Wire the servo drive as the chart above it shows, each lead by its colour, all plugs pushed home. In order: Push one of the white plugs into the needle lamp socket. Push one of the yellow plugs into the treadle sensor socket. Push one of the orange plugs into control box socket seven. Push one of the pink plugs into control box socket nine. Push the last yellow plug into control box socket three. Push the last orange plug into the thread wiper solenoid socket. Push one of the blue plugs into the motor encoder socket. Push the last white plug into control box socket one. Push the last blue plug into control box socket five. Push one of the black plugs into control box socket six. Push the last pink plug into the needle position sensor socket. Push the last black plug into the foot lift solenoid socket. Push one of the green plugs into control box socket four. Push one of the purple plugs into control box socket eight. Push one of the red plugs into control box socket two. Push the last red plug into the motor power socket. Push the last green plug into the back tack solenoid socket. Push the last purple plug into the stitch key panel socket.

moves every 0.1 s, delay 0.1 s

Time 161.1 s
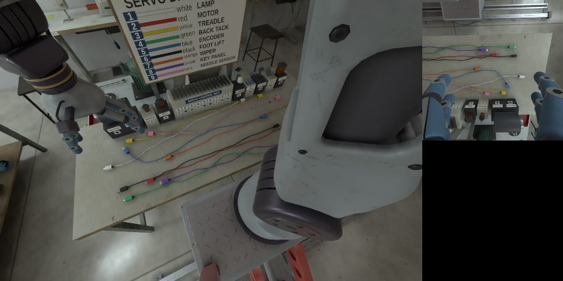C559 R435580305500600500408500461126t518426647i518574647m482574647r482426647e509468276

hold
B500495500
B500483500
B500471500
B500468500
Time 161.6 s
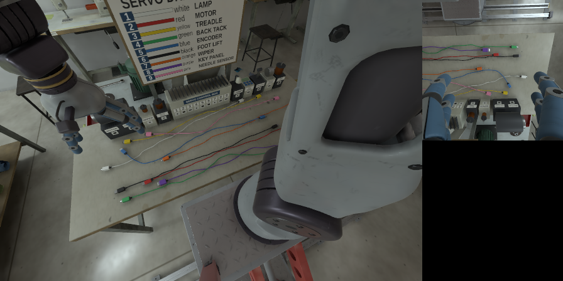C559 R435580305500600500408500461126t518426647i518574647m482574647r482426647e509468276

B500477500
hold
hold
hold
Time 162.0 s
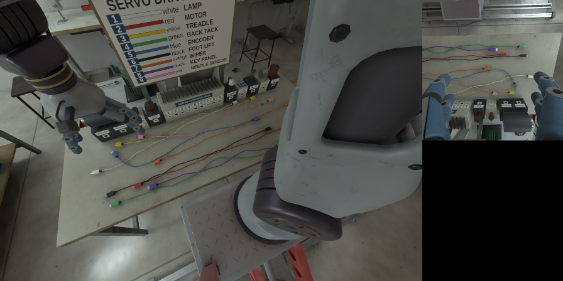C559 R434580305500600500408500461126t518426647i518574647m482574647r482426647e509468277

hold
hold
hold
R504500504t500501500i500499500m500499500r500501500
R510501510t500505500i500495500m500495500r500505500
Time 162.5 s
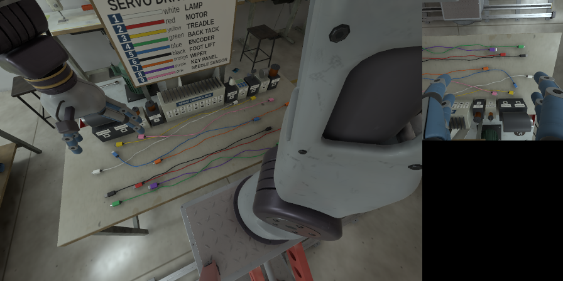C559 R435580305500600500408500461126t518426647i518574647m482574647r482426647e509468277

R518502519t500508500i500492500m500492500r500508500
R526504527t500510500i500490500m500490500r500510500
R533507535499500500500t500510500i500490500m500490500r500510500
R539510540t500508500i500490500m500490500r500510500
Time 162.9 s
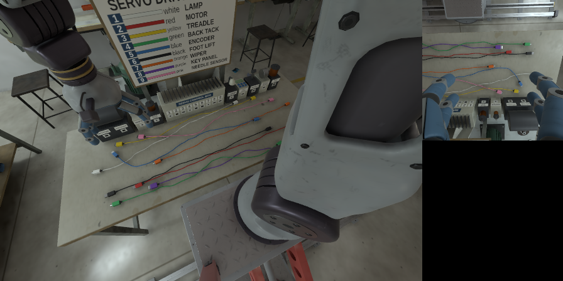C559 R442581313500600500408500461114t518435647i518565647m482565647r482435647e512468278

R541513542500500499500t500506500i500490500m500490500r500510500
R541516541500500499500t500505500i500489500m500489500r500511500
R541518542t500506500i500489500m500489500r500511500
R541519542500500499500t500507500i500489500m500489500r500511500
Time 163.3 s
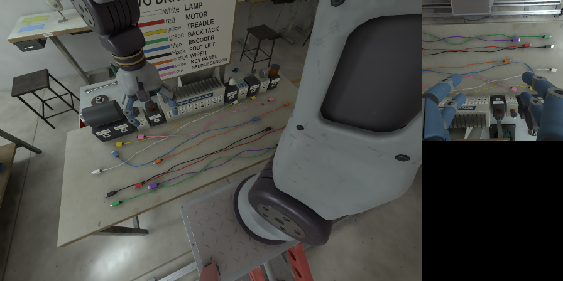C559 R462588332500600498408499461090t518445647i518551647m482551647r482449647e516468285

R540520541t500508500i500489500m500489500r500511500
R540522541500500499500t500508500i500489500m500489500r500511500
R540523541500500499500t500508500i500489500m500489500r500511500
R539524541t500508500i500489500m500489500r500511500
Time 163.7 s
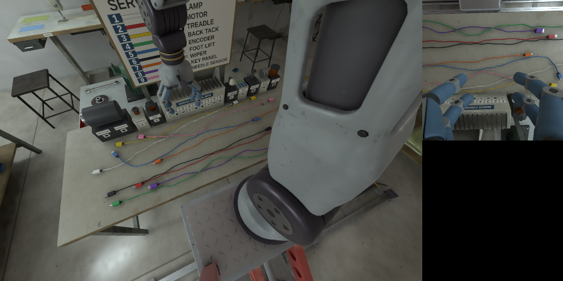C559 R479597350500600496408499461067t518455647i518538647m482538647r482462647e516471297

R539524540500500499500t500508500i500488500m500488500r500512500
R539525540t500509500i500494500m500494500r500506500
R538526540500500499500t500510500i500494500m500494500r500506500
R538527540500500498500t500511500
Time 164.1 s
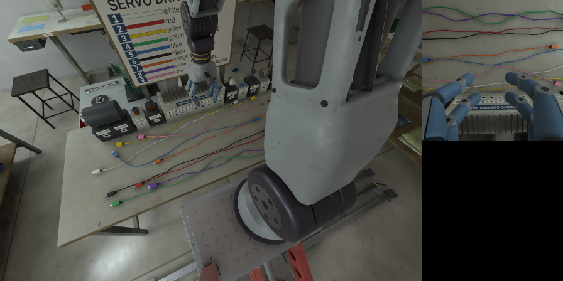C559 R494606365501600495408499461047t518464647i518527647m482527647r482473647e518475309

R537528539500500498500t500502499i500497499m500497499r500503499
R537529539499500499500t500509498i500486496m500486496r500514496
R537530538t500502500i500499500m500499500r500501500
R537531538t500504501
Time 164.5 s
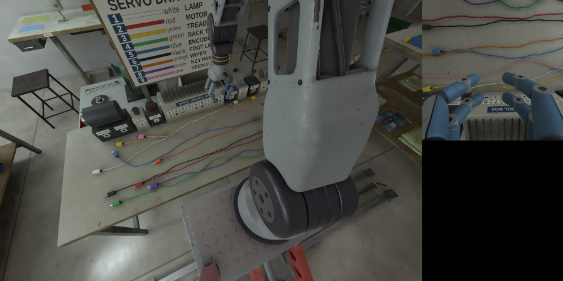C559 R513620384502600493408499462027t518475646i518518645m482518645r482482645e524487331

R536532537500500499500t500501501
R535533536
R532534533500500499500
R529533530500500499500
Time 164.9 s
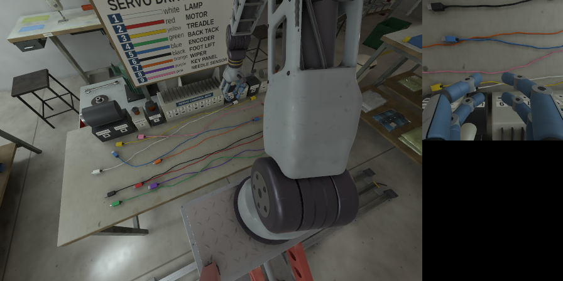C559 R527632398502600492408499461029t518477647i518522647m482522647r482478647e529497343

R523531524
R516526517500500499500
R508519509
R504512504
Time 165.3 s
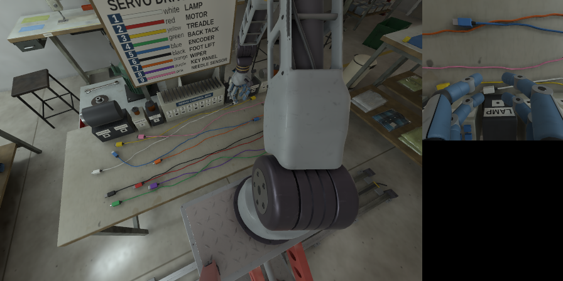C559 R538646409503600491408500461029t518477647i518522647m482522647r482478647e535512355

R501505501
R500502500
hold
hold
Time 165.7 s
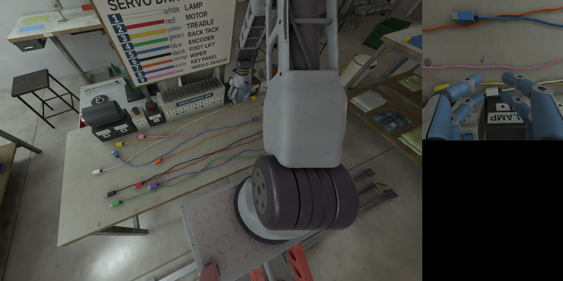C559 R538648410504600492408500461029t518477647i518522647m482522647r482478647e535513356

R499503503502500501500t500497500i500503500m500503500r500497500
R499507505504500502500t500495500i500506500m500506500r500494500
R499513505507500504500i500505500m500505500r500495500
R500517504510500504500
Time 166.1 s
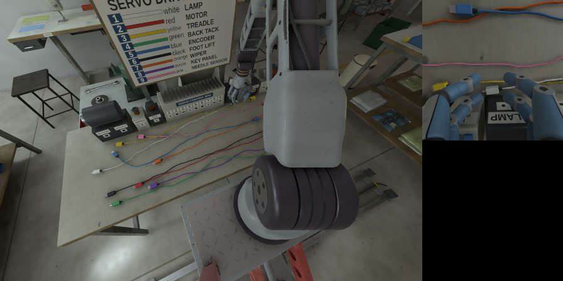C559 R538650411502600496408500461037t518473647i518526647m482526647r482474647e536514356

R500518502508500503500
R500516501
R500512500
R500507500
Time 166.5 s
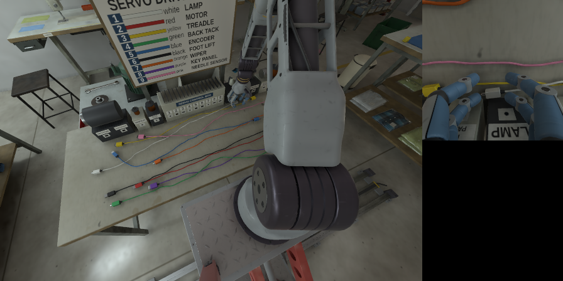C559 R538658412498600504408500461040t518472647i518528647m482528647r482472647e537517358

hold
hold
hold
Rt500502500i500498500m500498500r500502500
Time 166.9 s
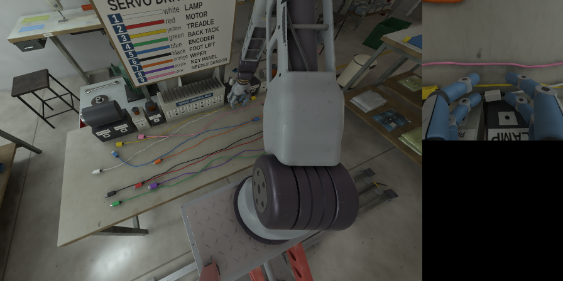C559 R538659412498600504408500461040t518472647i518528647m482528647r482472647e537518359

Rt500505500i500495500m500495500r500505500
Rt500506500i500494500m500494500r500506500
Rt500506500i500494500m500494500r500506500
Rt500504500i500495500m500494500r500500499
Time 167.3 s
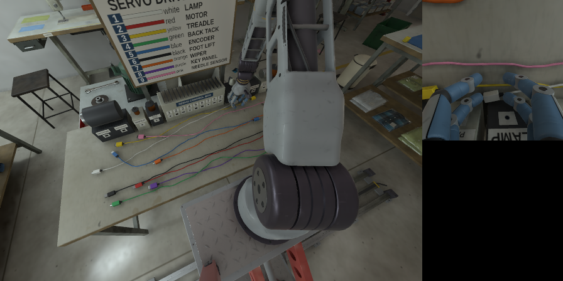C559 R538659412498600504408500461028t518478647i518522647m482523647r482477647e537517359

Rt500506498i500491497m500491497r500510497
Rt500513495i500482493m500481493r500520493
Rt500514495i500480492m500478491r500524492
Rt500496502i500506503m500497500r500503501
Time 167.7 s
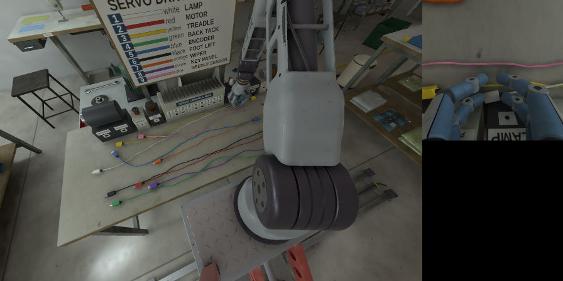C559 R538659412498600504408500461000t518491643i518506641m482522647r482479646e537517359

hold
R500500499m500496499r500503500
R500501499m500495499r500505499
R500501499i500502500
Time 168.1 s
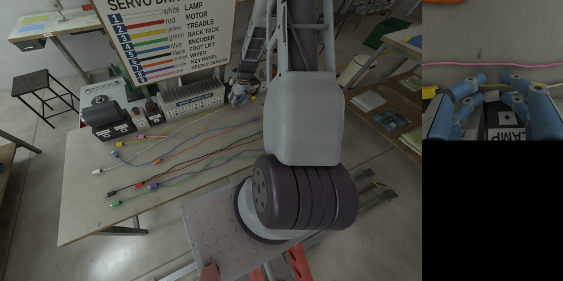C559 R538659412498600505408500461021t518482647i518518647m482522647r482478648e537517358

R501501497m500494498r500506498
R503500493r500507498
R506500487r500508498
R508500481m500493498r500508498
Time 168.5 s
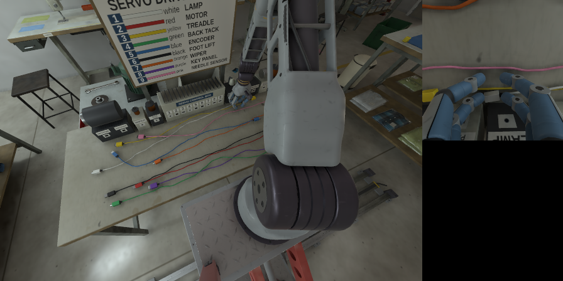C559 R539659410498600505408500461022t518481647i518519647m482522647r482478647e538517358

R510500478m500492498
R510500478r500509497
R507500483m500491497
R505500489m500495498r500505498
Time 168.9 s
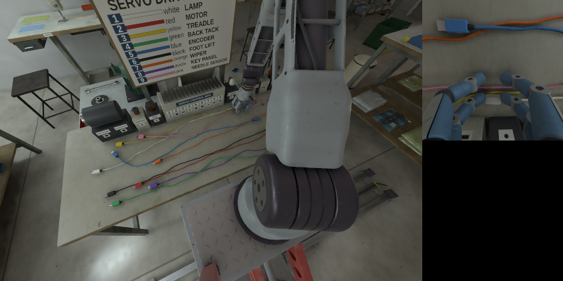C559 R543659400498600505408500461022t518481647i518519647m482516646r482485645e541512355

R503501494m500502501r500497501
R501500498m500504502r500495502
hold
Rm500502501
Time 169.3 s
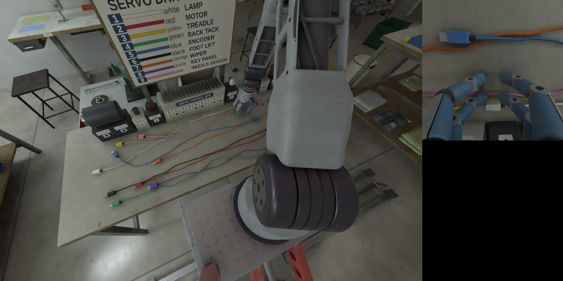C559 R543659399498600504408500461022t518481647i518519647m482517646r482483646e541512355

Rm500502500
Rt500496500i500504500m500505500r500496500
Rt500492500i500507500m500508500r500492500
Rt500492500i500508500m500508500r500491500
Rm500506500
hold
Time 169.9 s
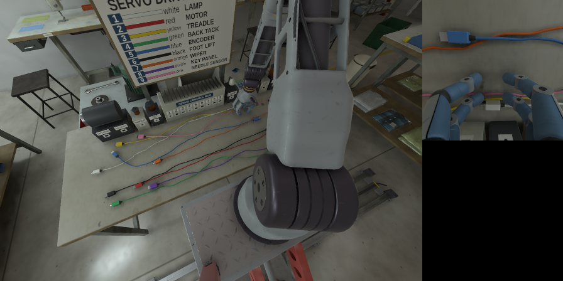C559 R543659399498600504408500461036t518474647i518526647m482526647r482474647e541512355

Rt500499500
R499493500
R497485501500501500500
R494482501500511500500
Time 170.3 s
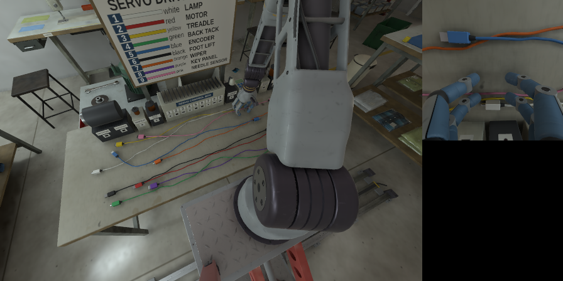C559 R543658399498600504408500461039t518472647i518528647m482528647r482472647e541511354

R492485501499523500500
R492489501499531501500
R492493501499534501500
R493496501499535501500
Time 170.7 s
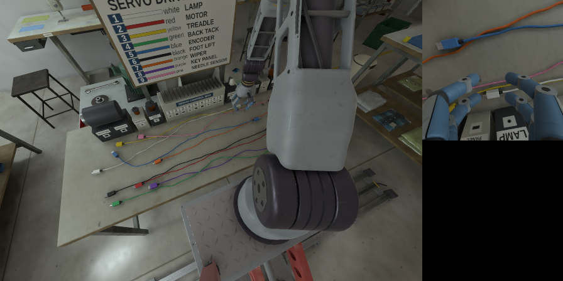C559 R540651399499600504400499490039t518472647i518528647m482528647r482472647e539506351

R494497502499535500500
R495498501498535500500
R495499501498535501500
R495500501499534501500
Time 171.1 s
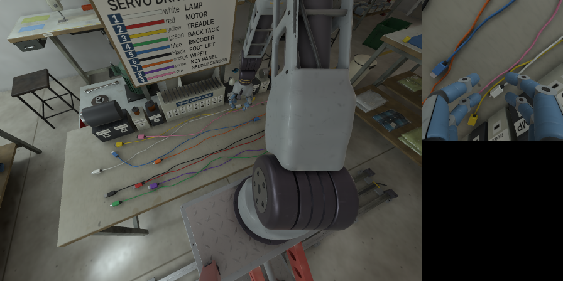C559 R538650400500600502409499542039t518472647i518528647m482528647r482472647e536506351

R496500501499532501500
R497501501499528500500
R498502500499522500500
R498502500500515500500
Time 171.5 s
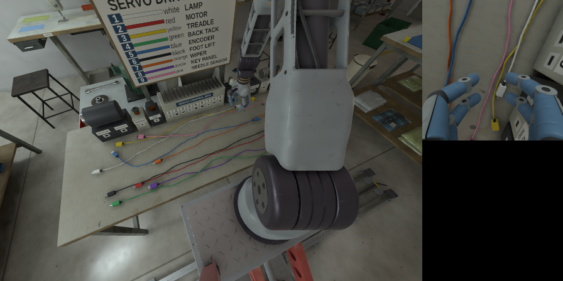C559 R536650400500600501442500581039t518472647i518528647m482528647r482472647e535507352

R500501500500509500500
R500500500500505500500
hold
R500500500
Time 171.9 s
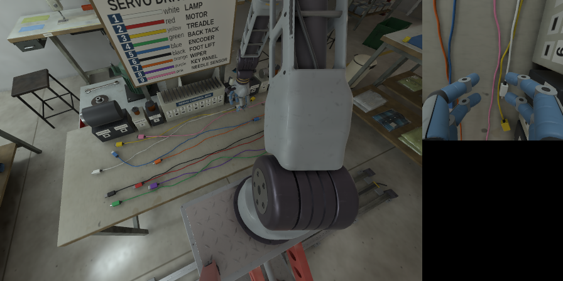C559 R536650400500600500452500588039t518472647i518528647m482528647r482472647e535507352

hold
R500501500500499500500t500502500i500499500m500498500r500501500
R499501501499493501500t500505500i500495500m500495500r500505500
R497502502498485501500t500506500m500494500
R497504502497475501500t500506500i500495500m500494500r500505500
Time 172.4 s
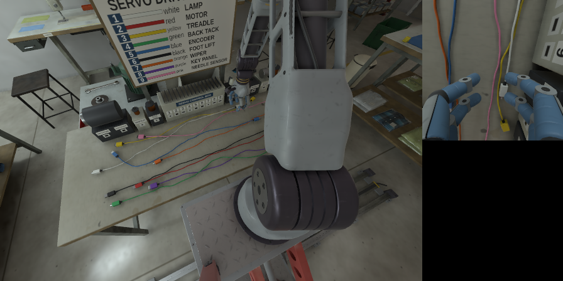C559 R535651400499600500446500584034t518476647i518525647m482525647r482474647e535508352

R497505501497466501500t500506500i500495500m500494500r500505500
R498505501497461501500t500506500i500495500m500494500r500505500
R497505503496460501500t500506500i500495500m500494500r500505500
R496506506496460501500t500506500i500495500m500494500r500505500
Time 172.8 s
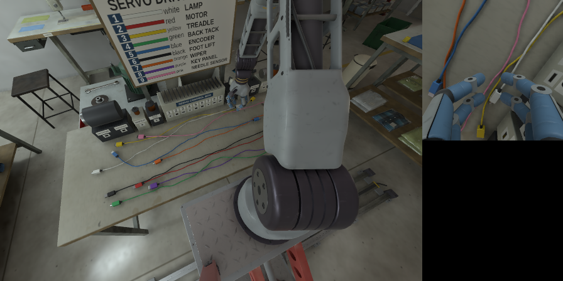C559 R534652401499600495415502553022t518482647i518520647m482519647r482479647e534510354

R495505509496460501500t500506500i500495500m500494500r500505500
R495506508496460501500i500495500m500494500r500505500
R495507507496460501500i500495500r500506500
R496510505497468501500t500502499i500497499m500497499r500503499
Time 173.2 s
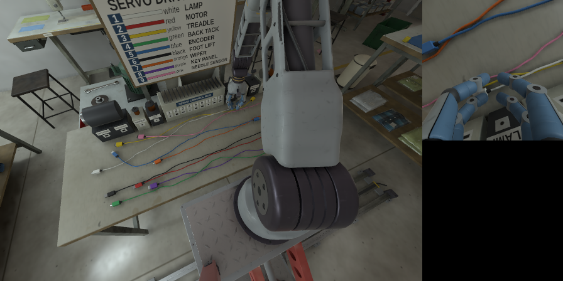C559 R532655404503599489401502488008t518490647i518514647m482511647r482486647e531516358

R498513504498479501500t500500499i500497500m500499500r500503500
R499511501499489500500t500499500
R500508500t500499500
R501504498497500499500
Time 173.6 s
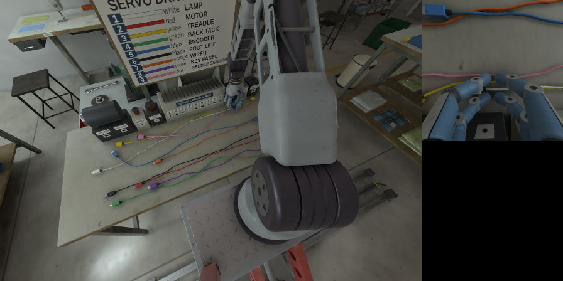C559 R531660405506599487408500461005t518490646i518511647m482510647r482489647e530520360

R502502495494501498500
R504502490493500497500
R506502486494500497500m500502500
R506502486495501498500
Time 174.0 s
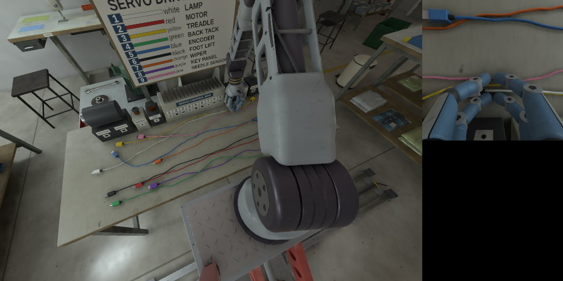C559 R532659403508598480408500460004t518490646i518510647m482508646r482491646e530522361

R505502489
R503502493m500503501
Rr500497501
hold
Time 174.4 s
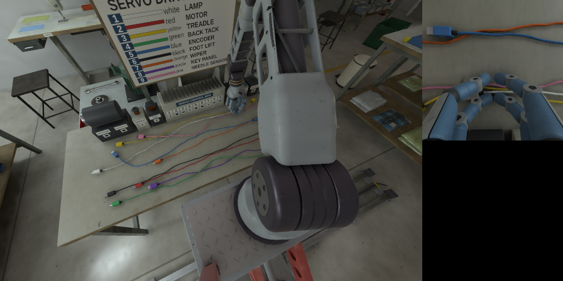C559 R534659399509597478408500461004t518490646i518510647m482509646r482492646e530521360

Rr500496502
Rt500498501i500502500m500505502r500494502
R500495499t500495501i500505500m500509502r500489502
R500486501500501499500t500493501i500508500m500513502r500485502
R501482502502511499500t500494500m500508500r500491500
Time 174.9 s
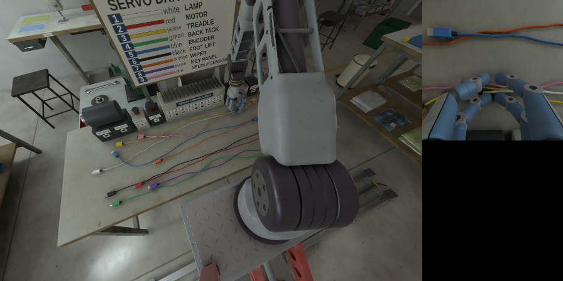C559 R534658399509597477408500461010t518487647i518513647m482515647r482485647e530519359

R502484502504523499500i500504500m500502499r500498499
R502489502505531498500r500502499
R501492502506534498500m500498500
R502495501506535498500m500499500r500502500
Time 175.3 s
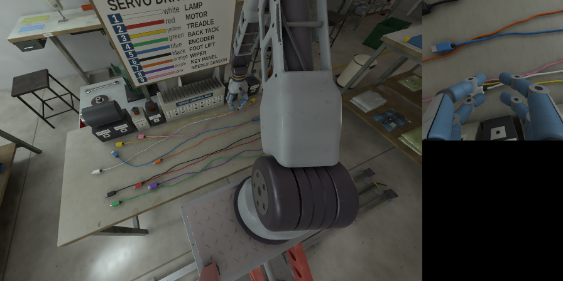C559 R534652400505598481400504496020t518482647i518518647m482519647r482481647e533514356

R502496501506535498500
R501497500506534498500
R502498500506534498500
R502499500506533499500
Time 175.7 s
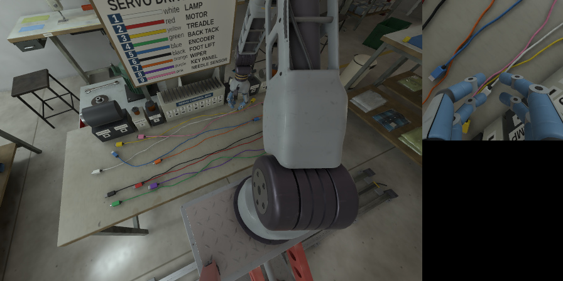C559 R535650400500599489412505547020t518482647i518518647m482518647r482482647e535510354

R501500500506532499500
R500500500505527498500
R500501500503521499500
R500501500503515499500
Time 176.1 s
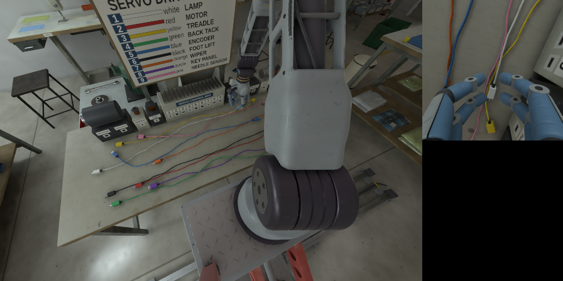C559 R535650401499600497440502580020t518482647i518518647m482518647r482482647e535508352

R501501500502509499500
R500501500501504500500
hold
hold
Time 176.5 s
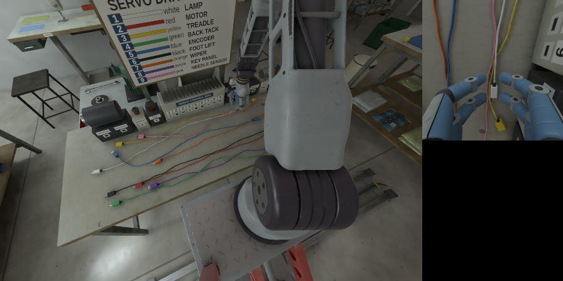C559 R535651401500600500450500587020t518482647i518518647m482518647r482482647e535508352

R500505501500502500500
R501511503500504500500
R501515503500504499500
R501517502500503499500
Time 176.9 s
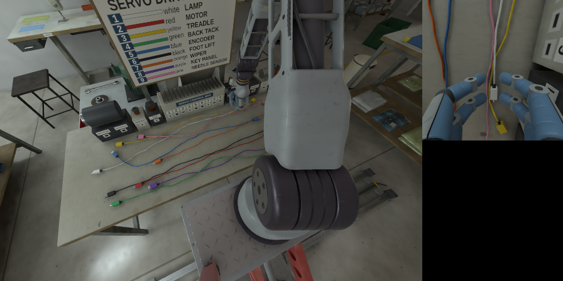C559 R536654402500600500454500589020t518482647i518518647m482518647r482482647e535511355

R500514502
R500509501
hold
hold
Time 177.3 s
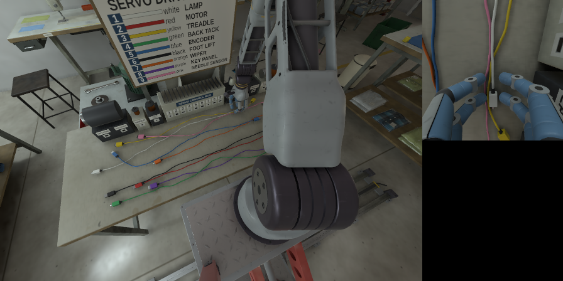C559 R536659402500600500456500590020t518482647i518518647m482518647r482482647e535514357

hold
R500500501503500502500
R500500503505500503500
R499500504507500504500
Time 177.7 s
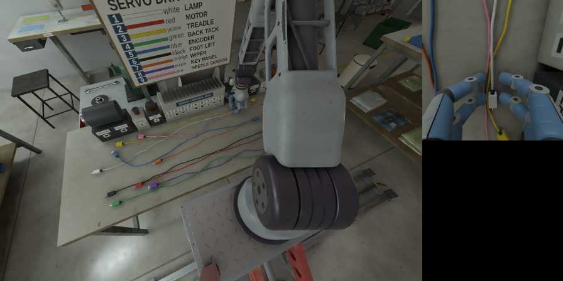C559 R536659402499600502456497590020t518482647i518518647m482518647r482482647e536514356

R498500505508500504500
R499499504506500503500
R499500504504500502500
R499502502503500501500
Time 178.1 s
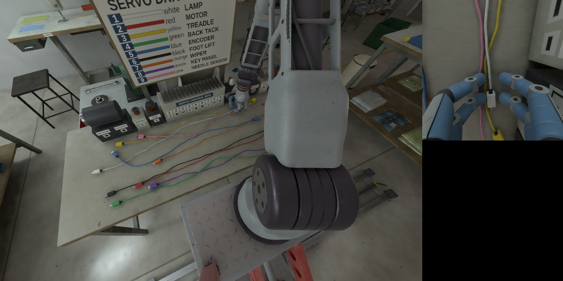C559 R535659405494599512456486589020t518482647i518518647m482518647r482482647e537513356

R500503501
R500503500499500500500
R500502499498500499500
R500502498495500498500
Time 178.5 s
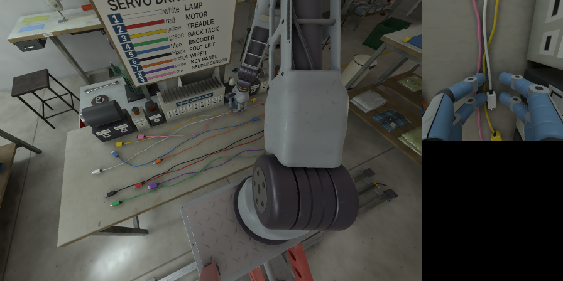C559 R535660405493599513456485589020t518482647i518518647m482518647r482483646e537513356

R501502497493500497500
R501502497492500496500
R501501497492500496500
R501501498495500497500
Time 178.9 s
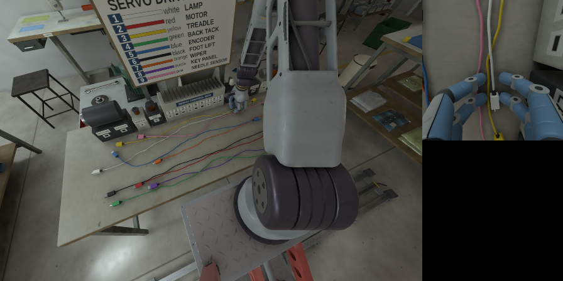C559 R535660404498600503456497590020t518482647i518518647m482518647r482483647e535516357

hold
hold
hold
R500499500t500503500i500497500m500497500r500503500
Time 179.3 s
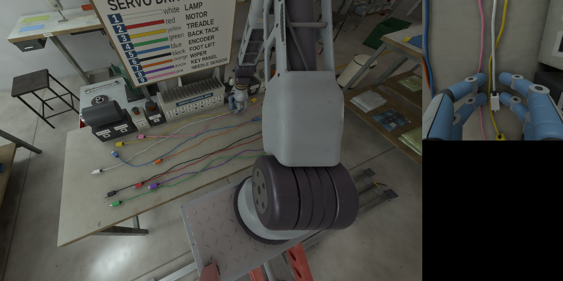C559 R536661403500600500456500590020t518482647i518518647m482518647r482482647e535516358

R500499501t500505500i500495500m500495500r500505500
R500499501t500505500i500495500m500494500r500505500
Rt500505500i500495500m500494500r500505500
Rt500505500i500495500m500499500r500501500
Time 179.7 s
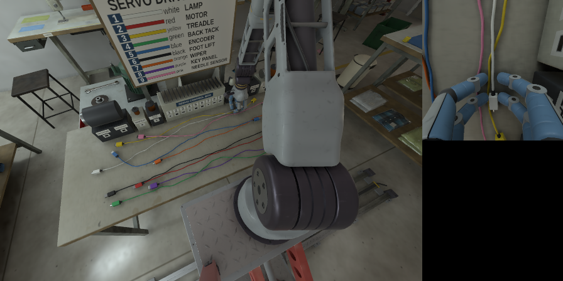C559 R536660403500600500456500590012t518486647i518514647m482515647r482486647e535516358

Rt500505500i500495500m500500499
Rt500505500i500494500
Rt500505500i500494500
Rt500506500i500494500
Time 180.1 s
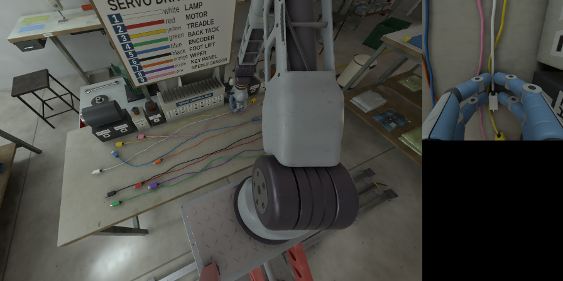C559 R536660403500600500456500590001t518492647i518509647m482515647r482486647e535516357

Rt500507499i500493499
Rt500504498i500495498m500497499r500503499
Rt500517491i500476487m500479491r500521490
Rt500528482i500461473m500464479r500537478
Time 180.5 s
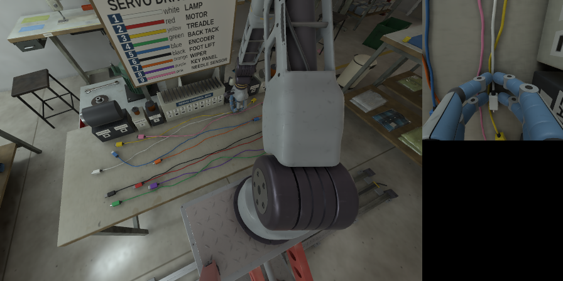C559 R536660403500600500456500590000t518493649i518508649m482516647r482486647e535516357

Rt500535475i500453462m500455469r500545468
Rm500456469
R500499500t500531478r500543469
R500494500i500457464
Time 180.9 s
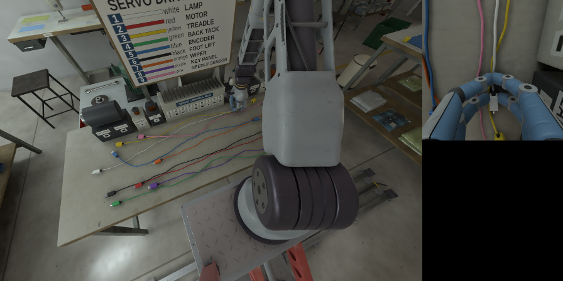C559 R536660403500600500456500590000t518497646i518505647m482513646r482489646e535516357

R500487500
R500481500i500456464
R501478500
R501486500
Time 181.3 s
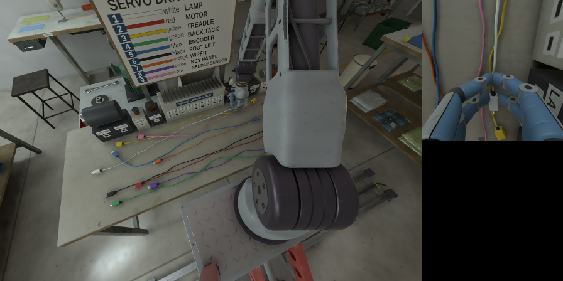C559 R536655403500600500456500590000t518496646i518505647m482513646r482489646e535512355

R500495500
hold
hold
hold
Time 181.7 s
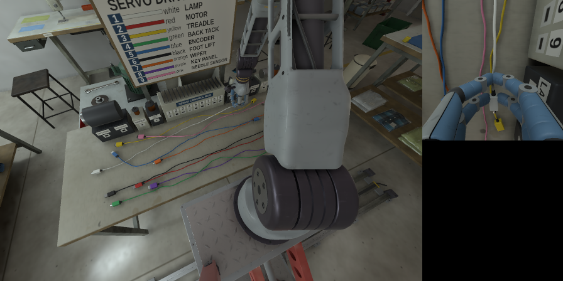C559 R536651403500600500456500590000t518496646i518505647m482513646r482489646e535509353

R500498500500497501500
R500496500500492501500
R501495499500484500500
R501495498500477500500
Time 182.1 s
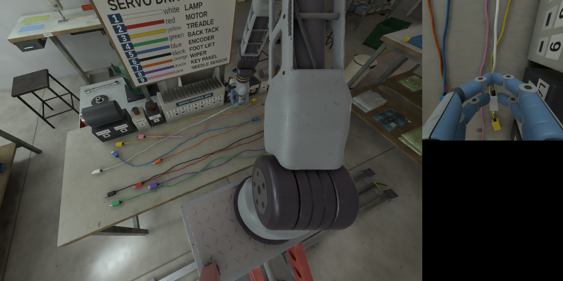C559 R536650403499600500445500583000t518496646i518505647m482513646r482489646e535508353

R502495497499469500500
R502496497499464500500
R502498497499462500500
R502499496499461500500
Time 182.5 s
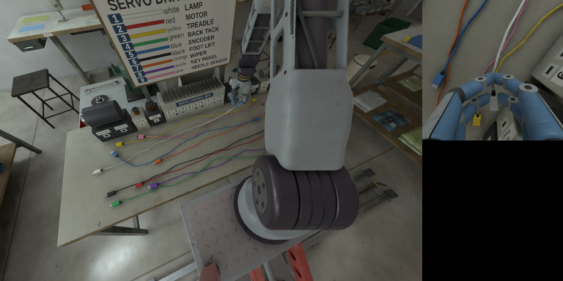C559 R537648402500600498411500545000t518496646i518505647m482513646r482489646e536507352

R502500497499461500500
R501501498500462500500
R500503499500463500500
R500504499499465500500
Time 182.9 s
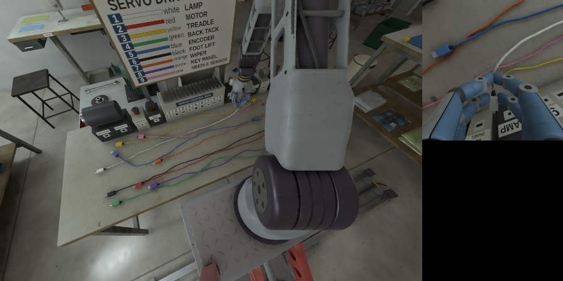C559 R537649401501600498401500490000t518496646i518505647m482513646r482489646e536507352

R499506503499472500500
R498508506500481500500
R497508508500490500500
R497506508
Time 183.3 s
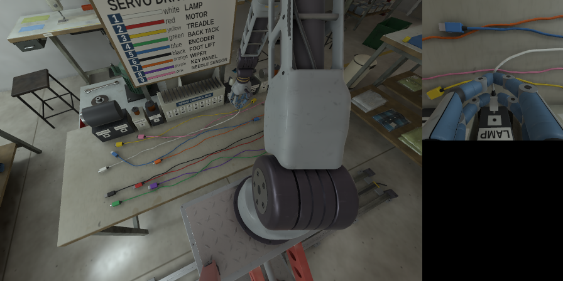C559 R537651402501600498408500460000t518496646i518506647m482513646r482489646e535509353

R498504505
R499501502
hold
hold
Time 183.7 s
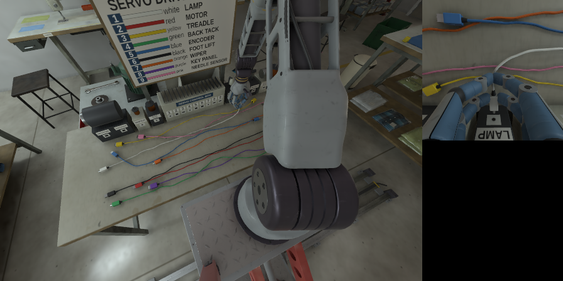C559 R536653404501600497409500460000t518496646i518506647m482513646r482489646e535511355

hold
R500499501499501500500
R499497502499503499500
R499498503
R498499503
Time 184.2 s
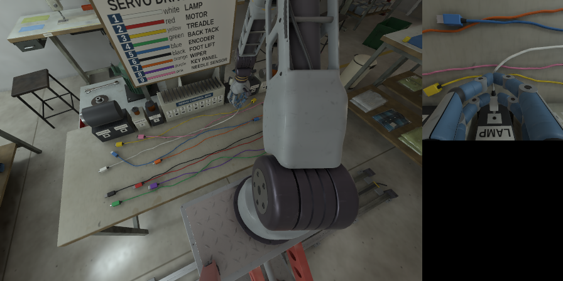C559 R536652405502600496407501462000t518496646i518506647m482513646r482489646e534511355

R498500504
R498500505
R498501506
R497500507
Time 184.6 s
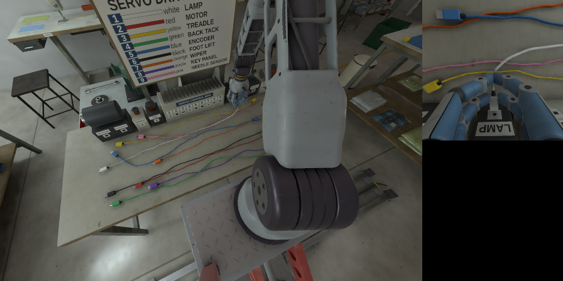C559 R535652407502600496407501462000t518496646i518506647m482513646r482489646e534513356

R496500508
R495500510
R495500511
R496499511
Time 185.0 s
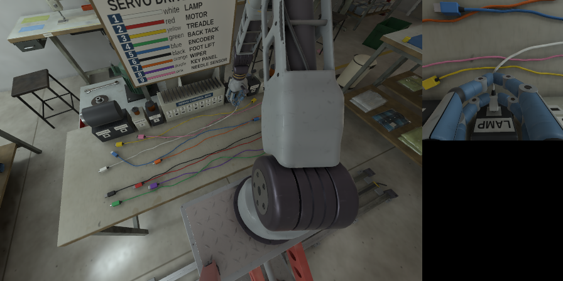C559 R533652409502600496407500462000t518496646i518506647m482513646r482489646e533514357

hold
hold
R499500504
R500500501
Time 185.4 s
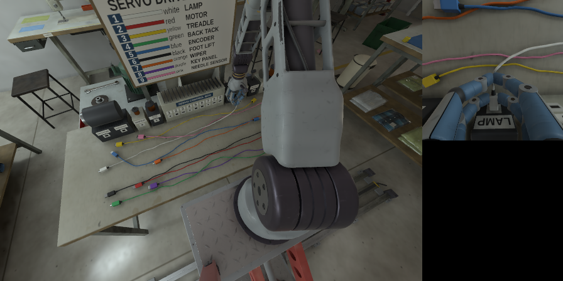C559 R533652410502600496407500462000t519496646i518506647m482513646r482489646e533514357

R501500500
R501500499
R501500498
hold
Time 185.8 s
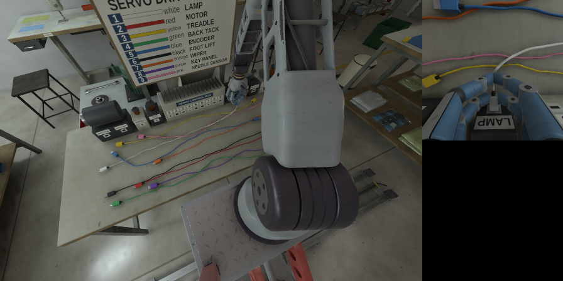C559 R534652409502600497407501462000t518496646i518506647m482513646r482489646e533514356

hold
R500500500t500528481i500460469m500460474r500539474
R500500501t500511492i500479486m500477488r500522488
Rt500491499i500505498m500499499r500499499
Rt500483501i500515500m500507501r500490501
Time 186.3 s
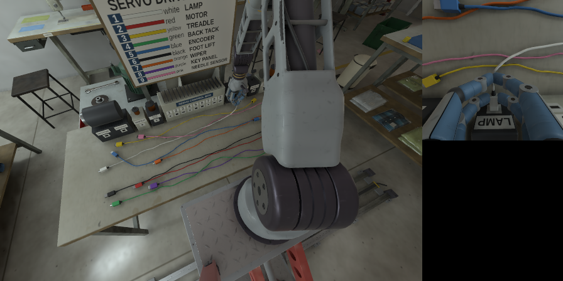C559 R534652409502600496408501462000t519494645i518505646m482514646r482488646e533514356

Rt500483501i500518501m500508500r500489501
Rt500490501m500508500r500490501
Ri500505500m500503500r500496500
R500499500r500499500
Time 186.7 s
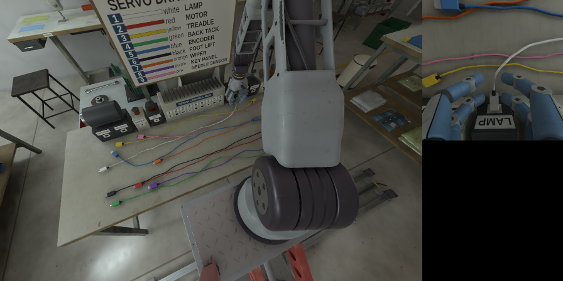C559 R534652409502600496408501462028t519478647i518522647m482522646r482478647e533514356

R500494500t500501500i500499500m500499500r500501500
R501487499
R506477498499500500500r500501500
R514470498497500499500
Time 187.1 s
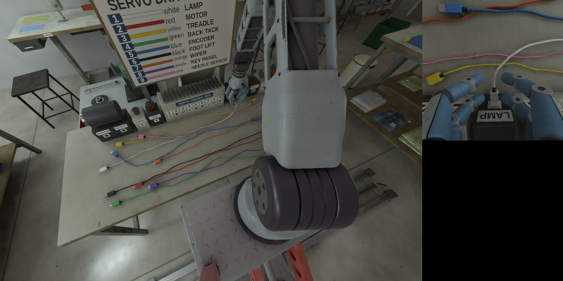C559 R535646409502600496408500462026t519479647i518521646m482522646r482479647e534510354

R530473502494500498500
R545484508491499497500
R551499513490499496500
R548509515492500496500
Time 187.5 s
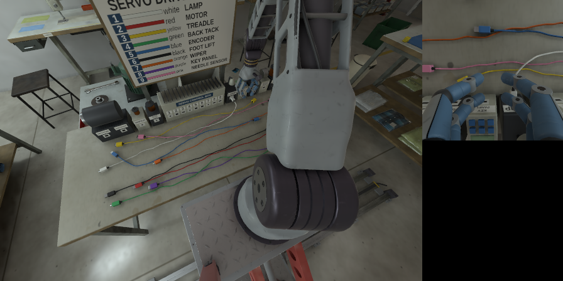C559 R552639412506599485408500461026t519479647i518521646m482522646r482479647e542511355

R539516513494500497500
R528517510496500498500
R515515506497500499500
R507511503499500499500
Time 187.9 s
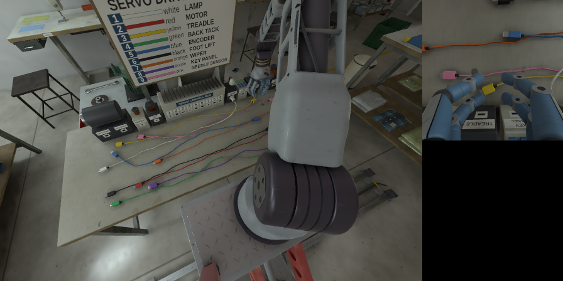C559 R565645416508597478408499462026t519479647i518521646m482522646r482479647e549522360

R502506501
hold
hold
R495502500t500502500i500499500m500499500r500502500
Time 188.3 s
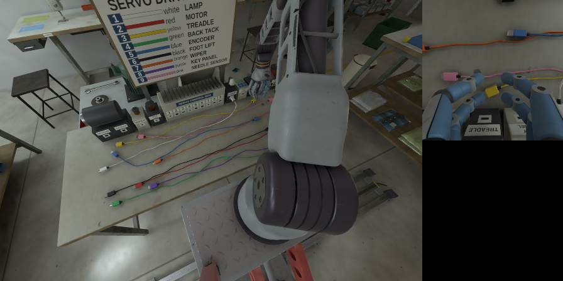C559 R566647416509597478408500461026t519479647i518521646m482522646r482479647e549524361

R491504499501500500500t500505500i500495500m500495500r500505500
R487508498502500501500t500505500
R486511498503500501500t500505500i500495500m500495500r500505500
R487516498503500501500t500505500i500495500m500495500r500505500
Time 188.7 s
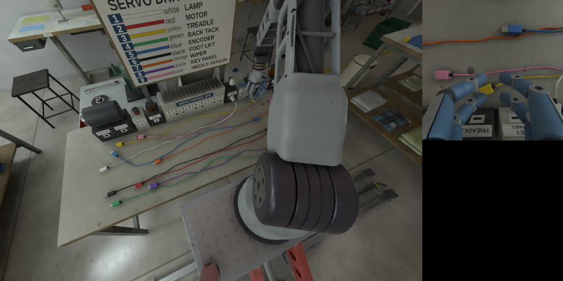C559 R560650415508598480408500461016t519485647i518517647m482517646r482483647e546524361

R491518499503500501500t500505500i500495500m500495500r500505500
R495518499502500501500i500495500m500495500r500505500
R497515500t500502499i500497499m500497499r500504499
R499511500t500509497i500487495m500487495r500513495
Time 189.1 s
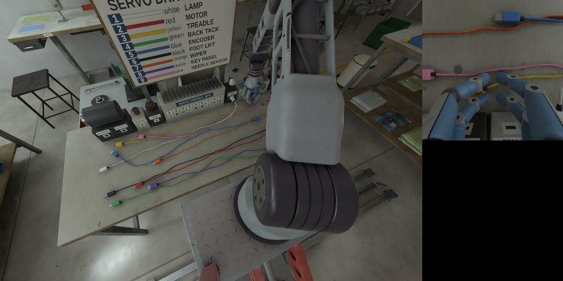C559 R558657415507598483408500461006t519489647i518512647m482512647r482489647e546526362

R500508500t499500500i500499500m500499500r500499500
R501504498497500499500t500504499i500493498m500494498r500505499
R502500495495500498500t500497501i500503502m500502502r500496502
R504499491496500498500m500502502
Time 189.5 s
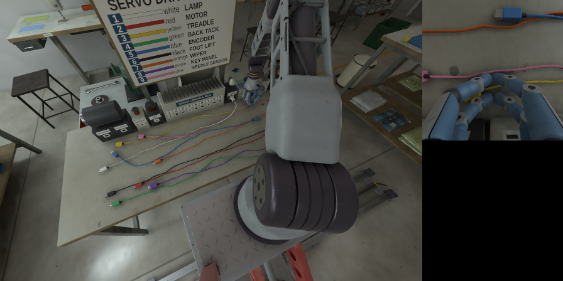C559 R558659414509597479408500461000t518492646i518507645m482508645r482493645e545529364

R505499488
R505500489m500502501
R503501492
Rm500502500
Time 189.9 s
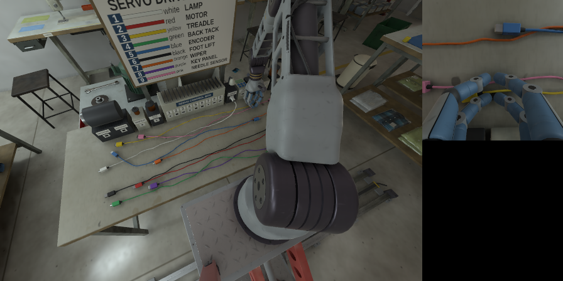C559 R560659410509597478408500461003t518490646i518509647m482509646r482491646e546527363

R501501498
Rm500503501
hold
Rr500499501
R500497501t500497500i500504500m500506501r500495501
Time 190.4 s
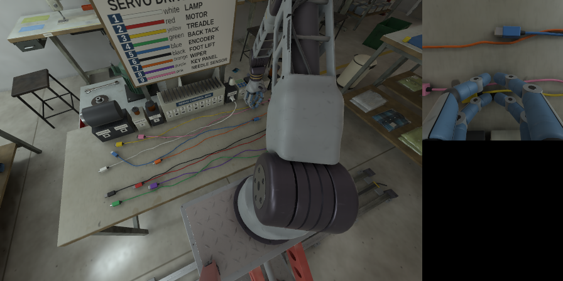C559 R560659409509597478408500461003t518490646i518509647m482510646r482491646e546527363

R500488502t500493500i500507500m500510501r500491501
R501481503501506500500t500490500i500510500m500510500r500489500
R502480503505520499500t500493500m500506499r500493499
R503485503508533499500
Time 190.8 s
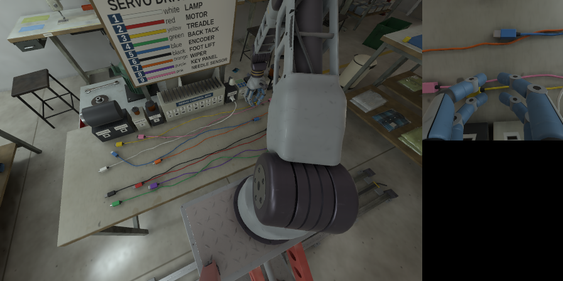C559 R560654410508597479405501469019t518482646i518517647m482519647r482482647e546524361

R503490502509538499500r500499500
R503494501509538499500
R502496500509537499500
R502499500508534500500
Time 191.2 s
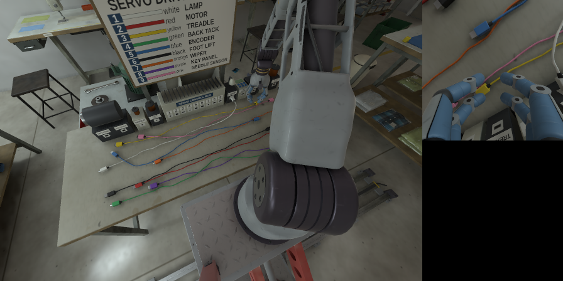C559 R561650411501599490403504524024t518480646i518520647m482520646r482480647e549517357

R501500500506527500500
R501501500505520499500
R500501500504514499500
R500501500502508500500
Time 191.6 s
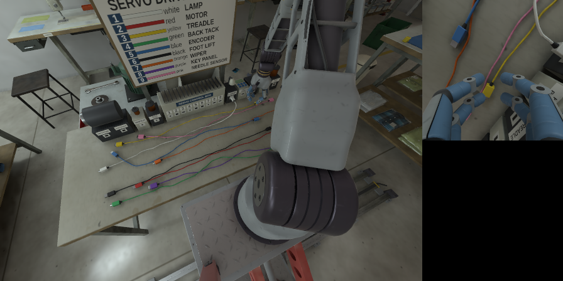C559 R562650411500600499420501560024t518480646i518520647m482520646r482480647e551514355

hold
hold
hold
R500504501500506500500
R500508502500513500500
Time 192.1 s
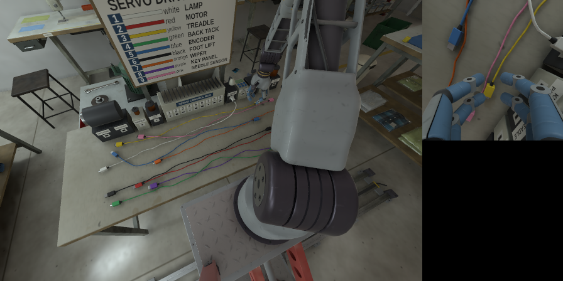C559 R562650412500600500422500563024t518480646i518520647m482520646r482480647e551514355

R501512502500521500500
R501514501500525500500
R500516501500520500500
R500515501500512500500
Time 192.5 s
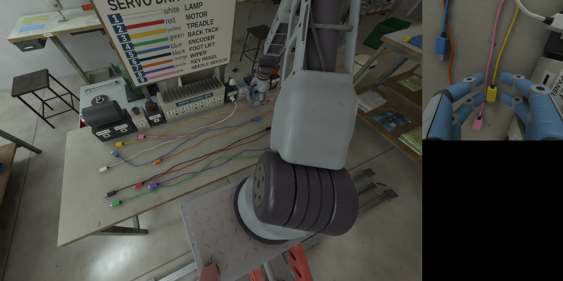C559 R562656412500600500445500584024t518480646i518520647m482520646r482480647e551518358

R500513500
R500508500
hold
R500501500
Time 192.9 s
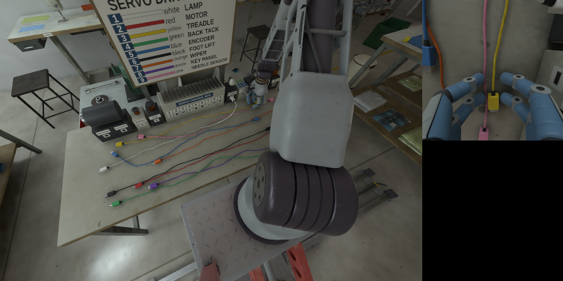C559 R562660412500600500451500587024t518480646i518520647m482520646r482480647e552521359

hold
hold
R501501501500501500500t500503500i500496500m500498500r500503500
R502502502500502500500t500504500i500495500m500496500r500505500
R502502501500502500500t500504500i500495500r500505500
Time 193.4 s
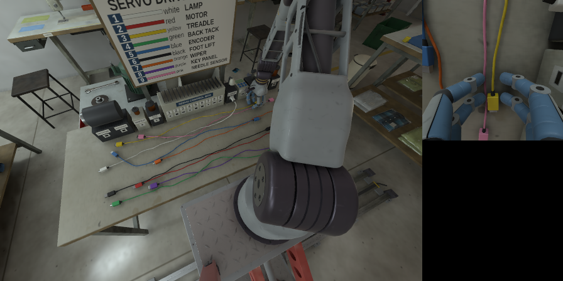C559 R562661413500600500452500588019t518483646i518517646m482519646r482482646e552522359

Rt500504500i500495500m500496500r500505500
Rt500504500i500495500m500496500r500505500
Rt500504500i500495500m500501500r500505500
Rt500504500i500495500r500506500
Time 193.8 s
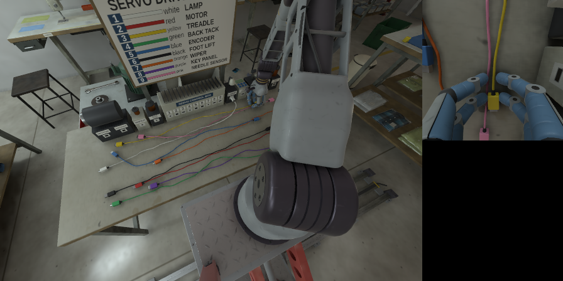C559 R563660413500600500453500588008t518487646i518512647m482517647r482484647e552522359

Rt500504500i500495500
Rt500504500i500495500r500506499
Rt500505500i500494500r500507499
Rt500505500i500494499
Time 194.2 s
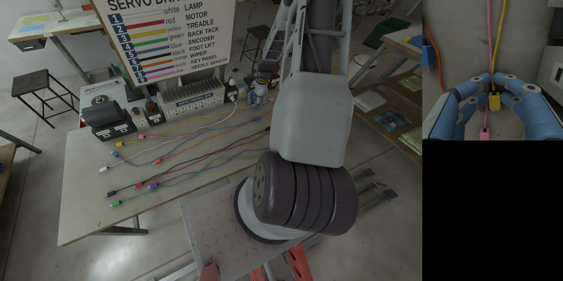C559 R563660413500600500453500588001t518491647i518508647m482520647r482487647e552522359

Rt500506500i500494500m500499500r500501500
Rt500507497i500489495m500490497r500511496
Rt500520489i500471483m500471488r500529485
Rt500531479i500457467m500457474r500543470
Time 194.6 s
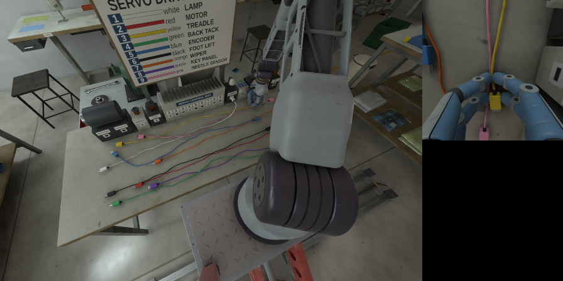C559 R563660413500600500453500588000t518493647i518507648m482518646r482488647e552522359

Rt500534476i500454462m500455470r500546465
Rt500532478i500457465
R500502499r500546466
R500496499m500457472
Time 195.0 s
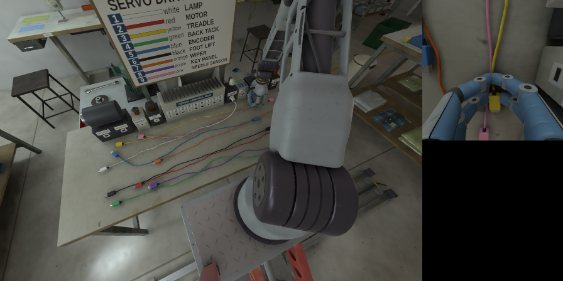C559 R563660413500600500453500588000t518495646i518504646m482517646r482489647e552522359

R500489500
R500482500
R500479500
R500485500
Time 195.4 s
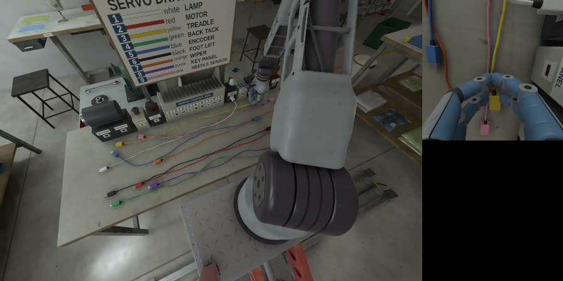C559 R562655413500600500453500588000t518495646i518504646m482517646r482489647e552518358

hold
hold
hold
hold
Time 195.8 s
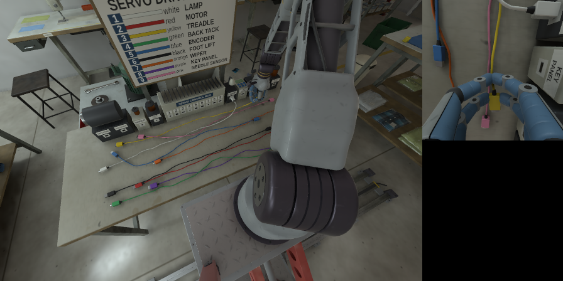C559 R562652413500600500453500588000t518495646i518504646m482517646r482489647e551516356

hold
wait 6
R501498500500497500500
R501496500500493500500
R502494500500485500500
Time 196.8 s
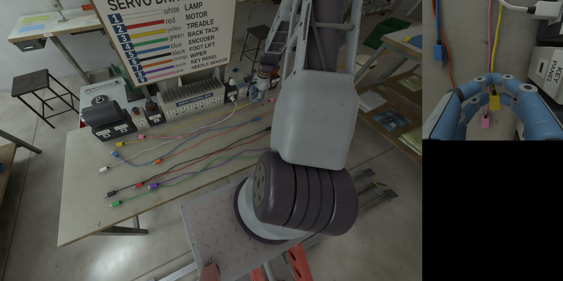C559 R563652413500600500452500588000t518495646i518504646m482517646r482489647e551516356

R503494500500477500500
R505495499499471500500
R507496499499466500500
R508496500500463500500
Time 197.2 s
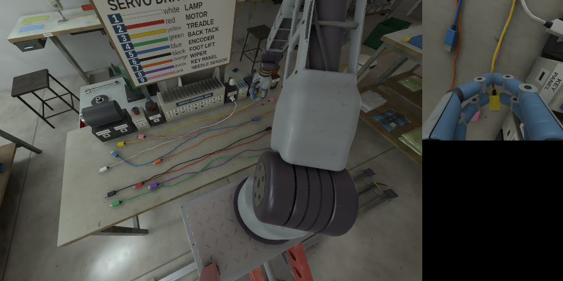C559 R564649413500600499422501563000t518495646i518504646m482517646r482489647e552514355

R507497501500463500500
R507499502499463499500
R507501502499463499500
R507502502499464500500
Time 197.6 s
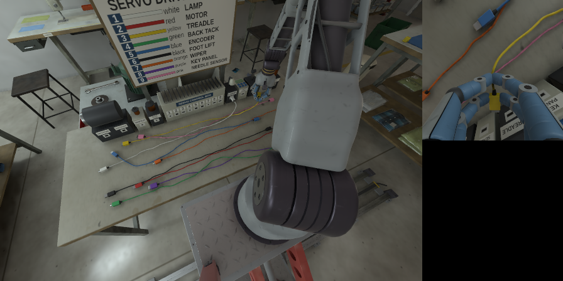C559 R567648413501600499402501519000t518495646i518504646m482517646r482489647e554514355

R506503504499467500500
R505505507500474500500
R503507510500482500500
R501507511500491499500
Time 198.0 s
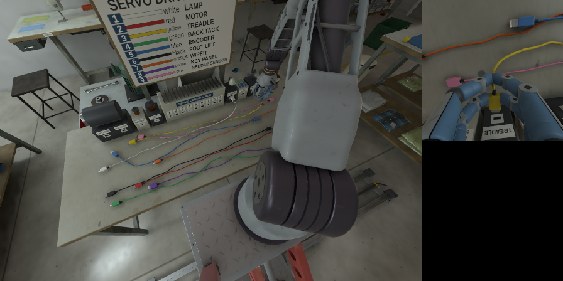C559 R570650415501600498404501471000t518495646i518504646m482517646r482489647e555516356

R498506510
R498504505500500500500
hold
hold
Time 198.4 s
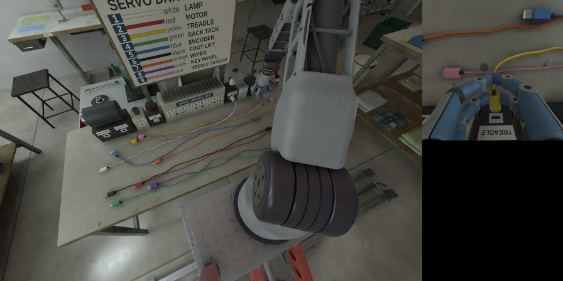C559 R570652419502600498407501464000t518495646i518504646m482517646r482489647e555520358

hold
hold
R499499502499500499500
R497499504499501498500
R497499505
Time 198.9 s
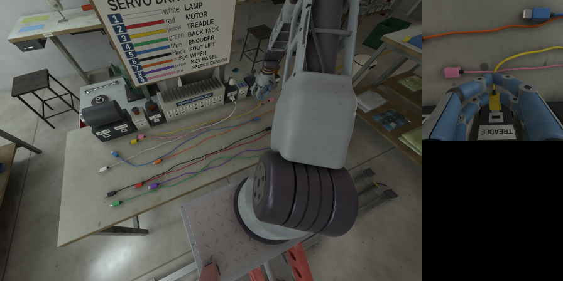C559 R569652419503600497407502464000t518495646i518504646m482517646r482489647e554521359

R498500505
R498500506
R497500507
R496500509
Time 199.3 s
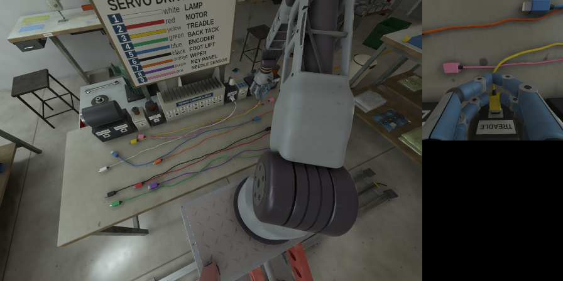C559 R568652422504600497406503465000t518495646i518504646m482517646r482489647e553522359

R495500510
R496499511
R496499511
Rr500545466
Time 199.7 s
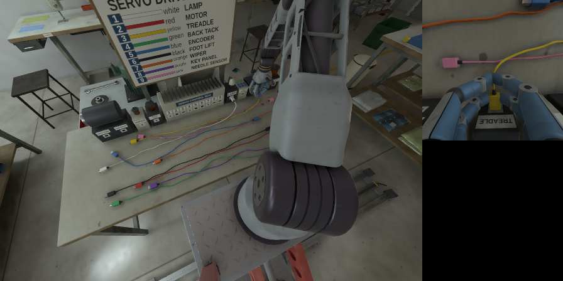C559 R567652424504600496406502465000t518495646i518504646m482517646r482489647e552524361

hold
R499500504
R500500501
R500500499
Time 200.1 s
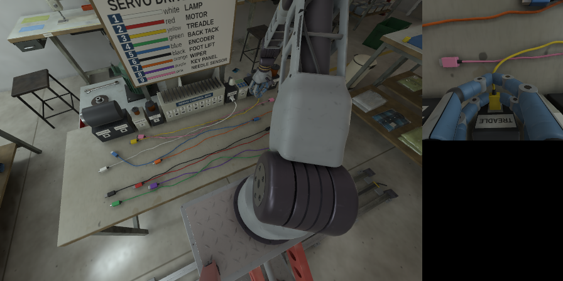C559 R567652424504600497406502465000t518495646i518504646m482517646r482489647e552524361

R501500498
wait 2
R499500500t500530479i500458466r500545467
Rt500520486i500470478m500466481r500534478
R499500500t500499496i500496494m500487495r500510493
R499500500t500484500i500516500m500504500r500491499
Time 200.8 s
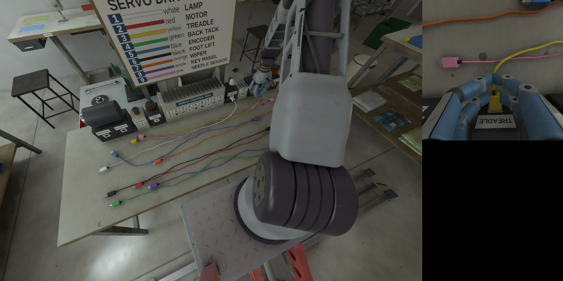C559 R567652424504600497406503465000t518494646i518504646m482517646r482488647e552523360

R499500500t500483502i500521502m500507501r500488500
Ri500521503m500508501r500489500
R499500500i500510501m500505501r500493500
R499499500i500502500m500501500r500499500
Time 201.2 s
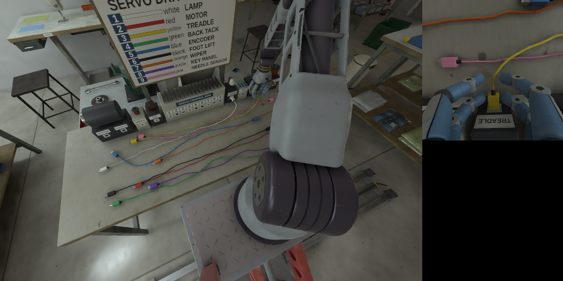C559 R567652424504600497406503465030t518477647i518523646m482523646r482477646e552523360

R499494499
R501487499500501500500
R506479496500504500500i500499500
R511474493500509500500
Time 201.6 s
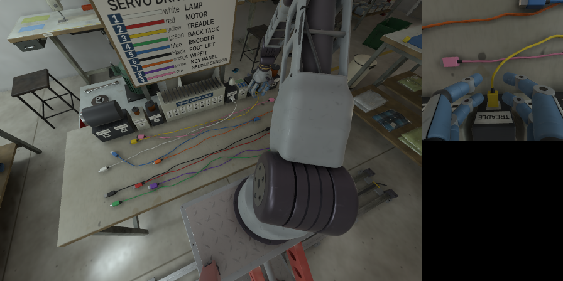C559 R567648423504600497406503466031t518477647i518524646m482523646r482477646e552519358

R517477491500520500500
R521484490500529501500
R525491489501534501500
R528496489501535500500
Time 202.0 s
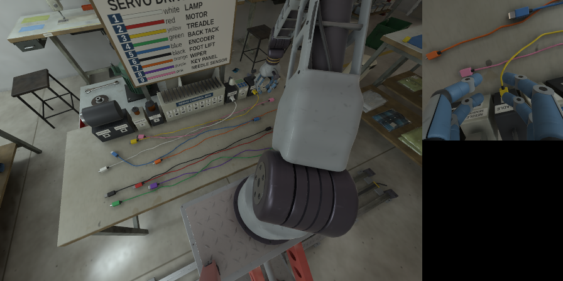C559 R574640420502600497400502492031t518477647i518523646m482523646r482477646e555514354

R529500490501535500500
R530503490501535500500
R532506490501534500500
R533509491501534500500
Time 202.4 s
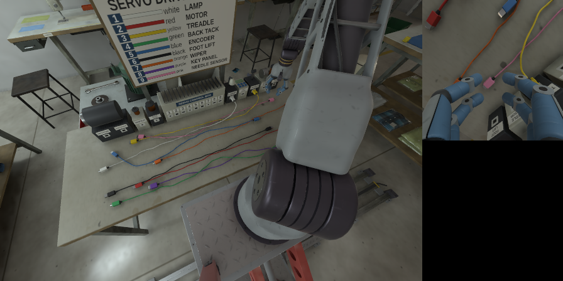C559 R588640414501600498413502550031t518477647i518523646m482523646r482477646e565513351

R532512492501533500500
R529515492501530500500
R524516494501524500500
R517515496501518500500
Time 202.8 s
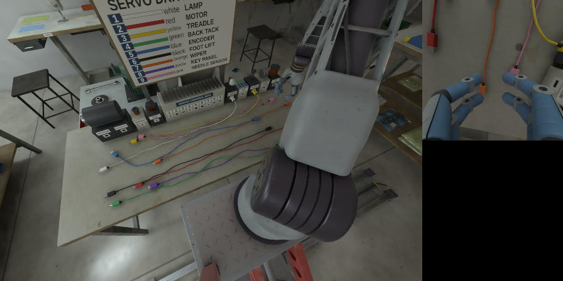C559 R600644411500600499442501581030t518477647i518523646m482523646r482477646e572516350

R510513498501510499500
R505511498500504499500
R502506499
R500502500
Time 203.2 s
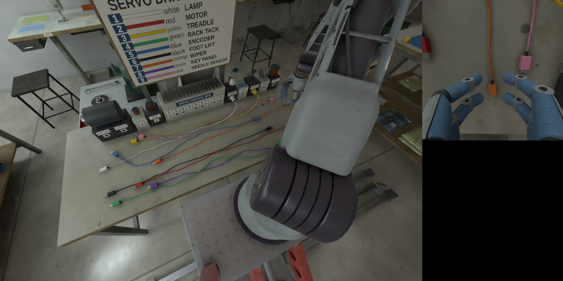C559 R605651410500600500457500590030t518477647i518523646m482523646r482477646e576521351

hold
hold
R500506500500498500500t500503499i500499500m500499500r500501500
R500513500500497501500
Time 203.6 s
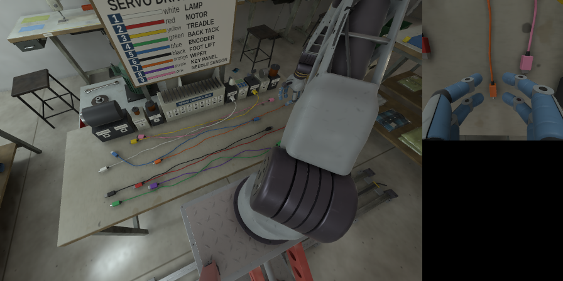C559 R605651410500600500457500590030t518477647i518523646m482523646r482477646e576521351

R501518500500497501500t500508498i500491498m500491498r500509498
R501518500t500501500i500499500m500499500r500501500
R500515499500499500500t500501500i500498500m500498500r500502500
R500510499t500498501i500502501m500502501r500498501
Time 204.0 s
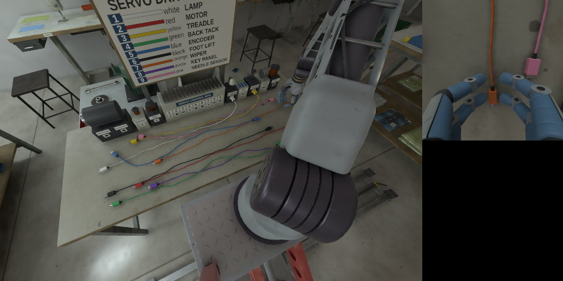C559 R605657410499600500454500589020t518482646i518518645m482518646r482482645e577526353

hold
hold
hold
Rt500503500i500497500m500497500r500503500
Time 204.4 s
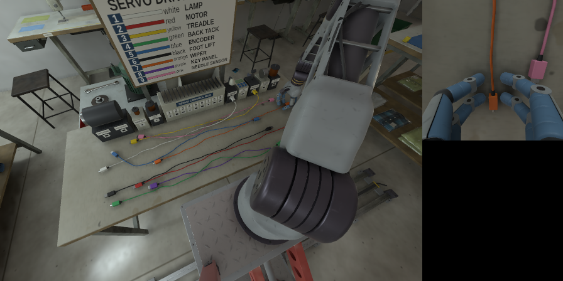C559 R605660410499600500453500588024t518480647i518520646m482520647r482480646e578527354

Rt500505500i500496500m500495500r500505500
Rt500505500i500495500
Rt500505500i500495500m500495500r500505500
Rt500505500i500495500m500495500r500505500
Rt500505500i500495500m500495500r500505500
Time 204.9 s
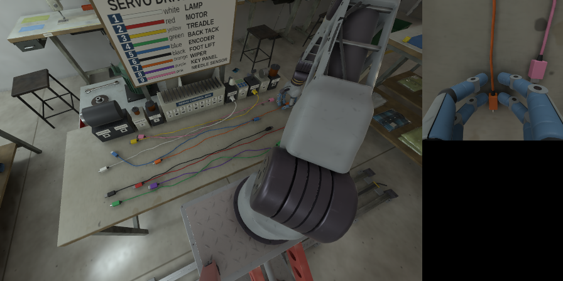C559 R605660410499600500453500588012t518487647i518515646m482515647r482485647e577527354

Rt500505500i500495500m500500499r500500499
Rt500505500i500495500m500500499r500500499
Rt500505500i500495500
Rt500505500i500495500
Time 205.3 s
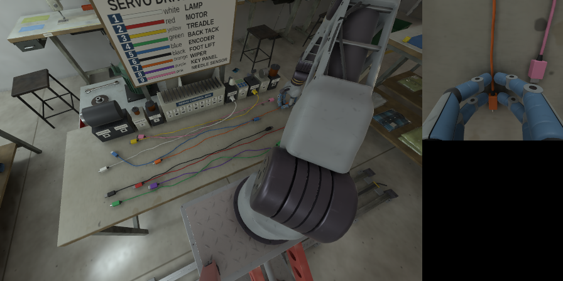C559 R605660410500600500453500588001t518492647i518510647m482515647r482485646e577527354

Rt501506500i500494500
Ri500493499
Ri500492498
Rt500510495i500486494m500490497r500510497
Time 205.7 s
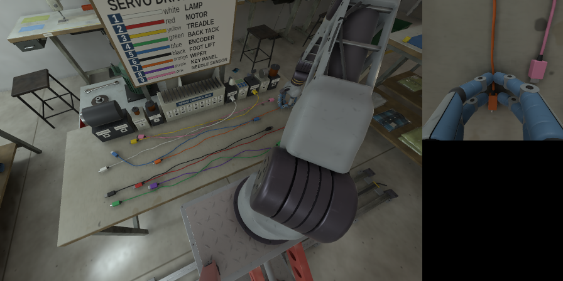C559 R605660410499600500453500588000t518495649i518508649m482515647r482485646e577527354

Rt500523486i500469481m500472486r500527486
Rt500533477i500456466m500459473r500540474
R500497500t500535475i500454462m500457470r500542470
R500491500t500533476
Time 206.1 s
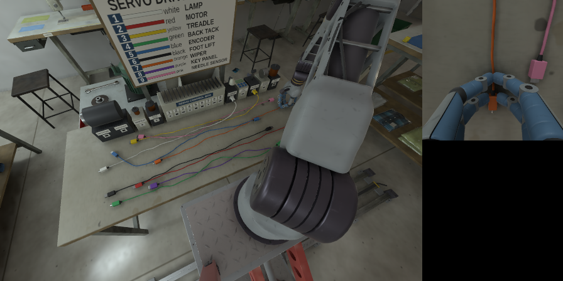C559 R605660410499600500453500588000t518497647i518506647m482512646r482488646e578527354

R500484500
R500478500
R500481501
R500491501
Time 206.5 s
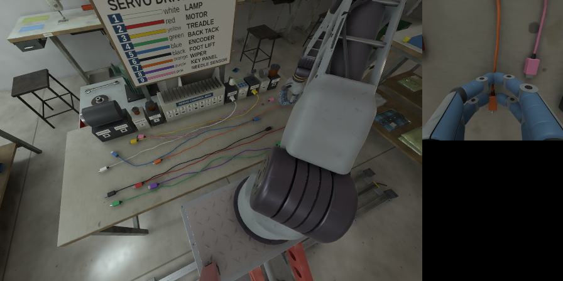C559 R605654409500600500453500588000t518498647i518507647m482512646r482488645e577523352

hold
hold
R500500500
hold
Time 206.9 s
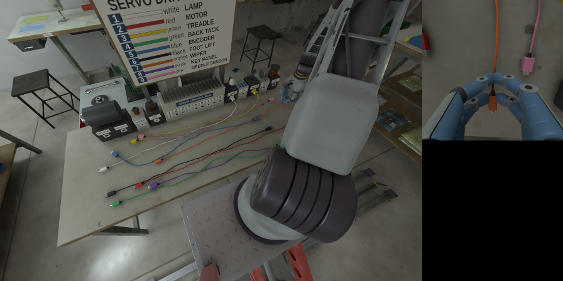C559 R605651410500600500453500588000t518498647i518507647m482512646r482488645e576521351

R499498499500498500500
R497494499500496500500
R490490497500492500500
R481489493500486500500
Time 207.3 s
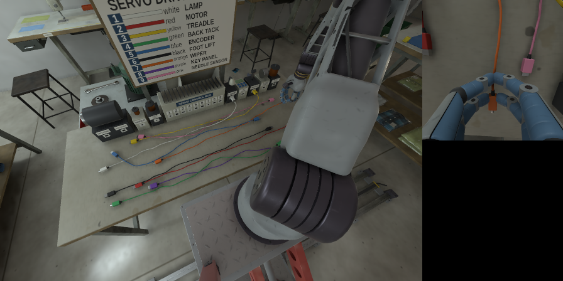C559 R605650409500600500451500587000t518498647i518507647m482512646r482488645e576520351

R471489489500479500500
R462490486500475500500
R456492484500474500500
R454494483499473500500
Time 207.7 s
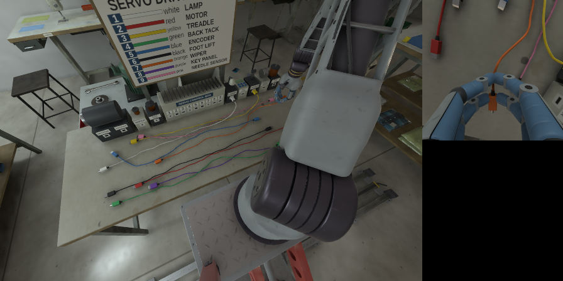C559 R592646405500600500428500569000t518498647i518507647m482512646r482488645e569512349

R452495484499474500500
R451496484499475501500
R451498484499475501500
R451499484500476500500
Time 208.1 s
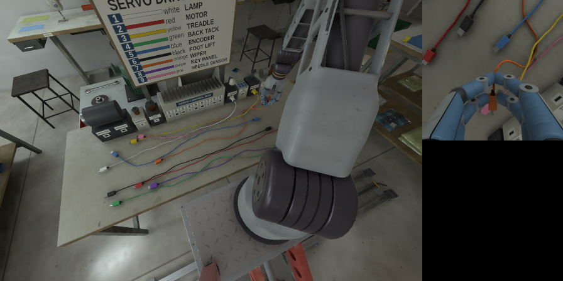C559 R569643397500600499405500532000t518498647i518507647m482512646r482488645e554503346

R449500485500476500500
R449501485499476501500
R449502487499477501500
R448502487500478501500
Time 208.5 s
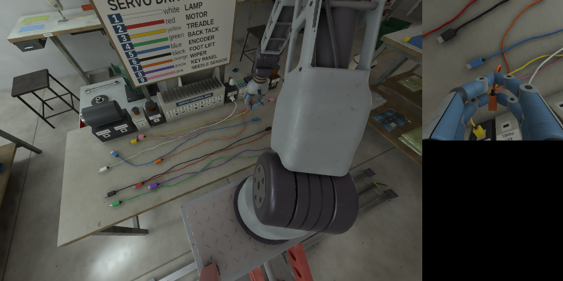C559 R550644392500600499400500500000t518498647i518507647m482512646r482488645e544500345

R446504488500479501500
R446505490499480500500
R446507494500483500500
R447510496500488501500
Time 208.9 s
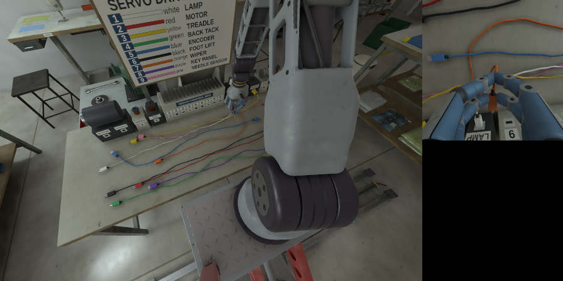C559 R523646387501600498406500465000t518498647i518507647m482512646r482488645e525500345

R453511501500493501500
R463512507
R475511509
R486508510
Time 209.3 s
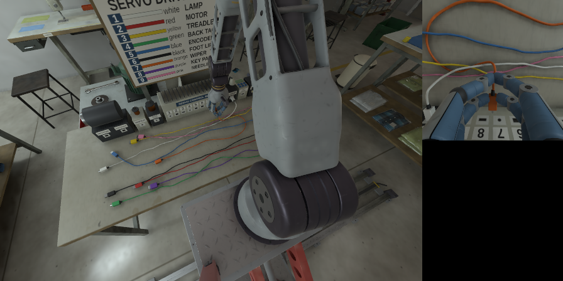C559 R506650388501600499410500457000t518498647i518507647m482512646r482488645e515504347

R494505507
hold
hold
hold
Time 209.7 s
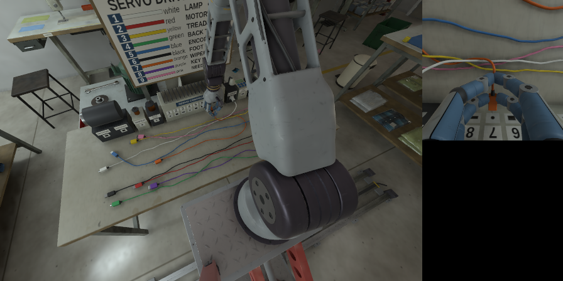C559 R502652390500600499410500457000t518498647i518507647m482512646r482488645e513507349

hold
R499500502
R497501504499500500500
R497501505
R497500505
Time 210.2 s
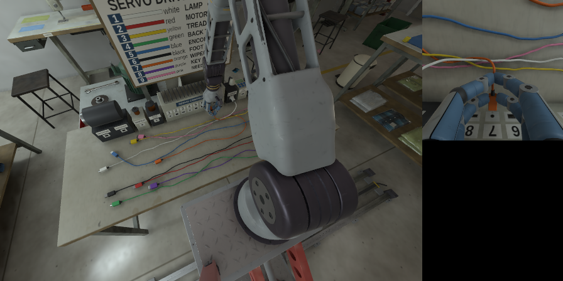C559 R501653392500600498410499457000t518498647i518507647m482512646r482488645e513508349

R497499506
R497500507
R497500509
R495500511
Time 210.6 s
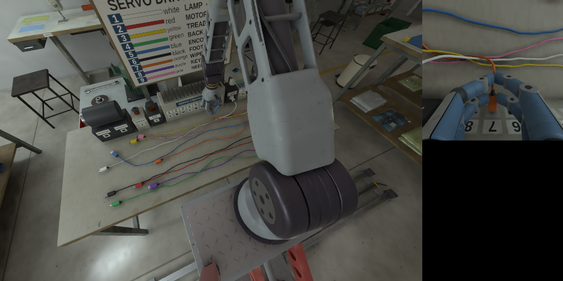C559 R500653394500600497410499457000t518498647i518507647m482512646r482488645e512509350

R495500511
R495500511
R497500508501500500500m500459471
hold
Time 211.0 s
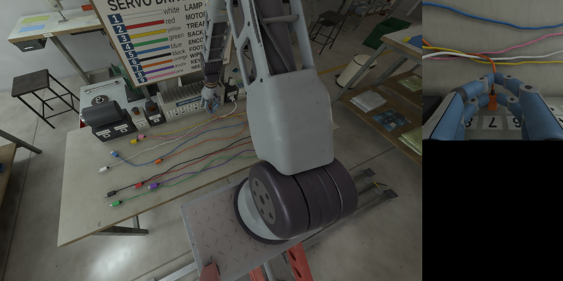C558 R500653396501600497410499457000t518498647i518507647m482512645r482488645e512510351

R498500505
R499500502
R500500500
R500500499
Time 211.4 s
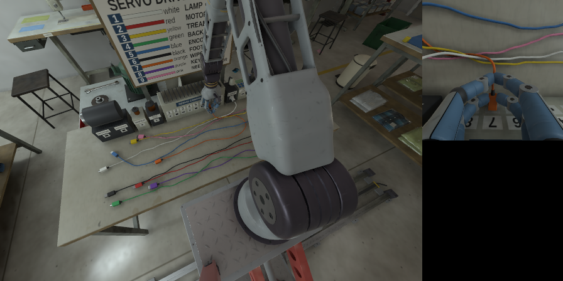C559 R500652395501600498410499457000t518498647i518507647m482512646r482488645e512509350

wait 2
Rt500528480i500458468m500462475r500538475
R500500500t500511491i500478485m500479489r500522489
Rt500489498i500504497m500500499r500500499
Rt500482500i500514499m500509501r500492501
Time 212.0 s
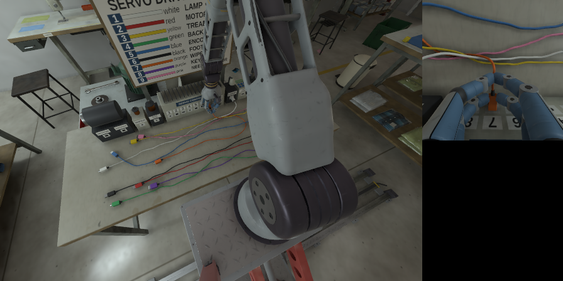C559 R500652395501600498410500457000t518496646i518506647m482512646r482487646e512509350

Rt500481501i500517501m500510501r500491501
Rt500490501i500512502m500509501r500491501
Rm500503501r500496501
R500499501t500501500r500499500
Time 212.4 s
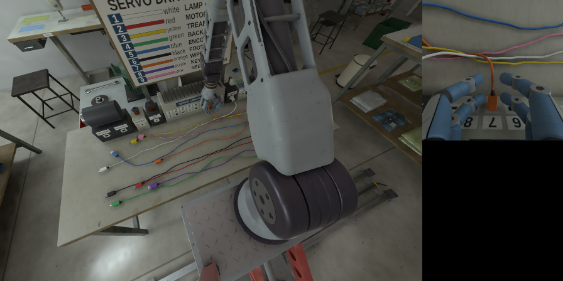C559 R500652395500600498410499457026t518478646i518520646m482521647r482479646e512509350

R500494500m500499500r500501500
R498487498
R491477492
R481471486498501499500
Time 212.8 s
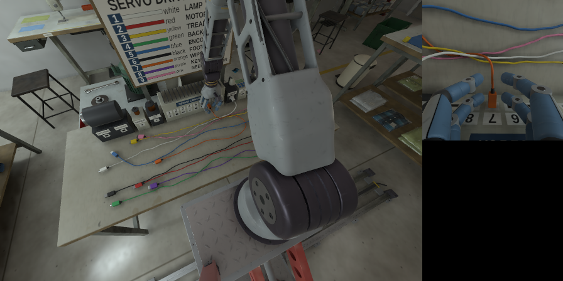C559 R499648395500600498410499457026t518479646i518521647m482521647r482478647e511505347

R465473478497501498500
R452480472495501498500
R445487470495501498500
R442492471495501498500
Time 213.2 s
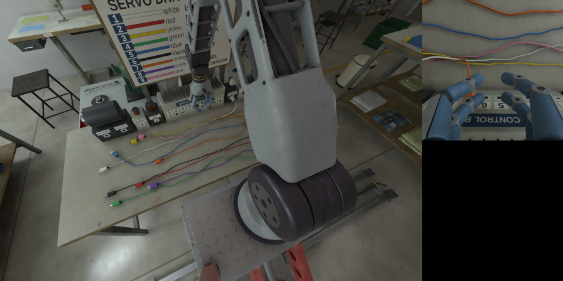C559 R483638384503600493409500459026t518479646i518521647m482521647r482479647e501499337

R441496470495501498500
R441498471495501499500
R441500472496501499500
R440502473496501499500
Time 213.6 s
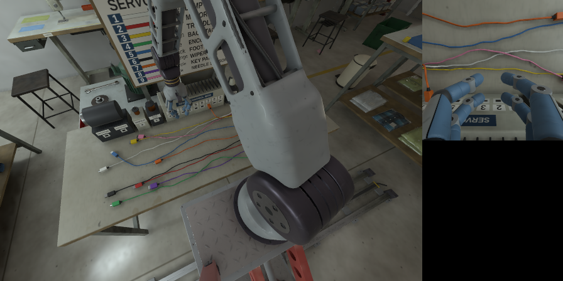C559 R457636372506599486408500460026t518479646i518521647m482521647r482479647e486502331

R440505473496500499500
R441508473496500499500
R444511474497501499500
R448513477497501499500
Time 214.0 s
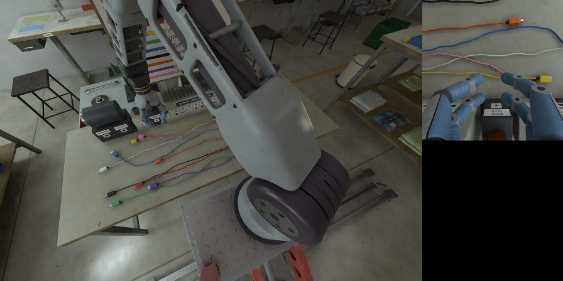C559 R431639360508598481408500460026t518479646i518521647m482521647r482479647e470511326

R458515482497501499500
R469517487
R482515492
R492511496
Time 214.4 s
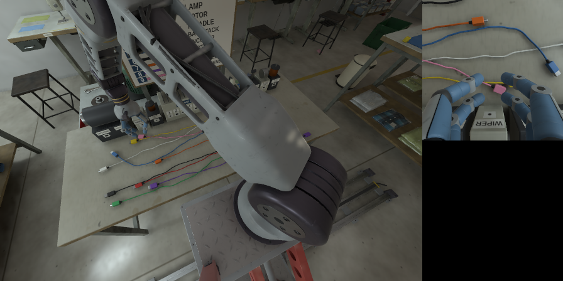C559 R415644353510597478408501462026t518479646i518521647m482521647r482479647e462519324

R498506500
hold
hold
hold
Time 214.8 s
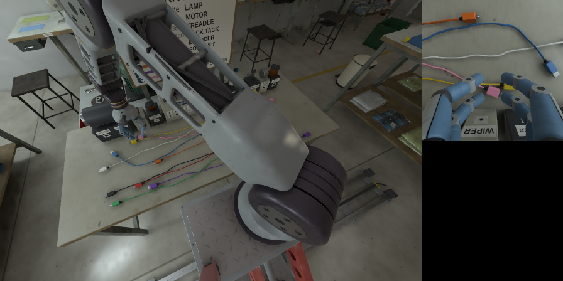C559 R413647352509597478408500462026t518479646i518521647m482521647r482479647e460522324

R503501503t500503500i500496500m500496500r500503500
R507503506t500504500i500495500m500494500r500505500
R511508509501500501500t500504500i500495500r500505500
R512512510502500502500t500504500i500495500m500494500r500505500
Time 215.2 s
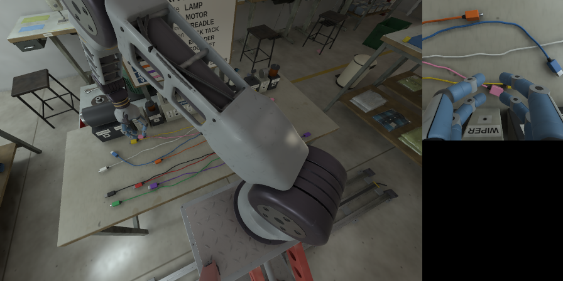C559 R416649355509597479408500462019t518482646i518517647m482517647r482482647e461522326

R510515508503500502500t500504500i500495500m500494500r500505500
R508518506504500501500t500504500i500495500m500495500r500505500
R504518504t500504500i500496500r500505500
R502516502t500501500i500498499m500498499r500502499
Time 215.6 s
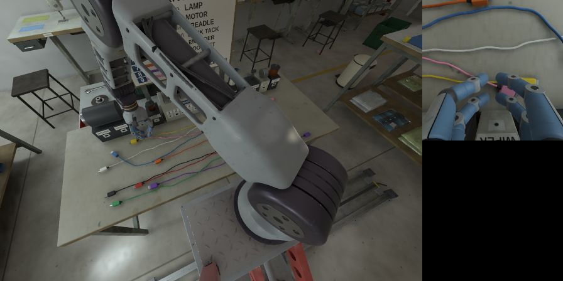C559 R419655357507598483408500462009t518487646i518512647m482511647r482487647e462523328

R501511500t500506498i500490496m500489496r500510496
R500507500t500512494i500481491m500482491r500518491
R501503498497500499500t500515493i500478489m500478489r500522489
R502501495494500498500t500509496i500486493m500485492r500515493
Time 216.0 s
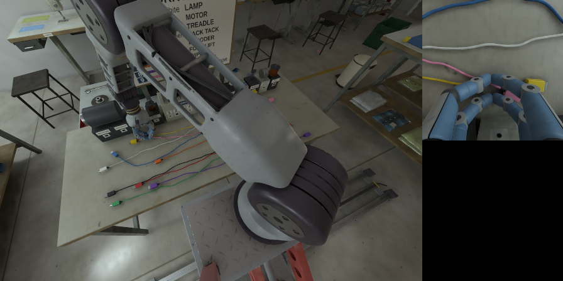C559 R419660357508598481408500462000t518492644i518503643m482505644r482494644e461527329

R504500491t500496502i500507503m500506502r500495502
R505500488i500505502m500504501r500497501
R505500488t500498500i500502501m500501500r500499500
R503500492t500502499i500497499m500496499r500504499
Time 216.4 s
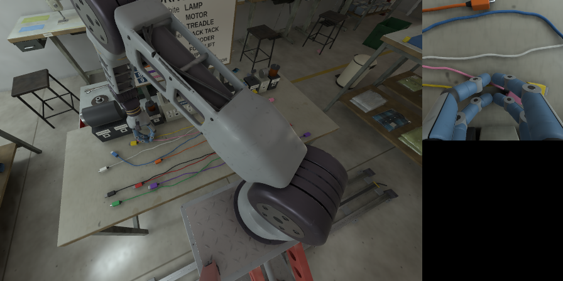C559 R421660353509597478408499462002t518489646i518507645m482507645r482492645e461526328

Rt500507497i500490496m500490496r500510496
R501500499t500512495i500484492m500484492r500517492
Rt500510495
Rt500497502i500507502m500506502r500495502
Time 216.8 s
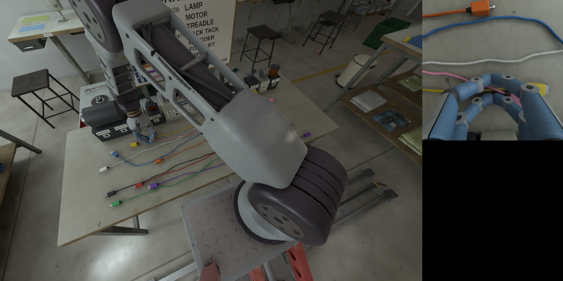C559 R422660352509597478408499462000t518493644i518504644m482505644r482494644e461526328

R499498501t500494502i500510503m500509502r500492502
R499490501t500491502i500513503m500512502r500488502
R498482501500497500500t500489501i500512501m500512501r500488501
R497480501502484503500i500509500
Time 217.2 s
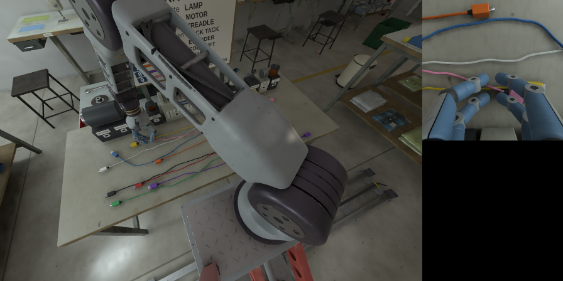C559 R421657352509597478408499461013t518485647i518514647m482515646r482485646e461524328

R496484500504470506500i500505500
R496489499505463507500t500499500
R497493499506462507500
R498496499506463507500t500501500m500499500r500501500
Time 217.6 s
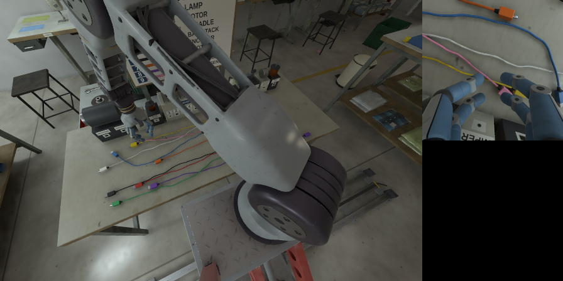C559 R420650353508599489439496420025t518479647i518520647m482521647r482479647e462516322

R498498499505466507500
R499500499504471505500
R499500499503477504500
R499501499502485503500
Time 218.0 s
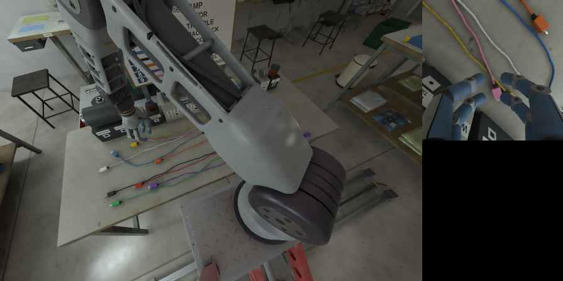C559 R419650352502600498480498402024t518480647i518520647m482520647r482480647e463513319

R500502500502491502500
hold
hold
hold
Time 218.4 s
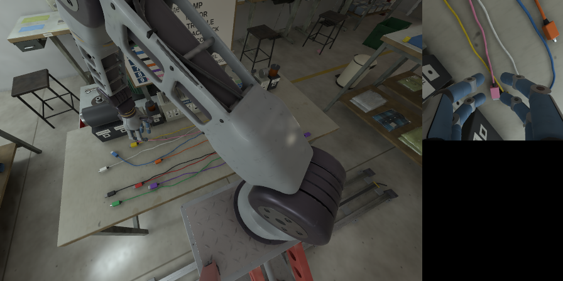C559 R419650352500600500488500401024t518480647i518520647m482520647r482480646e463512319

R499506500500496500500
R498513499500492500500
R497519499500491500500
R497520500500492501500
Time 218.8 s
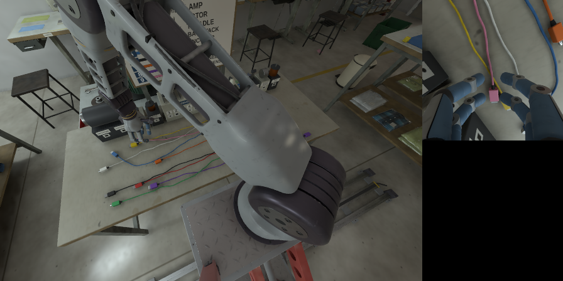C559 R418654352501600500496500400024t518480647i518520647m482520647r482480646e462514320

R499517500500495501500
R500510500
R500505500
hold
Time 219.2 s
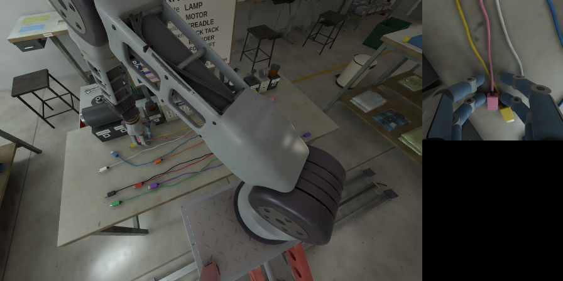C559 R418660352500600500502500400024t518480647i518520647m482519647r482480646e460519321

Rm500501500
hold
Rt500502500i500498500m500499500r500501500
Rt500506500i500495500m500495500r500505500
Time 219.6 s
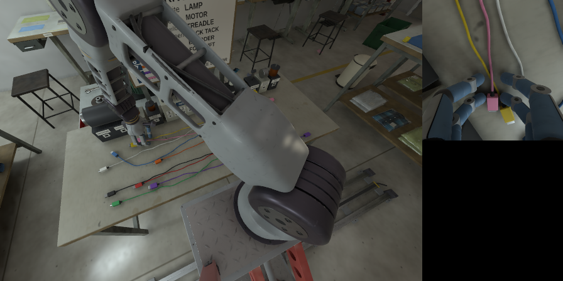C559 R418660352500600500502500400024t518481647i518520647m482520646r482481646e460520321

Ri500494500
Rt500506500i500494500m500495500r500505500
Rt500506500i500494500m500495500r500499500
Rt500505500i500494500m500494500
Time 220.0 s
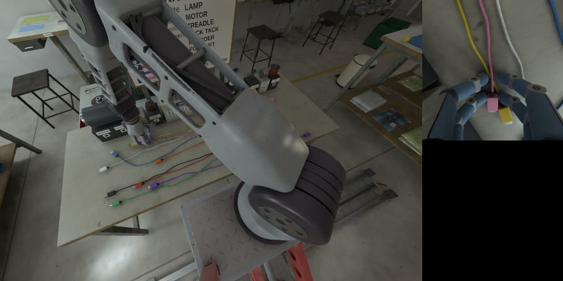C559 R418660352500600500502500400009t518488647i518513647m482517647r482483647e460520321

Rt500506500i500494500m500493500
Rt500505500i500494500m500493500
Rt500506500i500494500m500492499
Rt500506499i500493499m500496498r500502499
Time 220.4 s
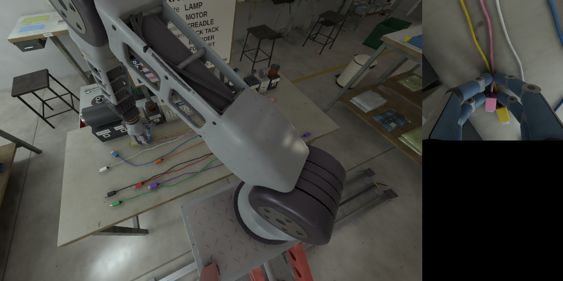C559 R418660352499600500502500400000t518493648i518509648m482513648r482480647e460519321

Rt500507498i500492498m500497498
Rt500509495i500487494m500487494r500511496
Rt500521488i500470482m500469484r500529487
Rt500532479i500457468m500456470r500542475
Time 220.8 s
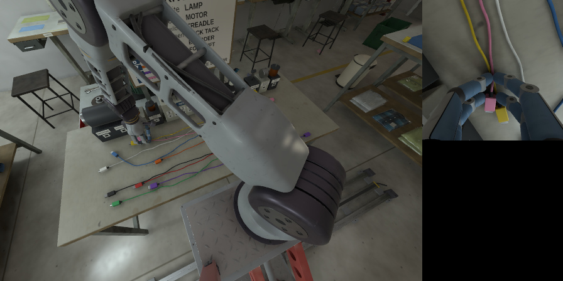C559 R418660352500600500502500400000t518495647i518507647m482511647r482481646e460520321

R500500500t500533476i500455463m500454465r500545470
R500494500i500457465r500545471
R500488500t501531478m500455466
R500481500
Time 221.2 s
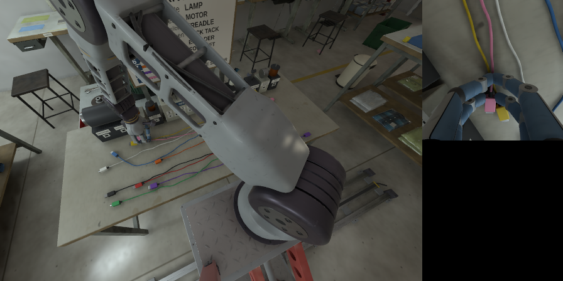C559 R418658352500600500502500400000t518497646i518505646m482510647r482482646e461518321

R500479500
R500485500
hold
hold
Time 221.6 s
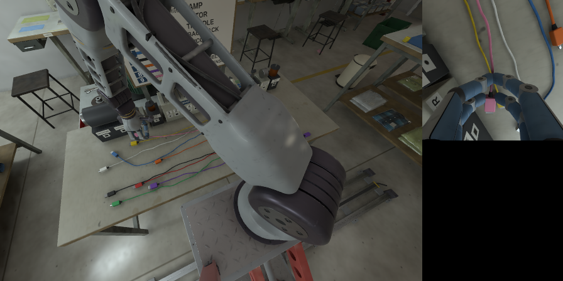C559 R418652352500600500502500400000t518496646i518505646m482510647r482482646e463513319

hold
R502496501500502500500
R507491503500505500500
R519488506500510499500
R532488509499515499500
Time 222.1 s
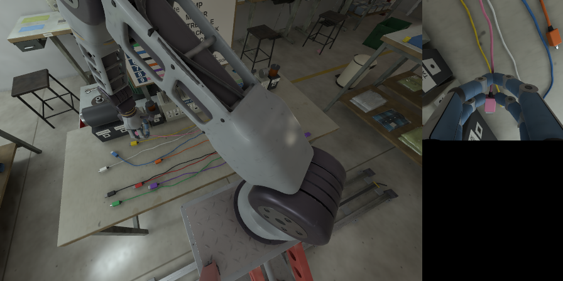C559 R422649353500600500494500400000t518496646i518505646m482510647r482482646e466510319

R544489512499519500500
R553491515499521500500
R557493517499521499500
R558495518499521499500
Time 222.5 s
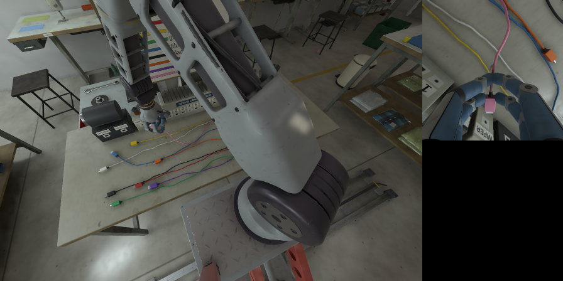C559 R444645359500600498464498407000t518496646i518505646m482510647r482482646e478502325

R558497518499521499500
R559498518500520499500
R559499520500519499500
R559500521499519499500
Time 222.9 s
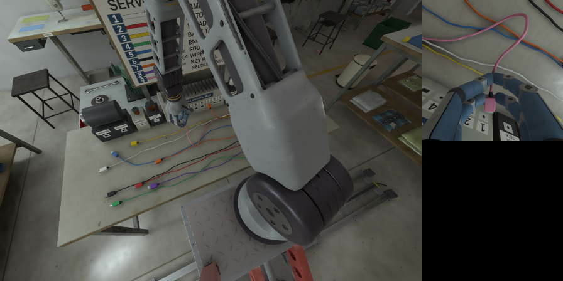C559 R469644367500600497438498422000t518496646i518505646m482510647r482482646e493498332

R559501522499519499500
R559502523500518499500
R558504525500517499500
R557506526500516499500
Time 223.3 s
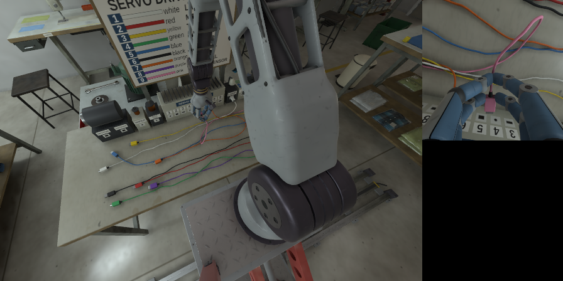C559 R495645377499600496419497442000t518496646i518505646m482510647r482482646e509498340

R553508529500513499500
R548510531500509500500
R536513530
R523513527500501499500
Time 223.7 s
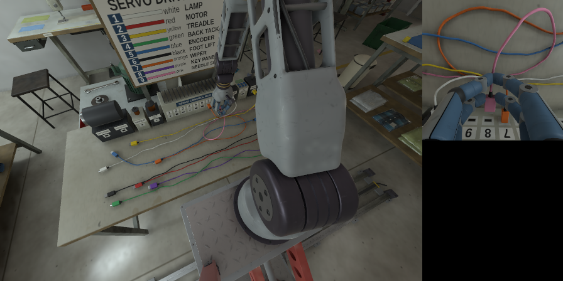C559 R514648388498600496411497454000t518496646i518505646m482510647r482482646e520502346

R509511520
R502507512
R499503506
hold
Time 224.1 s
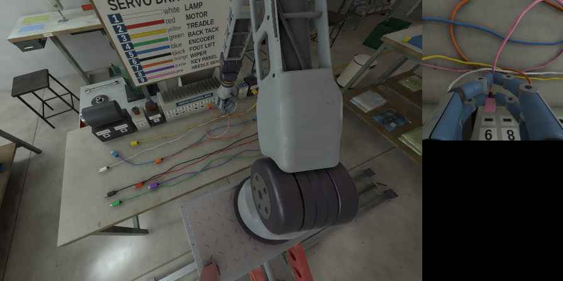C559 R518652396499600496411497454000t518496646i518505646m482510647r482482646e524508352

R499500500501500500500
R500500500
hold
hold
R499500502499501501500
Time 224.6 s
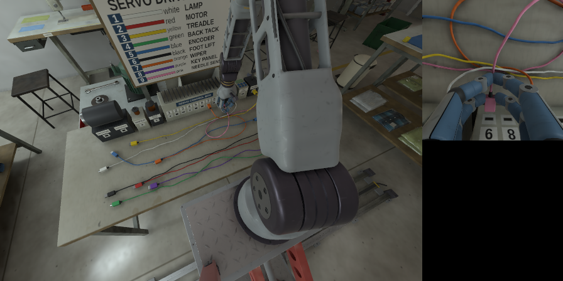C559 R518652396499600497411498454000t518496646i518505646m482510647r482482646e524508352

R499500504
R499500506
R498499506500501500500
R497500506
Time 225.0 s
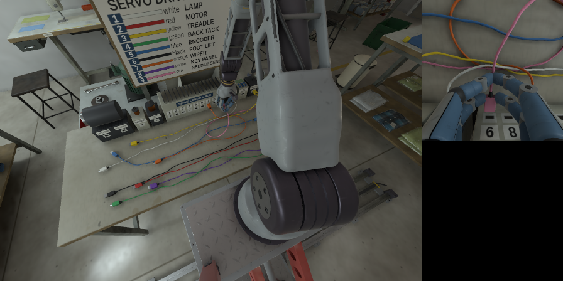C559 R518652398498600496411497455000t518496646i518505646m482510647r482482646e524509353

R497500506
R496500508
R496500510
R496500511
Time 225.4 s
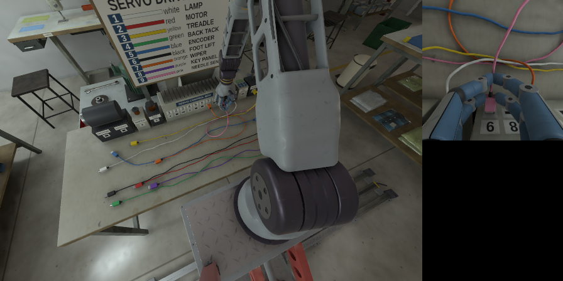C559 R516652400499600495410496456000t518496646i518505646m482510647r482482646e523511354

R496499511
hold
hold
R499500504
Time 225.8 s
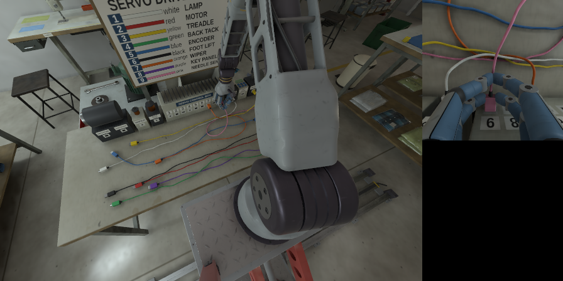C559 R516652402499600495410496456000t518496646i518505646m482510647r482482646e523511354

R500500501
R501499499
R501499498
R501500498
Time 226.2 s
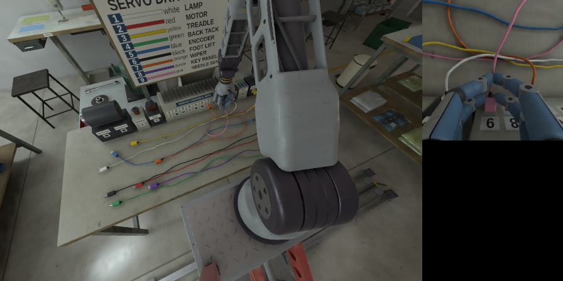C559 R516652401498600496410497456000t518496646i518505646m482510647r482482646e523511354

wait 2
R500500499t500531478
R500500500t500522485i500467477m500465477r500536480
R501500501t500501496i500492493m500488493r500516494
Rt500484500i500514500m500509499r500498500
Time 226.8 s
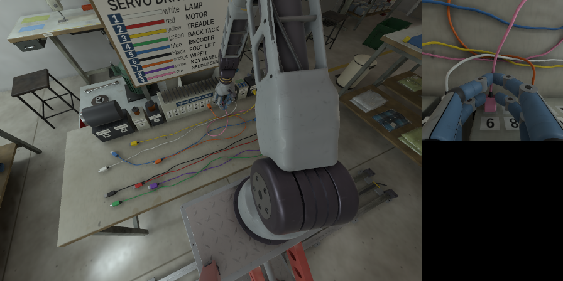C559 R516652401498600496410497456000t518495646i518505646m482510647r482482646e523511354

R502500501t500481501i500519501m500513500r500495501
Rt500485501i500517502m500513500r500494500
R501500501i500509501m500508500
R501499501t500499500m500502500r500498500
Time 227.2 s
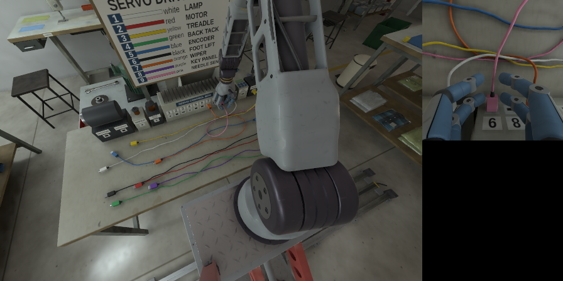C559 R517652402498600496410497456028t518477646i518521646m482523646r482478646e524511354

R501493500m500499500
R498486498500499500500
R490479492500496500500r500501500
R480475485500492500500
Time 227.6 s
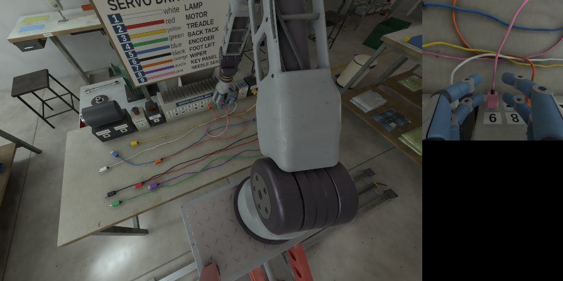C559 R516648401498600496411497455030t518477647i518523646m482523646r482476646e523507350

R467477478500484500500
R457483475501477500500
R451489473501474501500
R449493472500474501500
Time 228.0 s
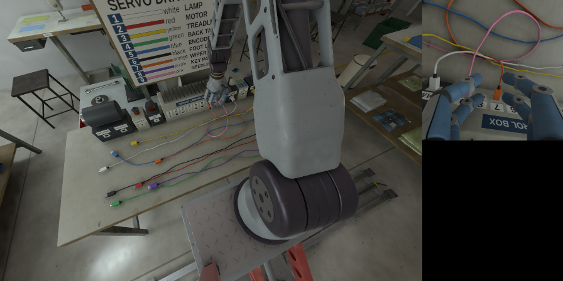C559 R503640393499600497423497436030t518477647i518523646m482523646r482477646e516500343

R447496472500475500500
R446497473500476500500
R446499473500478501500
R445501473500479501500
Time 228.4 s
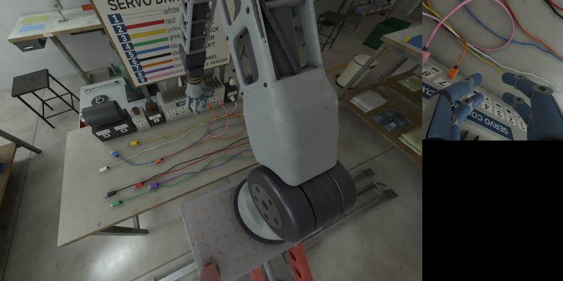C559 R477637380501600497456498410030t518477647i518523646m482523646r482477646e499497334

R444502472501479501500
R444503473501479501500
R444504473500480501500
R443506473500480501500
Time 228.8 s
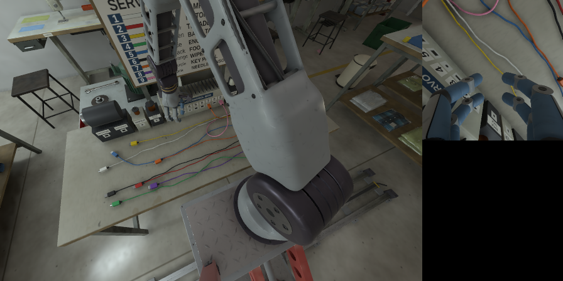C559 R453638368501600499486499401030t518477647i518523646m482523646r482477646e484499326

R443508473500481501500
R444509474500481501500
R446512475500482500500
R450513477501483501500
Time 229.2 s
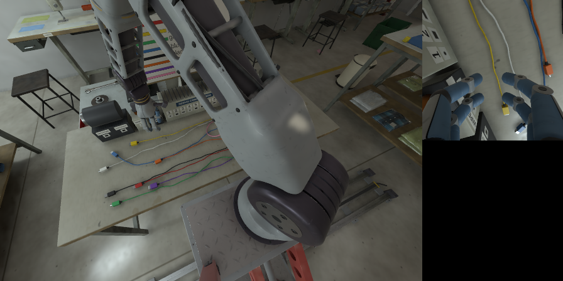C559 R431641358501600499512499401030t518477647i518523646m482523646r482477646e473504321

R460515482501486501500
R470515487500490501500
R482515492500494501500
R492511496
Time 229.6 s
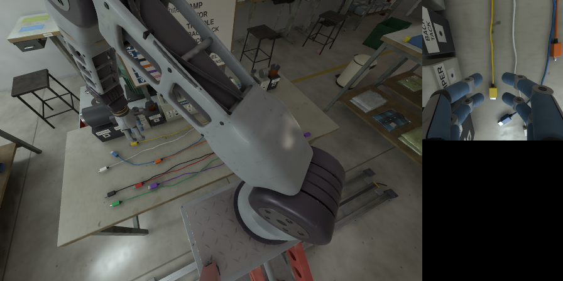C559 R413648350501600500533499406030t518477647i518523646m482523646r482477646e461512316

R497506499
hold
hold
hold
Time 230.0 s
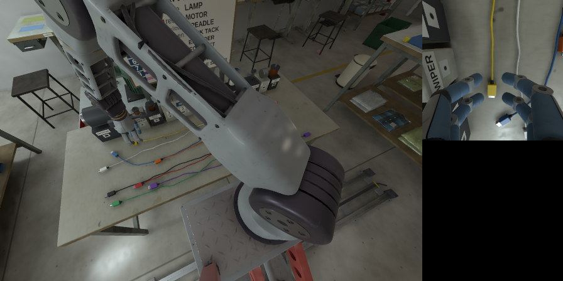C559 R411651349500600500535500406030t518477647i518523646m482523646r482477646e459515316

R500507500500502500500t500502500i500498500m500499500r500502500
R500514500500504500500t500505498i500493498m500493498r500507498
R500520500499504500500t500501500i500499500m500499500r500501500
R500521501500503500500
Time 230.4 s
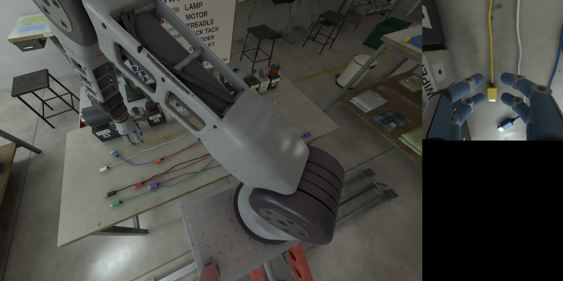C559 R411655349500600500531500405023t518480646i518519646m482520645r482481646e458517317

R500518501500502500500t500498501i500503501r500497501
R500510500
R500504500
hold
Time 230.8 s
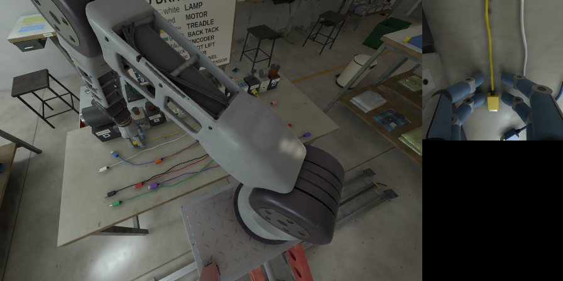C559 R410661350500600500529500404027t518479646i518521646m482522646r482479646e456522319

Ri500501500
Rt500499500
Rt500501500i500499500m500499500r500500501
Rt500504500i500496500m500496500r500504500
hold
Rt500504500i500496500m500496500r500504500
R501502499t500504500i500496500m500496500r500504500
Rt500504500i500496500m500496500r500504500
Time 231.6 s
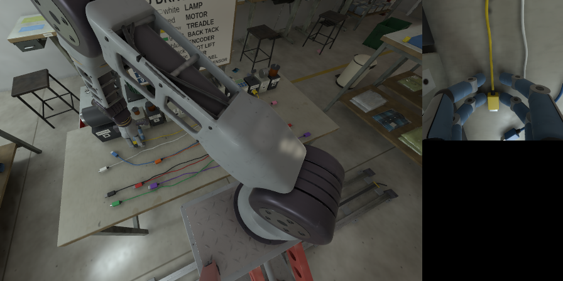C559 R410661350500600500529500404020t518482646i518518646m482518646r482482646e456522319

Rt500504500i500496500m500496500r500504500
Rt500504500i500496500m500501500r500499500
Rt500504500i500496500
Rt500504500i500496500
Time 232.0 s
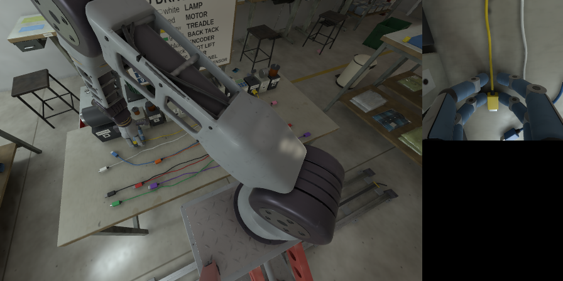C559 R410661350500600500529500404010t518487646i518514646m482516647r482483647e456522319

Rt500504500i500496500
Rt500504500i500496500
Rt500504500i500496500
Rt500505500i500496500
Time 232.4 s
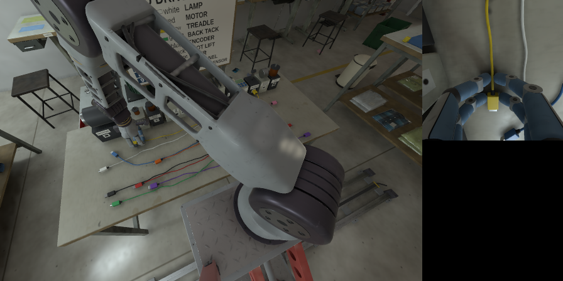C559 R410661350500600500529500404002t518491646i518509646m482517646r482483646e456522319

Rt500505500i500495500
Rt500506499
Rt500507499i500493499
Rt500509496i500488495m500490497r500510497
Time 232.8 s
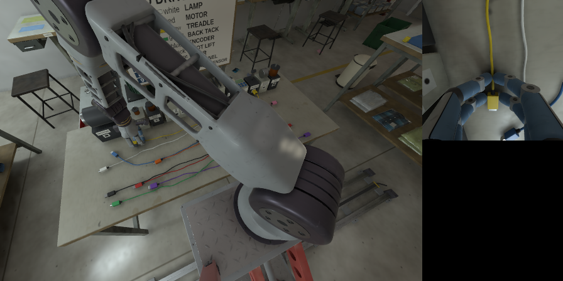C559 R410660350500600500529500404000t518492648i518508648m482517646r482482646e456522319

Rt500522487i500471482m500473487r500527487
Rt500532478i500457467m500459475r500541475
R500502500t500534476i500455463m500457471r500542471
R500496500i500458466m500458472r500541472
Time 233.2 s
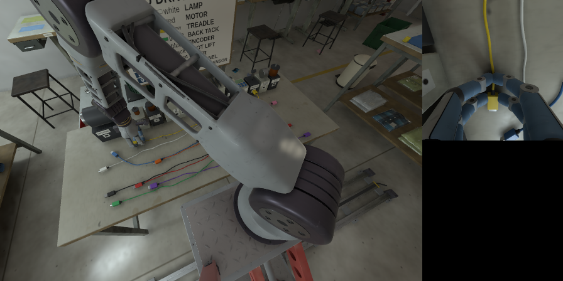C559 R410661350500600500529500404000t518495646i518505646m482514645r482486645e456522319

R500489500t500530479
R500481500
R500478500
R500485500
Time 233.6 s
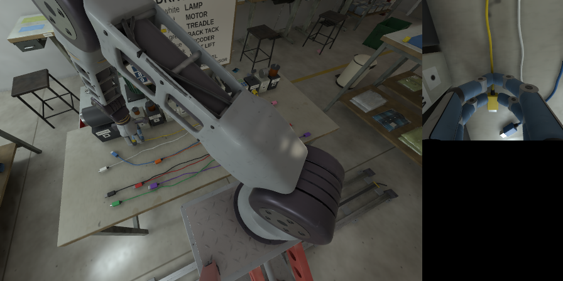C559 R411655349500600500529500404000t518497646i518505646m482514645r482486645e458517317

R500495500
hold
hold
hold
R502496500500502500500
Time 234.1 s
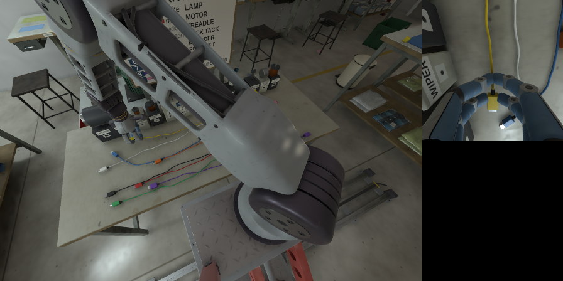C559 R411652349500600499529500404000t518496646i518505646m482514645r482486645e459516317

R505491501500506500500
R513487503500514500500
R522487504500522499500
R532488506500529499500
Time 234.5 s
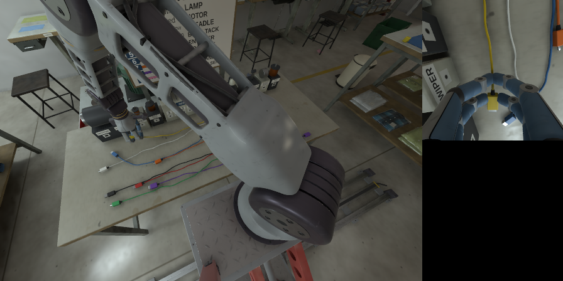C559 R415648350500600500514500401000t518496646i518505646m482514645r482486645e463511317

R540490508500534500500
R544492511500535500500
R545495512500534499500
R547497513499534499500
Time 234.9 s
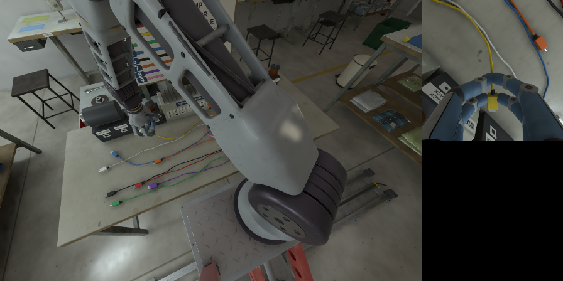C559 R430645353500600500471500404000t518496646i518505646m482514645r482486645e470505319

R547499514499533499500
R547501516500532499500
R547504518500531499500
R545507523500528500500
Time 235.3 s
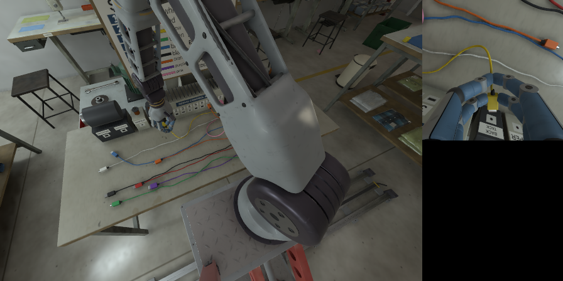C559 R453644360500600499424499435000t518496646i518505646m482514645r482486645e484500327

R540510526500523499500
R530513528500513499500
R517515527
R507513521
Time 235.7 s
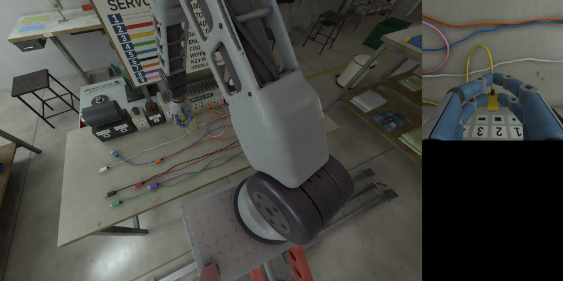C559 R468649371500600498409499458000t518496646i518505646m482514645r482486645e491504337

R500508513
R498503506
R499501502501500500500
hold
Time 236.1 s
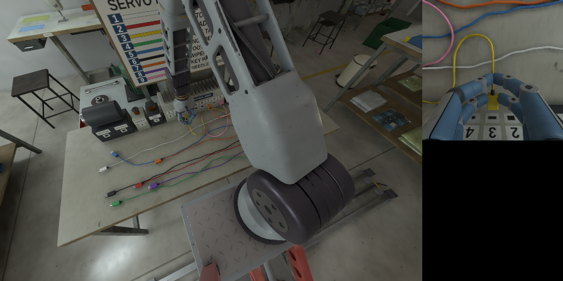C559 R469652376501600498409500458000t518496646i518505646m482514645r482486645e491507339

hold
hold
hold
R499500502
R498501505500501501500
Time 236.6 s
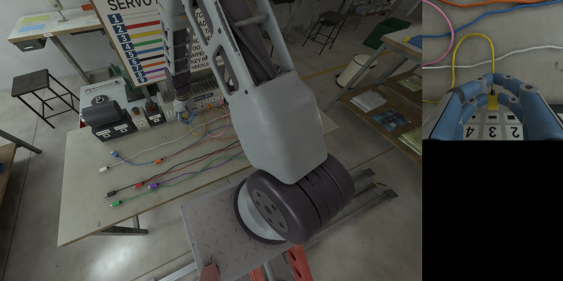C559 R469652377500600499409500458000t518496646i518505646m482514645r482486645e491507339

R498501506
R498500506
R497500506
R497500507
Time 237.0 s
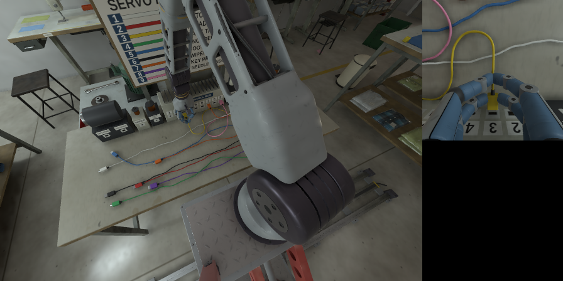C559 R467652379500600499409499459000t518496646i518505646m482514645r482486645e491508340

R496500509
R496500510500500500500
R495500511
R495499510
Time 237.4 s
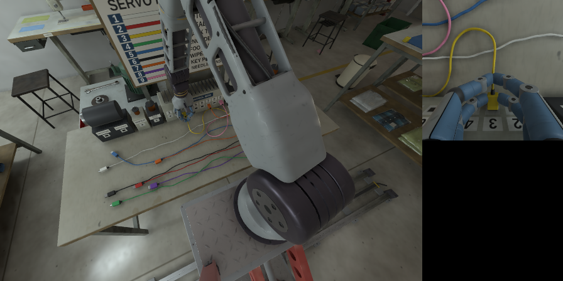C559 R466653382500600498409499458000t518496646i518505646m482514645r482486645e490510341

R497500507
hold
R498500504
R499500501
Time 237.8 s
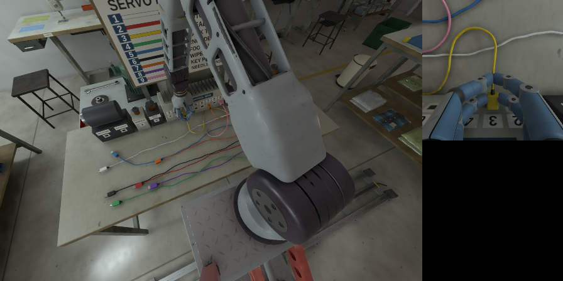C559 R466652382500600498409499458000t518496646i518505646m482514645r482486645e490510342

R500500499
R501500498
hold
hold
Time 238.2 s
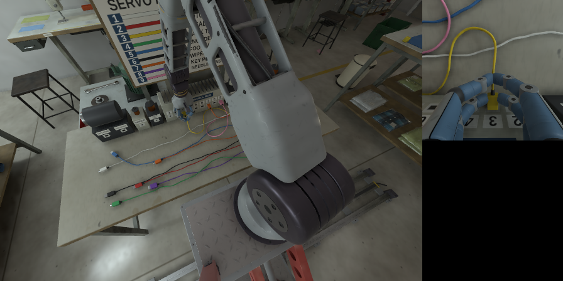C559 R466652382500600499409499459000t518496646i518505646m482514645r482486645e491509341

R500500500t500530479i500458467m500459473r500541473
Rt500520487i500469479m500469483r500532483
Rt500498497i500495495m500490496r500510496
Rt500483501i500515500m500507501r500493501
R500501500t500483501i500520501m500509501r500491501
Ri500521502m500510501r500491501
Ri500509501m500506501r500495501
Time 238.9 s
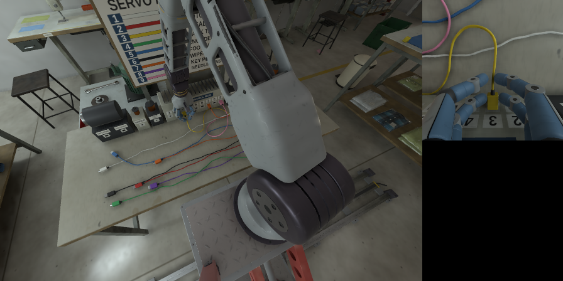C559 R466652382500600499409499459016t518483646i518515645m482519646r482481646e491509341

R500499500t500498500m500502500r500499500
R500494500i500499500m500499500
R500487498m500499500
R499478492500496500500
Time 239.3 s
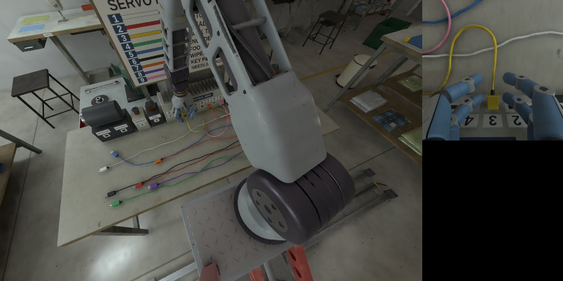C559 R466651382500600499409499459031t518477646i518524646m482523646r482477646e491507340

R497473485500491500500
R494476477500481500500
R491482470500470500500
R489488466500465500500
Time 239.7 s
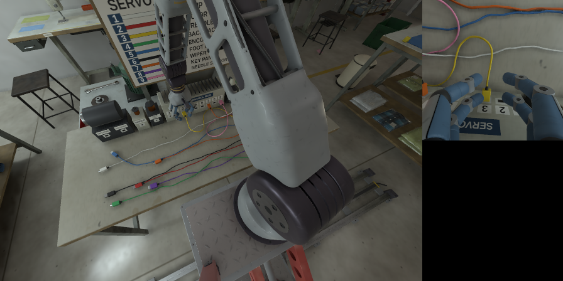C559 R465641374500600499420499440031t518477646i518524646m482523647r482477646e492498331

R487492465500465500500
R486496463500466500500
R485498462500467500500
R484501461500467500500
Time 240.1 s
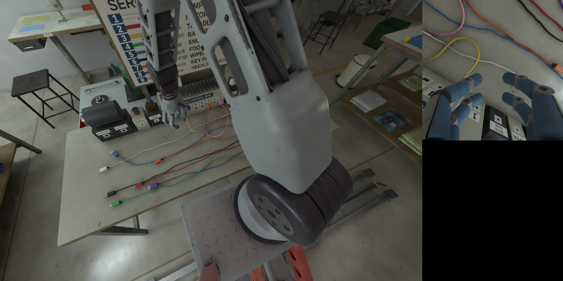C559 R459638358500600500461500408031t518477646i518524646m482523647r482477646e487493321

R484503460500468500500
R483506460500469500500
R483510461499469500500
R484513463499471500500
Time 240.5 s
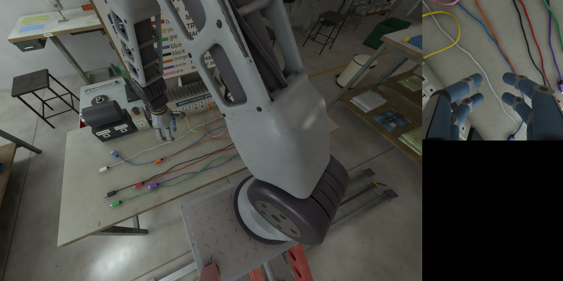C559 R451640341501600500508500400031t518477646i518524646m482523647r482477646e480493313

R485515466500473501500
R488517472500479501500
R491518481500485500500
R495516489500492500500
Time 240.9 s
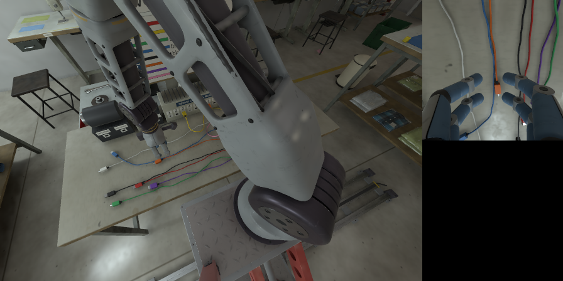C559 R445647328500600500543500410031t518477646i518524646m482523647r482477646e471497308

R498511495
R500506499
R500502500
hold
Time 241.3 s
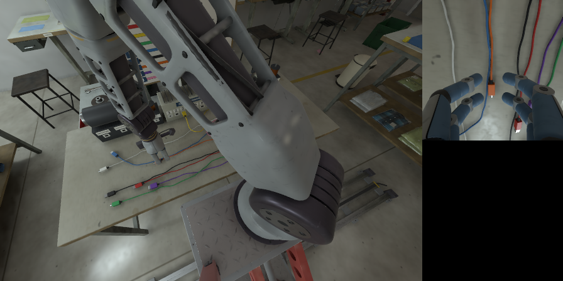C559 R444651326500600500548500412031t518477646i518524646m482523647r482477646e469499309

hold
R500506501t500503500i500497500m500497500r500503500
R501513502499502500500t500505500i500496500m500495500r500504500
R501518503i500496500r500504500
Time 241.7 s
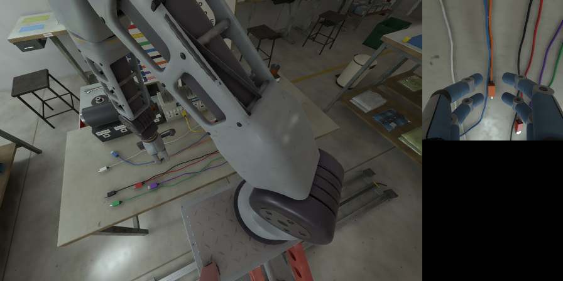C559 R444653326500600500546499411026t518480646i518522646m482521647r482479646e468501310

R500519502500502501500t500502499i500497499m500496499r500503499
R500515501t500510497i500486496m500486495r500514496
R500509500t500500501i500498500m500499500r500501500
R500504500t500503500i500495499m500494499r500505499
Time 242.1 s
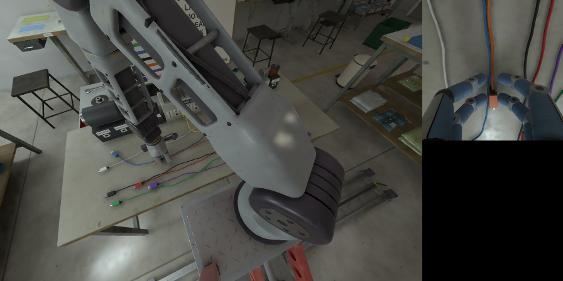C559 R444660327499600500545500411010t518487645i518513644m482512644r482487644e464506313

Rt500495501i500505502m500506502r500495502
Rm500506502r500495502
Rt500497501m500507502
Ri500502501m500503501r500498501
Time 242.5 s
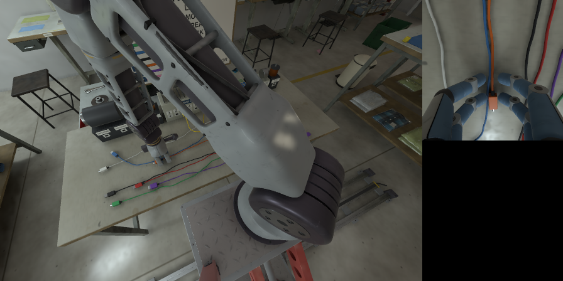C559 R444660327499600500545500411019t518482646i518517646m482519647r482481647e464507313

Rt500502501i500498501m500496500r500503500
Rt500505500i500496501m500494500r500506500
Rt500506500i500495500m500494500
Rt500506500i500494500m500494500r500506500
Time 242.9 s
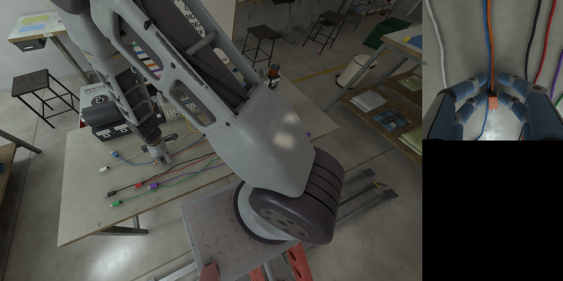C559 R444660327499600500545500411012t518486647i518514647m482515647r482485647e464507313

Rt500505500i500494500m500494500r500503500
Rt500506499i500494499m500499499r500501499
Rt500506500i500494500
Rt500502499i500496498m500493497r500507498
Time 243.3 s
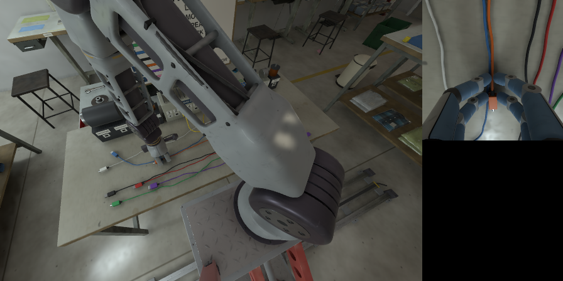C559 R444660327499600500545500411000t518493647i518508647m482514647r482485647e464507313

R500497500t500511494i500482491m500477490r500522491
R500491500t500523486i500467478m500462478r500537479
R500485500t500530479i500459467m500453466r500546466
R500479500t500528480
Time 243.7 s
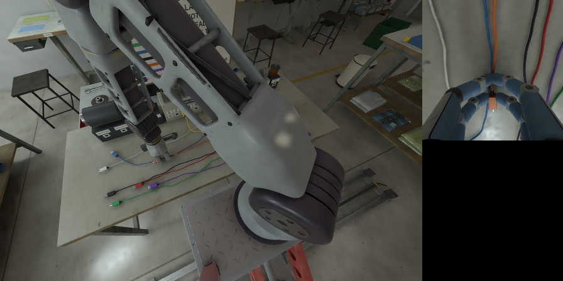C559 R444658327499600500545500411000t518495645i518505645m482511646r482487647e465505313

R500481500i500461468m500455467r500546467
R500490500
hold
hold
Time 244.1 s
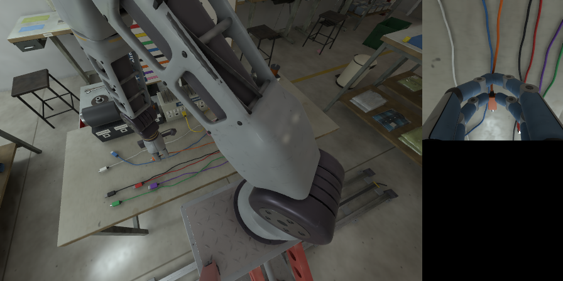C559 R445651327499600500545500411000t518495645i518505645m482511646r482487647e469500310

hold
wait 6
R499497500500503500500
R498494501500507500500
R496493503500514500500
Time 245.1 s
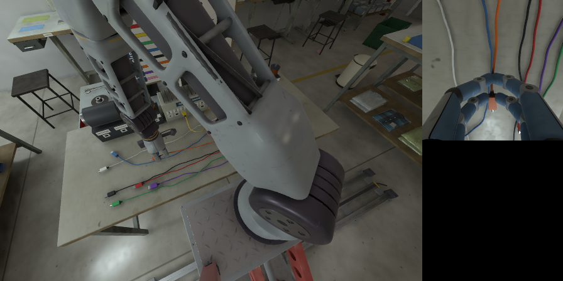C559 R444651327499600500542500409000t518495645i518505645m482511646r482487647e470499310

R493493506500522500500
R490493509501530500500
R488494510501535500500
R485496512501537501500
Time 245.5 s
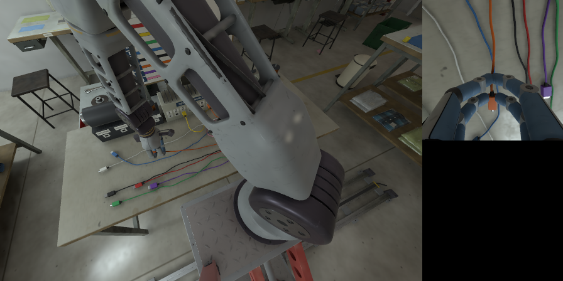C559 R441648330500600501506501400000t518495645i518505645m482511646r482487647e470498309

R484498514501537501500
R484499515501537500500
R483500516501537500500
R481501517501538501500
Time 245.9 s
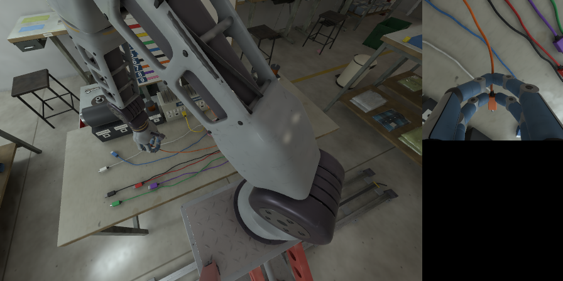C559 R434647336500600502452502412000t518495645i518505645m482511646r482487647e468501311

R480502519501538501500
R479504522501535501500
R478506524501531501500
R480509525501520500500
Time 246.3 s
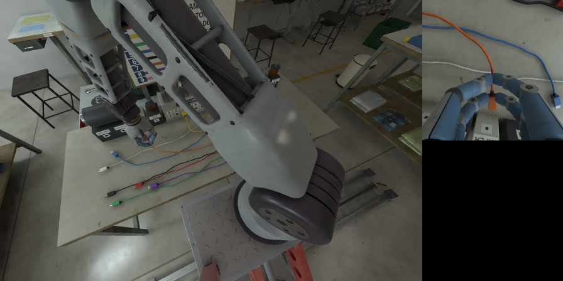C559 R425648345501600504414502450000t518495645i518505645m482511646r482487647e465507315

R482511525500509500500
R487509519
R493506512
R497503505
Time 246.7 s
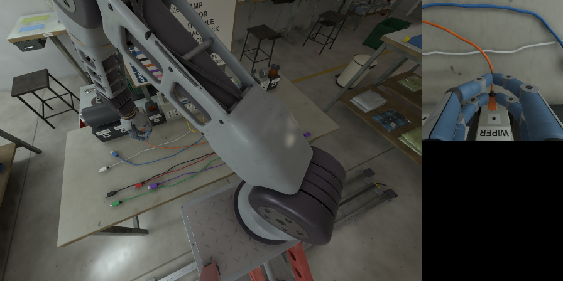C559 R419651353501600504408502462000t518495645i518505645m482511646r482487647e463513318

R499501502
hold
hold
hold
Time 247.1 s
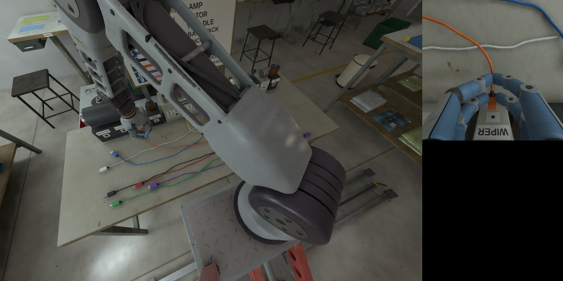C559 R418652355501600504408502462000t518495645i518505645m482511646r482487647e462514319

R498500502501501499500
R497500505502501498500
R497501506
R497500506500500499500
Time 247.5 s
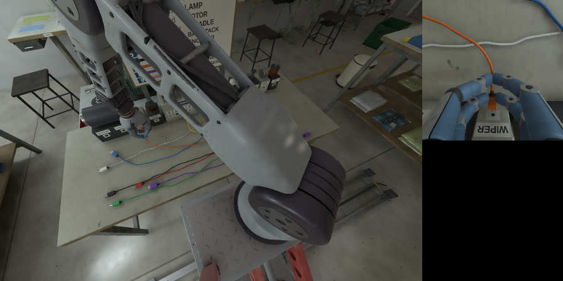C559 R417652356503600505407505462000t518495645i518505645m482511646r482487647e462515319

R497500507
R497500507
R496500509
R495500511
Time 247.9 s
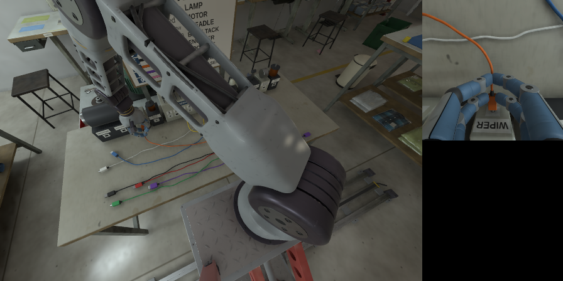C559 R416652359504600505408505462000t518495645i518505645m482511646r482487647e461517321

R495500512
R494499512
hold
R496501508
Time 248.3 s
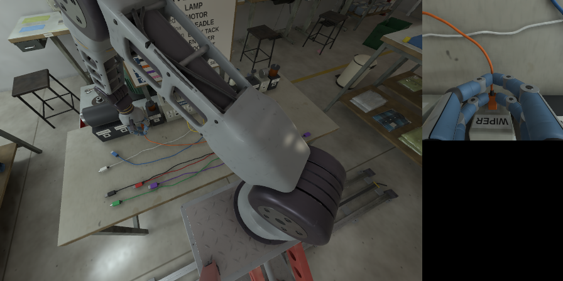C558 R416652361504600504407506462000t518495645i518505645m482511646r482487647e461518322

R497501506
R498501503
R499501501
R500501500
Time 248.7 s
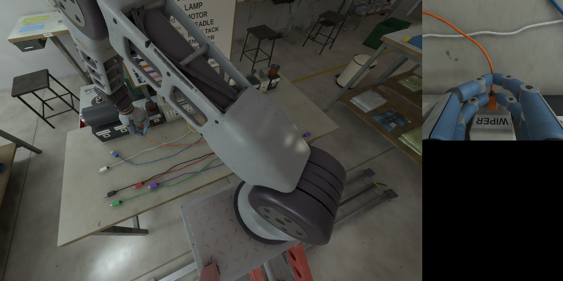C559 R416652360504600505407505462000t518495645i518505645m482511646r482487647e461517321

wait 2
Rt500525483i500464473m500459472r500542471
R500501502t500509493i500482488m500477487r500525486
Rt500491500i500507499m500501498r500502498
Rt500484502i500516502m500510501r500492500
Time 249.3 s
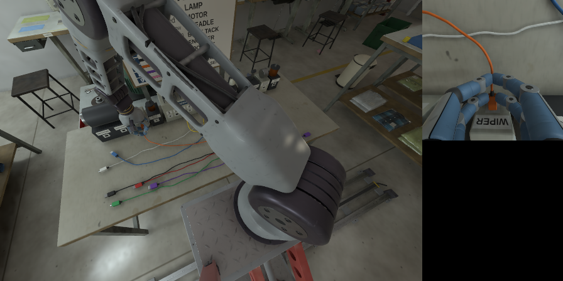C559 R416652360503600505408505462000t518494645i518504644m482512646r482487647e461517321

Rm500511500r500491500
Rm500510501r500491500
Rm500504500r500497500
R500499500i500502500m500500501
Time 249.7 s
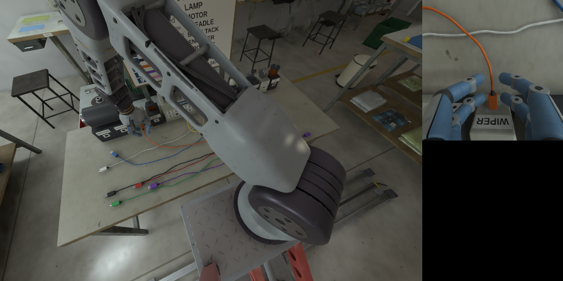C559 R416652360503600505407505462024t518479647i518519647m482522646r482478646e461517321

R500494500
R499487498m500499500r500501500
R497478493500498500500
R494472485499494500500
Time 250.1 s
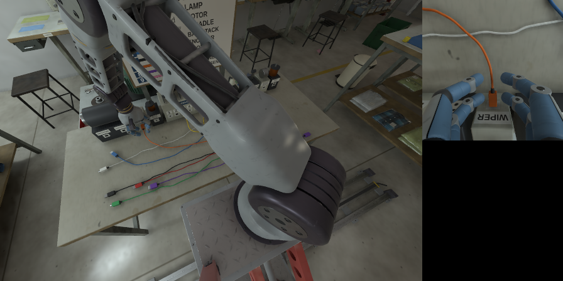C559 R416648360503600505408505462026t518479647i518521647m482522647r482478646e463513319

R487475475498487500500
R478483466498480501500
R472495461498477501500
R469503460498478500500
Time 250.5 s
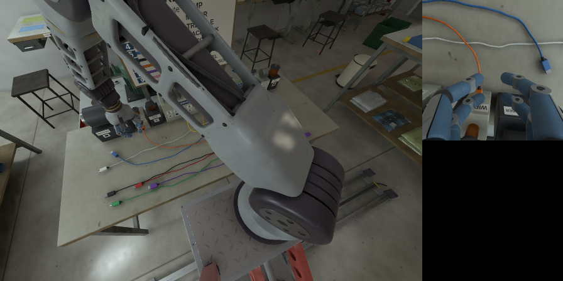C559 R408639348501600504419503442026t518479647i518521647m482521647r482479646e461508310

R469512463498480500500
R471516467498483501500
R476519474498486501500
R482519481499490501500
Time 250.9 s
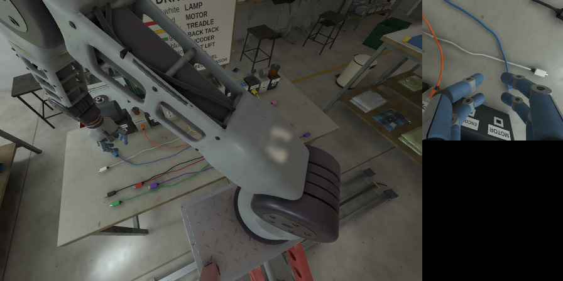C559 R397643334500600502436501423026t518479647i518521647m482521647r482479646e454513305

R490516490499495500500
R496511496499498500500
R499505499
hold
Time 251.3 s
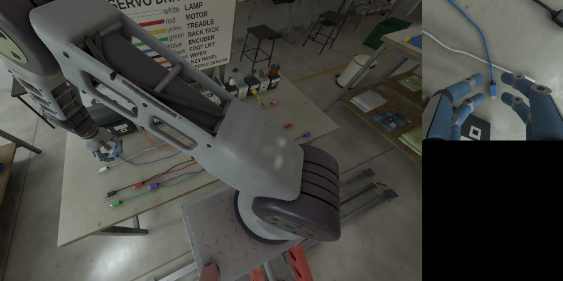C559 R391650329500600500444500417026t518479647i518521647m482521647r482479646e450519303

R500500500
hold
R500502500t500501500i500499500m500499500r500501500
R500507501500498500500
R500513502500497500500
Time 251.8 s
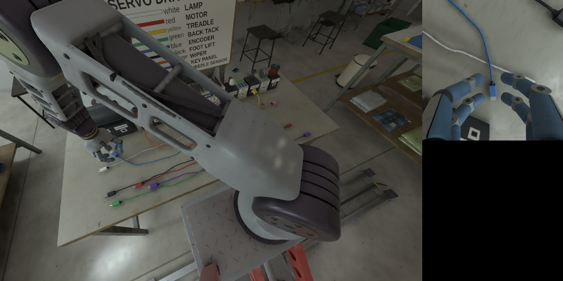C559 R391651328500600500445500417025t518479647i518520647m482521647r482479646e449520303

R500518502501497500500m500499500
R500521501501497500500
R500517500
R501511500
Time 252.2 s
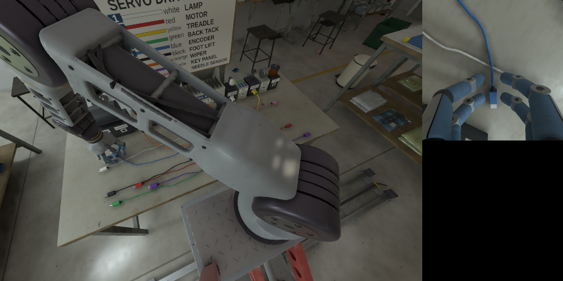C559 R391658329500600501448501414024t518480647i518520647m482520647r482480646e447524304

hold
hold
hold
R501505501500500500500t500504500i500498501m500497500r500502501
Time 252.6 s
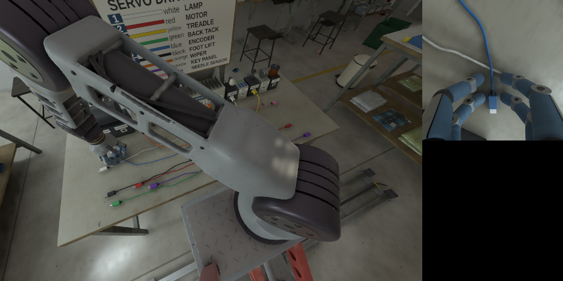C559 R391660329500600500448500414024t518480647i518520646m482520647r482480646e446526304

R501506501t500506500i500496501m500495500r500504501
Rt500506500i500501501r500505500
Rt500506500m500495500r500506500
Rt500506500m500495500r500506500
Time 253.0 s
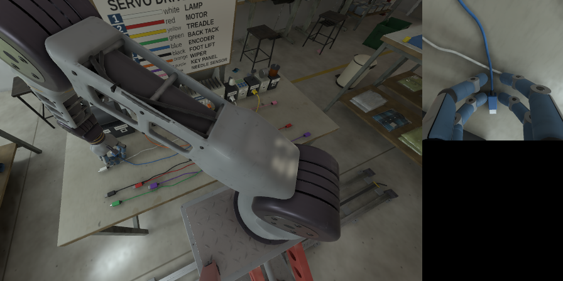C559 R391660329500600499448499414017t518487647i518520646m482515647r482484647e446526305

Rt500506500i500502501m500495500r500506500
Rt500506500m500500499r500501500
Rt500506500m500500499r500500499
Rt500506499i500502501
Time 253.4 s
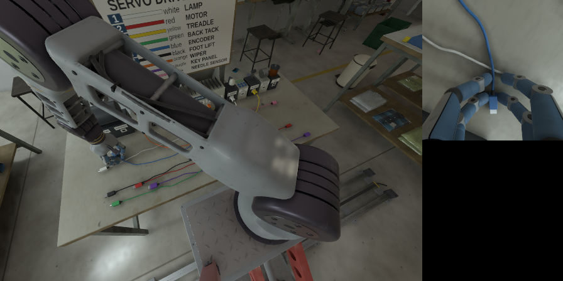C559 R391660329500600500448500414011t518494647i518521645m482515647r482486647e446526305

Rt500506499
Rt500511494i500485496m500482493r500519493
Rt500521486i500468486m500466481r500535481
Rt500527479i500457475m500456469r500545468
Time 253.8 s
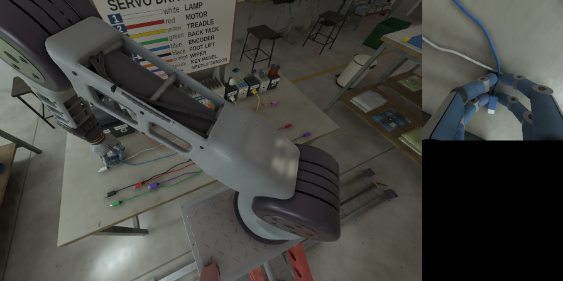C559 R391661329500600499448499414001t518501645i518518644m482514646r482488646e446526305

Ri500460476r500543469
Rt500523482i500463477
Ri500464478
R501503501500500500500
R501502501
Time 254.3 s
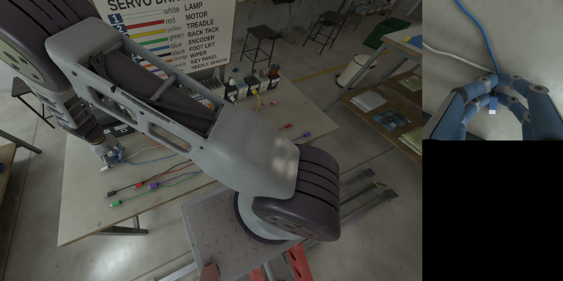C559 R391661329500600500448500414000t518503643i518514643m482514646r482489646e446526305

R501497501
R501490501
R500481500
R500478500
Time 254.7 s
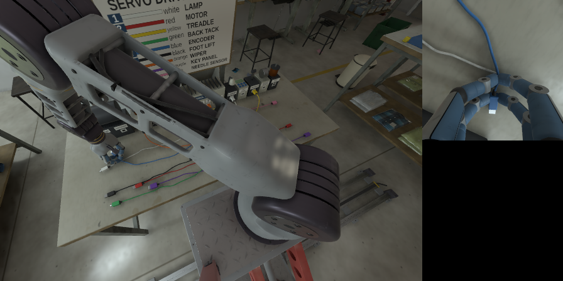C559 R391658329500600500448500414000t518503643i518514643m482514646r482489646e448523304

R500486500
R500495500
hold
hold
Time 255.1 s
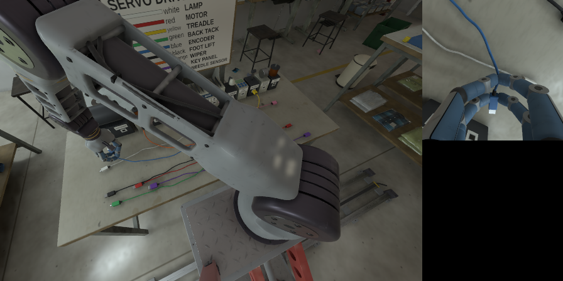C559 R391653329500600500448500414000t518503643i518514643m482514646r482489646e449521304

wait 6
R501496501500502500500
R503493503500506500500
R507491507500514500500
R510492512500520500500
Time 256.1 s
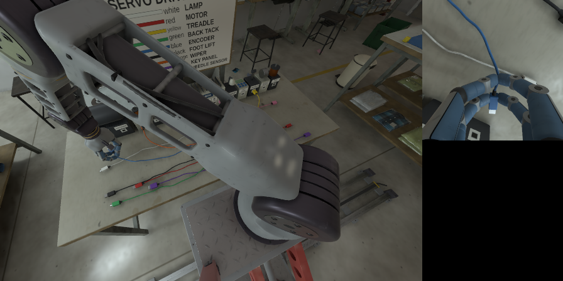C559 R392651330500600500443500418000t518503643i518513643m482514646r482489646e451518304

R514494518500525500500
R515498523501527500500
R512503526501521500500
R506507525500512500500
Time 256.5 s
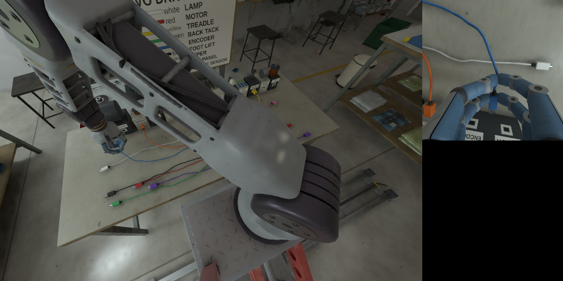C559 R398649339500600501417500444000t517503643i518513643m482514646r482489646e454517309

R501508520500505500500
R499506512
R499503505
hold
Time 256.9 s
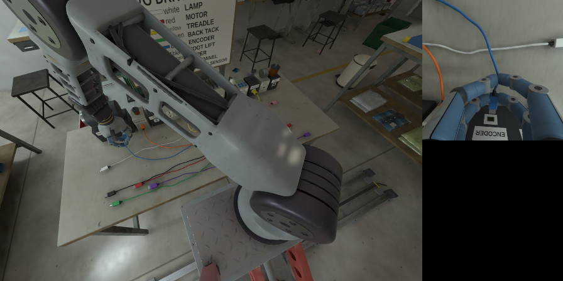C559 R399652346500600501413500450000t517503643i518513643m482514646r482489646e454520313

hold
R499500502500501501500
R498500505500501502500
R497500507500501502500
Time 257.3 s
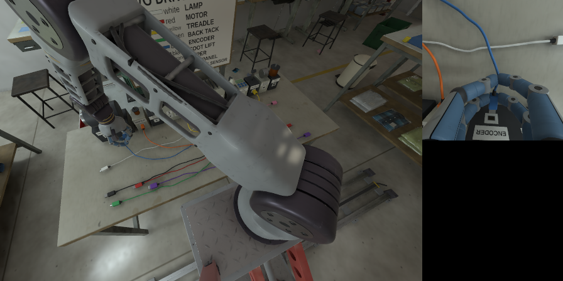C559 R398652347498600501413499451000t517503643i518513643m482514646r482489646e454520314

R497500507
R497500507
R497500507
R496501510
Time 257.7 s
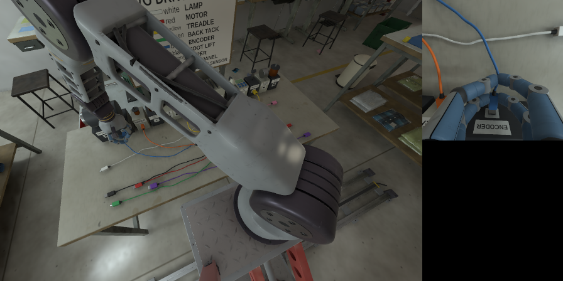C559 R397652350497600501413498451000t517503643i518513643m482514646r482489646e454522315

R495500513
R494499512
R495499510
hold
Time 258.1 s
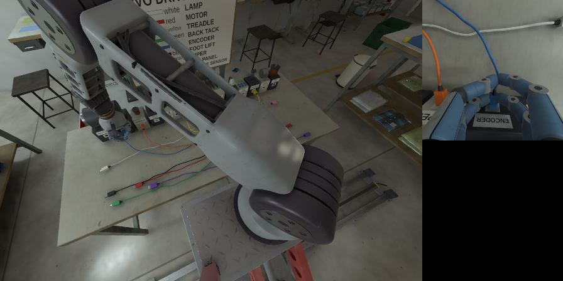C559 R396652353498600500413498451000t517503643i518513643m482514646r482490646e454524317

hold
R498499503
R499499500
R500499499
R501499498
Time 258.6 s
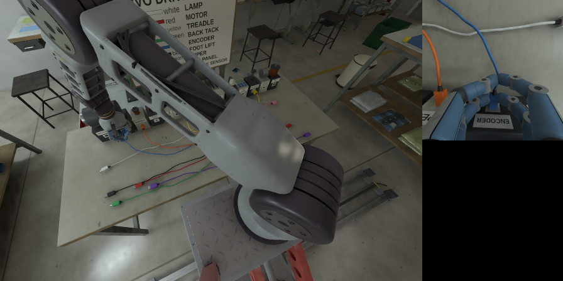C559 R396652353498600501413498451000t517503643i518513643m482514646r482490646e454524317

R501499498
hold
hold
R500499500t502520485i500468481m500460474r500538474
Rt501504495i500482492m500476488r500521488
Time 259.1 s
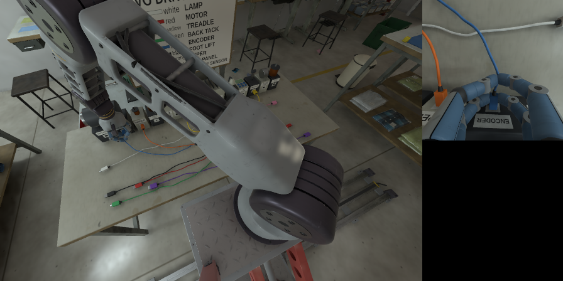C559 R396652353497600501413498451000t517503643i518513643m482514646r482490646e454523316

R500499501t501484502i500500501m500498498r500499499
Rt501478504i500508504m500507501r500490501
Rt501478503i500512504m500508501r500489501
R500500500t501489501i500511503m500508501r500490501
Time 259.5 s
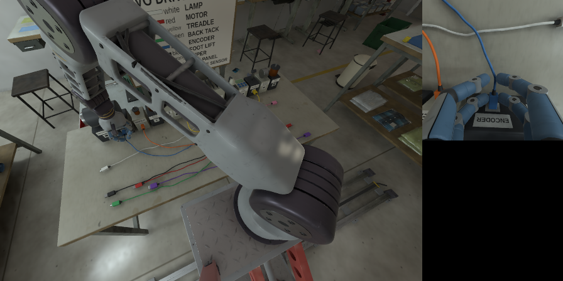C559 R396652353497600501413498451021t518481647i518518646m482519646r482482646e454523317

Rt500497500i500504501m500503500r500496500
R500499499t500501500r500501500
R500493499i500499500m500499500r500501500
R500486498500499500500t500501500r500501500
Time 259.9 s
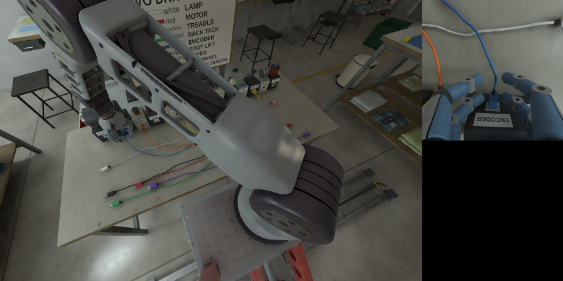C559 R396651353497600501413498451028t518478647i518522647m482522647r482479647e454523316

R500478492500494500500
R499473485500487500500
R497477478500475499500
R495486474500465499500
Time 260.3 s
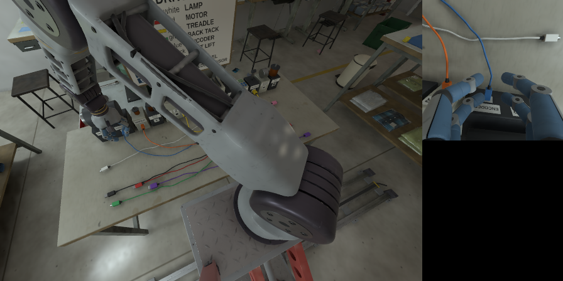C559 R396642348497600501421498439027t518479647i518522647m482521647r482479647e456517313

R493494470500461499500
R492498469500460499500
R490503467500460499500
R490507466500460499500
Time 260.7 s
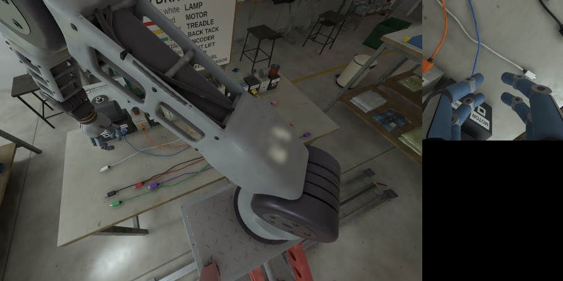C559 R392640333499600500475499403027t518479647i518522647m482521647r482479647e454513304

R489512466501462499500
R489515469500465500500
R491517474500471500500
R493517481500478500500
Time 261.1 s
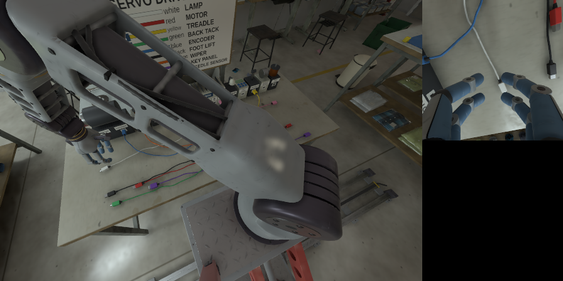C559 R387646320500600500527500404027t518479647i518522647m482521647r482479647e449516297

R496514488500487500500
R498511495500495500500
hold
R500502500500500500500
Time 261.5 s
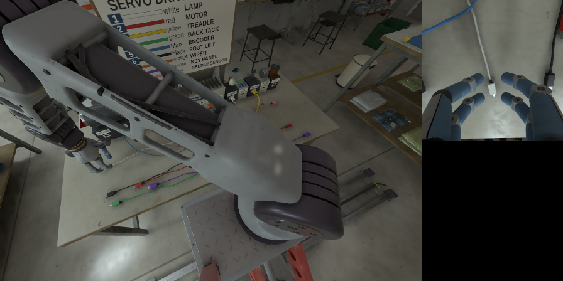C559 R386651317500600500538500408026t518479647i518522647m482521647r482479647e447520296

hold
hold
R500506502500495500500t500501500i500498500m500499500r500501500
R500512504500489500500t500503499i500494498m500494498r500505498
R500518505500488500500t500501500i500499500m500499500r500501500
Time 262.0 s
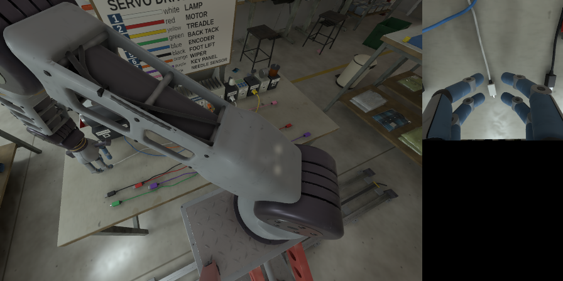C559 R386652317500600500541500409026t518479646i518521647m482521647r482479647e446520296

R500520503500490500500
R500517502500494500500
R500511500i500501500
hold
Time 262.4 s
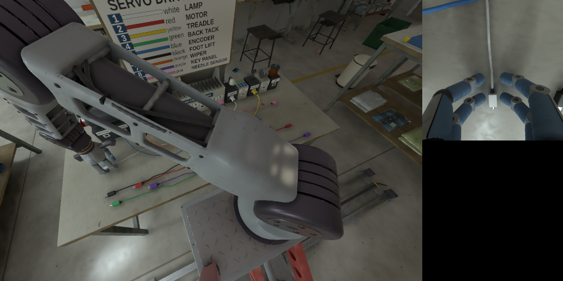C559 R386660318500600500554500416023t518480646i518520647m482520647r482480646e444526298

R500501500
hold
hold
R500501500t500501500i500498500m500498500r500501500
R499502499499499501500t500505500i500495500m500495500r500505500
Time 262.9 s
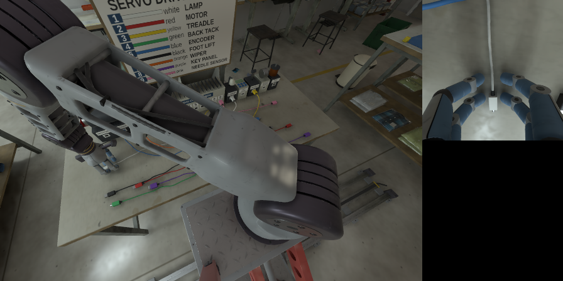C559 R386660319500600500554500416023t518480646i518520647m482520647r482480646e443527298

hold
R500502500500500500500t500505500i500495500m500495500r500505500
Rt500505500i500495500m500495500r500505500
Rt500505500i500495500m500495500r500505500
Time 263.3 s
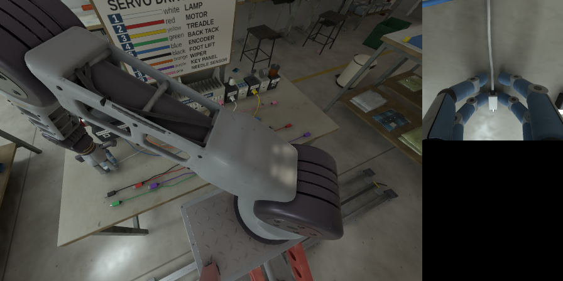C559 R386660318500600499555500416012t518487646i518515647m482515647r482485647e443527298

Rt500505500i500495500m500499500r500501500
Rt500505500i500495500r500500499
Rt500505500i500495500m500500499
Rt500505500i500495500
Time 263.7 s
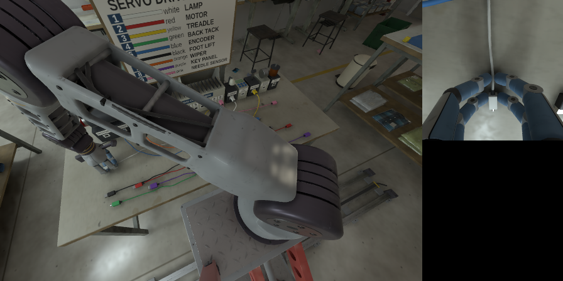C559 R386660318500600499555500416001t518493647i518510647m482515647r482485646e443527298

Rt500505500i500495500
Rt500506499i500494499r500499500
R500503500t500506499i500493499
Rt500509496i500488495m500491497r500509497
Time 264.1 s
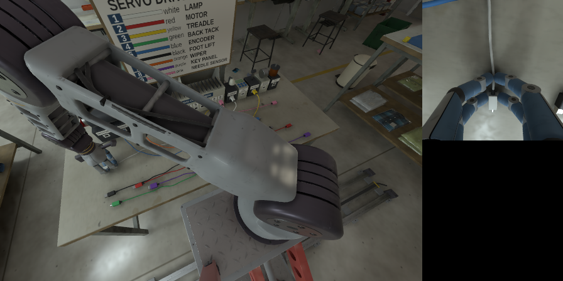C559 R386660318500600500555500416000t518494648i518510648m482515646r482484646e443527298

Rt500521488i500470483m500473487r500527487
Rt500531478i500457468m500460474r500540474
Rt500533476i500454464m500458470r500542471
R500501500
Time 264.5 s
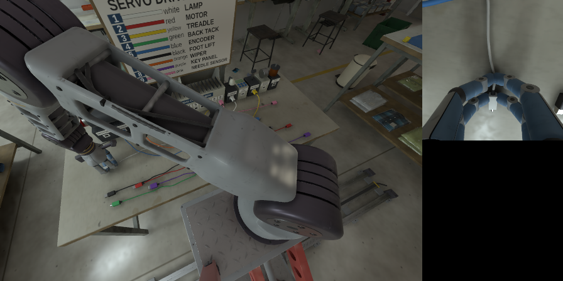C559 R386661318500600500555500416000t518498646i518506646m482512645r482488645e443527298

R500495500t500529479i500458467
R500488500i500457466
R500481500
R500478500
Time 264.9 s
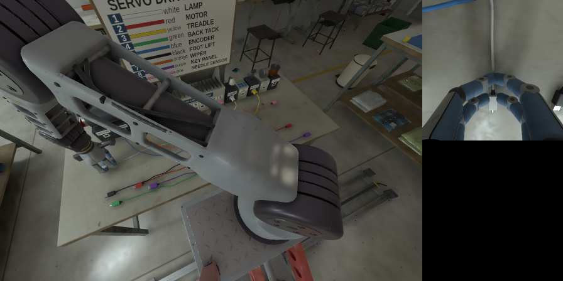C559 R386656318500600499555500416000t518498646i518507646m482512645r482488645e445523297

R500486500
R500495500
hold
hold
hold
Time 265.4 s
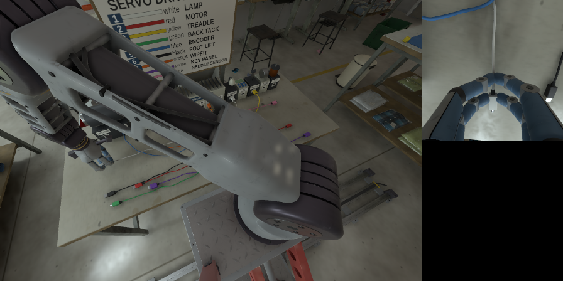C559 R386652318500600499555500416000t518498646i518507646m482512645r482488645e446521297

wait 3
R501496501500502500500
R504492503500506500500
R511489506500514500500
R518488510499521499500i500457466
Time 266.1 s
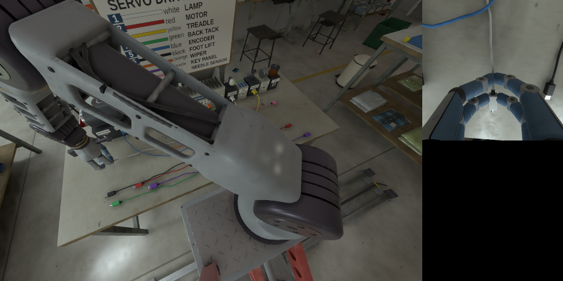C559 R388649319500600500545500411000t518498646i518507646m482512645r482488645e448518298

R528488514499527499500
R534490518499532499500
R537492519499533499500
R538495521499533498500
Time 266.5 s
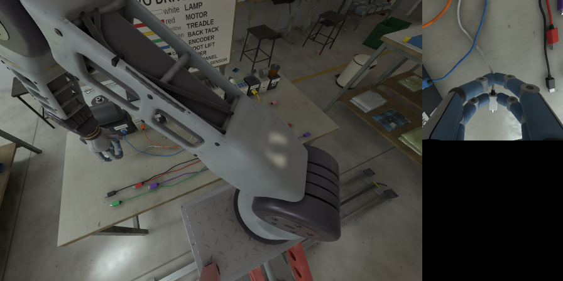C559 R402645326500600498502498400000t518498646i518507646m482512645r482488645e456510302

R540495522499532498500
R540497523499531499500
R541498524499531499500
R540499525499530498500
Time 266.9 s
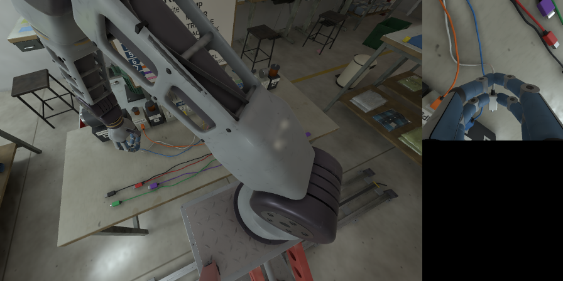C559 R419644336500600496455496411000t518498646i518507646m482512645r482488645e465504310

R540501526499530498500
R540502528499529499500
R541503530499528499500
R540505532499526499500
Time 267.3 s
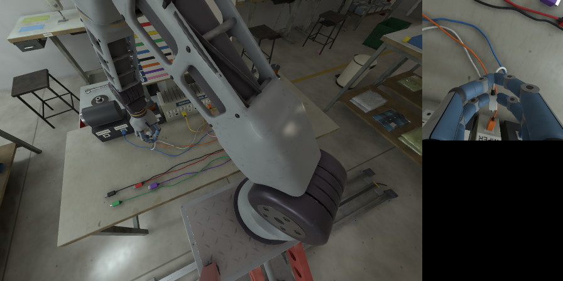C559 R435644346500600494424496435000t518498646i518507646m482512645r482488645e471502317

R537508534499521499500
R533511536500515499500
R523512535500508499500
R513512530
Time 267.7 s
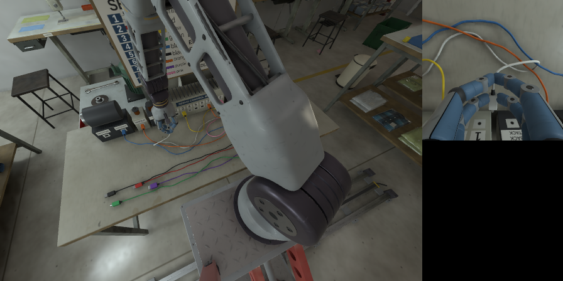C559 R451649363499600493409496459000t518498646i518507646m482512645r482488645e482505331

R505511521
R500507513
R498503506
hold
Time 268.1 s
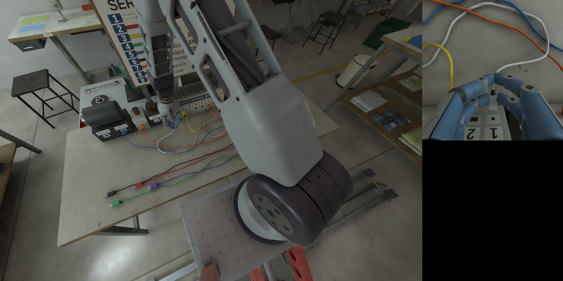C559 R452652369499600493409496459000t518498646i518507646m482512645r482488645e482509335

hold
hold
R499501502501499500500
R498501504
R497501506
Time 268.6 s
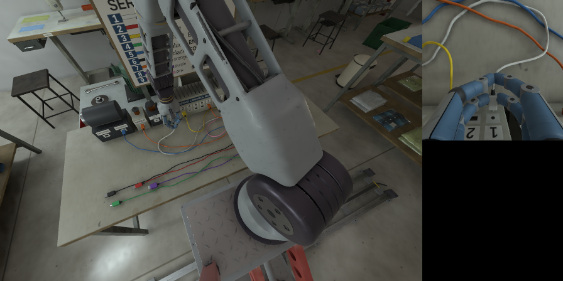C559 R452652370499600494409497459000t518498646i518507646m482512645r482488645e482509335

R498500506
R498500506
R497500507
R496500509
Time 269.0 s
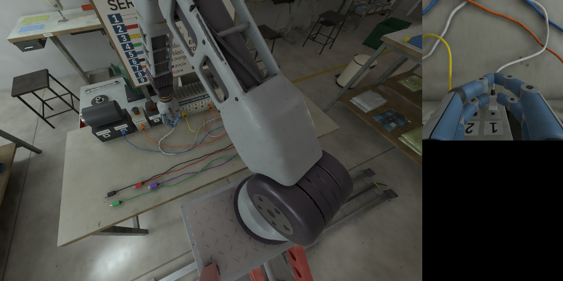C559 R451652373499600494409497458000t518498646i518507646m482512645r482488645e481511336

R495500510
R495500511
R495499510
R497499507
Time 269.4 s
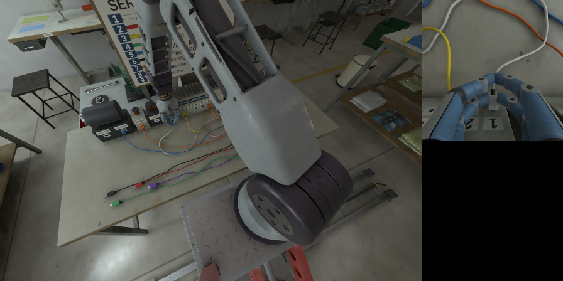C559 R450652375500600493409497458000t518498646i518507646m482512645r482488645e481512337

hold
R498500503
R499500501
R500500499
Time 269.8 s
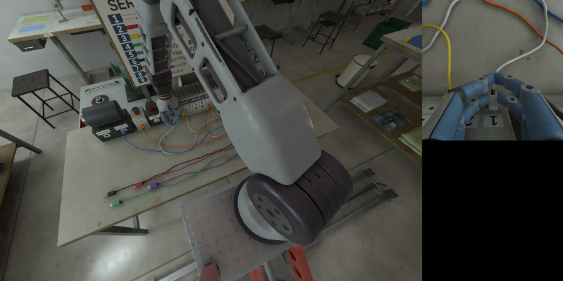C559 R450652375500600493409497458000t518498646i518507646m482512645r482488645e481512337

R501500498
R501500498
hold
hold
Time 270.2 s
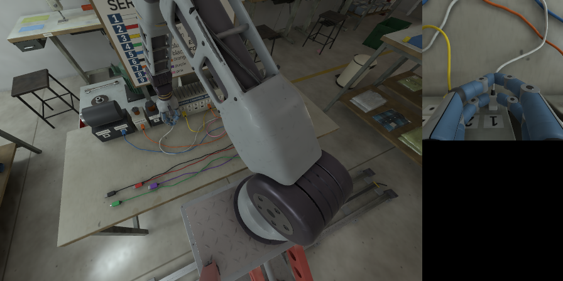C559 R450652375499600494409497458000t518498646i518507646m482512645r482488645e481512337

R500500499t500526482i500461471m500462475r500537476
R500500500t500509492i500479486m500478488r500521489
Rt500489499i500504498m500500499r500499499
R500500500t500482501i500514500m500508501r500491501
Ri500518502m500509501r500490502
Ri500514502m500509501r500491502
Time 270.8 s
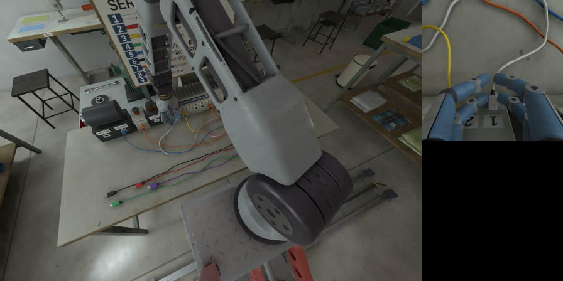C559 R450652375499600494409497458013t518484646i518513645m482516646r482483645e481512337

Ri500505501m500504501r500497501
R500499500m500501500
R500494500i500499500m500499500r500501500
R502487500
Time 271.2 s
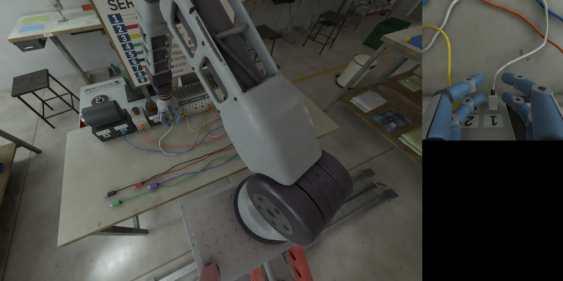C559 R450651375499600494409497458027t518479647i518522647m482522647r482478647e482511336

R511479498500503500500
R522474498500508499500
R534477499501518499500
R543484500501527499500
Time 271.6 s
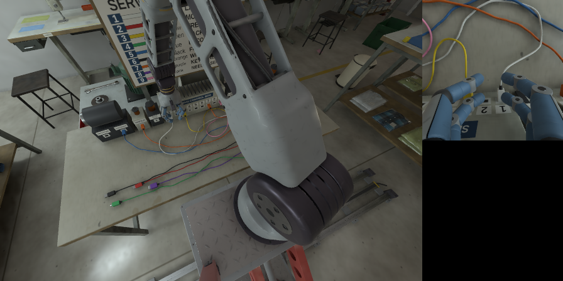C559 R459641374499600495404498471026t518479647i518522647m482521647r482479647e489502333

R548489501500531499500
R550492503500530499500
R552495503500529499500
R553497504501528499500
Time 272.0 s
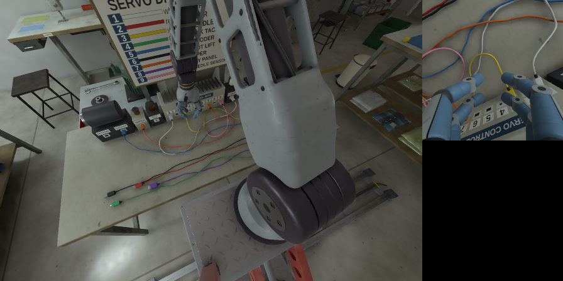C559 R481638375498600496401499517026t518479647i518522647m482521647r482479647e503495334

R554499504501527498500
R554500504500527498500
R555501505500526499500
R555503506501525499500
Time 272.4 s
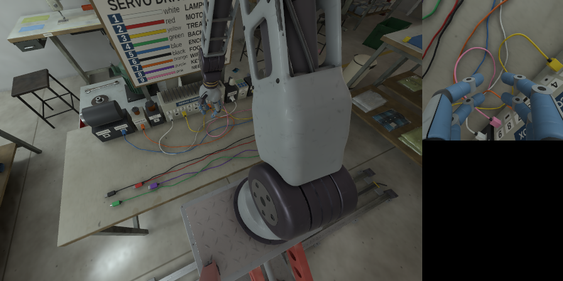C559 R504638377498600497416500554026t518479647i518522647m482521647r482479647e517492336

R556505506501525498500
R556506507501524498500
R556507506500523499500
R555509506500523499500
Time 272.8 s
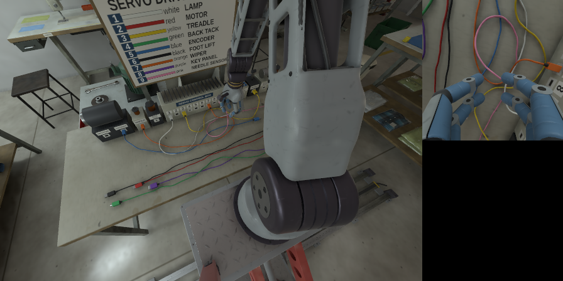C559 R526640379499600499438500578026t518479647i518522647m482521647r482479647e527493338

R553512507501523499500
R549514506501521498500
R540515505500517498500
R529515504501512499500
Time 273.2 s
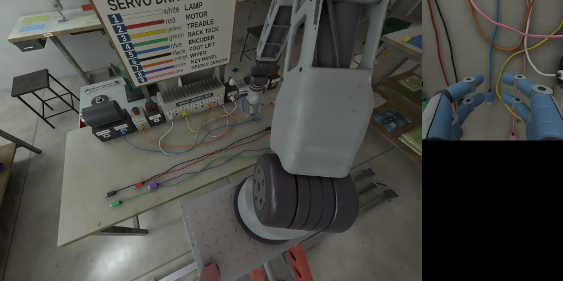C559 R550646382500600499469501595026t518479647i518522646m482521647r482479647e545498344

R517514502501507499500
R507511501
R502506501500500500500
hold
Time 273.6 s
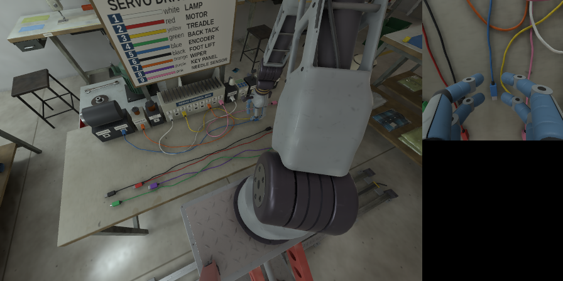C559 R555651383500600500475500597026t518479647i518522646m482521647r482479647e548502346

hold
hold
R500506500500498500500t500503500i500497500m500497500r500503500
R500514500500496500500t500504499i500495499m500495499r500506499
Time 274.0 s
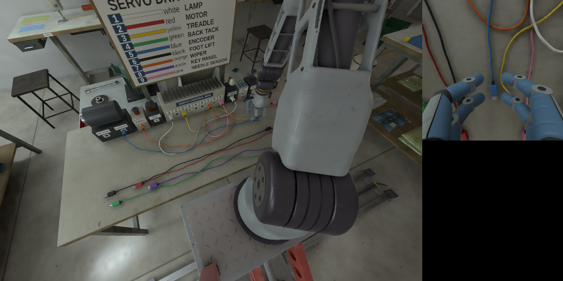C559 R555652383500600500474500596025t518480647i518521646m482521647r482479647e548502347

R500519500500495500500t500511496i500484494m500484494r500517494
R500520499500496500500t500501500i500499500m500499500r500501500
R501516500
R501510500t500495502
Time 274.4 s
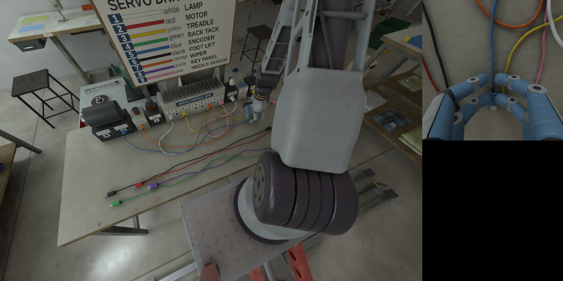C559 R555660382500600500468500595015t518484646i518515645m482515645r482485646e549508352

R500504500
hold
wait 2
Rt500503500i500497500m500497500r500503500
Rt500504500i500496500m500496500r500505500
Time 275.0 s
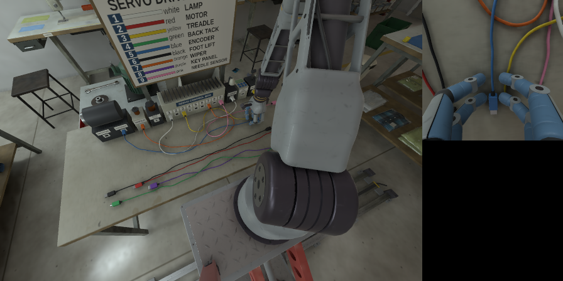C559 R555661382500600500469500595020t518482646i518518646m482518646r482482647e549509352

Rt500504500i500496500m500496500r500505500
Rt500504500i500496500m500496500r500505500
Rt500504500i500496500m500501500r500501500
Rt500504500i500496500m500501500
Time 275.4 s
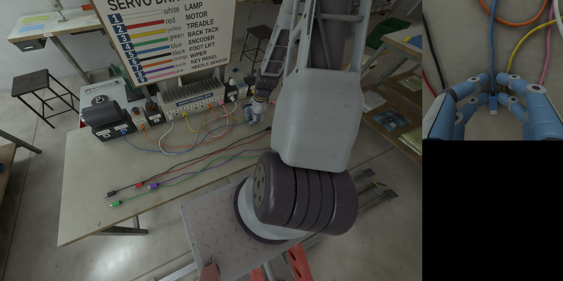C559 R555661382500600500469500595008t518488646i518513646m482515647r482486647e549509352

Rt500504500i500496500r500500499
Rt500504500i500496500
Rt500504500i500496500m500499500
Rt500504500i500495500
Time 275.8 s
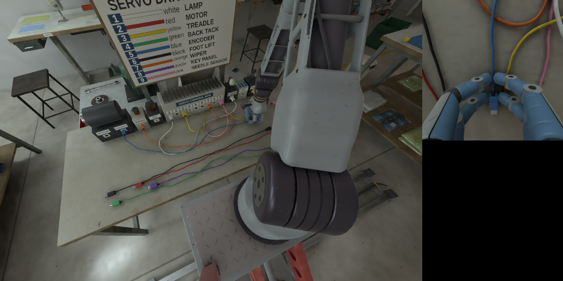C559 R555661382500600500469500595001t518492647i518509647m482516647r482486646e549509352

Rt500505500i500495500
Rt500506500i500494500
Rt500507499i500493499
R500501500t500509496i500488495m500490497r500509497
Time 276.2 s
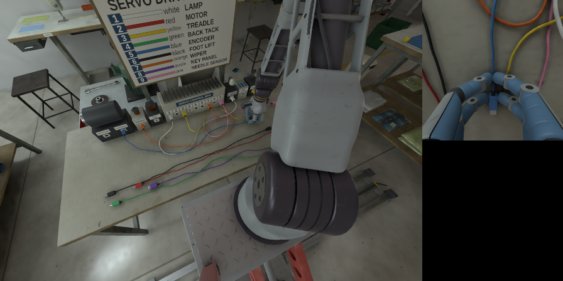C559 R555660382500600500469500595000t518494649i518508649m482516647r482486646e549509352

Rt500522487i500470482m500471486r500527487
Rt500532478i500456467m500458473r500541474
R500498500t500533475i500454462m500456468r500543469
R500491500t501532477i500456464
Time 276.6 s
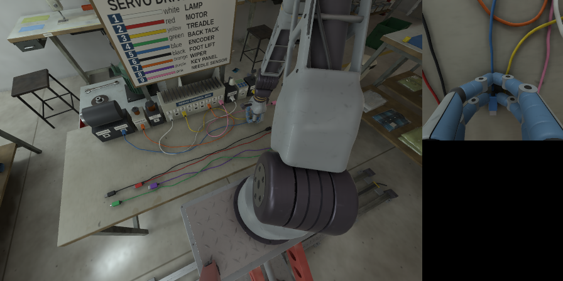C559 R555660382500600500469500595000t518498646i518505647m482512646r482488646e549509352

R500484500m500457469r500542470
R500478500
R500481500
Ri500455463
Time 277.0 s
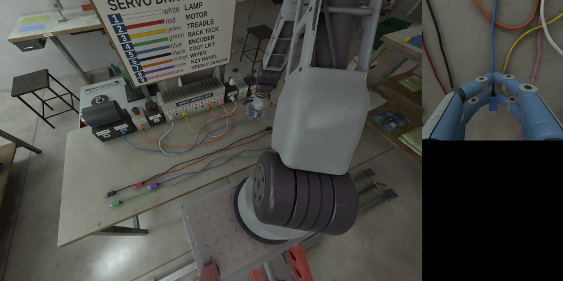C559 R555653382500600500469500595000t518498646i518506647m482512646r482488646e549504349

hold
R500500500
hold
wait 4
R499496499500497500500
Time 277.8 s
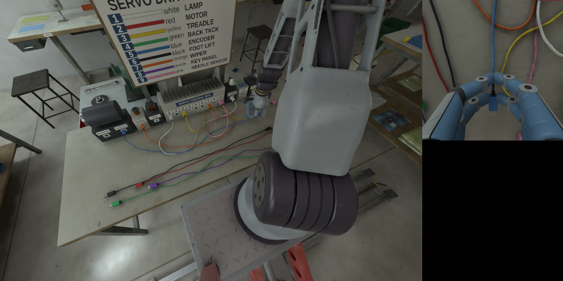C559 R555652383500600500469500595000t518498646i518506648m482512646r482488646e548503347

R496492499500493500500
R490489497500486500500
R483488496500478500500
R474488494500471501500
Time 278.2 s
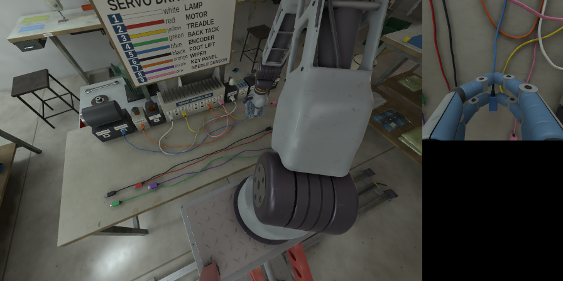C559 R551648381500600500450500586000t518498646i518506648m482512646r482488646e545499344

R467490492499466501500
R463492491500464501500
R460495491500464501500
R459497492500464501500
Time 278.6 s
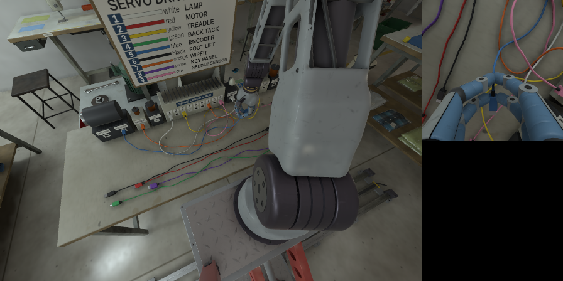C559 R537644378499600500416499555000t518498646i518506648m482512646r482488646e538496342

R458498493500465501500
R457499493500466501500
R455501494499467501500
R454504496499468501500
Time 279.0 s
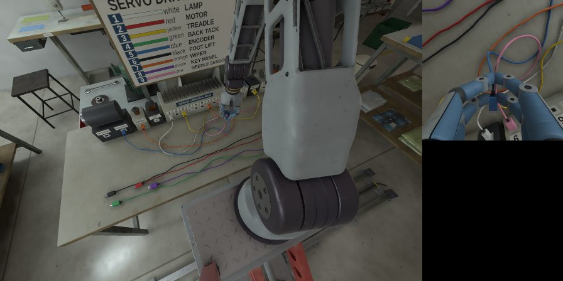C559 R518644375499600499400499505000t518498646i518506648m482512646r482488646e526494340

R453506499500469501500
R453508502500474501500
R454510506500481501500
R461513512500490501500
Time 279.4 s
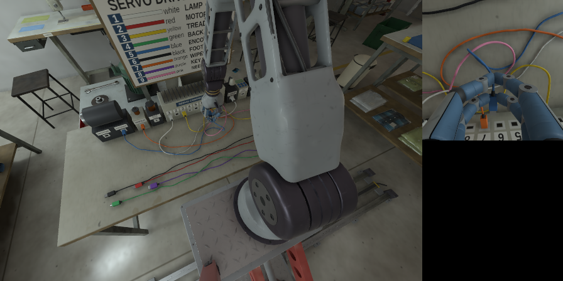C559 R495647376499600498408498461000t519498646i518506648m482512646r482488646e509499341

R470514515
R482511514
R492507510
R497503505
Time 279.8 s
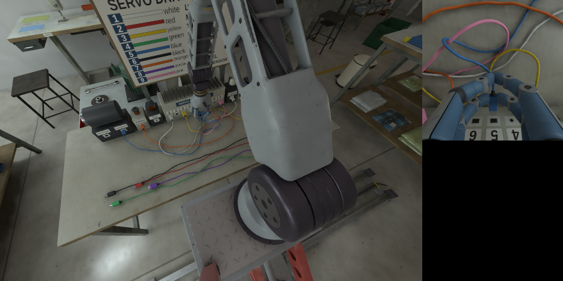C559 R487651381498600498409497459000t519498646i518506648m482512646r482488646e503505343

hold
R500500500
hold
hold
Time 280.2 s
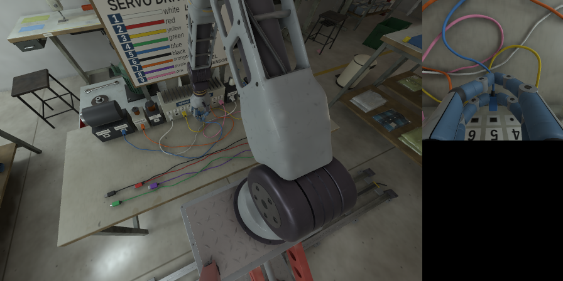C559 R486652382498600498409497459000t519498646i518506648m482512646r482488646e503506344

hold
R499500502
R497501505499499500500
R496501506
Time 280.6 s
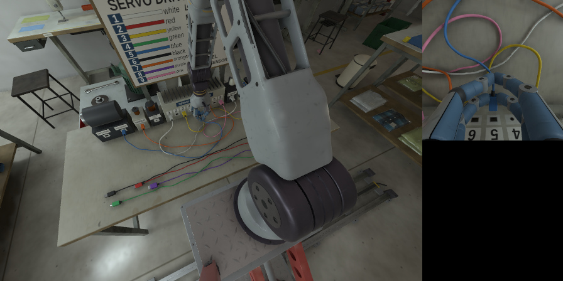C559 R486652383498600497409497458000t519498646i518506648m482512646r482488646e503506345

R497501506
R497500506
R497500507
R496500510
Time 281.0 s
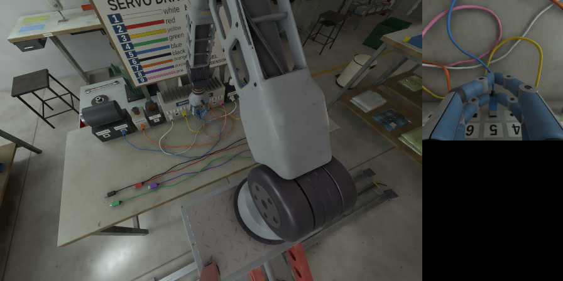C559 R485652385498600497409497458000t519498646i518506648m482512646r482488646e502507345

R495500513
R494500513
R495499511
R496500510
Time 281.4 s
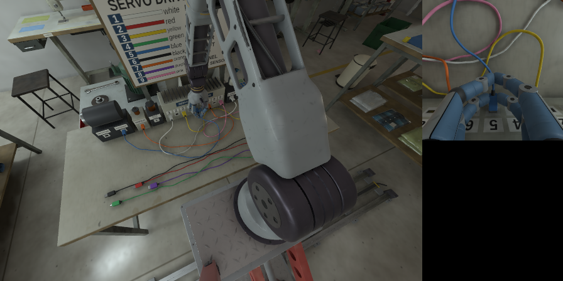C558 R484653388499600495409497458000t519498646i518506648m482513646r482489645e502509347

R496500509
R498500503
R499500501
R500500499
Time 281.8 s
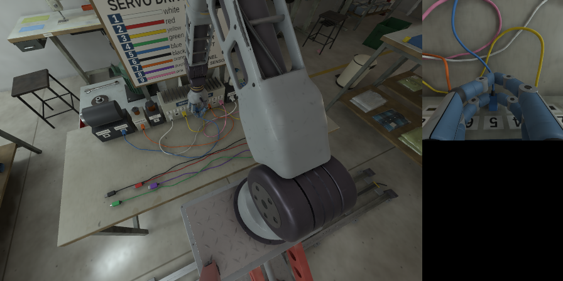C559 R483652388498600496409497458000t519498646i518506648m482512646r482489645e502509347

R501500498
hold
hold
R500501499t500527481i500459467m500460473r500539474
R500501500t500510492i500478485m500477488r500522489
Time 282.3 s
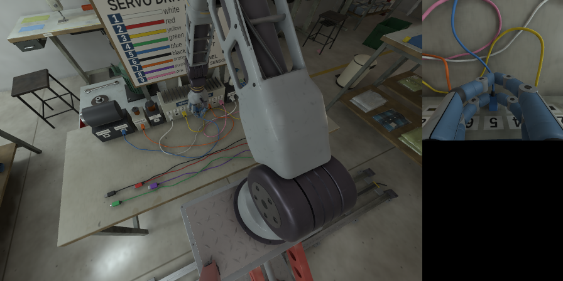C559 R483652388498600497409497458000t518498646i518507648m482513646r482488645e502509346

Rt500489499i500504497m500500498r500499499
Rt500482501i500514499m500508500r500491501
Rt500482502i500515501m500509501r500490501
Rt500490501m500509501r500490501
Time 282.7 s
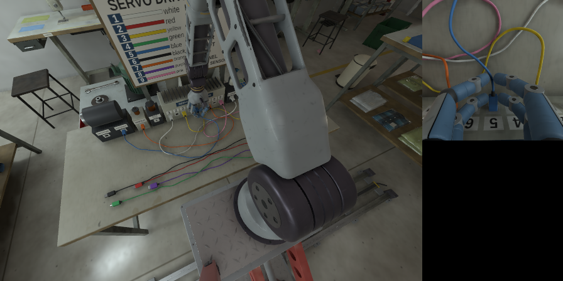C559 R483653388498600497409497458012t518484646i518513645m482517646r482484646e502509346

Rm500503501r500496501
R500499500r500499500
R500493500t500501500r500502500
R498486498m500499500
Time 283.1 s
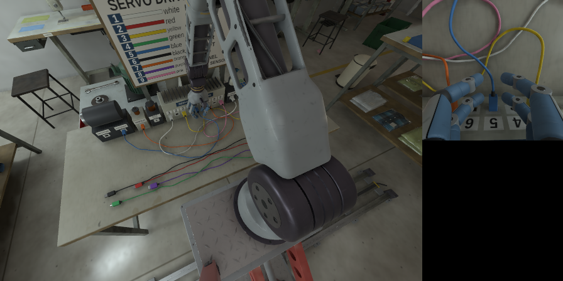C559 R484651388498600497409497458026t518479646i518521647m482522647r482478647e502508346

R493479489500497500500r500501500
R487475478500493500500
R480477468500485500500
R473484461500477500500
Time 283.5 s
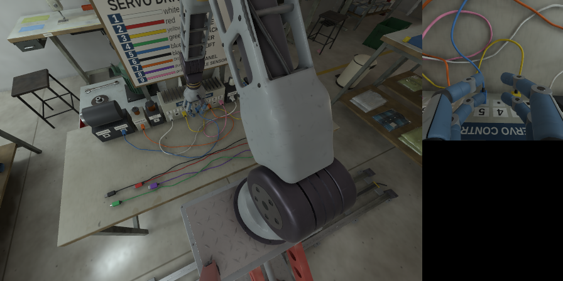C559 R479643382498600497413497451025t518479646i518521647m482521647r482479647e501502340

R468489457501474500500
R466492456501474500500
R465495455500475500500
R464497455500476500500
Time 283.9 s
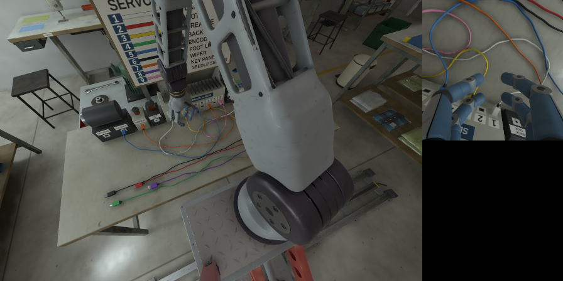C559 R463638361500600498441498419025t518479646i518521647m482521647r482479647e491494325

R463498454500477500500
R463499454500478501500
R463500454500479501500
R462501454500479500500
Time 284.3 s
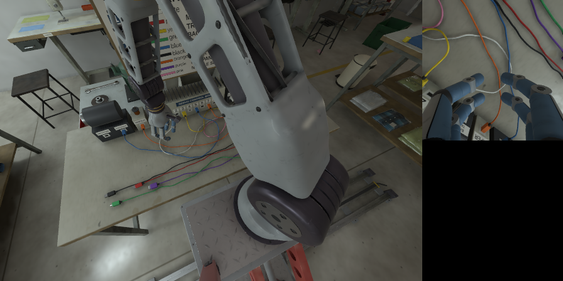C559 R449638343500600499468499405025t518479646i518521647m482521647r482479647e483492316

R461503454500479500500
R462504454500480501500
R462505453500480501500
R461505454500481501500
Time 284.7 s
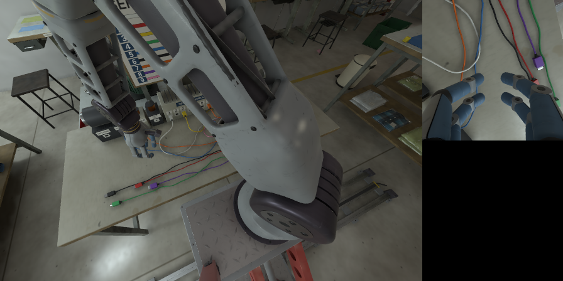C559 R430639321500600500502500400025t518479646i518521647m482521647r482479647e469494300

R460507454500481500500
R461509454500481500500
R463512456500482501500
R466513460500483501500
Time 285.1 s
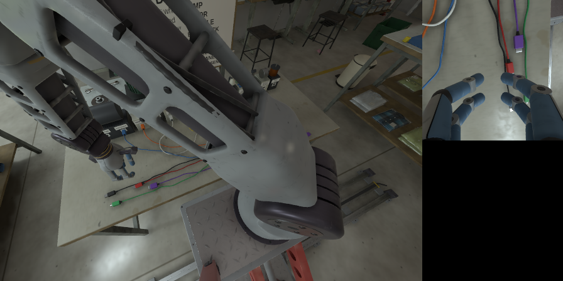C559 R415642303501600501527500404025t518479646i518521647m482521647r482479647e461498290

R472514468499486500500
R479515476499490500500
R488514486500494501500
R495510493
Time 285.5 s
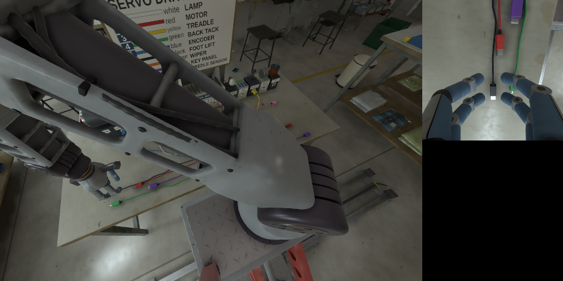C559 R403649290500600501545500411025t518479646i518521647m482521647r482479647e451507281

R498505498
hold
hold
hold
R500507502499501502500t500501500i500498499m500497499r500503499
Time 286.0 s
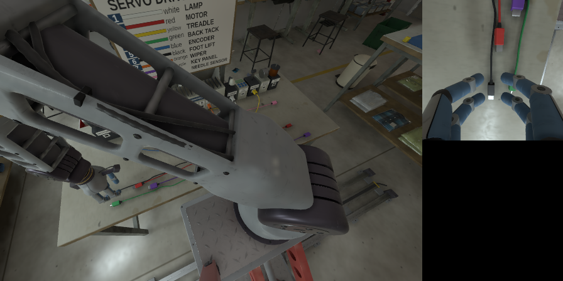C559 R403651290500600501546501411025t518479646i518521647m482521647r482479647e451508281

R501514503498502504500t500505499i500492498m500491498r500508498
R501520503497502504500t500501500i500498500m500497499r500502500
R501521502498502503500i500502501m500502501r500498501
R501517502499501502500t500498501i500504501m500504501
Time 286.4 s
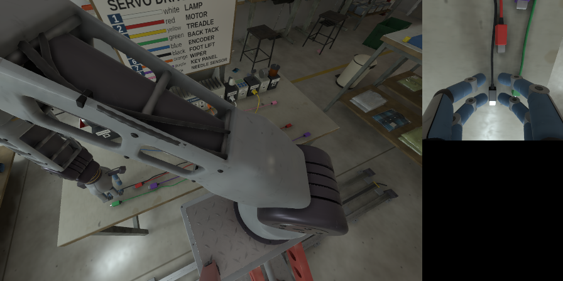C559 R403658290495600497543500410020t518481646i518518646m482517646r482482646e448512283

R501510501
R500505500
hold
Rt500499500
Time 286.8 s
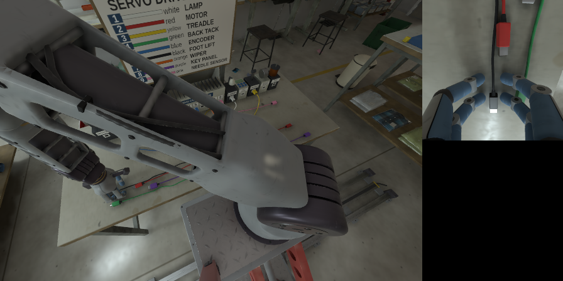C559 R403660291494600497543500410023t518481646i518520646m482520647r482480647e447514284

Ri500500501
Rt500501500m500498500r500502500
R499502498500501497500t500504501i500496501m500495500r500505500
R499502498502501494500m500495500
R499502498502501496500t500505500i500495500m500495500r500505500
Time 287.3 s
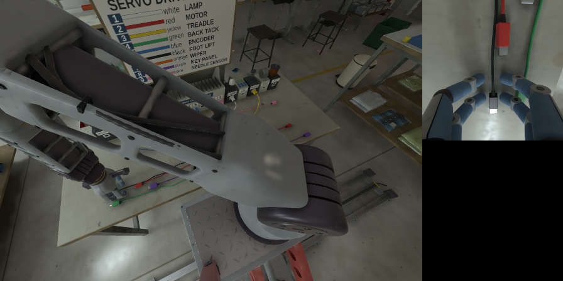C559 R403660290497600498542499409020t519482647i518518647m482517647r482483647e446515283

R500502499t500506500i500494500m500495500r500505500
Rt500506500i500495500m500495500r500505500
Rt500506500i500495500m500499500r500501500
Rt500506499i500494499r500500499
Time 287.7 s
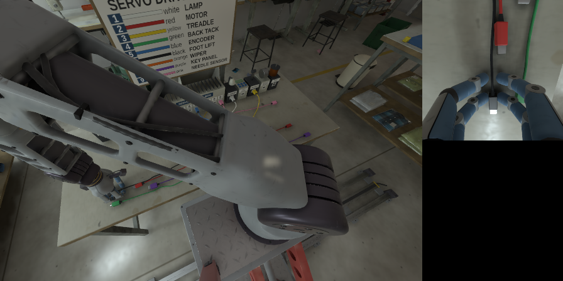C559 R402660290499600499542500409009t519488647i518513647m482514647r482486647e446515282

R500502500500500499500t500506500i500494500m500500499
Rt500505500i500495500
Rt500506500i500495500
Rt500507499i500493499
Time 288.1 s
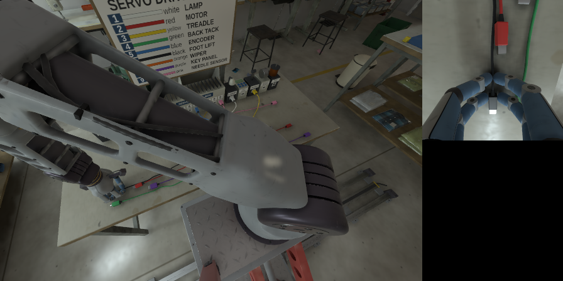C559 R402660291500600499542500409000t519493648i518509648m482515647r482485647e446515282

Rt500509495i500487494m500489496r500510496
R501503499t500522487i500470482m500471486r500528486
Rt500532478i500456467m500458473r500541473
Rt500535476i500454464m500456469r500543470
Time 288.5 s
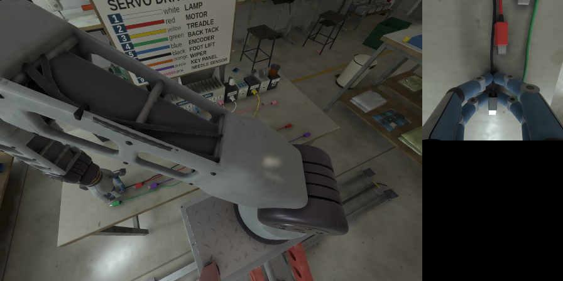C559 R402660290500600500542500409000t519493648i518508647m482513646r482487646e446515282

Rt500532477i500457465
Rt500531478i500458466
R500500500
R500494500
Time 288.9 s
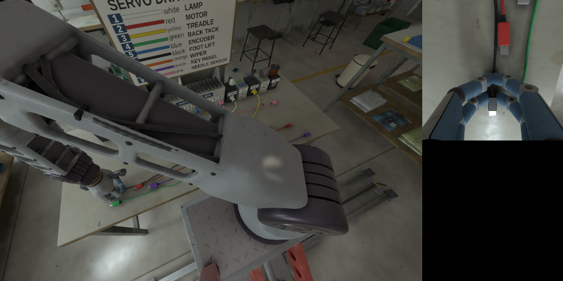C559 R403661290500600499542499409000t519496646i518505646m482511646r482487646e446515282

R500487500
R500481500
R499479500
R500486500
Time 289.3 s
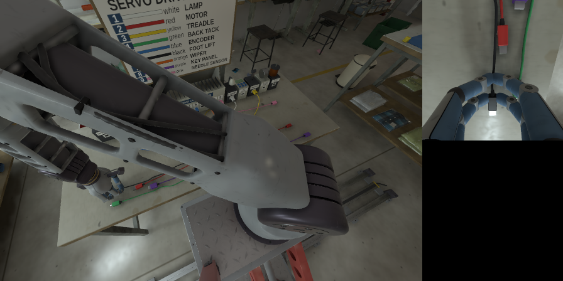C559 R403655290500600499542499409000t519496646i518505646m482511646r482487646e449510282

R500495500
hold
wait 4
R500499500
R502496502500502500500
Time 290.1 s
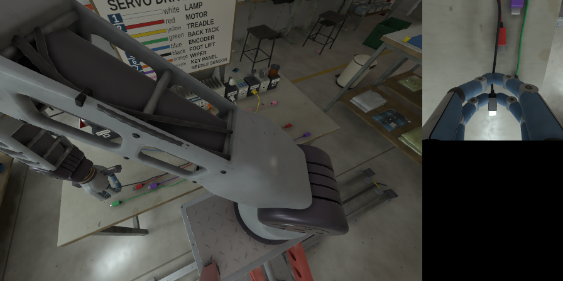C559 R403652290500600499542499409000t519496646i518505646m482511646r482487646e450509282

R506492505500505500500
R514489511500512500500
R522489518500518500500
R532490527500523500500
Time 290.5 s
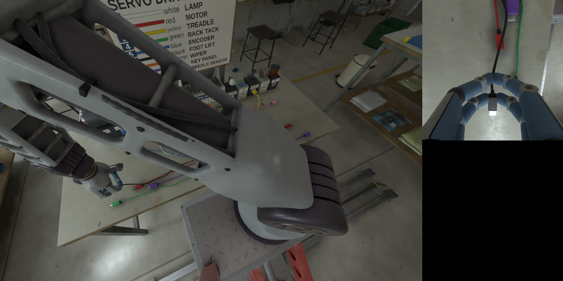C559 R407649294500600499530499404000t519496646i518506646m482511646r482487646e454504285

R539491533500525500500m500458470
R542492536500526500500
R543494536500525499500
R544496537500524499500
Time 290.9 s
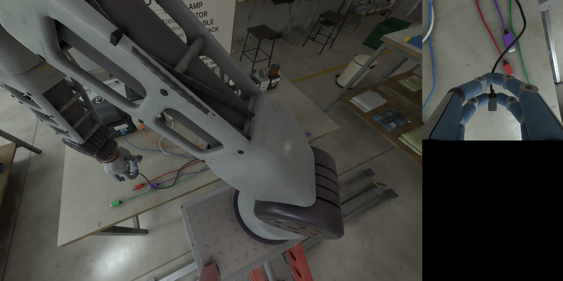C559 R421645306499600499497499400000t519496646i518506646m482511646r482487646e461499292

R543497538500524500500
R544498538500524500500
R544498539501523499500
R544500540501522499500
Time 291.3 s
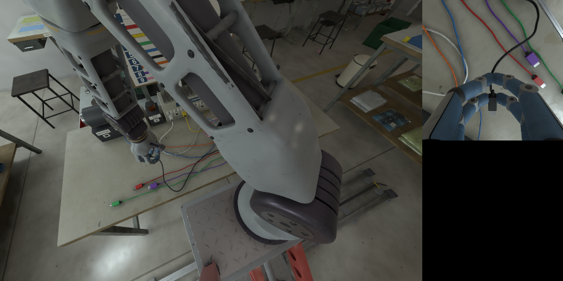C559 R443644324499600499458499409000t519496646i518506646m482511646r482487646e474494307

R543500540500522499500
R543501541500521499500
R543501541501521500500
R543503542501520500500
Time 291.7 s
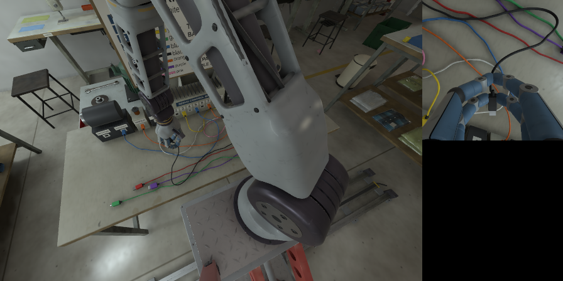C559 R462644342499600499431499428000t519496646i518506646m482511646r482487646e486493320

R542503544500519499500
R541505546500518499500
R541506546501517499500
R537508547501512499500
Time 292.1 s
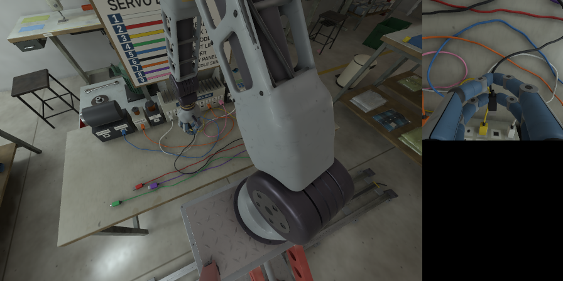C559 R481646361499600499413499451000t519496646i518505646m482511646r482487646e499496333

R532509547500506500500
R523511541500503500500
R514511533
R505509523
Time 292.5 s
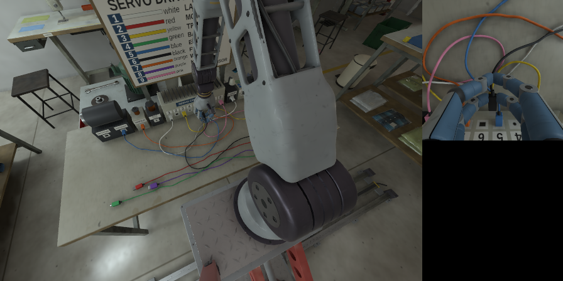C559 R493650380499600499409499459000t519496646i518505646m482511646r482487646e507503344

R501507514
R499503506
R499501501
hold
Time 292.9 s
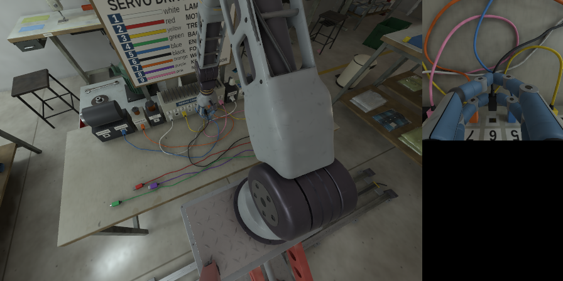C559 R494652385499600500409499459000t519496646i518505646m482511646r482487646e508505346

hold
hold
hold
R499501503499499500500
R498501506
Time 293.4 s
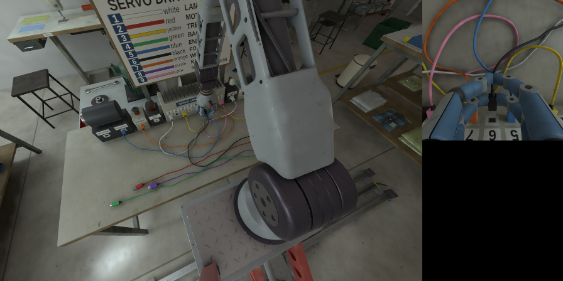C559 R494652385500600500409499459000t519496646i518506646m482511646r482487646e507505346

R497501508499500500500
R497500508
R497501507
R497500508
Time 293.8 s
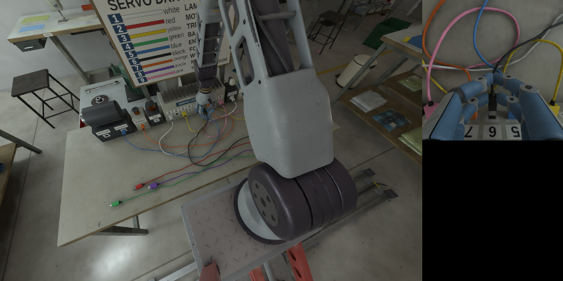C559 R493653388500600498409499459000t519496646i518506646m482511646r482487646e507507347

R495500511
R494500513
R494500513
R495500511
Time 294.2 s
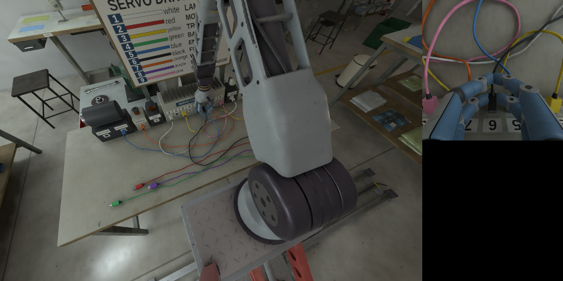C559 R492653391500600497409499459000t519496646i518506646m482511646r482488646e506509348

R497501508
R497501507
R498501504
R499501502
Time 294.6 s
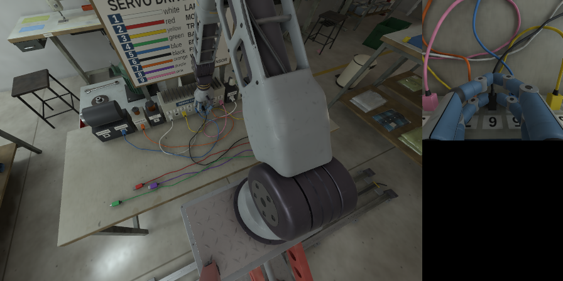C558 R491653392500600497409499459000t519496646i518506646m482511646r482488645e506509349

R500501500
R501501499
hold
R500501499
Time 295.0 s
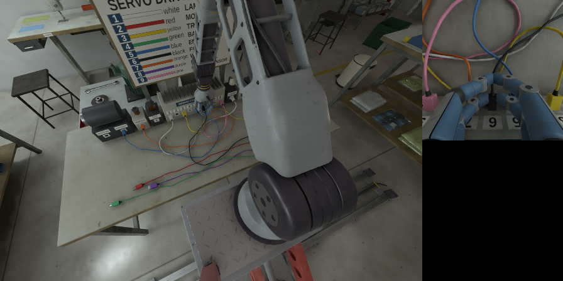C559 R491653392499600499409499459000t519496646i518506646m482511646r482487646e507509348

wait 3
R500501500t500524483i500465474m500464477r500536477
Rt500506494i500486491m500483492r500517492
Rt500489500i500508499m500502500r500499500
Rt499486501i500513501m500506501r500495501
Ri500514502m500507501r500495501
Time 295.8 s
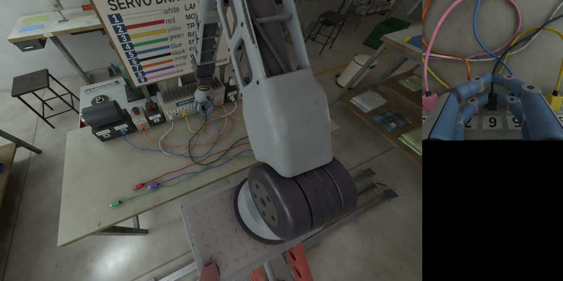C559 R491653392499600499409499459007t519487646i518510645m482513646r482486646e507509348

Rm500507501r500495501
R500500501t500499500i500503500m500507501r500494501
R500494500m500508501
R502487500i500499500r500493502
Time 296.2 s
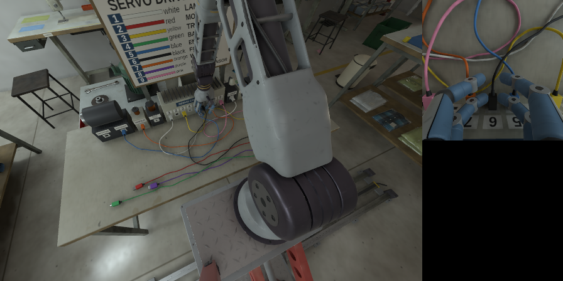C559 R491652392499600498409499459021t518482647i518519646m482516646r482484646e507509348

R511479500500504500500m500504501r500497501
R522474501500510500500m500498500r500501500
R534475504500520500500r500503499
R544482507500528499500m500497500
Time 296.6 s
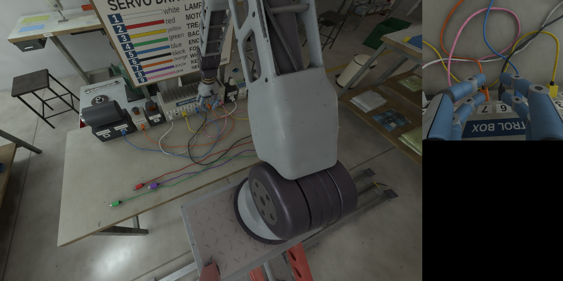C559 R500642393499600499403499474020t518482647i518518647m482520647r482481647e514500343

R550489509499532499500
R552493511500532500500
R554496512500530500500
R554498512500529499500
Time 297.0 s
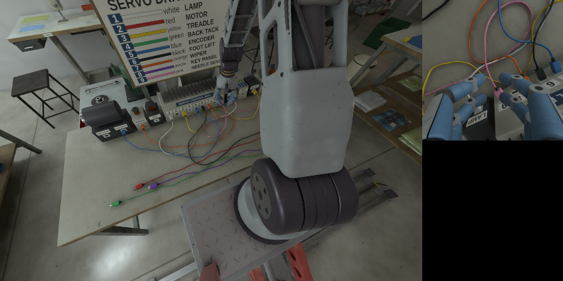C559 R520638396499600499401499515020t518482647i518518647m482518647r482482646e524498344

R555500514500528499500
R556501515500527499500
R557504515500527499500
R557506515501526499500
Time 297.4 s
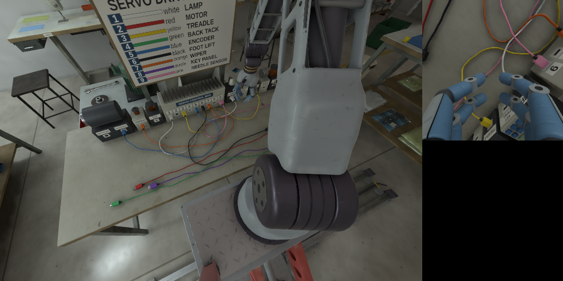C559 R547638403499600499419500559020t518482647i518518647m482518647r482482646e542501347

R557507516501525499500
R556509515500525499500
R554512515500524499500
R549514514501522499500
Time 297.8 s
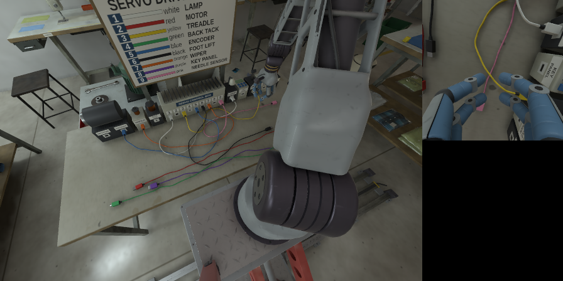C559 R572642409500600500447500585020t518482647i518518647m482518647r482482646e556509350

R539516511501518499500
R529517508500513500500
R517515505500507500500
R508512503
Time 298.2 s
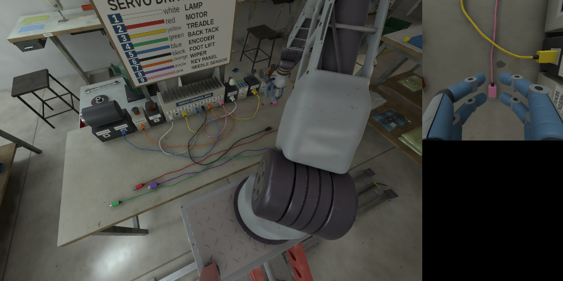C559 R585649413500600500465500594020t518482647i518518647m482518647r482482646e565517353

R502506501
hold
hold
hold
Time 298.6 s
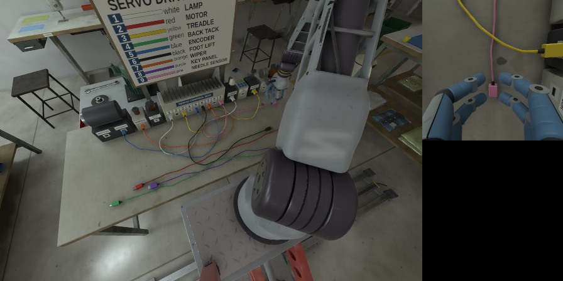C559 R586651413500600500465500594020t518482647i518518647m482518647r482482646e565518354

R500507500500501500500t500498500i500502500m500502500r500498500
R500513501500502500500t500496500i500504500m500504500r500496500
R501519501
R501519501500501500500
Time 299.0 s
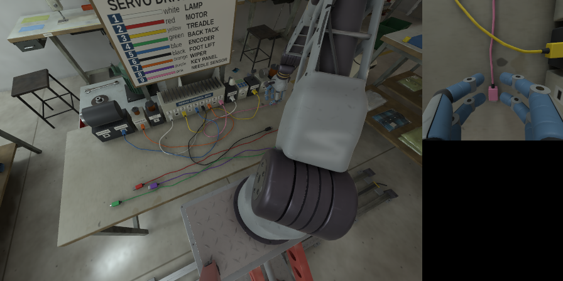C559 R586656413500600500467500594026t518479647i518521647m482521647r482479646e566522356

R500516500500501500500
R500509500
R500505500
hold
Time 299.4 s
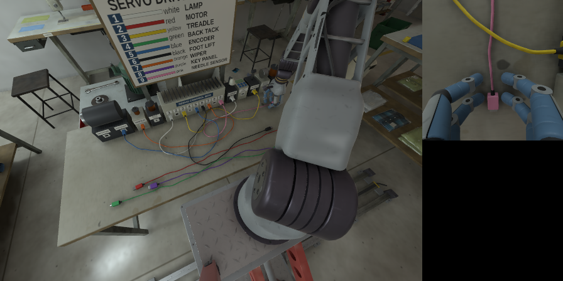C559 R586660413500600500468500595027t518478647i518521647m482522647r482478646e566525357

hold
Rt500503500i500497500m500497500r500503500
Rt500505500i500495500m500495500r500505500
Rt500505500
Rt500505500i500495500m500495500r500505500
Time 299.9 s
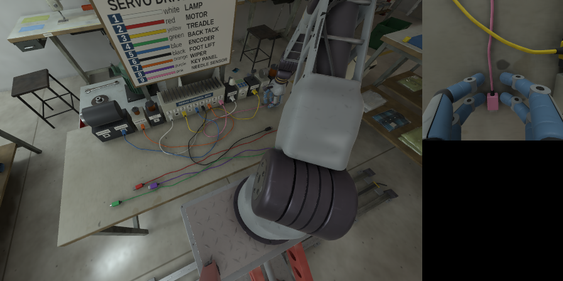C559 R586660413500600500468500595019t518482647i518518647m482518647r482482646e566525357

Rt500505500i500495500m500495500r500505500
Rt500505500i500495500m500495500r500505500
Rt500505500i500495500m500499500r500499500
Rt500505500i500495500m500500499r500499499
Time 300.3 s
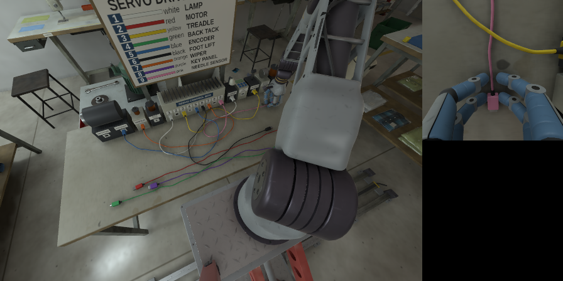C559 R586660413500600500468500595008t518489647i518512647m482516647r482484647e566525357

Rt500505500i500495500
Rt500505500i500495500
Rt500505500i500495500
Rt500506499i500494499
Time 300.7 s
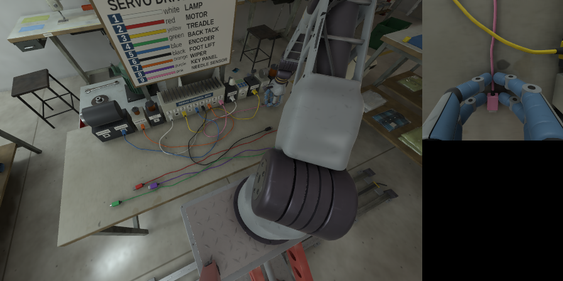C559 R586660413500600500468500595001t518492647i518509647m482517646r482483646e566525357

Rt500507499i500493499r500499500
Rt500504498i500496498m500499500r500501500
Rt500516492i500478489m500481493r500519493
Rt500527483i500463475m500465481r500535481
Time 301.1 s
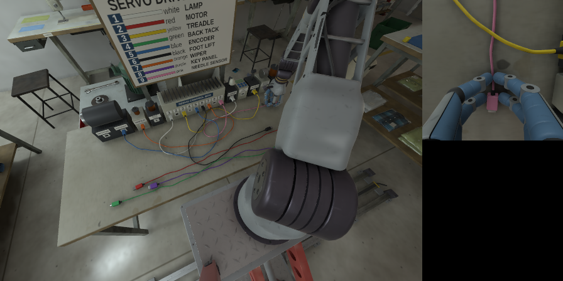C559 R586660413500600500468500595000t518494648i518509648m482515646r482484646e566525357

Rt500534476i500454463m500457470r500543471
Ri500456465m500458471
R500497500i500458466r500541472
R500491500
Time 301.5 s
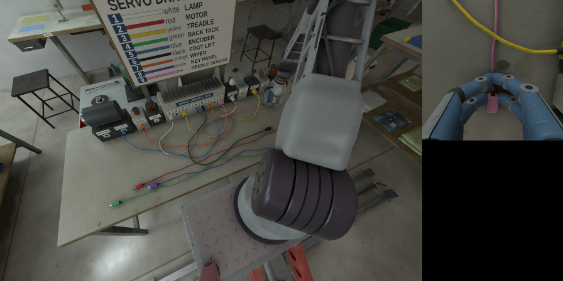C559 R586660413500600500468500595000t518497646i518505646m482514645r482486645e566525357

R500483500
R500478500r500541473
R500481500
R500491500
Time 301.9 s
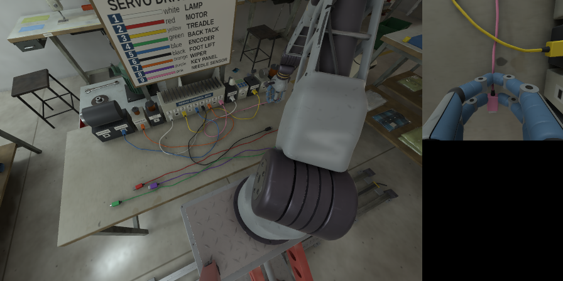C559 R586652413500600500468500595000t518497646i518506646m482514645r482486645e565519355

hold
hold
R500498501500497500500
R500496501500493500500
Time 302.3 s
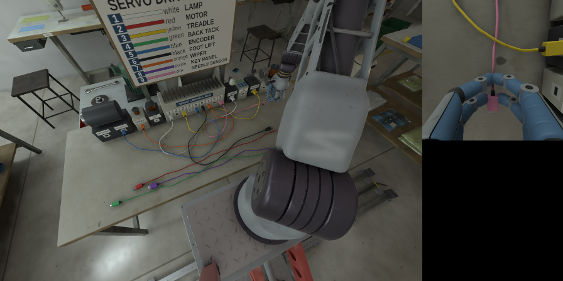C559 R586652413500600500467500594000t518497646i518506646m482514645r482486645e565519354

R501495501500486500500
R501495501499478500500
R501495502499471500500
R501496503499466500500
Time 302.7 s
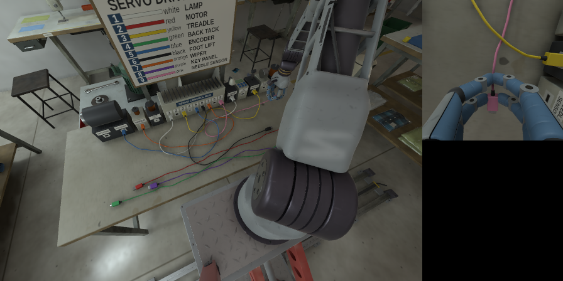C559 R587649414500600499439501579000t518497646i518506646m482514645r482486645e565518354

R501498504499464500500
R501498504499464500500
R501499505500464500500
R502499505500463500500
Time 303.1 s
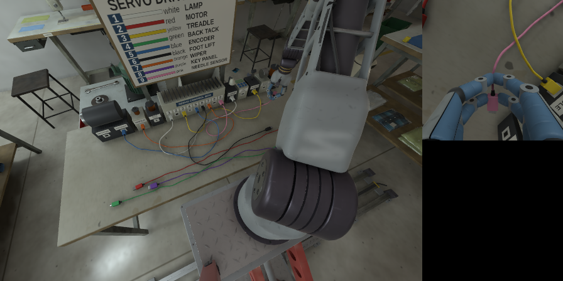C559 R587648416501600499407501536000t518497646i518506646m482514645r482486645e565519355

R501500506499463500500
R501501507499464499500
R500502508499465499500
R500503509499468500500
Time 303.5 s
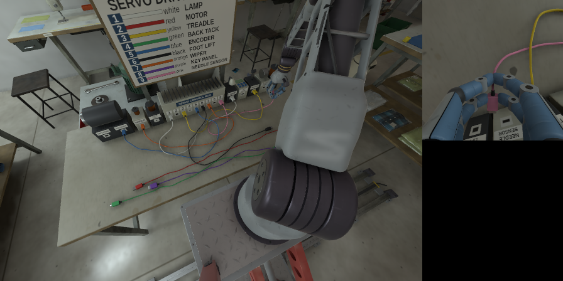C559 R588649419502600498402502482000t518497646i518506646m482514645r482486645e564521356

R499506512500476500500
R497508514500484500500
R496507513500492500500
R497506510
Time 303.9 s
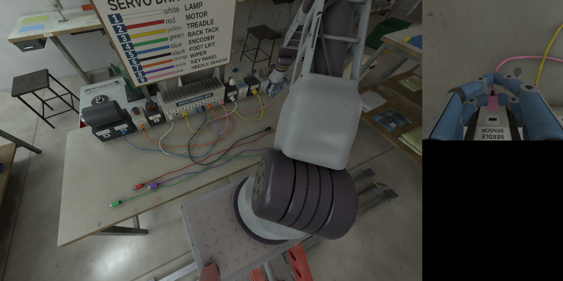C559 R587651424502600498410501457000t518497646i518506646m482514645r482486645e564526359

R498503506
hold
hold
hold
R499500501500499500500
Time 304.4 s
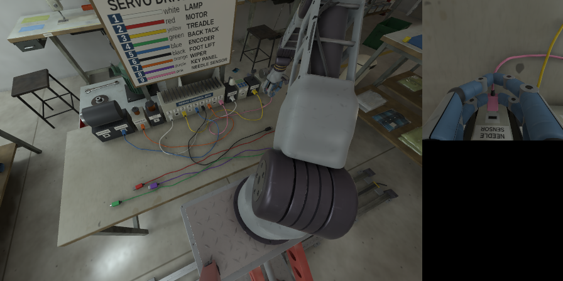C559 R586652426503600498410501457000t518497646i518506646m482514645r482486645e563528360

R498501503
R497501505
R498500505
R498500505
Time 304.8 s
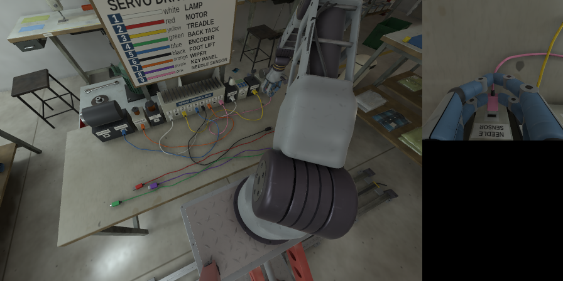C559 R585653427503600498410501456000t518497646i518506646m482514645r482486645e563529360

R497500506
R496500509
R496500511
R495500511
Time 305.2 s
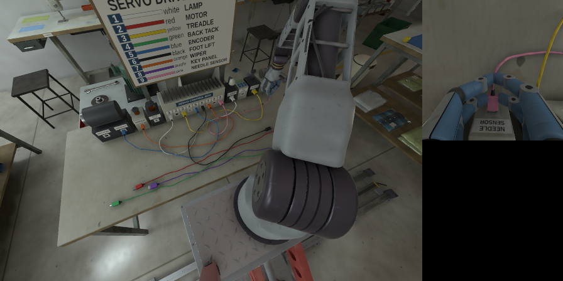C559 R584653430503600497410501456000t518497646i518506646m482514645r482486645e562531362

R495499511
hold
hold
R498500504
R499500501
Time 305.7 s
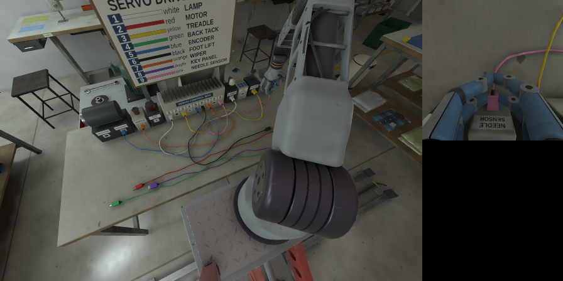C558 R584653431503600497410501456000t518497646i518506646m482514645r482486645e562532362

R500500500
R500500499
hold
R500501499
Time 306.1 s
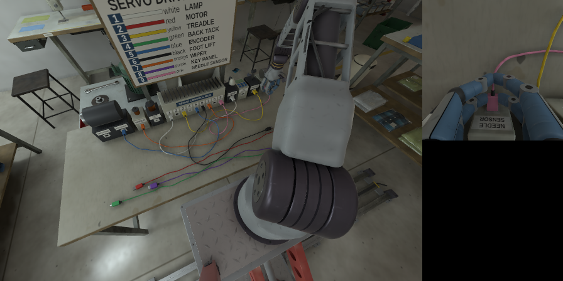C559 R584652430503600498410502456000t518497646i518506646m482514645r482486645e562531361

hold
hold
Rt501530478i500458466m500459472
R499500500t501520487i500469479m500469482r500531483
Rt500498497i500495495m500490496r500510496
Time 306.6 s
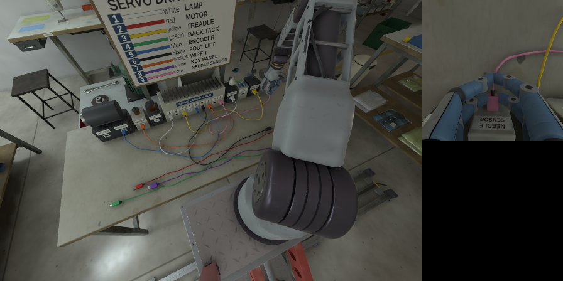C559 R584652430503600498410501456000t519497646i518506646m482514646r482486645e562531361

Rt500482500i500515500m500507501r500494501
R500501500t500482501i500519501m500509501r500491501
Ri500518502m500510501r500491501
Ri500508501m500506501r500494501
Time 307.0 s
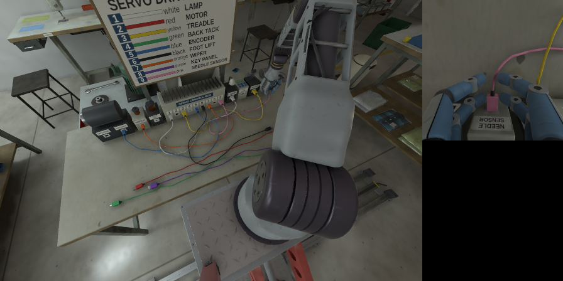C559 R584653430503600498410501456026t518479646i518521646m482522647r482478646e562531361

R500498500m500502500r500499500
R500493500
R500487498500501500500m500499500r500501500
R500479491500504500500
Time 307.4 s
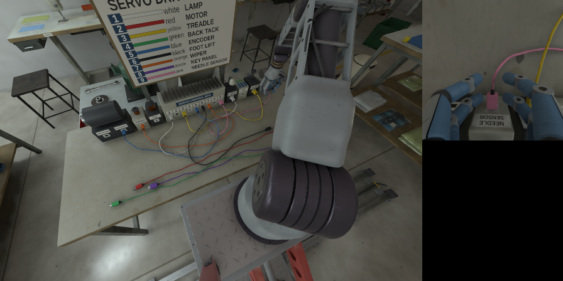C559 R584651430503600498410501456030t518477647i518523647m482524647r482476646e562530361

R499473482500509500500
R497475473501520500500
R494482466501530500500
R492487461500534500500
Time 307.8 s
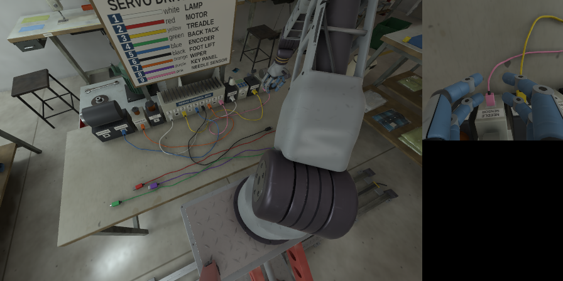C559 R583641421502600499403502477030t518477647i518523647m482523647r482477647e561518355

R491492459500534500500
R490496457500534501500
R489498456500533501500
R489501455500532500500
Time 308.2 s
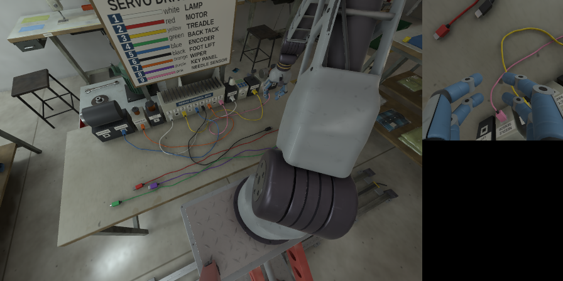C559 R579638403501600499404501528030t518477647i518523647m482523647r482477647e559505347

R488503455501532500500
R488506454501531500500
R488508454500530501500
R488512456500529501500
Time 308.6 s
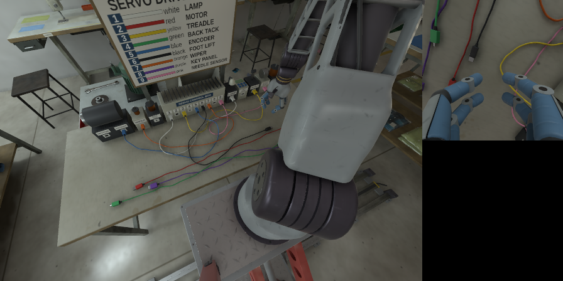C559 R573640383501600500428501569030t518477647i518523647m482523647r482477647e558496339

R489515460500527500500
R491517468500521500500
R493517477500515500500
R496515487500509500500
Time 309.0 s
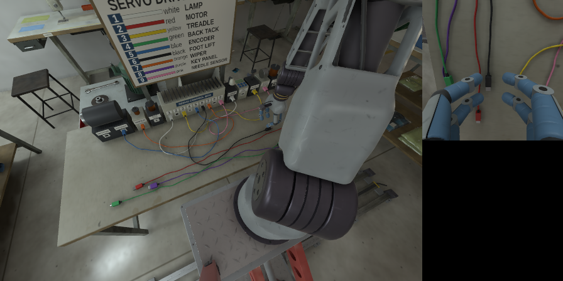C559 R569646367500600500457500590030t518477647i518523647m482523647r482477647e558495337

R498512494
R500507498
R500502500
hold
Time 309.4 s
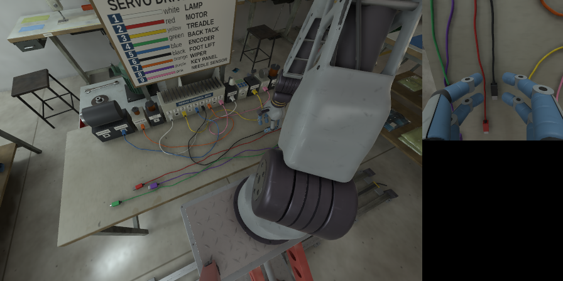C559 R568651365500600500462500592030t518477647i518523647m482523647r482477647e559498340

hold
R500507501500499501500t500502500i500498500m500498500r500502500
R500515501500498501500t500505500i500495500m500495500r500505500
R500520501499498500500
R500521501499498500500t500508497i500489496m500488496r500511496
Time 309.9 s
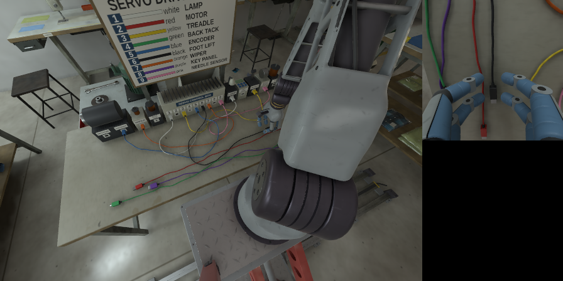C559 R568655365500600500460500592024t518480647i518521647m482520647r482480647e560500342

R500518501t500501500i500499500m500499500r500501500
R500511500i500501501r500499501
hold
R500501500
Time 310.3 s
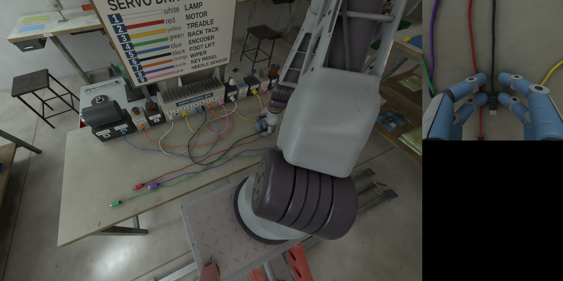C559 R568661366500600500459500591019t518483647i518518646m482517646r482483646e561506347

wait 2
Rt500503500i500497500m500497500r500503500
Rt500505500i500495500m500496500r500504500
Rt500505500r500504500
Rt500505500i500495500m500496500r500504500
Rt500505500i500495500m500501500r500499500
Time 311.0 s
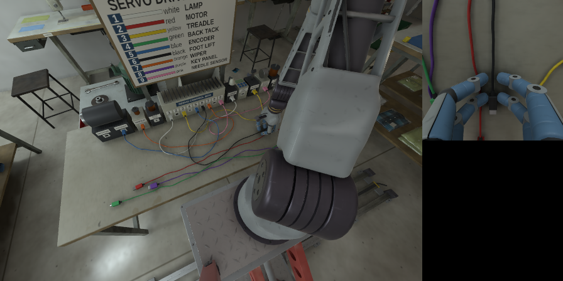C559 R568661366500600500459500591010t518487647i518513646m482515646r482485647e561506347

Rt500505500i500495500r500499500
Rt500505500i500495500
Rt500505500i500495500
Rt500506500i500495500
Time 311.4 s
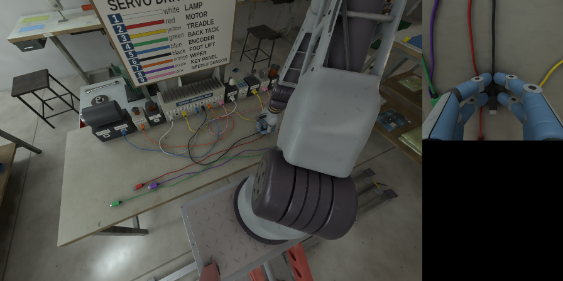C559 R568661366500600499459500591001t518492647i518509647m482515646r482485646e561506347

Rt500506499i500494499
Rt500503499i500495499
R500503500t500515492i500480490m500482493r500518493
Rt500527484i500464477m500466482r500534482
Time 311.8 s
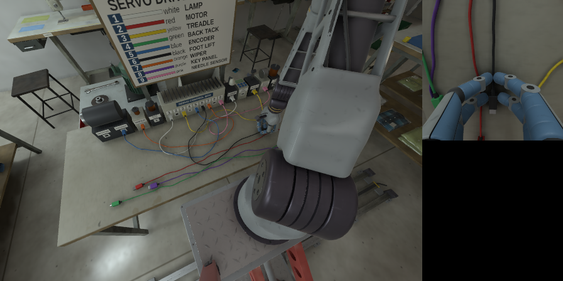C559 R568661366499600499459500591000t518493648i518509648m482515646r482485646e561506347

Rt500535475i500454463m500457470r500543470
R500499499i500455465
R500492500t500531478m500459471r500541471
R500484500
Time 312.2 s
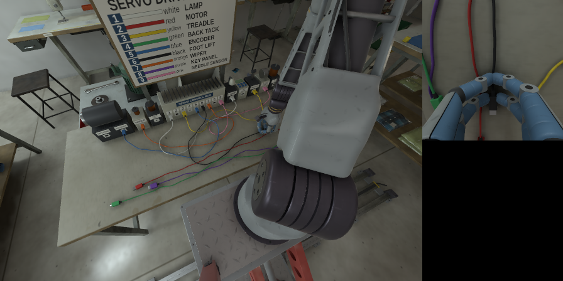C559 R568661365499600499459500591000t518497646i518505646m482512645r482488645e561506347

R500478500
R500481500i500458466
R500491500
hold
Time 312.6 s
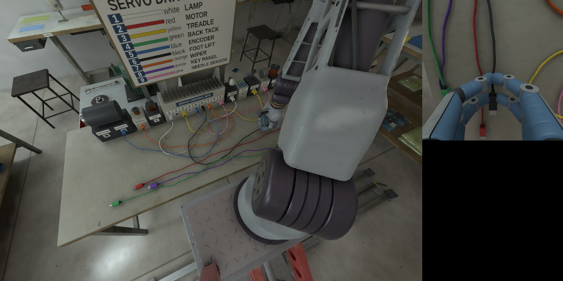C559 R568653365500600500459500591000t518497646i518506646m482512645r482488645e560499342

hold
hold
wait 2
R501496501500497500500
R503491504500494500500
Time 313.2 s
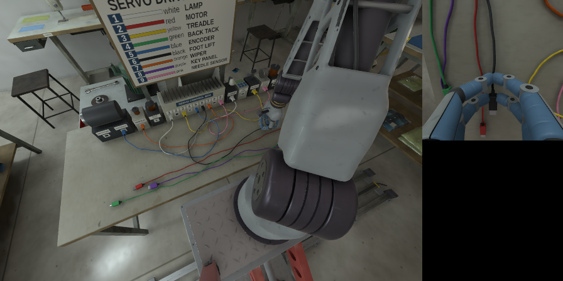C559 R568652365500600499457500590000t518497646i518506646m482512645r482488645e560499341

R508488509501486500500
R513488516501478500500
R519488523500471500500
R523490529500467499500
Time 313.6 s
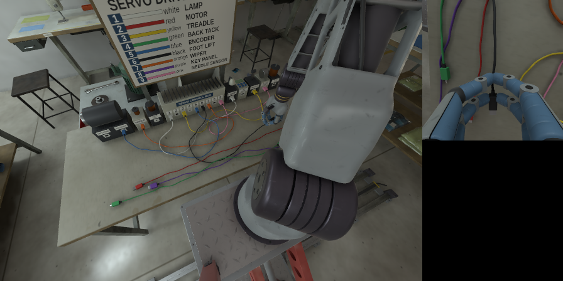C559 R573647372500600500432500573000t518497646i518506646m482512645r482488645e561497339

R525493533500465499500
R526496535500465499500
R527497536501466500500
R527498537501467500500
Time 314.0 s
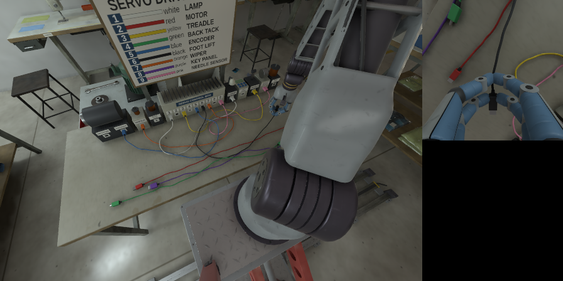C559 R583644385500600500406500535000t518497646i518506646m482512645r482488645e564500340

R526500539501468499500
R526502541501469499500
R526504543501470500500
R524506545501472500500
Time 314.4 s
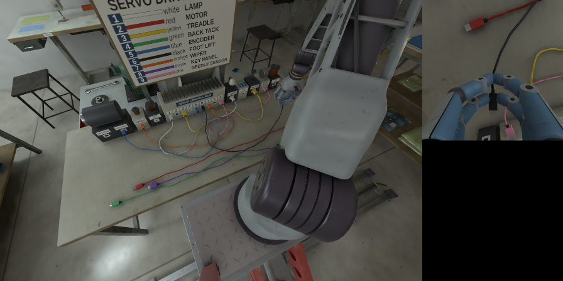C559 R595644402500600501401500488000t518497646i518506646m482512645r482488645e569508346

R521509547500478499500
R517511547501484499500
R510513542
R504513534501498500500
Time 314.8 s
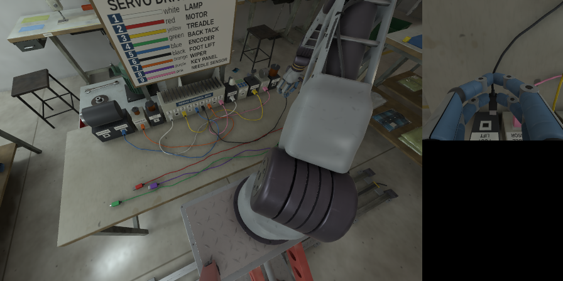C559 R604649424500600501409500459000t518497646i518506646m482512645r482488645e574528356

R500511524
R498507513
R498503506
R499501502
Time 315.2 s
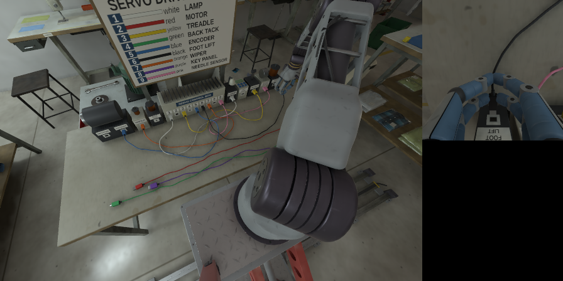C559 R604652431500600501409500459000t518497646i518506646m482512645r482488645e574535359

hold
hold
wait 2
R499500502499500501500
R497500504499500502500
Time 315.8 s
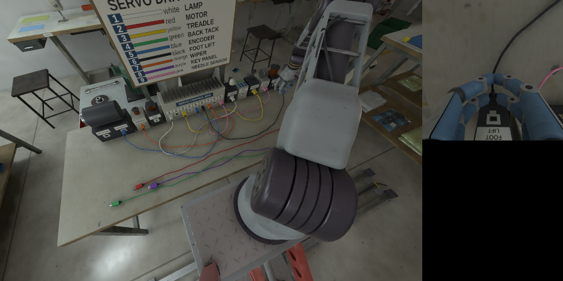C559 R604652431499600501409500459000t518497646i518506646m482512645r482488645e574536360

R497501506
R497500506
R497500507
R497500507
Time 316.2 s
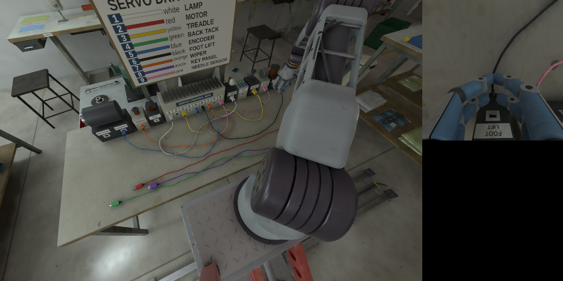C559 R602652434498600501409499459000t518497646i518506646m482512645r482488645e573538360

R496500510
R495500513
R495500512500500500500
R495499511
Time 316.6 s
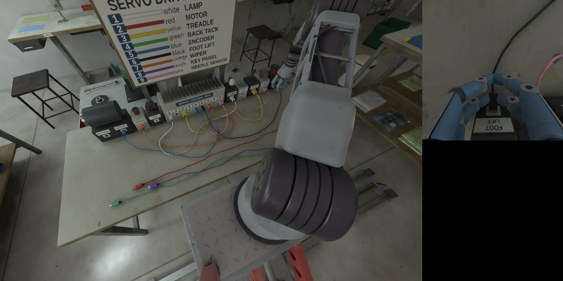C558 R601653437498600500409498459000t518497646i518506646m482513645r482489645e572542362

R495500510
hold
R498501504
R499500501
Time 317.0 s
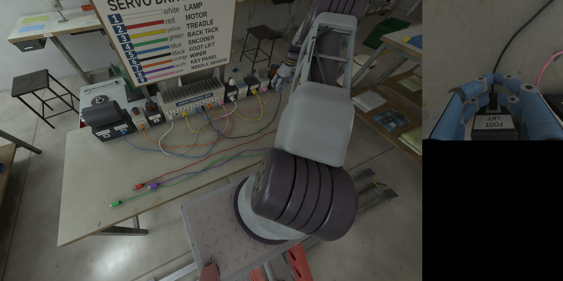C558 R601652438498600500409498459000t518497646i518506646m482512645r482488645e572543363

R500500500
R500501499
R500501499
hold
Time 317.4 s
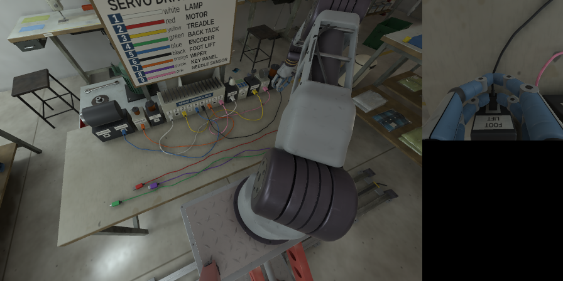C559 R601652437498600501409499459000t518497646i518506646m482512645r482488645e572541362

hold
Rt500527481i500461471m500462476r500537476
R499500500t500511491i500480487m500479489r500521489
Rt500490499i500505498m500500499r500499499
Rt500483500i500515500m500509501r500491501
R500501501t500485501i500518502m500510501r500491501
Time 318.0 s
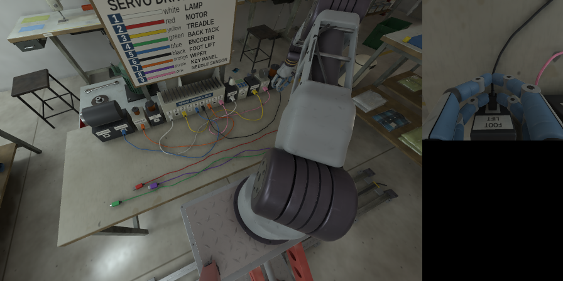C559 R601652437498600501409498459005t518488645i518509644m482515645r482485645e572541362

Ri500513502m500509501r500491501
Ri500505501m500503501r500497501
R500498500
R500493499m500499500r500501500
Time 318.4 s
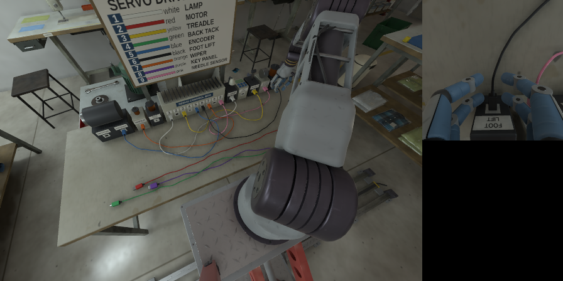C559 R601652437498600501409498459027t518479646i518522647m482522647r482478647e572541362

R500486497r500501500
R499479488500503500500
R498474477500508500500
R495475465499517500500
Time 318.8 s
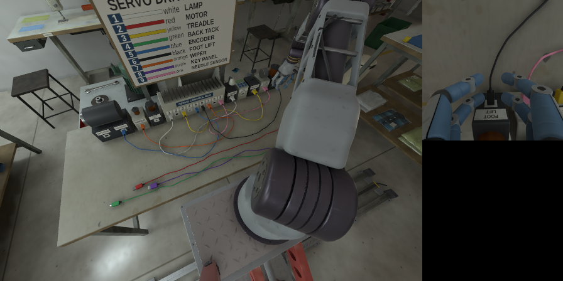C559 R600646434498600501407499462027t518479646i518522647m482521647r482479647e572535360

R492482455499525500500
R490488449499528500500
R490491447499528500500
R488495447499527500500
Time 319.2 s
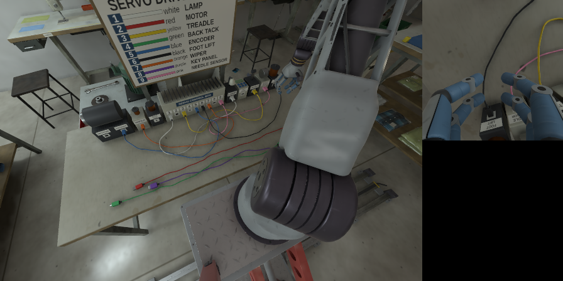C559 R597638414499600501400499498027t518479646i518522647m482521647r482479647e570515350

R488497446499526500500
R487499445499525500500
R487501444499525500500
R486503444499524500500
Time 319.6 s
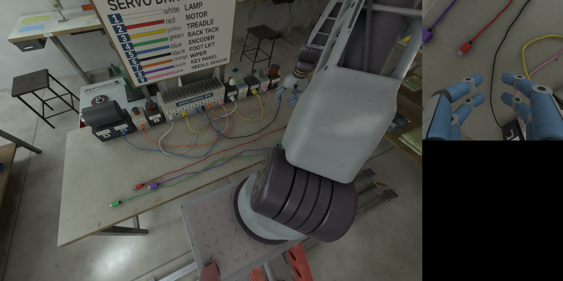C559 R591638390499600501407499536027t518479646i518522647m482521647r482479647e568501340

R486504443499523500500
R486506443499523500500
R487509444499522500500
R487511447499521500500
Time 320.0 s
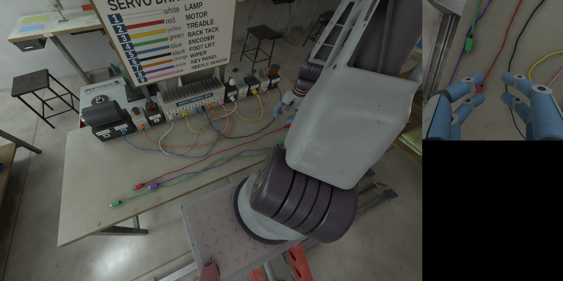C559 R584641362500600501428499570027t518479646i518522647m482521647r482479647e567491330

R487513451499520500500
R489515461499516500500
R492517471499512500500
R496515483499507500500
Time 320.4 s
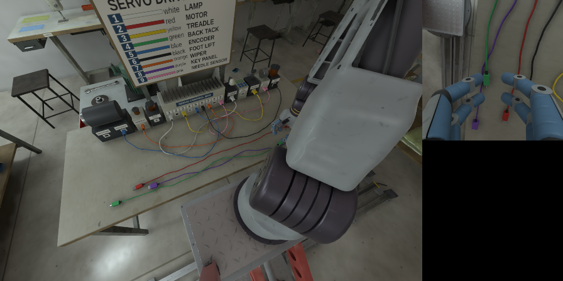C559 R580646346500600500446500584027t518479646i518522647m482521647r482479647e569491329

R498511492
R499506497
hold
hold
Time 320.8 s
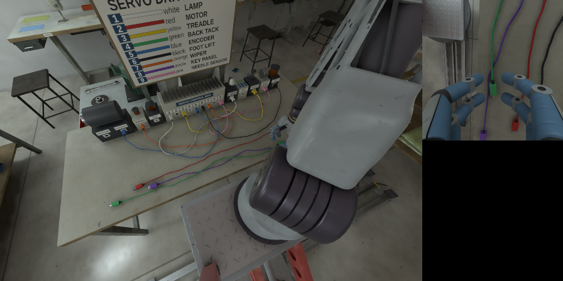C559 R579650343500600499450501586027t518479646i518522647m482521647r482479647e571495331

hold
R500506500500498500500t500502500i500497500m500497500r500503500
R500513500501497500500i500495499m500495499r500505499
R500518500500498500500t500512496i500481493m500482493r500519493
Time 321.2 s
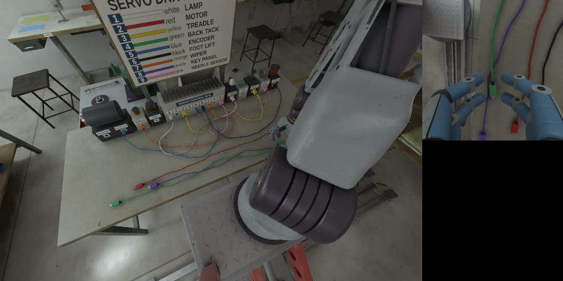C559 R579653343500600500448500585023t518480646i518519646m482519646r482481646e573497333

R500519499500498500500t500501500i500499500m500499500r500501500
R500516500t500504499i500494498m500494498r500506498
R500510500t500496502i500508503m500508503r500492503
R500504500500500500500m500505502
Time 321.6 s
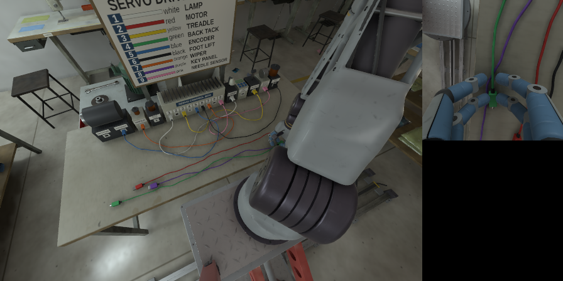C559 R579659343500600500446500584011t518485645i518512644m482512644r482488644e575502337

Rm500507503r500493503
Rt500499501
Rm500501501r500499501
Rt500501501i500499501m500498500r500502500
Rt500504500i500496501m500494500r500506500
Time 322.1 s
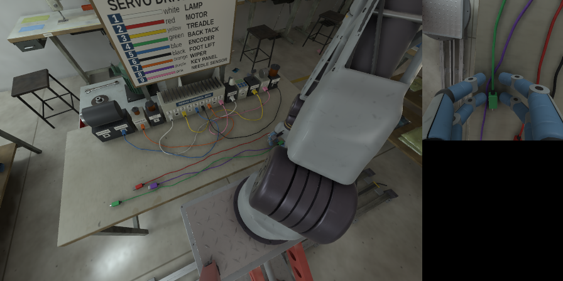C559 R579660343500600500446500584019t518482647i518518646m482519647r482482647e576503338

Rt500506500m500494500
Rt500506500i500494500m500494500r500506500
Rt500506500i500494500m500499500r500501500
Rt500506499i500494499m500499499r500501499
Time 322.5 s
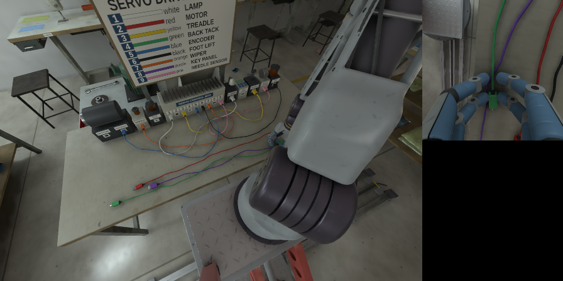C559 R579660343500600500446500584006t518490647i518512647m482514648r482486648e576503338

Rt500506500i500494500
Rt500503500i500496500m500497499r500503499
Rt500506496i500489494m500486494r500514494
R500494500t500518489i500472483m500469484r500531484
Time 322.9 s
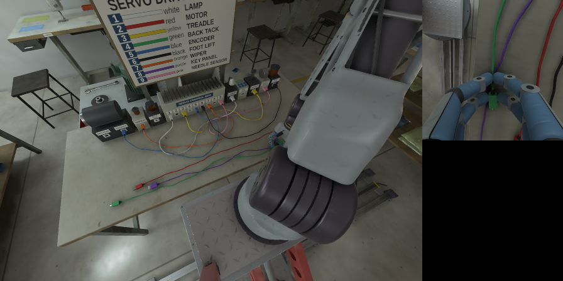C559 R579660343500600500446500584000t518494647i518508647m482514647r482486647e576503338

R500487500t500528481i500461470m500456471r500544471
R500481500t500529480i500460468m500455468r500546468
R500479500
R500486500
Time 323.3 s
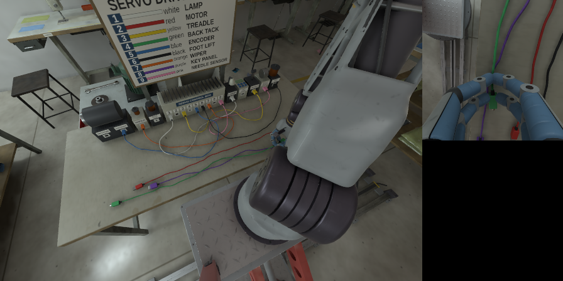C559 R579652343500600500446500584000t519496645i518505645m482512646r482488646e573497333

R500495500
hold
hold
hold
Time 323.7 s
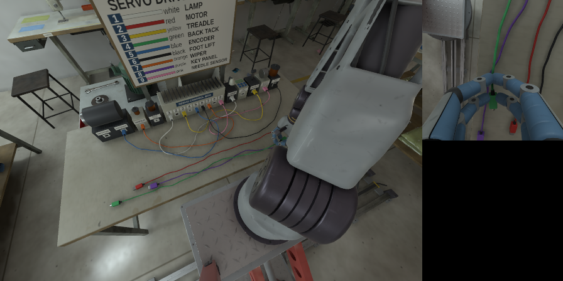C559 R579651343500600500446500584000t519496645i518505645m482512646r482488646e572495332

hold
R497496500500498500500
R493491501500494500500
R483489504501487500500
R472488507501481500500
R460489509500476501500
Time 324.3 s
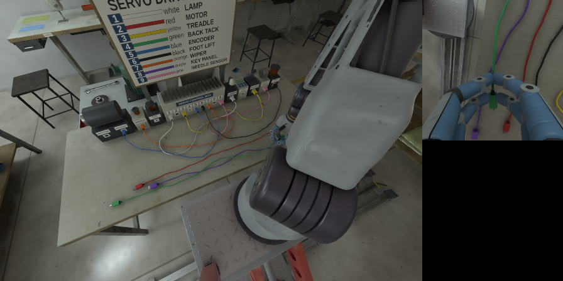C559 R573647344500600501435500576000t519496645i518505645m482512646r482488646e565491331

R451491511500472501500
R446493513501471501500
R445494514501472501500
R444496515501473501500
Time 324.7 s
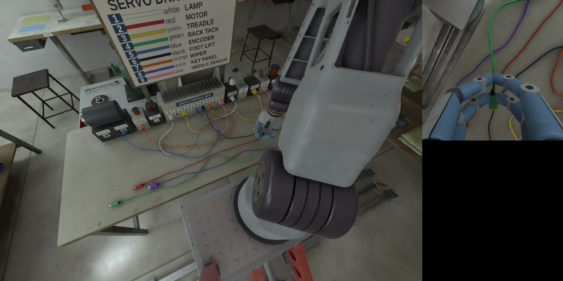C559 R555644348499600501412499548000t519496645i518505645m482512646r482488646e551489332

R443497516501474500500
R442498517500475500500
R442499519500476501500
R441501519500477501500
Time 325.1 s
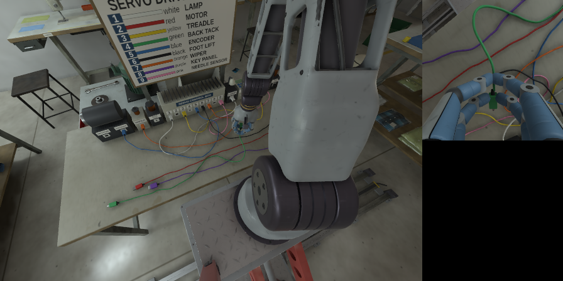C559 R530643355499600501401499510000t519496645i518505645m482512646r482488646e531489334

R441503519501477501500
R441505521501478501500
R441506523501481501500
R443509525500486501500
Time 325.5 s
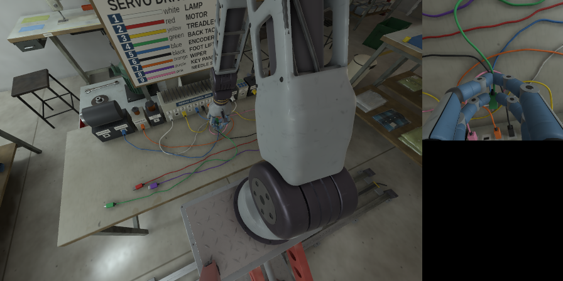C559 R501645365498600501404499472000t519496645i518505645m482512646r482488646e510494336

R448511526500491501500
R458512525
R469511522
R482510517
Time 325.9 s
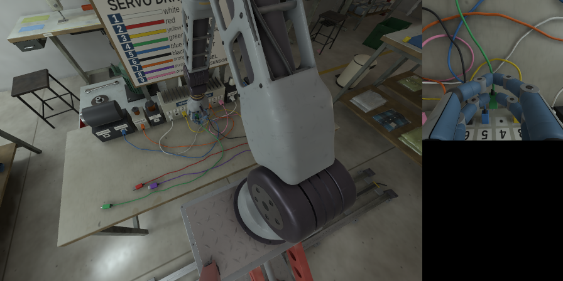C559 R481649376498600501408498462000t519496645i518505645m482512646r482488646e499503340

R491507511
R497503506
hold
hold
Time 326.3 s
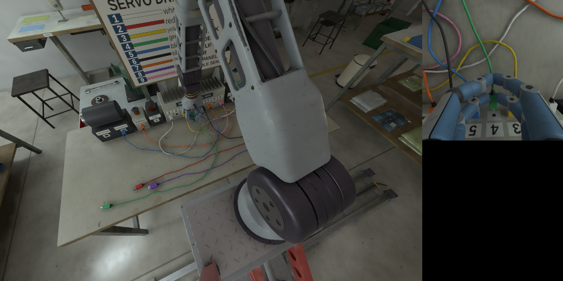C559 R477652380497600501408498462000t519496645i518505645m482512646r482488646e497505341

R499500502501499500500
R497500504501499499500
R497500505501500499500
R497500505
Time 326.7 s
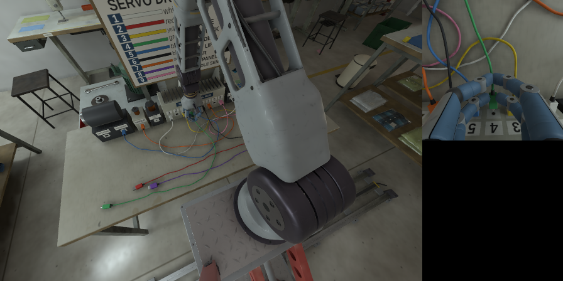C559 R476652381498600502408499461000t519496645i518505645m482512646r482488646e497506341

R498500506
R497501506
R496500509
R495500511
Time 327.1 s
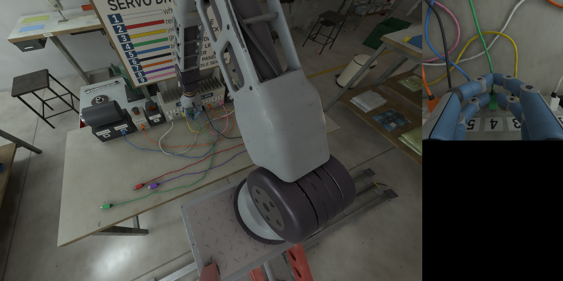C559 R475652383498600502408499461000t519496645i518505645m482512646r482488646e496507342

R495500512
R495500511
hold
hold
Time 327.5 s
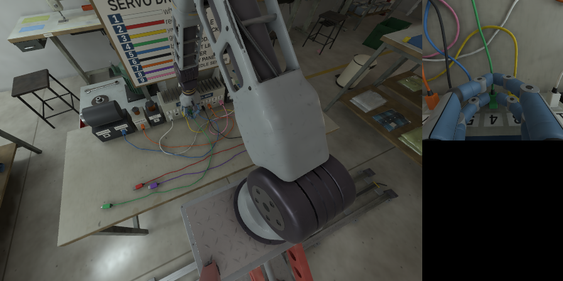C558 R475652385499600501408499461000t519496645i518505645m482512646r482488646e496508343

R498501505
R499501503
R500501501
R500501500
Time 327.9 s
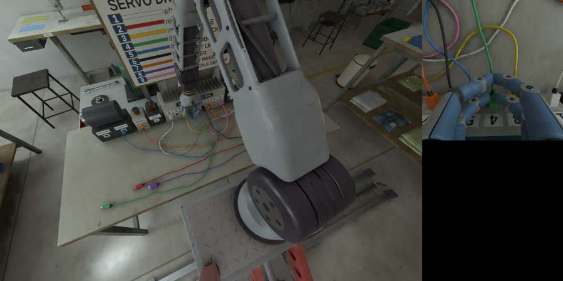C559 R475652385498600502408499461000t519496645i518505645m482512646r482488646e496507343

R500501500
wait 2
Rt500525484i500464473m500459473r500541472
Rt500511493i500481488m500475487r500525487
Rt500493500i500504499m500497498r500503498
Rt500487501i500513501m500506500r500494500
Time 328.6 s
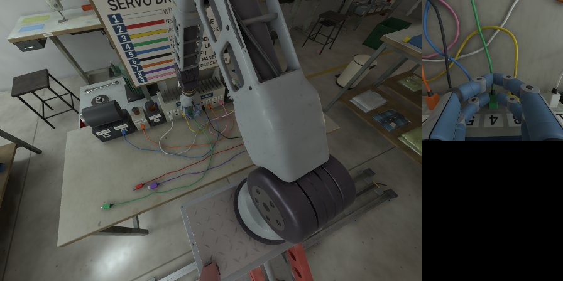C559 R475652385498600503408499461000t519494645i518505645m482513646r482487647e496507342

R500501501m500506500r500494500
Rr500494500
Rm500505501
R499499500t500499501
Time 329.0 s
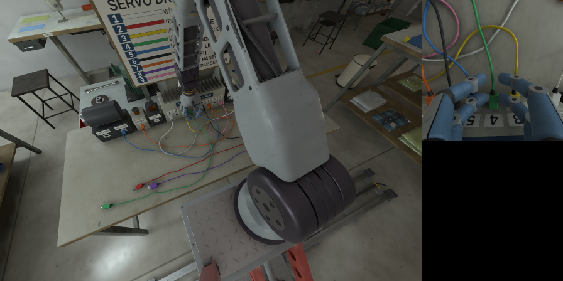C559 R475652385498600503408499461019t519483646i518517646m482516646r482483646e496507342

R500494499m500505501r500497501
R500487497500499500500m500505501
R498479489500496500500m500501501r500501501
R495474478500492500500m500498500r500502500
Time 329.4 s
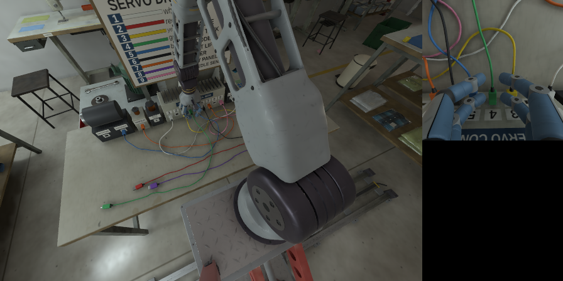C559 R475646383498600503409499459020t519482647i518518646m482520647r482480647e497503339

R492476467500482499500
R489483459500473499500
R486489454499470499500
R485492452499471499500
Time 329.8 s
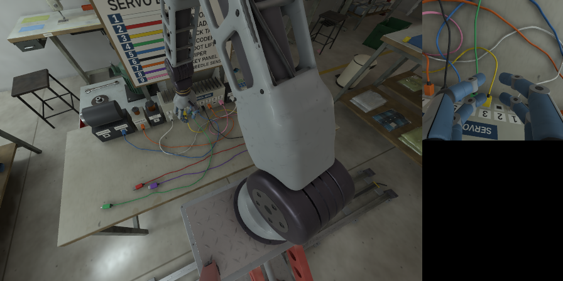C559 R470639366498600502428500430020t519482647i518518646m482518646r482482647e495493327

R484495451500471500500
R483498449499472500500
R482500448499473499500
R482501448500473499500
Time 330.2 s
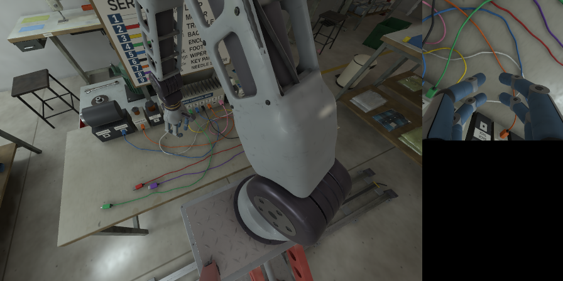C559 R462637344499600501464501407020t519482647i518518646m482518646r482482647e489489315

R482503448500474500500
R482505448499475500500
R482507447499475499500
R481509448499476499500
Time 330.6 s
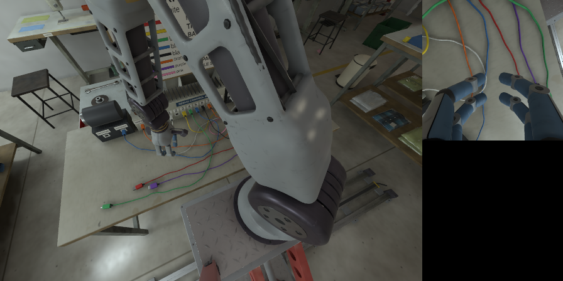C559 R455639324499600501497501400020t519482647i518518646m482518646r482482647e482488306

R481512450499477500500
R483514455499479500500
R487516463499483500500
R490517473500487500500
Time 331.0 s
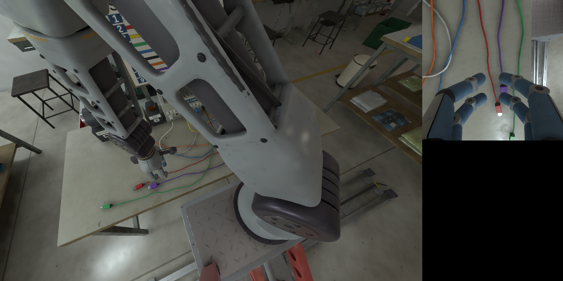C559 R447645302500600500533500406020t519482647i518518646m482518646r482482647e469492292

R494514485500493500500
R497511493
hold
R500502499
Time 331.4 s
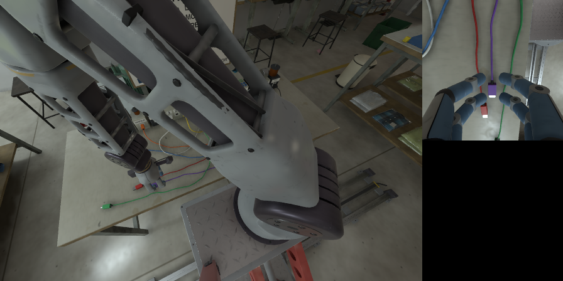C559 R445650297500600500539500408020t519482647i518518646m482518646r482482647e464496290

hold
hold
R499506501t500498499i500502500m500501500r500498500
R499514502t500496499i500504500m500504500r500496500
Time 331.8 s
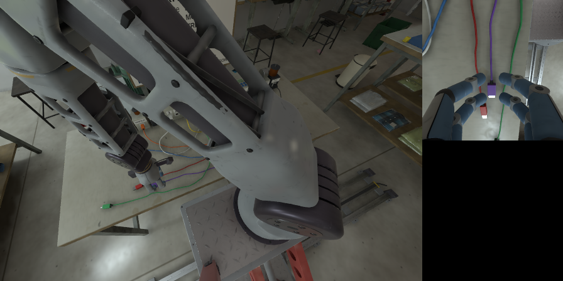C559 R445651297500600500539500408020t519482647i518518646m482518646r482482647e463497291

R500520502500501500500t500496500
R500521501
R500517500
R500510500
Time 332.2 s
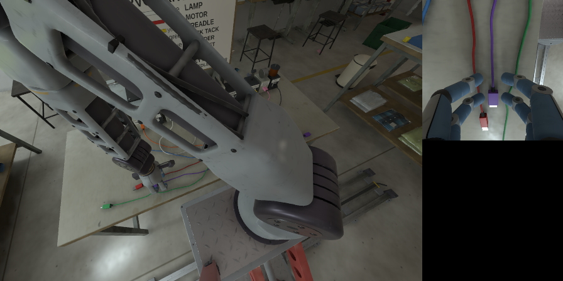C559 R445660298500600500538500407028t519478647i518522646m482522647r482478647e457504293

R500504500
hold
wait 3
Rt500504500i500497500m500497500r500503500
Rt500505500i500496500m500495500r500505500
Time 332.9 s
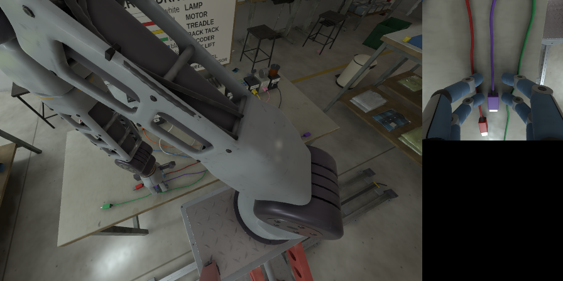C559 R445661298500600500538500407028t519478647i518522646m482522647r482478647e456505293

Rt500505500i500496500r500505500
Rt500505500i500496500m500495500r500505500
Rt500505500i500496500m500495500r500505500
Rt500505500i500496500m500495500r500505500
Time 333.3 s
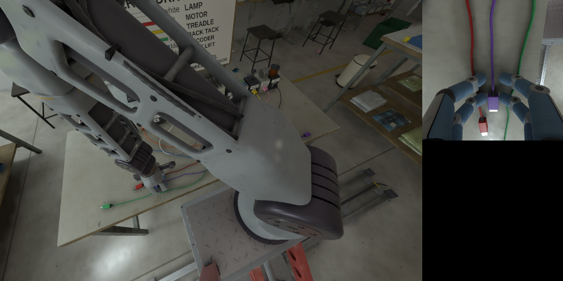C559 R445661298500600500538500407018t519484647i518518646m482517647r482483647e456505293

Rt500505500i500496500m500500499r500500499
Rt500505500i500496500m500500499r500500499
Rt500505500i500496500
Rt500505500i500496500
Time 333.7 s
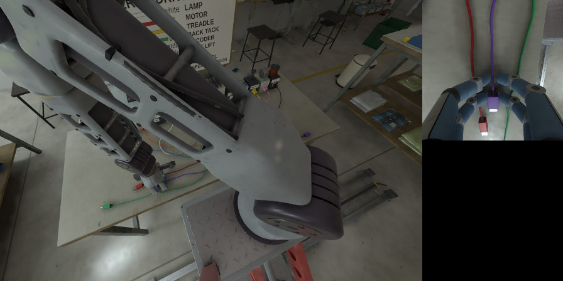C559 R445661298500600500538500407005t519491647i518512646m482517647r482483647e456505293

Rt500505500i500496500
Rt500505500i500495500
Rt500506500i500495500
Ri500494499
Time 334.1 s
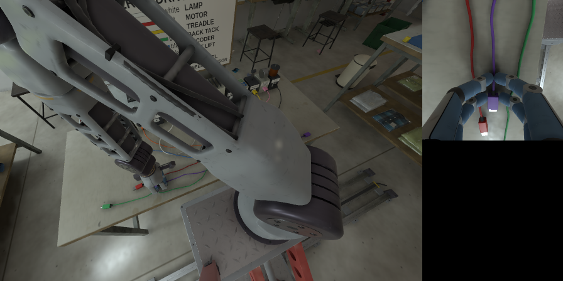C559 R445661298500600500538500407000t519495648i518510647m482517647r482484647e456505293

Ri500492499
Rt500505498i500495498m500498500r500502500
Rt500517490i500478488m500481492r500519492
Rt500528482i500462475m500465481r500535481
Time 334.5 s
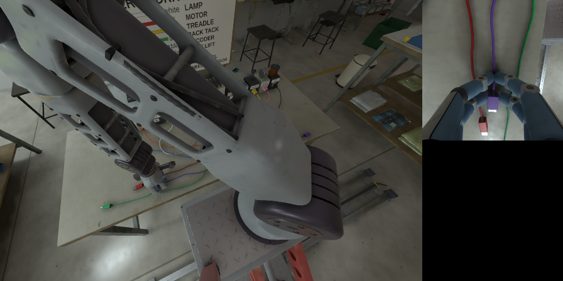C559 R445660298500600500538500407000t519496649i518510648m482517647r482484647e456505293

Rt500534474i500454463m500456470r500543470
Rt500532477i500456465r500542471
R500496500t500531477m500458471
R500490500
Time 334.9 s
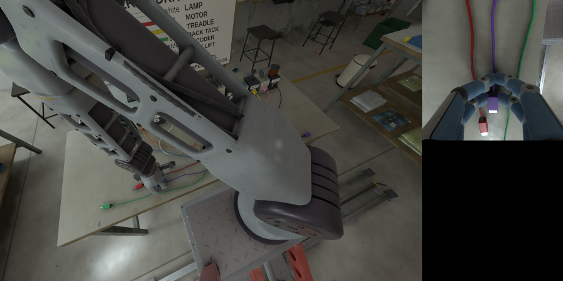C559 R445660298500600500538500407000t519500646i518508647m482514646r482486646e457504293

R500484500
R500479500
R500482500
R500491500
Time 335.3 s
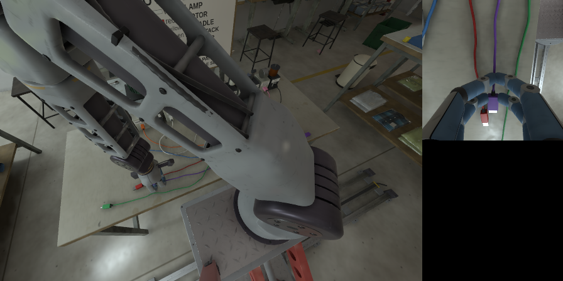C559 R445653298500600500538500407000t519500646i518509647m482514646r482486646e462498291

hold
hold
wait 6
R502496502500502500500
R505491505500505500500
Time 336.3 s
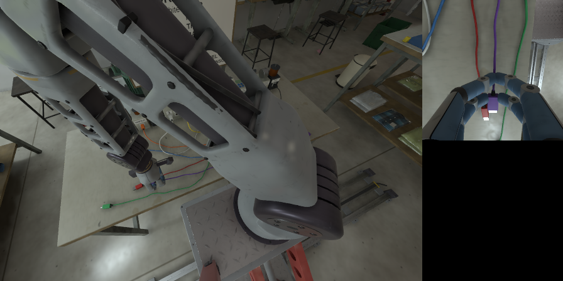C559 R445652298500600500537500407000t519500646i518509647m482514646r482486646e462497291

R511489513500512500500
R518489521500519500500
R526490530500524499500
R531490537500526499500
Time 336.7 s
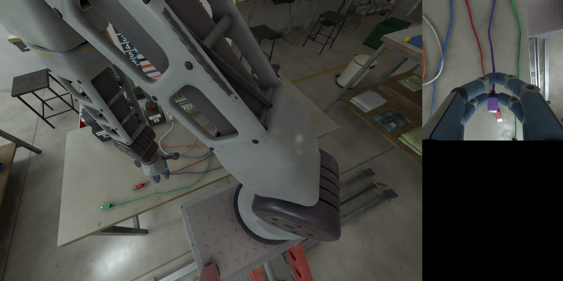C559 R453647307500600500512500401000t519500646i518509647m482514646r482486646e471492298

R535493541500527500500
R536495541500527500500
R536496542500526499500
R536497543501525499500
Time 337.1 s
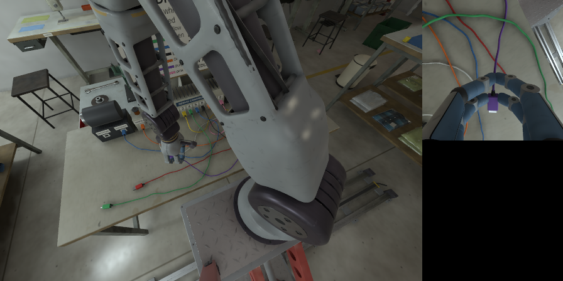C559 R468644325500600499472500404000t519500646i518509647m482514646r482486646e483490311

R536499545501525499500
R535500545500525499500
R535500546500524500500
R535501547501523500500
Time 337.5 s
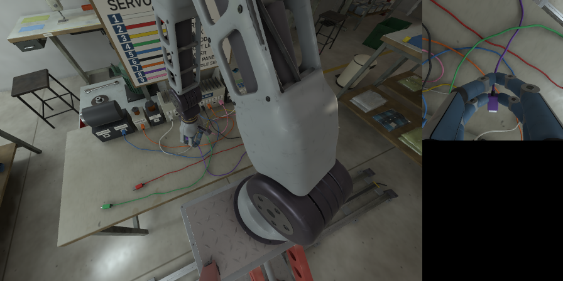C559 R484644344500600499439500421000t519500646i518509647m482514646r482486646e497490324

R535503548501522499500
R534504548500521499500
R533505550500520499500
R532506551500518499500
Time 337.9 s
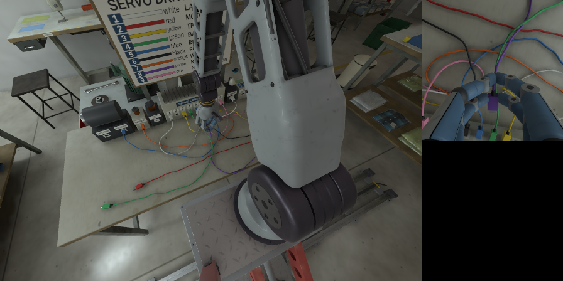C559 R499645365501600499417500445000t519500646i518509647m482514646r482486646e509494336

R529508552501513500500
R525510550501508500500
R517512543
R508512535
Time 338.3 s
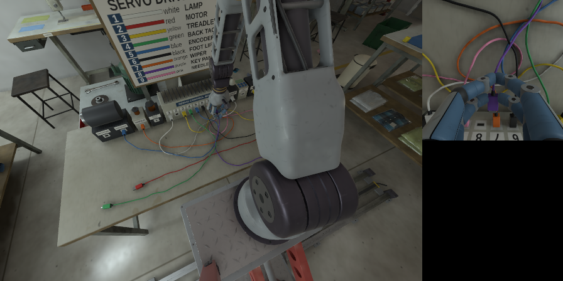C559 R510649386501600499410500457000t519500646i518509647m482514646r482486646e518503346

R502509524
R499506514
R499503506
hold
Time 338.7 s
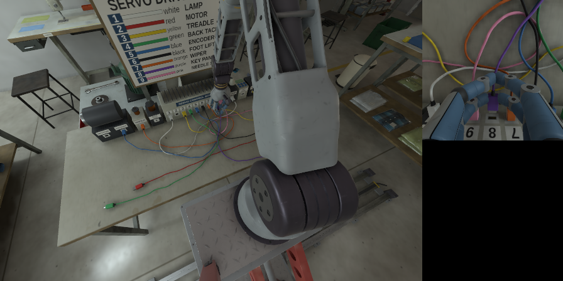C559 R511652394501600499410500457000t519500646i518509647m482514646r482486646e518507350

hold
hold
R498500505
R496500510
R495500510499500500500
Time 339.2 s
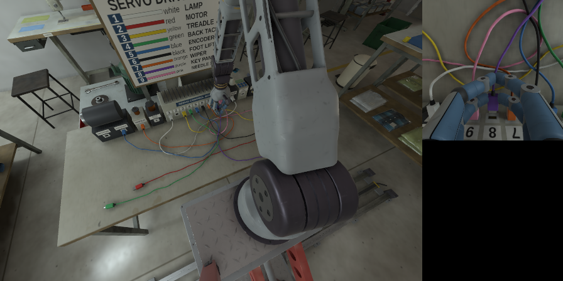C559 R510652395501600499410500457000t519500646i518509647m482514646r482486646e518508351

R496500508
R496500510
R496500512
R495501512
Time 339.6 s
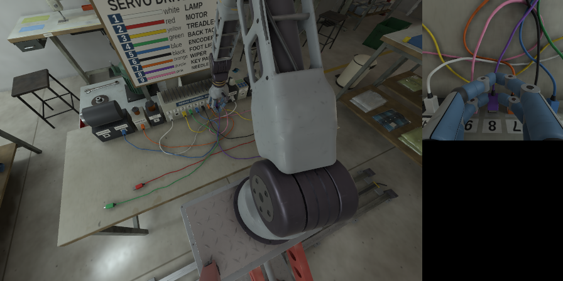C559 R509652398501600498410500457000t519500646i518509647m482515646r482487645e517510352

R495501511
R497501508
Rm500458472
R498501505
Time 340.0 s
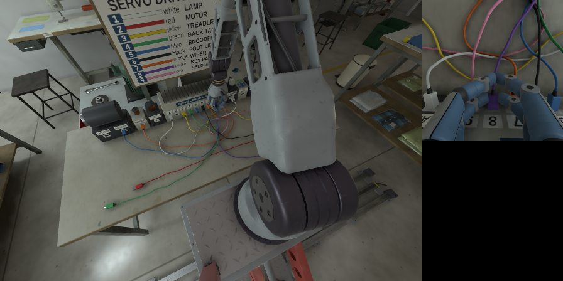C558 R508652399501600497410500457000t519500646i518509647m482515645r482487645e517510352

R499501502
R500501500
R501501499
hold
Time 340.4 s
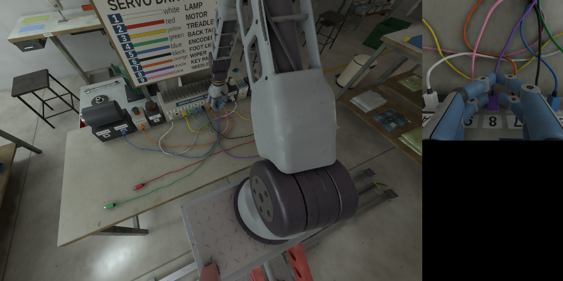C559 R508652399501600498410500457000t519500646i518509647m482514646r482486645e517509352

hold
R500501500t499527481i500458469m500461476r500538476
R499501501t500510492i500477486m500477489r500523489
Rt500488499i500501497m500497499r500502499
Rt500481500i500511499m500505501r500494501
Ri500514501m500505501r500493501
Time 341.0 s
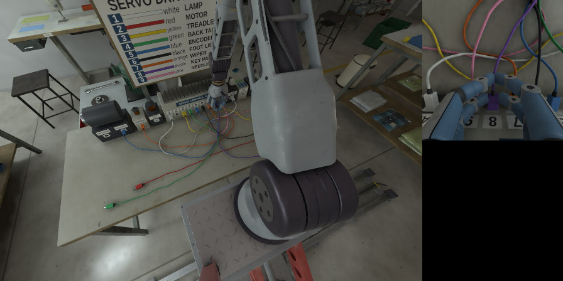C559 R508652399501600498410500457000t519493645i518508645m482516646r482485646e517510352

R500501501i500513502m500505501
Ri500505501m500506501r500493502
R500500501i500501500m500506501r500492502
R500495501i500499500m500506501r500491502
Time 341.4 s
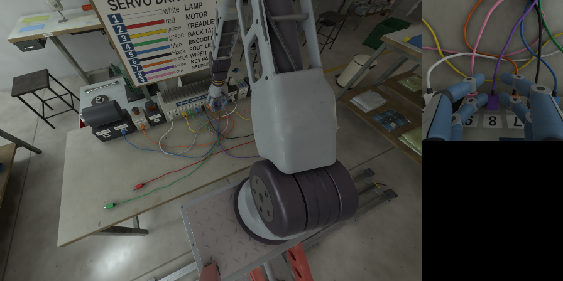C559 R508652399501600498410500457025t519480646i518521647m482517646r482484645e517509352

R502488499500501500500m500506501r500491502
R510479495500504500500m500503501r500493502
R520473491500509500500m500499500r500499500
R531476487500518500500m500497500r500503500
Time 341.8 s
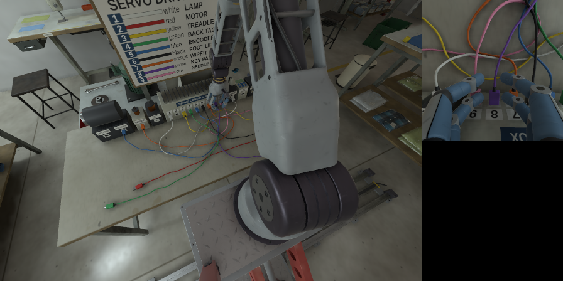C559 R510647398501600499409500459024t519480646i518520647m482523647r482476647e519505349

R540483485500527500500r500504499
R545488484500531500500r500504499
R547492483500531500500
R549496483500530499500
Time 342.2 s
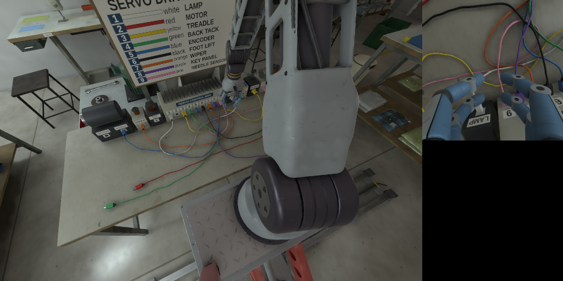C559 R529638391500600499400500500024t519480646i518520647m482520647r482480647e532495341

R551498484500529499500
R552499484500528500500
R552501485500527500500
R553503484500527499500
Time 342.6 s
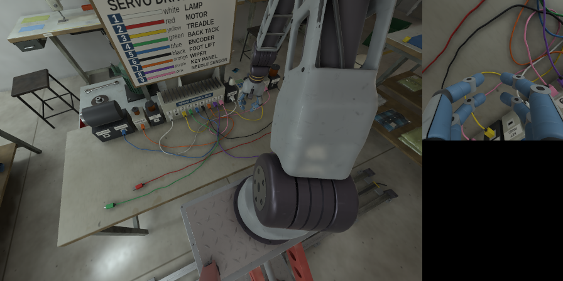C559 R551637383499600500409500542024t519480646i518520647m482520647r482480646e546493338

R553505485500526499500
R554506485500525499500
R553509485500525499500
R551512485500524500500
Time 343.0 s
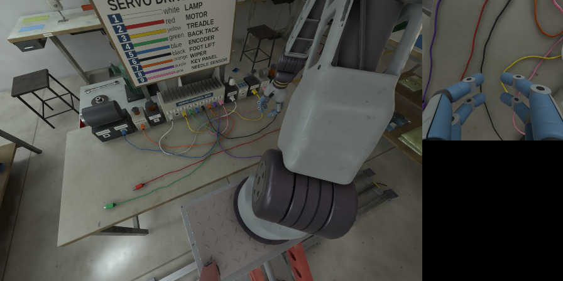C559 R574640377500600500432500574024t519480646i518520647m482520647r482480646e561494336

R547514487500522500500
R538516490500518499500
R527517493500513499500
R516515496500507499500
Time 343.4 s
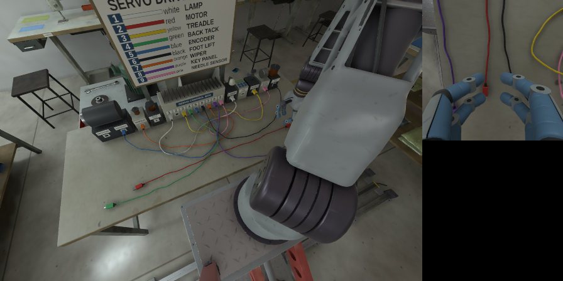C559 R593646371500600500458500591024t519480646i518520647m482520647r482480646e574500336

R508511498
R502506500
hold
hold
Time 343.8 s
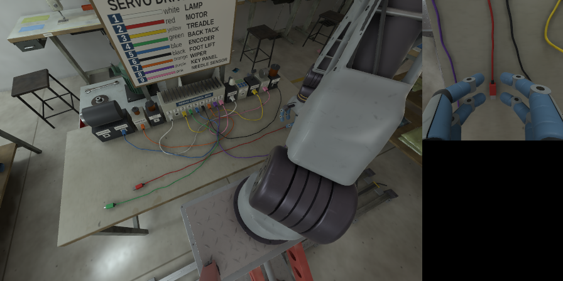C559 R596650370500600500461500592024t519480646i518520647m482520647r482480646e576502337

hold
hold
R500506499
R500514499
R500520500
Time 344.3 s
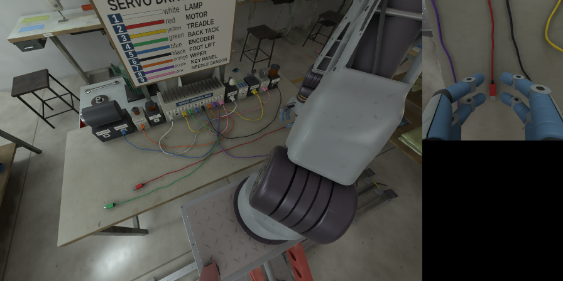C559 R596652370500600500461500592024t519480646i518520647m482520647r482480646e577504338

R500521500
R500516500500499500500
R501510500
hold
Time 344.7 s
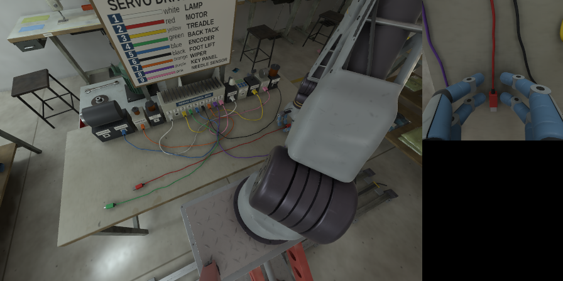C559 R596660370500600500460500592024t519480646i518520647m482520647r482480646e579510342

R500502500
hold
hold
Ri500498500m500498500r500501500
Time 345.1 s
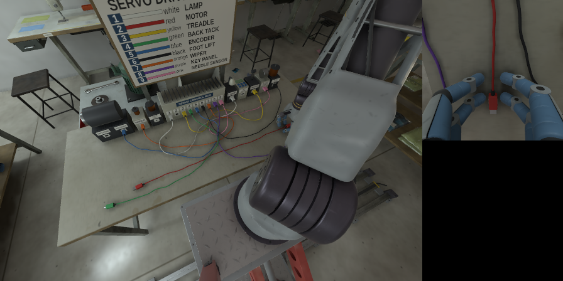C559 R596661370500600500460500592024t519480646i518520647m482520647r482480646e579510342

Rt500504501i500495500m500494500r500505500
Ri500495500
Rt500504500i500495500m500494500r500505500
Rt500506500i500495500m500494500r500505500
Rt500506500i500495500m500494500r500505500
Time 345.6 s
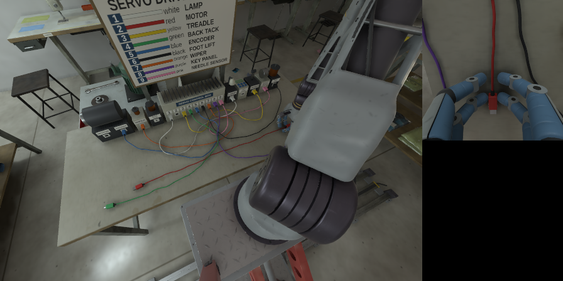C559 R596661370500600500460500592014t519484647i518514647m482514647r482485647e579510342

Rt500505500i500495500m500499499r500500499
Rt500506500i500495500r500500499
Rt500506500i500495500
Rt500505500i500494500
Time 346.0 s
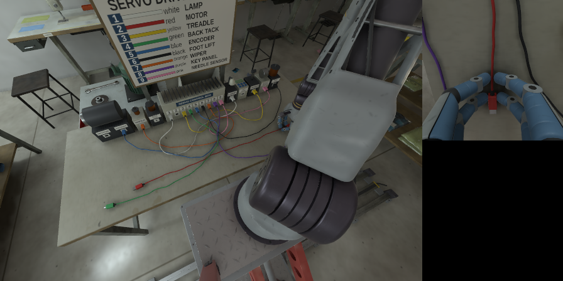C559 R596661370500600500460500592001t519492647i518509647m482514647r482484647e579510342

Rt500506499i500494499
Rt500507499i500492499
Rt500504498i500495498m500498499r500502499
Rt500516491i500477488m500480491r500520492
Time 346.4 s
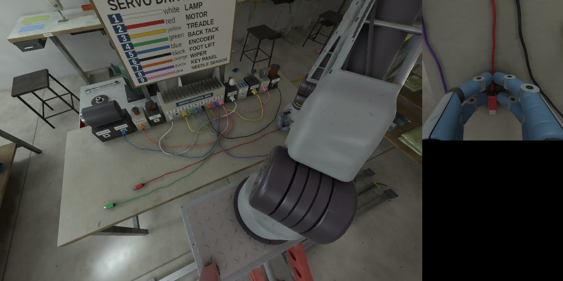C559 R596660370500600500460500592000t519493649i518508649m482514647r482484647e579510342

Rt500528482i500462474m500464479r500536480
Rt500535475i500454462m500456468r500544469
R500499500t500533477m500457469r500543470
R500493500i500457464
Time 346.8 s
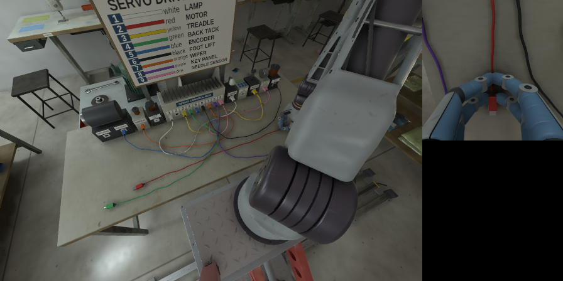C559 R596661370500600500460500592000t519497646i518505647m482511646r482487646e579510342

R500487500
R500481500i500456464
R500479501
R500486500
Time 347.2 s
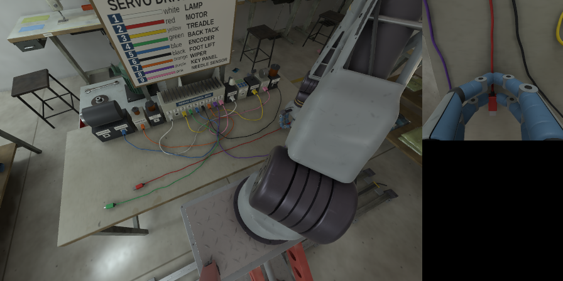C559 R596654370500600500460500592000t519497646i518506647m482511646r482487646e577504338

R500495500
hold
hold
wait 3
R497496499500498500500
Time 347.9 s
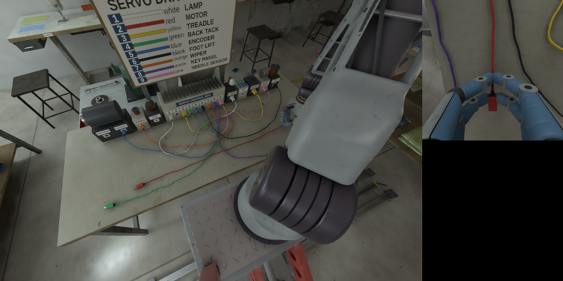C559 R596652370500600500460500592000t519497646i518506647m482511646r482487646e576503338

R492492499500495500500
R481489498500488500500
R470489497500482501500
R458490495499478501500
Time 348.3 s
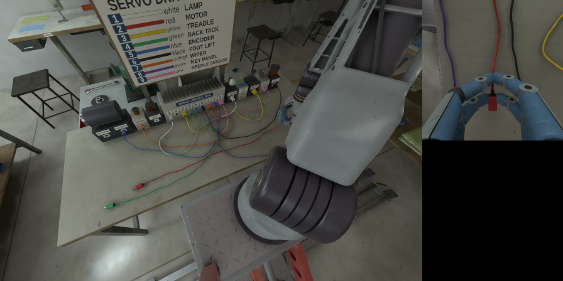C559 R590648370500600500449500586000t519497646i518506647m482511646r482487646e573500337

R449492494499475500500
R444493494500474500500
R442494494500475500500
R441496494499476500500
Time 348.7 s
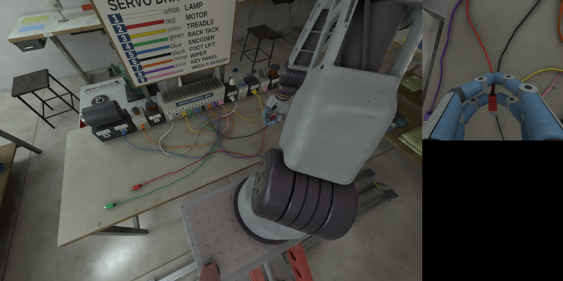C559 R564644367501600499418501558000t519497646i518506647m482511646r482487646e555494337

R441497494499476501500
R441498495499477501500
R440499495500477501500
R440500495500478501500
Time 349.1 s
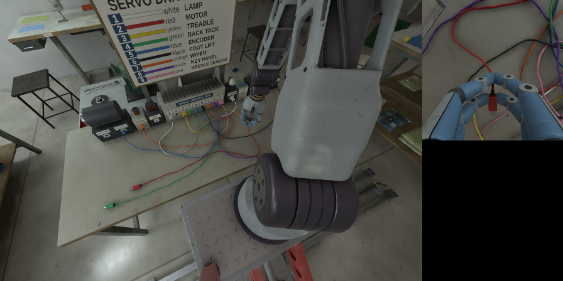C559 R538644365501600498403501526000t519497646i518506647m482511646r482488646e537491337

R440500496499478501500
R439502498499479501500
R439502498500480501500
R438503498500480500500
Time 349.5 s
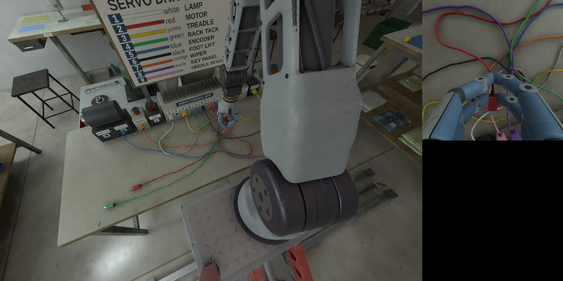C559 R512644364501600498400501494000t519497646i518506647m482511646r482488646e518492336

R438504499499480500500
R437505501499482501500
R437506503500484501500
R439509505500488501500
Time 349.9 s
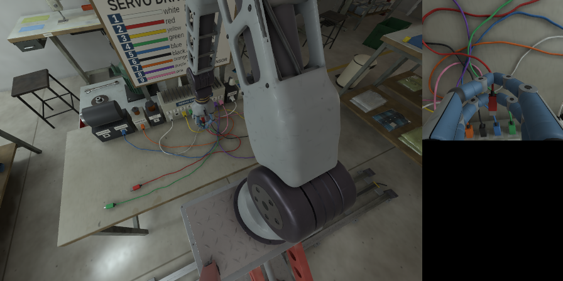C559 R484646365502600498406502467000t519497646i518506647m482511646r482488646e499497334

R443510508500493501500
R453511512
R465511513
R480509512
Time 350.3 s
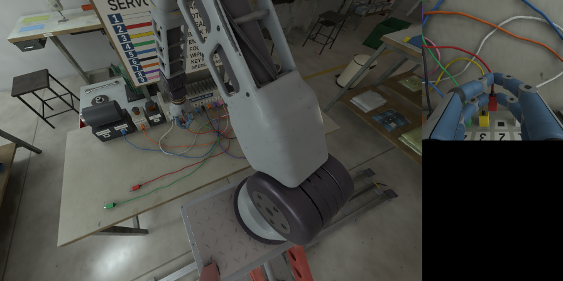C559 R465650368502600498408501461000t519497646i518506647m482511646r482488646e489503334

R490506509
R497503505
hold
hold
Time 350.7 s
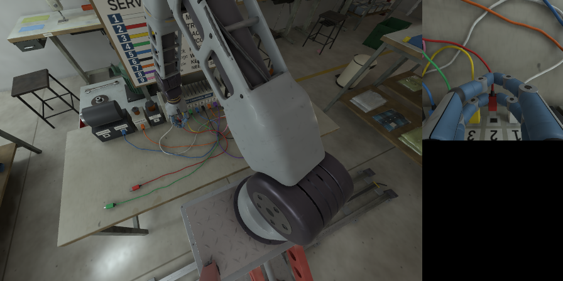C559 R461652372502600498408501461000t519497646i518506647m482511646r482488646e485507336

R498501502
R497501505500499500500
R497500506
R497499507
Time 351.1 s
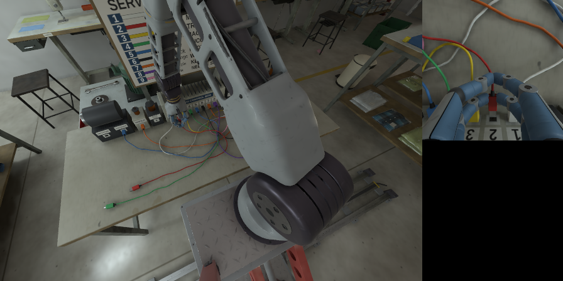C559 R460653373502600498408501460000t519497646i518506647m482511646r482488646e485508337

R497500507
R497500508
R495500511
R494500513
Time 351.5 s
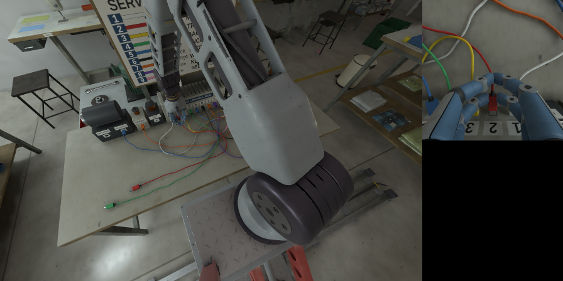C559 R459652376502600498408501460000t519497646i518506647m482512646r482488646e485509338

R494501513
R495501511
R496501508
hold
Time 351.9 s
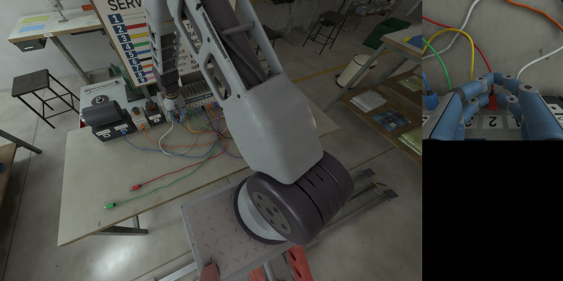C558 R458652379502600497408501460000t519497646i518506647m482512646r482488645e485511339

R498501505
R499501502
R500501500
R500501499
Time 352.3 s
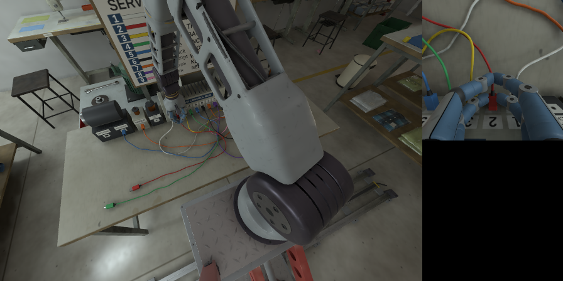C559 R458652378502600498408501460000t519497646i518506647m482512646r482488646e485510338

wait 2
Rt500527481i500459468m500460473r500539474
R500501501t500512492i500477485m500476488r500523488
Rt500493499i500502497m500498498r500503498
Rt500486501i500512500m500506501r500495501
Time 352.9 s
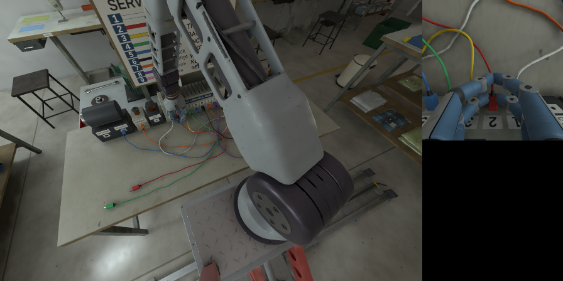C559 R458652378502600498408501460000t519495645i518506646m482512646r482487646e485510338

Rt500485501m500506501r500494501
Rt500491501m500506501
Rt500498500m500506501r500494501
R499500501m500507501r500493502
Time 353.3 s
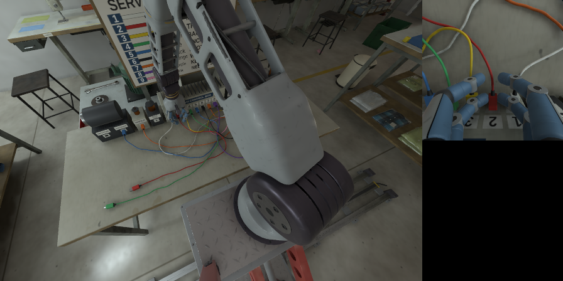C559 R458652378502600498408501460020t519481646i518517647m482515646r482486645e485510338

R499495500i500501500m500507501r500492502
R500488498m500507501
R498480489500497500500m500505501r500495501
R495474480500491500500m500499500r500501500
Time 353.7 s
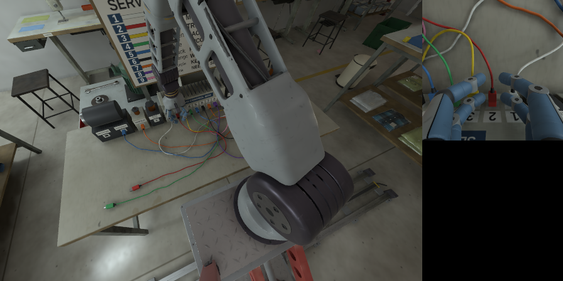C559 R458647376502600498409501458020t519482646i518518647m482521647r482478647e486506335

R491476469500481500500m500497500r500503499
R489482462500473500500r500504499
R486488457500469500500m500498500
R484492455500469501500
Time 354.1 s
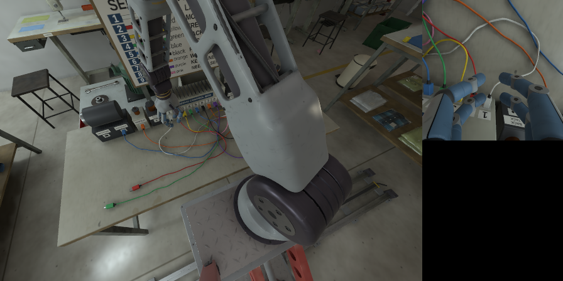C559 R454639363502600499426501433020t519482646i518518647m482519647r482481646e485498327

R483495453499470501500
R483497453499471500500
R482500452499472500500
R481501451500472501500
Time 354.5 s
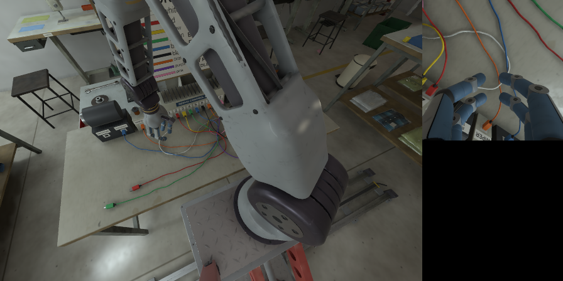C559 R445638340501600500467500405020t519482646i518518647m482518647r482482646e479493312

R480503451500473501500
R480505450499473500500
R480507450499474500500
R480509451499475501500
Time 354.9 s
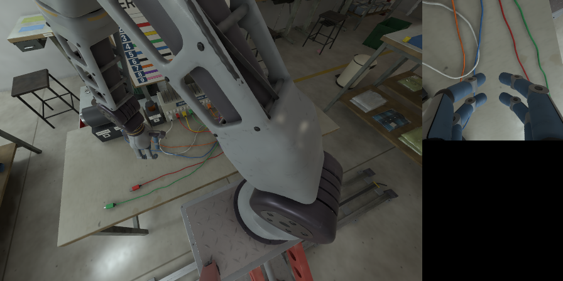C559 R436640318501600500508500400020t519482646i518518647m482518647r482482646e471492299

R481512453499476501500
R483515457500478501500
R486516466500482500500
R489516476499486500500
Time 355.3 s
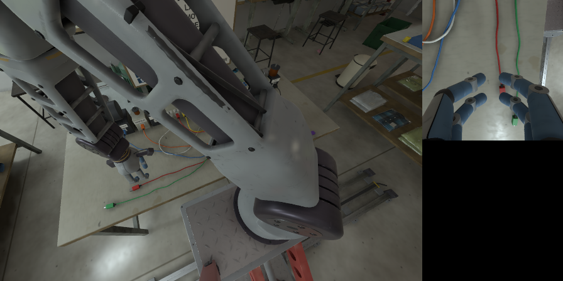C559 R429645302501600501537500407020t519482646i518518647m482518647r482482646e464495291

R493514486499492501500
R497511493
R500507497
hold
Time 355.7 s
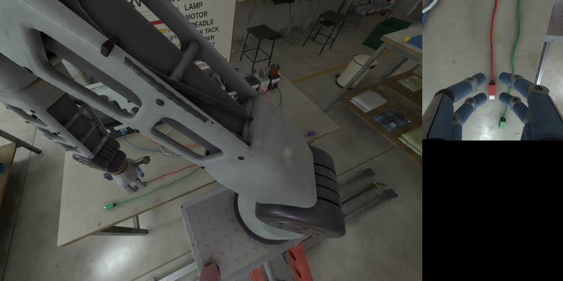C559 R426651296500600500546500411020t519482646i518518647m482518647r482482646e458500287

hold
hold
R499506501500502500500t500498500i500502500m500502500r500498500
R499513502500503500500
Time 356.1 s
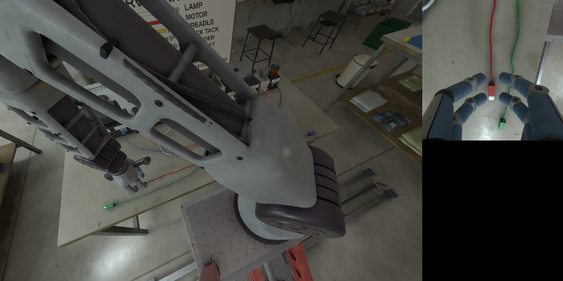C559 R426652296500600500545500411020t519482646i518518647m482518647r482482646e457501287

R499518501500503500500
R500520500
R500516500500501500500
R500510501
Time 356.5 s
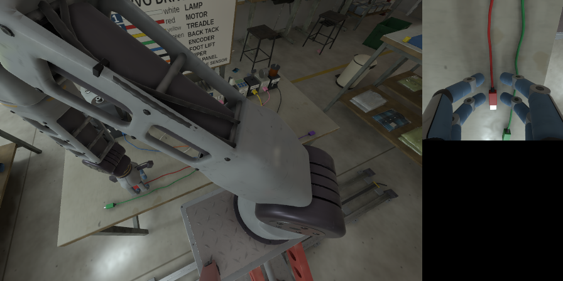C559 R426659296500600500543500409024t519480646i518520647m482520647r482480646e454506289

hold
R500502500
hold
R500500500
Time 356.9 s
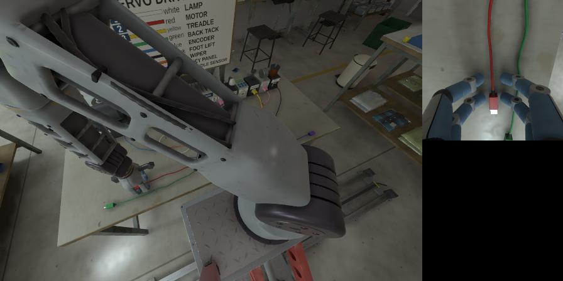C559 R426661297500600500542500409024t519480646i518520647m482520647r482480646e452508289

Rt500501500i500497500m500498500r500501500
Rt500504500i500494500m500495500r500505500
hold
Rt500504500i500494500m500495500r500505500
Rt500504500i500494500m500495500r500505500
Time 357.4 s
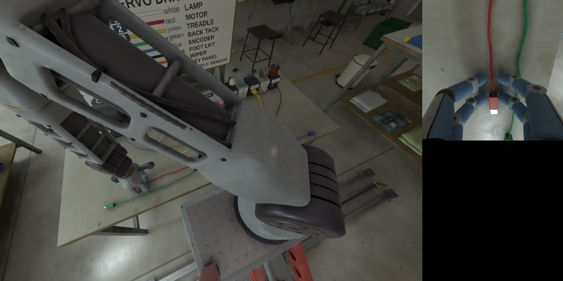C559 R426661297500600500542500409014t519484646i518514647m482515647r482485646e452508289

Rt500504500i500494500m500495500r500505500
Rt500504500i500494500m500499500r500499500
Rt500504500i500494499m500500499r500499499
Rt500504500m500500499
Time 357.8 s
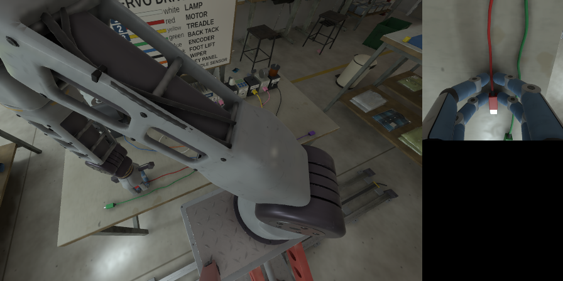C559 R426660297500600500542500409002t519489646i518507647m482514647r482485647e452508289

Rt500504501i500496500
Rt500505500i500494500
Rt500506500
Rt500507499r500499501
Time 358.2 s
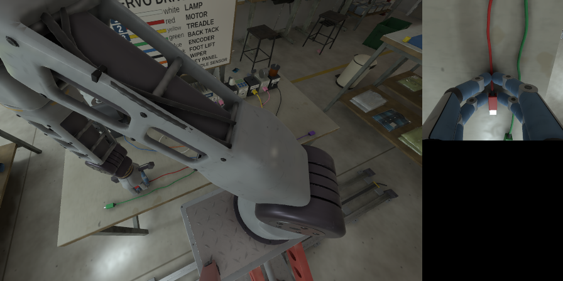C559 R426660297500600500542500409000t519492648i518506648m482515647r482485646e452508289

Rt500504498i500494497m500498499r500501500
Rt500516491i500476487m500480491r500519492
Rt500528483i500461473m500465480r500536480
R500499500t500535476i500453460m500457470r500543470
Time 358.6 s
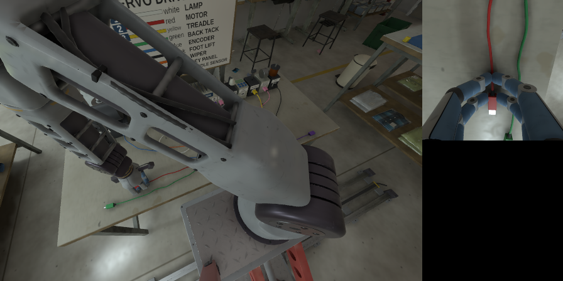C559 R426660297500600500542500409000t519494647i518505648m482512646r482486646e452508289

R500494500i500455461
R500487500t500531478i500455462
R500481500
R499479500
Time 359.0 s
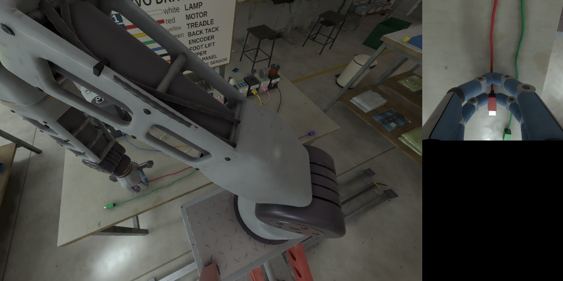C559 R426657297500600500542500409000t519496646i518504648m482511645r482487646e454506289

R500486500
R500495500i500454461
hold
hold
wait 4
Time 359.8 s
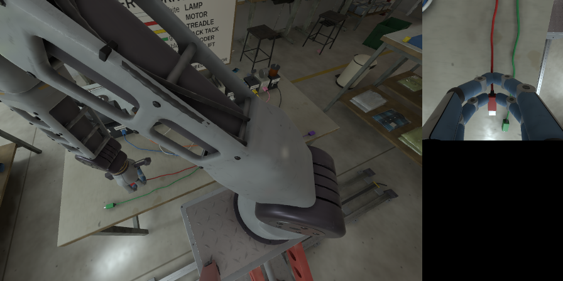C559 R426652297500600500542500409000t519496646i518504648m482511645r482487646e458501288

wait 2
R499496501500502500500
R497492502500506500500
R493489504500513500500
R488488507500521500500
R483489510500528500500
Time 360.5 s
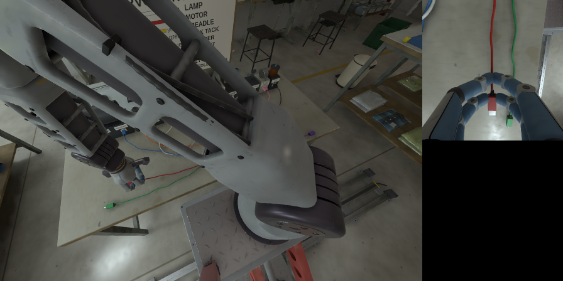C559 R425649297500600500533500406000t519496646i518504648m482511645r482487646e459499288

R479491514500532500500
R475493517500534500500
R473495518500535500500
R471497519500535500500
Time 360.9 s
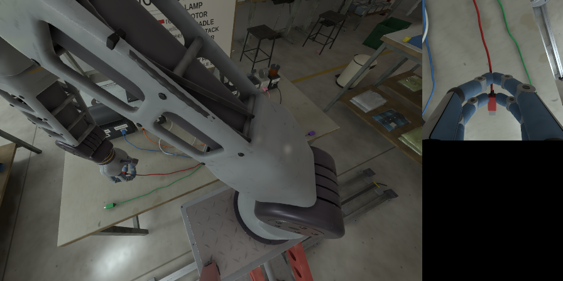C559 R414644304500600500481500402000t519496646i518504648m482511645r482487646e459501290

R470499521500535500500
R469501523500534500500
R468502524500533500500
R467504526500532500500
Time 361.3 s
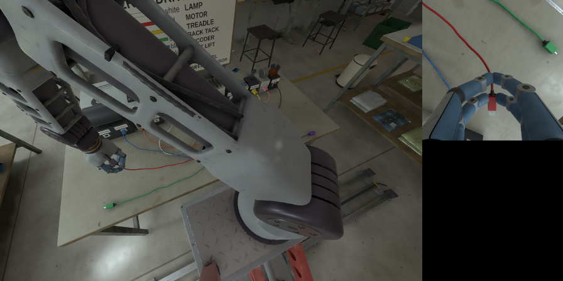C559 R401644314500600500434500425000t519496646i518504648m482511645r482487646e454508295

R467507529500529501500
R467510532500522501500
R468512532500515500500
R474513530500508500500
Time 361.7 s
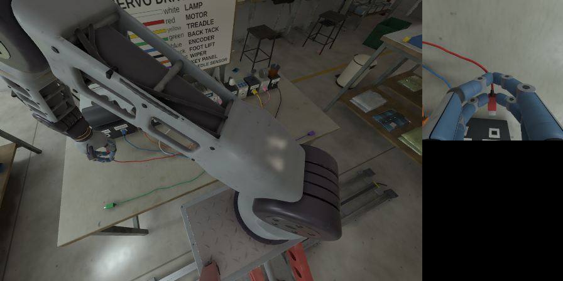C559 R389646325500600499412500452000t519496646i518504648m482511645r482487646e450517300

R481513526m500459471
R488510518
R494507511
R497502505
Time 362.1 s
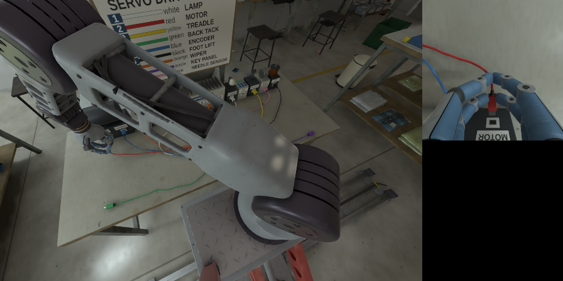C559 R380652336501600499409500459000t519496646i518504648m482511645r482487646e446529306

hold
hold
hold
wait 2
R499500503
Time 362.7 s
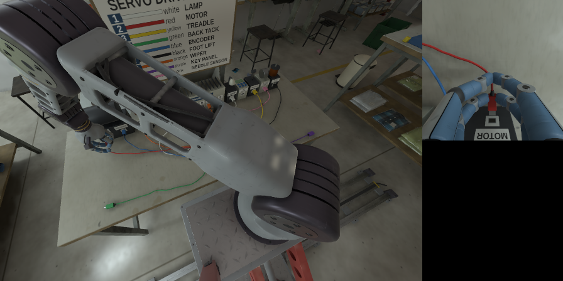C559 R379652338500600499409500459000t519496646i518504648m482511645r482487646e445530307

R498500506501500500500t499531478
R497500507
R497499507
R497500507
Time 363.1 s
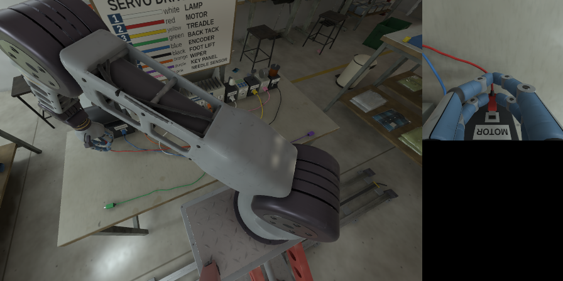C559 R378652340500600500409500459000t519496646i518504648m482511645r482487646e445532308

R496500507
R495500510
R494500514
R494500513
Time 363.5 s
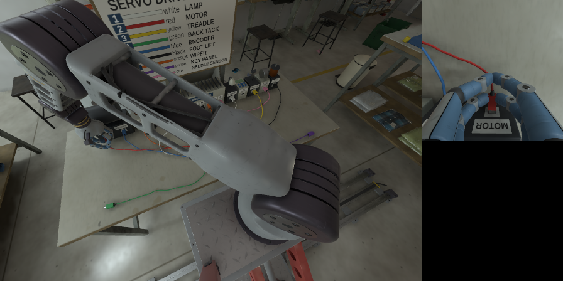C559 R377652343501600500409500459000t518496646i518504648m482511645r482487645e445534310

R495499511r500542471
R497500508
hold
R498500504
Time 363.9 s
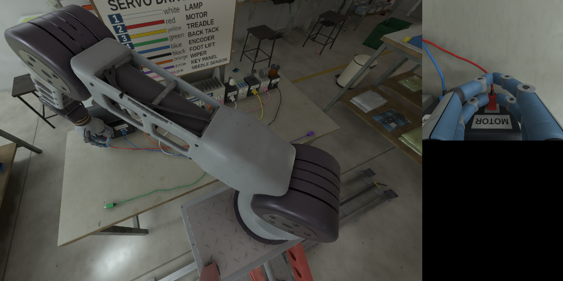C558 R376652345501600499409501459000t518496646i518504648m482511645r482487645e445536311

R499500502
R500500500
R500501499
hold
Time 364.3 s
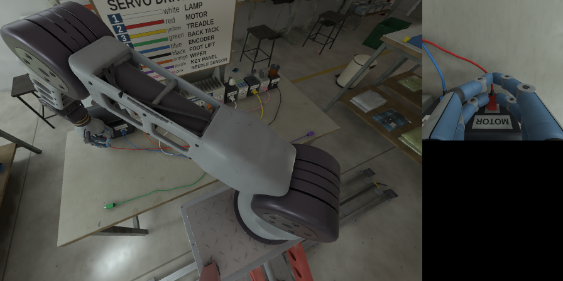C559 R377652344500600500409500459000t518496646i518504648m482511645r482487645e445535310

hold
Ri500455462r500541472
R500500501t500521486i500466475m500469482r500532482
Rt500500496i500493492m500491495r500511495
Rt500485500i500514498m500508501r500494501
Rt500483501i500517500m500510501r500492501
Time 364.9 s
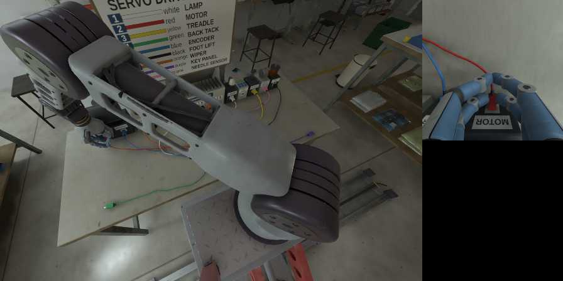C559 R377652344500600500409500459000t518493645i518505646m482512645r482486646e445535310

Rt500485502i500515502m500511502r500491501
Rt500495501m500506501r500495501
R500499500m500501500
R500494499r500501500
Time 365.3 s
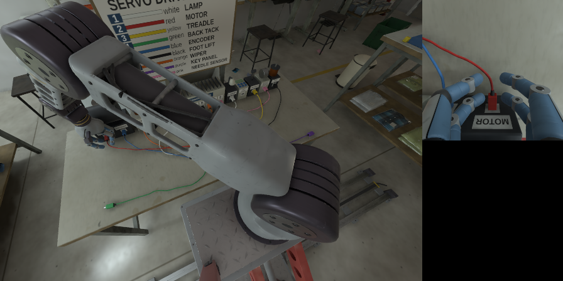C559 R377652344500600500409500459026t518478647i518520647m482522647r482478647e445535310

R501487498
R504479491500497500500
R508474482500492500500
R512475471500482500500
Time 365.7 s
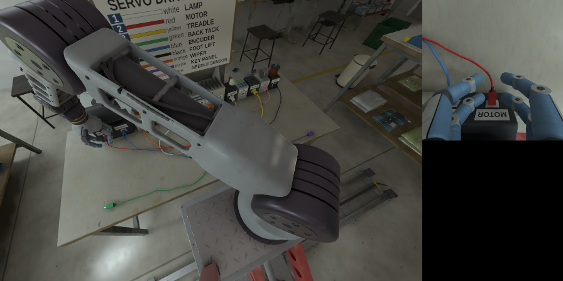C559 R378645341500600500410500456026t518479647i518520647m482521646r482479647e447526307

R516482464500473499500
R518488459500469499500
R519492458500469500500
R520496456500470500500
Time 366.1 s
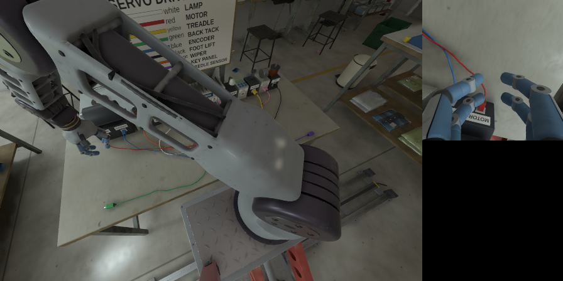C559 R384639328500600500430500428026t518479647i518520647m482521646r482479647e450516300

R520499455500471500500
R520501455499471499500
R521503454499472499500
R521507453500473500500
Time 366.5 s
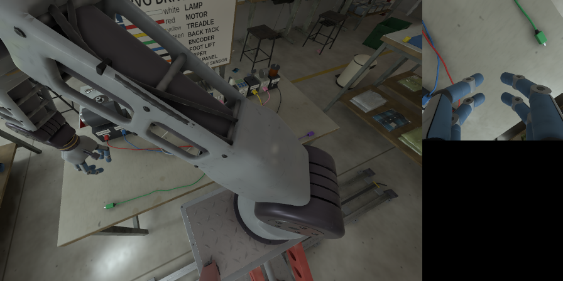C559 R393638306500600500474500403026t518479647i518520647m482521646r482479647e454505287

R520509454500473500500
R520512456500475500500
R518514460500477500500
R515517468499481500500
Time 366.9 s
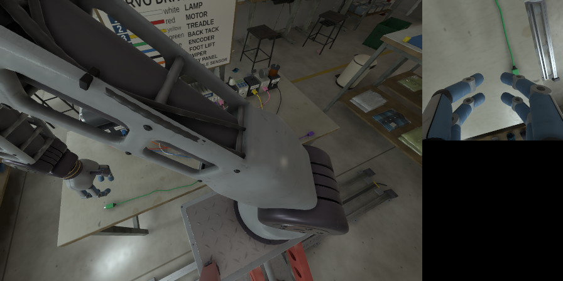C559 R401642288499600501508501400026t518479647i518520647m482521646r482479647e455502279

R511519477499486499500
R506515487500493500500
R502511494500498500500
R501507498
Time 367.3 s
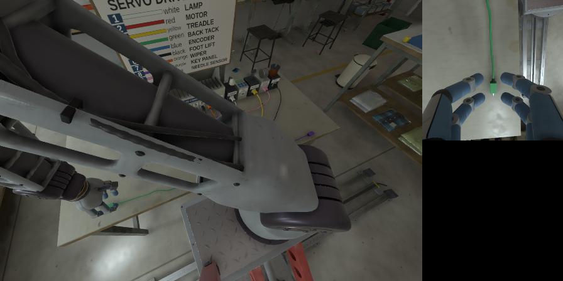C559 R406650277499600500530501405026t518479647i518520647m482521646r482479647e451505273

hold
hold
hold
R499506501500501500500t500501500i500499500m500499500r500501500
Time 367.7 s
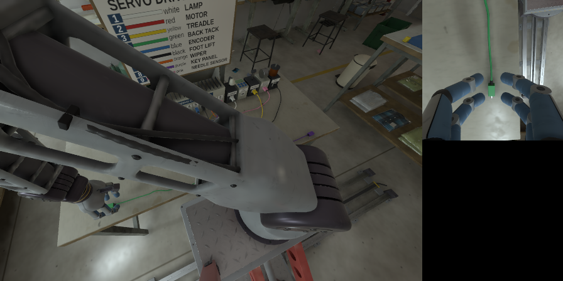C559 R406651277500600500530500405026t518479647i518520647m482521646r482479647e451506273

R499513502500502500500
R500519502500502500500t500501500
R500520501500502500500
R500516501
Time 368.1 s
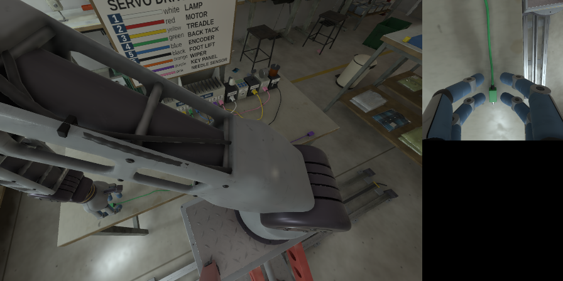C559 R405658278500600500527500404024t518480647i518520647m482520646r482480647e447511274

R500509501
R500504500
hold
hold
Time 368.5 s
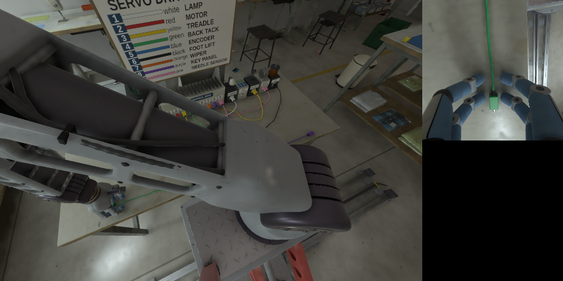C559 R405661278500600500527500404024t518480647i518520647m482520646r482480647e446513274

hold
R500500500t500504500i500496500m500497500r500504500
Rt500505500i500495500m500495500r500505500
Rt500505500i500495500r500505500
Rt500505500i500495500m500495500r500505500
Rt500505500i500495500m500495500r500505500
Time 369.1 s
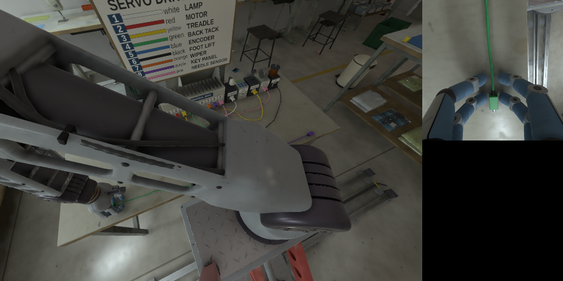C559 R405661278500600500527500404014t518485647i518515647m482516646r482485647e446513274

Rt500505500i500495500m500495500r500505500
Rt500505500i500495500m500501500r500501500
Rt500505500i500495500m500501499r500500499
Rt500505500i500495500
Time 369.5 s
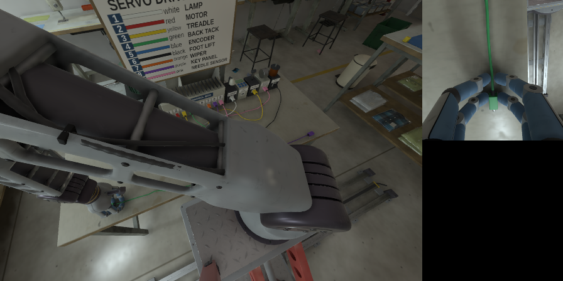C559 R405660278500600500527500404002t518491647i518509647m482515647r482486647e446513274

Rt500506500i500494500
Rt500506499i500493499
Rt500503499i500496499r500501500
Rt500516492i500478489m500481493r500519492
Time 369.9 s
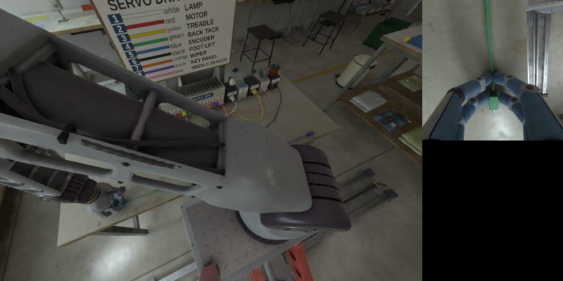C559 R405660278500600500527500404000t518493648i518508648m482516646r482486647e446513274

Rt500527483i500463475m500465481r500535480
Rt500535475i500454462m500457470r500543469
Rt500532477
R500497500i500457464
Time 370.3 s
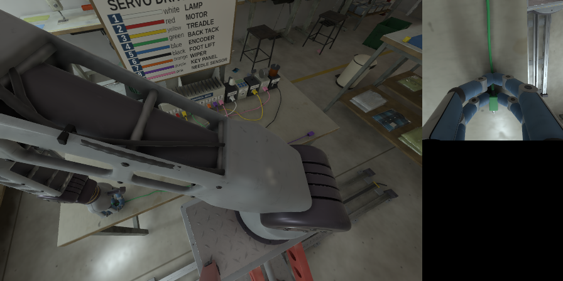C559 R405661278500600500527500404000t518498646i518505647m482513645r482489646e446513274

R500490500
R500483500
R500479500m500459471
R500482500
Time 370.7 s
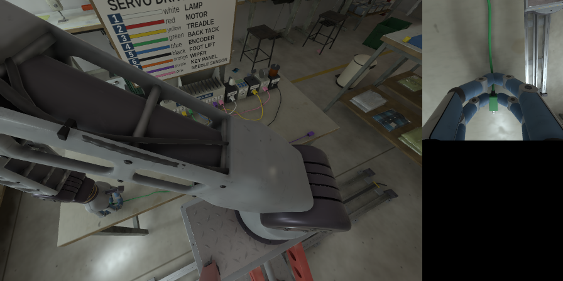C559 R405655278500600500527500404000t518497646i518506647m482513645r482489646e449508274

R500491500
hold
Ri500456464
hold
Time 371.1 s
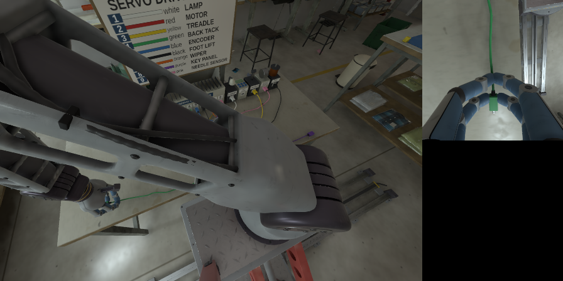C559 R405652278500600500527500404000t518497646i518506647m482513645r482489646e450507273

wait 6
R501496502500502500500
R502491505500505500500
R506488512499512500500
R510488519499519499500
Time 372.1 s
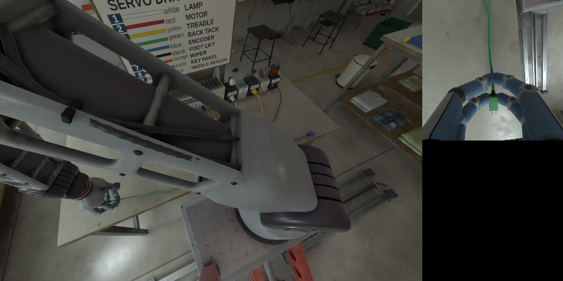C559 R406649279500600500521500402000t518497646i518506647m482513645r482489646e452505274

R515489529500525499500
R518491536500528499500
R520493541500529499500
R520495542500529499500
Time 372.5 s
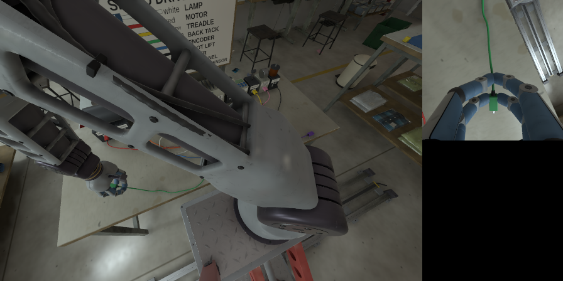C559 R413645293501600499483499401000t518497646i518506647m482513645r482489646e457501282

R520496543500528500500
R520499544500527499500
R519500545500526499500
R519501546500526499500
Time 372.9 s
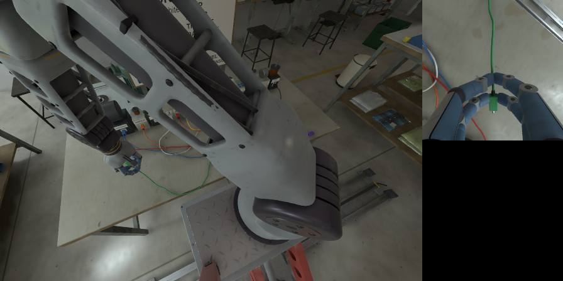C559 R422644312501600498444499417000t518497646i518506647m482513645r482489646e462498294

R519502547500525500500
R518503548500524500500
R518505550500522499500
R517507551500520499500
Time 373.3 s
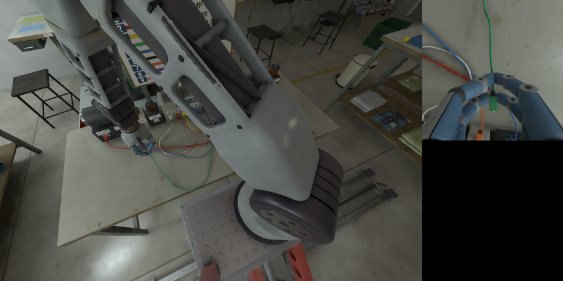C559 R432645335501600497415499447000t518497646i518506647m482513645r482489646e469501311

R513509551500514499500
R510511549501508500500
R505512543501504500500
R501511534
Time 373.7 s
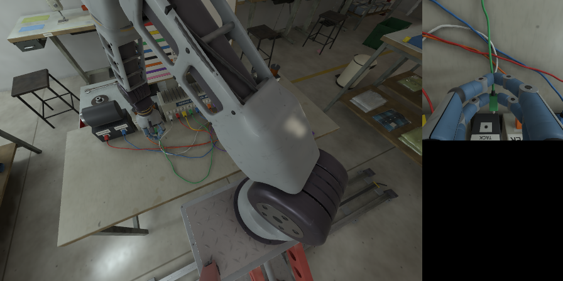C559 R436649354500600497408499460000t518497646i518506647m482513645r482489646e472505321

R498509522
R498506512
R498503505
hold
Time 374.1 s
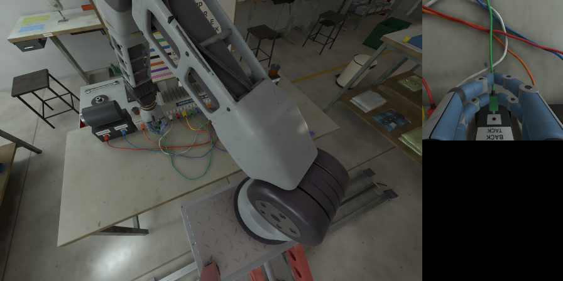C559 R436652362501600497408499460000t518497646i518506647m482513645r482489646e472511328

R500500500
hold
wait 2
R498500502500501500500
R497500504501502500500
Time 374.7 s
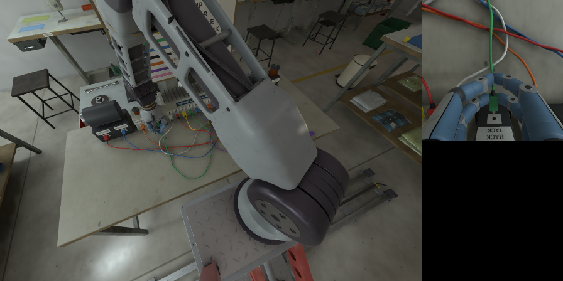C559 R435653363501600497408500461000t518497646i518506647m482513645r482489646e472512328

R497500505
R497500505
R498500506
R498500507
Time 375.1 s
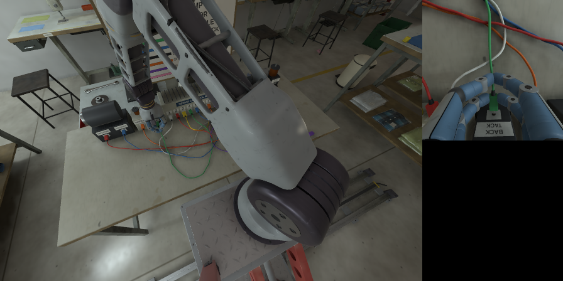C559 R434653365501600498408500462000t518497646i518506647m482513645r482489646e471512328

R496500509
R495500511
R495500511
R495499511
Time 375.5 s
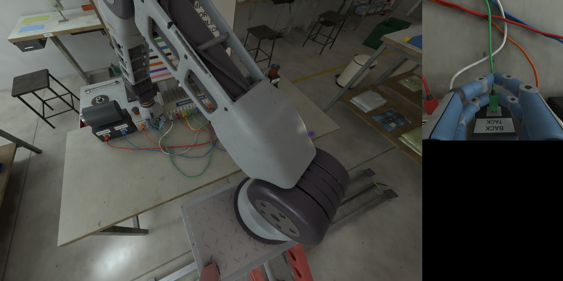C559 R433653367502600497408500462000t518497646i518506647m482513645r482489646e471514330

hold
R496499508
R498500504
R499500501
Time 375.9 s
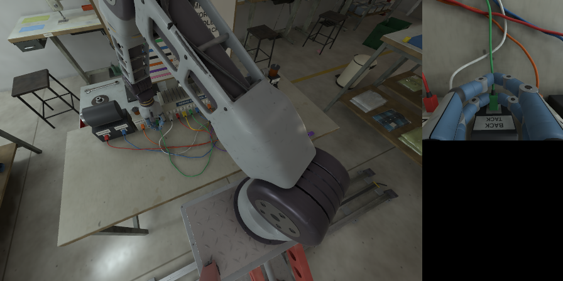C559 R433653368501600497408500462000t518497646i518506647m482513645r482489646e471514330

R500500500
R501500499
hold
hold
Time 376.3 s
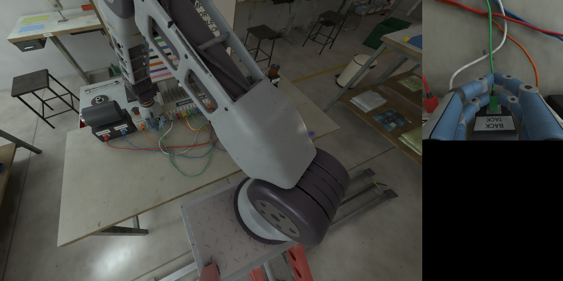C559 R433653368501600498408500462000t518497646i518506647m482513645r482489646e471514330

R500500500t500526481i500460469m500462475r500538474
Rt500510492i500479486m500478489r500521488
R500500501t500490499i500505497m500499499r500499499
Rt500483501i500515500m500508501r500490501
Ri500518501m500509501r500490501
R500500500i500512502m500508501r500490501
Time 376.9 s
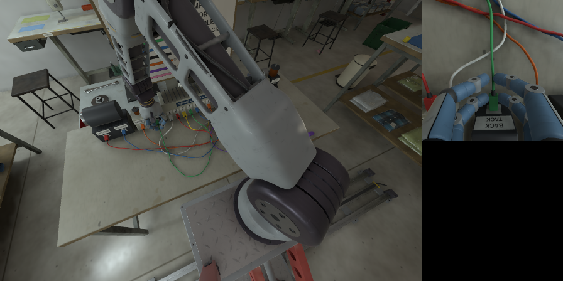C559 R433653368501600498408500462013t518485646i518513645m482517646r482484646e471514330

Rm500503501r500496501
R500499500r500500501
R500493500m500499500r500501500
R503487499
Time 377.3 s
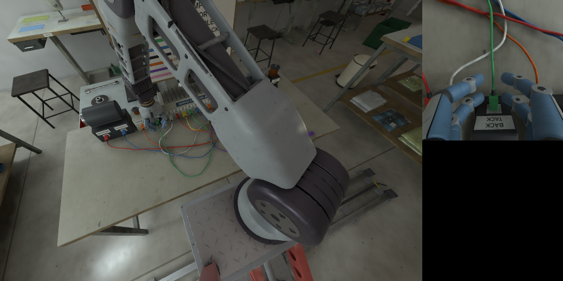C559 R433651368501600498408500462026t518479646i518521647m482522647r482478647e472513329

R514480497500501500500
R528477496500504500500
R542479495500511500500
R551485495500517500500
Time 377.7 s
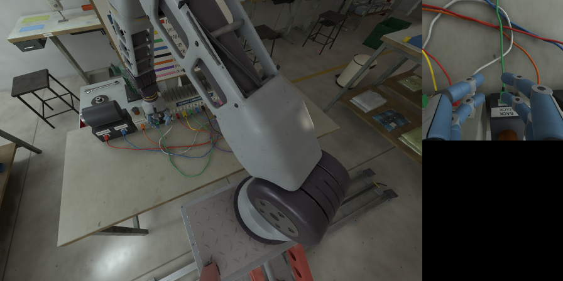C559 R444643366500600498405500469026t518479646i518521647m482522647r482479647e480503327

R557489495500519500500
R559491496500519500500
R559494496500519499500
R559495496500518499500
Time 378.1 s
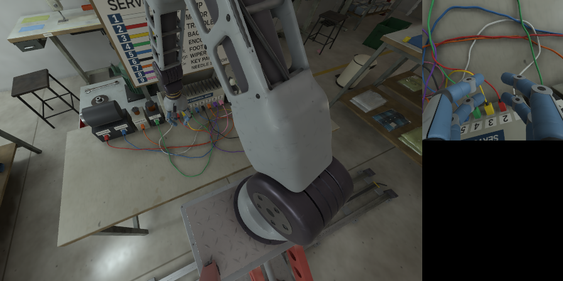C559 R466639364499600499400499494026t518479646i518521647m482522647r482479647e491495327

R560497497500517499500
R561497497500517499500
R561498497500516499500
R561499497500516500500
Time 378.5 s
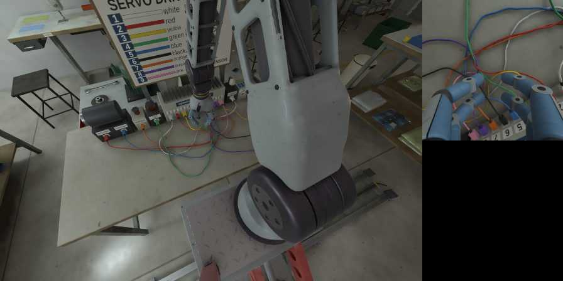C559 R493638362499600499402500520026t518479646i518521647m482522647r482479647e506489328

R561500498500516500500
R562500498500515499500
R562500498500514499500
R562501497500514499500
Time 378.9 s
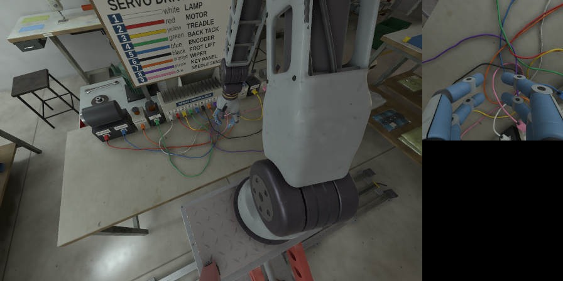C559 R520638361499600499409499542026t518479646i518521647m482521647r482479647e523487330

R562502498500514499500
R562502498500514499500
R562503498500514499500
R562503499500513499500
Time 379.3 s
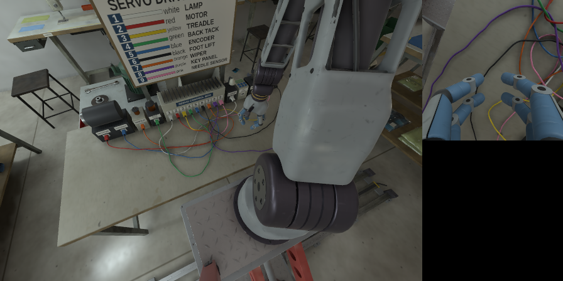C559 R550639360499600499422499563026t518479646i518521647m482521647r482479647e546487331

R562504499500513499500
R562505499500513499500
R563506499500513499500
R563506499500513499500
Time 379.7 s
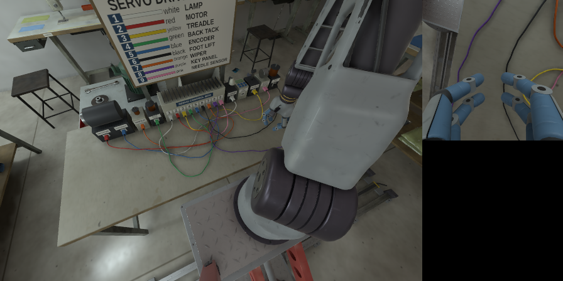C559 R577640359499600500436499577026t518479646i518521647m482522647r482479647e564490329

R562507499500513499500
R561509499500513499500
R559510499500512499500
R555511500500512499500
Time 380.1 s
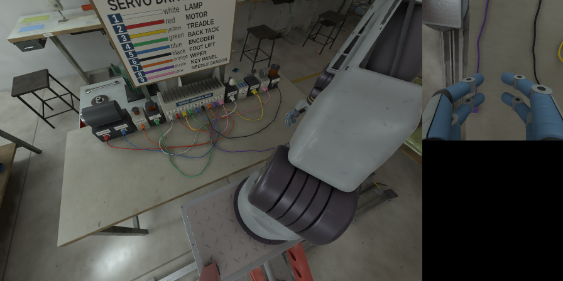C559 R601643358499600500450499587026t518479646i518521647m482521647r482479647e577494327

R544512500500510499500
R533513499500507499500
R520512499
R510509500500501499500
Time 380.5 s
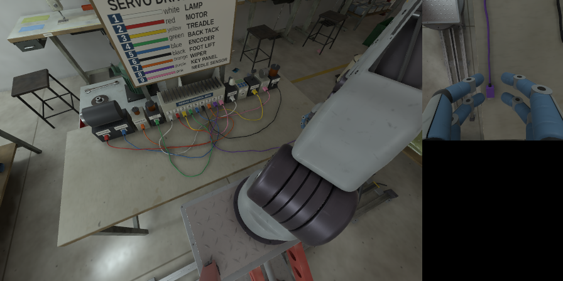C559 R619649357499600500462500592026t518479646i518521647m482521647r482479647e591503327

R503505501
hold
R500500500
hold
R500501500t500499500i500501500m500501500
R500507499500499500500
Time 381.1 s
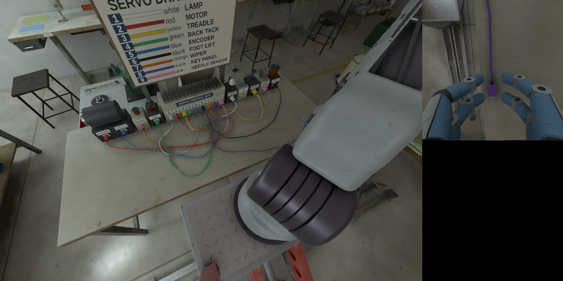C559 R620651357500600500462500593026t518479646i518521647m482522647r482479647e591504327

R501513498500498500500
R501518498500498500500
R501520499500498500500
R500516499
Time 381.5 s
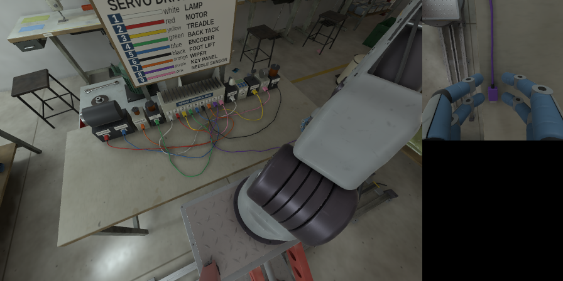C559 R621657357500600500460500592028t518478646i518522647m482522647r482479647e594509330

R500510500
hold
R500501500
hold
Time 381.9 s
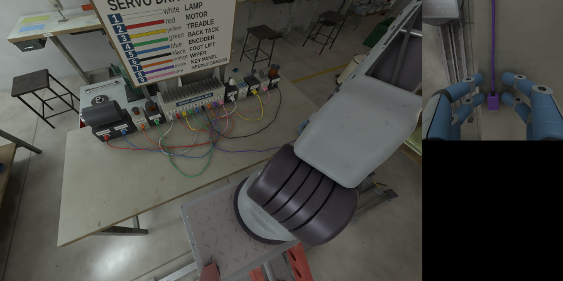C559 R621661357500600500459500591028t518478646i518522647m482522647r482479647e595511331

hold
R500500500t500501500i500498500m500498500r500502500
Rt500505500i500495500m500495500r500505500
Rm500495500r500505500
Rt500505500i500495500m500495500r500505500
Rt500505500i500495500m500495500r500505500
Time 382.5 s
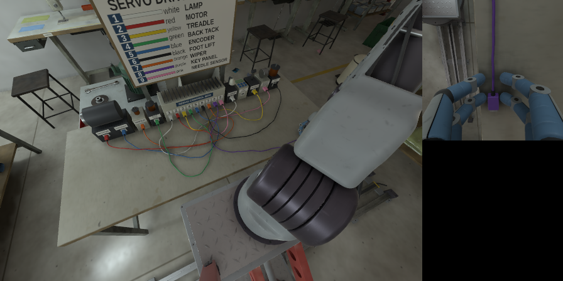C559 R621661357500600500459500591019t518483646i518518647m482518647r482483647e595511331

Rt500505500i500495500m500495500r500505500
Rt500505500i500495500m500500499r500501500
Rt500505500i500495500m500500499r500500499
Rt500505500i500495500
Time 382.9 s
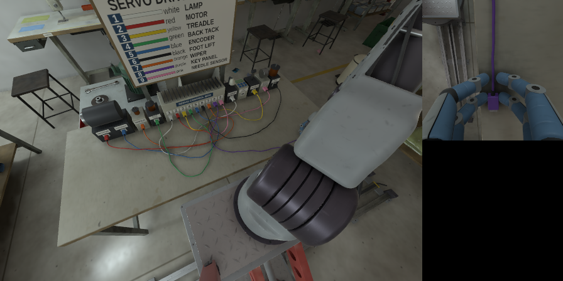C559 R621660357500600500459500591009t518488646i518513647m482517647r482484647e595511331

Rt500505500i500495500
Rt500505500i500495500
Rt500505500i500494500
Rt500506499i500493499
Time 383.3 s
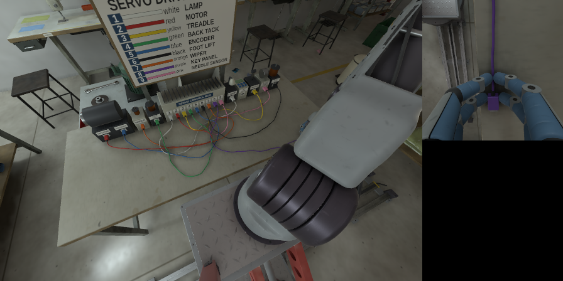C559 R621660357500600500459500591000t518493647i518509648m482517647r482484647e595511331

Rt500505499i500492499
Rt501515492i500480489m500482493r500518493
Rt501526484i500464476m500466482r500534482
R500500500t500535475i500454462m500456470r500544470
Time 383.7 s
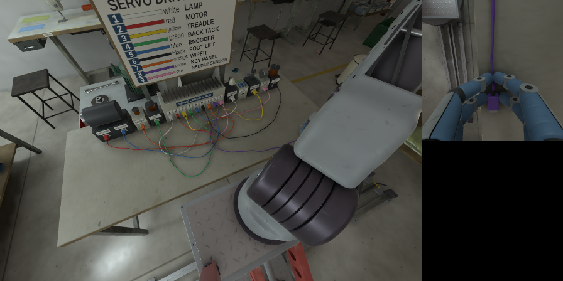C559 R621660357500600500459500591000t518495647i518507648m482516646r482486646e595511331

R500494500
R500487500t500532477i500457465m500457471
R500481500
R500479500
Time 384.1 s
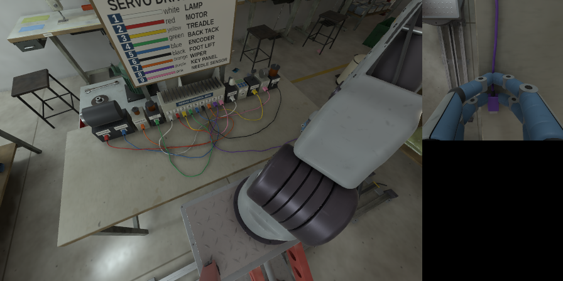C559 R621657357500600500459500591000t519497646i518505647m482514646r482486646e594507329

R500486500
R500495500
hold
hold
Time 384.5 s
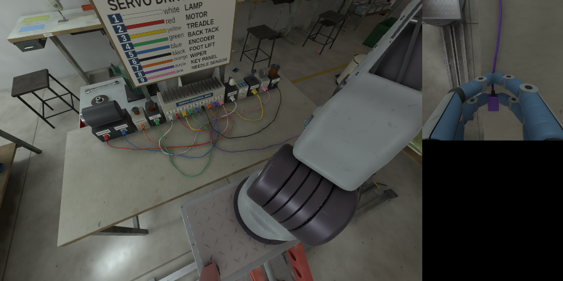C559 R620652357500600500459500591000t518497646i518506647m482514646r482486646e592505327

hold
R499496501500498500500
R497492503500494500500
R490489507500487500500
R483488511500480500500
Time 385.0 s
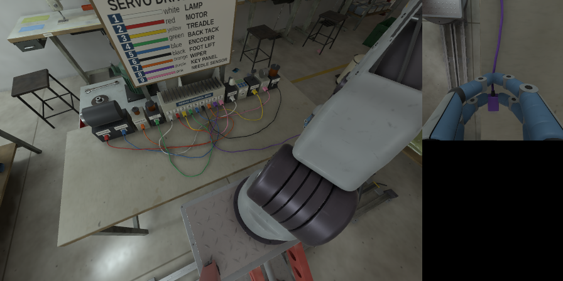C559 R619650357500600500453500588000t518497646i518506647m482514646r482486646e591503327

R474488516499473500500
R468491520499469500500
R465493523499469500500
R464495524499469500500
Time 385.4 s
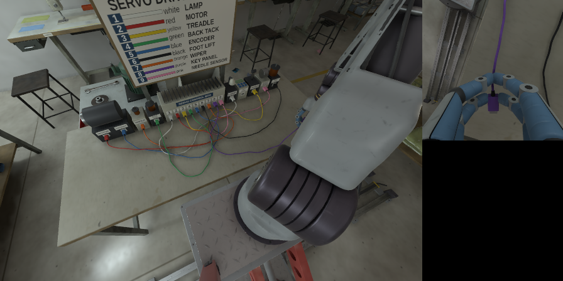C559 R606645366501600499418501558000t518497646i518506647m482514646r482486646e580499331

R463497525499470501500
R462498526500471501500
R461499526500471500500
R461501527499472500500
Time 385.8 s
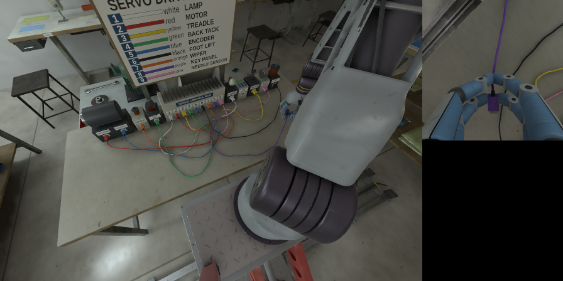C559 R591644376501600498402501522000t519497646i518506647m482514646r482486646e571499336

R461502529499473501500
R460503531500474501500
R459505532500476500500
R460507533500478500500
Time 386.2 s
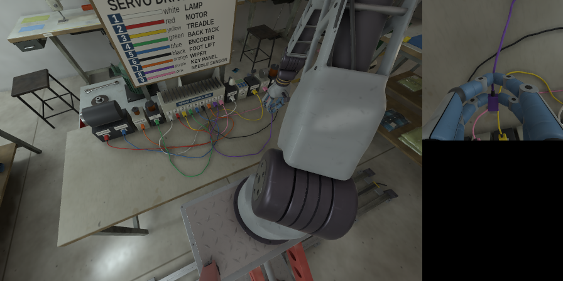C559 R572645391502600497403501477000t519497646i518506647m482514646r482486646e557503345

R461509534500484500500
R463511535500491501500
R470513531500496501500
R479512526
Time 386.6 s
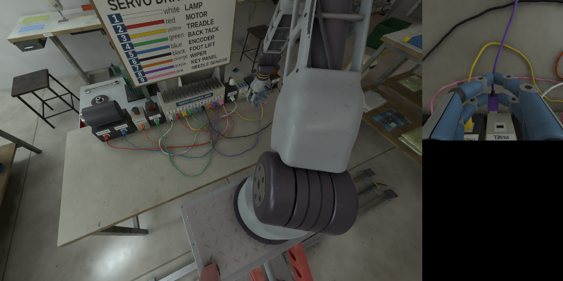C559 R557649406502600497408501461000t519497646i518506647m482514646r482486646e547511353

R487509518
R494506511
R498502505
R499501501
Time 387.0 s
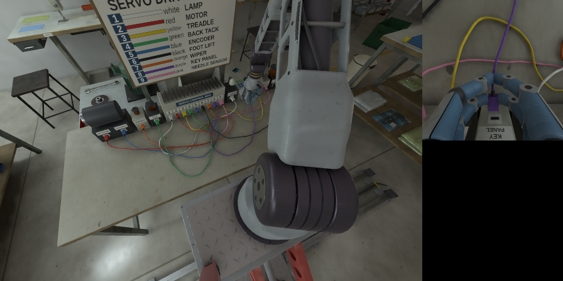C559 R553652411502600497408501461000t519497646i518506647m482514646r482486646e545515356

hold
hold
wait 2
R498500502501500499500
R496500504
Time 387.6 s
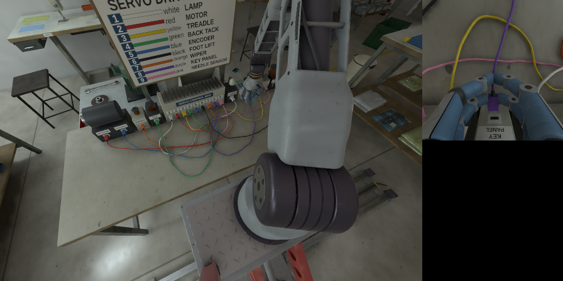C559 R553652411502600497408501461000t519497646i518506647m482514646r482486646e544515357

R496500504
R498500505
R498500506
R497501507
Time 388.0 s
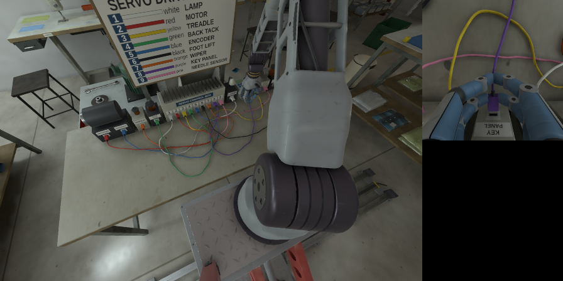C559 R551652413503600498408502461000t519497646i518506647m482514646r482486646e544516357

R496500508
R495499511
R496499511
R496499511
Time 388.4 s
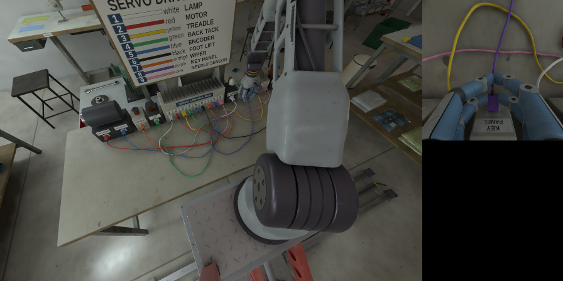C559 R550652416503600497408502461000t519497646i518506647m482514646r482486646e543518359

R497500508
R497500507
R498500504
R500500502
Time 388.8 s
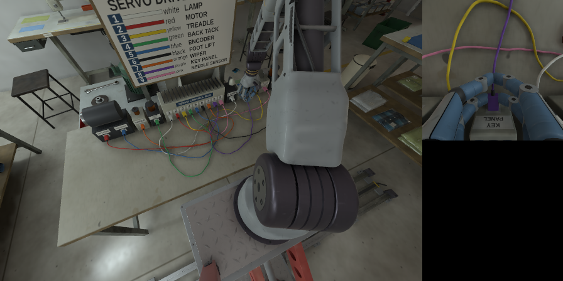C559 R550652417503600497408501461000t519497646i518506647m482514646r482486646e543518359

R500500500
R500500499
R500500499
hold
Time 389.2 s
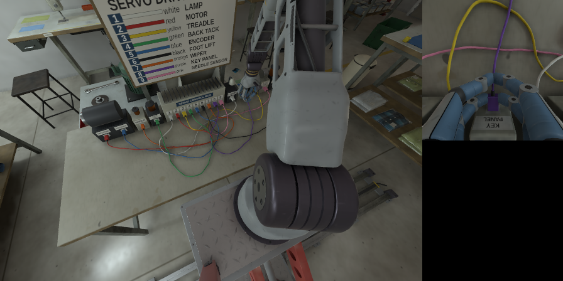C559 R550652416503600498408502461000t519497646i518506647m482514646r482486646e543517358

hold
R500500500t500527481i500460470m500461476r500539475
Rt500510492i500480487m500478489r500522489
Rt500488499i500507498m500500499r500500499
Rt500481501i500517500m500508501r500491501
Ri500520502m500509501r500490501
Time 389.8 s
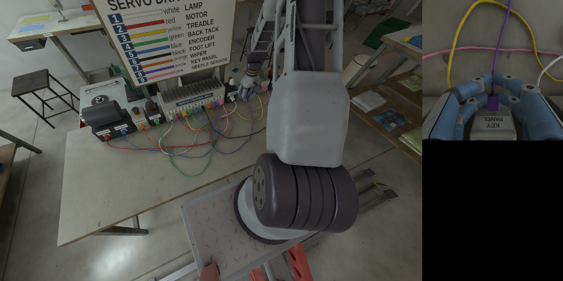C559 R550652416503600498408502461007t519487646i518510645m482517646r482483646e543517358

Ri500514502m500509501r500491501
R500500501t500497500i500505500m500504500r500497500
R500499501i500501500m500501500
R500492499m500499500
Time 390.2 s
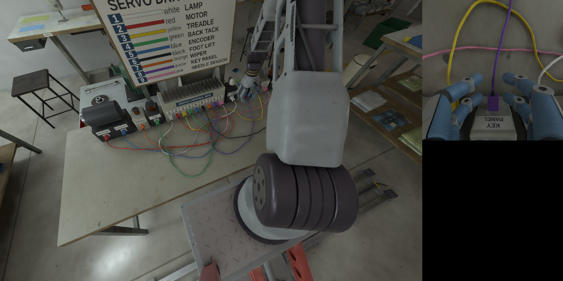C559 R550652416503600498408502461030t519477647i518523646m482524647r482476647e543517358

R501482496r500501500
R505467489
R509459481
R511464476
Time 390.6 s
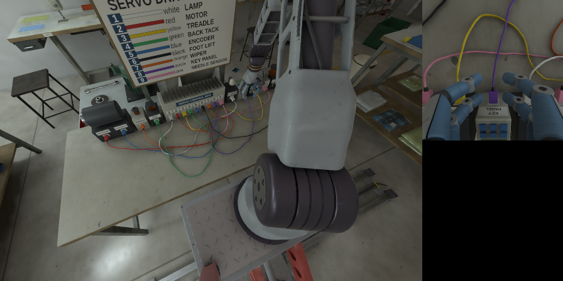C559 R552639412503600499408502461030t519477647i518523647m482523647r482477647e544506351

R510478476
R506490485
R502497495
hold
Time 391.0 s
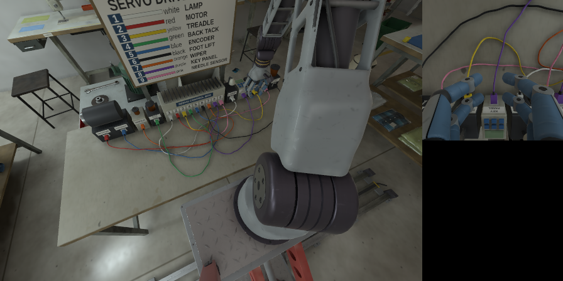C559 R555633405503600499408502461030t519477647i518523647m482523647r482477647e545500345

hold
R502497497t500498500i500501500m500501500r500498500
R504491492t500495500i500505500m500505500r500495500
R506483486t500492500i500508500m500508500r500491500
R508477482t500490500i500511500m500511500r500489500
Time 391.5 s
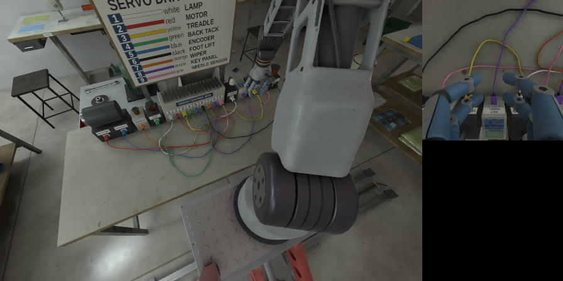C559 R556631402503600498408502461036t519474647i518526647m482526647r482474647e546496341

R510473479t500489500i500511500m500511500r500489500
R510472477500500501500t500489500i500512500m500512500r500489500
R510471476t500489500i500512500m500512500r500488500
R510471477500500501500t500489500i500512500m500512500r500488500
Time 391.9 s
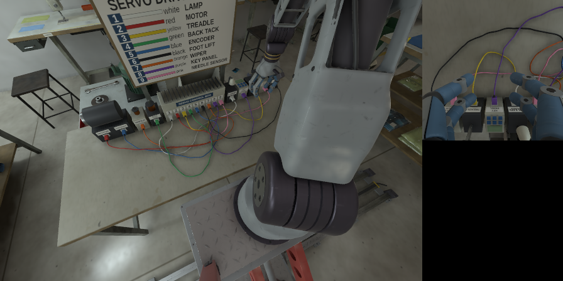C559 R560619393502600499408501461063t519460647i518539647m482539647r482461647e547486330

R510472478t500489500i500512500m500512500r500488500
R510472477t500489500i500512500m500512500r500488500
R510473478500500501500t500489500i500511500m500511500r500489500
R510475480t500489500i500511500m500511500r500489500
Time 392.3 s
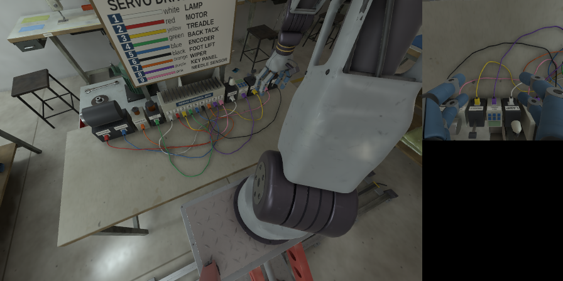C559 R564608384501600499408501461088t519448647i518552647m482552647r482448647e547479320

R508479483t500489500i500511500m500511500r500489500
R506484486t500489500i500511500m500511500r500489500
R504489491t500490500i500511500m500511500r500489500
R502493495t500493500
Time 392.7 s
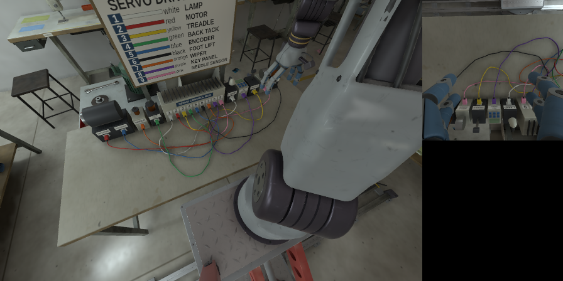C559 R567599376500600500408500461117t519433647i518566647m482567647r482434647e547474309

hold
Ri500501500m500501500r500499500
hold
hold
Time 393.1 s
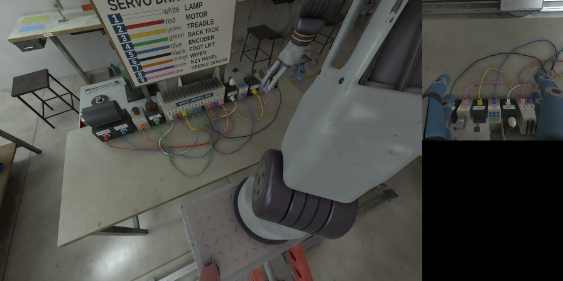C559 R568597375500600499408500461126t519426647i518574647m482574647r482426647e547473307

hold
hold
hold
hold
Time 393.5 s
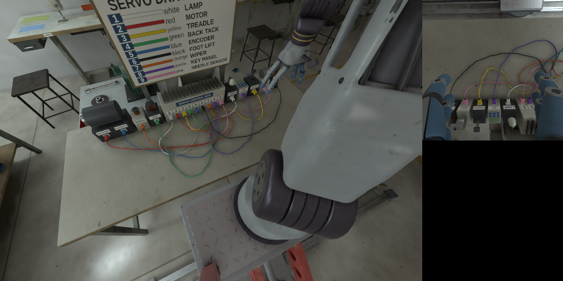C559 R568597375500600499408500461126t519426647i518574647m482574647r482426647e547473307

hold
hold
hold
hold
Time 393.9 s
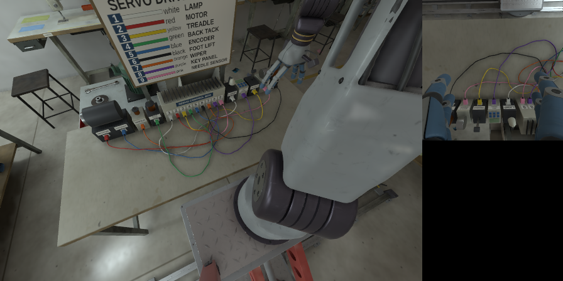C559 R568597375500600499408500461126t519426647i518574647m482574647r482426647e547473307

done
